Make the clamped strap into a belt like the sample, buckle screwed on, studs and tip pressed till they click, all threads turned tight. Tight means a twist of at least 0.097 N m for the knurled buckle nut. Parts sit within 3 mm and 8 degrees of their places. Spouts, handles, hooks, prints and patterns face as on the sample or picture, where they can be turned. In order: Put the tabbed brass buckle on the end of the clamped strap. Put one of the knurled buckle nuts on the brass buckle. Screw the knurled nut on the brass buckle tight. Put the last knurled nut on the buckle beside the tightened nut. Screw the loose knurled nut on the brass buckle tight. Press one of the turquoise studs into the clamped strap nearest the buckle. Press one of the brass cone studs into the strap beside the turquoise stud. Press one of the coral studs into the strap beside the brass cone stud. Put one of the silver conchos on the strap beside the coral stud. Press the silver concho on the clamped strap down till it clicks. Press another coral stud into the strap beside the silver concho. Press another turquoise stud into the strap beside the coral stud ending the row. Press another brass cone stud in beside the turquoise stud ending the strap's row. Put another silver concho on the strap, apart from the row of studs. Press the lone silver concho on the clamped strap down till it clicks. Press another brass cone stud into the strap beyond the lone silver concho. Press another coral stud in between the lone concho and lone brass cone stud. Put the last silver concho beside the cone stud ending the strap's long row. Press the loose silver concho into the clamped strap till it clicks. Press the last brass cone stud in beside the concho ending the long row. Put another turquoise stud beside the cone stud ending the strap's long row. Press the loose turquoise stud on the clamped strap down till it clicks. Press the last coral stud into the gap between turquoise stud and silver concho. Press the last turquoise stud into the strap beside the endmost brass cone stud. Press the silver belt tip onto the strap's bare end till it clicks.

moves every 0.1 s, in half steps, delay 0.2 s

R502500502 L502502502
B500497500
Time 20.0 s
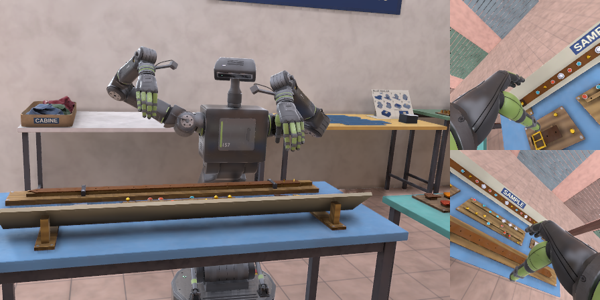C513 R438560655500600500521500402096t515488623i521606624m504606625r487607622l472604602e393547733 L555574617501600500478500598096t515512623i521394624m504394625r487393622l472396602e595568686

B500491501
L498500500 B501482502
B501472503
B501463503
B501456504
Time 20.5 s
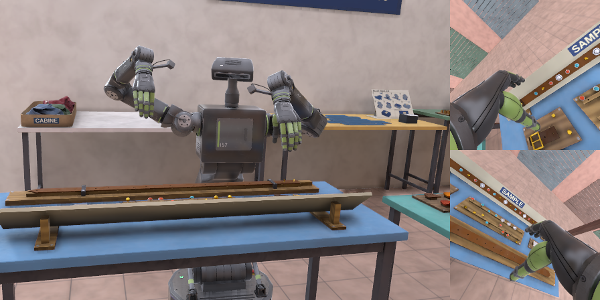C513 R432559653500600500521500402096t515488623i521606624m504606625r487607622l472604602e387546731 L550574615500600500478500598096t515512623i521394624m504394625r487393622l472396602e588568685

B501451505
B502447505
B502444505
B502442505
B502441506
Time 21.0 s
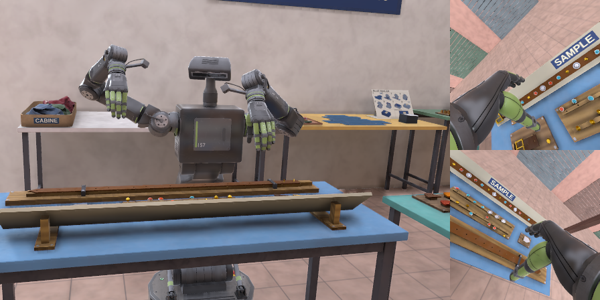C513 R407559645500600500523500403096t515488623i521606624m504606625r487607622l472604602e361546722 L525574609501600500476500597096t515512623i521394624m504394625r487393622l472396602e563568679

B502443506
B501446505
B501451504
B501457504
B501464504
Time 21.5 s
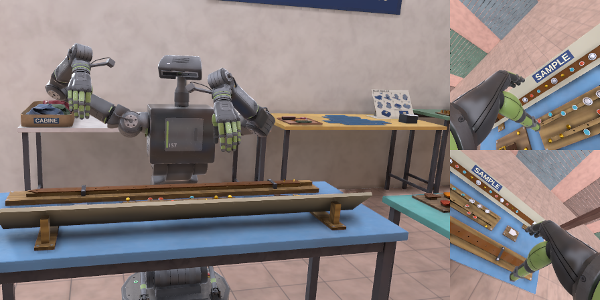C513 R380560635500600500525500403096t515488623i521606624m504606625r487607622l472604602e332546711 L498574602501600500474500597096t515512623i521394624m504394625r487393622l472396602e535568673

B501471503
B501480502
B500490501
hold
hold
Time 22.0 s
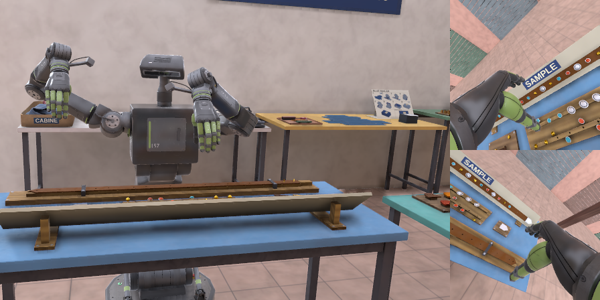C513 R367560630501600500526500403096t515488623i521606624m504606625r487607622l472604602e319546706 L486574598501600500473500596096t515512623i521394624m504394625r487393622l472396602e523568670

hold
hold
hold
hold
hold
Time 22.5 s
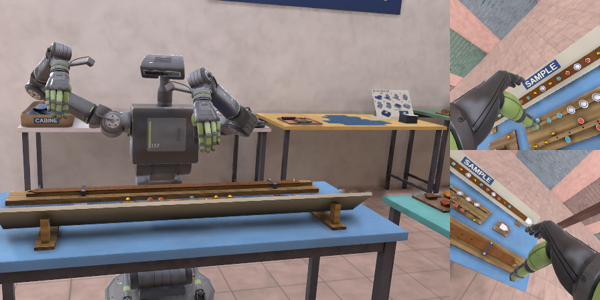C513 R368560630500600500526500403096t515488623i521606624m504606625r487607622l472604602e319547706 L487574598501600500473500596096t515512623i521394624m504394625r487393622l472396602e523568670

hold
Ri499500500m500493500r500499500
Ri497500500m500467494r500480501l501492504
Ri495500500m501445473r501448487l503463506
Rm502451457r502438457l507439486
Ri497500500m502474462r502460448l506448460
Rm501493480r502488463l504475456
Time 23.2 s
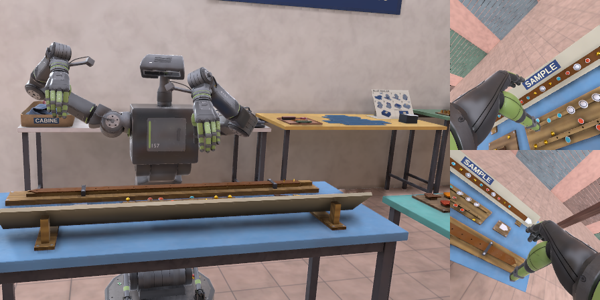C513 R368560630500600500526500403078t515488623i517605624m505558608r488565615l474577609e319547706 L487574598501600500473500596096t515512623i521394624m504394625r487393622l472396602e523568670

Rm500498493r501499488l500497472
Rm500500495r500500498l500500492
Rm500500496r500500498l501500498
Rr500500498l501500498 Li499500500m500507500r500502500
Rr500500498l500500498 Li497500500m500533494r500520501l501508504
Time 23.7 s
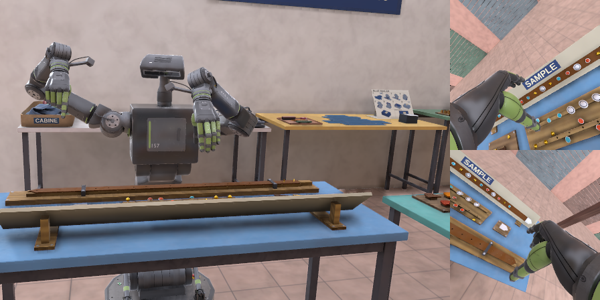C513 R368560630500600500526500403072t515488623i515605624m506544576r490540569l479538562e319547706 L487574598501600500473500596096t515512623i521394624m504394625r487393622l472396602e523568670

Rr500500498l500501499 Li495500500m501555473r501551487l503537506
Rl500501499 Lm502549457r502561457l507561486
Rr500501499 Li497500500m502526462r502540448l506552460
Lr502513464l504525456
Lm500502493r501501488l501504475
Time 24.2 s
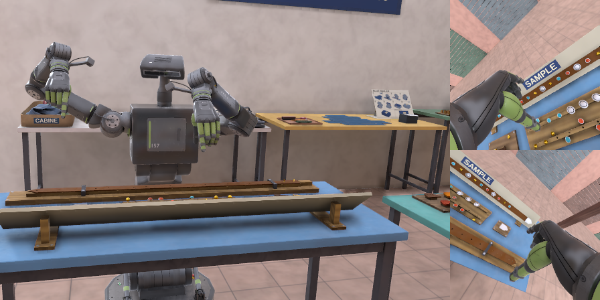C513 R368560630500600500526500403072t515488623i515605624m506544575r490540566l479539560e319547706 L487574598501600500473500596073t515512623i516396624m505453590r489456592l477450599e523568670

Lm500500495r500500498
L503502504t500495501i500509501m500500496r500500496l500499495
L516508509t500488501i500516500e520500508
L532514516498500502500t500486501i500515496e543502518
L548522525499500504500t500488498i500514487e558514525
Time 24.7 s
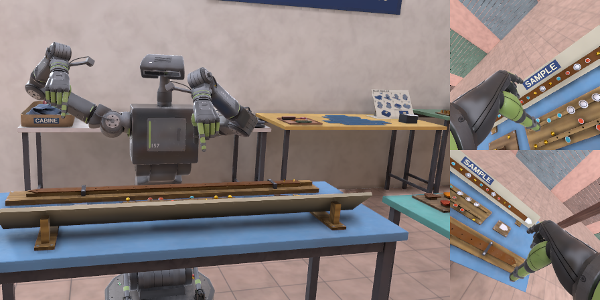C513 R368560630500600500526500403072t515488623i515605624m506544575r490540566l479539559e319547706 L487574599501600500473500596065t515509624i515401625m506456575r490460567l479462561e525568670

L560530532501502504500t500490491i501511484
L573536538501502504500t500487483i500503492
L585540543t501490487i500500498
L590542547501500504500t500494501i501508496m500500498r500499499l500500499
L590544547t499502502i500502497m500500499r500499500l500499500
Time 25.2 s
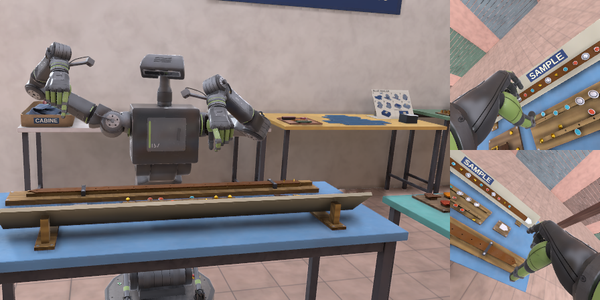C513 R368560630500600500526500403072t515488623i515605624m506544575r490540566l479539559e319547706 L503582606498600499474500597033t516487612i516420610m506457575r490460566l479461560e543576680

L590546547499502504500t499500499i500501500
L590546547t500500494i500497500m500500501r500500501l500500501
L587546545500500502500t500499495e557528578
L585548543501500504500i500499499
L587550543
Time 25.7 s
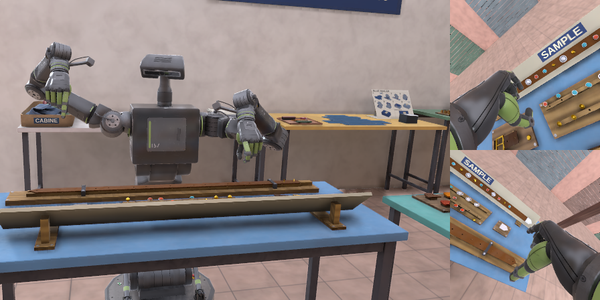C513 R368559630500600500526500403072t515488623i515605624m506544575r490540566l479539559e319547706 L527593619495600498475500597029t516484609i516423608m506457574r490459566l478461560e561587699

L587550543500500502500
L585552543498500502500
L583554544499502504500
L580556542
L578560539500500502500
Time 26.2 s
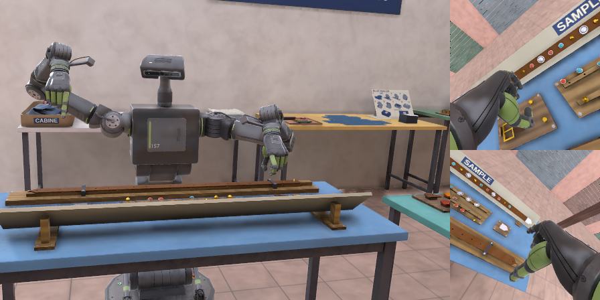C513 R368559631500600500526500403072t515488623i515605624m506544575r490540566l479539559e319547706 L550607630492600498475500597030t516484607i516422607m506457574r490460566l478461560e571593722

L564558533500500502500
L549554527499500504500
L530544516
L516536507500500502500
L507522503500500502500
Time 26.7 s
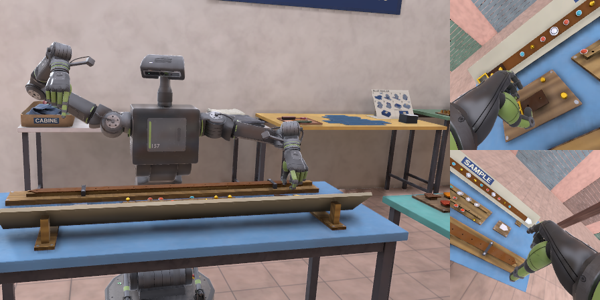C513 R368559631500600500526500403072t515488623i515605624m506544575r490540566l479539559e319547706 L567622639489599498476499597030t516484607i516422607m506457574r490460566l478461560e574595737

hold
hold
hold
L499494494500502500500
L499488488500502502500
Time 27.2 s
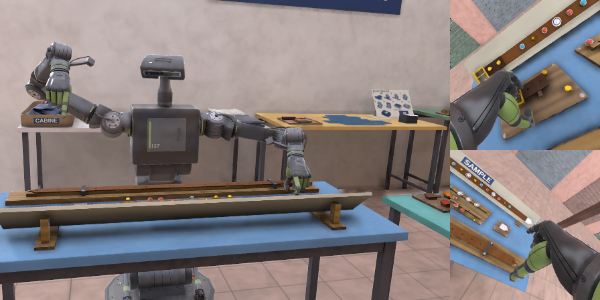C513 R368559631500600500526500403072t515488623i515605624m506544575r490540566l479539559e319547706 L569625640488599498476499597030t516484607i516422607m506457574r490460566l478461560e574595738

L499490478500502502500
L500498469500502502500
L499508474500504502500
L499514484
L501510494
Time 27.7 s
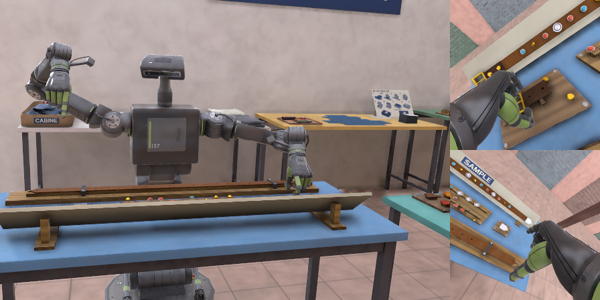C513 R368559631500600500526500403072t515488623i515605624m506544575r490540566l479539559e319547706 L568624634486599499479498598030t516484607i516422607m506457574r490460566l478461560e573597731

hold
hold
hold
L500514500502500500500
L500524500502498498500
L498526500
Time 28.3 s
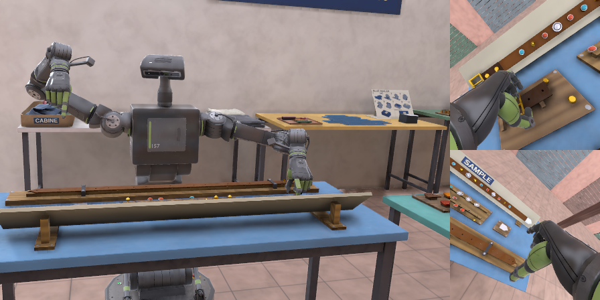C513 R368559631500600500526500403072t515488623i515605624m506544575r490540566l479539559e319547706 L568626633486599499479498598030t516484607i516422607m506457574r490460566l478461560e573598731

L500522500
hold
hold
hold
Lt501490499i501512500
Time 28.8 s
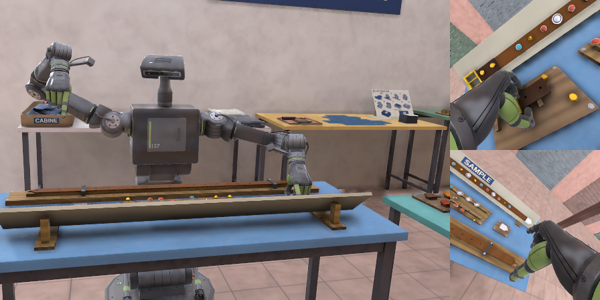C513 R368559631500600500526500403072t515488623i515605624m506544575r490540566l479539559e319547706 L568630633487599499478498598030t516484607i516422607m506457574r490460566l478461560e572599731

Lt501489499
L500502500t502490499i501507500
L500504500502500500500t500499499i500501499m500500499r500500499l501500499
Lt500497498i500503498m500500497r500500497l501500497
Lt500495498i501505498
Lt501495499m500500497r500500497l500500497
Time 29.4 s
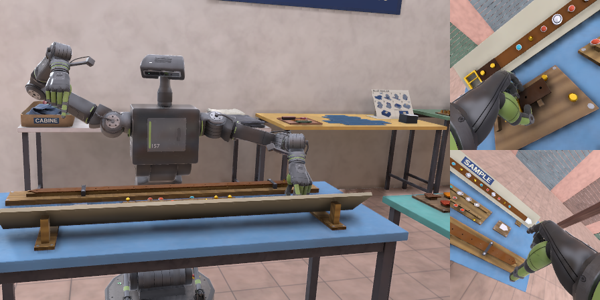C513 R368559631500600500526500403072t515488623i515605624m506544575r490540566l479539559e319547706 L568630633488599500478497598021t516479607i517428608m506457574r490460566l479461559e572599731

Lm500500497r500499498l500499498
L500502500
Lt500493498i501506498m500500498r500499498l500499499
hold
Lt500492498i501508498m500500498l500500498
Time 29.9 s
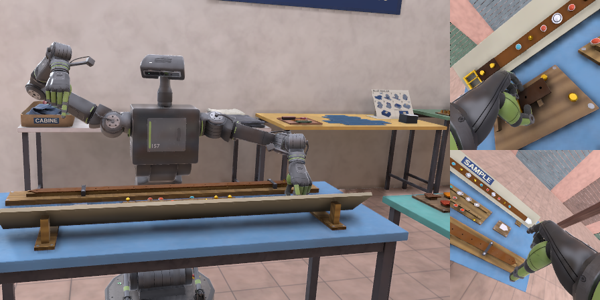C513 R368559631500600500526500403072t515488623i515605624m506544575r490540566l479539559e319547706 L568630633488599500478497598021t517479607i517429608m506456568r490459561l479460555e572599731

hold
Lt500491498i501509497m500499498r499500498
Lt501490497r499499498l500499499
Lt501489497i502510496m500499498l500499499
hold
Lt501488496i502511495r500500498l500500499
hold
Lt501487496i502512495m500500499r500499498l500500499
hold
L498500500
L498496500
L500488500
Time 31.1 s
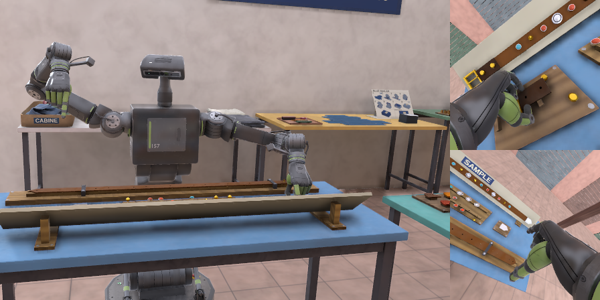C513 R368559631500600500526500403072t515488623i515605624m506544575r490540566l479539559e319547706 L568630633488599500478497598022t517479607i517429608m506455564r490457556l478459552e572599731

L502478500
L503472505500500498500
L504466518499500496500
L510464537499498496500
L519470559501498496500
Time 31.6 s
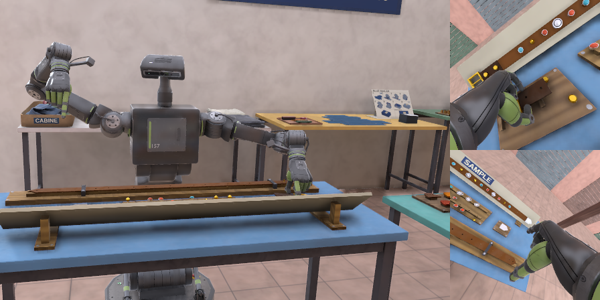C513 R368559630500600500526500403072t515488623i515605624m506544575r490540566l479539559e319547706 L569625634488599500478497598022t517479607i517429608m506455564r490457556l478459552e573597732

L524480577501498494500
L526492586499498494500
L527498590499498496500
L530500592501498496500
L528502584501498496500
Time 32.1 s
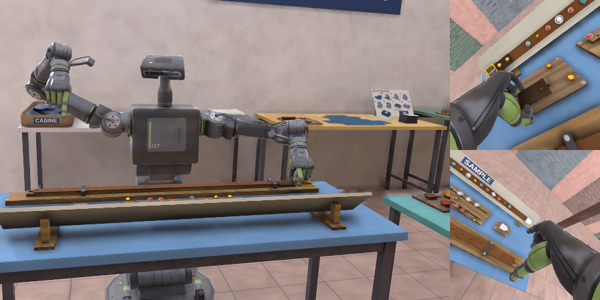C513 R368559631500600500526500403072t515488623i515605624m506544575r490540566l479539559e319547706 L575619653494600499476499597022t517479607i517429608m506455564r490457556l478459552e574586754

L521502571501498496500
L515502554501498496500
L512504538501498496500
L509506525501500496500
hold
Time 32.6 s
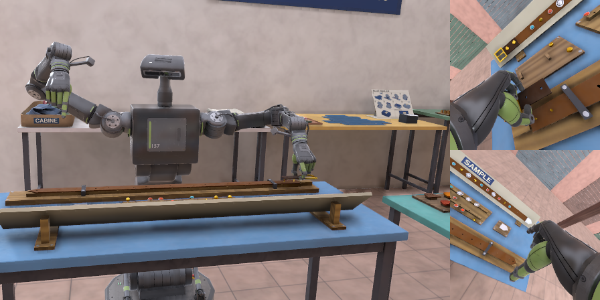C513 R368559631500600500526500403072t515488623i515605624m506544575r490540566l479539559e319547706 L581620672498600500474500597022t517479607i517429608m506455564r490457556l478459552e568572772

hold
hold
hold
hold
hold
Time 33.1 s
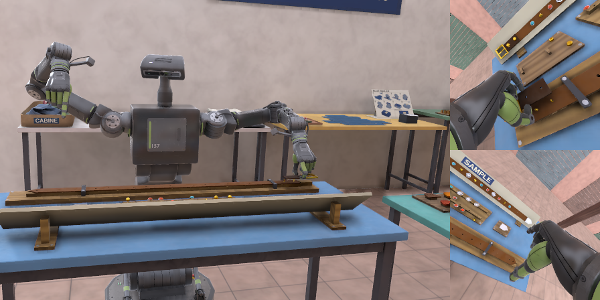C513 R368559631500600500526500403072t515488623i515605624m506544575r490540566l479539559e319547706 L582620674500600500475500597022t517479607i517429608m506455564r490457556l478459552e568571773

L500502498
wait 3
L493508516500498502500
L488514531
L487514533501498504500
L489510527
L495506515501500504500
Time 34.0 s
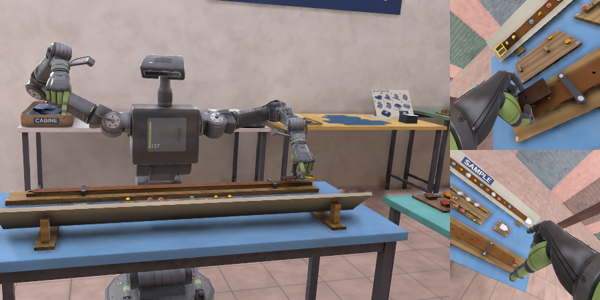C513 R368559631500600500526500403072t515488623i515605624m506544575r490540566l479539559e319547706 L580622679498600500473499596022t517479607i517429608m506455564r490457556l478459552e565567777

hold
L500502498500500500500
hold
hold
hold
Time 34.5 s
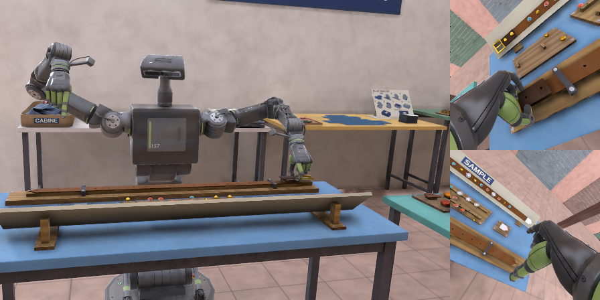C513 R368559631500600500526500403072t515488623i515605624m506544575r490540566l479539559e319547706 L579623681497600500473499596022t517479607i517429608m506455564r490457556l478459552e564566779

L500506500
L500510500
L500512500
L500512500
L500512500
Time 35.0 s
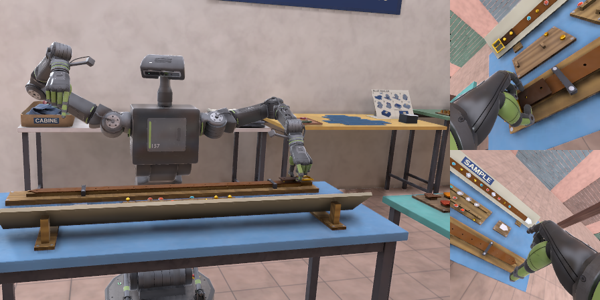C513 R368559631500600500526500403072t515488623i515605624m506544575r490540566l479539559e319547706 L579625681497600500473499596022t517479607i517429608m506455564r490457556l478459552e564566778

L500512500
L500510498
L500500500
hold
hold
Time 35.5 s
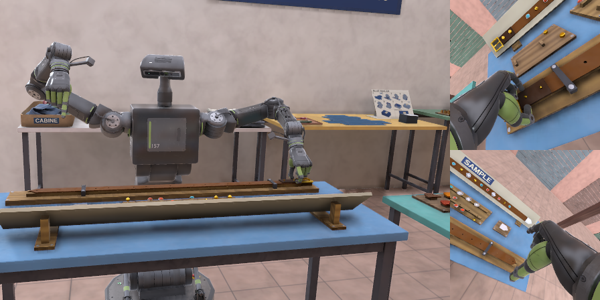C513 R368559631500600500526500403072t515488623i515605624m506544575r490540566l479539559e319547706 L579626681497600500473499596022t517478607i517429608m506455564r490457556l478459552e564566778

hold
L500502498
hold
Lt501488496m500500499l500499499
Lt500494498i500506498
Lt500501500i500499500m500500501l500500501
Lt500503500i500498500m500500501l500501501
Lt498504500i500495500
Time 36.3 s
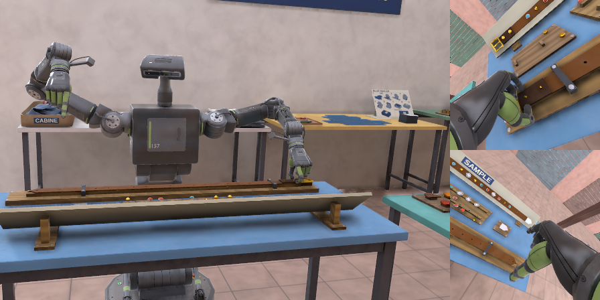C513 R368559631500600500526500403072t515488623i515605624m506544575r490540566l479539559e319547706 L579626681497600500473499596022t517479607i517429608m506455563r490457556l478458551e564566778

Lt499504500
Lt500502500i499497500m500501504r500502503l501501502
Lm500501507r500501503
Lm500501507r500502506l502502504
L500500500m500500505r500500504l501501505
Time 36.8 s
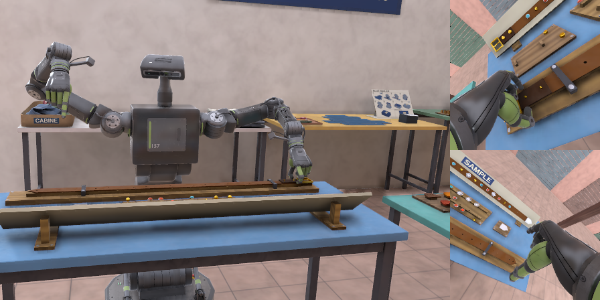C513 R368559631500600500526500403072t515488623i515605624m506544575r490540566l479539559e319547706 L579626681497600500473499596028t516483607i516424608m506456568r490458559l478460553e564566778

L500496500m500500503r500500504
L500488500m500500502r500500502l500500503
L500480498r500500502
L492476489500502500500
L481476475498504498500r500501501
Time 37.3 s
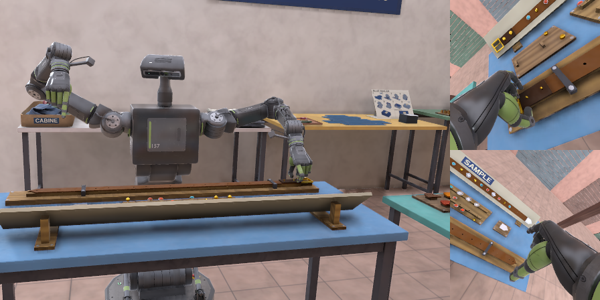C513 R368559631500600500526500403072t515488623i515605624m506544575r490540566l479539559e319547706 L579623681497600500473499596028t516483607i516423608m506457574r490459564l478461559e564566779

L466482456498506498500r500501501
L455490440498508498500
L444496428498508498500
L439500423498506498500
L436504419498506498500
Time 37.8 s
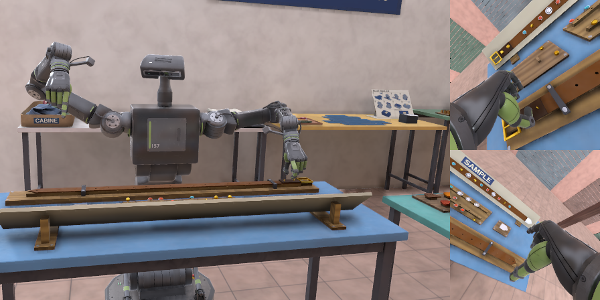C513 R368559631500600500526500403072t515488623i515605624m506544575r490540566l479539559e319547706 L569619669498600498479501598028t516483607i516423608m506457574r490460565l478461559e570574769

L436504419496508499500
L436508419496508499500
L438516421498506498500
L444526430498506498500
L454532444497508496500e491532437
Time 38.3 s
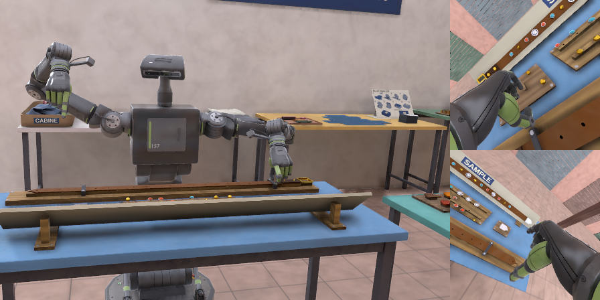C513 R368559631500600500526500403072t515488623i515605624m506544575r490540566l479539559e320547706 L552620647499600496485504599028t516483607i516423608m506457574r490460565l478461559e574595742

L468536464497508496500e493520465
L483532479496506499500
L492526491496504501500
L498512498498502500500
hold
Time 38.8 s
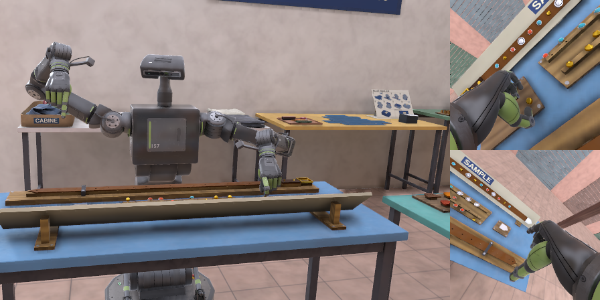C513 R368559631500600500526500403072t515488623i515605624m506544575r490540566l479539559e319547706 L544628637500600493491507599028t516483607i516423608m506457574r490460565l478461559e572601732

hold
Lt500499500i500501500
Lt501488499i501512500
L502504502t500496499i500503499
L503506504t500497500i500503500
L503508504t500498500i500502499
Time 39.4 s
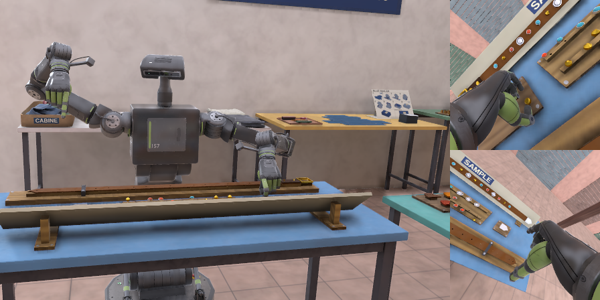C513 R368559631500600500526500403072t515488623i515605624m506544575r490540566l479539559e319547706 L544629638500600493491507599018t517476606i517431608m506457574r490460565l478461559e572601733

L503506504t500499499i501507498m500500499r500500499l500500499
L503506504t500499500i500504500m500500501r500500501l501500500
L500510502t501497500i500503501m500500501r500500501
L500514500i500501501l500500501
L500510500i500500501
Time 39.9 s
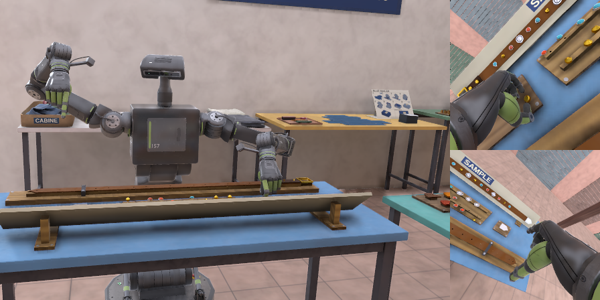C513 R368559631500600500526500403072t515488623i515605624m506544575r490540566l479539559e319547706 L545630638500600493491507599015t517475606i517434607m506457574r490460566l479461559e572601734

Lt500496498i501505498m500500499r500500499l500500499
Lt500499500i500501500m500499500r500501500l501500500
Lt500497499i500504498m500500499r500500499l501500499
Lt500497501i500504501m500500501r500500501l500500501
Lt500497501
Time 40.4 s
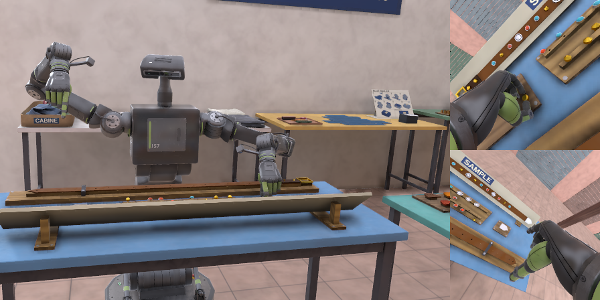C513 R368559631500600500526500403072t515488623i515605624m506544575r490540566l479539559e319547706 L545631638500600493491507599009t518470606i518437607m506456574r490460566l479461559e572602734

Lt500497501i500504501
Lt500497500i501505500
Lt500501499i500501499r500500499
L500504500t501498498i501503498m500500498r500500498l501500498
Lm500500497r500500497l501500497
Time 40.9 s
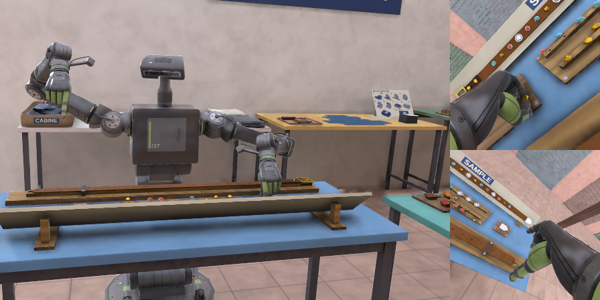C513 R368559631500600500526500403072t515488623i515605624m506544575r490540566l479539559e319547706 L545631638500600493491507599004t517468607i518441608m506457574r490460566l478461560e572602734

Lt500496499i500504499m500500497r500500497
Lm500500497r500500497l500500497
Lm500500497r500500497
Li501504498m500500497l500499498
Lm500500497r500499498l500499498
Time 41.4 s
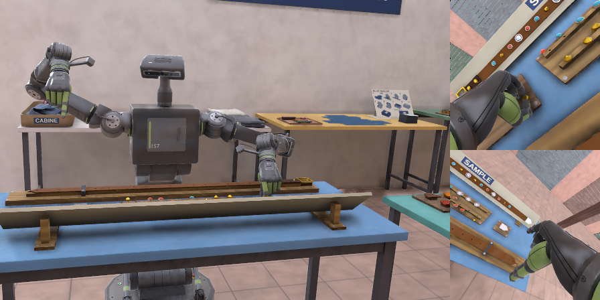C513 R368559631500600500526500403072t515488623i515605624m506544575r490540566l479539559e319547706 L545631638500600493491507599003t518467607i518441608m506457570r490460562l479461556e572602734

L500500500r500499498
L500494500m500499498l500499498
L500484500m500499498r500499498
L500476502
L504464507500498500500t500498498i500503498r500499499
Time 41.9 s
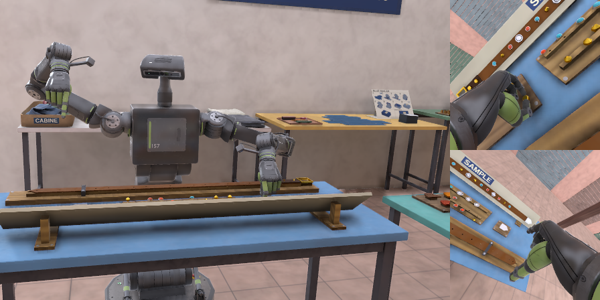C513 R368559631500600500526500403072t515488623i515605624m506544575r490540566l479539559e319547706 L545629638500600493491507599003t518467607i519442608m506456566r490459559l478459553e572601734

L512454518500494500500t500499499i500502499m500500501r500499500
L525454540500492500500r500500501l501500501
L537460562500492500500m500500502r500500502
L547476580500492500500l500501502
L553492589500492500500
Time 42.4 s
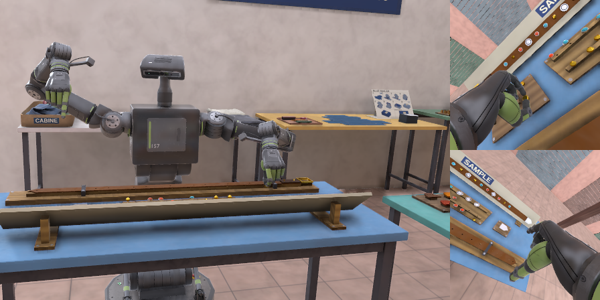C513 R368559630500600500526500403072t515488623i515605624m506544575r490540566l479539559e319547706 L550618647501600493486507599003t518467607i518441608m506456566r490458559l479459553e574594742

L554500593500494500500
L553502589500494500500
L549502578500492500500e458418591
L540504565502490500500
L528508547502492500500
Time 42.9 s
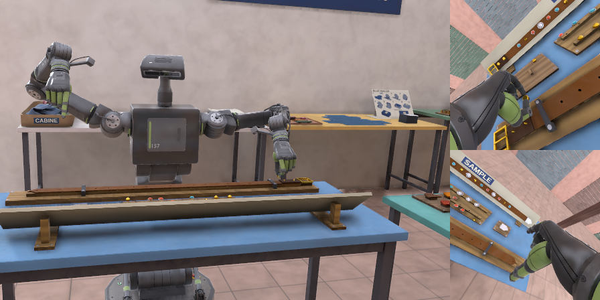C513 R368559631500600500526500403072t515488623i515605624m506544575r490540566l479539559e319547706 L564617670502600493479508598003t518467607i518441608m506456567r490458560l478460555e567569773

L521512532500494500500
L512510516500496500500
hold
hold
hold
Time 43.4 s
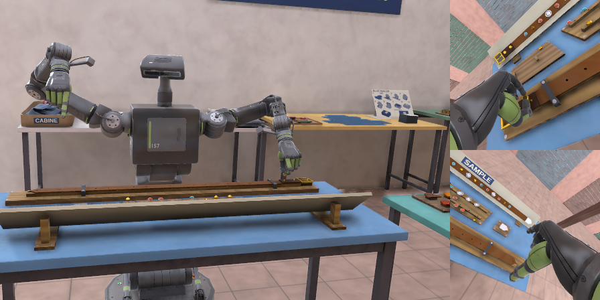C513 R368559631500600500526500403072t515488623i515605624m506544575r490540566l479539559e319547706 L568619678502600493474507596003t518467607i518441608m506456567r490458560l478460555e562563780

L501514496501500516500
L503524495500500531500
L504524497501500522500
L502516498
L498510498
L498510500
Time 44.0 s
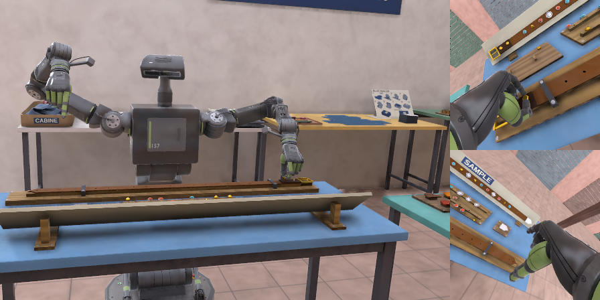C513 R368559631500600500526500403072t515488623i515605624m506544575r490540566l479539559e319547706 L568623678488599494474503596003t518467607i518441608m506456567r490458560l478460555e564565779

L500512500
L500514500
L498512500i501504498
Lt500498499l501499499
Lm500500499r499500499
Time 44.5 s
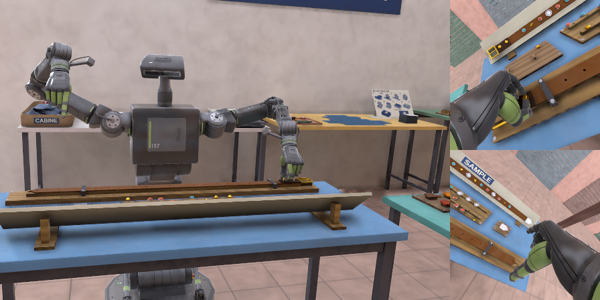C513 R368559631500600500526500403072t515488623i515605624m506544575r490540566l479539559e319547706 L568624678488599493474503596004t518467606i518441608m506456567r490458560l478460555e564565779

hold
L500504500i500503499r500500499
L500494500t500499500i500501500r501500500
L500484500t500501500i500499500m500500501
L500478498498508492500t500504501i500496500r500500501
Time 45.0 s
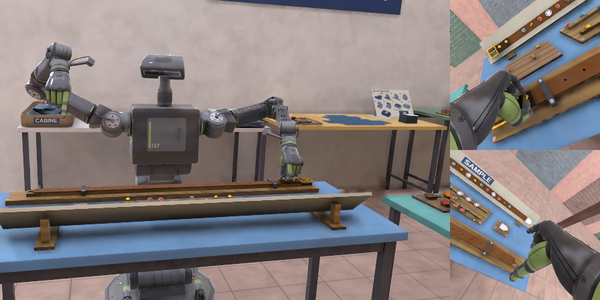C513 R368559631500600500526500403072t515488623i515605624m506544575r490540566l479539559e319547706 L568624678488599494474503596004t518467606i518441608m506456566r490458559l479459554e564565779

L498480498499518484500t500504500i500494500m500500502r500500502l500501501
L496494501498524482500i499495500m500501504r500502503
L498504500498522482500m500501505r500502503l500501502
L500506500500514490500m500500504r499501503
L500504500499504496500m500500503l500500502
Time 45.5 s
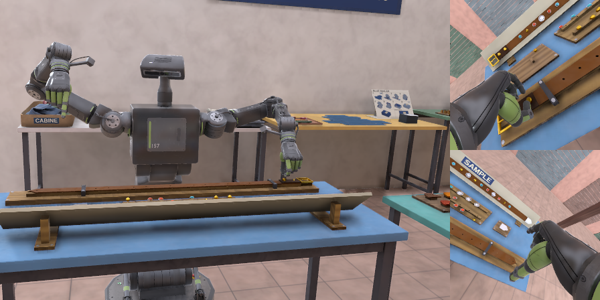C513 R368559631500600500526500403072t515488623i515605624m506544575r490540566l479539559e319547706 L568620678498600493487506599010t518471607i518435608m506456570r491459562l479460555e563565780

Lr500500502l500500502
Lr500500502
Ll500500502
L500510500
L500516500
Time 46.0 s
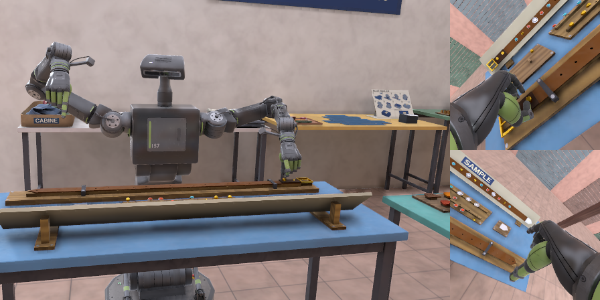C513 R368559631500600500526500403072t515488623i515605624m506544575r490540566l479539559e319547706 L568620678501600493491507599010t518471607i517435608m506457574r490460565l478461558e563565780

L500520500l501500501
L500518500
L500512500
hold
hold
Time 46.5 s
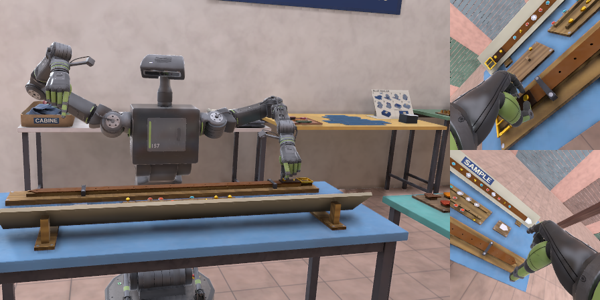C513 R368559631500600500526500403072t515488623i515605624m506544575r490540566l479539559e319547706 L568624678501600493491507599010t518471607i517435608m506457574r490460566l479461559e563565780

hold
Lt500495500i501505500
hold
Li500505500
Li500505500
Li500500499
Lt500501499i501502499
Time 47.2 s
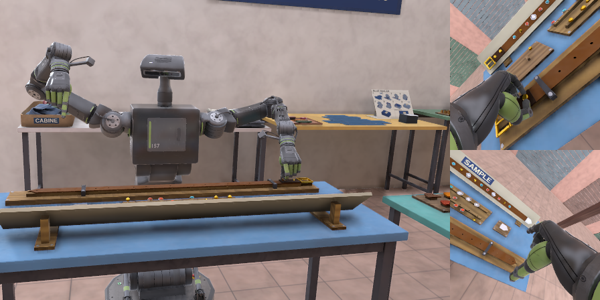C513 R368559631500600500526500403072t515488623i515605624m506544575r490540566l479539559e319547706 L568624678501600493491507599004t518467607i518440608m506457574r490460566l479461559e563565780

Lt500499498i501504498m500500498r500500498l500500498
Lm500500497r500500497
Lt500498499i500505498m500500497r500500497l500500497
Lm500500497r500500497
L500502500t500498499m500500497r500500497l500500498
L500498498m500500497l500499498
L500492498m500500497r500499498l500499498
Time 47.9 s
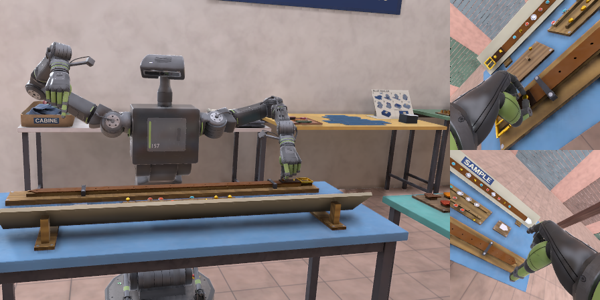C513 R368559631500600500526500403072t515488623i515605624m506544575r490540566l479539559e319547706 L568624678501600493491507599003t518466606i518440608m506457570r490460562l479460556e563565779

L500484498t500497499i501505498r500499498l500499498
L500476498m500499498r500499498l500499498
L502468498498492500500t500497499i501506496r500499498
L502472500500482500500t500498500m500499499
L502496500502478500500i500502500r500499499
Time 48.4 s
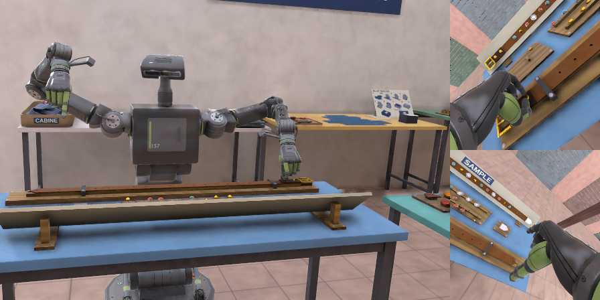C513 R368559631500600500526500403072t515488623i515605624m506544575r490540566l479539559e319546706 L568620678501600493490507599000t518464605i519444607m507456566r490459559l478459553e563565780

L502508500500486500500t500498502i500502502m500501509r500501508l501502507
Lt500498501i500502502
Lt500497501i500502501
Lt500502500i500497500
L500494500t500510501i499487500
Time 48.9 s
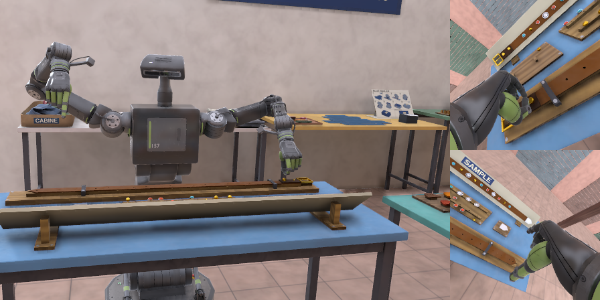C513 R368559631500600500526500403072t515488623i515605624m506544575r490540566l479539559e319547706 L569619678502600493478507597000t518461606i519448608m507457573r490460565l479461559e563564780

L500482500
L498490500500504500500i499492500
L498512500500512500500t499503500
L498524500500516500500t500501499
L500522498500516500500
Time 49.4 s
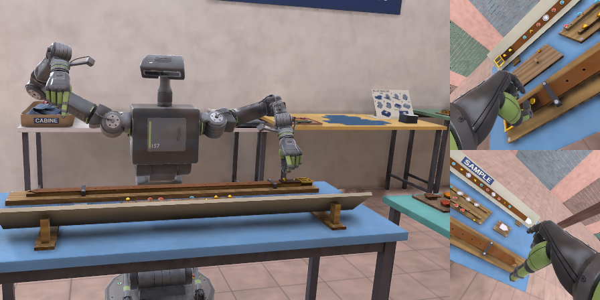C513 R368559631500600500526500403072t515488623i515605624m506544575r490540566l479539559e319547706 L568617678502600493481507598010t518470607i518435608m507457574r490460566l479461559e562564780

L500514498500512500500
hold
L500504500
hold
hold
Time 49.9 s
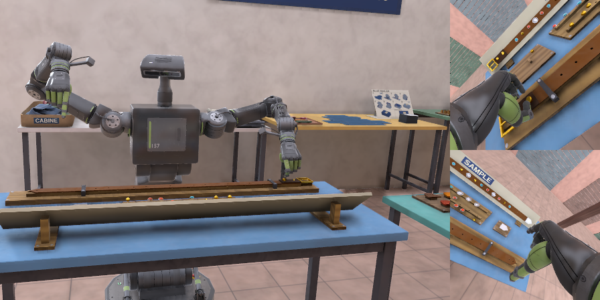C513 R368559631500600500526500403072t515488623i515605624m506544575r490540566l479539559e319547706 L568620678501600493491507599010t518471606i518435608m507457574r490460566l479461559e563565780

hold
hold
L500504500
hold
L498502500
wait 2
L500508500
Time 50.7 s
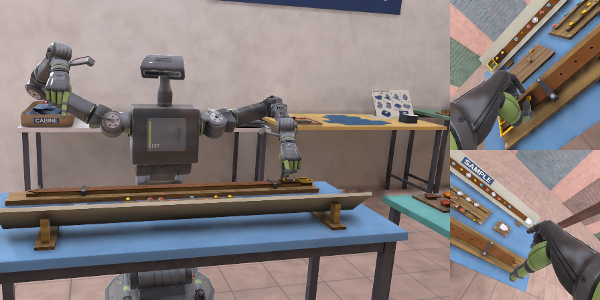C513 R368559631500600500526500403072t515488623i515605624m506544575r490540566l479539559e319547706 L568621678501600493491507599010t518471606i518435608m507457574r490460566l479461559e563564780

L500516500
L500518498
L500518498
hold
hold
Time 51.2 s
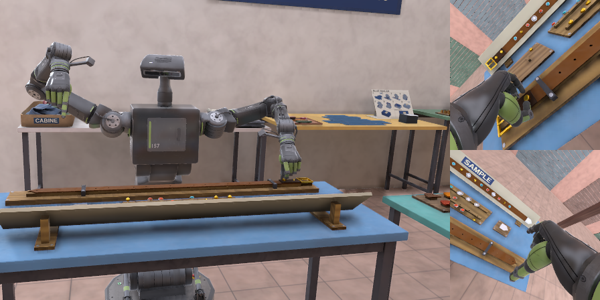C513 R368559631500600500526500403072t515488623i515605624m506544575r490540566l479539559e319547706 L568623678501600493491507599010t518471606i518435608m507457574r490460566l479461559e563565780

hold
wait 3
L502502498
hold
hold
hold
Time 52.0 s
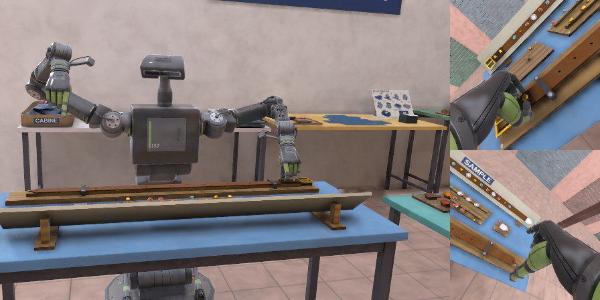C513 R368559631500600500526500403072t515488623i515605624m506544575r490540566l479539559e319547706 L568624678501600493491507599010t518471606i518435608m507457574r490460566l479461559e563565779

Lt500495500i500505500
hold
Li501505500
Li501505500
Lt500502499i500501499
L500502500t500500499i500503498m500500499r500500499l500500499
Lt500499499m500500497r500500497l500500497
Lt500497499i501504498
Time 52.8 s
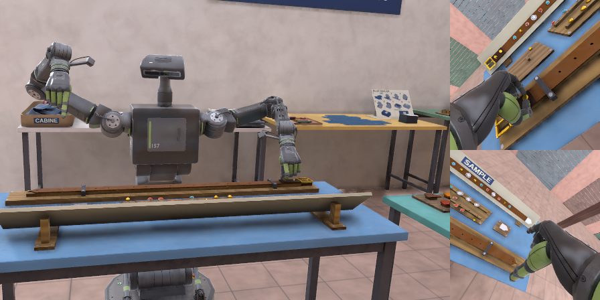C513 R368559631500600500526500403072t515488623i515605624m506544575r490540566l479539559e319547706 L568624678501600493491507599004t518468606i518440608m507457574r490460566l479461559e563565779

Li501504498m500500497r500500497l500500497
Li501505498m500500497r500500497
Lm500500497r500500497l500499498
L500498500m500500497r500499498l500499498
L500492500t500498499m500500497r500499498
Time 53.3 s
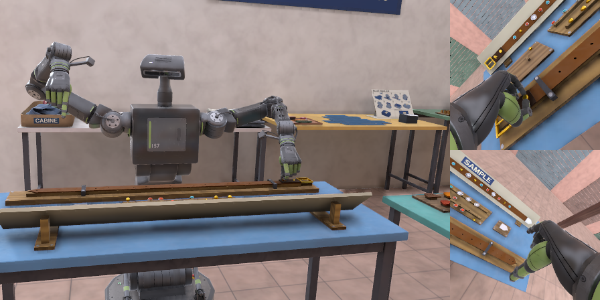C513 R368559631500600500526500403072t515488623i515605624m506544575r490540566l479539559e319547706 L568624678501600493491507599003t518466606i518441608m507456569r490460561l479460555e563565779

L500484498500502500500l500499498
L500476498500500500500t500497499i501506497m500499498r499499498
L502468498498490500500i501506497
L504466497498480498500t500497499i501506496
L500494500502478500500t500498500
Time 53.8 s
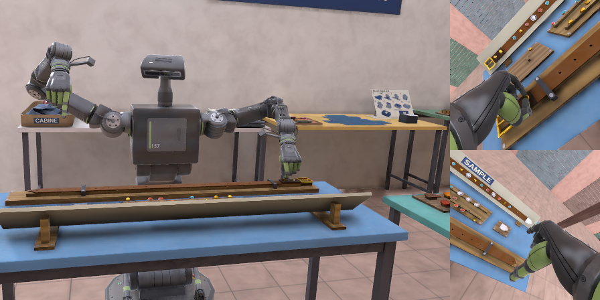C513 R368559631500600500526500403072t515488623i515605624m506544575r490540566l479539559e319546706 L569619678501600493488507599000t518464605i519445606m507456565r490458558l478459552e563564780

L502508500502482500500t500498502i500503502m500501510r500502508l501502507
L502510500t500498502
Lt500497501
Lt500495500
Lt500499499i500502499
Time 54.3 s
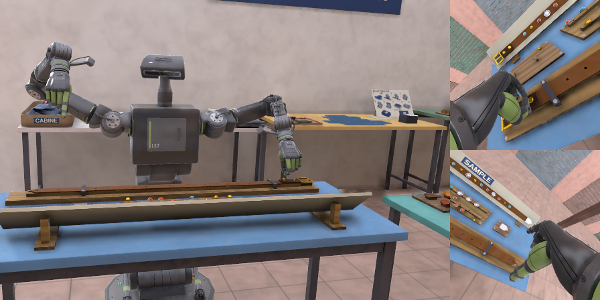C513 R368559631500600500526500403072t515488623i515605624m506544575r490540566l479539559e319547706 L569619678502600494476507597000t518461607i519448608m507457574r490460565l479461559e563563780

L500506500t500502499i500500499
L500510500500498500500t500506501i499494499
L500512500500496500500t500509500i499488500
L500512500t500508500i499489500
L500508500498498500500i499493500
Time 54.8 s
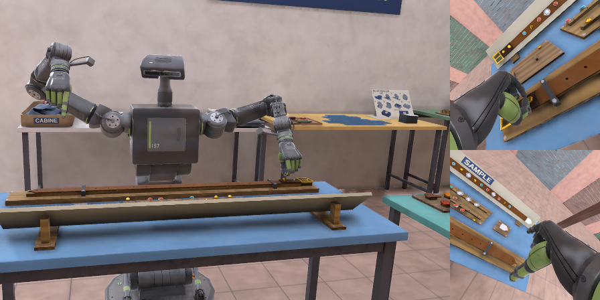C513 R368559631500600500526500403072t515488623i515605624m506544575r490540566l479539559e319547706 L569620678502600494475507597001t518466607i518442608m507456575r490460566l479461559e563563779

hold
hold
hold
L500512498
L500520498502500502500
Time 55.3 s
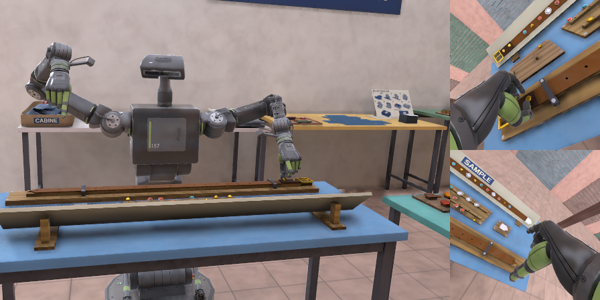C513 R368559631500600500526500403072t515488623i515605624m506544575r490540566l479539559e319547706 L569621678502600493474508596010t518470607i518435608m507457575r490460566l479461559e563563780

L500520498
L502514498500500500500
hold
hold
hold
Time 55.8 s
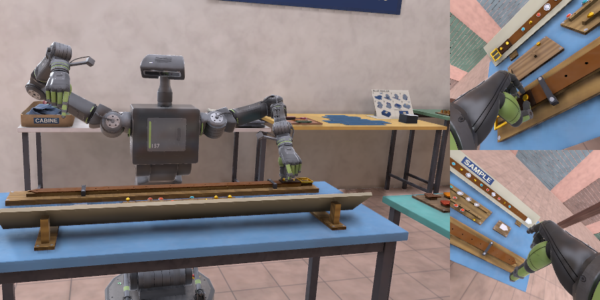C513 R368559631500600500526500403072t515488623i515605624m506544575r490540566l479539559e319547706 L569625678502600493474507596010t518471607i518435608m507457575r490460566l479461559e563563779

L507502513
L511502524
L499500516
L482500500
L470502494
L468504492i501503499
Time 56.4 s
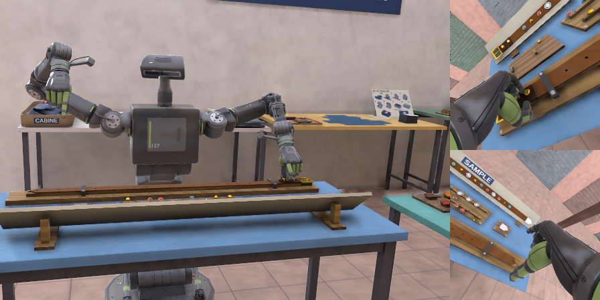C513 R368559631500600500526500403072t515488623i515605624m506544575r490540566l479539559e319547706 L569624681502600493474507596011t518471607i517433608m507457575r490460566l479461559e561561781

L487506478i501505499
L511504463
L525504474i500501500
L530502496i500499500
L535500503
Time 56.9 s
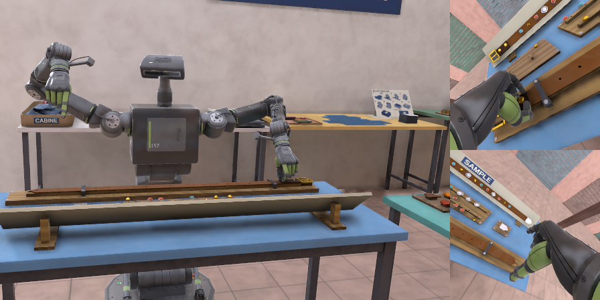C513 R368559631500600500526500403072t515488623i515605624m506544575r490540566l479539559e319547706 L567625675501600493474507596010t518472607i518437608m507457575r490460566l479461559e565565776

L537500502t496496498
L518502517t495495497
L487502533
L473500526t500500499
L471500506t501501500
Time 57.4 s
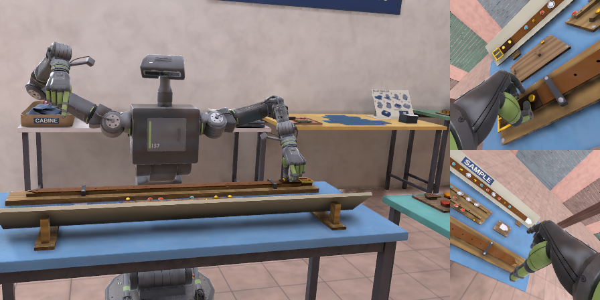C513 R368559631500600500526500403072t515488623i515605624m506544575r490540566l479539559e319547706 L572625679502600493474507596009t517470606i518435608m507457575r490460566l479461559e562562780

L470502494t501501501i500501500
L468504492
L485506479i500504499
L511504463i500504499
L527504474i500501500
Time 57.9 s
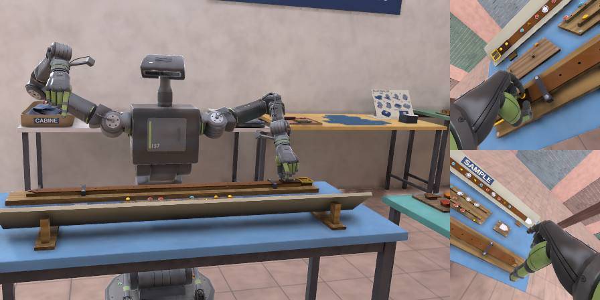C513 R368559631500600500526500403072t515488623i515605624m506544575r490540566l479539559e319547706 L565624679502600493474507596010t518470607i517434608m507457575r490460566l479461559e563562779

L530504496
L535502503i500499500
L540504504t494497499
L523504520t493496498
L492504532t494495497
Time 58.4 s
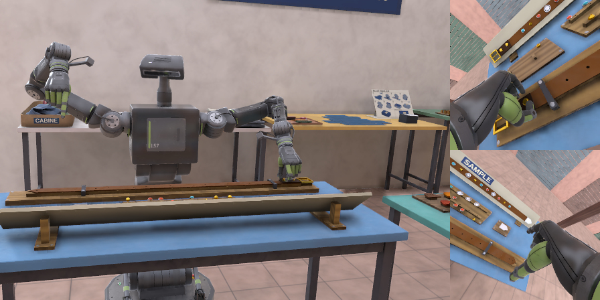C513 R367559631500600500526500403072t515488623i515605624m506544575r490540566l479539559e319547706 L570624676501600494474506596014t523475609i518436608m507457575r490460566l479461559e564564777

L475502526t499499499
L473500506
L470502494
L467504491i501503499
L485506479i501504499
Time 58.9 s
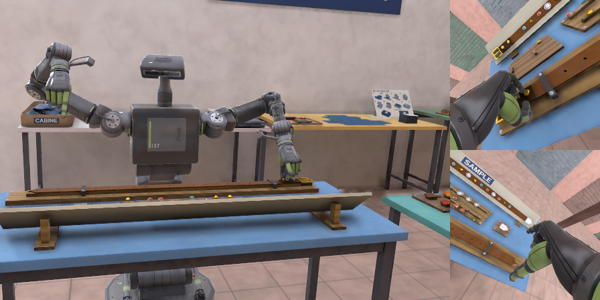C513 R368559631500600500526500403072t515488623i515605624m506544575r490540566l479539559e319547706 L568624680502600493474507596011t517470606i517432609m507457575r490460566l479461559e561560781

L511504463
L525504474t501500500
L530502496
L538502504
L539504502t494498499
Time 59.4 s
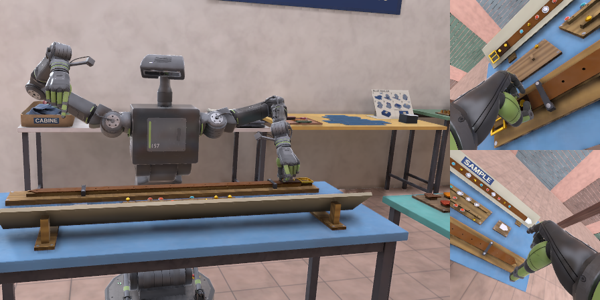C513 R368559631500600500526500403072t515488623i515605624m506544575r490540566l479539559e319547706 L567624675501600493474507596011t521472607i518436608m507457575r490460566l479461559e565564776

L518506506
L490510510t490495498
L479508508t495496498
Lt499499500
Lt502501500
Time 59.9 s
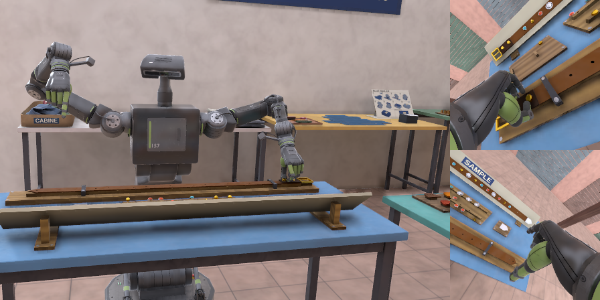C513 R368559631500600500526500403072t515488623i515605624m506544575r490540566l479539559e320547706 L569625678501600493474507596009t516470606i518436608m507457575r490460566l479461559e563562778

hold
Lt502501500
L507500513e492498512
L511498522
L499500515
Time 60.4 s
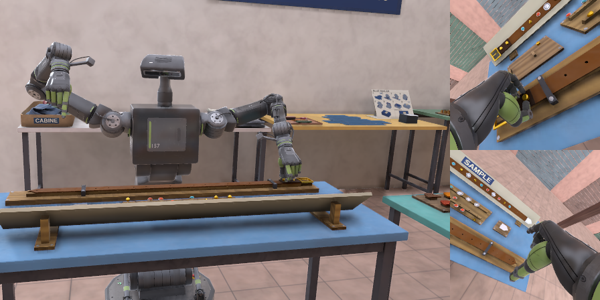C513 R368559631500600500526500403072t515488623i515605624m506544575r490540566l479539559e319547706 L569625678501600493474507596009t517470606i518436608m507457575r490460566l479461559e562562779

L482502500
L470504494i500501500
L466504493
L485506479i500504499
L511506463
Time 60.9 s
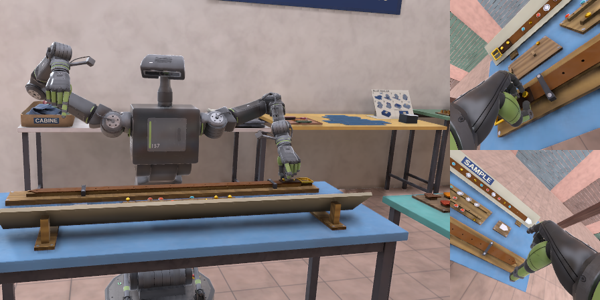C513 R368559631500600500526500403072t515488623i515605624m506544575r490540566l479539559e319547706 L566624680502600493474507596011t518471606i517432609m507457575r490460566l479461559e562561780

L525504474i500501500
L530502496
L535502503t497498500
L540504504
L525504519t491496499
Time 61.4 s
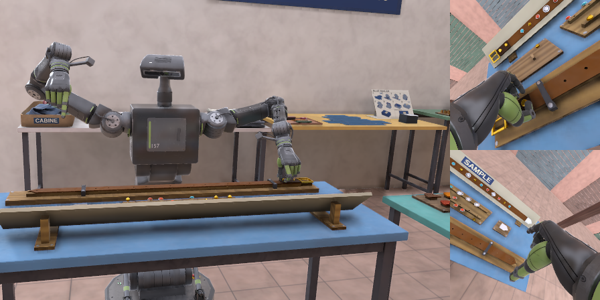C513 R367559631500600500526500403072t515488623i515605624m506544575r490540566l479539559e319547706 L568625676501600493474507596012t524473607i518436608m507457575r490460566l479461559e565564777

L494504532t493495498
L473502526t499499499
L469500507
L470502494t502501500
L467504491
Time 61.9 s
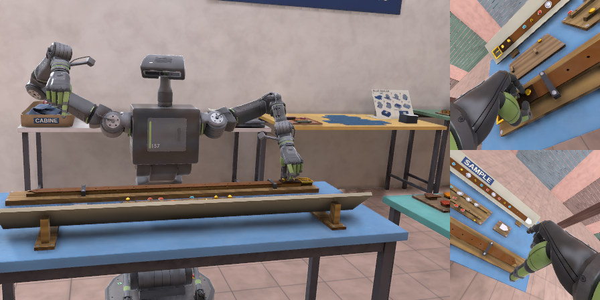C513 R368559631500600500526500403072t515488623i515605624m506544575r490540566l479539559e320547706 L570625681502600493474507596010t516470606i517433609m507457575r490460566l479461559e561560781

L487506478i501504498
L511504463
L525502474
L530502496i500500501
L536502505
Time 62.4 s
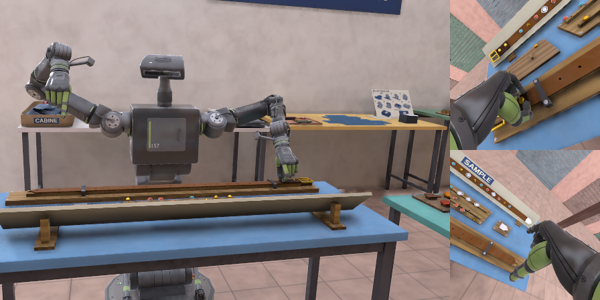C513 R368559631500600500526500403072t515488623i515605624m506544575r490540566l479539559e319547706 L567625675501600493474507596010t518472607i518436607m507457575r490460566l479461559e565564776

L540504506t494497499
L525504519t491496498
L494504532t493495497
L474502524t499499499
L471500506t501500500
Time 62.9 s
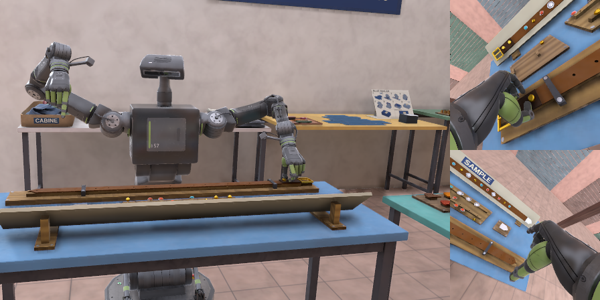C513 R368559631500600500526500403072t515488623i515605624m506544575r490540566l479539559e319547706 L572625679501600493474507596010t517471606i518436608m507457575r490460566l479461559e562561780

L469502496t502501501i500500499
L468504492
L487506478i501504498
L511504463
L525504474i500501500
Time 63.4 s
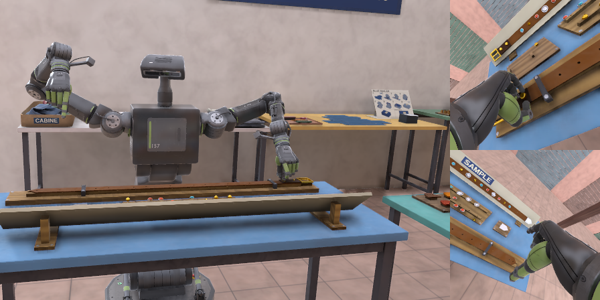C513 R368559631500600500526500403072t515488623i515605624m506544575r490540566l479539559e319547706 L565625679502600493474507596010t517470606i517434608m507457575r490460566l479461559e563561779

L530502496
L537502502
L540504504t494497499
L522506518
L492504532t495495497
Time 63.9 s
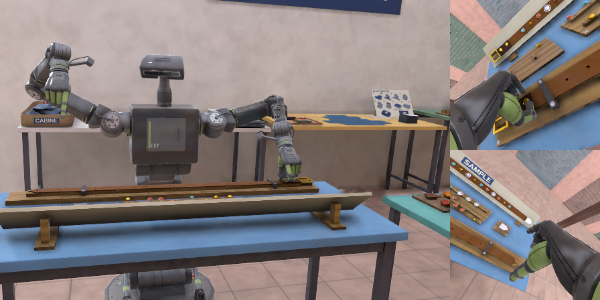C513 R367559631500600500526500403072t515488623i515605624m506544575r490540566l479539559e319547706 L570624676501600494474506596014t523475609i518436608m507457575r490460566l479461559e564563777

L473500526t499499499
L471500506t501500500
L468502494
L468504494
L494506491i501504499
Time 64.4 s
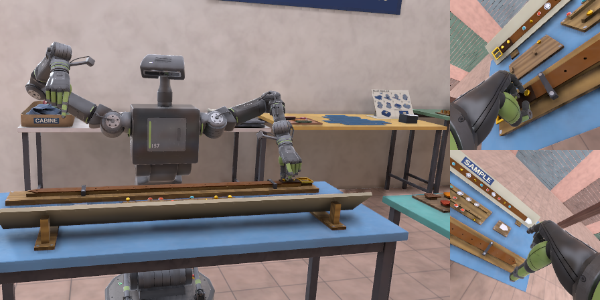C513 R368559631500600500526500403072t515488623i515605624m506544575r490540566l479539559e320547706 L568624680502600493474507596011t517470606i517432609m507457575r490460566l479461559e561559780

L521508485502496500500i501505498e516522487
L522506489502472500500i500502499e516530488
L507504496502446500500
L500502500502430500500i500499500
L500502498500418500500i500499501
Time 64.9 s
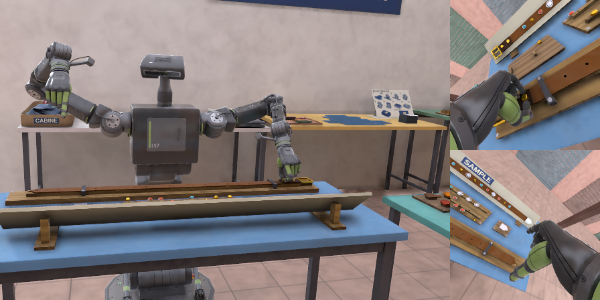C513 R368559631500600500526500403072t515488623i515605624m506544575r490540566l479539559e319547706 L569625678502600495460506592008t517470606i518437607m507457575r490460566l479461559e564565777

L500502498500424498500t500501500
L500502500500456498500
hold
hold
hold
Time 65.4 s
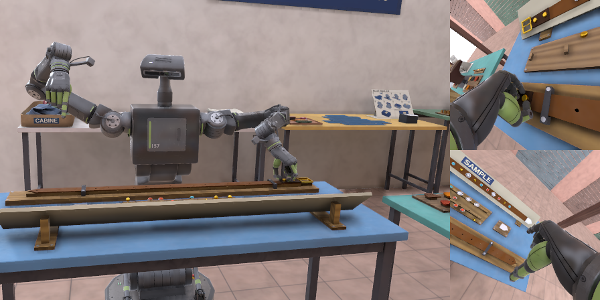C513 R368559631500600500526500403072t515488623i515605624m506544575r490540566l479539559e319547706 L569625678506600496418507557010t517471606i518436608m507457575r490460566l479461559e570574767

hold
hold
L500504498
hold
hold
L500508500500492500500t500497501i500504500
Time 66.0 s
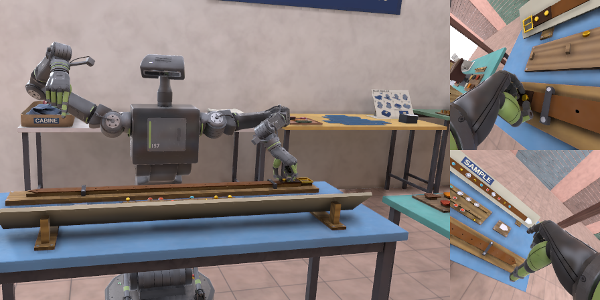C513 R368559631500600500526500403072t515488623i515605624m506544575r490540566l479539559e319547706 L569625678506600496418507557010t517471606i518436608m507457575r490460566l479461559e570574767

L500510500500486500500t500496501i500505500
L500510500500490500500i500505500
Li501505500
Lt501498499i501504498m500500499
Lt502489495i503512493m500500497r500499498l500500498
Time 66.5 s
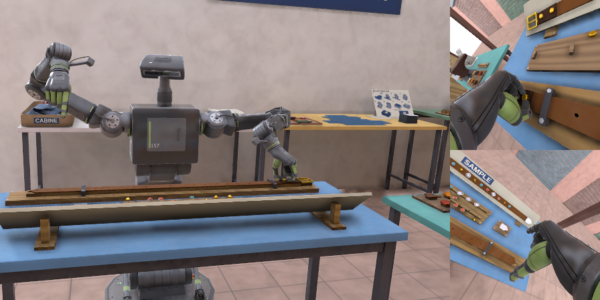C513 R368559631500600500526500403072t515488623i515605624m506544575r490540566l479539559e319547706 L568625678506600496415507551005t517468606i518440608m507457575r490460566l479461559e571576765

Lt503481489i504518487r500500497
Lt503480489i503520487m500500497l501500497
L502508498502506500500t503478488i503521486m500500497r500500497
L502506498500518500500m500500497r500500497l501499498
L502506498500532500500i504522485m500500497l501499498
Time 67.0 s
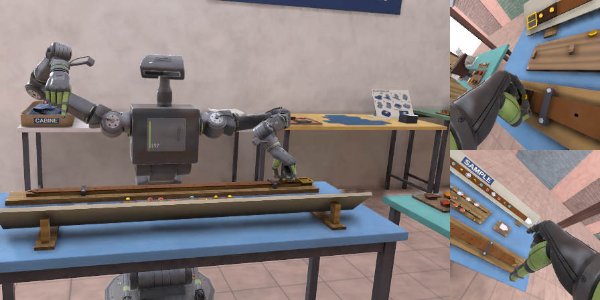C513 R368559631500600500526500403072t515488623i515605624m506544575r490540566l479539559e319547706 L568625678506600496415507553003t517466605i519441608m507456570r490460562l479461556e571576766

L504506497500554500500m500500497r500499497l500500498
L504506497500570502500m500500497l500500498
L504506499500572500500e472460541
L502506500498570500500m500500497r500499498l500499498
L504504497498566500500
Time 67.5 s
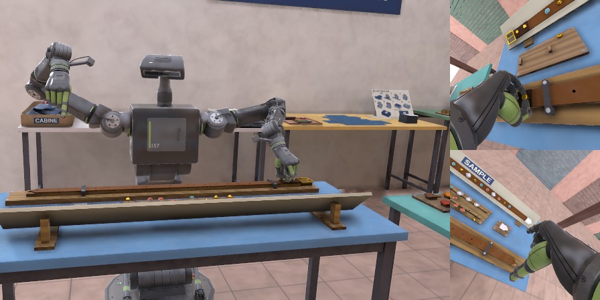C513 R368559631500600500526500403072t515488623i515605624m506544575r490540566l479539559e319547706 L568625678503600495451506587003t517466606i519441608m507456566r490459559l479460553e565564776

L504504497498560498500
L504502497498552498500m500499499r500499498l500499499
L504502497498530498500
hold
hold
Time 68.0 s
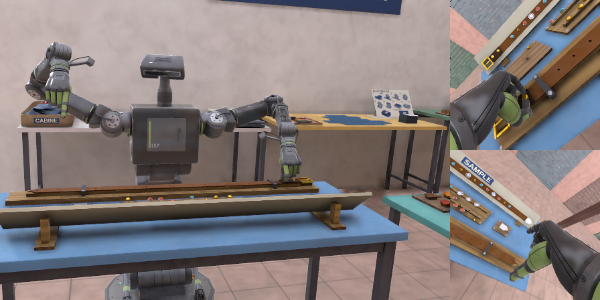C513 R368559631500600500526500403072t515488623i515605624m506544575r490540566l479539559e319547706 L568625678500600494497506600003t518466606i519441608m507456563r490458556l478458551e564563778

L504504497500516500500
L504504497500532500500
L502502498498534500500
L500502498498528500500
L500502498498518500500
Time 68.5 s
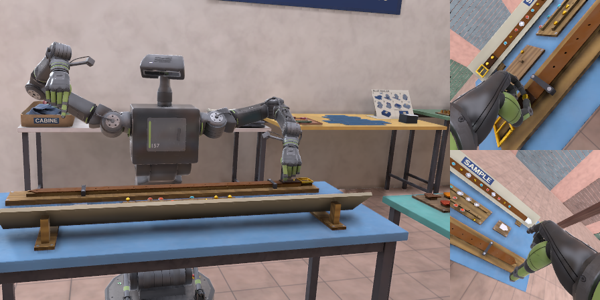C513 R368559631500600500526500403072t515488623i515605624m506544575r490540566l479539559e319547706 L569625678499600494515506599003t520467606i518441609m507455563r490458556l478458551e565567777

hold
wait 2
Lt499488494i502512493
Lt500499500i500501500
Lt500502500i500498500
L500504500t500504500i500496500
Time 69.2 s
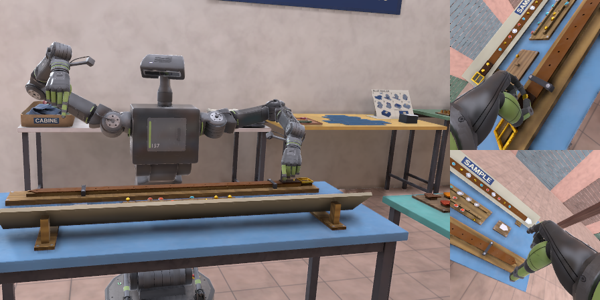C513 R368559631500600500526500403072t515488623i515605624m506544575r490540566l479539559e319547706 L568625678498600493522507597003t520467606i518441609m507455563r490458556l478458551e566568777

Lt500505501i500495500
hold
Lt500504501
Lt500503500
Lt500503500
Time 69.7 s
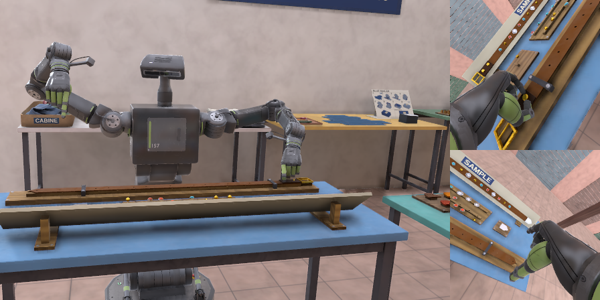C513 R368559631500600500526500403072t515488623i515605624m506544575r490540566l479539559e319547706 L568625678498600493522507597011t520471606i518435609m507455563r490458556l478458551e566568777

L502504498
L502502498502486500500
L502504500502460500500
L500504502500444500500t500501501
L498504502500440500500
L496504501500442500500i499500500
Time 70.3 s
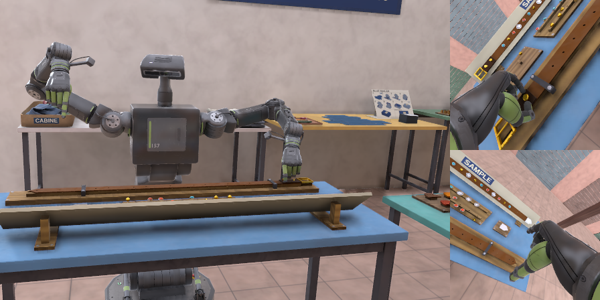C513 R368559631500600500526500403072t515488623i515605624m506544575r490540566l479539559e319547706 L569625678500600494503506600013t520473606i518435609m507455563r490458556l478458551e564563778

L496504501500442500500e504506497
L498506500502436500500
L500504500500428500500t501500501
L500504500500422500500
L500504498502428498500
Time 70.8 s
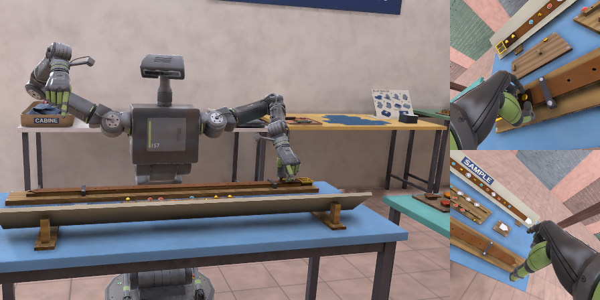C513 R368559631500600500526500403072t515488623i515605624m506544575r490540566l479539559e319546706 L568625678503600495448506585013t520473606i517436609m507455563r490458556l478458551e565564775

L500504498502456498500
hold
hold
hold
L502508500500492500500t498495500i501506499m499501511r500502510l501503509
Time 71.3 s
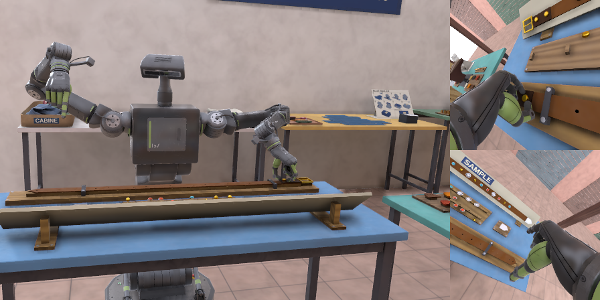C513 R368559631500600500526500403072t515488623i515605624m506544575r490540566l479539559e319546706 L569625678506600496418507557012t520472607i517435609m507455563r490458556l478458551e570573767

L500512500500486500500t497495500
L500512500502490500500i501506499
L502510500502496500500t499498501i500501500
Lt500499499i501504498
Lt501490495i502512493m500500498r500500498l500499498
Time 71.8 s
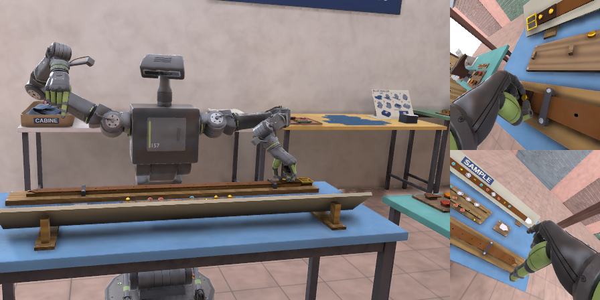C513 R368559631500600500526500403072t515488623i515605624m506544575r490540566l479539559e319546706 L568625678506600496415508551005t518468606i518440608m506457573r490460565l479461560e571575765

Lt502482491i504519488m500500497r500500497l501500497
L500508500502502502500t503480490i505520487m500500497r500500497l501500497
L502508500502506502500t503479489i505522486m500500497r500500497l501500497
L502508500500518500500i505522485m500500497r500500497
L502508500500534500500t502479488i505522485m500500497r500500497l500500498
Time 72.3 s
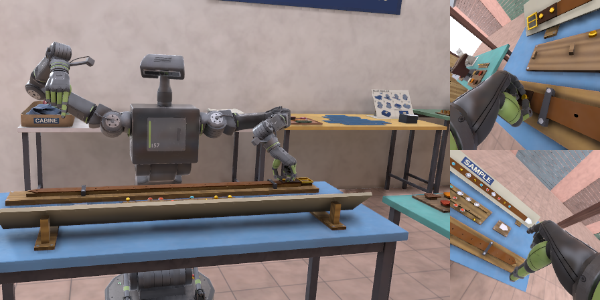C513 R368559631500600500526500403072t515488623i515605624m506544575r490540566l479539559e319546706 L568625678506600496415507552003t518467605i518441608m506457570r490460563l479461557e571575765

L502508500500554502500m500500497r500500497l500500498
L502508498500570502500
L502508498500574500500m500500497r500499498l500499498e471460539
L502506498500570500500e478464521
L502506498500564500500
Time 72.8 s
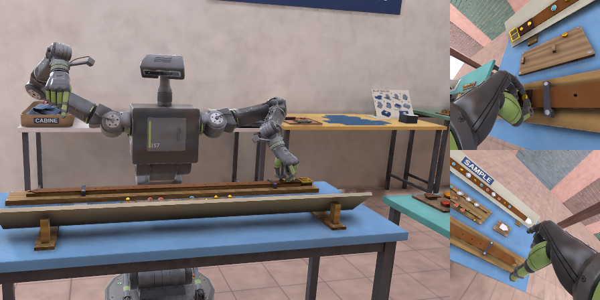C513 R368559631500600500526500403072t515488623i515605624m506544575r490540566l479539559e319547706 L569625678503600495446506584003t520466606i518441608m506456566r490460558l479461554e564562776

L504506497498560498500m500499498r499499499l500499499
L502504498498552498500e505524505
L502504498498532498500
L502504498498514500500t496479487i505523483r500499499l500499499
hold
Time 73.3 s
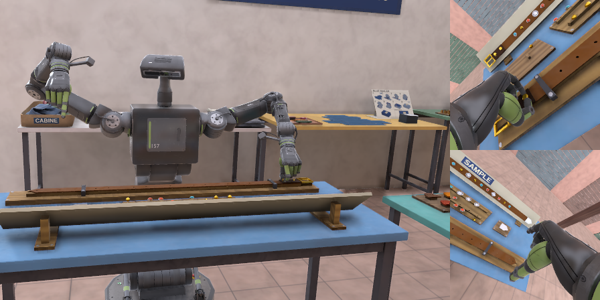C513 R368559631500600500526500403072t515488623i515605624m506544575r490540566l479539559e319547706 L569625678500600494495506600003t523466606i518441609m506456563r490458557l478459552e563562778

hold
Lt498485492i504517489
L500504500t499495498i501506498
L500502500500498500500t500501500i500499500
L500502500500494500500t500504501i499497500
L500498500500492500500t500506501i499493499m500500501r500500501l500500501
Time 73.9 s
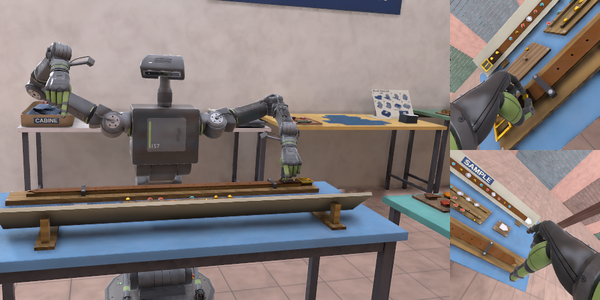C513 R368559631500600500526500403072t515488623i515605624m506544575r490540566l479539559e320547706 L569625678500600493497507600003t524467606i518441609m506455563r490458556l478458551e563562778

L500492500500492500500t496506500i499493499m500501505r500501502l501502503
L500482498t495502500i500496499m500500506r500502506l501503504
L499476494t496499500i500500499m500500506r500501504l500501504
L495480477t497498500m500500506l500501503
L489490455500504500500i500501500m500501505r500500502
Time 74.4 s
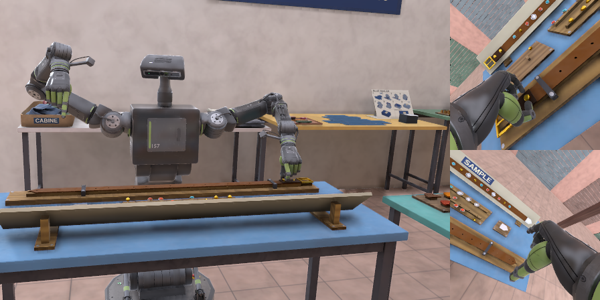C513 R368559631500600500526500403072t515488623i515605624m506544575r490540566l479539559e320547706 L569622678500600493491507599013t520473607i517433608m506456568r490459560l479461555e563561778

L484498434500506500500m500500502l501500502
L481500418500506500500m500500502r500500502l501500502
L477502409500504500500r500500502
L475502403500504500500r500500502l500500502
L475504401500506498500r500500502e511628379
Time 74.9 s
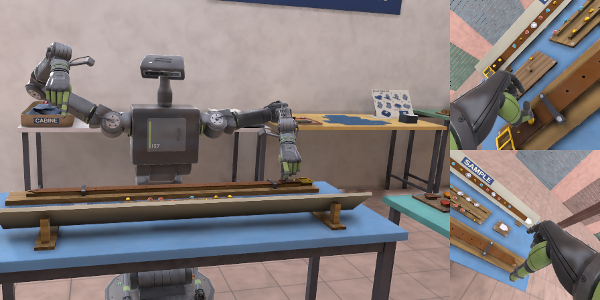C513 R368559631500600500526500403072t515488623i515605624m506544575r490540566l479539559e319547706 L565620662500600494495506600010t517471607i517434608m506457573r490459563l479461558e572579761

L473504399500506498500e496592374
L473508401500504498500e485562381
L474516405500506500500e477550392
L477524421498506500500
L483532438498504498500
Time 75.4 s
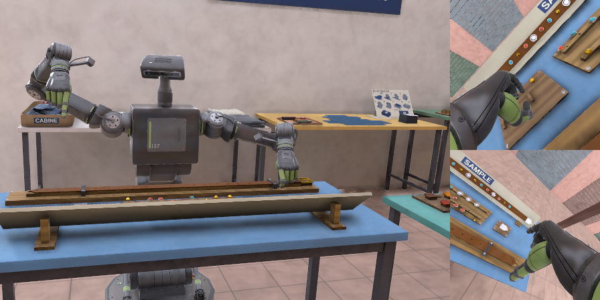C513 R368559631500600500526500403072t515488623i515605624m506544575r490540566l479539559e320547706 L558621635500600494499506600010t517471607i517434608m506457574r490459566l478461560e571604729

L490532463498504498500i500501500
L494530481500504500500
L498518492500504500500
L500508498
hold
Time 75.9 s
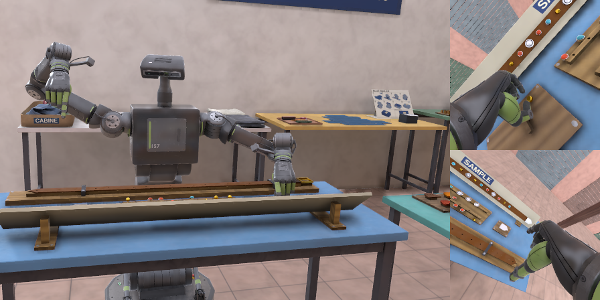C513 R368559631500600500526500403072t515488623i515605624m506544575r490540566l479539559e320547706 L555628623500600494504506600010t517471607i517435608m506457574r490459566l478461560e567608720

hold
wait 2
L500500502
L500498502
hold
hold
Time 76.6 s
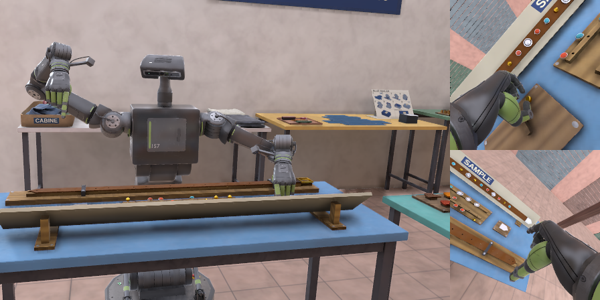C513 R368559631500600500526500403072t515488623i515605624m506544575r490540566l479539559e320547706 L555628623500600493504507600010t517471607i517435608m506457574r490459566l478461560e567608720

hold
L502508500
L502516500
L500520500
L500518500
L500512500
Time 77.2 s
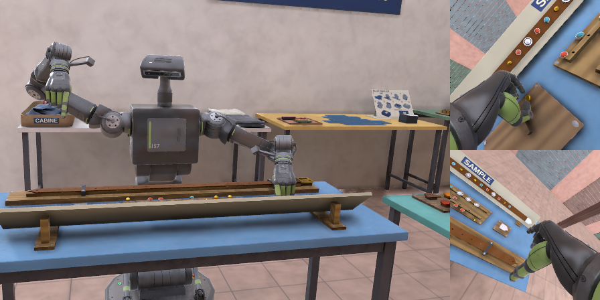C513 R368559631500600500526500403072t515488623i515605624m506544575r490540566l479539559e320547706 L555630623500600493504507600010t517471607i517435608m506457574r490459566l478461560e567609721

hold
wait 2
Lt500495500i501505500
hold
Li500505500
Li500505500
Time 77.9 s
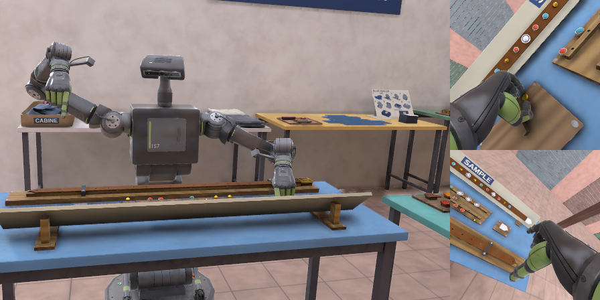C513 R368559631500600500526500403072t515488623i515605624m506544575r490540566l479539559e320547706 L555632623500600493504507600006t517468607i518437608m506457574r490459566l478461560e567609721

Lt500502499i500502499
Lt501499498i501503498m500500498r500500498l501500498
Lt501497497i501504497m500500497r500500497
Lt500496499i500504499m500500497r500500497l501500497
Lt500497499m500500497r500500497
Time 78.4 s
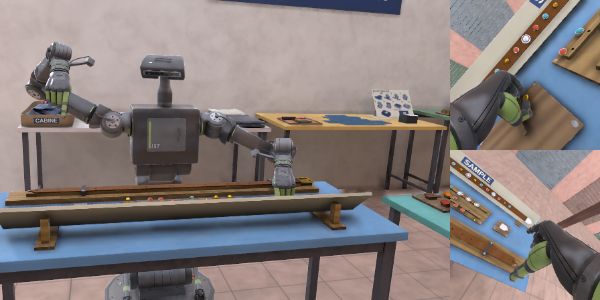C513 R368559631500600500526500403072t515488623i515605624m506544575r490540566l479539559e320547706 L555632623500600493504507600004t518468606i518441607m506457573r490459564l479461559e567609721

Lt500497499i501504499m500500497r500500497l500500498
Lm500500497r500500497l500500498
L500500500m500500497r500500497l500500498
L500494500m500500497l501499498
L500484500m500500497r500499498l500499498
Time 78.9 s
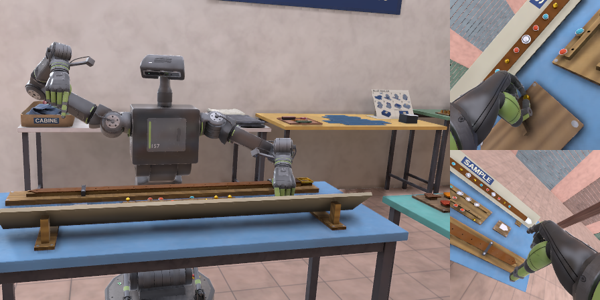C513 R368559631500600500526500403072t515488623i515605624m506544575r490540566l479539559e320547706 L555631623500600493504507600003t518467606i519441608m506457568r490460560l479461555e567609721

L500476502m500499498
L502466508500496500500i500503498r499499499l500499499
L508458517500492500500r499499499
L516458537500490500500
L525462558500490500500r500499500
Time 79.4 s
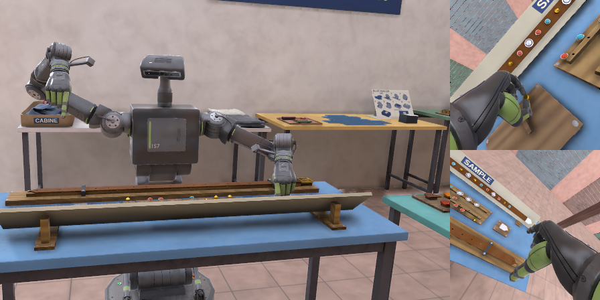C513 R368559631500600500526500403072t515488623i515605624m506544575r490540566l479539559e320547706 L555625624500600493502507600003t518467606i518441608m506456565r490458557l479459553e568606721

L533476577500490500500i501504499
L537492586500490500500
L537500590500490500500
L537502590500490500500
L537502590500490502500
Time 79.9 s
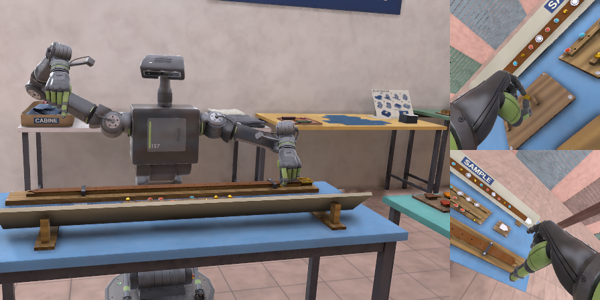C513 R368559631500600500526500403072t515488623i515605624m506544575r490540566l479539559e320547706 L563618643501600493493507599003t518467606i519442608m506456564r490458557l478459552e574597743

L537500588500490502500
L537498588502488500500e463366598
L537500586502488500500
L534502575500490500500
L527506562500490500500
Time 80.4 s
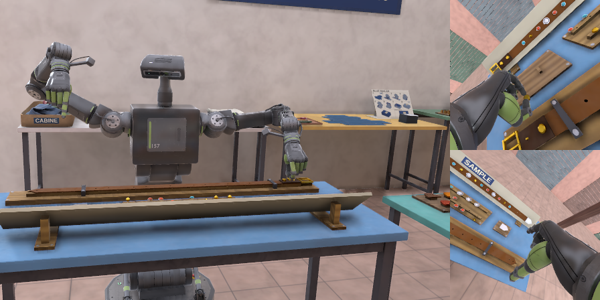C513 R368559631500600500526500403072t515488623i515605624m506544575r490540566l479539559e319547706 L573618667501600493483507598003t518467606i519442608m506456565r490458557l478459552e567565771

L520510545500490500500
L514510530502492500500
L507508515502494500500
hold
hold
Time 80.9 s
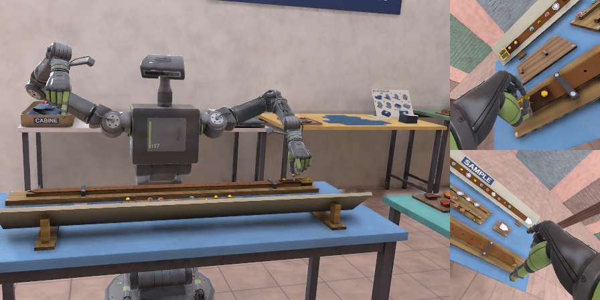C513 R368559631500600500526500403072t515488623i515605624m506544575r490540566l479539559e319547706 L579619680502600493474507596003t518467606i519442608m506456565r490458557l478459552e560557780

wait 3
L500502498
hold
L500502498
hold
hold
L502506500496500511500
L504508499492500522500
L506510501491500526500
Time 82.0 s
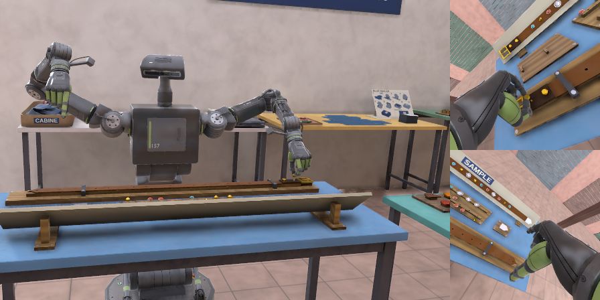C513 R368559631500600500526500403072t515488623i515605624m506544575r490540566l479539559e319547706 L579620680501600493474507596003t518467606i519442608m506456565r490458557l478459552e561557780

L504512501493500526500
Lt499497499i500504497m500500501
L500504498499500504500
hold
hold
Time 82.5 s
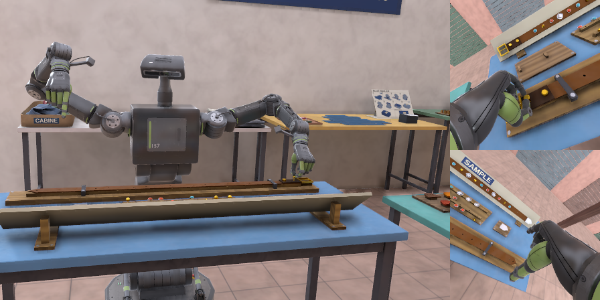C513 R368559631500600500526500403072t515488623i515605624m506544575r490540566l479539559e319547706 L579621680482598488473507596003t518467607i518442608m506456565r490458557l478459552e562563781

L502504502496500511500
L502508502494500522500
L502510500495500515500
L502510500
L500510500
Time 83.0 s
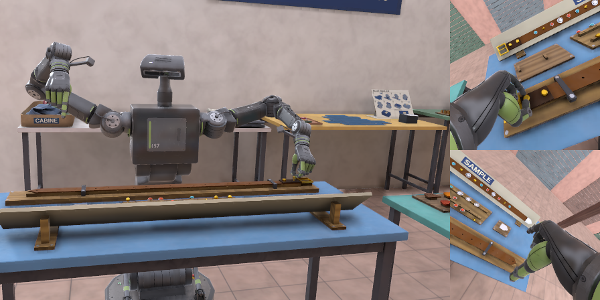C513 R368559631500600500526500403072t515488623i515605624m506544575r490540566l479539559e319547706 L579622681473595485472507596003t517467607i518442608m506456565r490458557l478459552e563566781

L500510500
L498512498502500502500
L498514498
Lt501498499i501503499r500500501
L500508498l500500501
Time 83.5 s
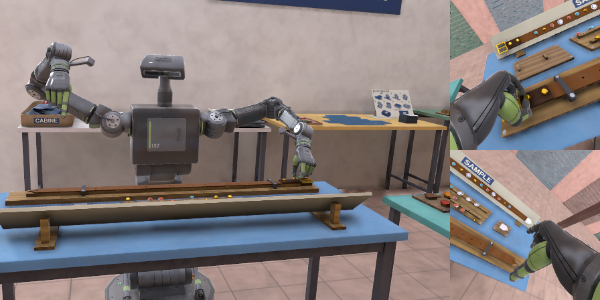C513 R368559631500600500526500403072t515488623i515605624m506544575r490540566l479539559e319547706 L579624681472595485472507596003t517467606i518442607m506456565r490458557l478459552e563566781

hold
L498506498500500500500t500497499
hold
Lt500498499
L500504498t500499500i500501500
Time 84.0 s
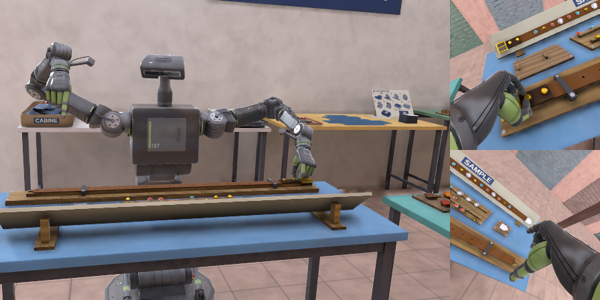C513 R368559631500600500526500403072t515488623i515605624m506544575r490540566l479539559e319547706 L579624681472595484472507596003t517467606i519442607m506456565r490458558l478459553e563566781

L500502500502500498500t500501500i500499500
L500502500504500489500t500504501i500497500
L500502500506500478500t500505501i500495500
L498500500507500474500t500503500i499495500m500500503r500500502l500500501
L498500502509500474500m500501505r500502504l501502503
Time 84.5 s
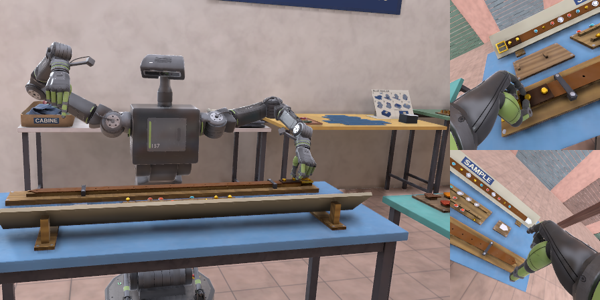C513 R368559631500600500526500403072t515488623i515605624m506544575r490540566l479539559e319547706 L579624681477596486472507596006t517469607i519440607m506456565r490458558l478459553e562564781

L498502500509500474500m500500506r500501504l500501502
L500502502507500476500m500500505r500500502l500500502
L502502512503500485500r500500502l500500502
L504502520501500494500m500500502r500500502
L494502511r500500502l500500502
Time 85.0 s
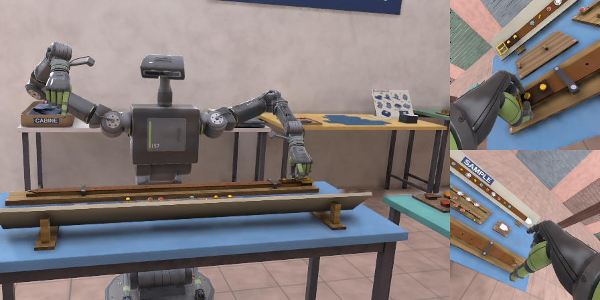C513 R368559631500600500526500403072t515488623i515605624m506544575r490540566l479539559e319547706 L580624682501600493474507596010t517471607i518436607m506456572r490459563l478460556e560556780

L480502500r500500502
L468502494l501500501
L461504490r500501501
L482506475i501506499
L509506463i501507499l500501501
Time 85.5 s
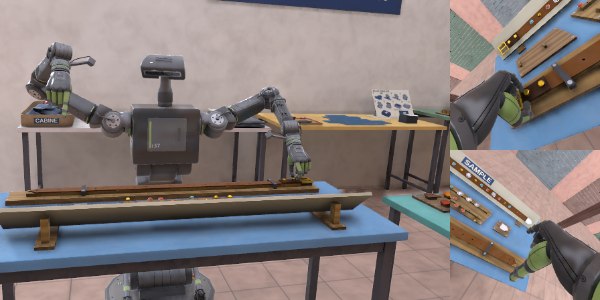C513 R368559631500600500526500403072t515488623i515605624m506544575r490540566l479539559e320547706 L577624683502600492473508596013t517471607i517431609m506456574r490459566l478460559e559554781

L525504474i500502500
L530502496
L535500503i500499500
L535502503t496496499
L512504518t498496498
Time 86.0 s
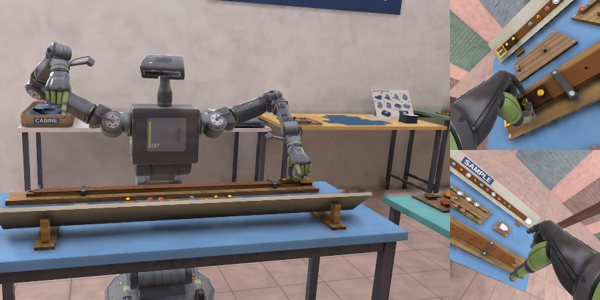C513 R368559631500600500526500403072t515488623i515605624m506544575r490540566l479539559e319547706 L580624679502600493474507596012t520474608i518436608m506456574r490460566l478461560e562558777

L485502536t499498499
L473500528
L471500506t500501500
L470504494
L465506489
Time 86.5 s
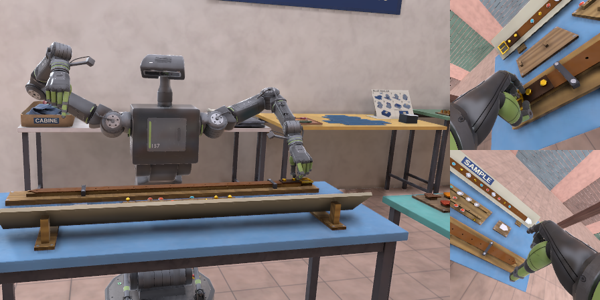C513 R368559631500600500526500403072t515488623i515605624m506544575r490540566l479539559e319547706 L580624684503600493473508596010t517470606i517434609m506456574r490460566l478461560e558554781

L483506477i501505498
L509504463i501506497
L525502474i500502499
L530504496
L535504503i500499501
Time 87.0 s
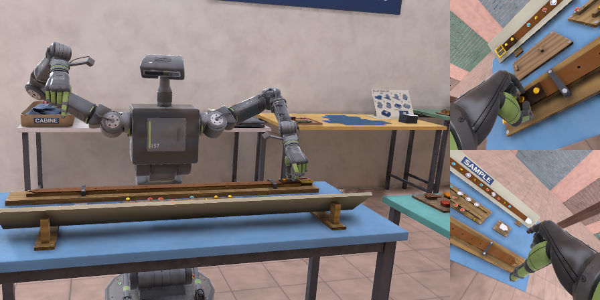C513 R368559631500600500526500403072t515488623i515605624m506544575r490540566l479539559e319547706 L577624679502600493474507596011t518472606i518436607m506456574r490460566l478461560e562557777

L537504502t496497499
L514504518t497496499
L485502536t499498499
L473500526
L470500504t501501500
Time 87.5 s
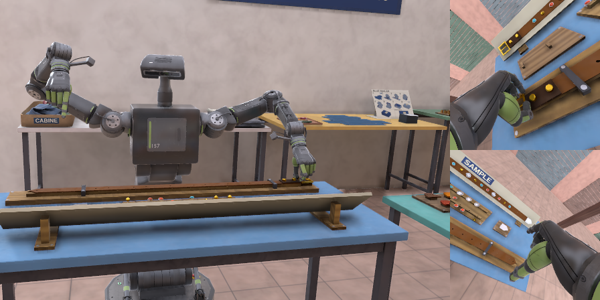C513 R368559631500600500526500403072t515488623i515605624m506544575r490540566l479539559e319547706 L582624682502600493474507596009t517470606i518435608m506456574r490460566l478461560e560555780

L470504494e495484495
L465504491e498486492
L483504477i501505498e512504481
L509504463i501507498
L525504474i500502499
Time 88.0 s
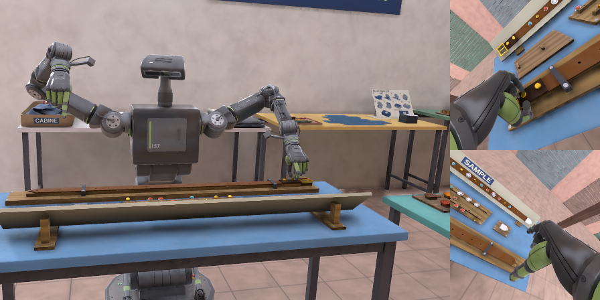C513 R368559631500600500526500403072t515488623i515605624m506544575r490540566l479539559e319547706 L575624682502600493474507596011t518471606i517432609m506456574r490460566l478461560e559553778

L530502496
L535502503i500499500
L537504500t495497499
L509506504t495496499
L478508511
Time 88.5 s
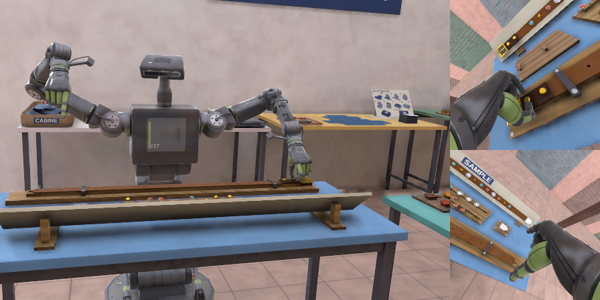C513 R368559631500600500526500403072t515488623i515605624m506544575r490540566l479539559e319547706 L581624680502600493474507596012t520473607i518436607m506456574r490460566l478461560e562556777

L474504512t500499500
Lt501501500
hold
hold
L509500512
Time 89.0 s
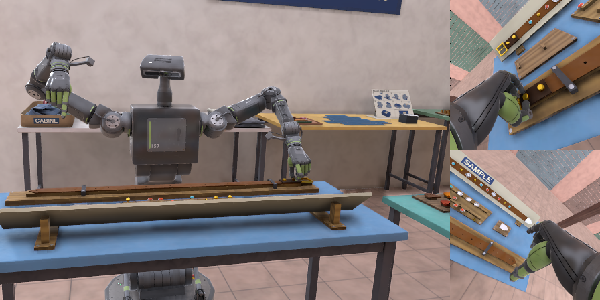C513 R368559631500600500526500403072t515488623i515605624m506544575r490540566l479539559e320547706 L579625681502600493474507596009t517470606i518436607m506456574r490460566l478461560e560554778

L511498522
L499498515
L482502500
L470504494
L463504489
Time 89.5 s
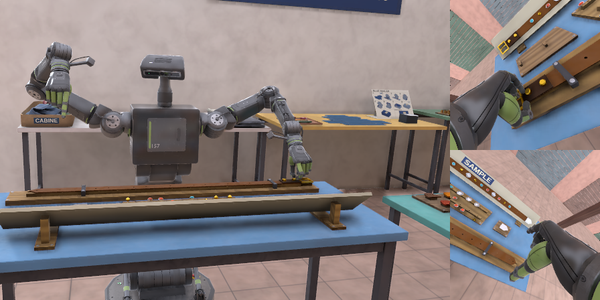C513 R368559631500600500526500403072t515488623i515605624m506544575r490540566l479539559e320547706 L580624684502600493473508596010t517471606i517434608m506456574r490460566l478461560e558553780

L483506477i501505499
L509506463i501506499
L525502474i500502500
L530502496
L535502503i500499500
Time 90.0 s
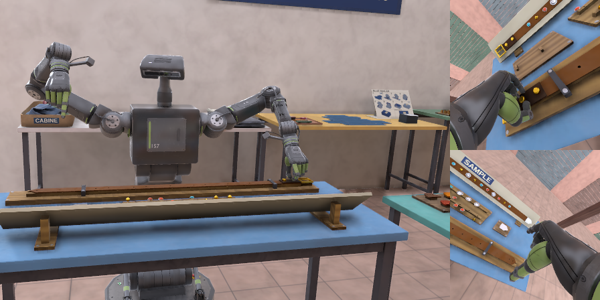C513 R368559631500600500526500403072t515488623i515605624m506544575r490540566l479539559e319547706 L577625678502600493474507596011t518472607i518436608m506456574r490460566l478461560e562555776

L537502502t496496499
L512504518t497496498
L485504536t499498499
L473500528
L473500506t501501500
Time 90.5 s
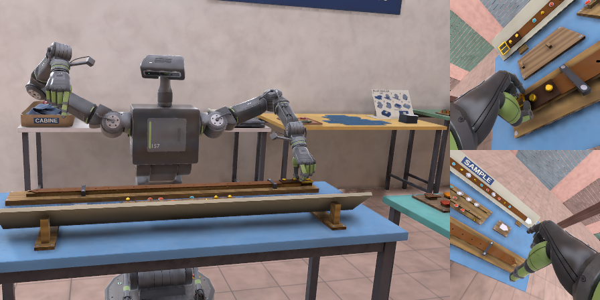C513 R368559631500600500526500403072t515488623i515605624m506544575r490540566l479539559e320547706 L582625682502600493474507596009t517470606i518435608m506456574r490460566l478461560e559554779

L470502494
L465504489i501503499
L483506477i501505498
L509506463i501506498
L525504474i500502499
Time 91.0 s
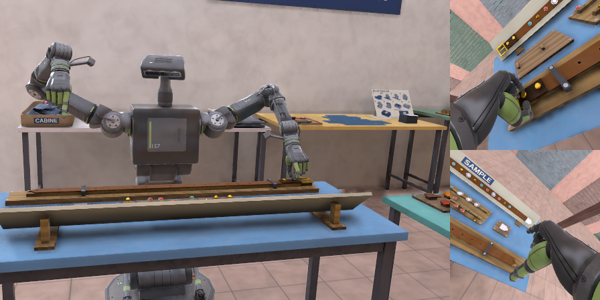C513 R368559631500600500526500403072t515488623i515605624m506544575r490540566l479539559e320547706 L575624682502600493474507596011t518471606i517433609m506456574r490460566l478461560e559552778

L530502496
L535502503i500499500
L538504504t495497499
L516504517t495496499
L489504533
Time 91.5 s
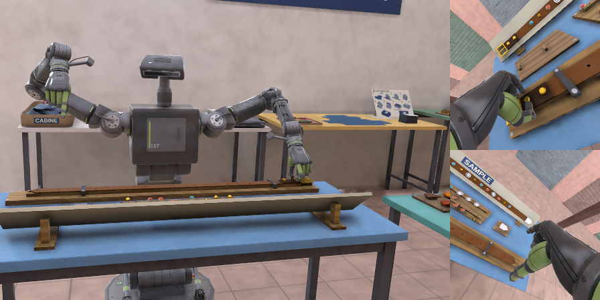C513 R368559631500600500526500403072t515488623i515605624m506544575r490540566l479539559e319547706 L581624680502600493474507596012t520473607i518436607m506456574r490460566l478461560e562556776

L473500526t499500500e479470515
L471500506t501501500
L470502494i500501500
L466504493
L492506491i501505499
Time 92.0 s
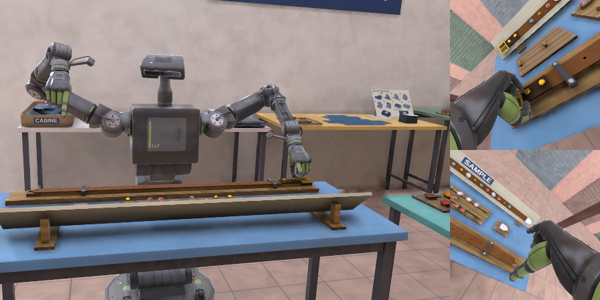C513 R368559631500600500526500403072t515488623i515605624m506544575r490540566l479539559e319547706 L579624684502600493473508596012t517470606i517431609m506456574r490460566l478461560e558550779

L519508486502498502500i501507498
L524506489502480502500
L507504496502462500500i500503499e502496491
L498502498500454500500i500499500e508520507
L498502498500446500500e519544504
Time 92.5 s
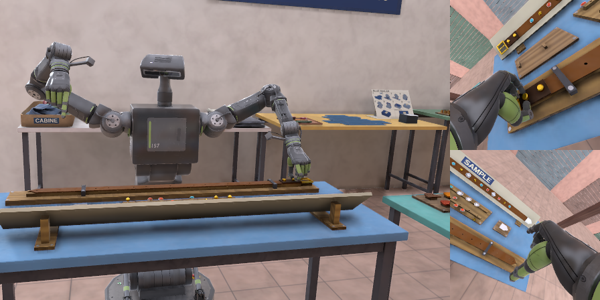C513 R368559631500600500526500403072t515488623i515605624m506544575r490540566l479539559e319547706 L579625681502600495464506593009t518471606i518437607m506456574r490460566l478461560e560550776

L500504500502430500500
L502500500500426498500
L500500500498452498500
hold
L500502500
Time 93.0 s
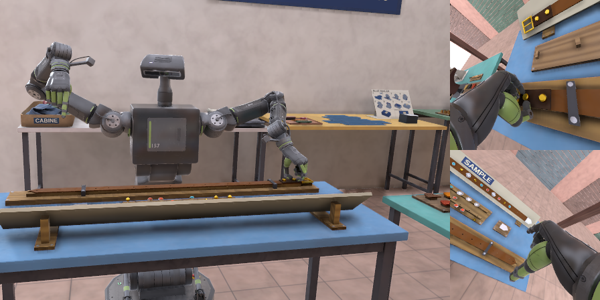C513 R368559631500600500526500403072t515488623i515605624m506544575r490540566l479539559e319547706 L579625682506600495420507559009t517470606i518436607m506456574r490460566l478461560e565561772

hold
L500504498502498500500t500495500i500504500
L500508498502492500500
L500510498500488502500i500504500
L500508500500490500500t500502500i500505500
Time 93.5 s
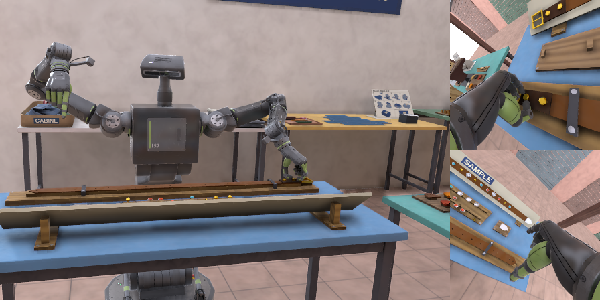C513 R368559631500600500526500403072t515488623i515605624m506544575r490540566l479539559e319547706 L579625682506600496417507556006t517468606i518438608m506456574r490460566l478461560e566562771

Lt501501500i500501500
Lt502492496i502509495m500500499r500500498l501499498
Lt503483492i504515490m500500497r500500497
L500506498500502502500t503479488i504519487r500500497l501500497
L500506498m500500497r500500497l500500498
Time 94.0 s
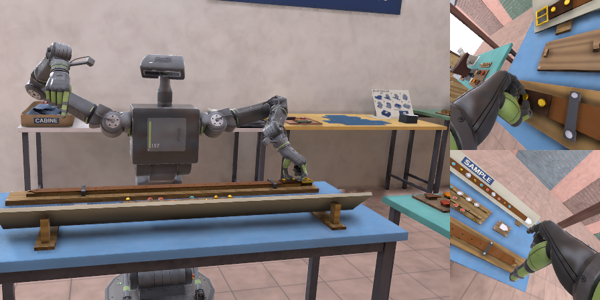C513 R368559631500600500526500403072t515488623i515605624m506544575r490540566l479539559e319547706 L579625682507600496414508551003t517467605i518441607m506456573r490460565l479461559e567563770

L500506498500508500500t503478488i505521487m500500497r500500497l500500498
L500506498502522500500i505521486m500500497r500500497l501500498
L502506498500538500500m500500497r500500497l501499498
L500508498500558502500
L500506498500570502500m500500497r500499497l500500498
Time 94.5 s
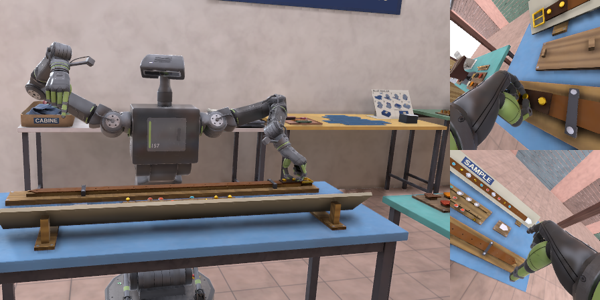C513 R368559631500600500526500403072t515488623i515605624m506544575r490540566l479539559e319547706 L579625682506600496421507560002t518466606i518441608m506456568r490460560l479460555e565559773

L500506498500564500500
L500504498500554500500m500500497l500500498
L500504498500550500500
L502504500498550498500m500499498r499499499l500499499e507536515
L502502500498554498500e517570521
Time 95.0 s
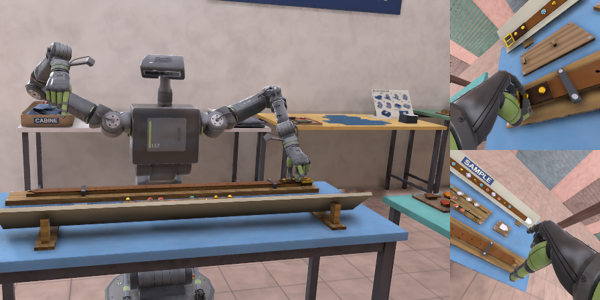C513 R368559631500600500526500403072t515488623i515605624m506544575r490540566l479539559e319547706 L579625681502600495464506593002t519466606i518441608m506456564r490459557l479460552e560552777

L500502498500546500500
L500502498500524500500t501479487i505522484r500498499l500499499
Lt500483489i504519487
Lt500486492i504516490
Lt499490495i502512493r500499499
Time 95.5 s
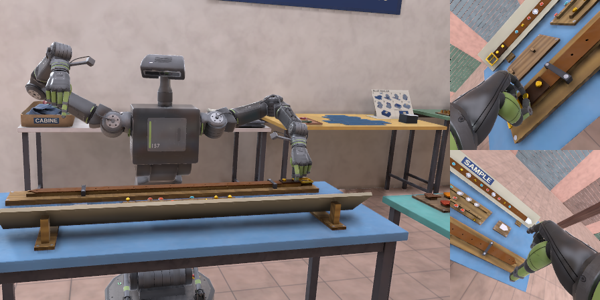C513 R368559631500600500526500403072t515488623i515605624m506544575r490540566l479539559e319547706 L579625681500600493498507600002t519465606i518441608m506455562r490457556l478458551e563563779

Lt500495497i502507496
L500502498t500499500i500501500r500501500
Lt501502500i500498500r500501500
L498500500t501504500i499496500
L500498500500490500500t501504501i500496500
L500500502500466500500t500502500
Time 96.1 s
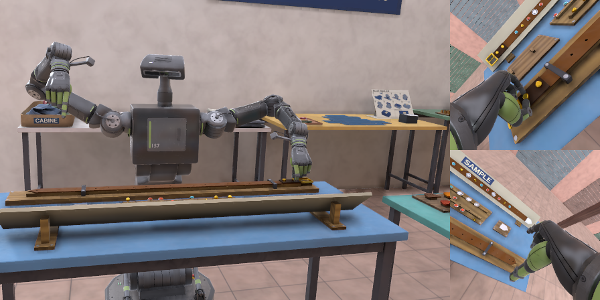C513 R368559631500600500526500403072t515488623i515605624m506544575r490540566l479539559e319547706 L579625681500600493498507600006t518468606i518438608m506455562r490457555l478458550e563563779

L501500504500456500500t500501500i500498500m500501504r500502502l500500502
L505498513500472500500m500502507r500502506l500501503
L508498521i500500499m500501508r500501505l501502506
L499500513t499501500m500500506r500501507l501501503
L482502500m500500504
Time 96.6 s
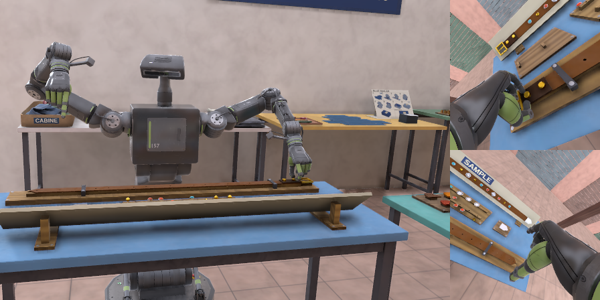C513 R368559631500600500526500403072t515488623i515605624m506544575r490540566l479539559e319547706 L580624684502600494474506596009t518470606i518435608m506457569r490459560l478459554e559555780

L468504494m500500502r500500502l500500502
L463504489r500500501
L486504474i501506498
L513504463i501507498r500500501l500500501
L526504476i500501500m500500501l500500501
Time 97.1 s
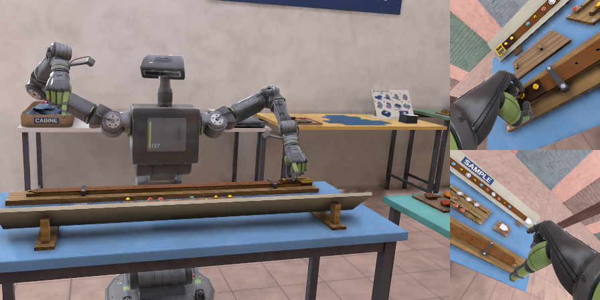C513 R368559631500600500526500403072t515488623i515605624m506544575r490540566l479539559e319547706 L575624681502600494474507596011t517471606i518435608m506457573r490460565l478460557e560554778

L528502498r500500501
L535502503t498497500
L535504503t496496499
L512506518t496496498l501501501
L485502536t499498499
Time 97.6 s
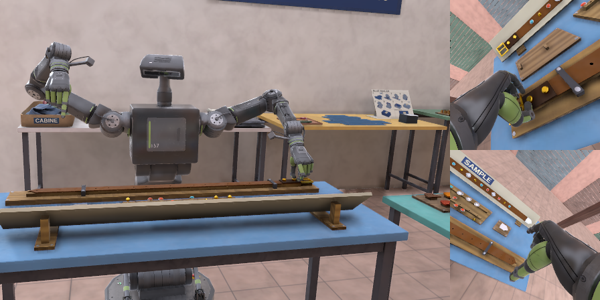C513 R368559631500600500526500403072t515488623i515605624m506544575r490540566l479539559e319547706 L583624679502600494474506596010t518472607i518436608m506457574r490460566l478460558e562558777

L473500526
L470500504t501501500
L468504494
L463506487
L482504473i501506498
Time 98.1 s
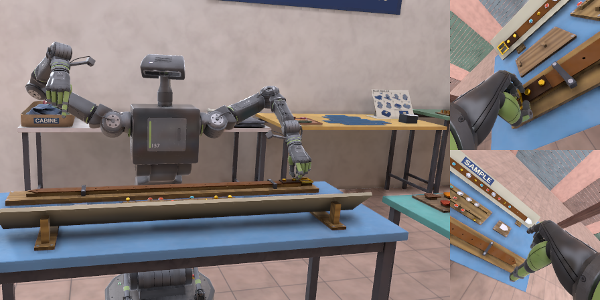C513 R369559631500600500526500403072t515488623i515605624m506544575r490540566l479539559e319547706 L578624684502600493474507596011t518470606i517431609m506457574r490460566l479461559e559553780

L511504463500500500500i501506498
L528504476i500502499
L530502498i500499500
L535502503t497498500
L535504501t494497499
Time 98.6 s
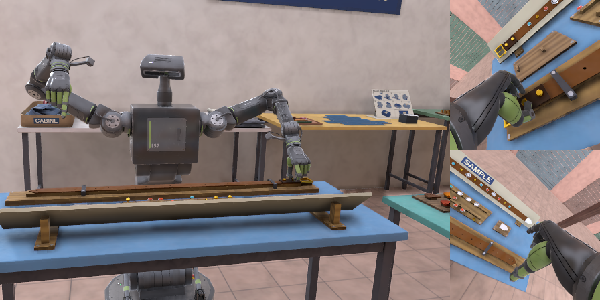C513 R368559631500600500526500403072t515488623i515605624m506544575r490540566l479539559e319547706 L578624679501600494474506596012t522473607i518436607m506457574r490460566l479461559e562556776

L511506506t493496498
L482506510500496500500t493495497
L476504511502476500500t499499499e486474503
L487502507502458500500e496496503
L496502501500452502500t502501501e511528504
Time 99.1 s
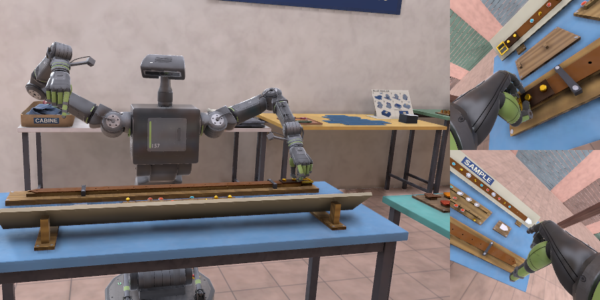C513 R368559631500600500526500403072t515488623i515605624m506544575r490540566l479539559e320547706 L579625681502600494467506594009t516470606i518435608m506457574r490460566l479461559e560553777

L502502498500440502500e522544495
L502504500502422500500
L500500500500430498500
L500500498500464498500
L500502500
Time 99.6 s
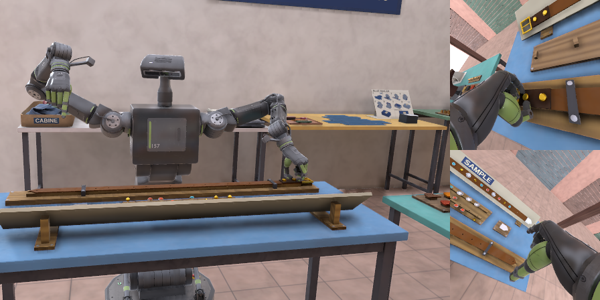C513 R368559631500600500526500403072t515488623i515605624m506544575r490540566l479539559e319547706 L579625682505600496421507560009t518470606i518435608m506457574r490460566l479461559e566563773

hold
L500502500500500500500
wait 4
L500504500
hold
hold
hold
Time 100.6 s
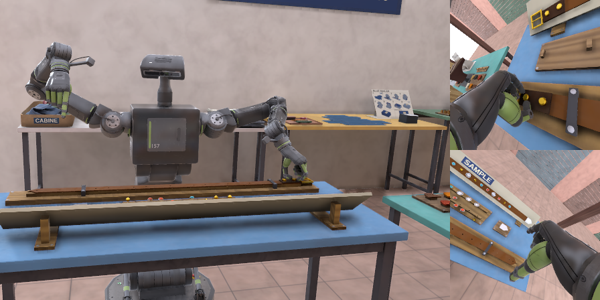C513 R368559631500600500526500403072t515488623i515605624m506544575r490540566l479539559e319547706 L579625682506600496418507557009t518470606i518435608m506457574r490460566l479461559e566564773

L498506498500492500500t500495500i501505500
L498508498500486500500
L500508500500490500500i500505500
Lt500501500i499500500
Lt501494497i501508496m500500499r500500499l500500499
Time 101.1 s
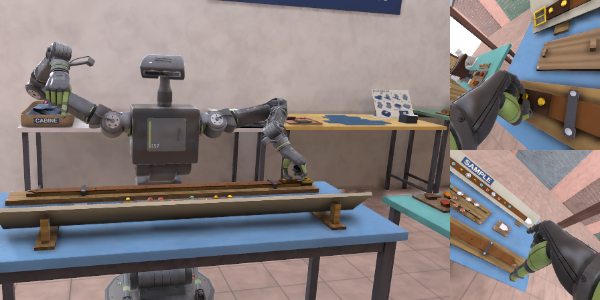C513 R368559631500600500526500403072t515488623i515605624m506544575r490540566l479539559e319547706 L579625682506600496415507552004t517467606i518439608m506457574r490460566l479461559e567566771

Lt502486492i503515490m500500497r500500497l500500497
Lt503480488i505520486m500500497
L500506498500502500500i503519487m500500497r500500497l501500497
L499506496500506500500t502478488i502521486m500500497r500500497
L500506500500518500500m500500497r500500497l501499498
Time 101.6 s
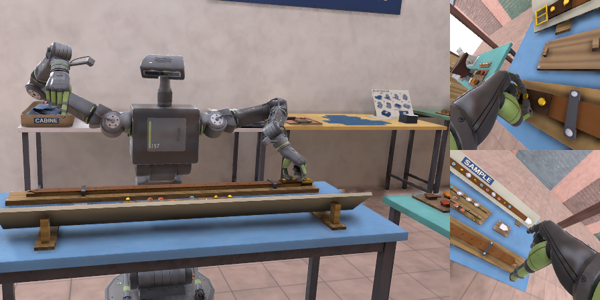C513 R368559631500600500526500403072t515488623i515605624m506544575r490540566l479539559e319547706 L579625682506600496415507552003t517466605i519440607m506457570r490460563l479461556e567566771

L502506500500534500500m500500497r500500497l500499498
L502508498502554502500
L502506498500568502500t502479487m500500497r500499497l500500498
L500506498498568500500
L499504496498560498500
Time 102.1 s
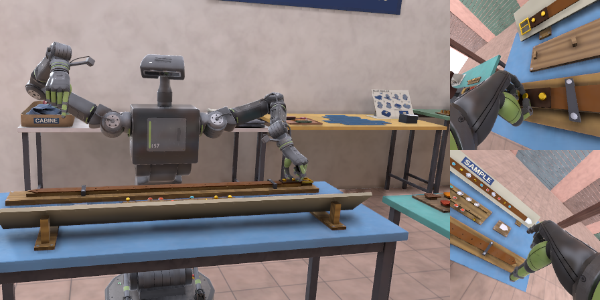C513 R368559631500600500526500403072t515488623i515605624m506544575r490540566l479539559e319547706 L579625682503600495440506580002t520465606i518440608m507457566r491460559l479460553e562558777

L499504496500554498500i505522485m500499498r499499499l500499499
L499504496500554498500e508532509
L499504496500556500500e517564513
L497502495498546500500t497480487i505522484m500499499r500499499l500499499
L493502495498524500500
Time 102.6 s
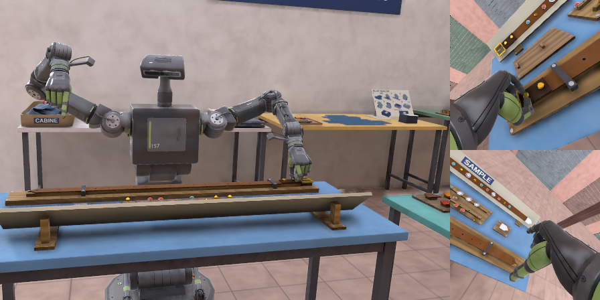C513 R368559631500600500526500403072t515488623i515605624m506544575r490540566l479539559e319547706 L580625681501600494487506599002t522464606i518440608m507456563r490459557l479459551e562562780

hold
L491502498500504500500
hold
hold
L493504497500516500500
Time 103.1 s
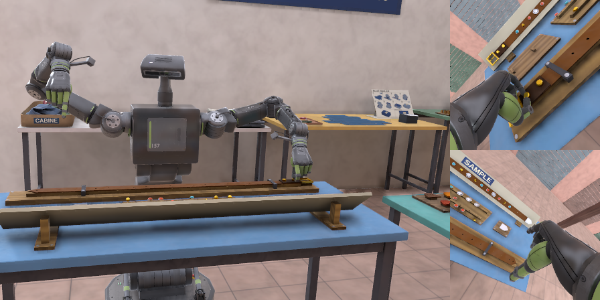C513 R368559631500600500526500403072t515488623i515605624m506544575r490540566l479539559e319547706 L580625681500600493498507600002t521464606i518440608m507455562r490458556l478458551e563565780

L493504497500532500500
L493504497500536500500
L493504497500530500500t498482488i505522483r500499500
L491504498500518500500
L492504500
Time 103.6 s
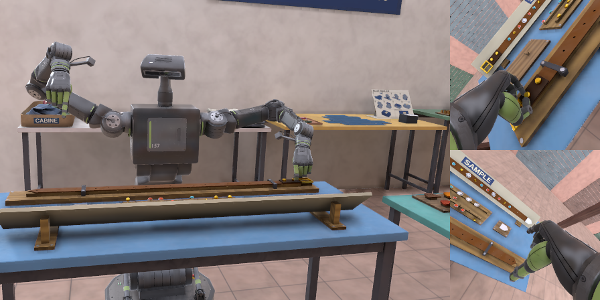C513 R368559631500600500526500403072t515488623i515605624m506544575r490540566l479539559e319547706 L580625681499600493519507598001t520463605i518441608m507455562r490458556l478458551e565570778

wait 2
L496502499t499490495i503512493
L498502498t500501500i500501500
L498502498502498500500t500502500i499498500
L496500499502494500500t500505502i498496500
L496496501500492500500t500507502i499493500m500501503r500501502l500501501
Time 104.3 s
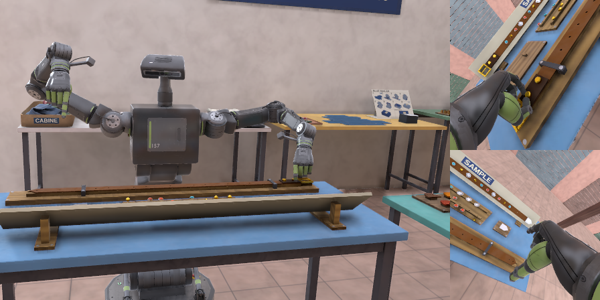C513 R368559631500600500526500403072t515488623i515605624m506544575r490540566l479539559e319547706 L581625680498600493521507597001t520464606i519441608m507455562r490457556l478458551e566570777

L500492500500492500500t499508501m500501506r500501504l501502505
L502482500t498504500l500501504
L497476496t498501499i500500499m500500506r500501506l501502504
L482480483m500500506l500501504
L465488471500504500500r500501505l501501504
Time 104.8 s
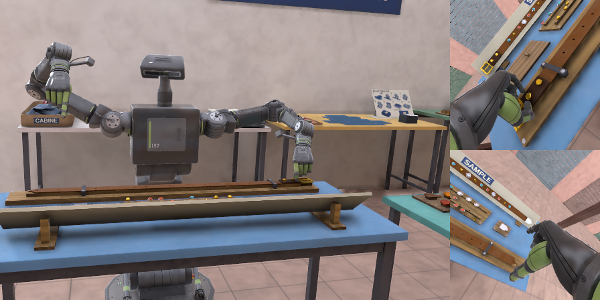C513 R368559631500600500526500403072t515488623i515605624m506544575r490540566l479539559e319547706 L580622681499600494516506599013t518472607i518434608m506456568r490458560l478460555e565569778

L448496456r500500502l500500502
L437498446500504500500m500500501r500500502l500500501
L428500440500506500500l500500501
L424502438
L421502437498504500500
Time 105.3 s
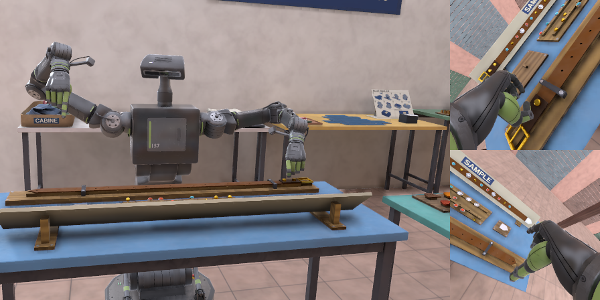C513 R368559631500600500526500403072t515488623i515605624m506544575r490540566l479539559e319547706 L568619670499600494519506598012t517472606i518434607m507456574r490459566l478461559e570574769

L421502435498504500500
L423502434500504500500
L423502434500504502500
L423502436500506500500
L421502437500506500500e491546398
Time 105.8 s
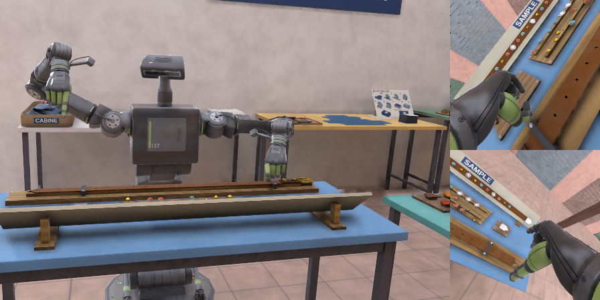C513 R368559631500600500526500403072t515488623i515605624m506544575r490540566l479539559e319547706 L547619653499600494522507597012t517472606i518434607m507456574r490459566l479461560e574591747

L421502437500504500500e485534399
L423502436500504500500
L423502436500504500500
L423502436498504500500
L421502437498504500500
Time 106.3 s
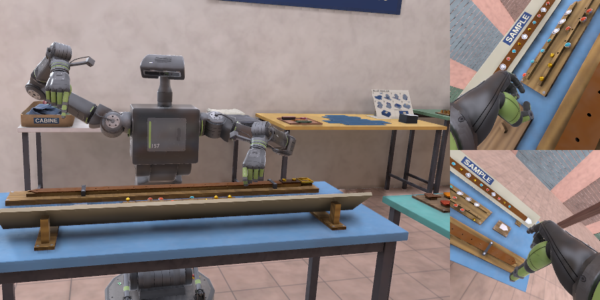C513 R368559631500600500526500403072t515488623i515605624m506544575r490540566l479539559e319547706 L525619635498600494527506596012t517472606i518434607m507456574r490459566l479461560e569601719

L421502437500504500500
L423502436500504500500
L426506440498504500500
L436512448498504500500
L450518457498504500500
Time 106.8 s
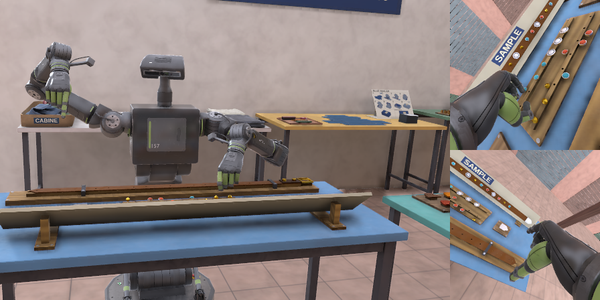C513 R368560630500600500526500403072t515488623i515605624m506544575r490540566l479539559e319547706 L504620618498600494530506595012t517472606i518434607m507456574r490459566l479461560e556604695

L468524472500504500500
L483526485500504500500
L493518495
hold
L500500502498500500500
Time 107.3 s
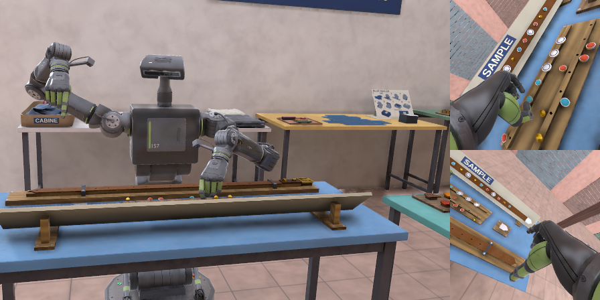C513 R368560630500600500526500403072t515488623i515605624m506544575r490540566l479539559e319547706 L494625609497600495534506594012t517472606i518434607m507456574r490459566l479461560e549606689

hold
Le504492501
Le513472501
Le519458504
Le517454503
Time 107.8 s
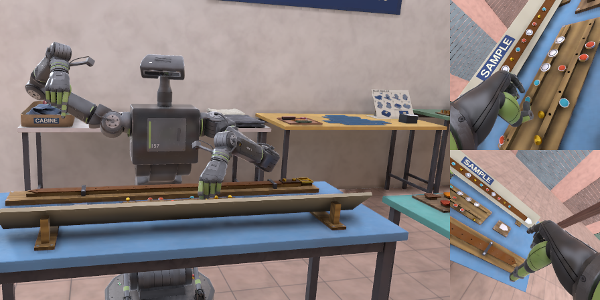C513 R368560630500600500526500403072t515488623i515605624m506544575r490540566l479539559e319547706 L493625609497600494534507594012t517472606i518434607m507456574r490459566l479461560e550604689

Le515452503
Le515450505
Le513452505
hold
hold
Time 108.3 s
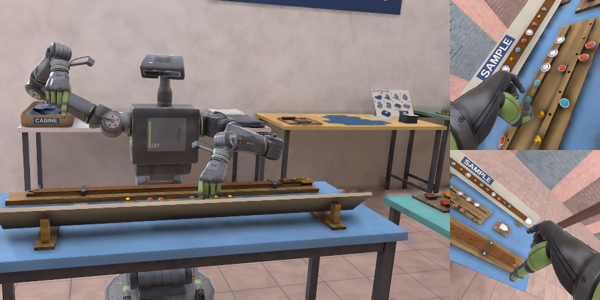C513 R368560630500600500526500403072t515488623i515605624m506544575r490540566l479539559e320547706 L494625609497600494534507594012t517472606i518434607m507456574r490459566l479461560e555591690

hold
hold
L502510500
L504518497
L504520497
L502516500
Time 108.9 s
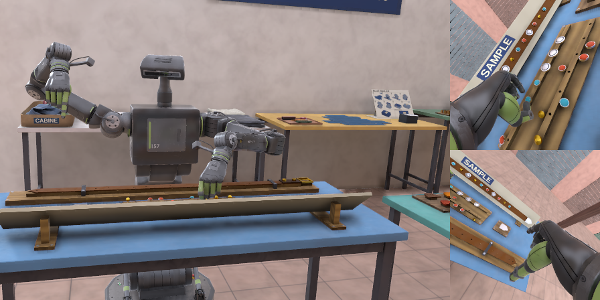C513 R368560631500600500526500403072t515488623i515605624m506544575r490540566l479539559e320547706 L494626609497600494534507594012t517472606i518434607m507456574r490459566l479461560e555591690

L500510502
hold
hold
hold
hold
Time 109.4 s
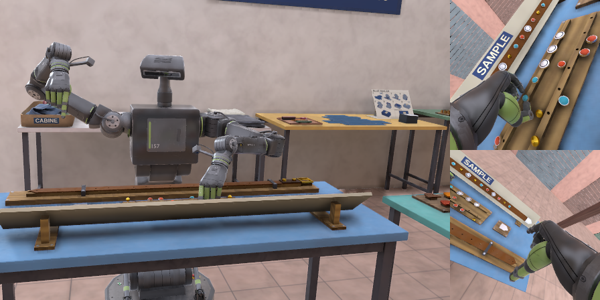C513 R368560630500600500526500403072t515488623i515605624m506544575r490540566l479539559e320547706 L494629609497600494534507594012t517472606i518434607m507456574r490459566l479461560e555592690

hold
L502500502
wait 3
Lt500495500i500505500
hold
Li500505500
Li500505500
Lt500499500i501505500
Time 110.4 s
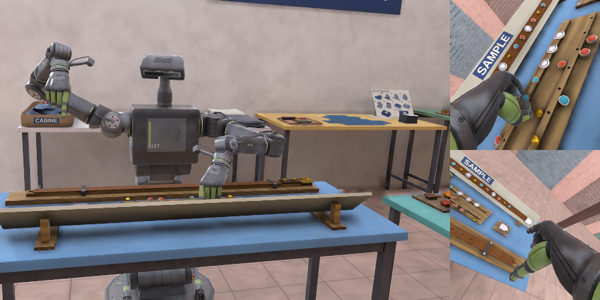C513 R368560630500600500526500403072t515488623i515605624m506544575r490540566l479539559e320547706 L494629609497600494534507594005t517468606i518438608m507456574r490459566l479461560e555592691

Lt500502499i500501499
Lt501499498i501502498m500500498r500500498l500499498
Lm500500497r500500497l501500497
Lt500497499i500504499m500500497l501500497
Lm500500497r500500497l501499497
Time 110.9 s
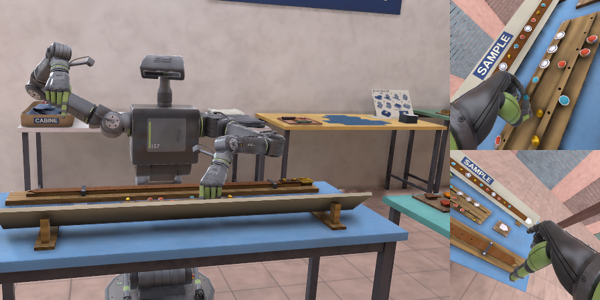C513 R368560630500600500526500403072t515488623i515605624m506544575r490540566l479539559e320547706 L494629609497600494534507594005t518468606i519441607m507456573r490459565l478461558e555592691

Lm500500497r500500497l500500498
L502498502i501504498m500500497l500500498
L502492502t500499499m500500497r500500497l500499498
L500484500r499499498
L500476502
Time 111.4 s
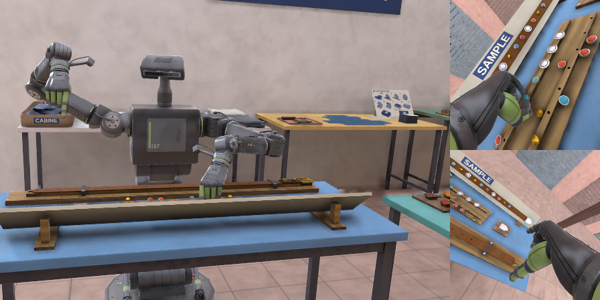C513 R368560630500600500526500403072t515488623i515605624m506544575r490540566l479539559e320547706 L494628609497600494534507594004t518467606i518440608m507456568r491460561l479461554e555592691

L511470512
L522466526i500503498m500500501l500500501
L536472546r500500501e533482542
L550480561e543486560
L560492573e549492578
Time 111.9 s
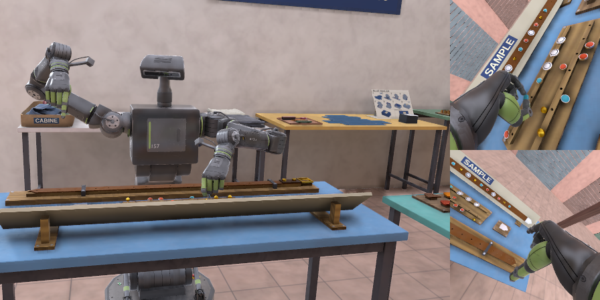C513 R368560630500600500526500403072t515488623i515605624m506544575r490540566l479539559e319546706 L497620613497600493534507594004t518467606i518440608m507456567r490459559l478459554e559588695

L564500579m500500501
L564500581
L564500581
L564502581
L564502579
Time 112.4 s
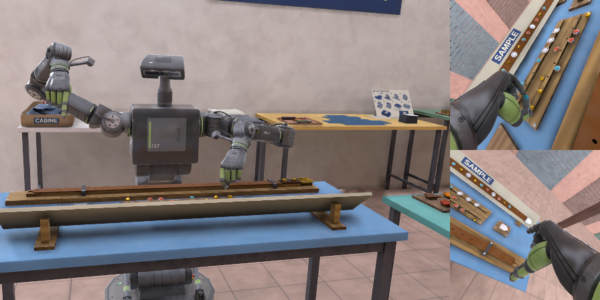C513 R368559631500600500526500403072t515488623i515605624m506544575r490540566l479539559e319547706 L514618633497600493534508594004t518467606i518440608m507456568r490459560l478459554e571587720

L564500579
L566500578
L566502578
L563502577
L555504566
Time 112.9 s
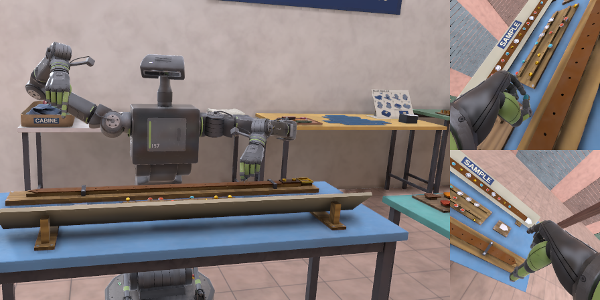C513 R368559631500600500526500403072t515488623i515605624m506544575r490540566l479539559e319547706 L531618655497600493534507594004t518467606i518440608m507456568r490459560l478459554e574584750

L544508554
L531514539t499500500
L521516524500500498500
L511510512
L503506504502500500500
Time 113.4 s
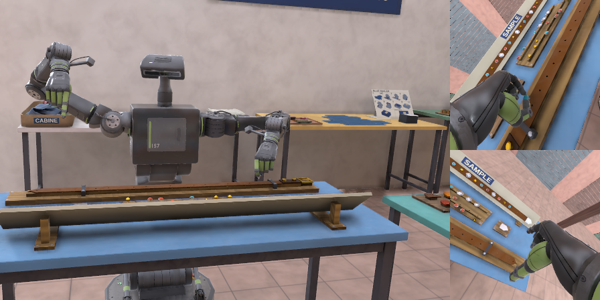C513 R368559631500600500526500403072t515488623i515605624m506544575r490540566l479539559e319547706 L543620670497600493534507594004t518468606i518441608m507456568r490459560l478459554e570580769

hold
hold
hold
hold
hold
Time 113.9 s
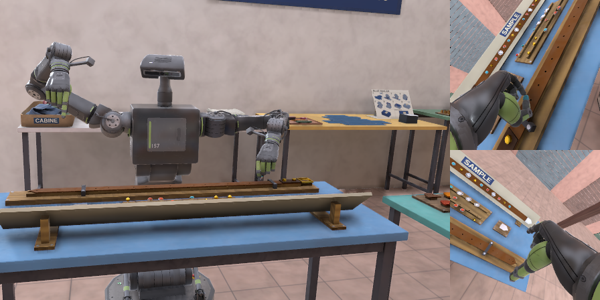C513 R368559631500600500526500403072t515488623i515605624m506544575r490540566l479539559e319547706 L544621671498600494534507594005t517468607i518441608m507456568r490459560l478459554e570580769

L500502498
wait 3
L500504498504500501500
L501510496515500503500
L501512496519500504500
L501514496
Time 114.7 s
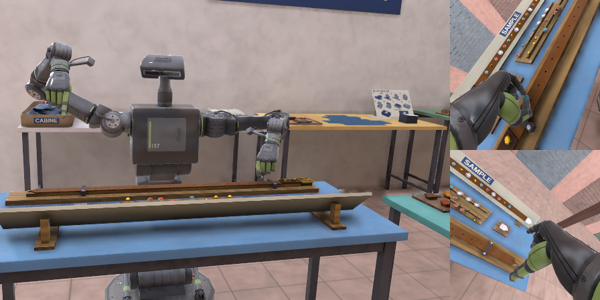C513 R368559631500600500526500403072t515488623i515605624m506544575r490540566l479539559e319547706 L544621671497600496534504594005t517468607i518441608m507456568r490459560l478459554e571581766

L500514498
L500512500t500498498
L500512500
L500510500
hold
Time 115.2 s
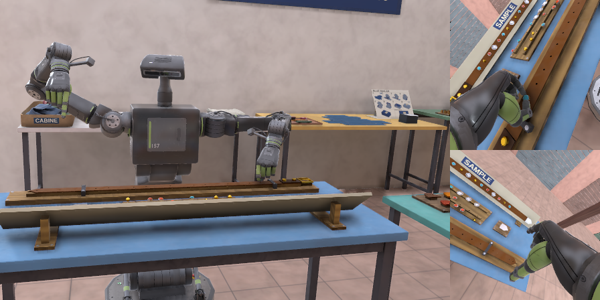C513 R368559631500600500526500403072t515488623i515605624m506544575r490540566l479539559e319547706 L544624671496600503534498594004t517468606i518441608m507456568r490459560l478459554e572581764

hold
L500510500489500498500
L500516502481500496500t500494497i501507497l501501501
L501520504485500497500t501486493i503514493l501500500
L500526502t502479488i504521487m500500498r500499498l500500499
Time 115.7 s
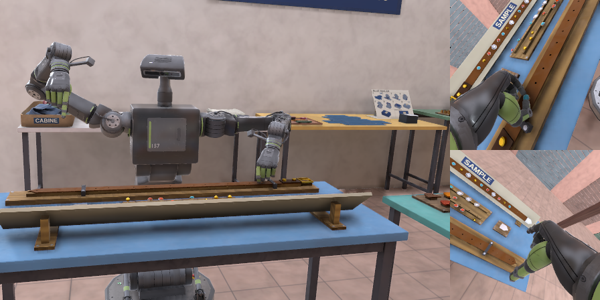C513 R368559631500600500526500403072t515488623i515605624m506544575r490540566l479539559e319547706 L544626671497600498534503594004t518467606i518440607m507456568r490459560l478459554e571580768

L500532502m500500497l500499498
L500536502t503479488i505521487r500499497l500499498
Lm500499497l500499498
Lr500499498
hold
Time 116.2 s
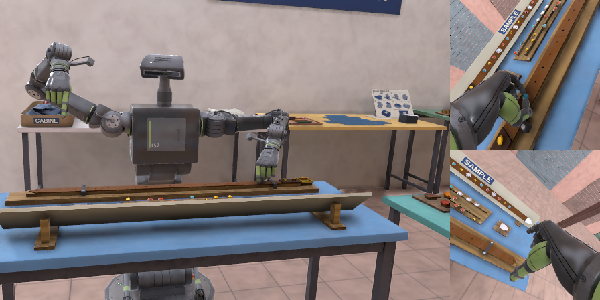C513 R368559631500600500526500403072t515488623i515605624m506544575r490540566l479539559e319547706 L545626671498600492534509594004t518467605i518439607m507456565r490458558l478459552e570579770

hold
L500516498t501489496i502512495
L499500496t500499500i500501500
L499496496t500502500i500498500
L499492496
L498482498t500502499
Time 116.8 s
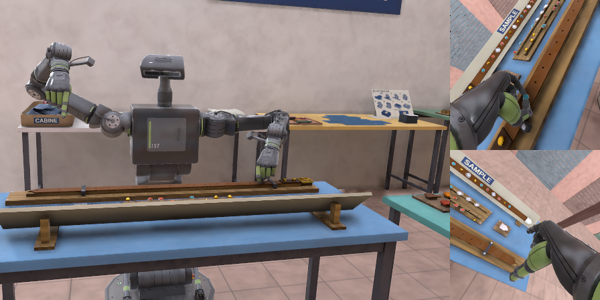C513 R368559631500600500526500403072t515488623i515605624m506544575r490540566l479539559e319547706 L545626671497600494534507594005t518468606i518440607m507455563r490457556l478458551e570580769

L497476496t500501500i500498500m500501503r500501502l500500501
L488476484t500501501m500501507r500502504l500500503
L477482470500502500500m500502507r500501503l501502505
L465490452m500500506r500503504l500501503
L457496440500502500500m500500504r500501505l501502504
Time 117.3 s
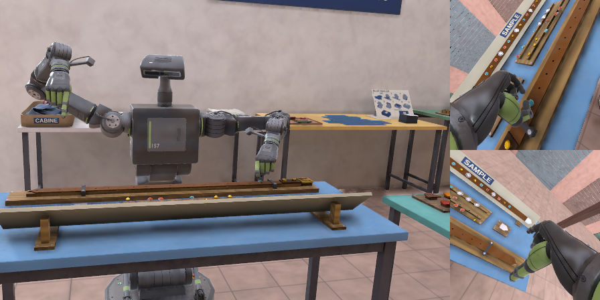C513 R368559631500600500526500403072t515488623i515605624m506544575r490540566l479539559e319547706 L542620667498600494535507594008t518470606i518437607m507457569r490459560l478459554e572581764

L451500433
L448502429500502500500m499500502r500499503l501501503e510514404
L446502428e501510400
L446502428m500500501r500500501e495504401
L446506428500502500500e491510408
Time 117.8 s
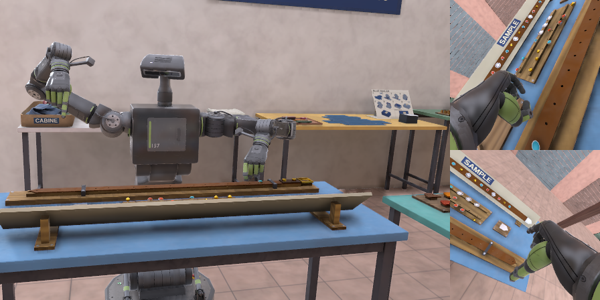C513 R368559631500600500526500403072t515488623i515605624m506544575r490540566l479539559e319546706 L528619649497600494536507593008t518470606i518436607m506457574r490460565l479461559e575585739

L449506431e483508408
L457514440
L465518452498502500500
L477524470
L487524484
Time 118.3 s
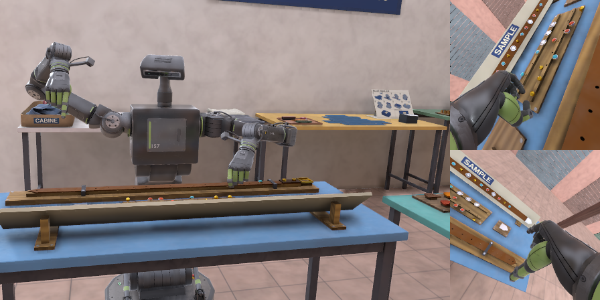C513 R368560630500600500526500403072t515488623i515605624m506544575r490540566l479539559e320547706 L516621632497600494538506592008t518470606i518436607m506457574r490460566l479461559e570588717

L495516495
hold
hold
hold
hold
L502512500
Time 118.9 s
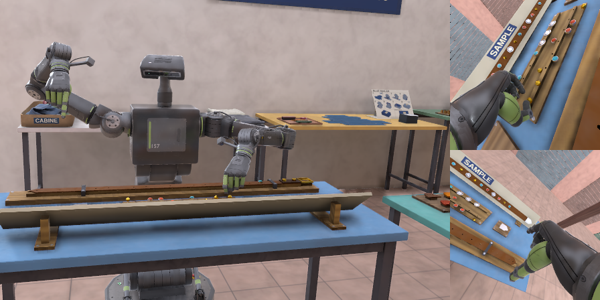C513 R368559631500600500526500403072t515488623i515605624m506544575r490540566l479539559e320547706 L514625630497600494538507592008t518470606i518436607m506457574r490460566l479461559e570589715

L502520500
L502522502
L500518502
L500512500
hold
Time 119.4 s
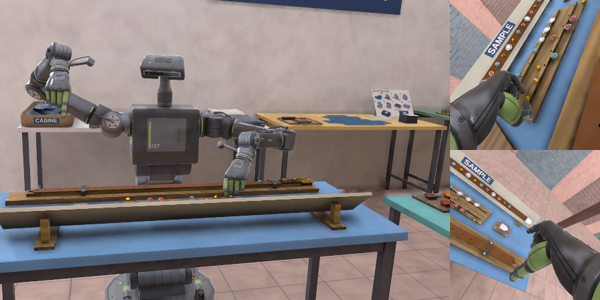C513 R368559631500600500526500403072t515488623i515605624m506544575r490540566l479539559e320547706 L514628630497600494538507592008t518470606i518436607m506457574r490460566l479461559e570591716

hold
hold
L500502502500502498500t500495501i500504501
hold
L500500500500500500500t500496500i500505500
Lt500499500i501505500
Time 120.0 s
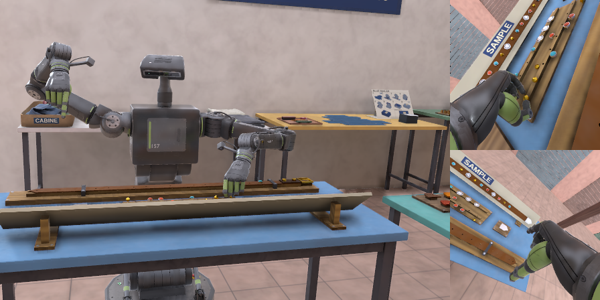C513 R368559631500600500526500403072t515488623i515605624m506544575r490540566l479539559e320547706 L514629630498600494539507592003t518466607i518439608m506457574r490460566l479461559e570591716

Lt500503499i500501499
Lt500500498i500502498m500500499r500500499l500500499
Lt500498498i500503498m500500497r500500497l500500497
Lt500496499i500504499l501500497
Lm500500497r500500497
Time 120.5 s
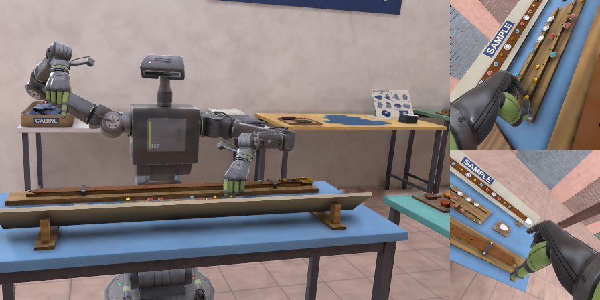C513 R368559631500600500526500403072t515488623i515605624m506544575r490540566l479539559e320547706 L514629630498600494538507592002t518467606i518442607m507457573r490460564l479461558e570591716

Lt500498499i500502499m500500497r500500497l501499498
Lt500499499m500500497r500499498
L502500500m500500497l500499499
L502494500
L500484500
L501478504
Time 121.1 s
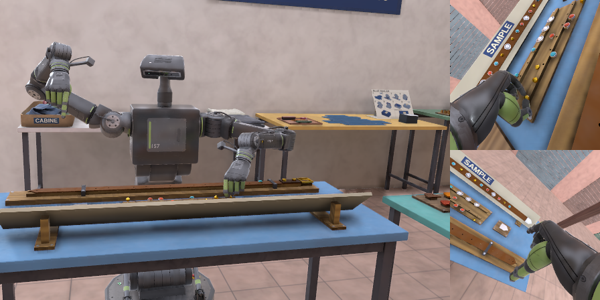C513 R368559631500600500526500403072t515488623i515605624m506544575r490540566l479539559e320547706 L514628630498600494538507592002t518466606i518442608m507457568r490459561l479460555e570591716

L505470513
L513466524
L524470544
L534480564
L541488577
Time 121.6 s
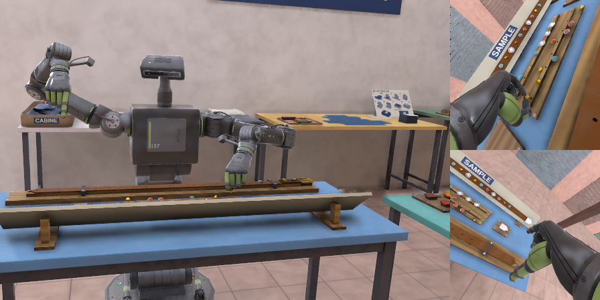C513 R368560630500600500526500403072t515488623i515605624m506544575r490540566l479539559e320547706 L516621633498600493538507592002t518466606i518442608m507457567r490459561l479460555e572588721

L544496583
L544500585
L542502583
L536506572
L531508559
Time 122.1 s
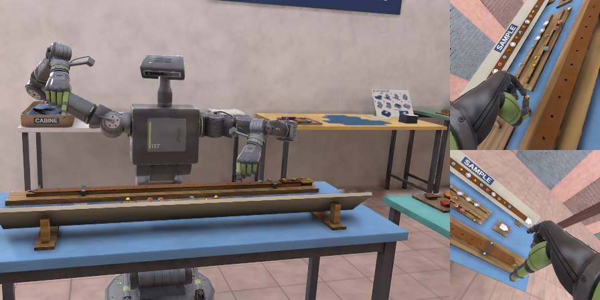C513 R368559631500600500526500403072t515488623i515605624m506544575r490540566l479539559e320547706 L527618655498600493538507592002t518466606i518442608m507457567r490459561l479460555e575584748

L523512542
L516514525
L506512511
hold
L500502500
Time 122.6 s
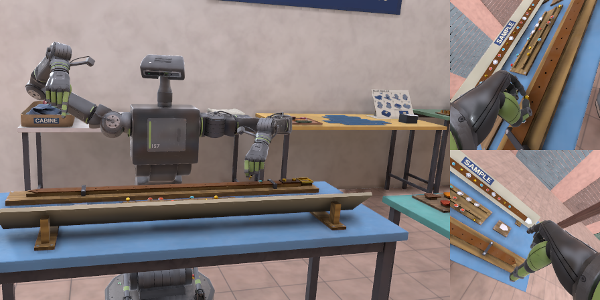C513 R368559631500600500526500403072t515488623i515605624m506544575r490540566l479539559e320547706 L534621668498600494538507592002t518466606i518442608m507457567r490459561l479460555e572582762

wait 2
L500506498
L500512498
L500514498
L502514500
L502514500
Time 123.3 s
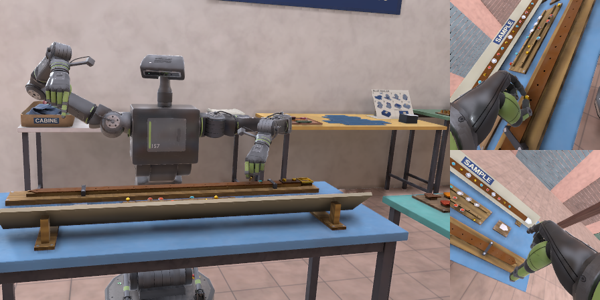C513 R368559631500600500526500403072t515488623i515605624m506544575r490540566l479539559e320547706 L534622668497600494539507592002t518466606i518442608m507457567r490459561l479460555e572582762

L500514500
L500512500
L500508500
hold
hold
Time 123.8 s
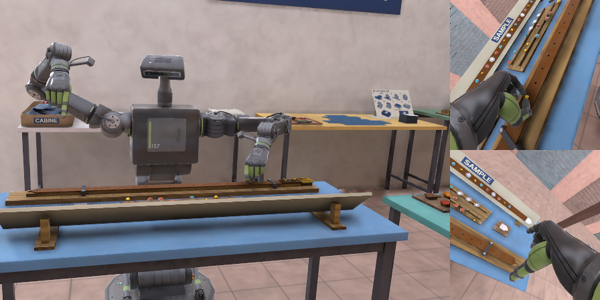C513 R368559631500600500526500403072t515488623i515605624m506544575r490540566l479539559e320547706 L534625668497600494539507592002t518466606i518442608m507457567r490459561l479460555e572582762

L502510500t500498499i500503498m500500501
L502518500t500495498i501506497
L502522502t501491496i502510495m500499499r499499498l500500499
L500526502m500499498l500499498
L501532504
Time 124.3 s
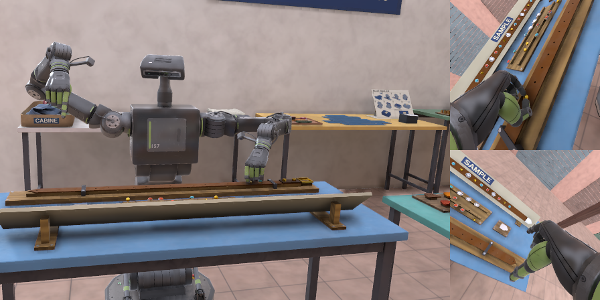C513 R368559631500600500526500403072t515488623i515605624m506544575r490540566l479539559e320547706 L534626668498600493539507592002t518466606i519442606m507457568r490459561l479460555e572582763

L501534504t501490495
Lt501489496i502511496
Lt501489496i502512496
Li502513496l500501500
L500532502t501488495i502514495
L500528502t501491497i502511497
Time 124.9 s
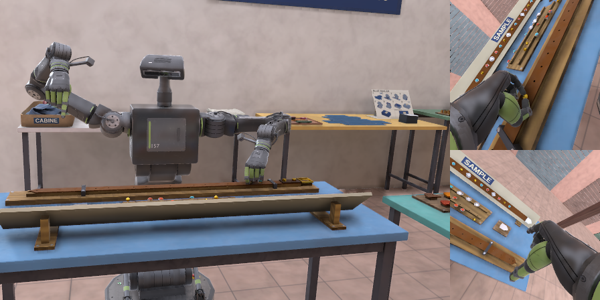C513 R368559631500600500526500403072t515488623i515605624m506544575r490540566l479539559e319547706 L534627668498600492538508592002t518466604i519441605m507456566r490459559l478459553e572582763

L500514500t500497499i500504499l500499500
L498498498t499501500i499499500
L498494498t499503500i499497500
L500490498t500504500i500496500
L500482500i499497500m500500501r500500501l501501501
L499476496t500502501i499497501m500501504r500500502l500500502
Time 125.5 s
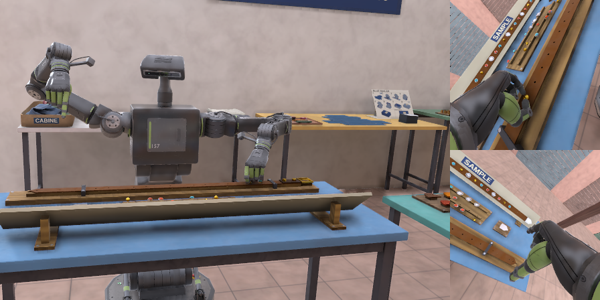C513 R368559631500600500526500403072t515488623i515605624m506544575r490540566l479539559e320547706 L534625668497600494539507592007t518469605i519438606m507456566r490458559l478459553e572582762

L495478478500510500500t500502501m500500506l501502503
L491482457498522500500i500498502m500500506r500500502l501501504
L486488435500528500500i500499501r500500502l500500502
L483496420500528500500r500500502l500500502e511512398
L481500408500528500500i499499500m500500501r500500502l501501502
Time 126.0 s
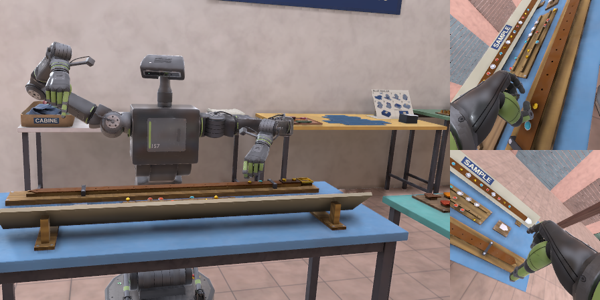C513 R368559631500600500526500403072t515488623i515605624m506544575r490540566l479539559e320547706 L532620659497600494550507586011t518471606i518435608m507456573r490459562l478460557e574585751

L480500404500528500500r500500502l501501502
L479502400498528500500r500500502
L479502400498528500500
L479506402500526500500r500501501
L480510406498526498500
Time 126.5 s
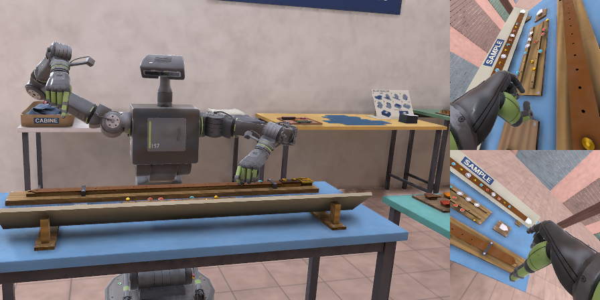C513 R368559631500600500526500403072t515488623i515605624m506544575r490540566l479539559e319547706 L526619633495600495572507569011t518472606i517434608m507456574r490459565l479461559e571588719

L483518420498526498500r500501501e457502411
L487524437498526500500
L491526459498528500500
L495526477498526498500
L500518492500516498500
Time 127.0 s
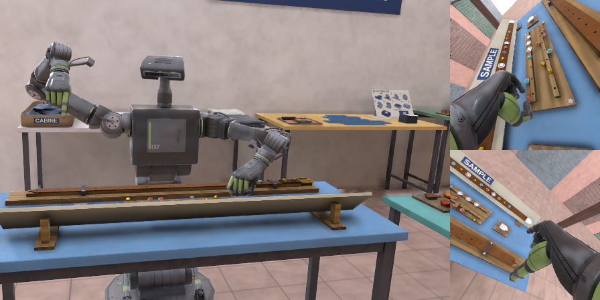C513 R368559630500600500526500403072t515488623i515605624m506544575r490540566l479539559e320547706 L522624614493600497587507548011t518472606i517434608m507456574r490460566l479461560e559590696

L502508500
hold
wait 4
L502500502
hold
hold
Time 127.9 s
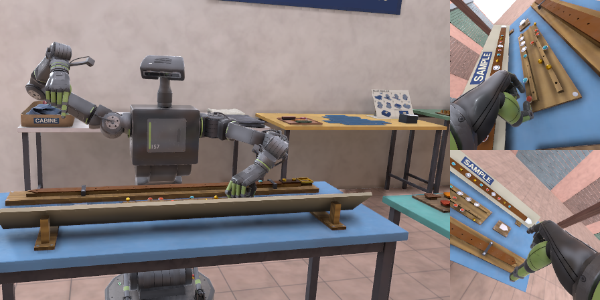C513 R368560630500600500526500403072t515488623i515605624m506544575r490540566l479539559e320547706 L522626612494600497590507542011t518472606i517434608m507456574r490460566l479461560e557591694

hold
L498510500
L498516502
L498520502
L500518502
hold
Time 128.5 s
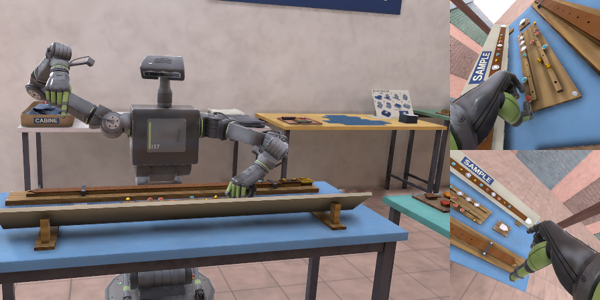C513 R368560630500600500526500403072t515488623i515605624m506544575r490540566l479539559e320547706 L522628613494600497590507542011t518472606i517434608m507456574r490460566l479461560e557593694

hold
hold
hold
L500502500t500495500i501505500
hold
Li501505500
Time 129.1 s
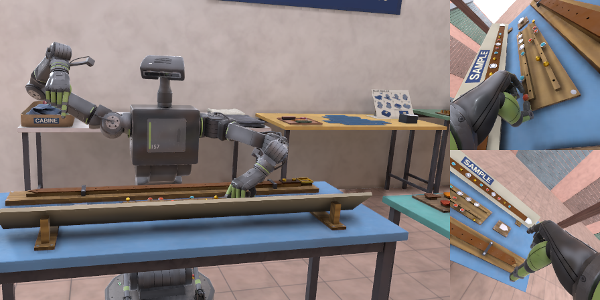C513 R368560630500600500526500403072t515488623i515605624m506544575r490540566l479539559e320547706 L522630613494600497590507542010t518471606i518435608m507456574r490460566l479461560e557593694

Li500505500
Li500505500
Lt500502499i500501499
Lt500499498i500502498m500500498r500500498l500500498
Lm500500497r500500497l501500497
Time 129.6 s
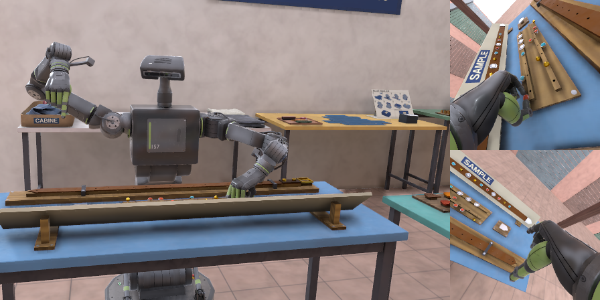C513 R368560631500600500526500403072t515488623i515605624m506544575r490540566l479539559e320547706 L522629613494600497590507542005t518468606i518441608m507456574r490460566l479461560e557593694

Lt500497500i501504499m500500497r500500497
Lm500500497r500500497l501499497
Lm500500497r500500497
L500498502i500503498m500500497r500500497l500500498
L500492502m500500497r500499498l500499498
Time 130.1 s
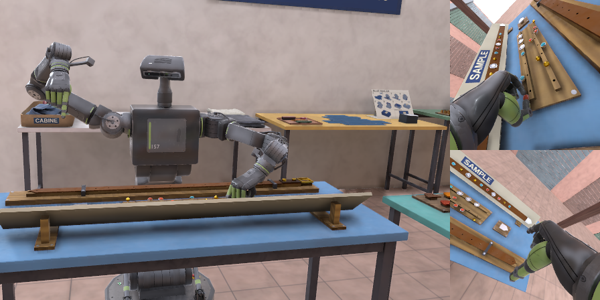C513 R368560630500600500526500403072t515488623i515605624m506544575r490540566l479539559e320547706 L522629613494600497590507542004t518468606i519441608m507456569r490460561l479460555e557593694

L500484502
L500476502t500499499
L501468512500494500500r500499500
L501464526500486500500i500502499m500500501l500500501
L502468549500482502500
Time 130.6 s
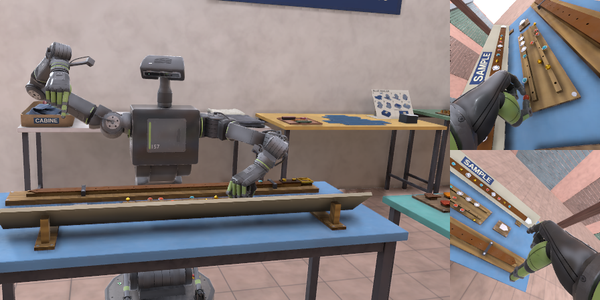C513 R368560630500600500526500403072t515488623i515605624m506544575r490540566l479539559e320547706 L522624614494600497590507544004t518468607i518441608m507456566r490459559l479459553e558591695

L503474571500484502500e544490573
L504486585500484500500r500500501e548486590
L503496591500484500500
L502502596500484502500
L502500596500484502500l501501500
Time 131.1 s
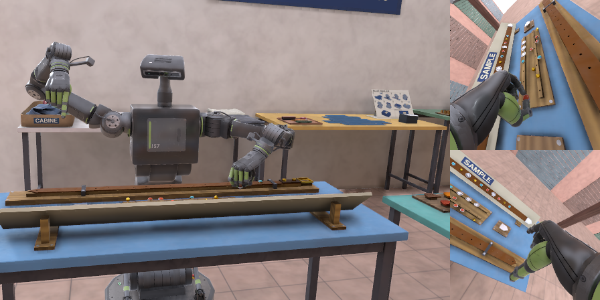C513 R368560631500600500526500403072t515488623i515605624m506544575r490540566l479539559e320547706 L522619633495600496581507558004t518468607i518441608m507456567r490459560l478459554e570588715

L502502596502484502500
L501502592502484500500
L500504580502484500500
L501508565500484502500
L501512545500486502500
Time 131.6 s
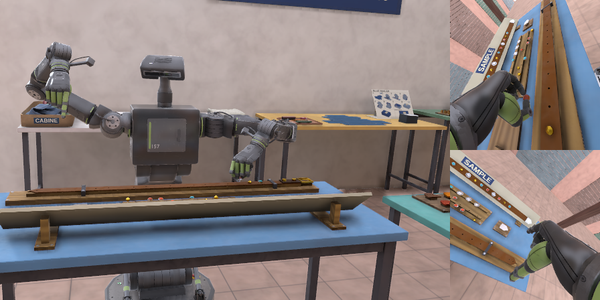C513 R368559631500600500526500403072t515488623i515605624m506544575r490540566l479539559e320547706 L523619657495600495571507570004t518468607i518441608m507456567r490459560l479460554e575586742

L500514529502486500500
L501512514
L501506504
hold
hold
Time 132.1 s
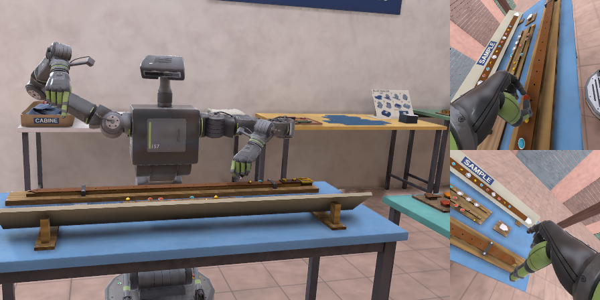C513 R368559631500600500526500403072t515488623i515605624m506544575r490540566l479539559e320547706 L523621665496600495564507576004t518468607i518441608m507456567r490459560l479460554e574585751

hold
L500502500500500502500
L500506498507498505500
L502512498516498509500
L500514498516500507500
L500514500
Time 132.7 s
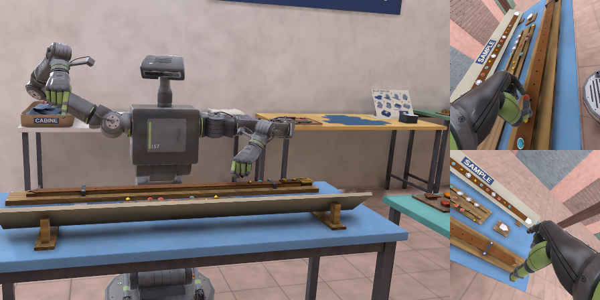C513 R368559631500600500526500403072t515488623i515605624m506544575r490540566l479539559e320547706 L523622665492600500563505577004t518468607i518441608m507456567r490459560l479460554e574585749

L500512500
L502512500
L500512500
hold
hold
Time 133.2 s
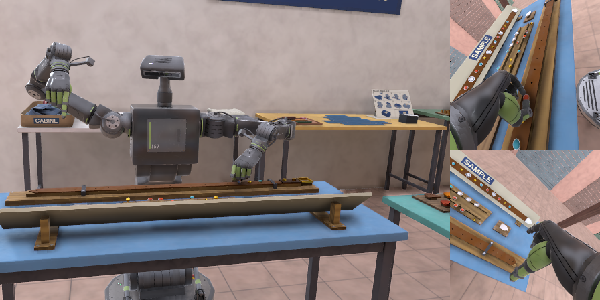C513 R368559631500600500526500403072t515488623i515605624m506544575r490540566l479539559e320547706 L523625665491600504564503577004t518468607i518441608m507456567r490459560l479460554e575586748

hold
L500510500489500496500t500496497i501504499m500500501l500500501
L500518502482500492500t501489494i502510495
L501520504486500493500t502482489i504517490m500500499r500500499l500499499
L501526504t502479487i504521487m500500497r500499497l500499498
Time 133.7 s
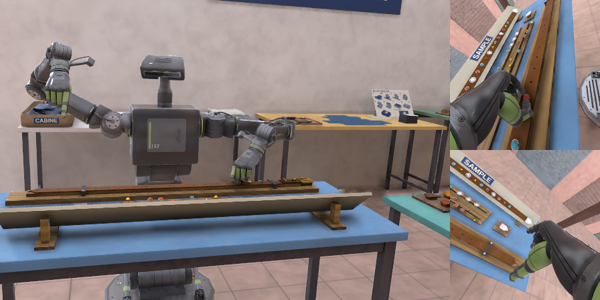C513 R368559631500600500526500403072t515488623i515605624m506544575r490540566l479539559e320547706 L523626665494600496564507577004t518467606i518440608m507456568r490459561l479460555e574585751

L502532502i505521486
L502536502t502479488m500500497r500499497l500499498
Lm500499498l500499498
hold
hold
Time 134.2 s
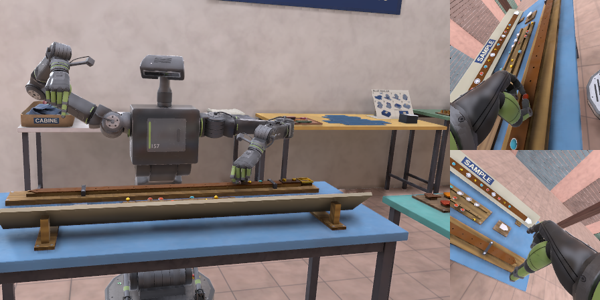C513 R368559631500600500526500403072t515488623i515605624m506544575r490540566l479539559e320547706 L523626665495600493564509577004t518466604i518439606m507455564r490457557l478458551e574585753

L500516500t501489496i502512495
L500500498t500500501i500501500
L500494498t500502500i500498500
L500490498t500505499i500496499
L498482498t499510501i499491500m500501503r500501502l500501502
L497476496t499508502i499492501m500501506r500503503l501502503
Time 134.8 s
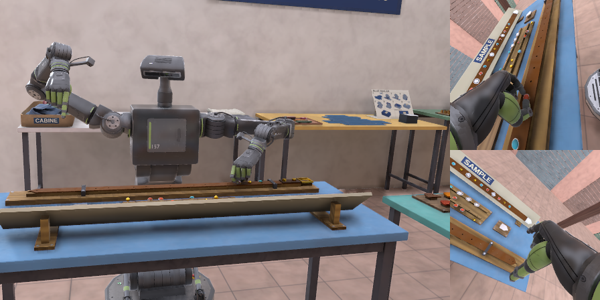C513 R368559631500600500526500403072t515488623i515605624m506544575r490540566l479539559e320547706 L523625665495600495564507577007t518469605i518437607m507455563r490457556l478458551e574585752

L486476482t499505501m500501507r500502506l501503504
L473482467500498500500m499500506r500500504l501501504e503498448
L456490448500496500500m499500505r500501503l500500503
L446496436500496500500m500500503r500500502l500500503
L438500427500496500500r500500502
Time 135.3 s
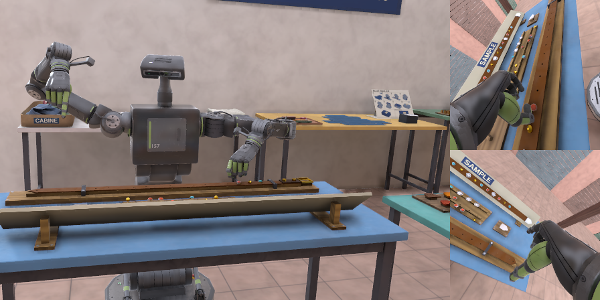C513 R368559631500600500526500403072t515488623i515605624m506544575r490540566l479539559e319546706 L517619658495600494563507578019t517477606i517430607m506456573r491460562l479461557e575585741

L433500422500496500500r500500502l500500502
L432502420500496500500r500500502
L433502422500496500500e464502397
L433502422498496498500e459496404
L433502422498496498500
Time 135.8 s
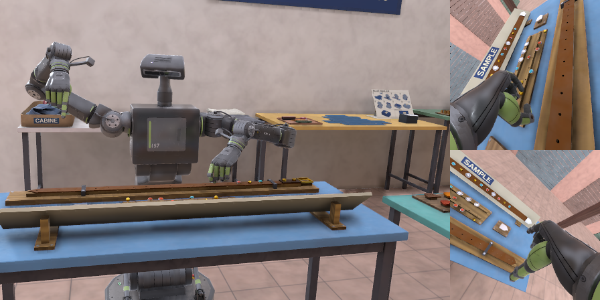C513 R368559631500600500526500403072t515488623i515605624m506544575r490540566l479539559e319546706 L499619637495600495560507580019t517477606i517430607m506456574r491460566l478461559e568588711

L433502422498496500500
L434500422498496500500
L434504422498496500500
L437506423498496500500
L446514436498496500500
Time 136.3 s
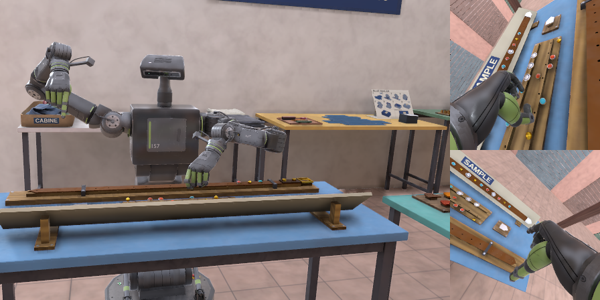C513 R368559630500600500526500403072t515488623i515605624m506544575r490540566l479539559e320547706 L481619615496600495557507582019t517477606i517430607m506456574r491460566l478461560e552588687

L459522449498496500500
L473528467500496500500e469506478
L486526481500496500500e483504489
L494516493
hold
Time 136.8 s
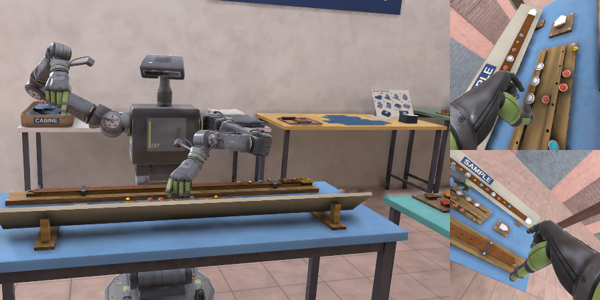C513 R368560630500600500526500403072t515488623i515605624m506544575r490540566l479539559e319547706 L470624603496600495554506584019t517477606i517430607m506456574r491460566l478461560e540589677

L502502502498500500500
hold
hold
L502510498
L501520496
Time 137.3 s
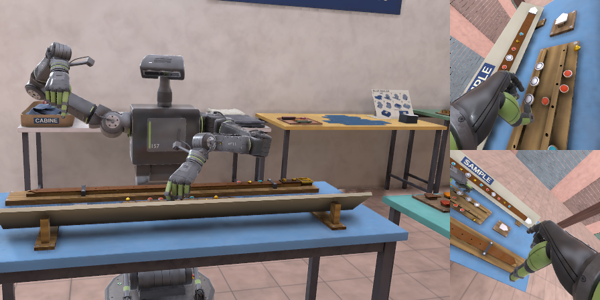C513 R368560630500600500526500403072t515488623i515605624m506544575r490540566l479539559e319547706 L470625602496600494553507584019t517477606i517430607m506456574r491460566l478461560e540589677

L502522498
L502516500
L500510500
hold
L500502502
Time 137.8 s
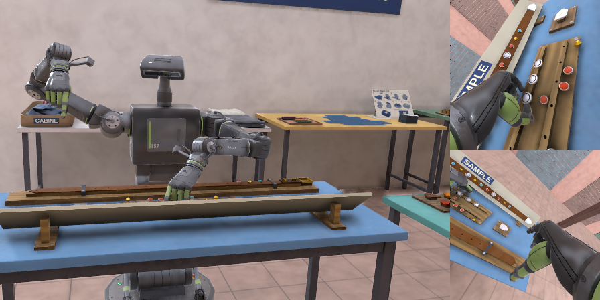C513 R368560630500600500526500403072t515488623i515605624m506544575r490540566l479539559e319547706 L470629601496600494553507584019t517477606i517430607m506456574r491460566l478461560e539592677

hold
Lt500495500i500505500
hold
Li500505500
L502500500t500502500i501505500
Lt500502500i500501500
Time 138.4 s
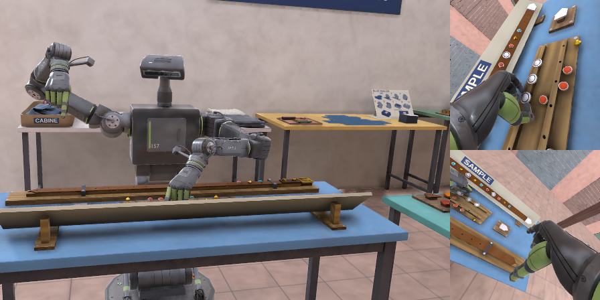C513 R368560630500600500526500403072t515488623i515605624m506544575r490540566l479539559e319547706 L470629602496600494553507584014t517474606i517434608m506456574r491460566l478461560e539592677

Lt500499499i501502499m500500499r499500499l501500499
Li500501499m500500497r500500497l501500497
Lt500497499i500502499r500500497
Lm500500497r500500497l500500497
Lm500500497r500499498l500499498
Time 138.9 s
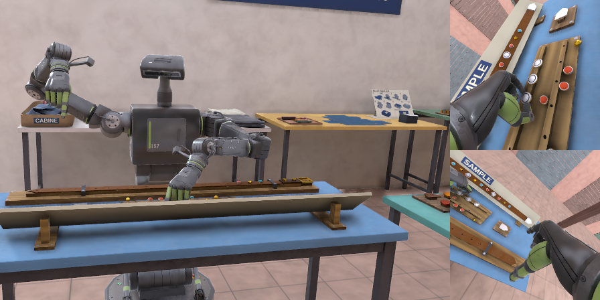C513 R368560630500600500526500403072t515488623i515605624m506544575r490540566l479539559e319547706 L470629602496600494553507584013t517474606i518436607m507456571r490460563l479461557e539592677

hold
hold
L500498502
L500492502
L500482502
L503476504
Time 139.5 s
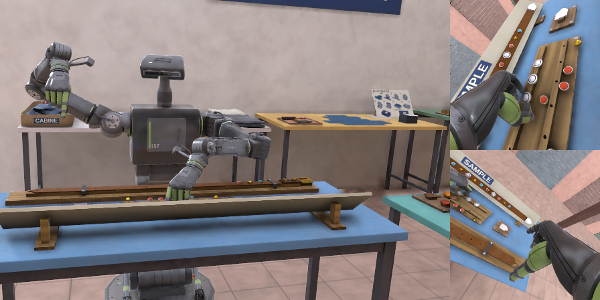C513 R368560630500600500526500403072t515488623i515605624m506544575r490540566l479539559e319547706 L470629602496600494553507584013t517474606i518435608m507456568r490459561l479460555e539591677

L509468514
L520462526
L535466548
L549478569
L558490584e571494567
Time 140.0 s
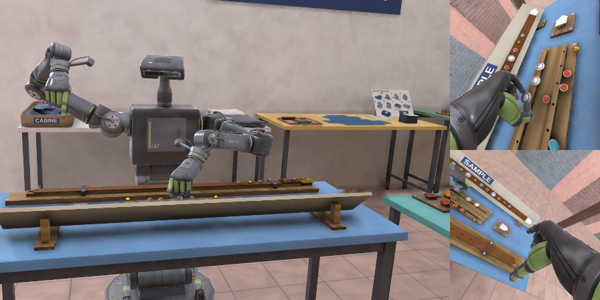C513 R368560630500600500526500403072t515488623i515605624m506544575r490540566l479539559e319547706 L473620606496600494553507584013t517474606i518435608m507456568r490459561l479460555e545588681

L564498589e574494579
L564502591
L564504593
L564502591
L564502591i501504499m500500499r499499499
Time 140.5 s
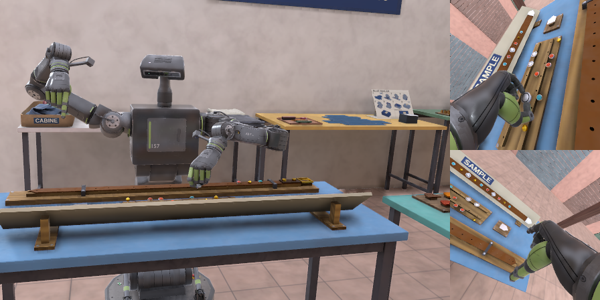C513 R368560630500600500526500403072t515488623i515605624m506544575r490540566l479539559e320547706 L489618629496600493553508584013t517474606i518435608m507456568r490459561l479460555e563587702

L564502591l500500499
L564502589
L555502576r500500499
L544504564
L532506546
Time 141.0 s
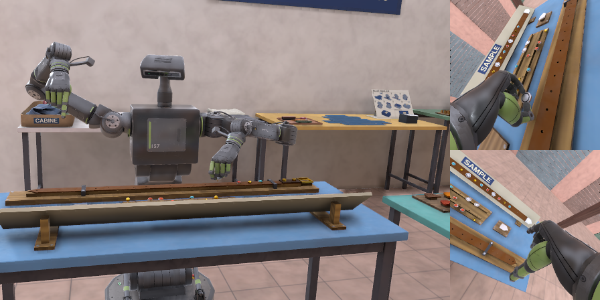C513 R368559631500600500526500403072t515488623i515605624m506544575r490540566l479539559e320547706 L506618653496600493553508584013t518474606i518435608m507456568r490458560l478460554e574586731

L523508532t499499500i500503498
L513506516
Lr500500501
hold
hold
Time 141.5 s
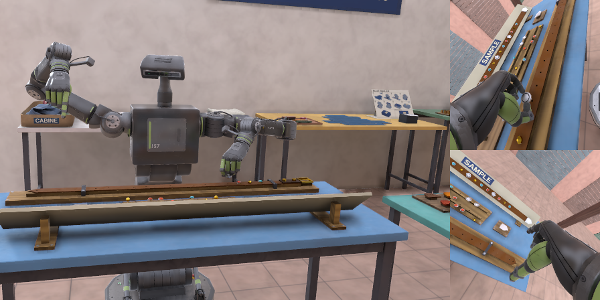C513 R368559631500600500526500403072t515488623i515605624m506544575r490540566l479539559e320547706 L513619662496600494554507584013t517474607i518436608m507456568r490459560l478460554e575585743

L500502500
L500504500
L500508500504500501500
L500510498510500500500
L501512496512500499500
L501514496510500500500
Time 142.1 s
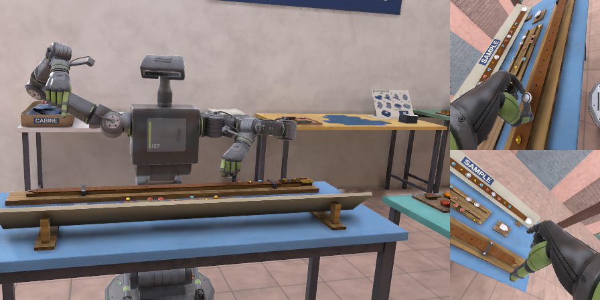C513 R368559631500600500526500403072t515488623i515605624m506544575r490540566l479539559e320547706 L513620662496600496553505584013t517474607i518436607m507456568r490459561l478460554e575586741

L502514498510500500500
L500514500506500501500
L500514500
L500512500
L500512500
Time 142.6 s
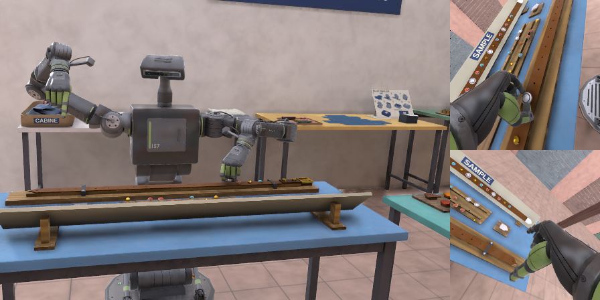C513 R368559631500600500526500403072t515488623i515605624m506544575r490540566l479539559e320547706 L513623662496600504553498584013t517474607i518436607m507456568r490459561l478460554e575587738

L500510500
L502506500
hold
hold
L500502500
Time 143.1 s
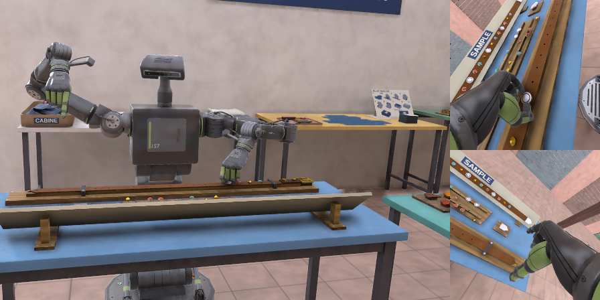C513 R368559631500600500526500403072t515488623i515605624m506544575r490540566l479539559e320547706 L513625662496600504554499584012t517473607i518436607m507456568r490459561l478460554e575587738

L500502500496500501500i500501500
L500502502484500499500i500501500
L501498504481500498500t500502500i500498500
L498492502490500500500t500503500i500497500
L500492500496500501500t500502500
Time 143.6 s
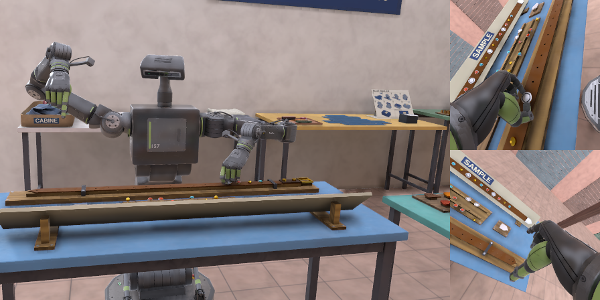C513 R368559631500600500526500403072t515488623i515605624m506544575r490540566l479539559e320547706 L513625662496600497553505584012t517473606i517435608m507456568r490459561l478460554e575587742

Li500498500m500500502r500500502l500500501
L500500500t500499500m500500504l500501503
Lm500500505r500500502l501502503
Lm500500504r500500502l501501503
Lt501495500i500505500m500500503r500501504l500500503
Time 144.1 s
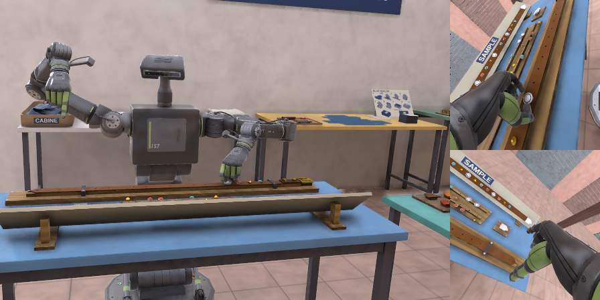C513 R368559631500600500526500403072t515488623i515605624m506544575r490540566l479539559e320547706 L513624662496600494553507584016t517475607i518432608m507457571r490459562l478460556e575586743

Lr500501503
L500502498i500505500l500500501
Lt500498500i500504500
Lt500498500
Lt500498500
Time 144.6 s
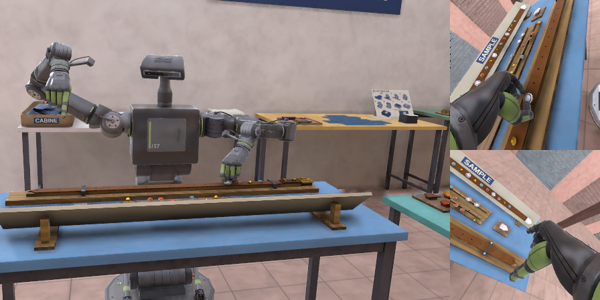C513 R368559631500600500526500403072t515488623i515605624m506544575r490540566l479539559e320547706 L512624662496600494553507584008t518470607i518437608m507457574r490460566l478461560e575586743

Lt500501499i500502499
Lt500496497i501506497m500500498r500500498l501500498
L500504500t500500499i500501500m499500500r500499500l501500500
L500508500t501495499i501504499m500500499r500500499l500500499
L500512500t500500502i499497502m500500501r500500501l500500501
L502514502
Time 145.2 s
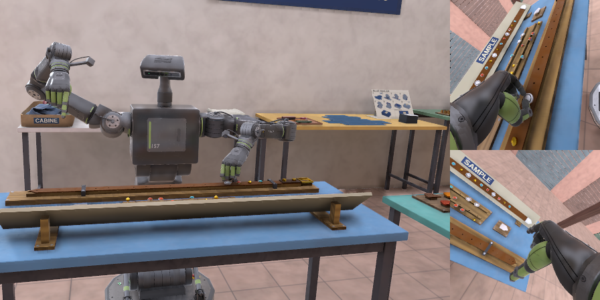C513 R368559631500600500526500403072t515488623i515605624m506544575r490540566l479539559e320547706 L512624662496600494553507584002t518467605i519442607m506457573r490460565l479461559e575587743

L502518502i499496501
L502524502
L502530502t500503504i500498501
L502532502t500504505
L502532502t499504505i499498502
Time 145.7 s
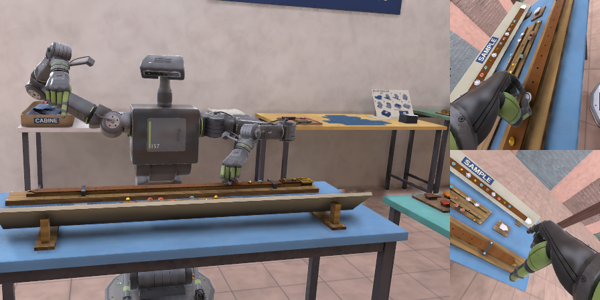C513 R368559631500600500526500403072t515488623i515605624m506544575r490540566l479539559e320547706 L513626662496600493553508584001t518464603i518440606m506457574r490460566l479461560e575587744

Lt500500503i500502500m500500499r500500499l500500499
Lt500499503m500500497r500500497l500499498
Li500503501
Lm500500498l500500498
L500522500t500500503i500503501
L500504498t500503504i500500502m500500501r500500501l501500500e500494490
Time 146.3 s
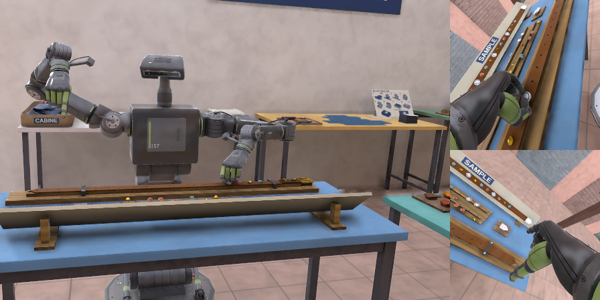C513 R368559631500600500526500403072t515488623i515605624m506544575r490540566l479539559e320547706 L513626662496600492553509584001t518464601i518439605m506457571r490460563l478460558e575587745

L499488496t500507505i500497502m500500502r500500502l500500502
L500476498t500508505i499495502m500500502l500500502
L491472494500504500500t500505502i499496501m500500502r500500502l500500502
L475478481500512500500t500502500
L456486464500516500500
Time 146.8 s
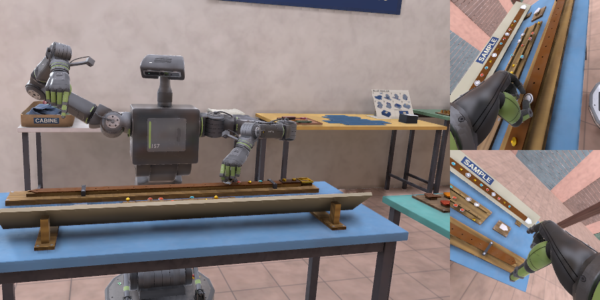C513 R368559631500600500526500403072t515488623i515605624m506544575r490540566l479539559e319547706 L512622662496600494554507584010t518471607i518435608m506457573r490460565l478461559e575585742

L441492451500518500500
L426498442500518500500
L419500437500518500500
L415502434500518500500e460502388
L415502434498518500500
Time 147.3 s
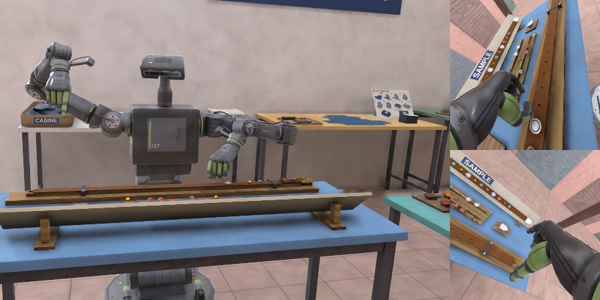C513 R368559631500600500526500403072t515488623i515605624m506544575r490540566l479539559e319547706 L497619650495600495566507575011t518471606i517434608m506457574r490460566l479461560e570588716

L415502434498518500500
L415502434500518500500
L415502434498520500500
L415506434498520500500
L422512441498518500500e429502435
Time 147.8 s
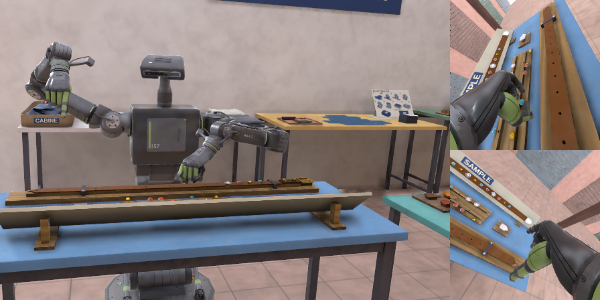C513 R368559631500600500526500403072t515488623i515605624m506544575r490540566l479539559e320547706 L473619631495600497578506562011t518471606i517434608m506457574r490460566l479461560e553589688

L436520450498518500500
L453526463498518500500
L473530479498518502500
L488524490498514502500
L497514496
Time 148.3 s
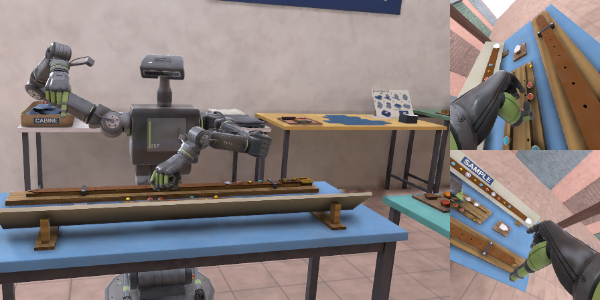C513 R368560630500600500526500403072t515488623i515605624m506544575r490540566l479539559e319547706 L456624618494600497588506546011t518471606i517434608m506457574r490460566l479461560e537592675

hold
hold
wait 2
L502508502
L500516502
L500520502
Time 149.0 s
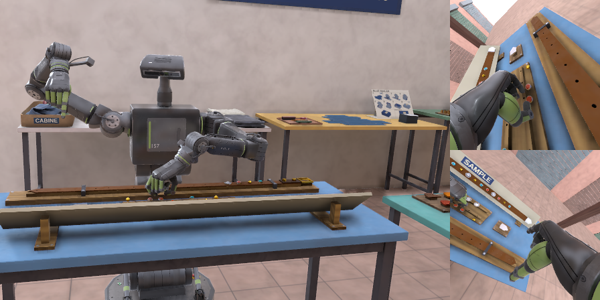C513 R368560630500600500526500403072t515488623i515605624m506544575r490540566l479539559e319547706 L455626617493600497590507543011t518471606i517434608m506457574r490460566l479461560e536593675

L500518502
hold
hold
hold
Lt500495500i501505500
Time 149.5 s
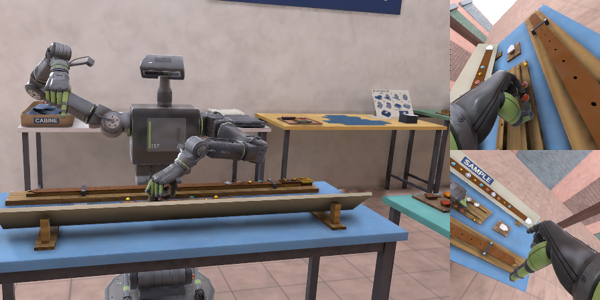C513 R368560630500600500526500403072t515488623i515605624m506544575r490540566l479539559e319547706 L454630617493600497590507543011t518471606i517434608m506457574r490460566l479461560e536595675

hold
Li501505500
Li501505500
Li500505500
Lt500501499i500502499
Lt500498497i500503497m500500497r500500497l500500497
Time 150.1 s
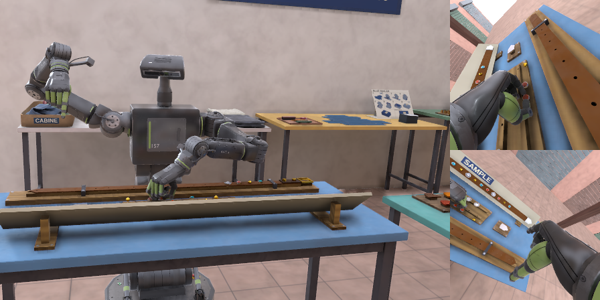C513 R368560630500600500526500403072t515488623i515605624m506544575r490540566l479539559e319547706 L454630617493600497590507543004t518467607i519440609m506457574r490460566l479461560e536595675

Lt500498498l501500497
Lt501495498i501505498m500500497r500500497
Lt500496499m500500497r500500497l501499498
Lt500497499m500500497r500500497l500500498
L502498500i501504498m500500497r500500497l500500498
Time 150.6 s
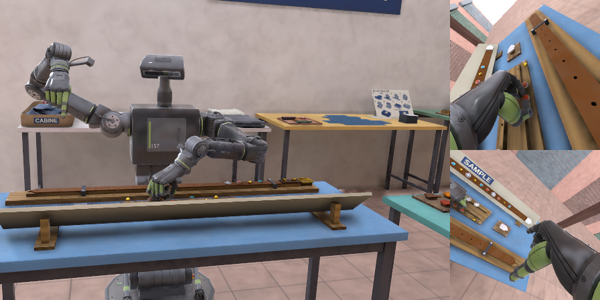C513 R368560630500600500526500403072t515488623i515605624m506544575r490540566l479539559e319547706 L454630617494600497590507543004t518467606i518440608m507457570r490460563l479461557e536595675

L500492500m500500497r500499498l500500498
L500484502500502500500m500499498l500499499
L503476504500500500500t500498498m500499500r499498499
L510468508500494500500r499499500
L520464518500488500500i500503499
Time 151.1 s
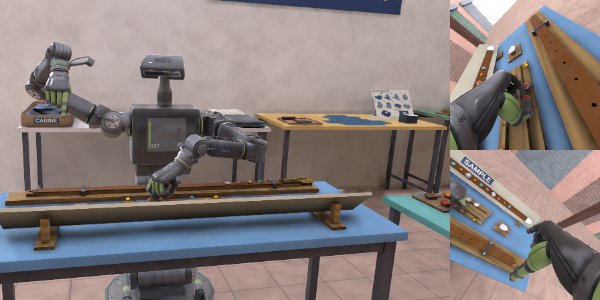C513 R368560630500600500526500403072t515488623i515605624m506544575r490540566l479539559e319547706 L454627617494600497590507542004t518468607i519441608m507456566r490459559l479460554e536593675

L538466533500486500500t500498499e545472527
L553474546500486500500
L565486558500486500500m500500501r500500501l500500501
L570496563500486500500
L573502564502486500500
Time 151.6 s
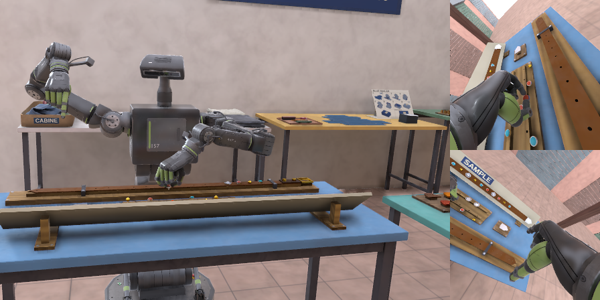C513 R368560630500600500526500403072t515488623i515605624m506544575r490540566l479539559e319547706 L464619625494600496585507552004t518467607i518441609m507456567r490458559l478459554e549588684

L573502564502486500500
L573500564502486500500
L573502564502486500500
L571502565500486500500
L568502561500486500500e541490598
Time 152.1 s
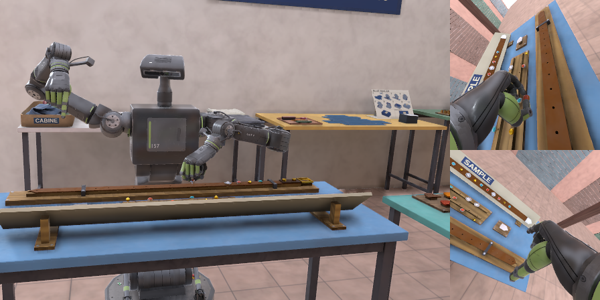C513 R368560631500600500526500403072t515488623i515605624m506544575r490540566l479539559e319547706 L484618643495600495577507563004t518467607i518441609m507456568r490459560l478459555e566589706

L562504552502486500500e531490588
L550508543502488500500e522492577
L535512531502488500500
L523512520500486500500
L512514510
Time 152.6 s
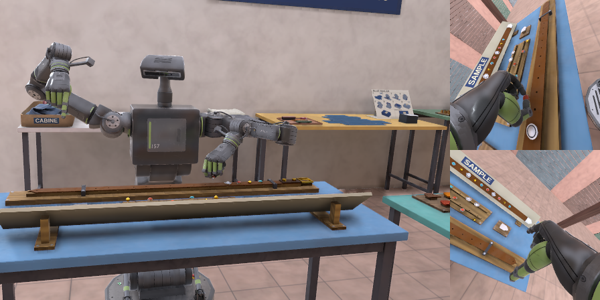C513 R368559631500600500526500403072t515488623i515605624m506544575r490540566l479539559e319546706 L500619657495600495568507573004t518467607i518441609m507456568r490459560l478459555e573587728

hold
hold
hold
L500500500
L500502500
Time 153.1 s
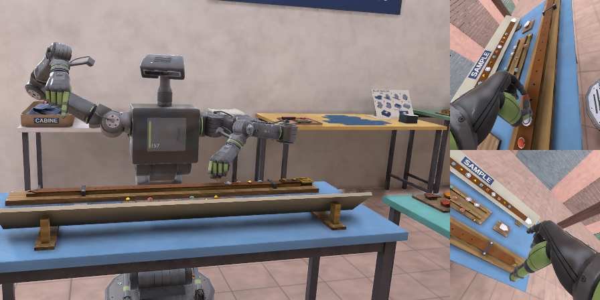C513 R368559631500600500526500403072t515488623i515605624m506544575r490540566l479539559e319547706 L502621659495600494564507576004t518467607i518441609m507456568r490459560l478459555e574587731

L500506500
L498510498
L498514498
L500514500
L502514500
L502514500
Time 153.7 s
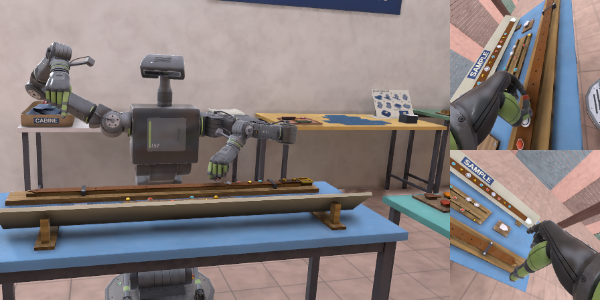C513 R368559631500600500526500403072t515488623i515605624m506544575r490540566l479539559e319547706 L502623659495600495564507576004t518467607i518441609m507456568r490459560l478459555e574587731

L502512500
hold
hold
L500504500
L500510500t500493496i501509495m500501501l501501500
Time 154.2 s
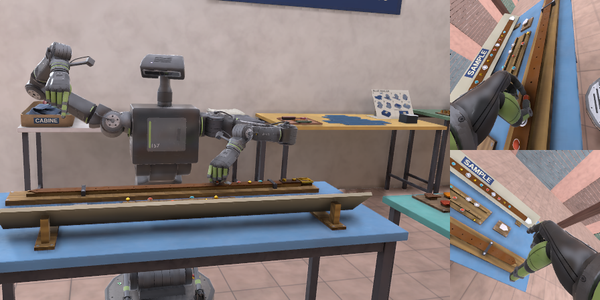C513 R368559631500600500526500403072t515488623i515605624m506544575r490540566l479539559e319547706 L502625659495600495564507576004t518467607i518441609m507456568r490459560l478459555e574588731

L502516502t501485492i503515491m500501500
L502522502t502478487i505522485m500500498r500500498l501500499
L502528502m500500497r500499497l500499498
L503532504t502478487m500500497
L502534502m500499498r500499498l500499498
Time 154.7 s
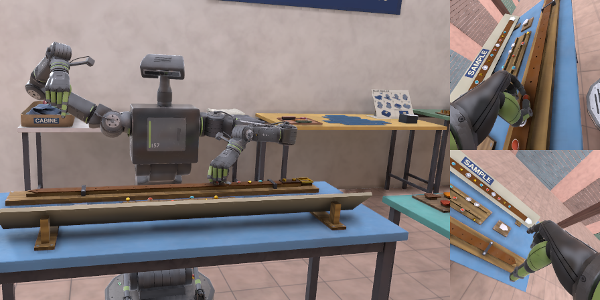C513 R368559631500600500526500403072t515488623i515605624m506544575r490540566l479539559e319547706 L502626659495600493564508576004t518467606i518440608m507456567r490459559l479460554e574589732

L502536502m500499498r500499498l500499498
hold
L502534502
hold
L502532502t502483492i504518491
L502516500t500494498i501507498
L500502500t500501500i500499500
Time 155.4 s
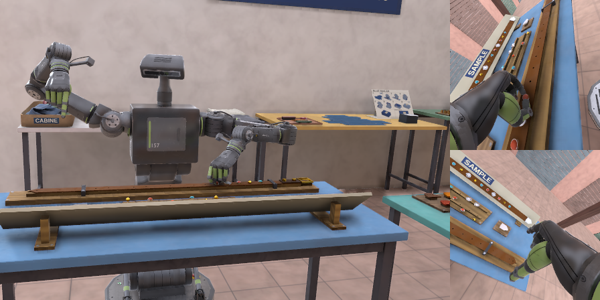C513 R368559631500600500526500403072t515488623i515605624m506544575r490540566l479539559e319547706 L502626659495600493564509576005t518467605i518440607m507455563r490457556l478458551e574589733

L500496498t500504500i500497500
L500490498t500505501i500496500
L500482500t500502500i500496500m500500502r500501501l500501501
L502476498t500501500m500501505r500500503l500500503
L502478481500508500500i499499500m500502507r500501504l500501504
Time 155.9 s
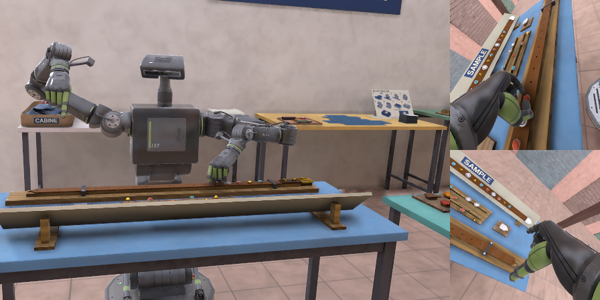C513 R368559631500600500526500403072t515488623i515605624m506544575r490540566l479539559e319547706 L502624659495600494564507576010t518471606i518437607m507455563r490457556l478458551e574588731

L504482460500516500500t499501501m500501507r500502507l501503504
L508490439500520500500m500500505l501502504
L509496425500520500500m500499503r500501505l501501504
L509500414500518500500r500500502l501500502e479500429
L510502410500518500500r500500501l500500502e472504424
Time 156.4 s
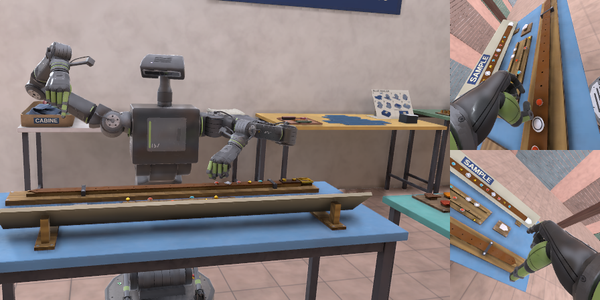C513 R368559631500600500526500403072t515488623i515605624m506544575r490540566l479539559e319547706 L503619649495600495573507568011t517472606i518435607m507457573r490460564l478461557e571589720

L511500408498520498500m500500501l500500501e465508422
L511504408498520500500e462506424
L511508408498518500500
L510512412500518498500
L509518425500520498500
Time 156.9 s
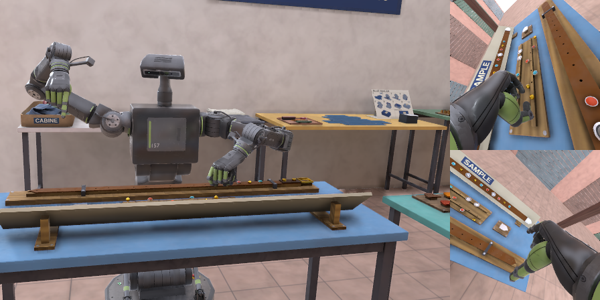C513 R368560630500600500526500403072t515488623i515605624m506544575r490540566l479539559e319547706 L505619624494600497584507554011t517472606i517435607m507456574r490460566l479461559e561590699

L508526441498520498500
L506528462498518500500
L504526481498516500500
L503516493498510498500
hold
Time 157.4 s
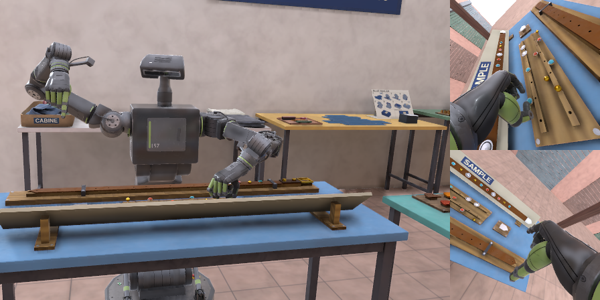C513 R368560630500600500526500403072t515488623i515605624m506544575r490540566l479539559e319547706 L507625608493600498593507537011t517472606i517435607m507456574r490460566l479461559e549592685

L500500500500500500500
hold
hold
L503510504
L504516507
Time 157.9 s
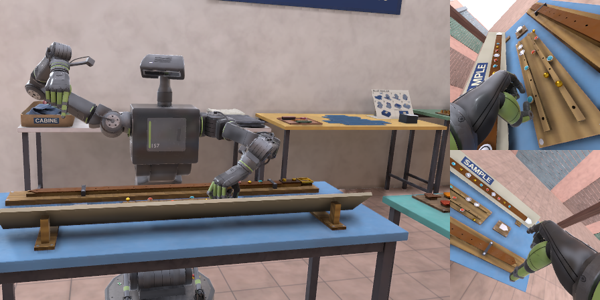C513 R368560630500600500526500403072t515488623i515605624m506544575r490540566l479539559e319547706 L507626607493600498594507534011t517472606i517435607m507456574r490460566l479461559e549592685

L503520505
L500516502
L500512500
hold
hold
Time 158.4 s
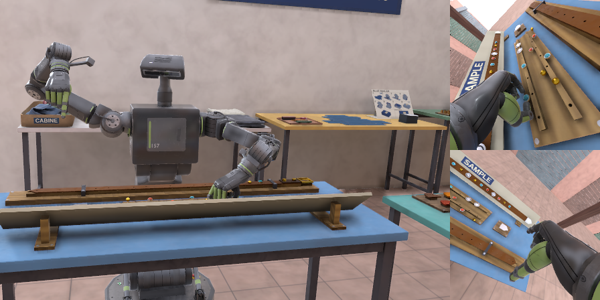C513 R368560630500600500526500403072t515488623i515605624m506544575r490540566l479539559e319547706 L507630608493600498594507534011t517472606i517435607m507456574r490460566l479461559e549594686

hold
Lt500495500i500505500
hold
Li501505500
Li501505500
Lt500502500i500501500
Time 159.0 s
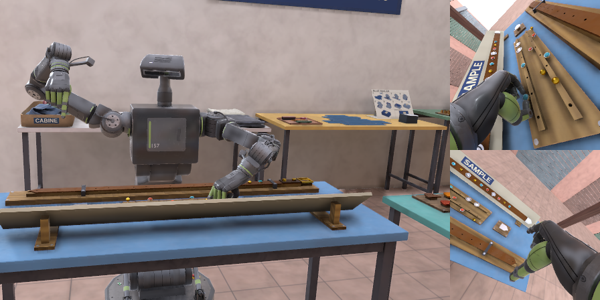C513 R368560630500600500526500403072t515488623i515605624m506544575r490540566l479539559e319547706 L507630608493600498594507534005t517468607i518439608m507456574r490460566l479461559e549594686

Lt501500499i500502499m500500499r500500499l500500499
L502502502t501498498i500502498m500500497r500500497l501500497
Lt501497498i501504498
Lt500497499m500500497r500500497l501499497
Lm500500497r500500497
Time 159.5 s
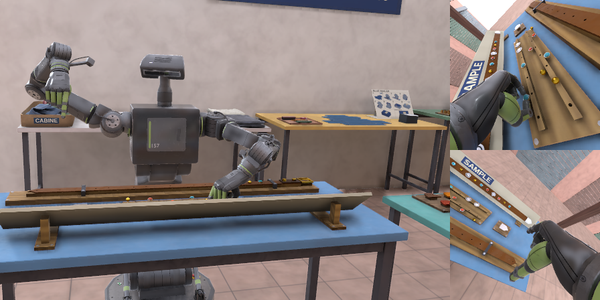C513 R368560630500600500526500403072t515488623i515605624m506544575r490540566l479539559e319547706 L507630608494600498594507534004t518468606i518440608m507456572r490460563l479461557e549594686

Lm500500497l500500498
L500496500m500500497r500499497l500500498
L500492500i500504499m500500497l500499498
L498484500t499499499
L499478504
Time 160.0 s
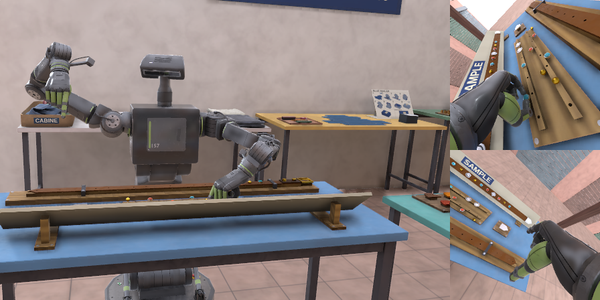C513 R368560630500600500526500403072t515488623i515605624m506544575r490540566l479539559e319547706 L507629608494600498594507534004t518467606i518440608m507456567r490459559l479460554e549594685

L497468513500492500500t500499499m500500501r499499501l500500501e517478513
L495464524500484500500i501503498e530476528
L487466544500482500500e540486543
L479472564500480500500
L474486579500480500500
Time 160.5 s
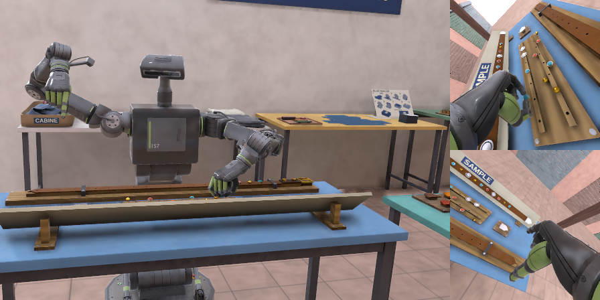C513 R368560630500600500526500403072t515488623i515605624m506544575r490540566l479539559e319547706 L506620613494600497590507543004t518468606i518441608m507456567r490458560l478459554e555590691

L471496588500480502500
L472500590500482502500m500500501
L470500590500482502500r500500501
L470502590502480500500
L471502586502480500500e523486550
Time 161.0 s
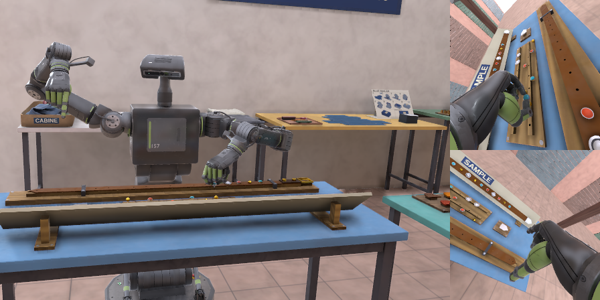C513 R368559631500600500526500403072t515488623i515605624m506544575r490540566l479539559e319547706 L498618636495600495580507559004t518468606i519441608m507456568r490458560l478459554e566589708

L475504575500482502500e515486542
L478508562502482502500
L485514546502480502500
L490514529500482500500
L495510513500490500500
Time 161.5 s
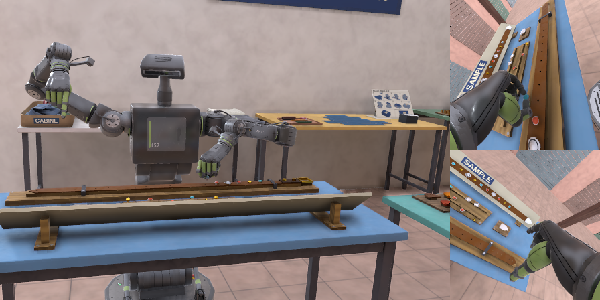C513 R368559631500600500526500403072t515488623i515605624m506544575r490540566l479539559e319546706 L492620654495600494568507573004t518468606i519441608m507456568r490458561l478459554e571587719

hold
hold
hold
L500504500
L500508500
L502512498
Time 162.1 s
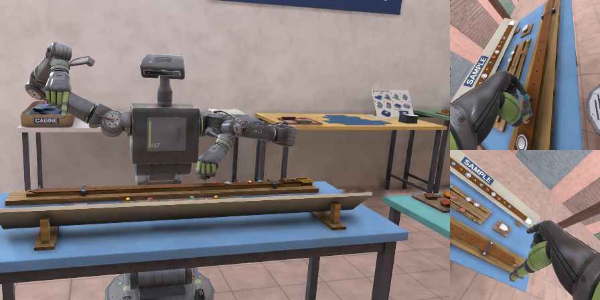C513 R368559631500600500526500403072t515488623i515605624m506544575r490540566l479539559e319546706 L491621656496600494564507576004t518468606i519441608m507456568r490458561l478459554e571587719

L502514498
L500514500
L500514502
L502512502
L502508500
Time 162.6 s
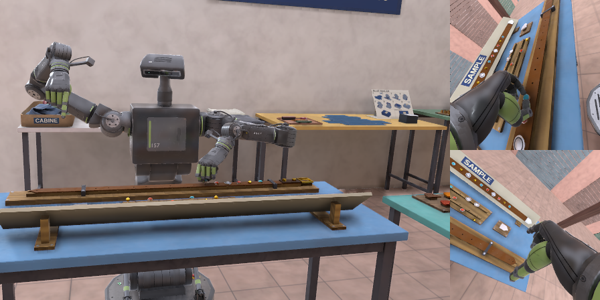C513 R368559631500600500526500403072t515488623i515605624m506544575r490540566l479539559e319546706 L491624656496600494564507576004t518468606i519441608m507456568r490458561l478459554e571588720

L500500500
hold
hold
Lt499500500l501500501
hold
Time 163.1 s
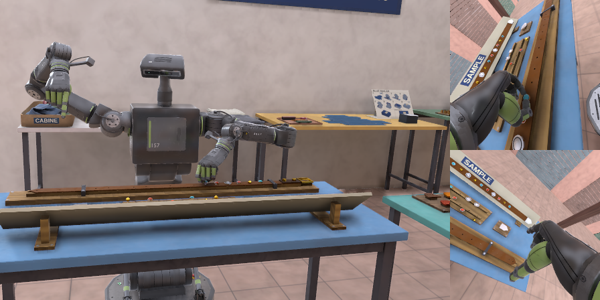C513 R368559631500600500526500403072t515488623i515605624m506544575r490540566l479539559e319546706 L491624656496600494564507576004t518467606i519440608m507456568r490458561l478459554e571589720

hold
hold
L502504500
L502508500
hold
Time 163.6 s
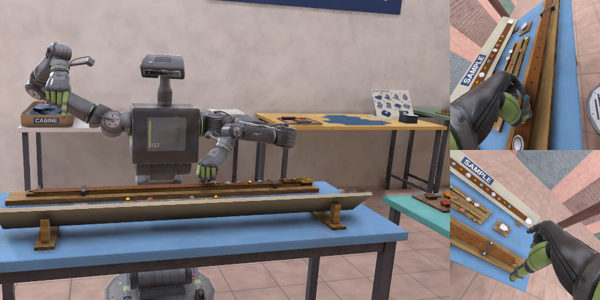C513 R368559631500600500526500403072t515488623i515605624m506544575r490540566l479539559e319546706 L491624656496600494564507576004t517468607i519441608m507456568r490458561l479459555e571589720

hold
Lt501499499
hold
L500504502t501498499i500503499
L500510502t501495497i501506497r500500499l500500499
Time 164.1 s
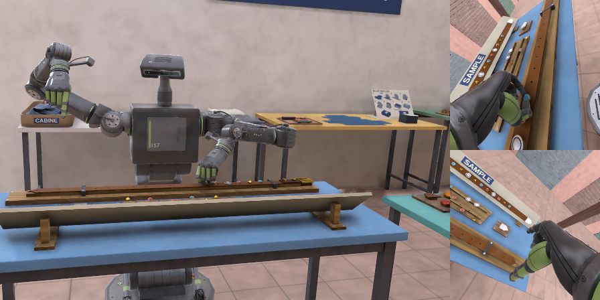C513 R368559631500600500526500403072t515488623i515605624m506544575r490540566l479539559e319546706 L492625655496600494564507576004t517468606i519441608m507456568r490458561l479459555e571589720

L500516502t501491496i502510495m500500498r500500498l500500498
L503522504t501490495i502512494m500500497r500499497
L501528504t501488494i503514492l500499498
L503532504t502485492i503516491m500499498r500499498l500499498
L503534504t502483492i504518490m500499498r500499498
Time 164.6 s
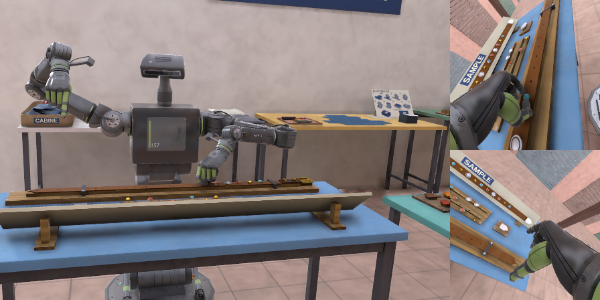C513 R368559631500600500526500403072t515488623i515605624m506544575r490540566l479539559e319546706 L492626655495600493564509576004t518467605i518440607m507456565r490458558l478459553e571590721

L501534504t502481491i504520489
Lt503480490i505522488
Lm500500499r500500499
hold
L501530504t502484493i504517492
L500516502t500495498i501507498
L498500500t500501500i500499500m500500501r500500501
L498494500t500502500i500498500
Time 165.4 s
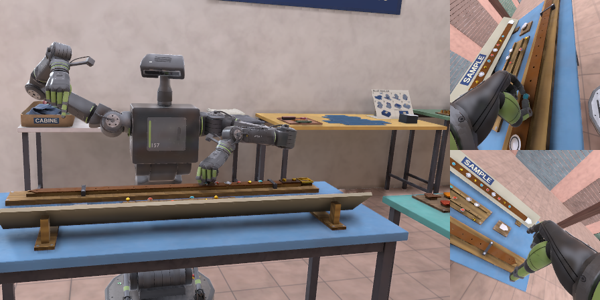C513 R368559631500600500526500403072t515488623i515605624m506544575r490540566l479539559e319547706 L492626655495600493564509576004t518466604i518439607m507455563r490457556l478458551e571590721

L498490500
L500482500
L502476498500498500500t500501501i500499501m500501505r500500503l500500503
L508476482500496500500t500501501i500499501m500500506r500502506l501502505
L515482464500494500500t500501501m500500506r500501504l500501503
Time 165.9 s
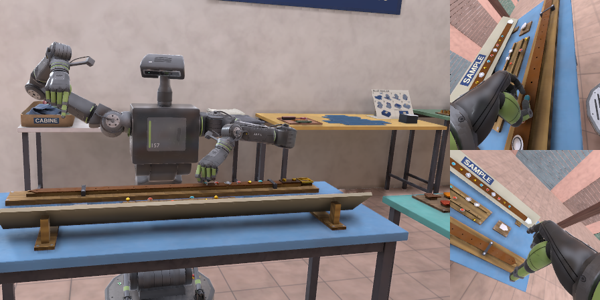C513 R368559631500600500526500403072t515488623i515605624m506544575r490540566l479539559e319546706 L491623656496600494564507576007t518468605i518438607m507455564r490457557l478458552e571588719

L521490444500494500500t500501501m499500505r500500503l501502503
L524496432500494500500i499499500m499501504r500500502l501502503
L529502422500492500500l501501503
L530506420500492500500m500500502r500500502e484496463
L526516429500494500500r500500502
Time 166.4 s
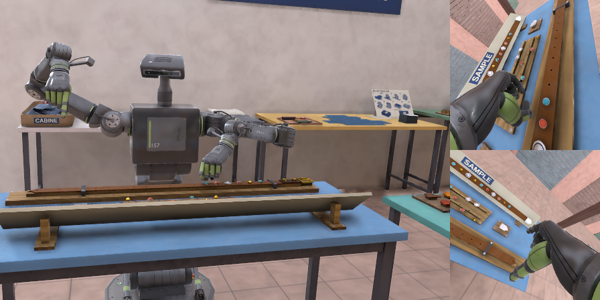C513 R368559631500600500526500403072t515488623i515605624m506544575r490540566l479539559e319546706 L496619642496600494560507580008t517470606i518436608m506457573r490458563l479461558e568588712

L521520444498494498500r500501501l500500501
L515526464498492498500r500501501
L508524480500492500500
L503516493
hold
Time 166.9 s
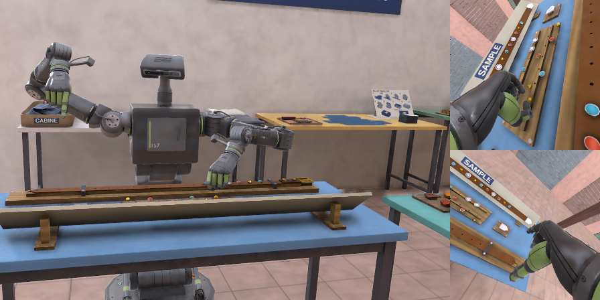C513 R368559630500600500526500403072t515488623i515605624m506544575r490540566l479539559e319546706 L502624627496600494555507584009t517470606i518436608m506457574r490459566l479461559e566589706

hold
hold
L502512500
L502520498
L500522500
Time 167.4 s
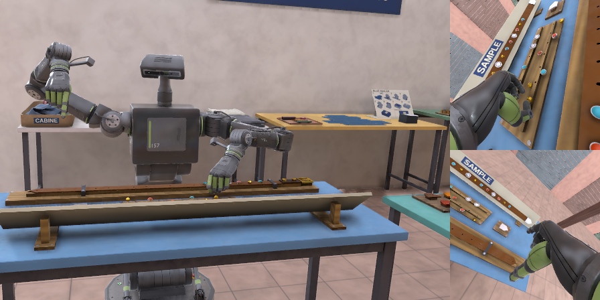C513 R368559631500600500526500403072t515488623i515605624m506544575r490540566l479539559e319546706 L502625626496600494554507584009t517470606i518436608m506457574r490459566l479461560e566590706

L500518500498500500500
hold
hold
hold
Lt500495500i501505500
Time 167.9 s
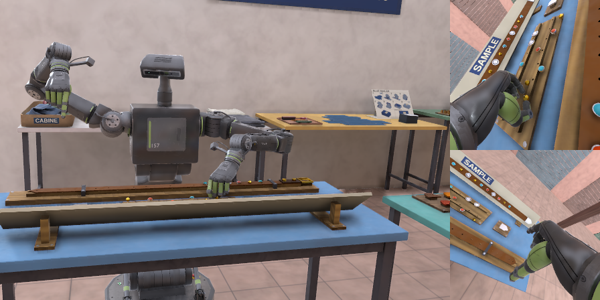C513 R368559631500600500526500403072t515488623i515605624m506544575r490540566l479539559e319546706 L502629626496600494554507584009t517470606i518436608m506457574r490459566l479461560e566592707

L500502500
Li501505500
Lt500499500i500505500
Lt500503500i500505500
Lt500501499i500501499
Lt501498498i501502498m500500497r500500497l500499498
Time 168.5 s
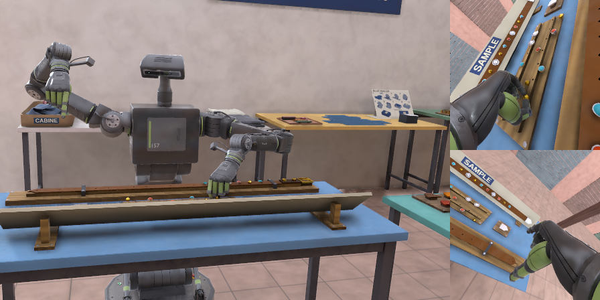C513 R368559631500600500526500403072t515488623i515605624m506544575r490540566l479539559e319546706 L502629626496600494554507584003t517467607i518442609m506456574r490459566l479461560e566592707

Lt501496498l501500497
Lt500496499i500503499m500500497r500500497l501500497
Lm500500497r500500497l501500497
Lm500500497r500500497
L500498502t500498499m500500497r500500497l500499498
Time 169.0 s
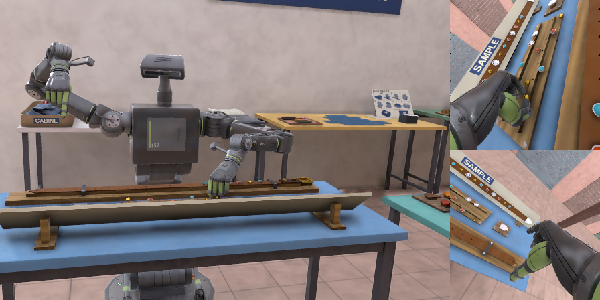C513 R368559631500600500526500403072t515488623i515605624m506544575r490540566l479539559e319546706 L502629626496600494554507584002t518466606i518442608m506456570r490459562l479461556e566592707

L502492502m500500497r500499498
L502484500
L498478502t500499499
L490470510
L482464522i500502499m500500501r499500501
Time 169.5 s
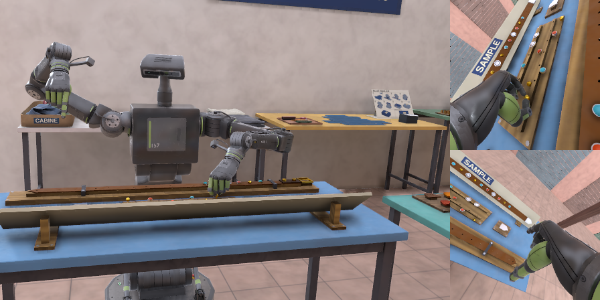C513 R368559631500600500526500403072t515488623i515605624m506544575r490540566l479539559e319547706 L502626626496600494554507584002t518466606i518442608m506456566r490459559l479460554e566590706

L468468542
L453478559
L443488571
L440498576502500500500l500500501e500490498
L447504568e499490496
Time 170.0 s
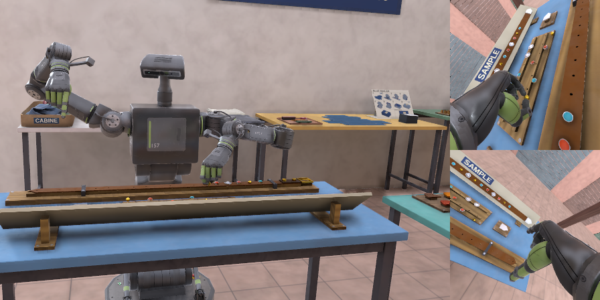C513 R368559631500600500526500403072t515488623i515605624m506544575r490540566l479539559e319546706 L492618639496600493553507584002t518466606i518442608m506456567r490459560l479460554e566587707

L455508557m500500501
L467512540
L479516525
L490510512
hold
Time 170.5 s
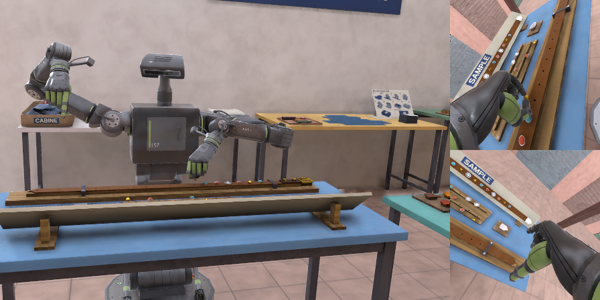C513 R368560631500600500526500403072t515488623i515605624m506544575r490540566l479539559e319546706 L481620652497600494553507584002t518466606i518442608m506456568r490459560l478460555e565587705

hold
L500504500
L500508500
L502512500
L502512500
L502512500
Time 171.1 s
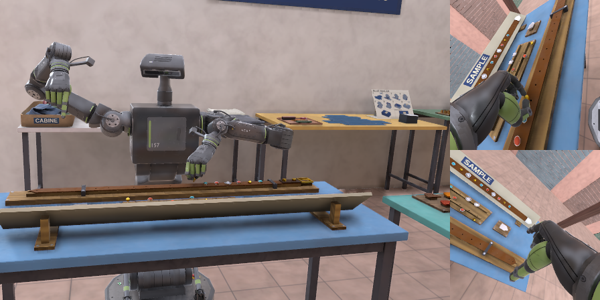C513 R368559631500600500526500403072t515488623i515605624m506544575r490540566l479539559e319546706 L481622653497600494553507584002t518466606i518442608m506456568r490459560l478460555e565588705

L500512500
L500514500
L502512502
hold
hold
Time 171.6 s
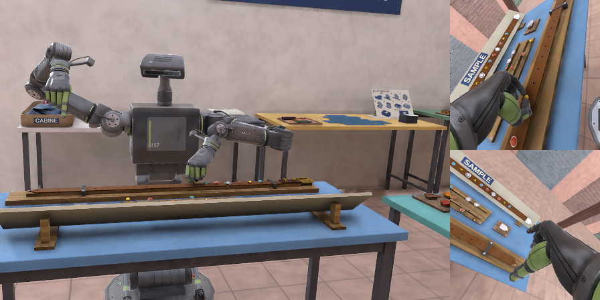C513 R368559631500600500526500403072t515488623i515605624m506544575r490540566l479539559e319546706 L481625653497600494554507584002t518466606i518442608m506456568r490459560l478460555e565590706

L500502500
hold
L500504500t500496498i501505497r500500501
L500512500t501489494i502512493
L500518502t502481489i504518488m500499499r500499499l501500499
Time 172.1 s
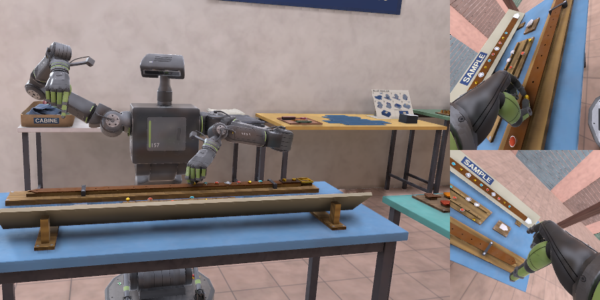C513 R368559631500600500526500403072t515488623i515605624m506544575r490540566l479539559e319546706 L481625653497600494553507584002t518466606i518442608m506456568r490459560l478460555e565590706

L503522504t503479487i505520486m500500497r500499497l501499498
L503528504m500500497
L503532504m500500497r500499497l500499498
L503534504m500499498l500499498
hold
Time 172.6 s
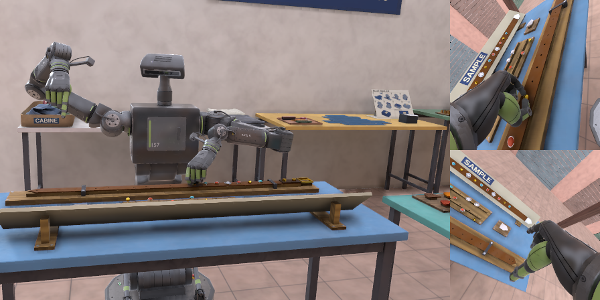C513 R368559631500600500526500403072t515488623i515605624m506544575r490540566l479539559e319546706 L481626653496600492553509584002t517465605i518441607m506456565r490458558l479459553e566591707

hold
R515510493500496500500t500502500i500496501 L500516502t503482491i504520489m500500499
R530520488500494500500t500512501i500484500 L500500500t501491496i502510496
R547528482500492498500t500514501i500484498 L500496500t500501500i500500499m500500501
R559534481498492498500t500513498i500487492 L500492500t500502500i500498499m500500501
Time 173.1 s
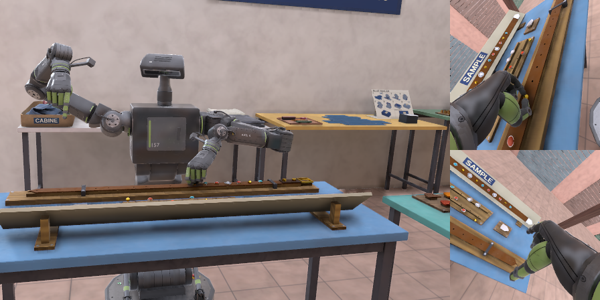C513 R371561630500600500528500404063t515492624i515598625m506544575r490540566l479539559e320546705 L481626653496600494553507584002t517465605i519442608m506455563r490457557l478458551e566590706

R571544477498492498500t500511492i501487484 L500480500t500502500
R582552473498492498500t501513483i501489486 L500472500t500501500i499497501m500501502r500501502l500501501
R588554471498492498500t500510486i501491492 L504466501t500501500m500501505l500502503
R588554471498492498500t500511491i500498498 L509458502t500501501m500501507r500502506l501503504
R586556472498492498500t500504499i500499500 L522448506i500499500m500500506r500500504l501501505e510466516
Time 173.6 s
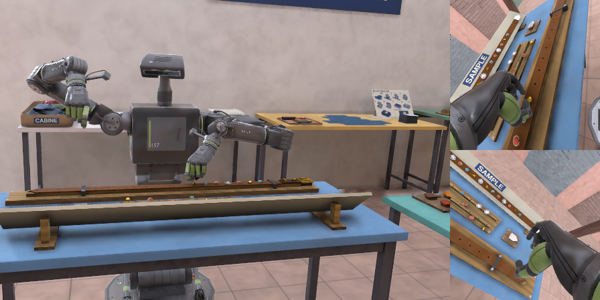C513 R391573622501600498535498406030t516515610i516575608m506544575r490540566l479539559e326537697 L481620653497600494554507584005t517467605i518439607m506456566r490458558l478459553e565587705

R586556472500492498500t500505500i501493498m500500498r500500499l500500499 L535444509i500499500m500500502r500500503e517468533
R586556472500494498500t500501499i500497500m500500499r500499500l500500501 L554450513m500500502r500500502l500500503e523480552
R586556472497494496500t501506497i501494498r500500499l500500499e555486431 L569464518m500500502r500500502e528488574
R586556472497492496500t502514494i502488495m500500497r500500497l500500498e544512417 L576484521r500500502l500500502e528496584
R584556470498492498500t500500499i500499500m500500501r500501500l501500500e545526411 L574496519m500500502r500500502
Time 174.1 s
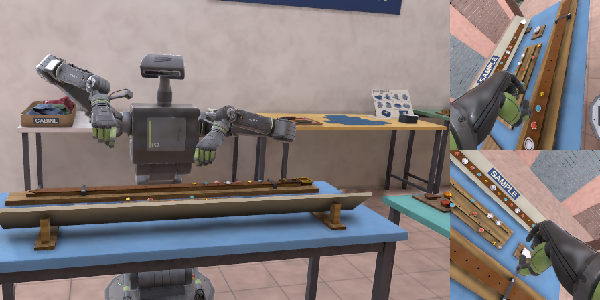C513 R414588614501600498542497409019t516522607i517569607m506544573r490540566l479539559e342528681 L493607656497600494553507584006t517468606i518437608m506457572r490459564l478461558e570581717

R582558471498492498500t500496501i499506502r500500502l500500501e547534412 L563502517
R582560471497492496500m500500502e548542416 L552502516r500501501
R580560471497492496500t500498501e551548420 L537502511
R580562471498494498500e561542430 L524502507500500500500
R578564471496494499500e562546436
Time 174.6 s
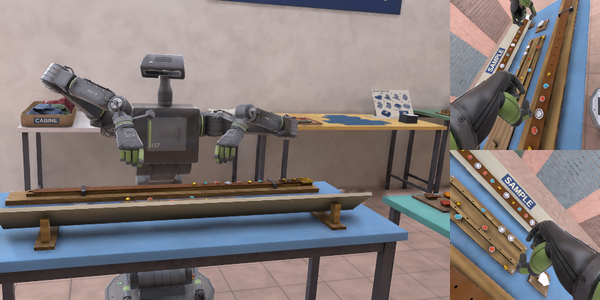C513 R437604606502600497549496413019t517523606i517571607m506544574r490540566l478539559e355537658 L509606660496600494554507584006t517468606i518437608m506457574r490460566l478461560e574581735

R574566472495492497500e555560439 L502502502
R558562475497492496500e536576446
R543554481498494498500e519584455
R522542489498494498500e509558474
R507522496497496496500e500522492
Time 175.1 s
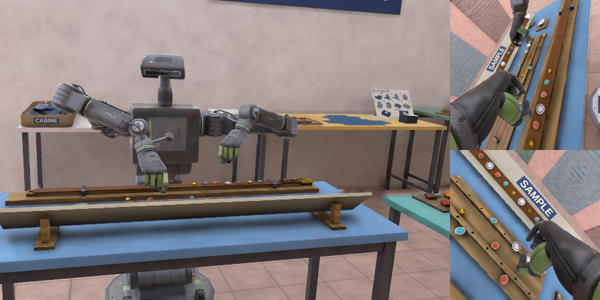C513 R455621600503600495555495416019t517523606i517571607m506544574r490540566l478539559e368554643 L510606660496600494554507584006t517468606i518437608m506457574r490460566l478461560e574582736

R500506500498498498500e498506498
hold
hold
hold
hold
hold
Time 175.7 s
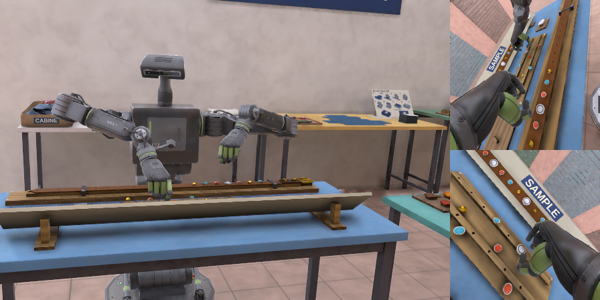C513 R456623599504600494556493418019t517523606i517571607m506544574r490540566l478539559e368558641 L510606660496600494554507584006t517468606i518437608m506457574r490460566l478461560e574582736

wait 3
R494488499500496500500
R487478497500490498500
R472480492500488498500e470486514 L496500503
R457488489500488500500e467480519
R454506487500488500500e466494515 L498502500
R461524488500488500500e471504510
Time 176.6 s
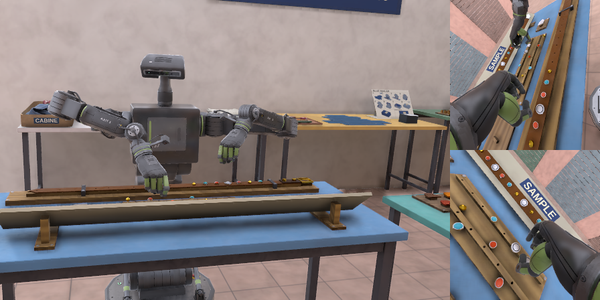C513 R450619597505600495563493422019t517523606i517571607m506544574r490540566l478539559e363555644 L510606661496600494554507584006t517468606i518437608m506457574r490460566l478461560e574582736

R474530493500488500500e486508503
R489524496498490500500e494504501
R496516499500494500500e500502500
R498506500500498500500
hold
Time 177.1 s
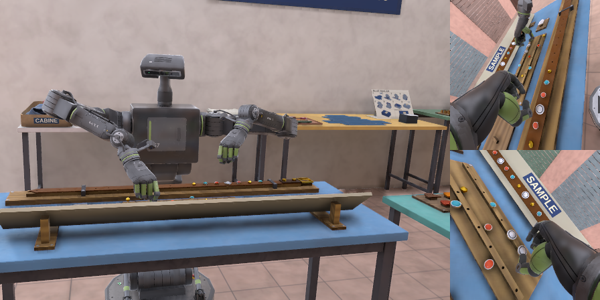C513 R444625595505600495570493429019t517523606i517571607m506544574r490540566l478539559e359556646 L510606660496600494554507584006t517468606i518437608m506457574r490460566l478461560e574582736

hold
R497512496
R494522491
R494524493
R498518498
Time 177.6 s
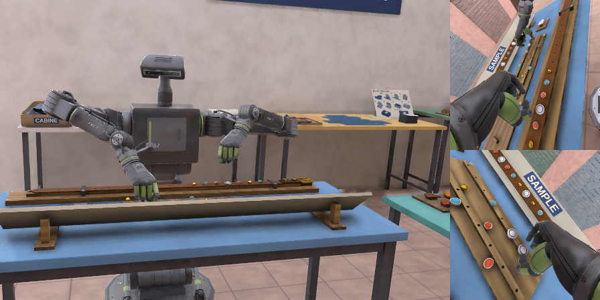C513 R444627594505600495570493429019t517523606i517571607m506544574r490540566l478539559e359557645 L510606660496600494554507584006t517468606i518437608m506457574r490460566l478461560e574582736

hold
R498504500
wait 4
Rt500505500i500496500
hold
Ri501496500
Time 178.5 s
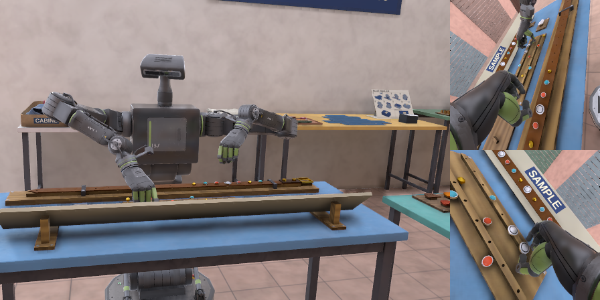C513 R443630594505600495570493429019t517523606i517571607m506544574r490540566l478539559e359558645 L510606660496600494554507584006t517468606i518437608m506457574r490460566l478461560e574582736

Ri501496500
Rt500496500i500496500
Rt500498500i499500500
Rt500501499i500499499m500500499r500500498l501500499
Rt501505499i501497499m500500497r500500497l501500497
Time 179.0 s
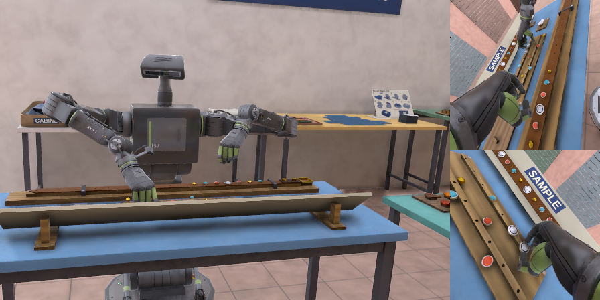C513 R443630594505600495570493429014t517525606i518565607m506543574r490540566l478539559e359558645 L510606660496600494554507584006t517468606i518437608m506457574r490460566l478461560e574582736

Rm500500497r500500497
Ri500496499m500500497r500500497l500500497
Rm500500497r500500497
R500498502t500503499m500500497r500500497l500500498
R500492500m500500497r500500497l500501498
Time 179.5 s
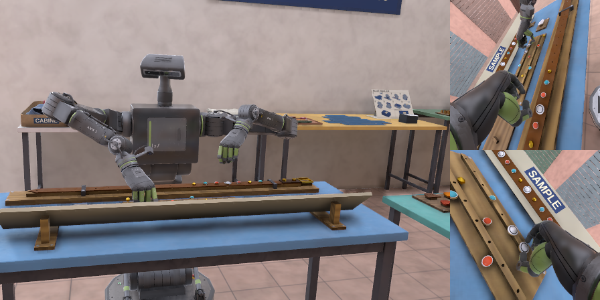C513 R443629594505600495570493429012t517527606i517565607m506544570r490540562l479539556e359558645 L510606660496600494554507584006t517468606i518437608m506457574r490460566l478461560e574582736

R500484500m500500497r500501498
R498476502m500501498l500501499
R495466513500494500500t500502499r499502499
R487462527500488500500
R478466550500486500500m500500501r500501500
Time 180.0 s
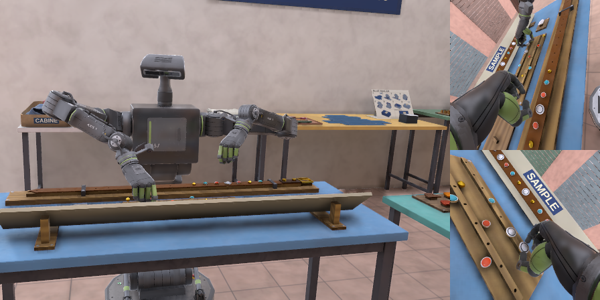C513 R443625594505600495570493429012t518528606i517566608m506544566r490541559l478541553e358555646 L510606660496600494554507584006t517468606i518437608m506457574r490460566l478461560e574582736

R470476572500486500500i501497499e453476537
R463488587500486500500e446480544
R461496596500486500500e438496546
R459502597502486500500e434510547
R461502594502486500500e438518546
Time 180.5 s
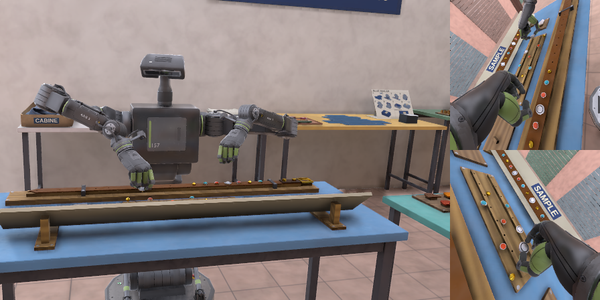C513 R436618612506600495579492439012t518528606i518566608m506544566r490542559l478541553e344552657 L510606660496600494554507584006t517468606i518437608m506457574r490460566l478461560e574582736

R464504583500486502500e446522542
R470504570500486502500
R478506552502486502500
R487508533502488500500
R493506516500492500500
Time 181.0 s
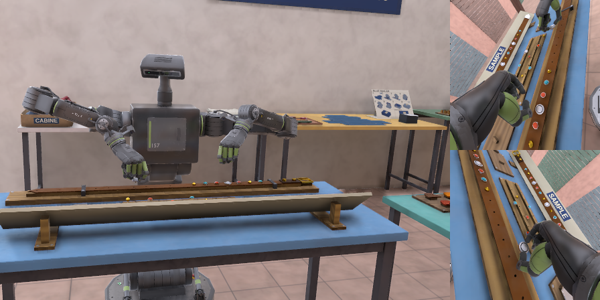C513 R427619634506600496586493450012t518528606i518566608m506544566r490542559l478541553e330557667 L510606661496600494554507584006t517468606i518437608m506457574r490460566l478461560e574582736

hold
Rt499501499i500496498r500500501l500500501
R500502500
hold
hold
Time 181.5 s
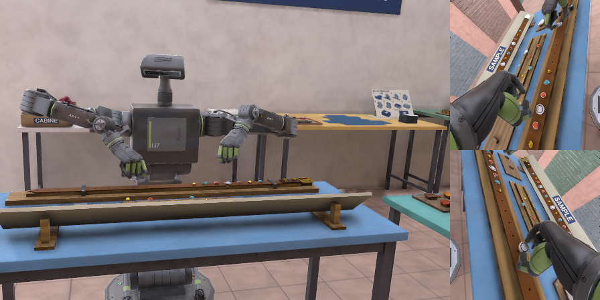C513 R426619637506600497588493454012t517528606i518566608m506544566r490542559l478541554e329558668 L510606660496600494554507584006t517468606i518437608m506457574r490460566l478461560e574582736

hold
hold
R500504500
hold
hold
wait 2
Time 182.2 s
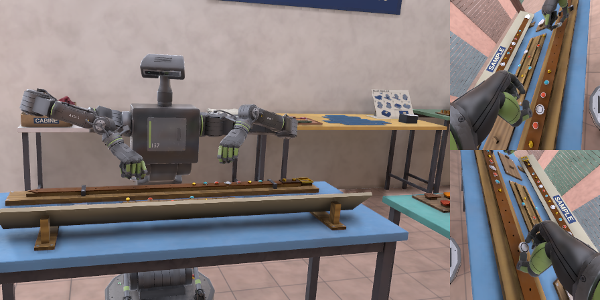C513 R426620637506600497588493454012t517527606i517565608m506544566r490542560l478541554e329558668 L510606660496600494554507584006t517468606i518437608m506457574r490460566l478461560e574582736

R500508502
R498512502
R498514500
R500512500
R500512500
R500512500
R500514500
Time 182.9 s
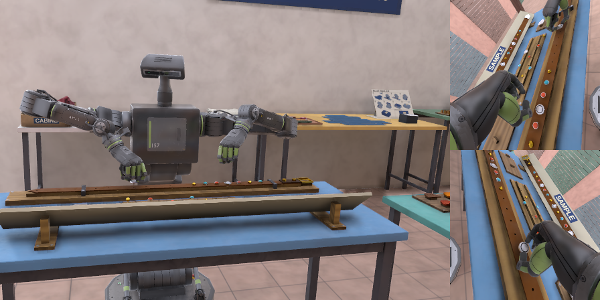C513 R426622637506600497588493454012t517527606i517565608m506544566r490542560l478541554e329559668 L510606660496600494554507584006t517468606i518437608m506457574r490460566l478461560e574582736

R500512500
R500512500
R500510500
hold
hold
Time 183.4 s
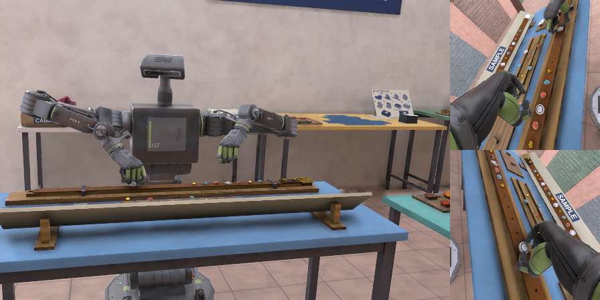C513 R426625637506600497588493454012t517528606i517566608m506544566r490542560l478541554e330560667 L510606660496600494554507584006t517468606i518437608m506457574r490460566l478461560e574582736

Ri501497499
Rt500501500i500498500
R498502500t500499500i500501500
Rt500497500i500502500
Rt500498500
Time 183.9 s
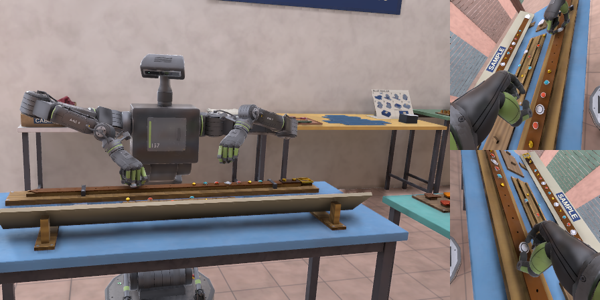C513 R426626637506600497588493454012t517528607i517566608m506544566r490542560l478541554e330560667 L510606660496600494554507584006t517468606i518437608m506457574r490460566l478461560e574582736

Ri500502500m500500501r500500501l500500501
Rm500499504r500498503l500500502
R500496500m500499505r500499504
R500492500m500500505r500498503l500500502
R500492500m500500504r500500502
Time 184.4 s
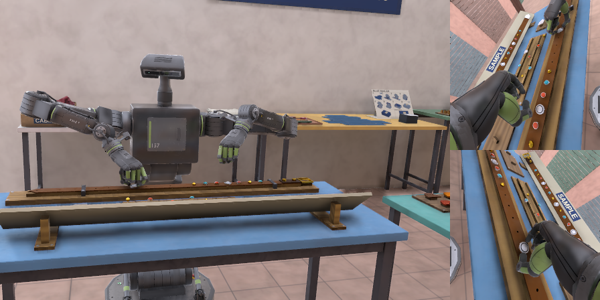C513 R426625637506600497588493454015t517525606i517568608m506543570r490541563l478541556e330560667 L510606660496600494554507584006t517468606i518437608m506457574r490460566l478461560e574582736

Rr500500502l500500502
Rl501498503
hold
Rt501503500i500497500r500500501
Rt500505500i500495500
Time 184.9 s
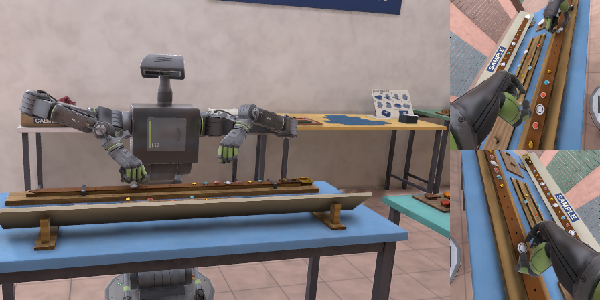C513 R426624637506600497588493454015t517525606i517568608m506543574r490540565l479539560e329559667 L510606660496600494554507584006t517468606i518437608m506457574r490460566l478461560e574582736

Rt500505500i500495500
Rt500503500i500495500
hold
Rt500501500
Rt500502500i500499500
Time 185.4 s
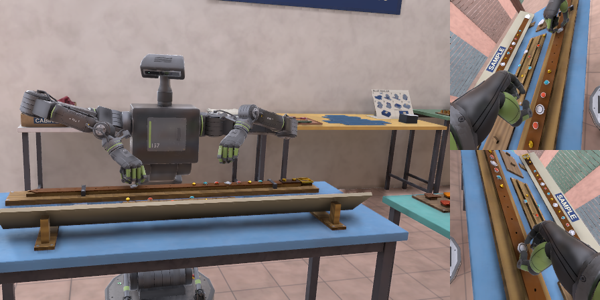C513 R426624637506600497588493454006t517531607i518562608m506543574r490540566l479539560e329559667 L510606660496600494554507584006t517468606i518437608m506457574r490460566l478461560e574582736

Rt500499499i500498499
Rt501503498i501494497m500500499r500500498l500501498
R500504500t500501500i500499500m500500501r499500500l500501500
R500508500t501504499i501497499m500500499r500500499l500500499
R498514500t500500501i500503501m500500501r500500501l500500501
R498516500
R498520502
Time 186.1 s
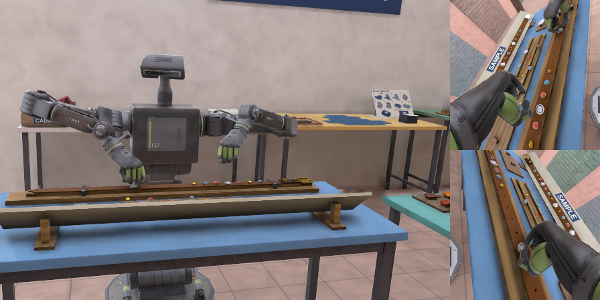C513 R426625637506600497588493454001t518534605i519558607m506543573r490540565l479539559e330560667 L510606660496600494554507584006t517468606i518437608m506457574r490460566l478461560e574582736

R498526502i499503502
R496530503t500498503i499503503
R496532503t500497504
R496532503t500501502i499500502m500500499r500500499l500500499
Ri500499502m500500497r500500498l500500498
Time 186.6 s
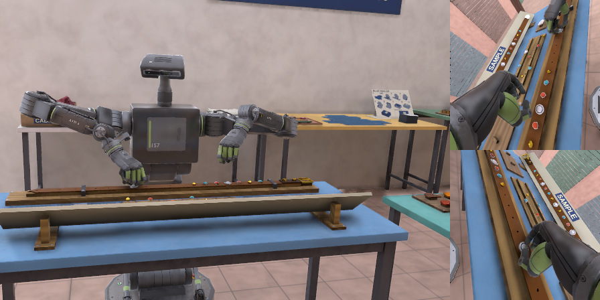C513 R425626637508600495588491454001t517535603i519560605m506543574r490540566l479539560e329560667 L509606661497600494554507584006t517468606i518437608m506457574r490460566l478461560e574582736

Rr500500497
Rm500500497l501500498
hold
R500516500i499499503
R500498500t500497503i499501503m500500502r500500501l500500501e504498497
R502484500t500495503i499504503r500500502l500500502e500498500
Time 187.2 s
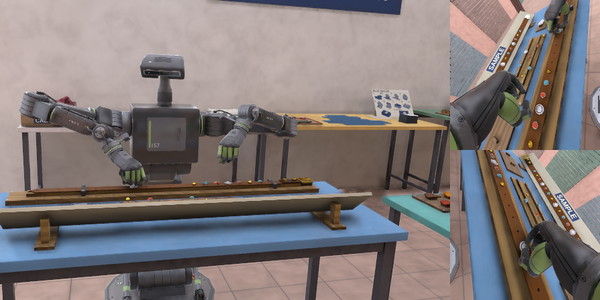C513 R425626637508600496588491454001t517536603i519560604m506543570r490540563l479540557e329560667 L509606661497600494554507584006t517468606i518437608m506457574r490460566l478461560e574582736

R502476498t500495502m500500502e499492504
R499474484500498500500m500500502r500500502
R500478461500496500500l500500501
R501486436500494500500
R501496418500494500500
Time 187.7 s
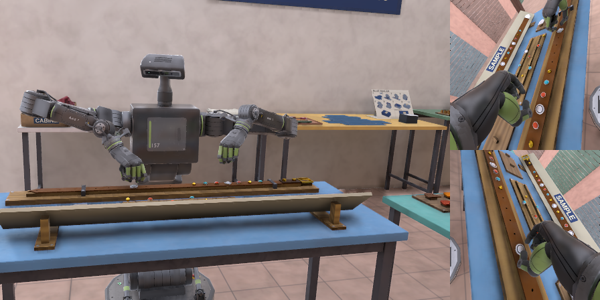C513 R425621635506600497589493455008t517530606i518564607m506543573r490540565l479539559e330558667 L510606661496600494554507584006t517468606i518437608m506457574r490460566l478461560e574582736

R499510416500494500500
R499522427500494500500e528502470
R499530447e524496477
R500532469498496498500e519494484
R499524488498496500500e511496492
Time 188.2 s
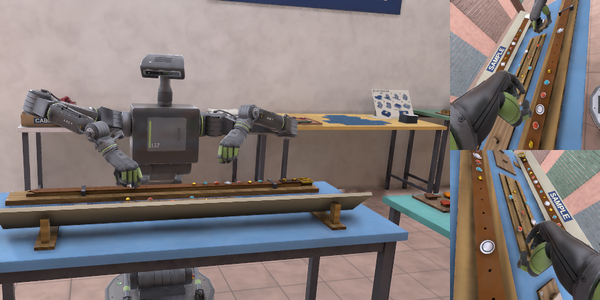C513 R425623615506600498591494460008t517530606i518564607m506543574r490540566l479539560e337558660 L510606660497600494554507584006t517468606i518437608m506457574r490460566l478461560e574582736

Re504500497
hold
hold
R500510502
R500518502500500498500
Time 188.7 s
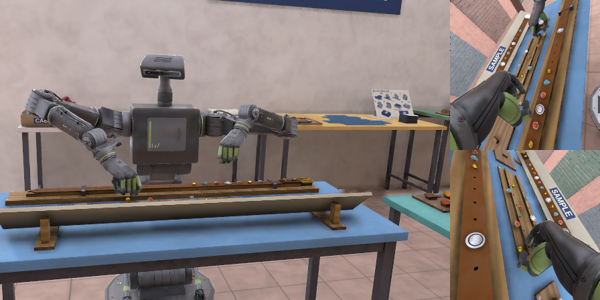C513 R425626612506600498592494462008t517530606i518564607m506543574r490540566l479539560e339557658 L510606660496600494554507584006t517468606i518437608m506457574r490460566l478461560e574582736

R498522502
R498518502
R500510502
R500504500
hold
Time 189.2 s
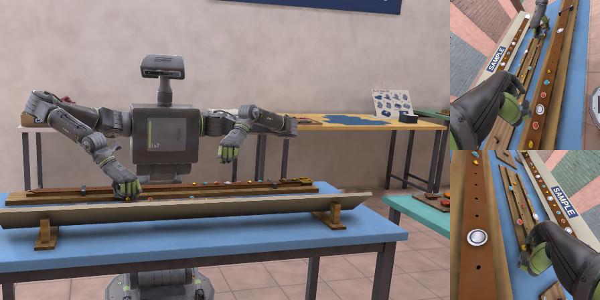C513 R425630612507600497592493462008t517530606i518564607m506543574r490540566l479539560e339559658 L510606660496600494554507584006t517468606i518437608m506457574r490460566l478461560e574582736

hold
Rt500505500i500496501
hold
Ri500495500
Ri501494500
Rt500499500i500497500
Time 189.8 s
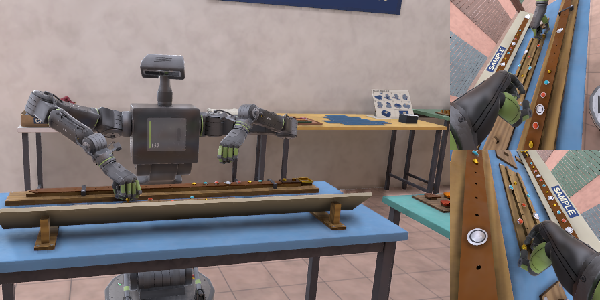C513 R425630612507600497592493462002t517534606i518561608m506543574r490540566l479539560e339559658 L510606660496600494554507584006t517468606i518437608m506457574r490460566l478461560e574582736

Rt500499498i500498498
Rt501502497i501497497m500500497r500500497l500500497
Rt501502498l501500497
Rt501503499i501496499m500500497r500500497
Rt500502500m500500497r500500497l501501498
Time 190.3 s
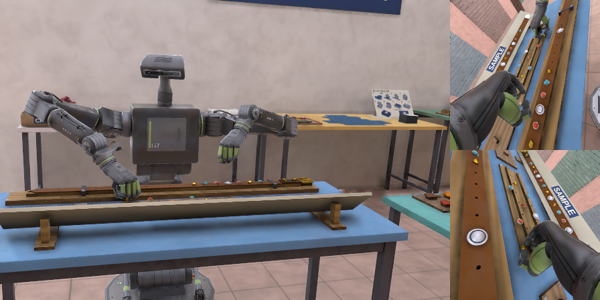C513 R425630612507600497592493462002t518534605i519558607m506543572r490540564l479539558e339559658 L510606660496600494554507584006t517468606i518437608m506457574r490460566l478461560e574582736

Rt499501500i500497499m500500497l500500498
R500498502r500501498l500500498
R500492502m500501499l500500499
R500484500
R498478500
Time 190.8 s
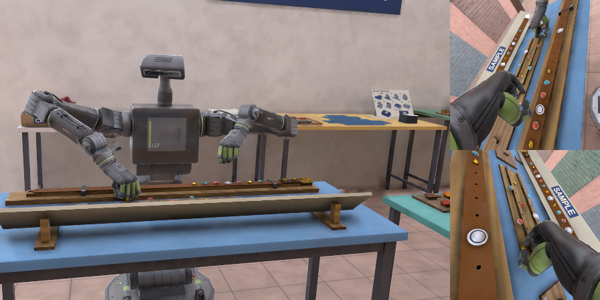C513 R425630612507600497592493462002t517534606i518558608m506543568r491540560l479540555e339558658 L510606660496600494554507584006t517468606i518437608m506457574r490460566l478461560e574582736

R493470506
R485466515
R469466529
R454472542
R443482551
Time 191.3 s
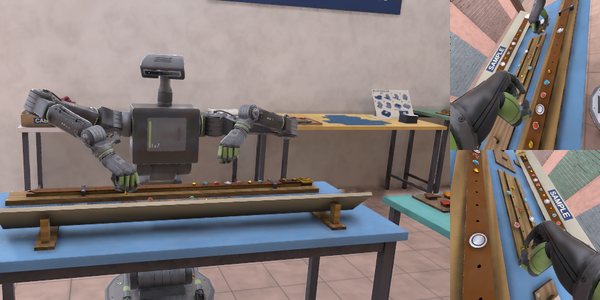C513 R423622615507600497592493461002t517534606i518558608m506544568r491541560l479540554e334557663 L510606660496600494554507584006t517468606i518437608m506457574r490460566l478461560e574582736

R440494554500498502500
R447502548
R455508540
R467514529
R479514519
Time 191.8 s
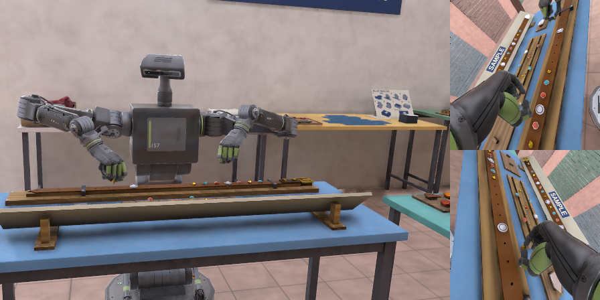C513 R409619628507600497592493462002t517534606i518558608m506544568r491541560l479540554e319570679 L510606661496600494554507584006t517468606i518437608m506457574r490460566l478461560e574582736

R491510508
hold
R500502500
hold
R500502500
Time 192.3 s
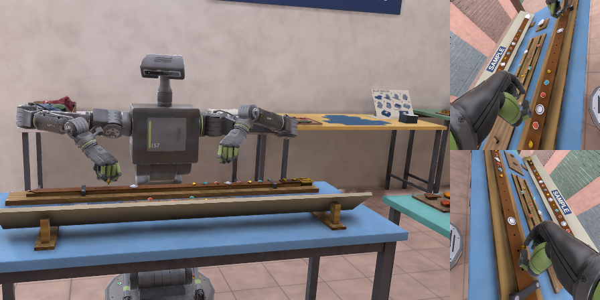C513 R405621631506600498592493462002t517534606i518558608m506544568r491541560l479540554e317574682 L510606660496600494554507584006t517468606i518437608m506457574r490460566l478461560e574582736

R500506500506500501500
R500510500514500499500
R500512500516500499500
R500512500
R500512500
R500514500
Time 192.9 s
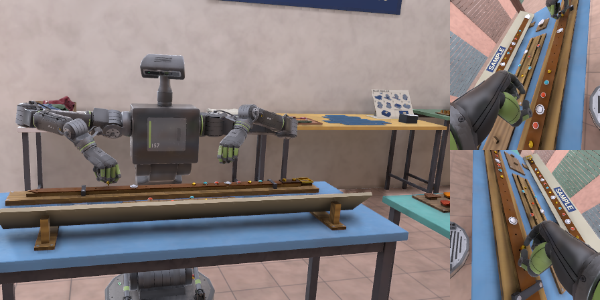C513 R405623632507600507592496462002t517534606i518558608m506544568r491541560l479540554e318572680 L510606660496600494554507584006t517468606i518437608m506457574r490460566l478461560e574582736

R500514502
R500510502
hold
R500502500
hold
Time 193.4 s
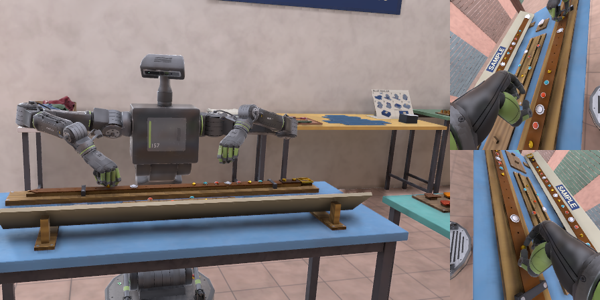C513 R405626632507600507592496462002t517534606i518558608m506544568r491541560l479540554e318572680 L510606660496600494554507584006t517468606i518437608m506457574r490460566l478461560e574582736

hold
R500510500490500500500t501506497i501494497m500500501l500500501
R498516502482500500500t502513493i503488493m500499500l500501500
R499520504486500501500t502520488i504482488m500500498r499501498l500501499
R499526504t503521487i502480486m500500497l500501498
R496530503m500500497r500501497l500501498
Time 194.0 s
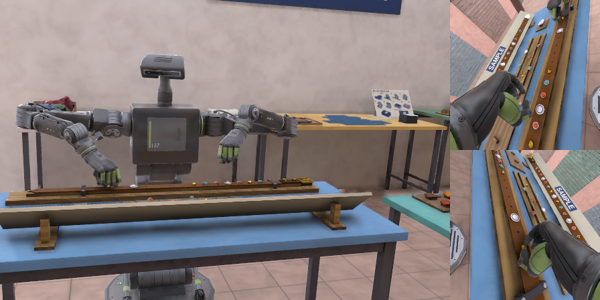C513 R404626631507600498592492462001t517534606i524557607m507544568r490541560l479541555e317575682 L510606661496600494554507584006t517468606i518437608m506457574r490460566l478461560e574582736

R496530499m500501498l500501498
Rm500501498r500501498
R498528498
hold
hold
R500510498t502511495i502488494
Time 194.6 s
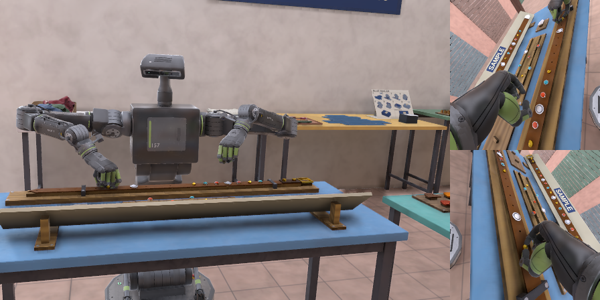C513 R405627632507600496592492462002t515535604i518559607m507545563r490543556l478542552e317576683 L510606661496600494554507584006t517468606i518437608m506457574r490460566l478461560e574582736

R500496498t500500501i500499500
R500490498t500497501i500502500
R502486498 L500500500
R500482500t500498499i499503500m500500501r500500501l500500501
R500476500t501500500m500499505r500499502l500498503
R500470498t502500500i500502500m500498507r500498506l501497505
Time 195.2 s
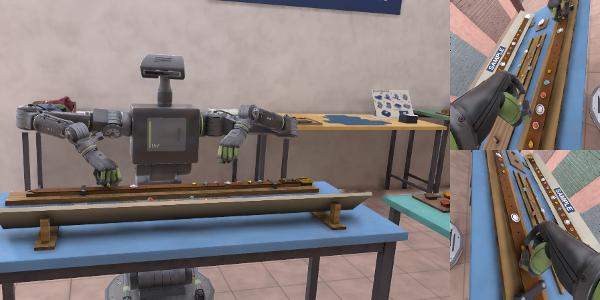C513 R405625631506600497592493462005t515532606i518560608m507545563r490543556l478542552e317575683 L510606661496600494554507584006t517468606i518437608m506457574r490460566l478461560e574582736

R501468496t502499501m500499507r500499504l500499503
R501462496m500500505l500500503
R501458496498500498500m500501504r500500502
R501462496
R501472496r500500502l501500501
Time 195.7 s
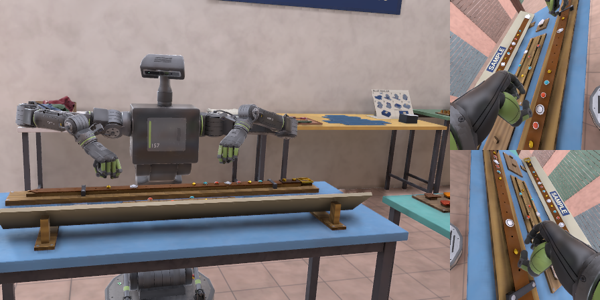C513 R405615631507600497592493462006t517531606i518563608m507543572r490541562l478540557e317572682 L510606660496600494554507584006t517468606i518437608m506457574r490460566l478461560e574582736

R502486498r500500502l501500501
Rr500500502
Rl500499501
Rr500499501
hold
R498502500r500500501
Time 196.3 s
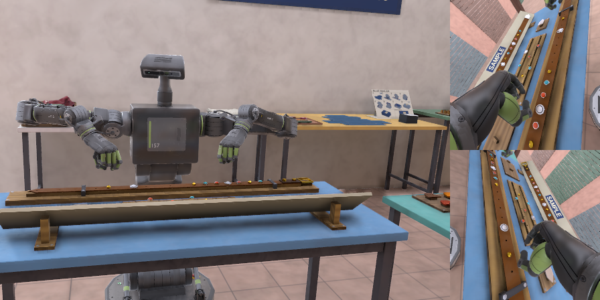C513 R405610630507600496592492462007t517531606i518563608m507544574r490540566l478539559e318570682 L510606661496600494554507584006t517468606i518437608m506457574r490460566l478461560e574582736

R496502499
R493500497500502500500
R491500496500504500500
R489502496500506500500
R487502495500508498500e496510509
R484502493500508498500e496504511
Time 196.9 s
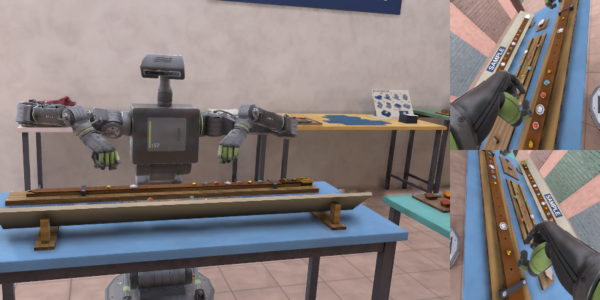C513 R403610629507600496591492460007t517531606i518563608m507544574r490540566l478539559e317572683 L510606660496600494554507584006t517468606i518437608m506457574r490460566l478461560e574582736

R484500493500508498500e494510511
R482502494502508498500e494514511
R482504494501510496500e496518511
R484502491501510496500e496520509
R486504493503508495500e496520509
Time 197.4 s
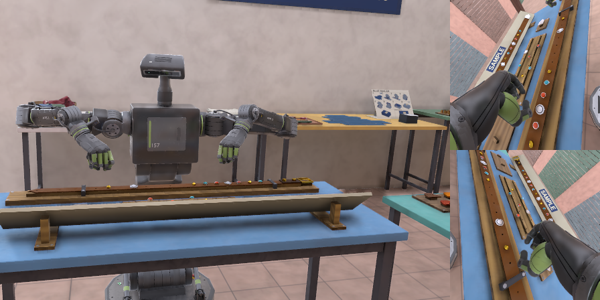C513 R398610627510599496587489452007t517531606i518563608m507544574r490540566l478539559e315576687 L510606660496600494554507584006t517468606i518437608m506457574r490460566l478461560e574582736

R488506492503508495500
R494506493501508496500
R499508494503508495500
R501506494503506493500
R507506492503504493500
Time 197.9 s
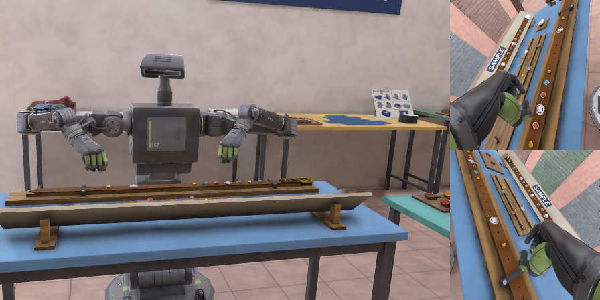C513 R396611625514599498583487445007t517531606i518563608m507544574r490540566l478539559e314581688 L510606660496600494554507584006t517468606i518437608m506457574r490460566l478461560e574581736

R513506493503502493500
R517504494503500495500
R521504494
R525504493502498498500
R529502494501496496500
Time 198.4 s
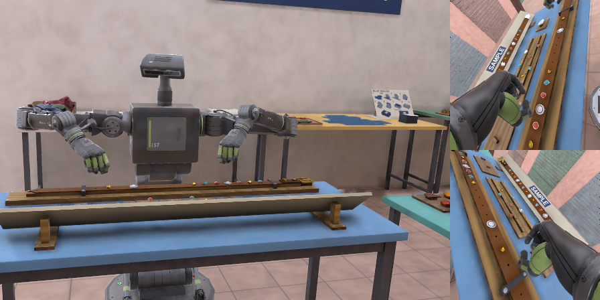C513 R400612623519598500581484444007t517531606i518563608m507544574r490540566l478539559e315572687 L510606661497600494554507584006t517468606i518437608m506457574r490460566l478461560e574581736

R530500496502496498500
R532500495500494500500
R534498497498494502500
R532498497498494502500
R530496498499494504500
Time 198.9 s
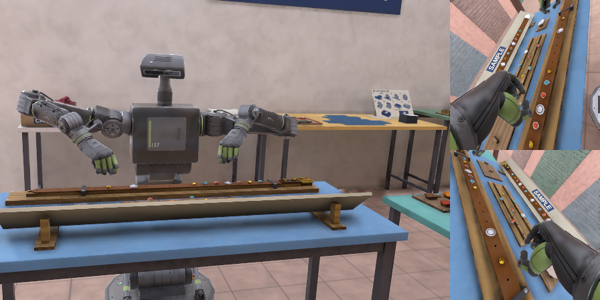C513 R408612622519598501584484447007t517531606i518563608m507544574r490540566l478539559e321559681 L510606660497600494554507584006t517468606i518437608m506457574r490460566l478461560e574581736

R528496498497494505500
R526494499497494505500
R524496499497496507500
R522496497495496507500
R518496498495496507500
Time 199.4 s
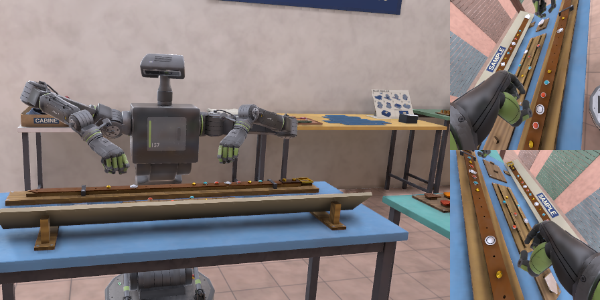C513 R416610621514599500587488452007t517531606i518563608m507544574r490540566l478539559e328550675 L510606660497600494554507584006t517468606i518437608m506457574r490460566l478461560e574581736

R514496499497496507500
R512496499497498507500e506506489
R510498498497498505500
R506498499497498505500
R504498499
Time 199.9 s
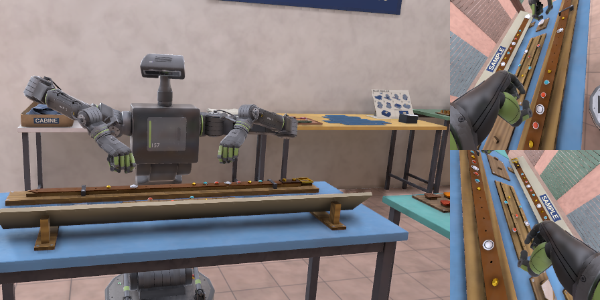C513 R420609620508600497589492455007t517531606i518563608m507544574r490540566l478539559e332547672 L510606660496600494554507584006t517468606i518437608m506457574r490460566l478461560e574582736

R504500499
R502500500
hold
hold
hold
hold
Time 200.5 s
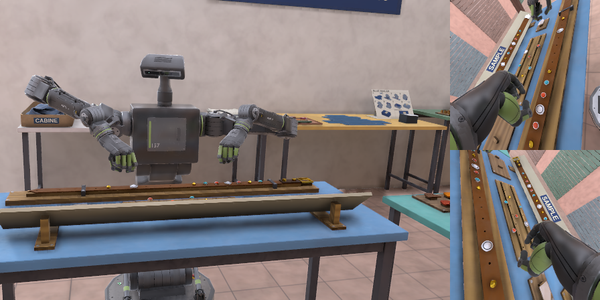C513 R420608620507600496589492456007t517531606i518563608m507544574r490540566l478539559e333546671 L510606660496600494554507584006t517468606i518437608m506457574r490460566l478461560e574582736

hold
R500504502
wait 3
R514506497500486500500t500497500i499503500
R529512494500472500500
R545518489500466500500
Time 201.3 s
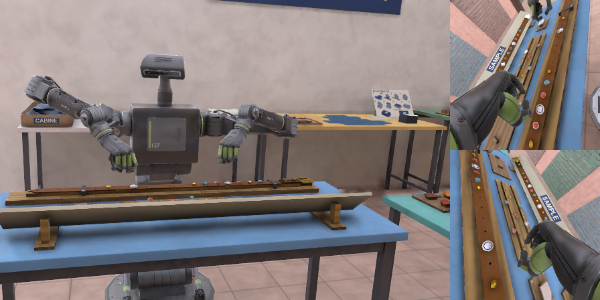C513 R421609620507600497591492459008t517531606i518564608m507544574r490540566l478539559e334547670 L510606661496600494554507584006t517468606i518437608m506457574r490460566l478461560e574582736

R556524486500466500500
R568536484500468500500
R572546483500468500500
R562550485500466500500
R543550489500466498500
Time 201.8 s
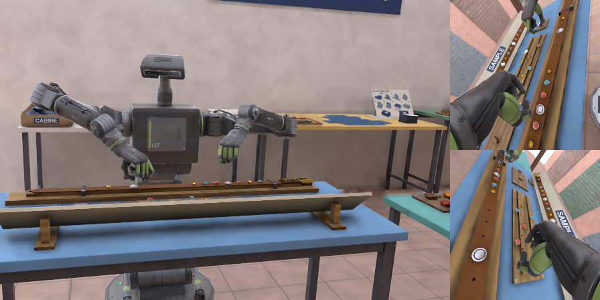C513 R438617616506600499599494490011t517528606i517566608m507544574r490540566l478539559e348552653 L510606660497600494554507584006t517468606i518437608m506457574r490460566l478461560e574582736

R523542495500468498500
R510532498500470498500e526526478
R502518500500482498500
R500508500500494500500
hold
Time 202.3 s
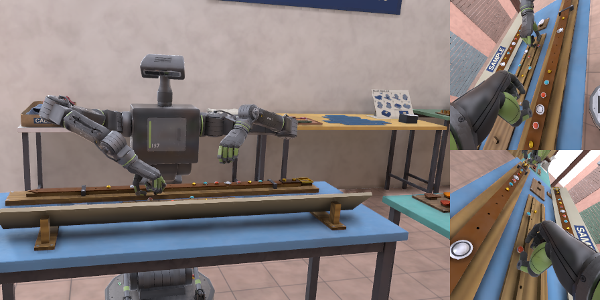C513 R444627614507600502598493517011t517528606i517566608m507544574r490540566l478539559e357561645 L510606660496600494554507584006t517468606i518437608m506457574r490460566l478461560e574582736

hold
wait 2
R496498501
R496498499
hold
hold
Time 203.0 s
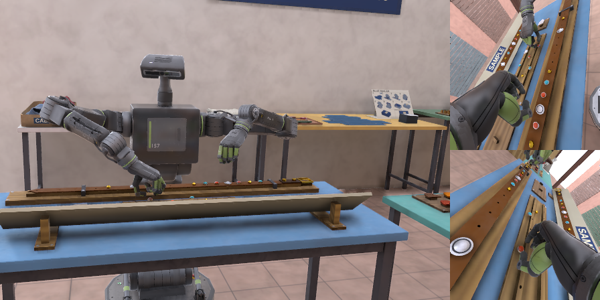C513 R444626614507600502598493517011t517528606i517566608m507544574r490540566l478539559e357561645 L510606660496600494554507584006t517468606i518437608m506457574r490460566l478461560e574582736

R501510504
R503518504e505500497
R501520504e507498496
R500516502498500500500e506496499
Re504498499
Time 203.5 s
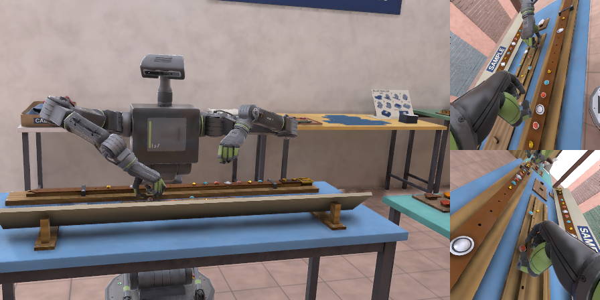C513 R444629615507600502598493517011t517528606i517566608m507544574r490540566l478539559e358561644 L510606660496600494554507584006t517468606i518437608m506457574r490460566l478461560e574582736

hold
R498502500
hold
hold
hold
Rt501505500i501495500
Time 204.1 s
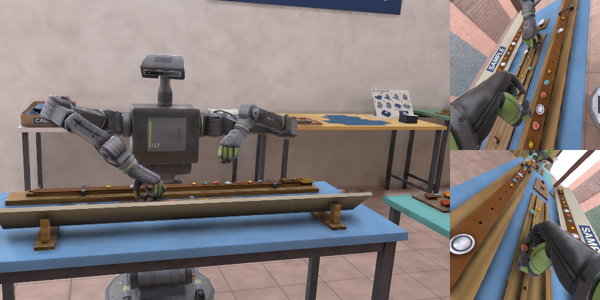C513 R444630615506600501598494517011t517528606i517566608m507544574r490540566l478539559e358561644 L510606660496600494554507584006t517468606i518437608m506457574r490460566l478461560e574582736

hold
Rt500504500i500495500
Ri501495500
Ri501495500
Rt500499499i500498499r500500499
Rt501502498i500498498m500500497r500500497l501501498
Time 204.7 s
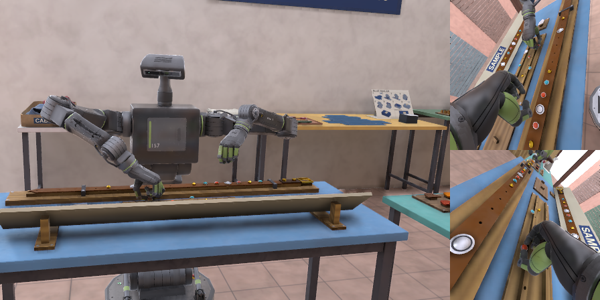C513 R444630615506600501598493517004t517532607i519559609m507544574r490540566l478539559e358561644 L510606660496600494554507584006t517468606i518437608m506457574r490460566l478461560e574582736

hold
Rt501504499i501496499m500500497r500500497l501501497
Rt500503499i501495498m500500497r500500497
Rm500500497r500500497l500500498
R500498500t500502499m500500497r500500497l500500498
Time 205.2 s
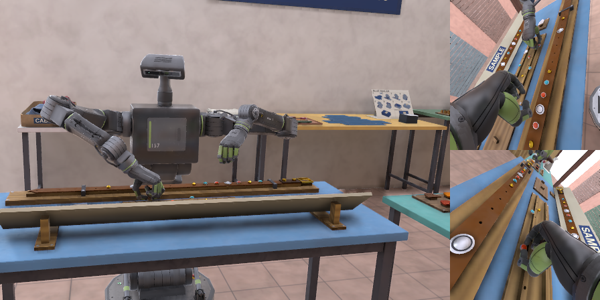C513 R444630615506600501598493517004t518533606i518560608m507544570r490540562l479540556e358561644 L510606660496600494554507584006t517468606i518437608m506457574r490460566l478461560e574582736

R500492500i500496498m500500497r500501498l500500498
R500482500
R498476502500502500500
R489468508500512500500
R475462518500522500500m500500501l500500501
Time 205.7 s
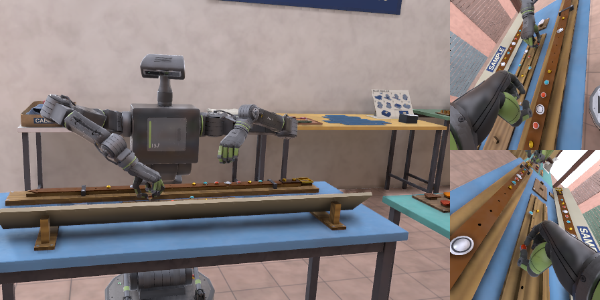C513 R444627614506600501598494517004t518533606i518559608m507544566r490541559l479540554e357559645 L510606660496600494554507584006t517468606i518437608m506457574r490460566l478461560e574582736

R454464532500526500500i501497499
R434474545500528500500
R421488553500528500500m500500501r499500501
R416498557500526500500t500501499e419488580
R425504551500526500500
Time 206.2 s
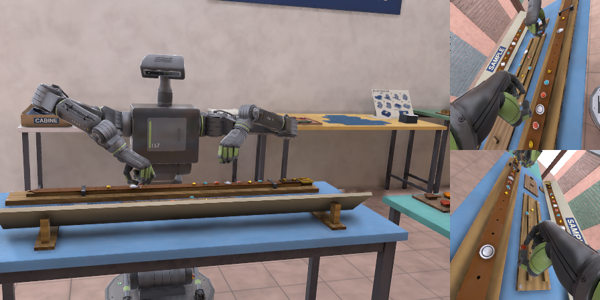C513 R430619624507600499599493493004t518533606i519559608m507544567r490541560l478540554e341551659 L510606660496600494554507584006t517468606i518437608m506457574r490460566l478461560e574582736

R440506543500528502500
R458512531502528502500
R474514520502524502500
R488512509500514502500
hold
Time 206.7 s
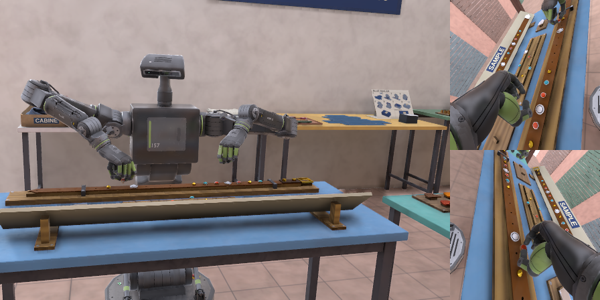C513 R416621634507600498595493468004t518533606i519559608m507544568r490541560l478540555e328550676 L510606661496600494554507584006t517468606i518437608m506457574r490460566l478461560e574582736

hold
hold
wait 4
R500504500
R500508498
R500510498
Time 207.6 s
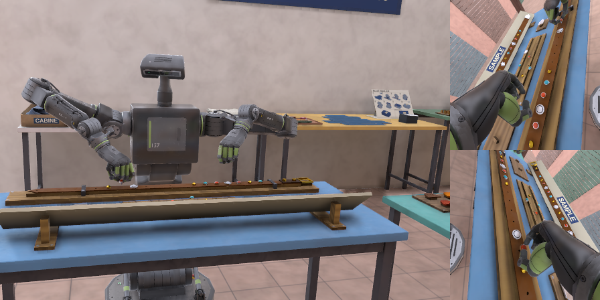C513 R415622634506600498594493466004t518533606i519559608m507544568r490541560l478540555e328549677 L510606660496600494554507584006t517468606i518437608m506457574r490460566l478461560e574582736

R500512498
R500512500
R500514500
R500514500
hold
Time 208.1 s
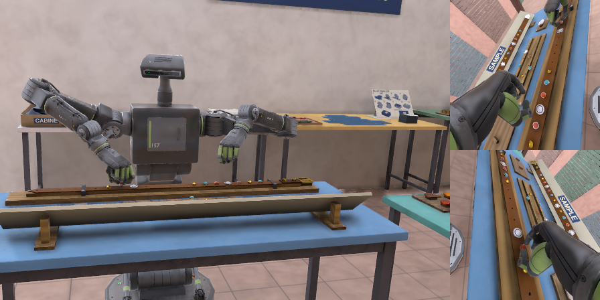C513 R415624634506600497594494466004t518533606i519559608m507544568r490541560l478540555e329549675 L510606660496600494554507584006t517468606i518437608m506457574r490460566l478461560e574582736

hold
hold
R498508500t500504498i500495497m500500501
R498516500t501511494i502489493
R498520502t502518489i504482488m500500499r500500499
R498526502502502500500t503522487i505479485m500500497r500501498l500501498
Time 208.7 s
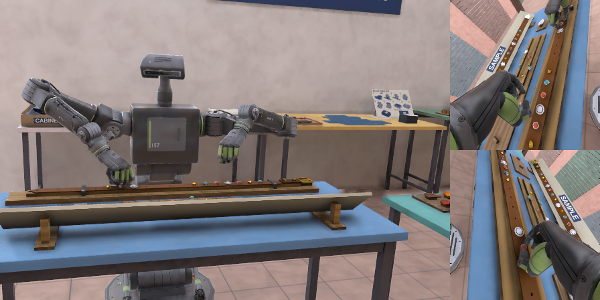C513 R415626634506600497594493466004t518533606i518559608m507544568r490541560l478540555e329549675 L510606661496600494554507584006t517468606i518437608m506457574r490460566l478461560e574582736

R496530503t502522487i504478486r500501497
R496532501t502522488m500500497l500501498
Rr500501498l500501498
hold
Rm500501498r500501499
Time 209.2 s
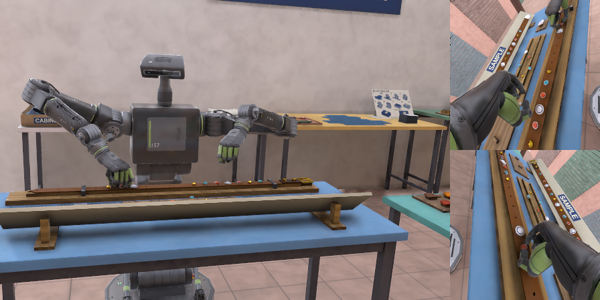C513 R415627634508600497593492466004t518533605i519560607m507544565r490542557l478541552e329550675 L509606661496600494554507584006t517468606i518437608m506457574r490460566l478461560e574582736

R498532502
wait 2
R498514502t502517492i503483491 L490504484t500507500i499494500
R500500500t501506498i501493498 L477506468t500509500i499492500
R502494500t500499500i500501500 L464508454
R502490500t500497500i500503499 L452510445
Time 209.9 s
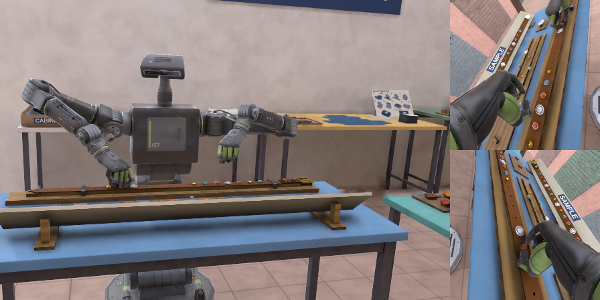C513 R415626634507600498594493465004t518533606i518560608m507545562r490543556l478542551e329550675 L508606659496600494554507584012t517472606i517434608m506457574r490460566l478461560e574582731

R500480500t500497500 L441512433
R496474501t500499499i500503500m500499503r500499502l500499501e495496513 L433514422
R485472497t499500500m500499506r500500504l501498505 L430514419
R470474494r500499504l501499503 L430516419
R447478493498500500500i499501501m500500506l501499505 L429518417e442500410
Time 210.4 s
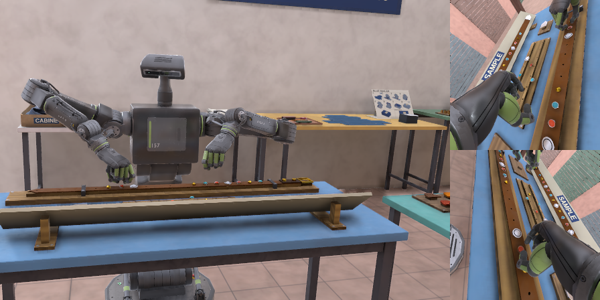C513 R415621634506600498594493466008t518530606i518563607m507544564r490542557l478541552e327550678 L493609641496600495554506584019t517477606i517429608m506457574r490460566l478461560e565583705

R435484491m500500506r500497504l501499504 L432518420e440500421
R441492492r500498504 L448514439e451500441
R456500493l500500502 L465514458
R462502496r500500502l500500501 L475512467
R467498497500498502500r500500502e483608506 L473508467
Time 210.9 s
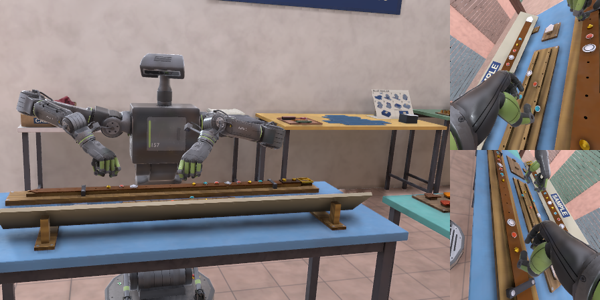C513 R401617632507600497594492465009t517530606i518564608m507544573r490540564l479539558e316567687 L476613621497600495554506584019t517477606i517429608m506457574r490460566l478461560e551584686

R460500494m499500501e497660495 L467514460
R438504488e511656502 L453522442
R426504489498502500500e513606514 L443532432
R431502492498502502500e506554519 L446532438
R446500495e504530511 L460534453
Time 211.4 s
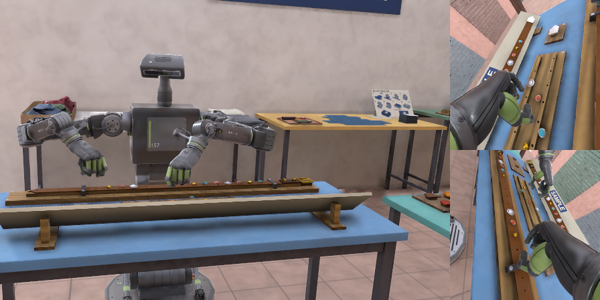C513 R388617630507600498594492466009t517530606i518564608m506544574r490540566l479539559e316601689 L466617609496600495554506584019t517477606i517429608m506457574r490460566l478461560e538585676

R464500495 L478532472
R477502497 L489530486
hold
L500504500
hold
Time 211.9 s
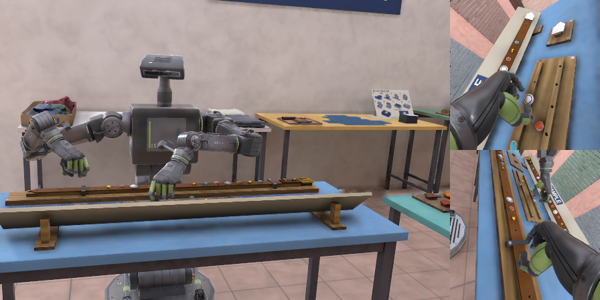C513 R376617628507600498594493466009t517530606i518564608m506544574r490540566l479539559e317607691 L457625599497600495554506584019t517477606i517429608m506457574r490460566l478461560e530589671

R500500502
R500500502
hold
R503500504 L505500503
hold
R502500502
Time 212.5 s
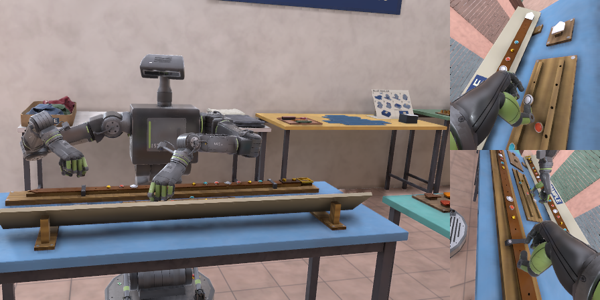C513 R376617628506600498594493466009t517530606i518564608m506544574r490540566l479539559e317606691 L457625599496600494554507584019t517477606i517429608m506457574r490460566l478461560e530589671

hold
hold
L500510500
L502518498
L502520498
L502516500
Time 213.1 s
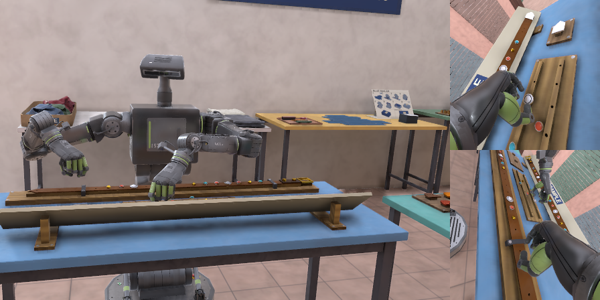C513 R376617628506600498594493466009t517530606i518564608m506544574r490540566l479539559e317606691 L458627599496600494554507584019t517477606i517429608m506457574r490460566l478461560e530590671

hold
L502504502
hold
hold
Lt500495500i500505500
hold
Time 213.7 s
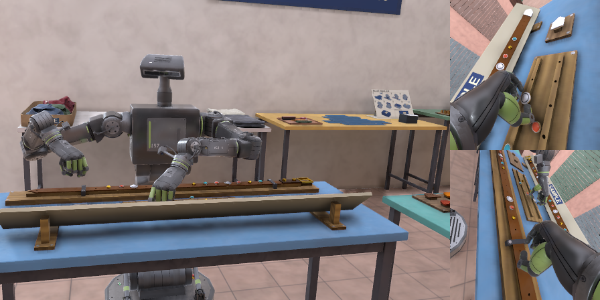C513 R376617628506600498594493466009t517530606i518564608m506544574r490540566l479539559e317606691 L458629598496600494554507584019t517477606i517429608m506457574r490460566l478461560e530591671

Li500505500
Lt500498500i500505500
Lt500502500i500501500
Lt500500499i501503499m500500498r500500499l501500499
Lt500498499i501503498m500500497r500500497l501500497
Li500504499m500500497
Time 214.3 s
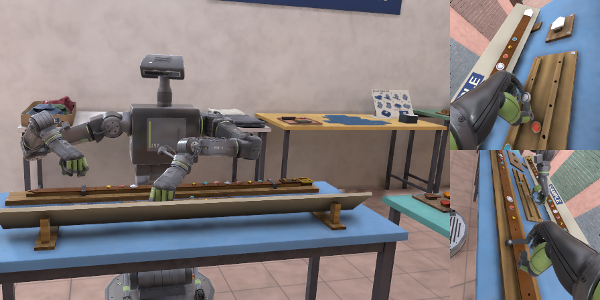C513 R376617628506600498594493466009t517530606i518564608m506544574r490540566l479539559e317606691 L458629598496600494554507584013t517474607i517435608m506457574r490460566l478461560e530591671

Li500503499m500500497r500500497l500500497
Lm500500497r500499497
Ll500499498
L500498500
L500492500
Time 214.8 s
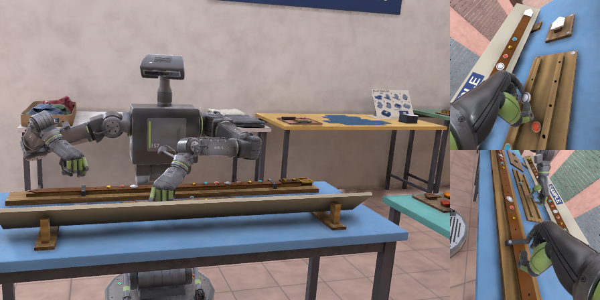C513 R376617628506600498594493466009t517530606i518564608m506544574r490540566l479539559e317606691 L458629599496600494554507584012t517473607i517435608m506457569r490459561l479461556e530591671

L502482502
L503476504
L504468511
L508464527
L513468550
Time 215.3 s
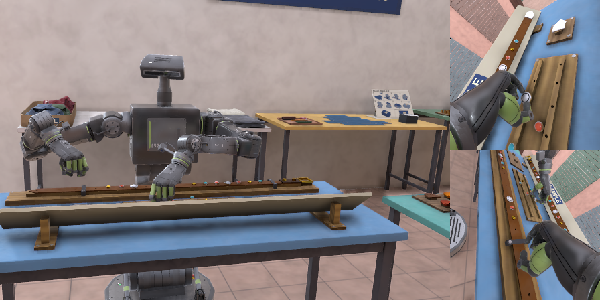C513 R376617628506600498594493466009t517530606i518564608m506544574r490540566l479539559e317606691 L458625599496600494554507584012t517473607i517435608m506457569r490459561l479460555e530588672

L517476570
L520486584e554488534
L523496591
L524500593
L524502595
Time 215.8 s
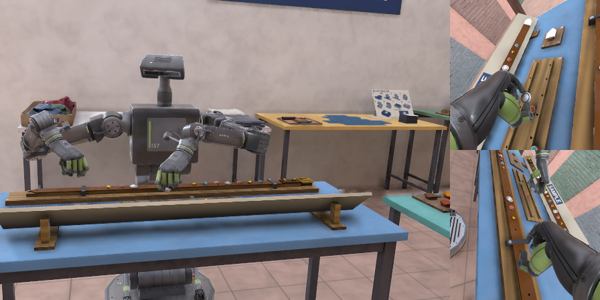C513 R376617628506600498594493466009t517530606i518564608m506544574r490540566l479539559e317606691 L462618615496600493553508584012t517473607i517435608m506457569r490459561l479460555e543585679

L524502593
L521502592m500499499
L519504582
L516504568r500499499
L512506549e524494526
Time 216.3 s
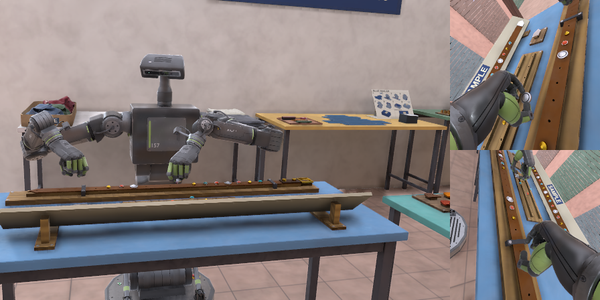C513 R376617628506600498594493466009t517530606i518564608m506544574r490540566l479539559e317606691 L468618640496600493553508584012t517473607i517435608m506456568r490459561l479460555e555586690

L507508533
L504506518
hold
L502502500502500502500
hold
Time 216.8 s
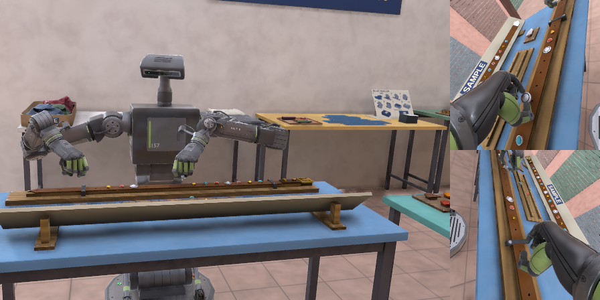C513 R376617628506600498594493466009t517530606i518564608m506544574r490540566l479539559e317606691 L470619650496600493553508584013t517473607i517435608m506456568r490458560l479460555e558586694

hold
hold
L500506502
L500510502
L500514500
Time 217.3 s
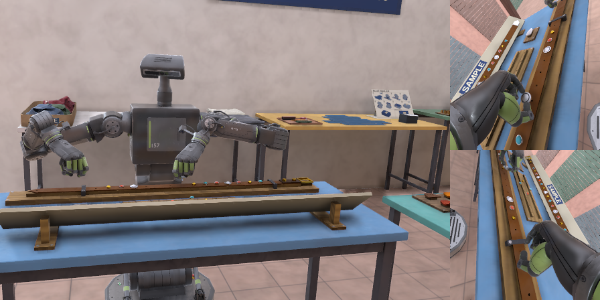C513 R376617628506600498594493466009t517530606i518564608m506544574r490540566l479539559e317606691 L470620650496600494553507584013t517473607i517435608m506456568r490458560l479460555e558586694

L500514500
L500512500
L500512502
L500514500
L502514500
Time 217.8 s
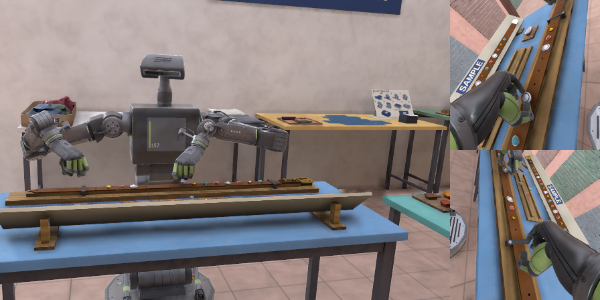C513 R376617628506600498594493466009t517530606i518564608m506544574r490540566l479539559e317606691 L470623650496600495553507584013t517473607i517435608m506456568r490458560l479460555e558588694

L502512500
L502510500
hold
hold
hold
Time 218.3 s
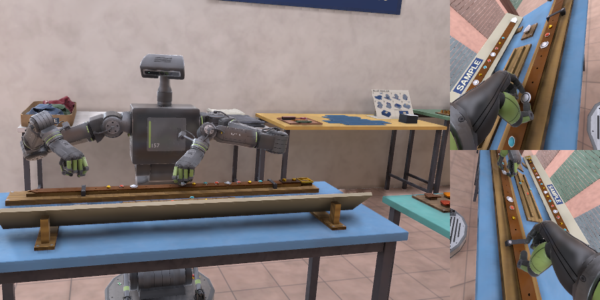C513 R376617628506600498594493466009t517530606i518564608m506544574r490540566l479539559e317606691 L470625650496600494553507584013t517473607i517435608m506456568r490458560l479460555e558590695

Li500501499
Lt499500500i500501500
L502496502t500502500i500498500
L502490502t500503500i500497500
Lt500502500m500500501r500500501l500500501
L500498500m500501504r500500502l500500502
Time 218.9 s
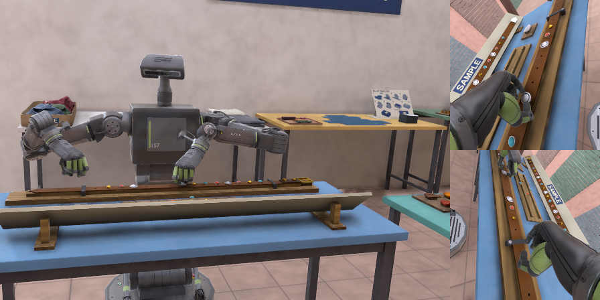C513 R376617628506600498594493466009t517530606i518564608m506544574r490540566l479539559e317606691 L470624650496600494553507584014t517474607i517434608m506456568r490458560l479460555e558589695

Lm500501505r500500503
Lt500499500m500500504l500500502
Lt500495500i500505500m500500503r500501504l500501503
L500502502500500498500
Lt500496500i500505500
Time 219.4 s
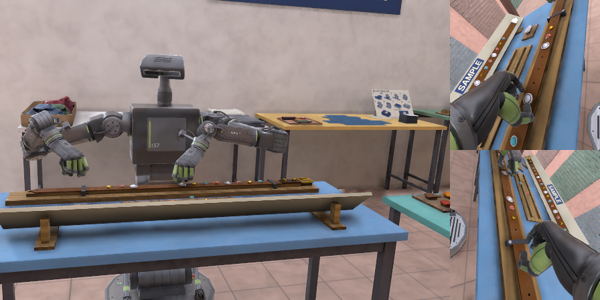C513 R376617628506600498594493466009t517530606i518564608m506544574r490540566l479539559e317606691 L470624650496600494553507584016t517475607i517432608m506457573r490458563l478460557e558589695

L500506500i500504500
L502510500t500498500
L502514502t500498500i500502500
L502516502t500500499i500501499
L503520504t501497498i501505497m500500499r500500499
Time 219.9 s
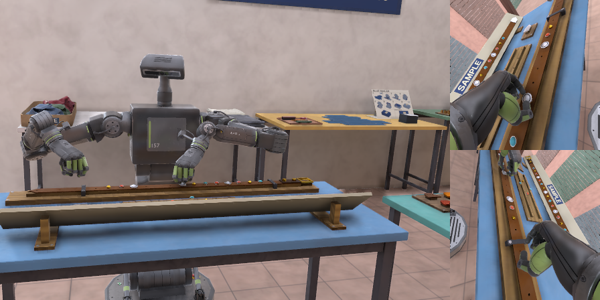C513 R376617628506600498594493466009t517530606i518564608m506544574r490540566l479539559e317606691 L470625650497600494553507584006t517469607i518439608m506457574r490459566l478461559e558589695

L503526504t502492497i502510496m500500497r500500497l501500498
L503528504t502490496i502512495
L503530504t501493498i501510497m500500497r500500497l501500497
L503532504t501497500i501507499m500500497r499500497
Lt501499501i501506500l500499498
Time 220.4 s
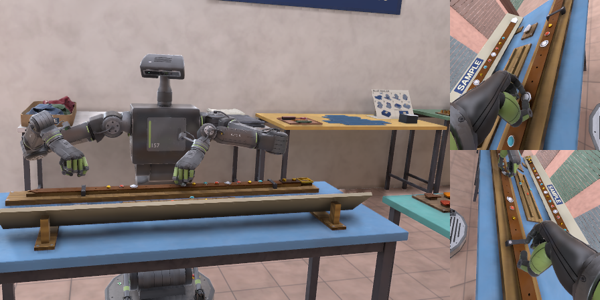C513 R376617629506600497594493466009t517530606i518564608m506544574r490540566l479539559e317606691 L470626650496600493553508584005t517468604i518438606m506457571r491459563l479461557e559590695

Lr500499500
Lm500500501r500500501l500500501
L500528502i500504500l500500501
L500512502t500500501i500502500m500500501r499500500
L500494500t500501500i500499500m500500499r500500499l500500499
L500480498
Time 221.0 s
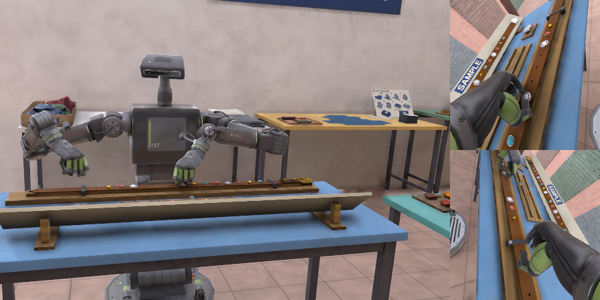C513 R376617629506600498594493466009t517530606i518564608m506544574r490540566l479539559e317606691 L470626650496600493553508584005t517467604i518438606m506457570r490459562l478460556e558590695

L502470498500502500500t500501500i500499500m500500501r500500501l501500500
L512476487500514500500t500501501i499499501m500500503r500500502l500500502
L523482473500526500500t500502502m500500504l501501503
L536488456498532502500i500499501r500500502
L543492444498532502500m500500502r500500502l500500502
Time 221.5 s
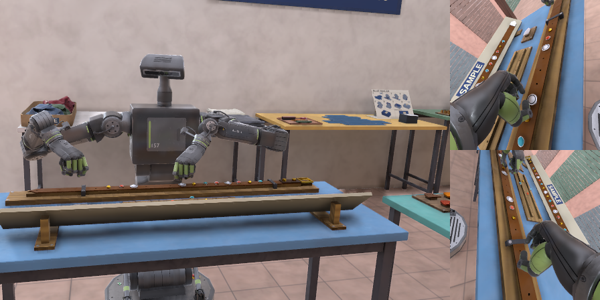C513 R376617628506600498594493466009t517530606i518564608m506544574r490540566l479539559e317606691 L472620647496600495562506578007t517469605i518436607m507457572r490459563l478460557e559587696

L550498436498532500500r500500502e503500505
L551502432498534500500r500500502l500500501
L551508432498534500500m500499501
L550514436500532498500
L544520446500532498500
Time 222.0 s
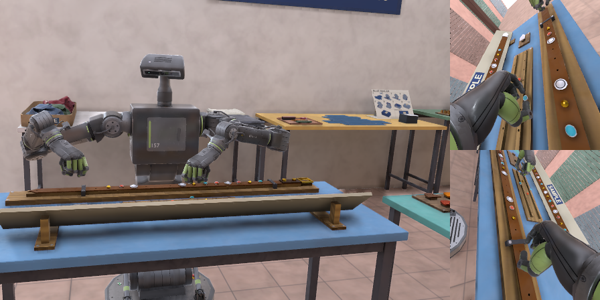C513 R376617628506600498594493466009t517530606i518564608m506544574r490540566l479539559e317606691 L485619630494600496583507556009t517470606i518436607m507457574r490460566l478461559e560589696

L534526456498532500500
L523528473498534500500
L512524487498532498500
L505514495498518498500
hold
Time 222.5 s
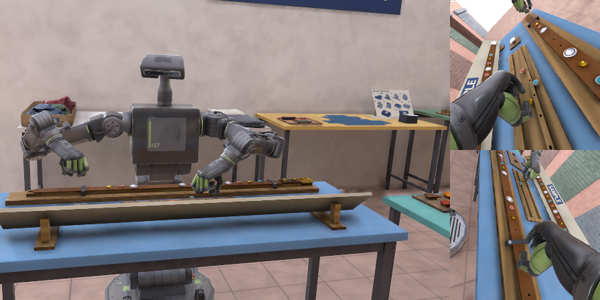C513 R377617628506600498594493466009t517530606i518564608m506544574r490540566l479539559e317606691 L493625620493600498596507528009t517470606i518436607m507456574r490460566l478461559e553593689

hold
L500502502500500500500
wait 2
L500510502
L501518504
L501522504
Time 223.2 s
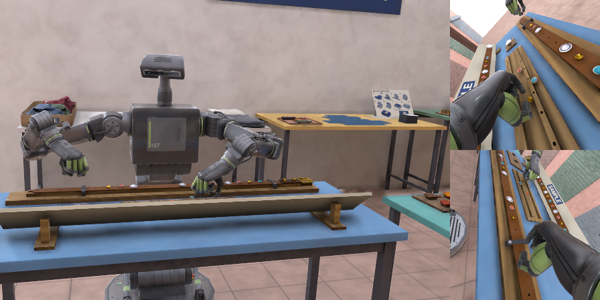C513 R376617628506600498594493466009t517530606i518564608m506544574r490540566l479539559e317606691 L493626619493600498596507526009t517470606i518436607m507456574r490460566l478461559e553594689

L502518502
hold
L500504502
hold
hold
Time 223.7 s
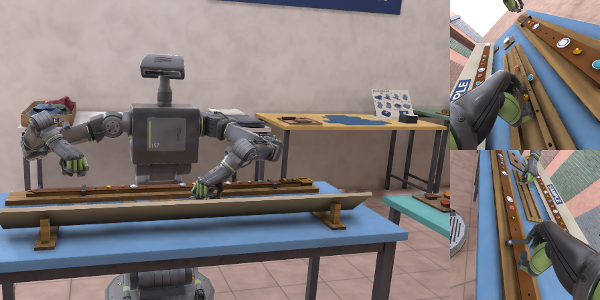C513 R376617628506600498594493466009t517530606i518564608m506544574r490540566l479539559e317606691 L493630620493600498596507526009t517470606i518436607m507456574r490460566l478461559e553596690

Lt500495500i500505500
hold
Li500505500
Lt501498500i501505500
Lt501500500i500501500
Lt500501499i500502499m500500499r500500499
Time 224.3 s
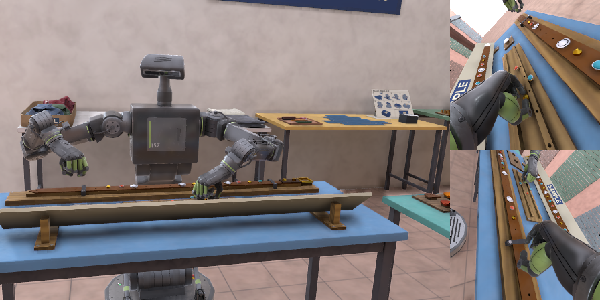C513 R376617628506600498594493466009t517530606i518564608m506544574r490540566l479539559e317606691 L493630620493600498596507526002t517466606i518441608m507456574r490460566l478461559e553596690

Lt500499498i500503498m500500497r500500497l501500497
hold
Lt501497499i501504499m500500497r500500497
Lm500500497r500500497l500500498
Lm500500497l500500498
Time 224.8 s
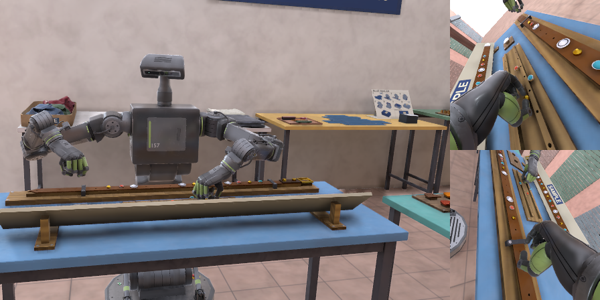C513 R376617628506600498594493466009t517530606i518564608m506544574r490540566l479539559e317606691 L493630620493600498596507526002t517466606i518442607m507456572r490460563l479461557e553596690

L502498500t500498499i500503498m500500497r500500497l500499498
L502492500m500500497r500499498l500499498
L500484502e502484498
L498476502
L491466508500490500500
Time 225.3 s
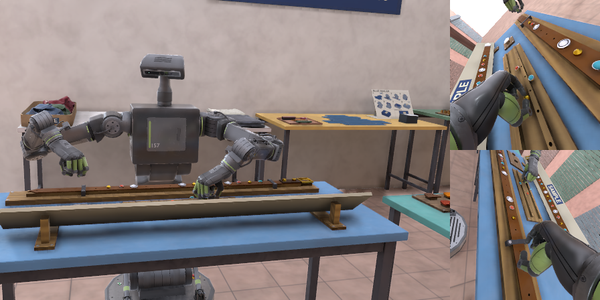C513 R376617628506600498594493466009t517530606i518564608m506544574r490540566l479539559e317606691 L493628620493600498596507526002t518466606i518442608m507456567r490459559l478460554e553594689

L481462516500478500500i501502499m500500501l500500501
L464466532500474500500r500500501
L444472546500474500500
L432486555500474500500t500499499
L425494561500472500500m500500501
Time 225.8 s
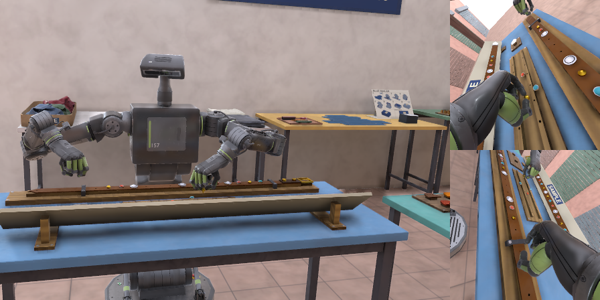C513 R377617628506600498594493466009t517530606i518564608m506544574r490540566l479539559e317606691 L487620625494600497591507540002t518466606i519442608m507456567r490459560l478460554e556589692

L423500563502472502500e497478495
L425502563502474502500
L436504554500474502500
L448506544500472502500
L462512533502472500500
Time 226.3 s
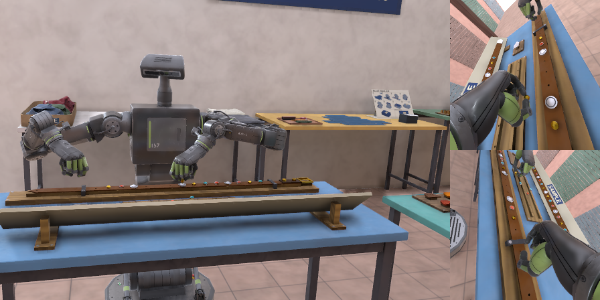C513 R376617628506600498594493466009t517530606i518564608m506544574r490540566l479539559e317606691 L467618641495600496578507562002t518466606i519442608m507456568r490459560l478460554e555585690

L476516521502474500500
L488510511
L497506505500494500500
hold
L502502500
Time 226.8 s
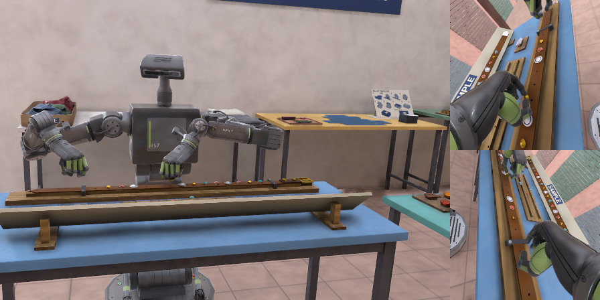C513 R376617628506600498594493466009t517530606i518564608m506544574r490540566l479539559e317606691 L459621647496600495565507576002t518466606i519442608m507456568r490459560l478460554e551584686

hold
L502506500
L502510500
L502512502
L502512502
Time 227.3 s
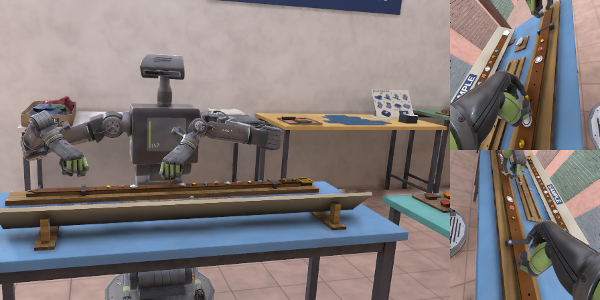C513 R376617628506600498594493466009t517530606i518564608m506544574r490540566l479539559e317606691 L460621646496600495564507576002t518466606i519442608m507456568r490459560l478460554e551585686

L502512502
L502512500
L500512500
hold
L500504502
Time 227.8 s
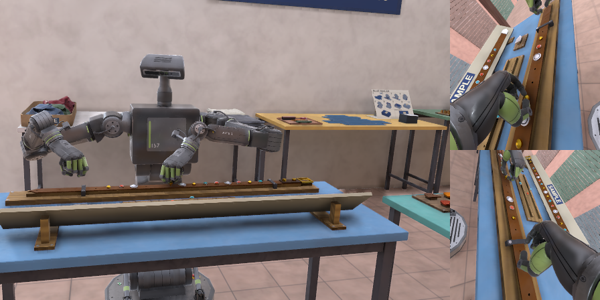C513 R376617628506600498594493466009t517530606i518564608m506544574r490540566l479539559e317606691 L460624646496600495564507576002t518466606i519442608m507456568r490459560l478460554e551587686

hold
hold
L502508502t500497498i500504498r500500501l501500501
L502516502t501490495i501511494
L502520502t502482490i503517489m500500499r500499499l500500499
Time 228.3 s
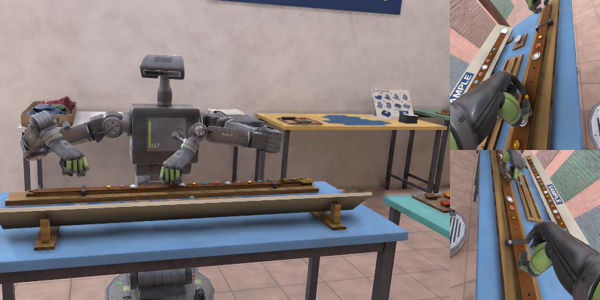C513 R376617628506600498594493466009t517530606i518564608m506544574r490540566l479539559e317606691 L460625646496600495564507576002t518466606i519442608m507456568r490459560l478460554e551587687

L505526503t503479487i505521486m500500497r500499497l500500498
L505532503
L505534503m500500497r499499497l500499498
Lm500499498
hold
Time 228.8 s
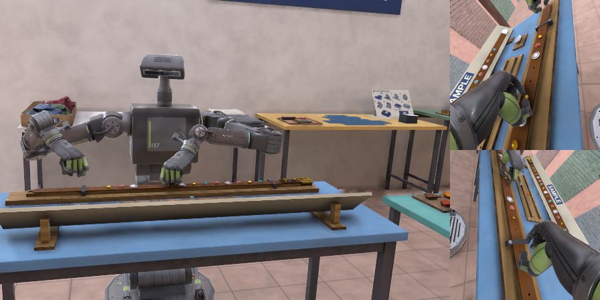C513 R376617629506600497594493466009t517530606i518564608m506544574r490540566l479539559e317606691 L460626647495600493564509576002t518466605i518441607m507456565r490458558l478460553e552589687

hold
L502516502t501489495i502512494
L502500500t500501500i500501500m500501500
L502494500t500502500i500498500
L502490500t500505500i500496500
L500482502i499494500m500500501r500500501l500500501
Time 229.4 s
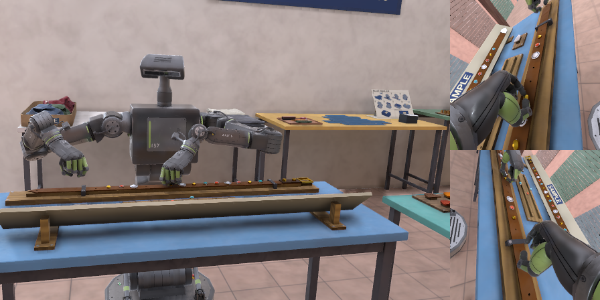C513 R376617628506600498594493466009t517530606i518564608m506544574r490540566l479539559e317606691 L460626646496600495564507576003t518466605i518442607m507456564r490457557l478459552e551588687

L502476500500502500500i499495500m500500506r500500502l500500503
L514476487500514500500r500502506l501502505
L529482471500526500500t500501501m500500506r500501504e518484519
L544488458500532502500m500500505r500500503l500500502
L554494448498532502500r500500502l500500502
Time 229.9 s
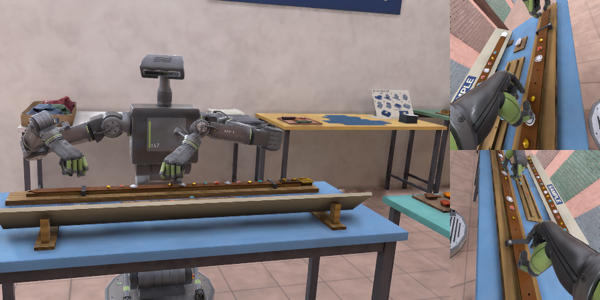C513 R376617628506600498594493466009t517530606i518564608m506544574r490540566l479539559e317606691 L463620644496600495571506570010t518471606i518435607m507456570r490459562l478460557e553584688

L559504441498532502500m499500503r500500502
L561512438500532500500r500500502
L552522446500532500500m500500501r500500502l501500501
L540528459498532500500
L527528474498532500500r500501501
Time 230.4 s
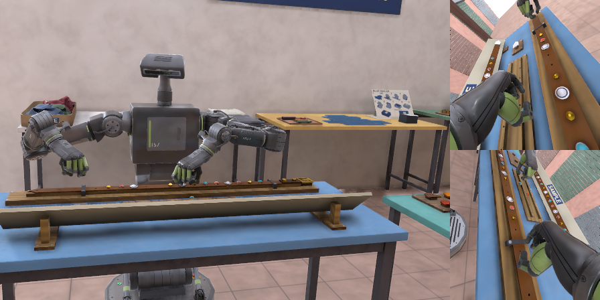C513 R376617628506600498594493466009t517530606i518564608m506544574r490540566l479539559e317606691 L477621628493600498589507545011t518471606i517435607m506456574r490459565l478461559e555588690

L516526487498532498500
L505516497498520498500r500501501
hold
hold
L500510500
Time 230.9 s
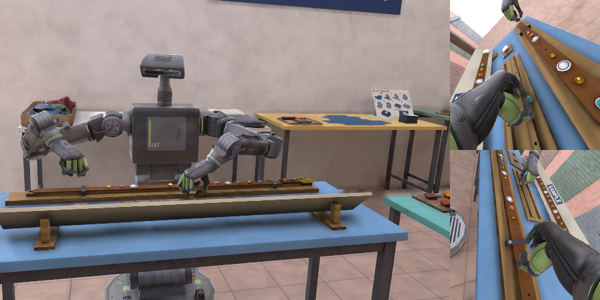C513 R376617628506600498594493466009t517530606i518564608m506544574r490540566l479539559e317606691 L481626625493600498596507526011t518471606i517435607m506456574r490460566l479460559e552592688

L500516500
L500520500
L500516502
L500510502
hold
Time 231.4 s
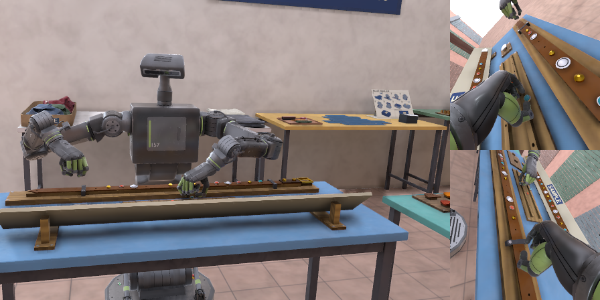C513 R376617628506600498594493466009t517530606i518564608m506544574r490540566l479539559e317606691 L481629624493600498596507526011t518471606i517435607m506456574r490460566l479460559e552594688

hold
Lt500495500i501504500
hold
Li501504501
Li500504501
Lt500499500i500505500
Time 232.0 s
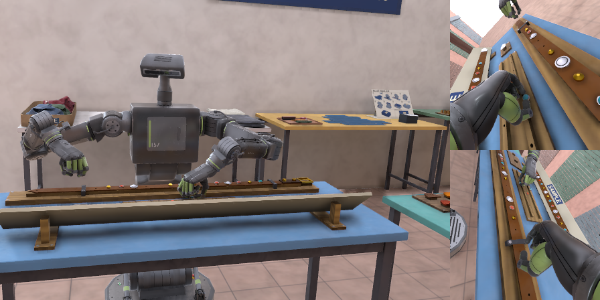C513 R376617628506600498594493466009t517530606i518564608m506544574r490540566l479539559e317606691 L481630624493600498596507526005t518467606i518438608m506456574r490460566l479460559e552594688

Lt500503499i500501499
Lt500499498i500502498m500500498r500500499l500500499
Lt500497498i500502498m500500497r500500497l500500497
Lt500496499i500504499m500500497
Lm500500497r500500497l501499498
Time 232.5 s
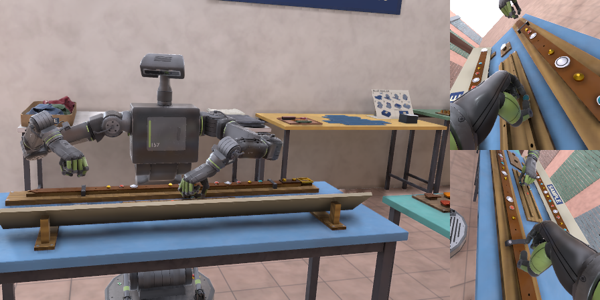C513 R376617628506600498594493466009t517530606i518564608m506544574r490540566l479539559e317606691 L481630624493600498596507526004t518468606i518440607m507456573r490460565l478460558e552594688

Lt500498499m500500497r500500497l501499498
L502498502i501504498m500500497l500499498
L502492502m500500497r500499497l500500498
L500484502i501503498
L498478502500498500500t500499499r500499499
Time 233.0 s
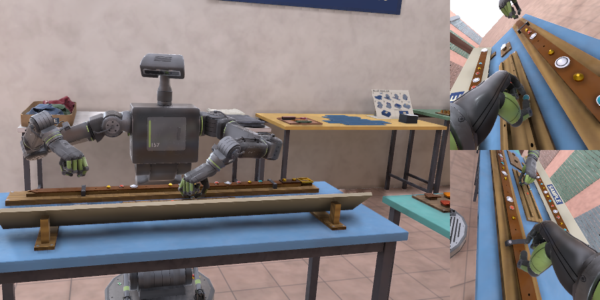C513 R376617628506600498594493466009t517530606i518564608m506544574r490540566l479539559e317606691 L481629624493600498596507526004t518467606i518440608m507456568r490460560l478459554e552594688

L491470506500490500500
L482466512500480500500
L466466522500474500500i500503499m500500501e509466504
L450474533500472500500
L437484542500472500500t499499499l500500501
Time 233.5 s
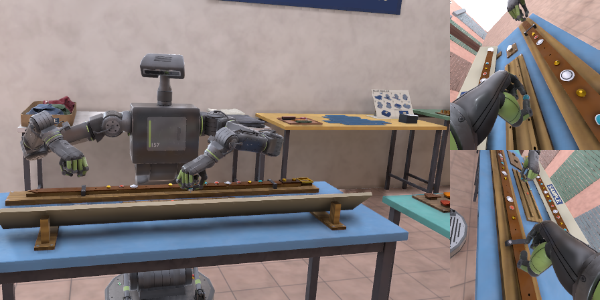C513 R377617628506600498594493466009t517530606i518564608m506544574r490540566l479539559e317606691 L477621627494600497592507538004t518467606i518441608m507456567r490459560l478460554e553588688

L430492545500474500500r500500501
L426498546500474502500
L427502544502474502500
L437506540502472500500
L450508533500472500500
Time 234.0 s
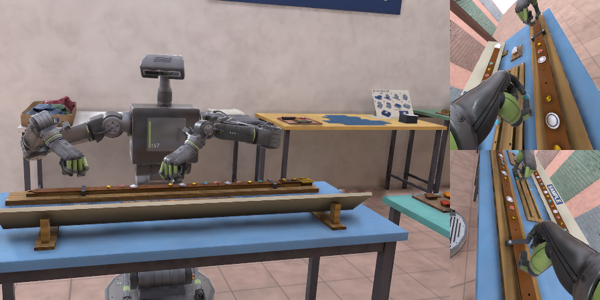C513 R376617628506600498594493466009t517530606i518564608m506544574r490540566l479539559e317606691 L458618638495600496580507560004t518467606i518440608m507456568r490459560l478460555e549582684

L464510524500472502500
L479514515500474502500
L491510508500484500500
hold
hold
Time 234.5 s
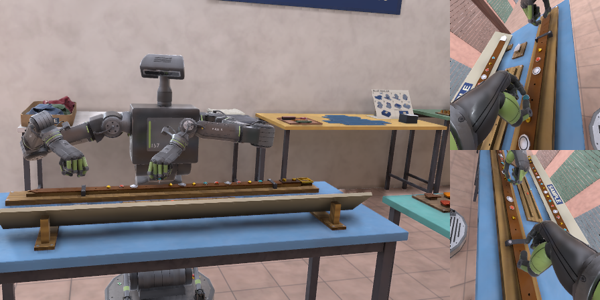C513 R376617628506600498594493466009t517530606i518564608m506544574r490540566l479539559e317606691 L449621644495600494564507576004t518467606i518440608m507456568r490459561l478460555e542581679

L502500500506488507500
L502500500509476514500
L504500501510472516500
L504500501508472517500
L502498502508472517500
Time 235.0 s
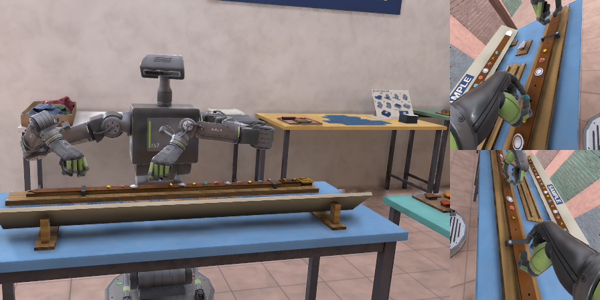C513 R376617628506600498594493466009t517530606i518564608m506544574r490540566l479539559e317606691 L449620644488599498552508585004t518467606i518440608m507456568r490459561l478460555e543583679

L502498502510470516500e505504503
L504498501509470514500
L502500502507474515500
L502504502504484509500
hold
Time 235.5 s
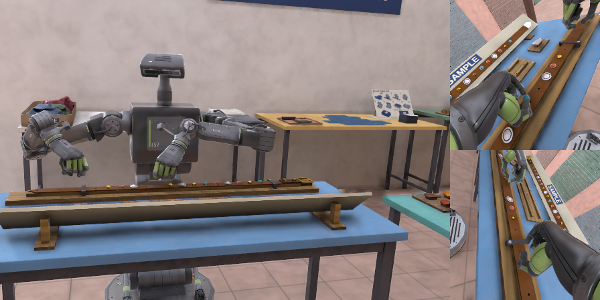C513 R376617628506600498594493466009t517530606i518564608m506544574r490540566l479539559e317606691 L449620644473596500526507596004t518467606i518440608m507456568r490459561l478460555e544586680

hold
hold
L500506502
L500510502
L500512500
L500512500
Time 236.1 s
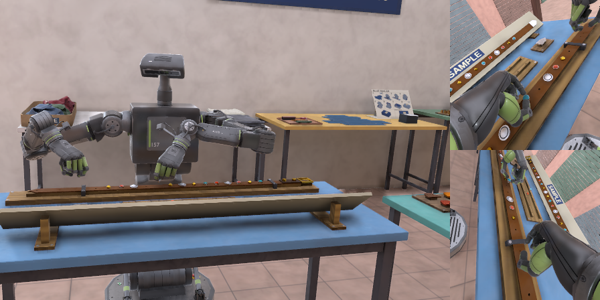C513 R376617628506600498594493466009t517530606i518564608m506544574r490540566l479539559e317606691 L449621644472596500524507597004t518467606i518440608m507456568r490459561l478460555e544587680

L500514502
L502514502
L502512500
L502512500
L500512502
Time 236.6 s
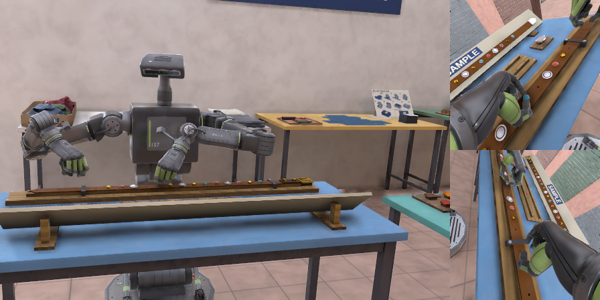C513 R376617628506600498594493466009t517530606i518564608m506544574r490540566l479539559e317606691 L449624644472596500524507597004t518467606i518440608m507456568r490459561l478460555e544589680

L502508502
hold
hold
hold
Li500502499
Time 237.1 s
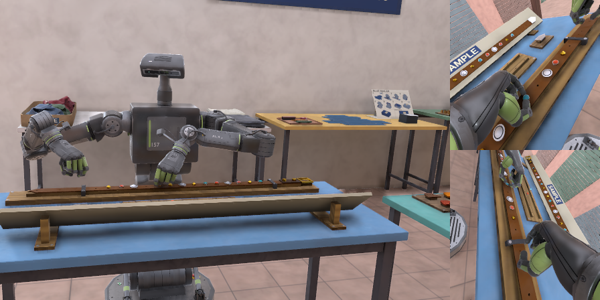C513 R376617628506600498594493466009t517530606i518564608m506544574r490540566l479539559e317606691 L449625644472596500524507597004t518467606i518440608m507456568r490459561l478460555e544590680

Lt500499500i500501500
Lt500502500i500498500
L500500500t500505501i500496500
L500498500497510495500t500504500i499494499m500500501r500500501l500500501
L500496500493520487500i499496500m500500504r500500502l500500502
L500496500492522483500m500500505r500501503
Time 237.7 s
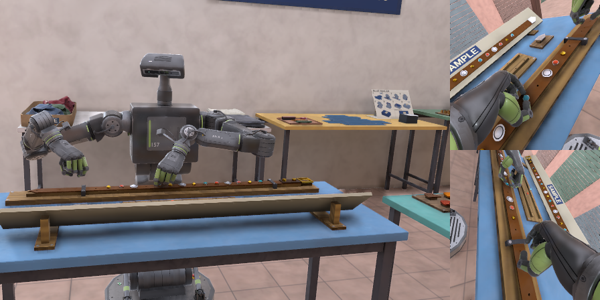C513 R376617628506600498594493466009t517530606i518564608m506544574r490540566l479539559e317606691 L449625644473596500527507596010t518471607i518437608m507456568r490459561l478460555e544589680

L498496500492522483500r500501503l500500502
L498498502492522483500m500500503r500500502
L500498502492524483500r500500502
L500498500492524483500l501500501
L500498500493520485500
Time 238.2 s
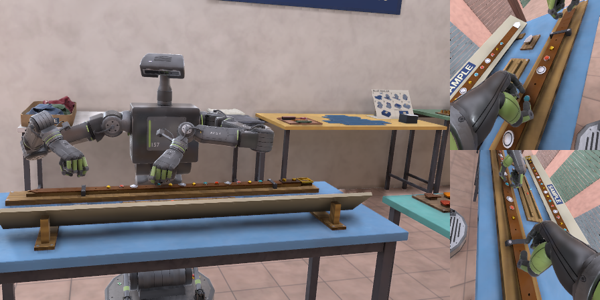C513 R376617628506600498594493466009t517530606i518564608m506544574r490540566l479539559e317606691 L449624644489599497548508587011t518472606i517435608m507457574r490460565l478460558e542584678

L500500502494512491500r500500501
Ll500501501
hold
hold
L502506500
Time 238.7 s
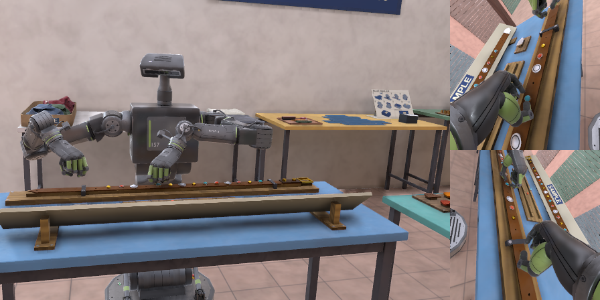C513 R376617628506600498594493466009t517530606i518564608m506544574r490540566l479539559e317606691 L449624644496600494557507582011t518472606i517435608m507456574r490460566l478461559e541582678

L502512500
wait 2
L500502502
hold
Lt500495500i501506500
L502502500500502500500
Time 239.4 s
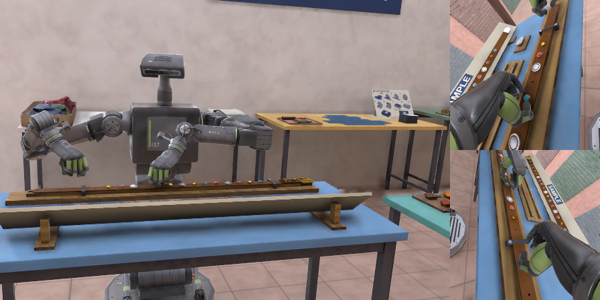C513 R376617628506600498594493466009t517530606i518564608m506544574r490540566l479539559e317606691 L449625644496600494557507582011t518472606i517435608m507456574r490460566l478461559e541583678

Li501506500
Lt500498500i501506500
L500500502t500503500i500503500
Lt500501499i500503498m500500499r500500499
Lt500498498i500503497m500500497r500500497l501500498
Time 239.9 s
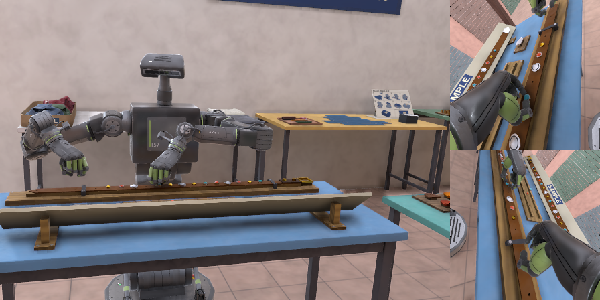C513 R376617628506600498594493466009t517530606i518564608m506544574r490540566l479539559e317606691 L449625643496600494557507582004t518468607i518442609m507456574r490460566l478461559e541583678

Li501503497
Lt500496499i501505498m500500497r500500497l501500497
Lm500500497r500500497
Lm500500497r500500497l500500498
Lt500495497i501508496m500500497r500500497l500500498
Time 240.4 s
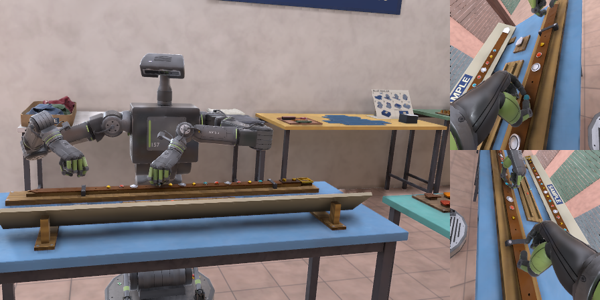C513 R376617628506600498594493466009t517530606i518564608m506544574r490540566l479539559e317606691 L449625644496600494557507582004t517468607i518441609m507456570r490460562l479461556e541583678

L502510502t502488493i503514491m500500497r500499498l500499498
L501518504t503481488i505520485
L501524504t503479487i506522484m500499498r500499498l500499498
L503530505i505523484m500499498e498512500
L503534505m500499498r499499498l500499498e502514502
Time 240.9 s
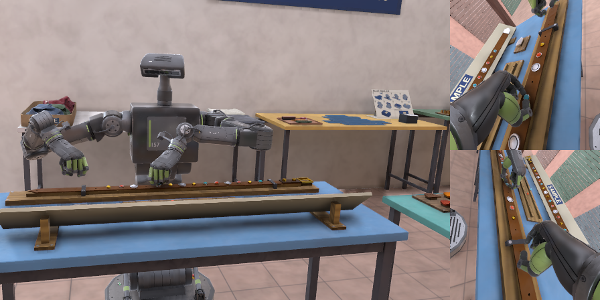C513 R377617628506600497594493466009t517530606i518564608m506544574r490540566l479539559e317606691 L449625644496600493557508581004t518467606i518441608m507456566r490459559l479459553e541583678

L503538505m500500498e500512500
Le496516499
Li505523485m500500499r500499499
L501536504
hold
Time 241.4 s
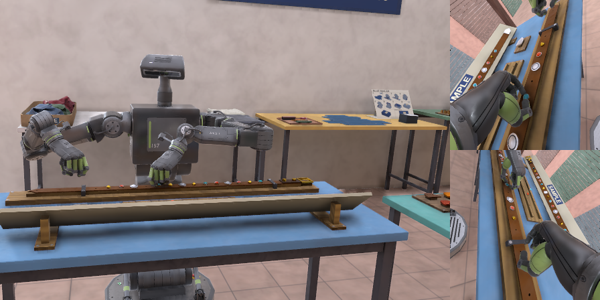C513 R376617629506600497594493466009t517530606i518564608m506544574r490540566l479539559e317606691 L449626644495600492557509581004t518467605i518440608m507455563r490458557l478458551e542583678

L501532504t502484492i504519490
L500518502t500494498i501507498
L498502500t500501500i500499500
L498498500t500504500i500497500
L498492500t500505500i500496500
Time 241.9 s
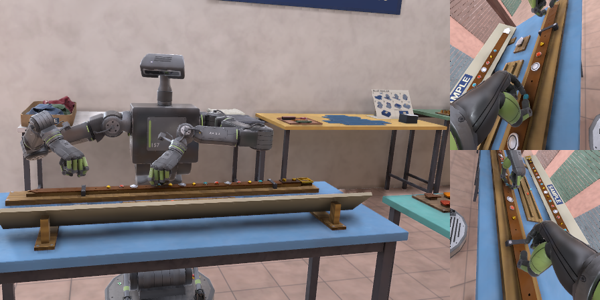C513 R376617628506600498594493466009t517530606i518564608m506544574r490540566l479539559e317606691 L449626644496600494557507582004t518467605i518440608m507455563r490458556l478458551e541583678

L502482502t500503500i499496500m500500501r500501501l500500501
L504474497500502500500t500501501m500501505r500500503
L512476481500512500500m500500506r500501503l501502505
L520482461500524502500i500499500m500500506r500501507l500501503
L532488440500532502500m499500506l501503504
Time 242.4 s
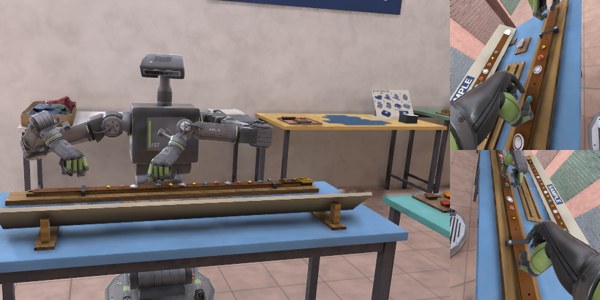C513 R376617628506600498594493466009t517530606i518564608m506544574r490540566l479539559e317606691 L450621642496600495561507579011t517471606i517435608m507456567r490458559l478459553e542580678

L541496424500532500500t500501500l501502503
L547502412498532500500m500501503r500500502
L547510412498532500500
L541520424498532500500m500500501r500500501l500499501
L532526440498532500500
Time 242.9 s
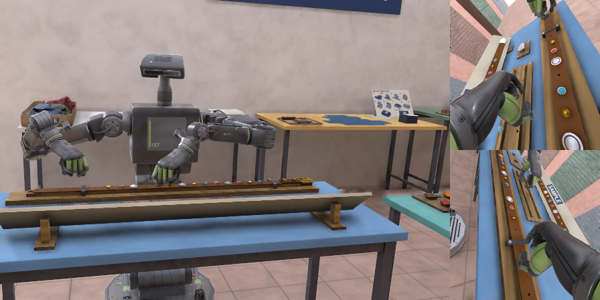C513 R376617628506600498594493466009t517530606i518564608m506544574r490540566l479539559e317606691 L460620622494600497581506558012t518472606i518434608m506457574r490460565l479462558e544584680

L520530461498534500500
L512528479498532500500l500500501
L507518492498518500500
L502506500498506500500
Le502492500
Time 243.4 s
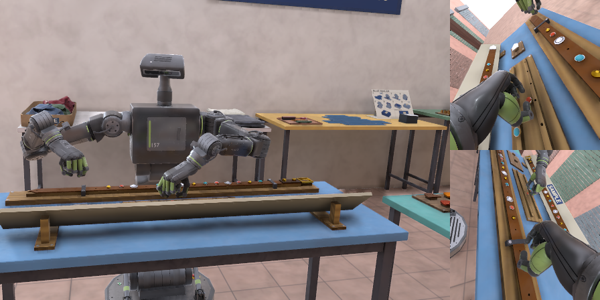C513 R376617628506600498594493466009t517530606i518564608m506544574r490540566l479539559e317606691 L465626612493600498594507535012t518472606i518434608m506457574r490460566l479461559e538591676

hold
hold
L502508500
L504516499500500498500
L504520501
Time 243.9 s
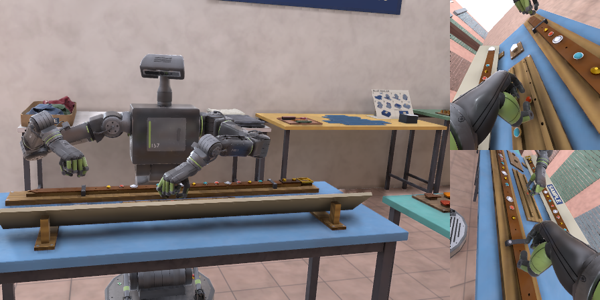C513 R376617628506600498594493466009t517530606i518564608m506544574r490540566l479539559e317606691 L465627612493600498594508534012t518472606i518434608m506457574r490460566l479461559e538590676

L502516502
L500510502
hold
hold
hold
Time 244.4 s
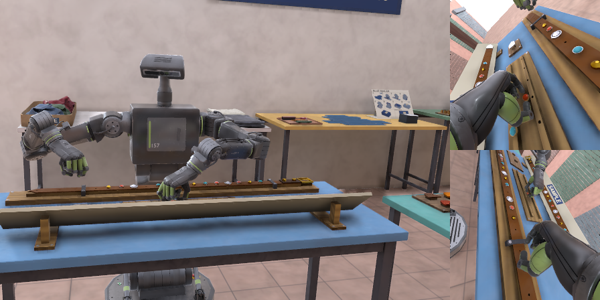C513 R376617628506600498594493466009t517530606i518564608m506544574r490540566l479539559e317606691 L465630612494600498594507534012t518472606i518434608m506457574r490460566l479461559e538592676

Lt500495500i500505500
hold
Li501505500
Li501505500
Lt500499500i501505500
Lt500503500i500501499
Lt500499499i500502498m500500499r500500499l500500499
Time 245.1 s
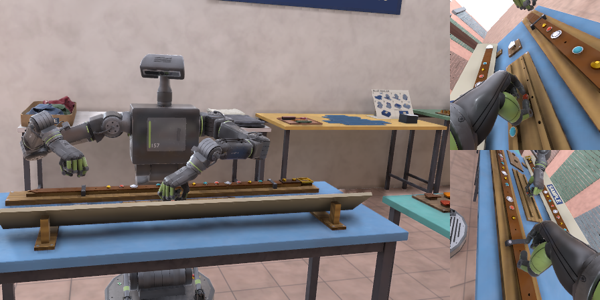C513 R376617628506600498594493466009t517530606i518564608m506544574r490540566l479539559e317606691 L465630612494600498594507534004t518468606i518440608m506457574r490460566l479461559e538592676

Lt500497498i500502498m500500497r500500497l501500497
Lt500496499i500504499
Lt500498499i500504499m500500497r500500497l501499497
Lt500499500i500503499m500500497r500500497
L502498500t500499499m500500497r500499498
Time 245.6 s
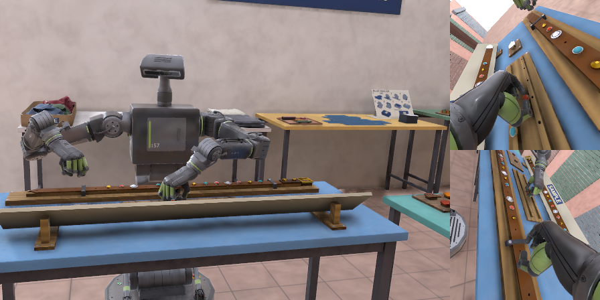C513 R376617628506600498594493466009t517530606i518564608m506544574r490540566l479539559e317606691 L465630612494600498594507534004t518467606i518440608m506456571r490460563l479461557e538592676

L502492502l500499499
L502484502i501504498
L500476502500498500500
L493468508500490500500
L486464519500482500500
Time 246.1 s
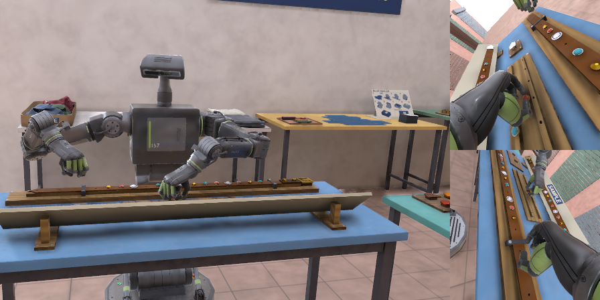C513 R376617628506600498594493466009t517530606i518564608m506544574r490540566l479539559e317606691 L465627612494600498594507534004t518468606i518441608m506456568r490459561l479460555e538590676

L471466537500478500500
L455474550500478500500
L445486561500478500500e507466505
L440494566500476500500
L439500568502476502500
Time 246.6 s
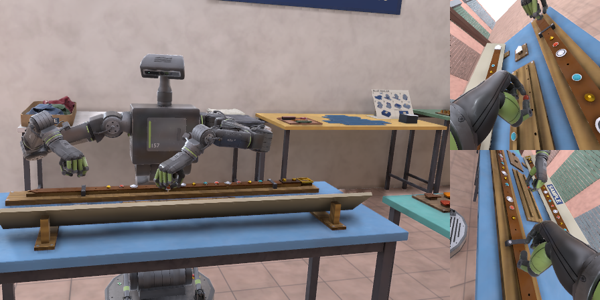C513 R376617628506600498594493466009t517530606i518564608m506544574r490540566l479539559e317606691 L457619620494600497586507550004t518468606i518441608m506456568r490459561l479459555e541582678

L440500566502478502500
L449504558500478500500
L457506548500476500500
L471512535502476502500
L482514522502478502500
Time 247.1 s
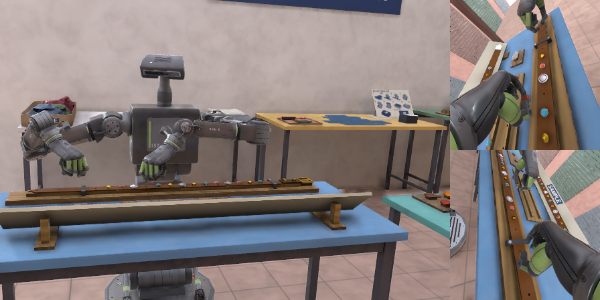C513 R376617628506600498594493466009t517530606i518564608m506544574r490540566l479539559e317606691 L442619637495600495573507568004t518468606i518441608m506456568r490459561l479459555e535577674

L492510512500486500500
R502500502
hold
hold
L500502502
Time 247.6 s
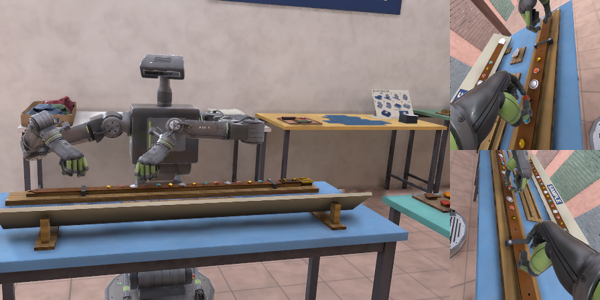C513 R376617628506600498594493466009t517530606i518564608m506544574r490540566l479539559e317606691 L438621641495600495564507577004t518468606i518441608m506456568r490459561l479459555e532577673

L500506502
L500512500
L500514500
L500514502
L502512502
L502512502
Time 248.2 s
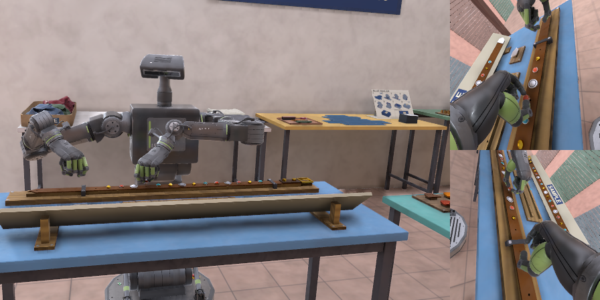C513 R376617628506600498594493466009t517530606i518564608m506544574r490540566l479539559e317606691 L438623641495600495564507577004t518468606i518441608m506456568r490459561l479459555e532578672

L502510500
hold
hold
L502510502
L502518502t500496498i501506497
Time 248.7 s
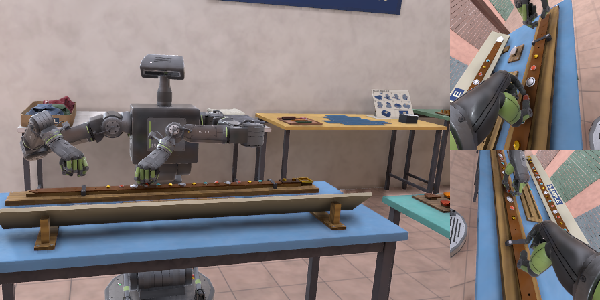C513 R376617628506600498594493466009t517530606i518564608m506544574r490540566l479539559e317606691 L438625641495600495564507577004t518468607i518441608m506456568r490459561l479459555e532579672

L503522504t500493497i501509495m500500499r500499499
L503528504t500489495i502513493m500499498r500499498l500500498
L503532504t502486493i503515492m500500497r500500497
L505534503t502484492i503517491m500500497r499499497l500499498
L505534503t502482491i504519490m500499498
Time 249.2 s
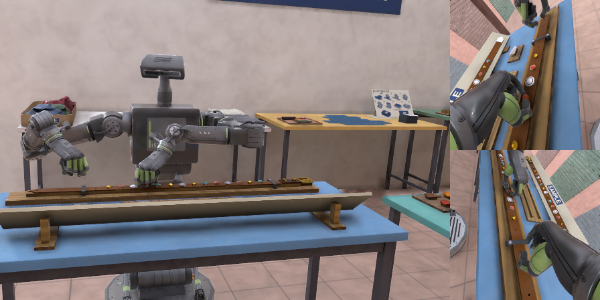C513 R377617629506600497594493466009t517530606i518564608m506544574r490540566l479539559e317606691 L438626641494600493564509576004t517467605i518440607m506456566r490458559l479459553e533581673

Lt502480490i503521488m500499498r500499498l500499499
Lt502479489i503522487
L502532502l500500499
R502502498t500498501i500501500 L502530502t502484492i503518491
R507502496 L500514502t500494498i500507498e493496497
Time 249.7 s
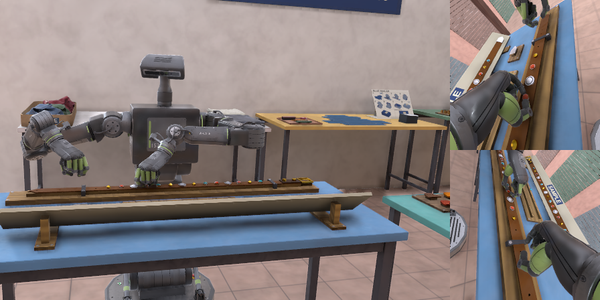C513 R377617629506600497594493466009t517530606i518564608m506544574r490540566l479539559e317606691 L438626641494600493564509576005t518467605i519439607m506455563r490457556l478458551e533581673

R513502495502502498500 L500500500t500501500i500499500l500500501e493486497
R521502494 L500494498t501502500i501498500
R528502496500502498500 L500490500
R534502495500504498500 L500480500t500501499
R540502494 L502472502t499501500i499499500m500501504r500500503l500500501
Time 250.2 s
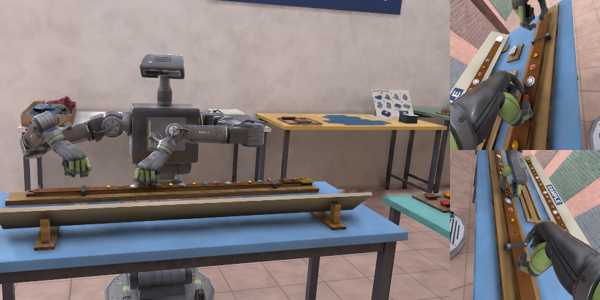C513 R381617627508600498593492465011t517528607i518565608m506544574r490540566l479539559e317603690 L438625641495600495564507577007t518469605i519438607m506455563r490457556l478458552e532579672

R543502491500502498500 L506462501m500502507r500501504l501502505
R541502491500502498500 L511454504t500501501i499499500m500502507r500503504l501501504
R538502494502502498500e513516473 L524446507m500500506r500502505
R538502494500502498500e528558459 L539442512t500500501m500499504r500500504l500500502
R543502491499502496500 L563454515t500500501i500499501m500500502r500500504
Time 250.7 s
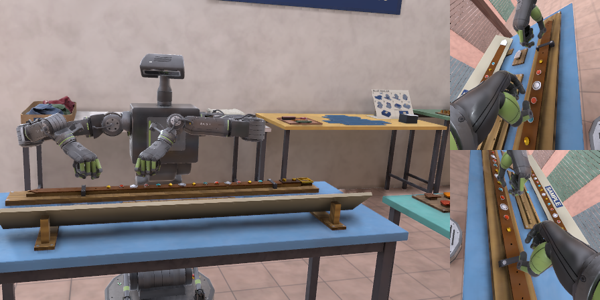C513 R390617625508600498592492462011t517528607i518565608m506544574r490540566l479539559e317596685 L440614641495600494564507577008t517470606i518437607m506457571r490460561l478460556e534572674

R541502491 L583470523m500500502l500500502
R541502491500502498500 L592486528l500500501e577500564
R541502491500504498500 L594498527r500500501e576506572
R539502492 L596502527l501501501e572510579
R540502494500502498500 L596502527
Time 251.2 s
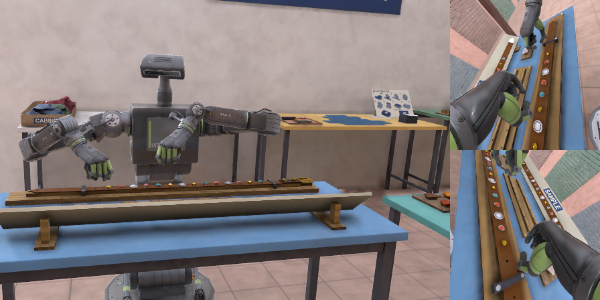C513 R402618622511599498591489460011t517528607i518565608m506544574r490540566l479539559e324605675 L462606647495600494564507577009t517470606i518436608m506457574r490460565l478460558e553571689

R539502492500502498500 L596502527
R539502492500504498500 L593502525
R537502492 L591500526
R536502495502502498500 L587500525
R529502494502502498500 L574502521
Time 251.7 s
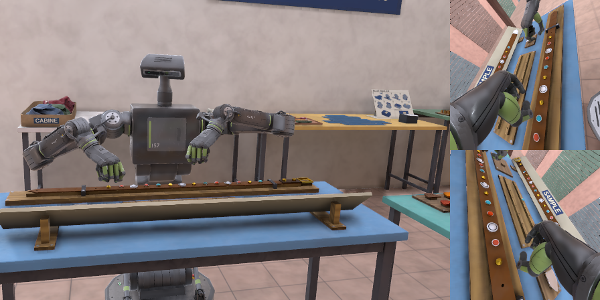C513 R413618620512599498590488458011t517528607i518565608m506544574r490540566l479539559e331610667 L488606654495600494564507576009t518470607i518436608m506457574r490460566l479461559e569576714

R523502495 L561502516
R514502497500502500500 L546502513
L530500508
L515500505
hold
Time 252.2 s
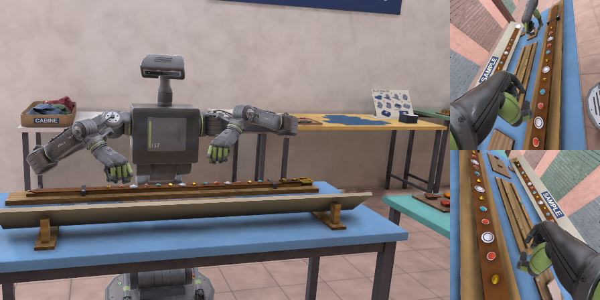C513 R418618619513599499589488456011t517528607i518565608m506544574r490540566l479539559e336612663 L503606658495600495564507576009t518470607i518436608m506457574r490460566l479461559e574579729

hold
hold
L500502500
hold
R498504500 L500504498
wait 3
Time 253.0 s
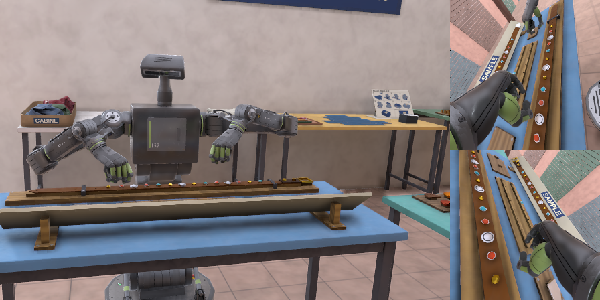C513 R418619619513599499589488456011t517528607i518565608m506544574r490540566l479539559e335612664 L503606658496600495564507576009t518470607i518436608m506457574r490460566l479461559e574579730

Re494492501
Re480470504
Re473452506
R500500502e471448508
Re477452507
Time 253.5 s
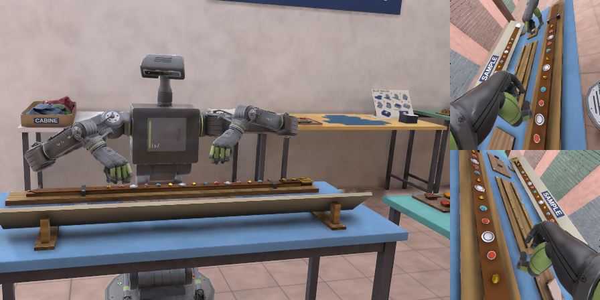C513 R418619618512599499589488456011t517528607i518565608m506544574r490540566l479539559e332606664 L503606658496600495564507576009t518470607i518436608m506457574r490460566l479461559e574579730

Re481454506
Re485458505
Re489460504
Re487462507
Re493464504
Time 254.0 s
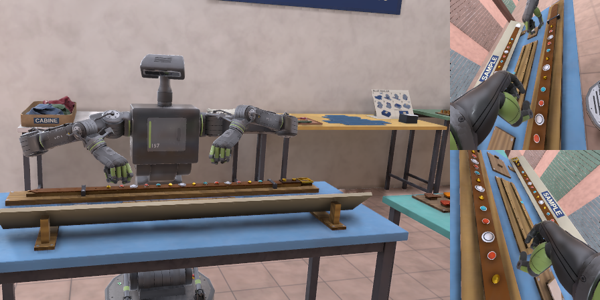C513 R418618619513599498589488456011t517528607i518565608m506544574r490540566l479539559e327594666 L503606658496600495564507576009t518470607i518436608m506457574r490460566l479461559e574579730

R500502502e495470503
Re495470503
Re495468503
Re496472503
hold
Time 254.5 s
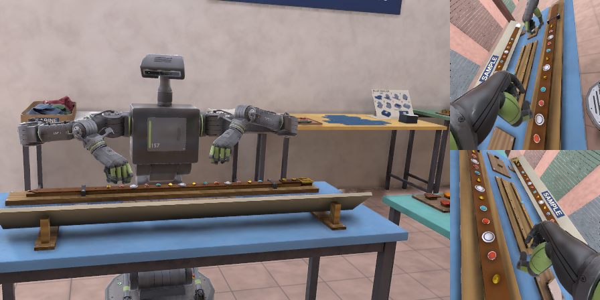C513 R418619619513599498589488456011t517528607i518565608m506544574r490540566l479539559e326585667 L503606658496600495564507576009t518470607i518436608m506457574r490460566l479461559e574579730

hold
hold
hold
R516502497e509494486
R533502493500502502500
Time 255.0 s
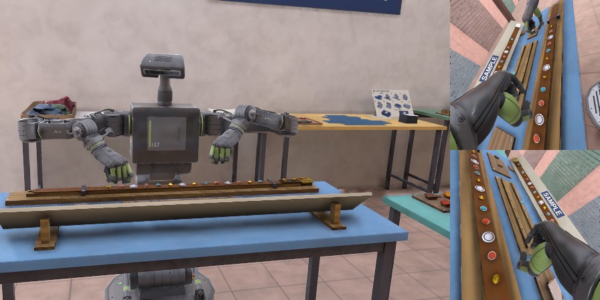C513 R418619619513599498589488456011t517528607i518565608m506544574r490540566l479539559e325584667 L503606658496600495564507576009t518470607i518436608m506457574r490460566l479461559e574579730

R553500489
R565500486500502502500
R580500483498502502500
R592500481498502502500e574492435 Le500500502
R597502477e581492438
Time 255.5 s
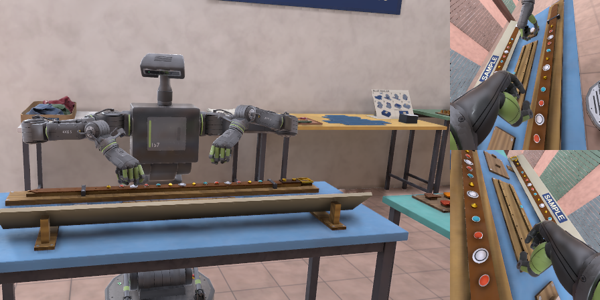C513 R432619615511599498589490455011t517528607i518565608m506544574r490540566l479539559e336583655 L503606658496600495564507576009t518470607i518436608m506457574r490460566l479461559e574578730

R597502477498504500500e585490445
R598500479498504500500 L498500500
R598500479498502502500
R596504480500502502500
R592512481
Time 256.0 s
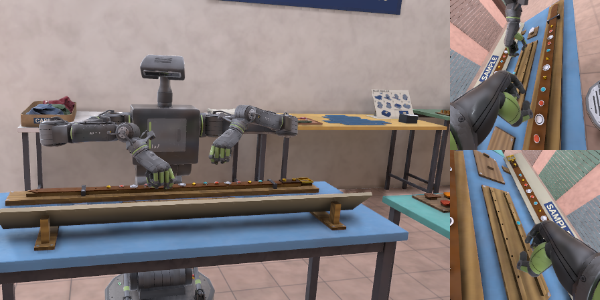C513 R459618608509600497588491453011t517528607i518565608m506544574r490540566l479539559e361580640 L503606658496600495564507576009t518470607i518436608m506457574r490460566l479461559e573579730

R578520484498504500500
R561526487498504502500
R539528492
R522526495498502500500
R508516498
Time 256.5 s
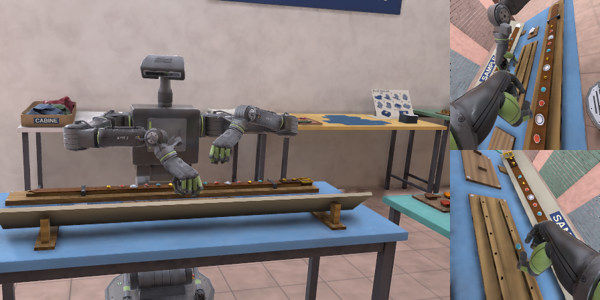C513 R479624604506600497587493451011t517528607i518565608m506544574r490540566l479539559e380582635 L503606658496600495564507576009t518470607i518436608m506457574r490460566l479461559e573579730

hold
hold
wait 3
R496500503
hold
R498500500
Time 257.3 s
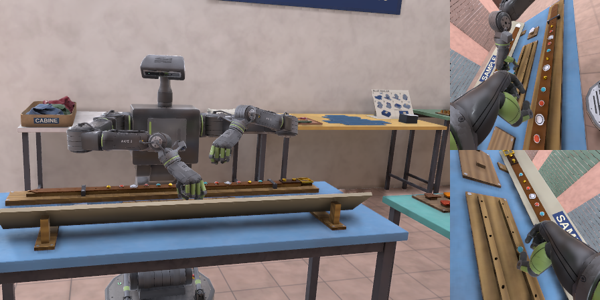C513 R480626604506600497586493450011t517528607i518565608m506544574r490540566l479539559e381583635 L503606658495600495564507576009t518470607i518436608m506457574r490460566l479461559e574579730

hold
hold
R500510502
R500518502
R500522502
R500518502e504498499
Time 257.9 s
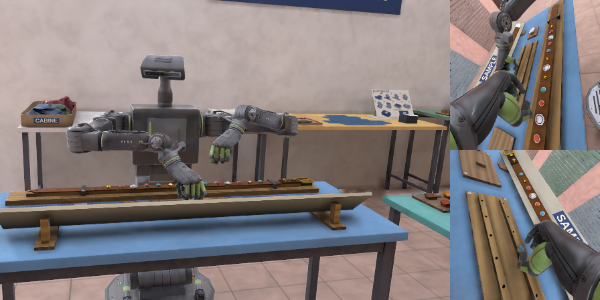C513 R480627604506600497586493450011t517528607i518565608m506544574r490540566l479539559e381584635 L503606658495600495564507576009t518470607i518436608m506457574r490460566l479461559e573579730

Re504494499
hold
hold
hold
Rt500506500i500494500
hold
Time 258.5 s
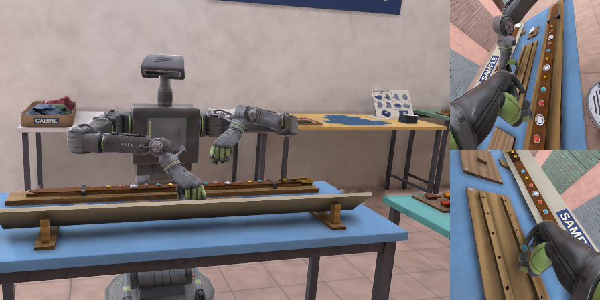C513 R480630604506600497586493450011t517528607i518565608m506544574r490540566l479539559e382584635 L503606658495600495564507576009t518470607i518436608m506457574r490460566l479461559e574578730

Ri501494499
Rt501500499i501494499
R498502500t500498499i500498499
Rt501501498i501497498m500500498r500501498l500500498
Rm500500497r500500497
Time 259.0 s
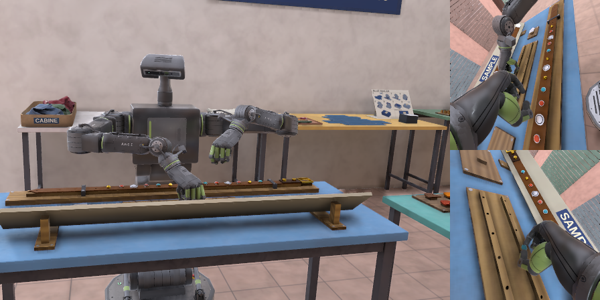C513 R480629604506600496586493450005t517532607i518559608m506544574r490540566l479539559e381584635 L503606658495600495564507576009t518470607i518436608m506457574r490460566l479461559e574578730

Rt500504498i500496498m500500497r500500497l501500497
Rm501500497r500500497
Rt500503499m501500497r500500497l501501498
Rt500502499i501495498m500500497r500500497l500500498
R500496502m500500497l500500498
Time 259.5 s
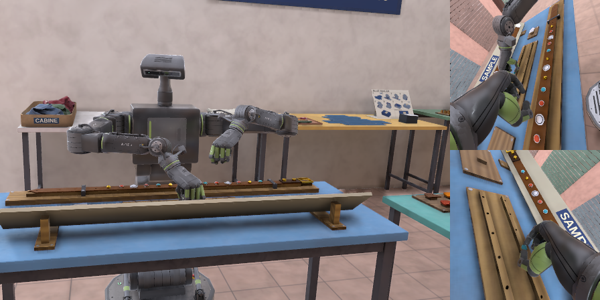C513 R480629604506600497586493450004t518533606i518559608m507544569r490540562l479540556e381584635 L503606658495600495564507576009t518470607i518436608m506457574r490460566l479461559e574578730

R500492502i501496499m500500497r500501498l500501498
R498484500
R496476501500502500500t500501499m500501500r500502500
R487466505500504500500m500500501l500500501
R471462510500508500500r500500501
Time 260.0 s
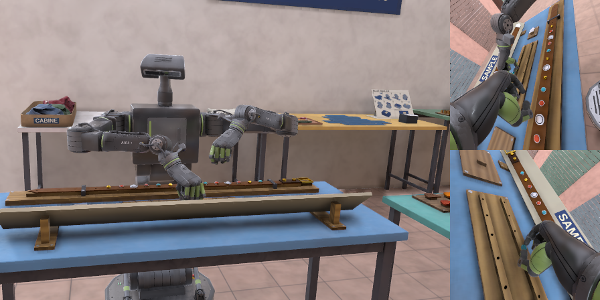C513 R480626604506600497586493450004t518532607i519559609m507544566r490541559l479541553e381582635 L503606658495600495564507576009t518470607i518436608m506457574r490460566l479461559e574578730

R446468515500510500500m500500501
R424476520500508500500
R411488525500508500500
R403496526500510502500
R402500529500510502500e407496536
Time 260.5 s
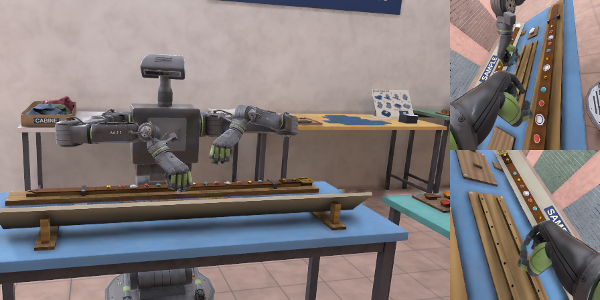C513 R464619608506600496582492443004t518532607i519559609m507544567r490541560l478541554e366579638 L503606658495600495564507576009t518470607i518436608m506457574r490460566l479461559e574578730

R400502529500508500500m500500501e409498544
R399502527500508500500e409500552
R401502527500508502500
R402502529502508502500
R402500529502510502500
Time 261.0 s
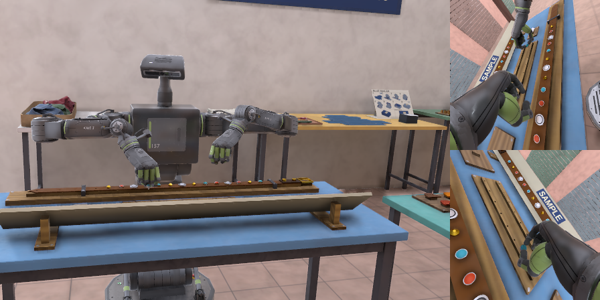C513 R437619616506600495577492436004t518532607i519559609m507544568r490541560l478541554e341579651 L503606658495600495564507576009t518470607i518436608m506457574r490460566l479461559e574579730

R401502527500510502500
R403502526500508502500
R403502526500508500500
R405502526500508500500
R417504524500510502500
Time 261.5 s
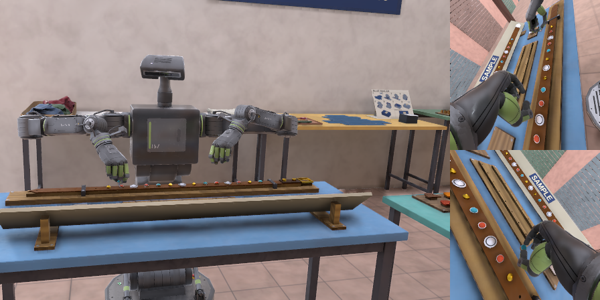C513 R410618624505600495571492430004t518532607i519559609m507544568r490541560l478541554e321582674 L503606658495600495564507576009t518470607i518436608m506457574r490460566l479461559e573579730

R434508518502510502500
R454512514502508500500
R469514509500508500500
R484510503
R496506501500502502500
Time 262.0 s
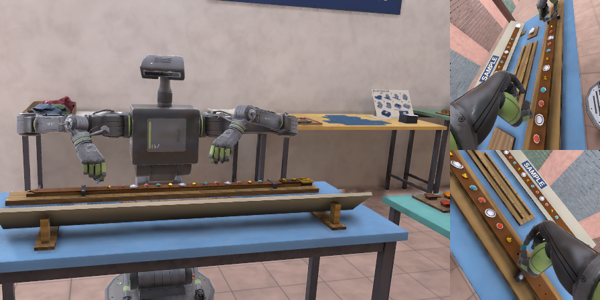C513 R394620629505600494565493424004t518532607i519559609m507544568r490541560l478541554e313583692 L503606658496600495564507576009t518470607i518436608m506457574r490460566l479461559e574579730

hold
hold
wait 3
R502502500
hold
hold
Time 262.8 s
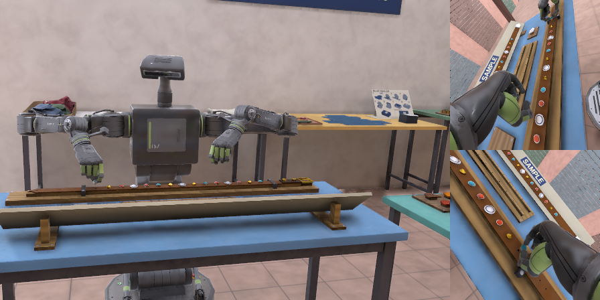C513 R393621629504600494564493424004t518532607i519559609m507544568r490541560l478541554e313583692 L503606658496600495564507576009t518470607i518436608m506457574r490460566l479461559e573579730

hold
R500504500
R502508500
R502512500
R500512500
R500512500
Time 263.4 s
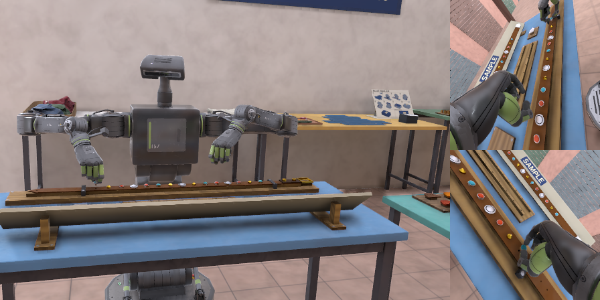C513 R394622629504600495564493424004t518532607i519559609m507544568r490541560l478541554e313583692 L503606658496600495564507576009t518470607i518436608m506457574r490460566l479461559e573579730

R500512500
R500512500
R498512500
hold
R500504500
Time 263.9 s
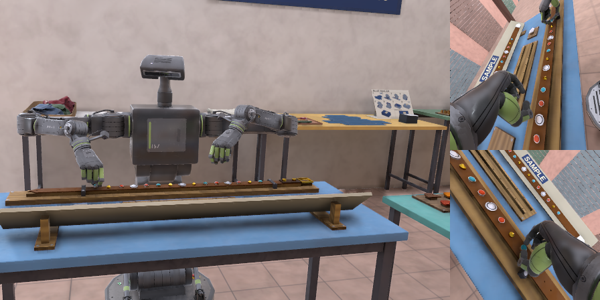C513 R393625629504600495564493424004t518532607i519559609m507544568r490541560l478541554e313583692 L503606658496600495564507576009t518470607i518436608m506457574r490460566l479461559e574579730

hold
hold
R500508500t500503498i501494496r500500501l501499501
R500516502t500510495i502488492
R500520502t502518490i504482487m500500499r500500499l500500499
R498526502502500500500t502521488i505478485m500500497r499501497
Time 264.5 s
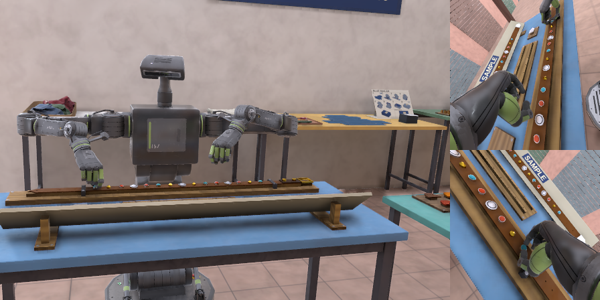C513 R393626628504600494564493424004t518532606i518559608m507544568r490541561l479540555e313583693 L503606658496600495564507576009t518470607i518436608m506457574r490460566l479461559e573579730

R498532502l500501498
R498534502t503522487i505478486m500500497r500501498l500501498
R498534502t503521488m500501498r500501498
hold
hold
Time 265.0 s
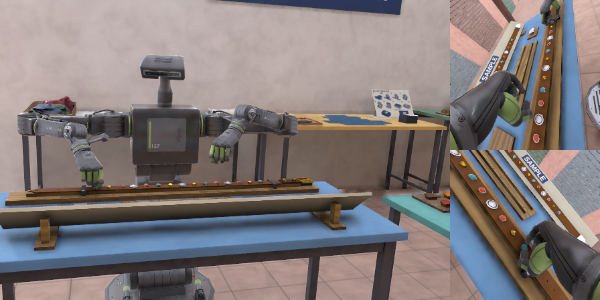C513 R393627629505600493564491424004t517533605i518560607m507544564r490542558l478541552e313583693 L503606659496600495564507576009t518470607i518436608m506457574r490460566l479461559e573579730

R500516500t501511495i502487494
R502500498t500500501i500499500m500499500r500500501
R502494498t500498500i500502500
R502490498t500495499i500504499
R500482500t499489499i499512500m500500503r500499502l500500501
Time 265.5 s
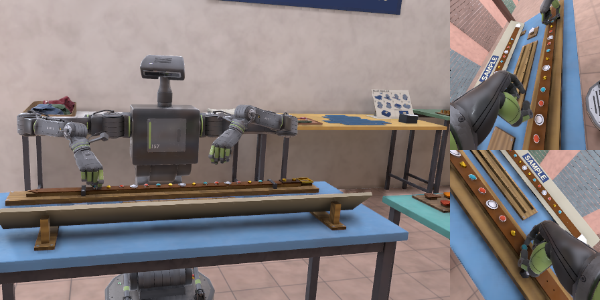C513 R393626628505600495564493424005t517532606i518560607m507544564r490543557l478541552e313583692 L503606658496600495564507576009t518470607i518436608m506457574r490460566l479461559e573579730

R500476498t498487502i498516500m500500506r500498504l500499504
R500478482500508500500t498489502m500500506r500500504l500499503
R500484463500516502500t500494501m500500506r500500504l501497504
R501490445502520502500t500498500m500499505l501499503
R502494430502520500500r500500502l501499504e521492446
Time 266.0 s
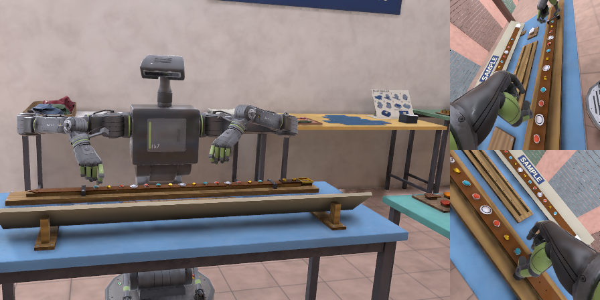C513 R393621624504600495560493420029t516517607i516577607m507544571r490542562l478540556e314583689 L503606658496600495564507576009t518470607i518436608m506457574r490460566l479461559e574579730

R501498418502518500500r500500502l500500502e527490443
R500502412500518502500e529494443
R500504412500520502500r500499501l500500501e533496444
R499506416500520502500r500499501
R499510429500520502500
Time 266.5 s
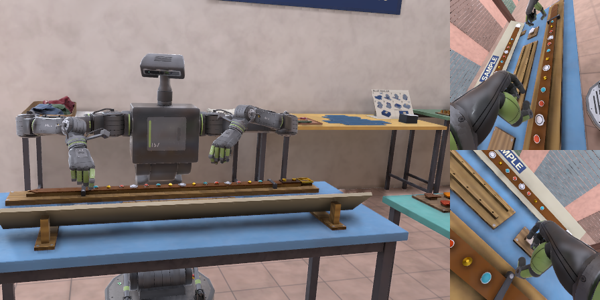C513 R393620603502600497544496410029t516516607i516578607m507543574r490541565l478539559e321581673 L503606658496600495564507576009t518470607i518436608m506457574r490460566l479461559e574578730

R500518443500520500500
R500522461500518500500
R500522480500518502500
R500514492
R502506500500504500500
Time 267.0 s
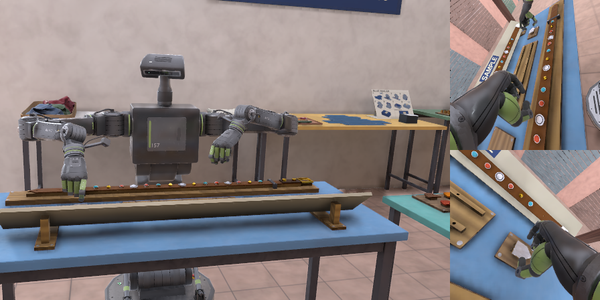C513 R393624589501600498527497404029t516516607i516578607m507543574r490540566l479539560e328582664 L503606658496600495564507576009t518470607i518436608m506457574r490460566l479461559e574578730

hold
hold
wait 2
R496512501
R495522503500498500500
R496526503
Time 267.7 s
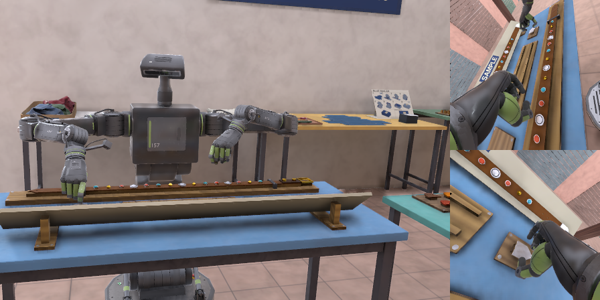C513 R393625589501600497526497403029t516516607i516578607m507543574r490540566l479539560e328582664 L503606658496600495564507576009t518470607i518436608m506457574r490460566l479461559e574578730

R500520502
R500512500
hold
hold
hold
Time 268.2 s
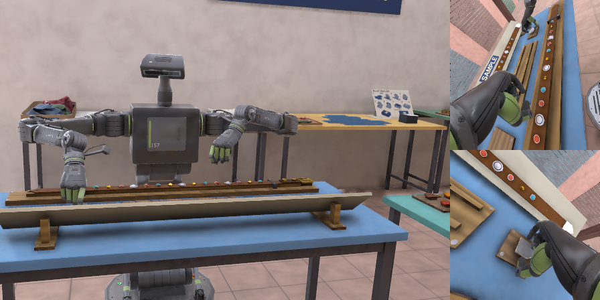C513 R392630589501600498526498404029t516516607i516578607m507543574r490540566l479539560e328583664 L503606658496600495564507576009t518470607i518436608m506457574r490460566l479461559e574578730

Rt502512499i501489500
hold
Rt501505500i500500501
Rt500502499i500499499m500500499r500500499l500501499
Rt500502498m500500497r500500498l501501498
Ri501497498r500500497l501500497
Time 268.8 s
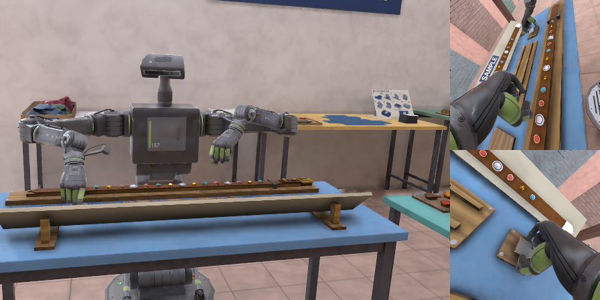C513 R392630589501600498526497404021t517522607i516573608m507543574r490540566l478539560e327583664 L503606658496600495564507576009t518470607i518436608m506457574r490460566l479461559e574578730

Rt500504499i501496499m500500497r500500497l500500497
hold
Rt500506499i500495499m500500498r500501498l500501498
Rm500500498r500501498
Rt501507498i501494498m500500497r500501498l500501498
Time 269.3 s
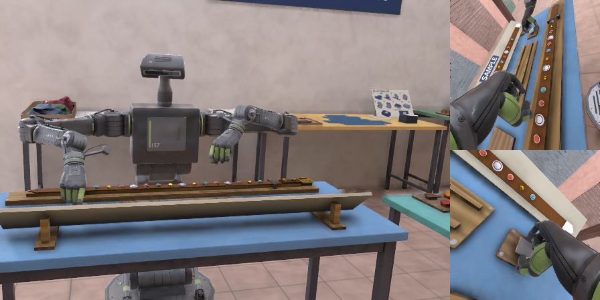C513 R392630589501600498526497404021t517522606i517572607m507543570r490540562l478539556e328583664 L503606658496600495564507576009t518470607i518436608m506457574r490460566l479461559e574578730

Rt500508498i501493498r500501498
hold
Rt500509497i501492497m500501498r500501498l500501498
hold
Rt501510497i502490497m500501498r499501498
hold
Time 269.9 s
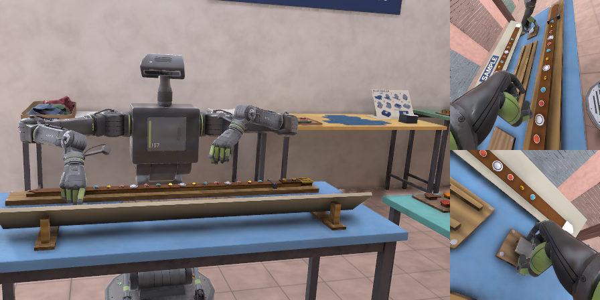C513 R392630589501600498526497404021t517522606i517572607m507544565r490543558l478542552e328583664 L503606658496600495564507576009t518470607i518436608m506457574r490460566l479461559e574578730

Rm500501498r500500498l500500499
R500498502
R500492502
R500482500
R498476500
R488470509
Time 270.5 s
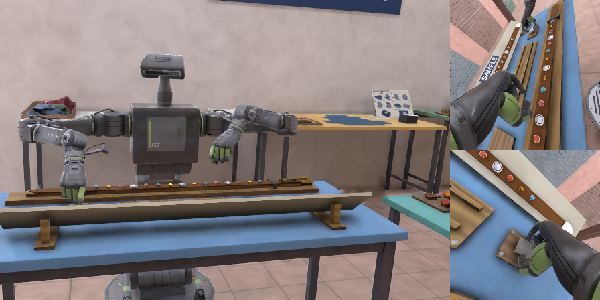C513 R392628589501600498526498404022t517522607i517572608m507545563r490543556l478542551e328583664 L503606658496600495564507576009t518470607i518436608m506457574r490460566l479461559e574578730

R471468518
R449472529
R431482539
R418492546
R415498551
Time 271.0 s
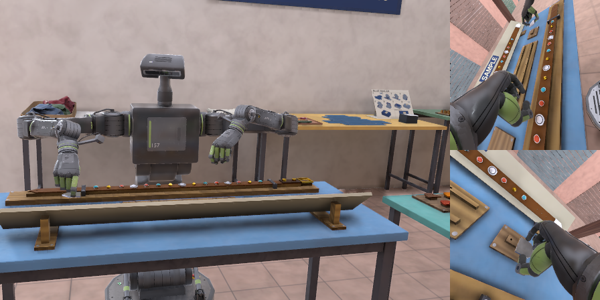C513 R382620595501600498526497404022t517522607i517572608m507545563r490542556l478542551e321582673 L503606658495600495564507576009t518470607i518436608m506457574r490460566l479461559e574578730

R413502551
R414502549
R425502542500500502500e477506576
R438502536e485508563
R454506526e489506545
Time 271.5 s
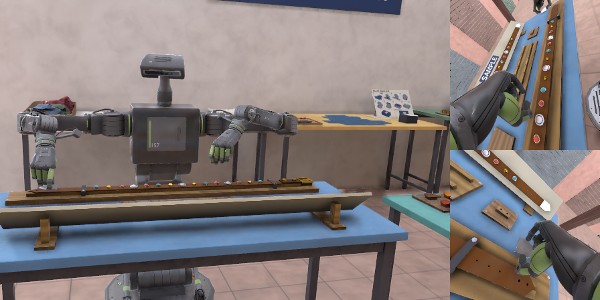C513 R359620608501600497526497404022t517522607i517572608m507545563r490542556l478542551e312582697 L503606658496600495564507576009t518470607i518436608m506457574r490460566l479461559e574578730

R469506519e494502530
R484504510e495500515
Re499500504
hold
hold
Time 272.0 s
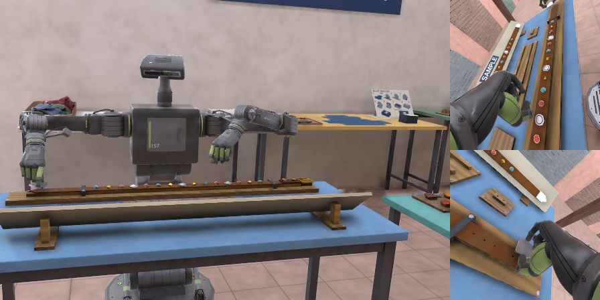C513 R352621613501600498527498404022t517522607i517572608m507545563r490542556l478542551e311583704 L503606658496600495564507576009t518470607i518436608m506457574r490460566l479461559e574578730

R497508513500502498500
R493514524
R493516526499502496500
R496512519
R496510511498500498500
R499510504
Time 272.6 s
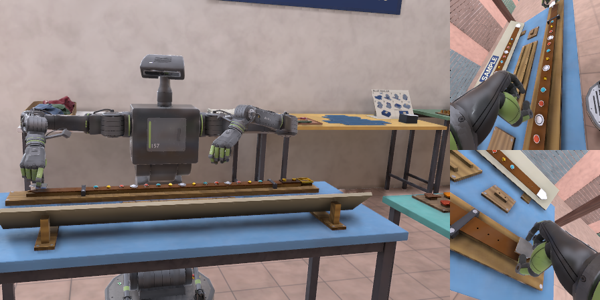C513 R350623617503600497525497403022t517522607i517572608m507545563r490542556l478542551e310583710 L503606658496600495564507576009t518470607i518436608m506457574r490460566l479461559e574578730

R500510500500500500500
R502508500
R500508500
R500510500
hold
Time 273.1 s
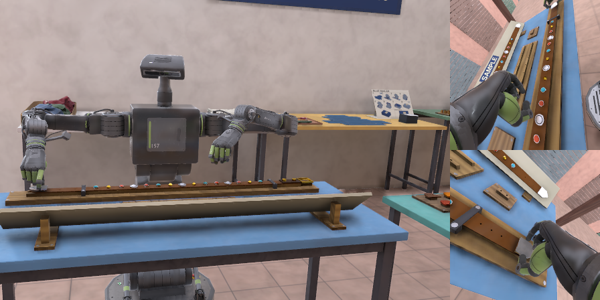C513 R350625618503600496525496403022t517522607i517572608m507545563r490543556l478542551e310583712 L503606658496600495564507576009t518470607i518436608m506457574r490460566l479461559e574578730

hold
hold
R500510500t501516496i502485493r500500501
R500512500t503524491i504478488
Rt503525491r500501500l501500500
Rt502526490i503477488
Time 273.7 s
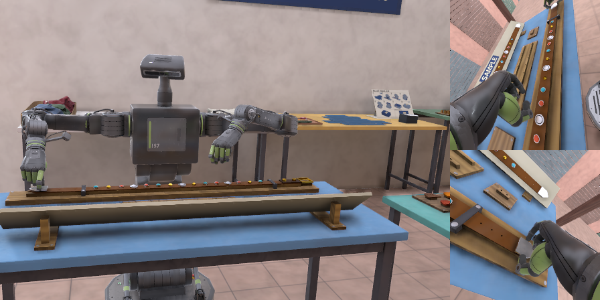C513 R350626618503600496525495403022t517522607i517572607m507545563r490542556l478542551e310583712 L503606658496600495564507576009t518470607i518436608m506457574r490460566l479461559e574578730

hold
hold
R498512500498500498500
R498518500493502497500e499508515 Le500500498
R498526502
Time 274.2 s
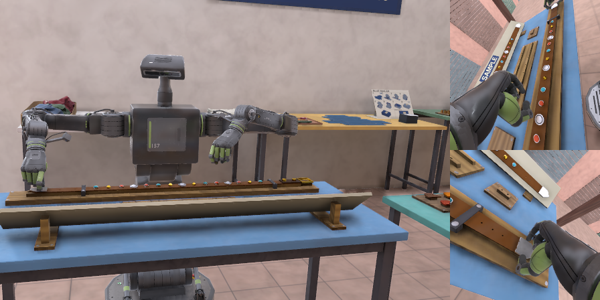C513 R350626618503600496525495403022t517522608i517572607m507545563r490543556l478542551e310583712 L503606658496600495564507576009t518470607i518436608m506457574r490460566l479461559e574578730

R498532502
R498536502
R498540502
hold
hold
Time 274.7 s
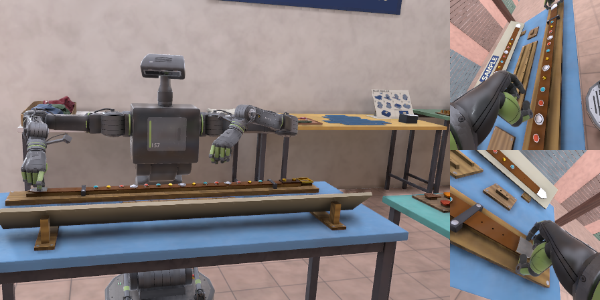C513 R350627618504600491524491403022t516523605i517573607m507545563r490543556l478542551e310584714 L503606659495600495564507576009t518470607i518436608m506457574r490460566l479461559e574579730

hold
R498520498509498502500t501513497i501487496
R499502496511498502500t501500500i500499500
R499496496508500500500t499498500i500502501
R500492498t499496500i500505501
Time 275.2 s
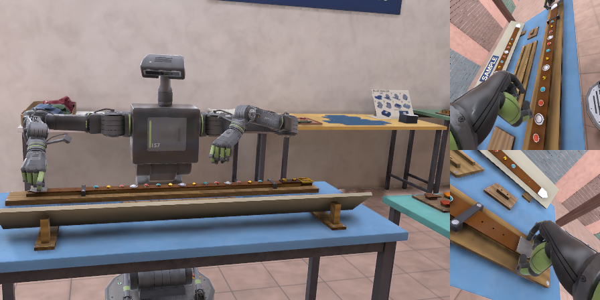C513 R350627618503600495525494403022t516522606i517573607m507545563r490543556l478542551e310584712 L503606658496600495564507576009t518470607i518436608m506457574r490460566l479461559e574579730

R500482500t499492506i499510508m500499503r500499502l500499501
R502474500t499491509i499507508m500498506r500498505l501497503
R506464501t499493507i499506507m500498507r500499504l500498505
R511456504i499502502m500500506
R513448505t499498502m500500505r500498504l500500502
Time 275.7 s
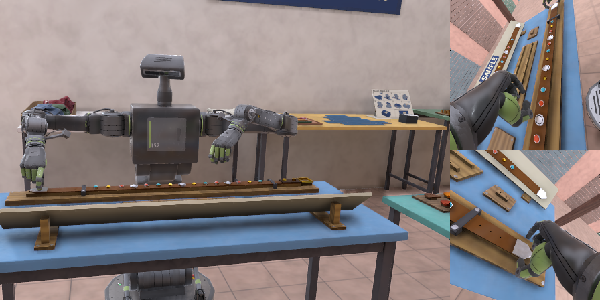C513 R350621618503600496525496403036t515512614i516583616m507543569r490542560l479539554e310583711 L503606658496600495564507576009t518470607i518436608m506457574r490460566l479461559e574579730

R513446503t500499501l501500502
R513454501r500498503
R509468502500500502500r500500502l500500502
R504484501t500499500l500500502
hold
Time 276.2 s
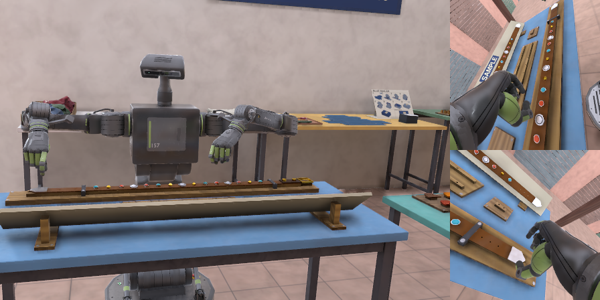C513 R353608619503600496525496403038t515510615i515584616m507543574r491539565l479539558e310583708 L503606658496600495564507576009t518470607i518436608m506457574r490460566l479461559e574579730

hold
hold
hold
hold
hold
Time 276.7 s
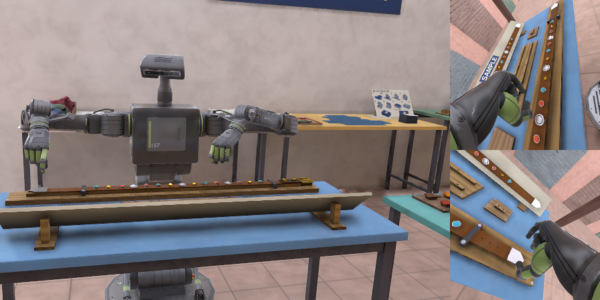C513 R354608619503600496525496403039t515509615i515584616m507543574r491540565l479539559e310583707 L503606658496600495564507576009t518470607i518436608m506457574r490460566l479461559e574579730

hold
hold
hold
hold
hold
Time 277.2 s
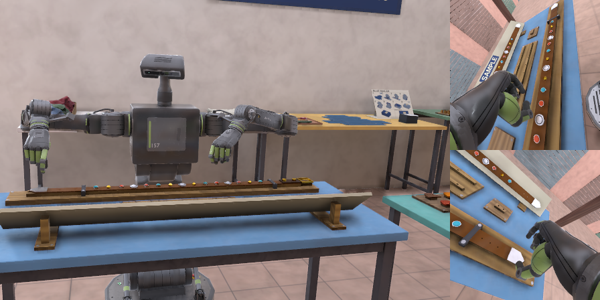C513 R354608619503600496525496403039t515509615i515584616m507543574r491540565l479539559e310583707 L503606658496600495564507576009t518470607i518436608m506457574r490460566l479461559e574579730

done
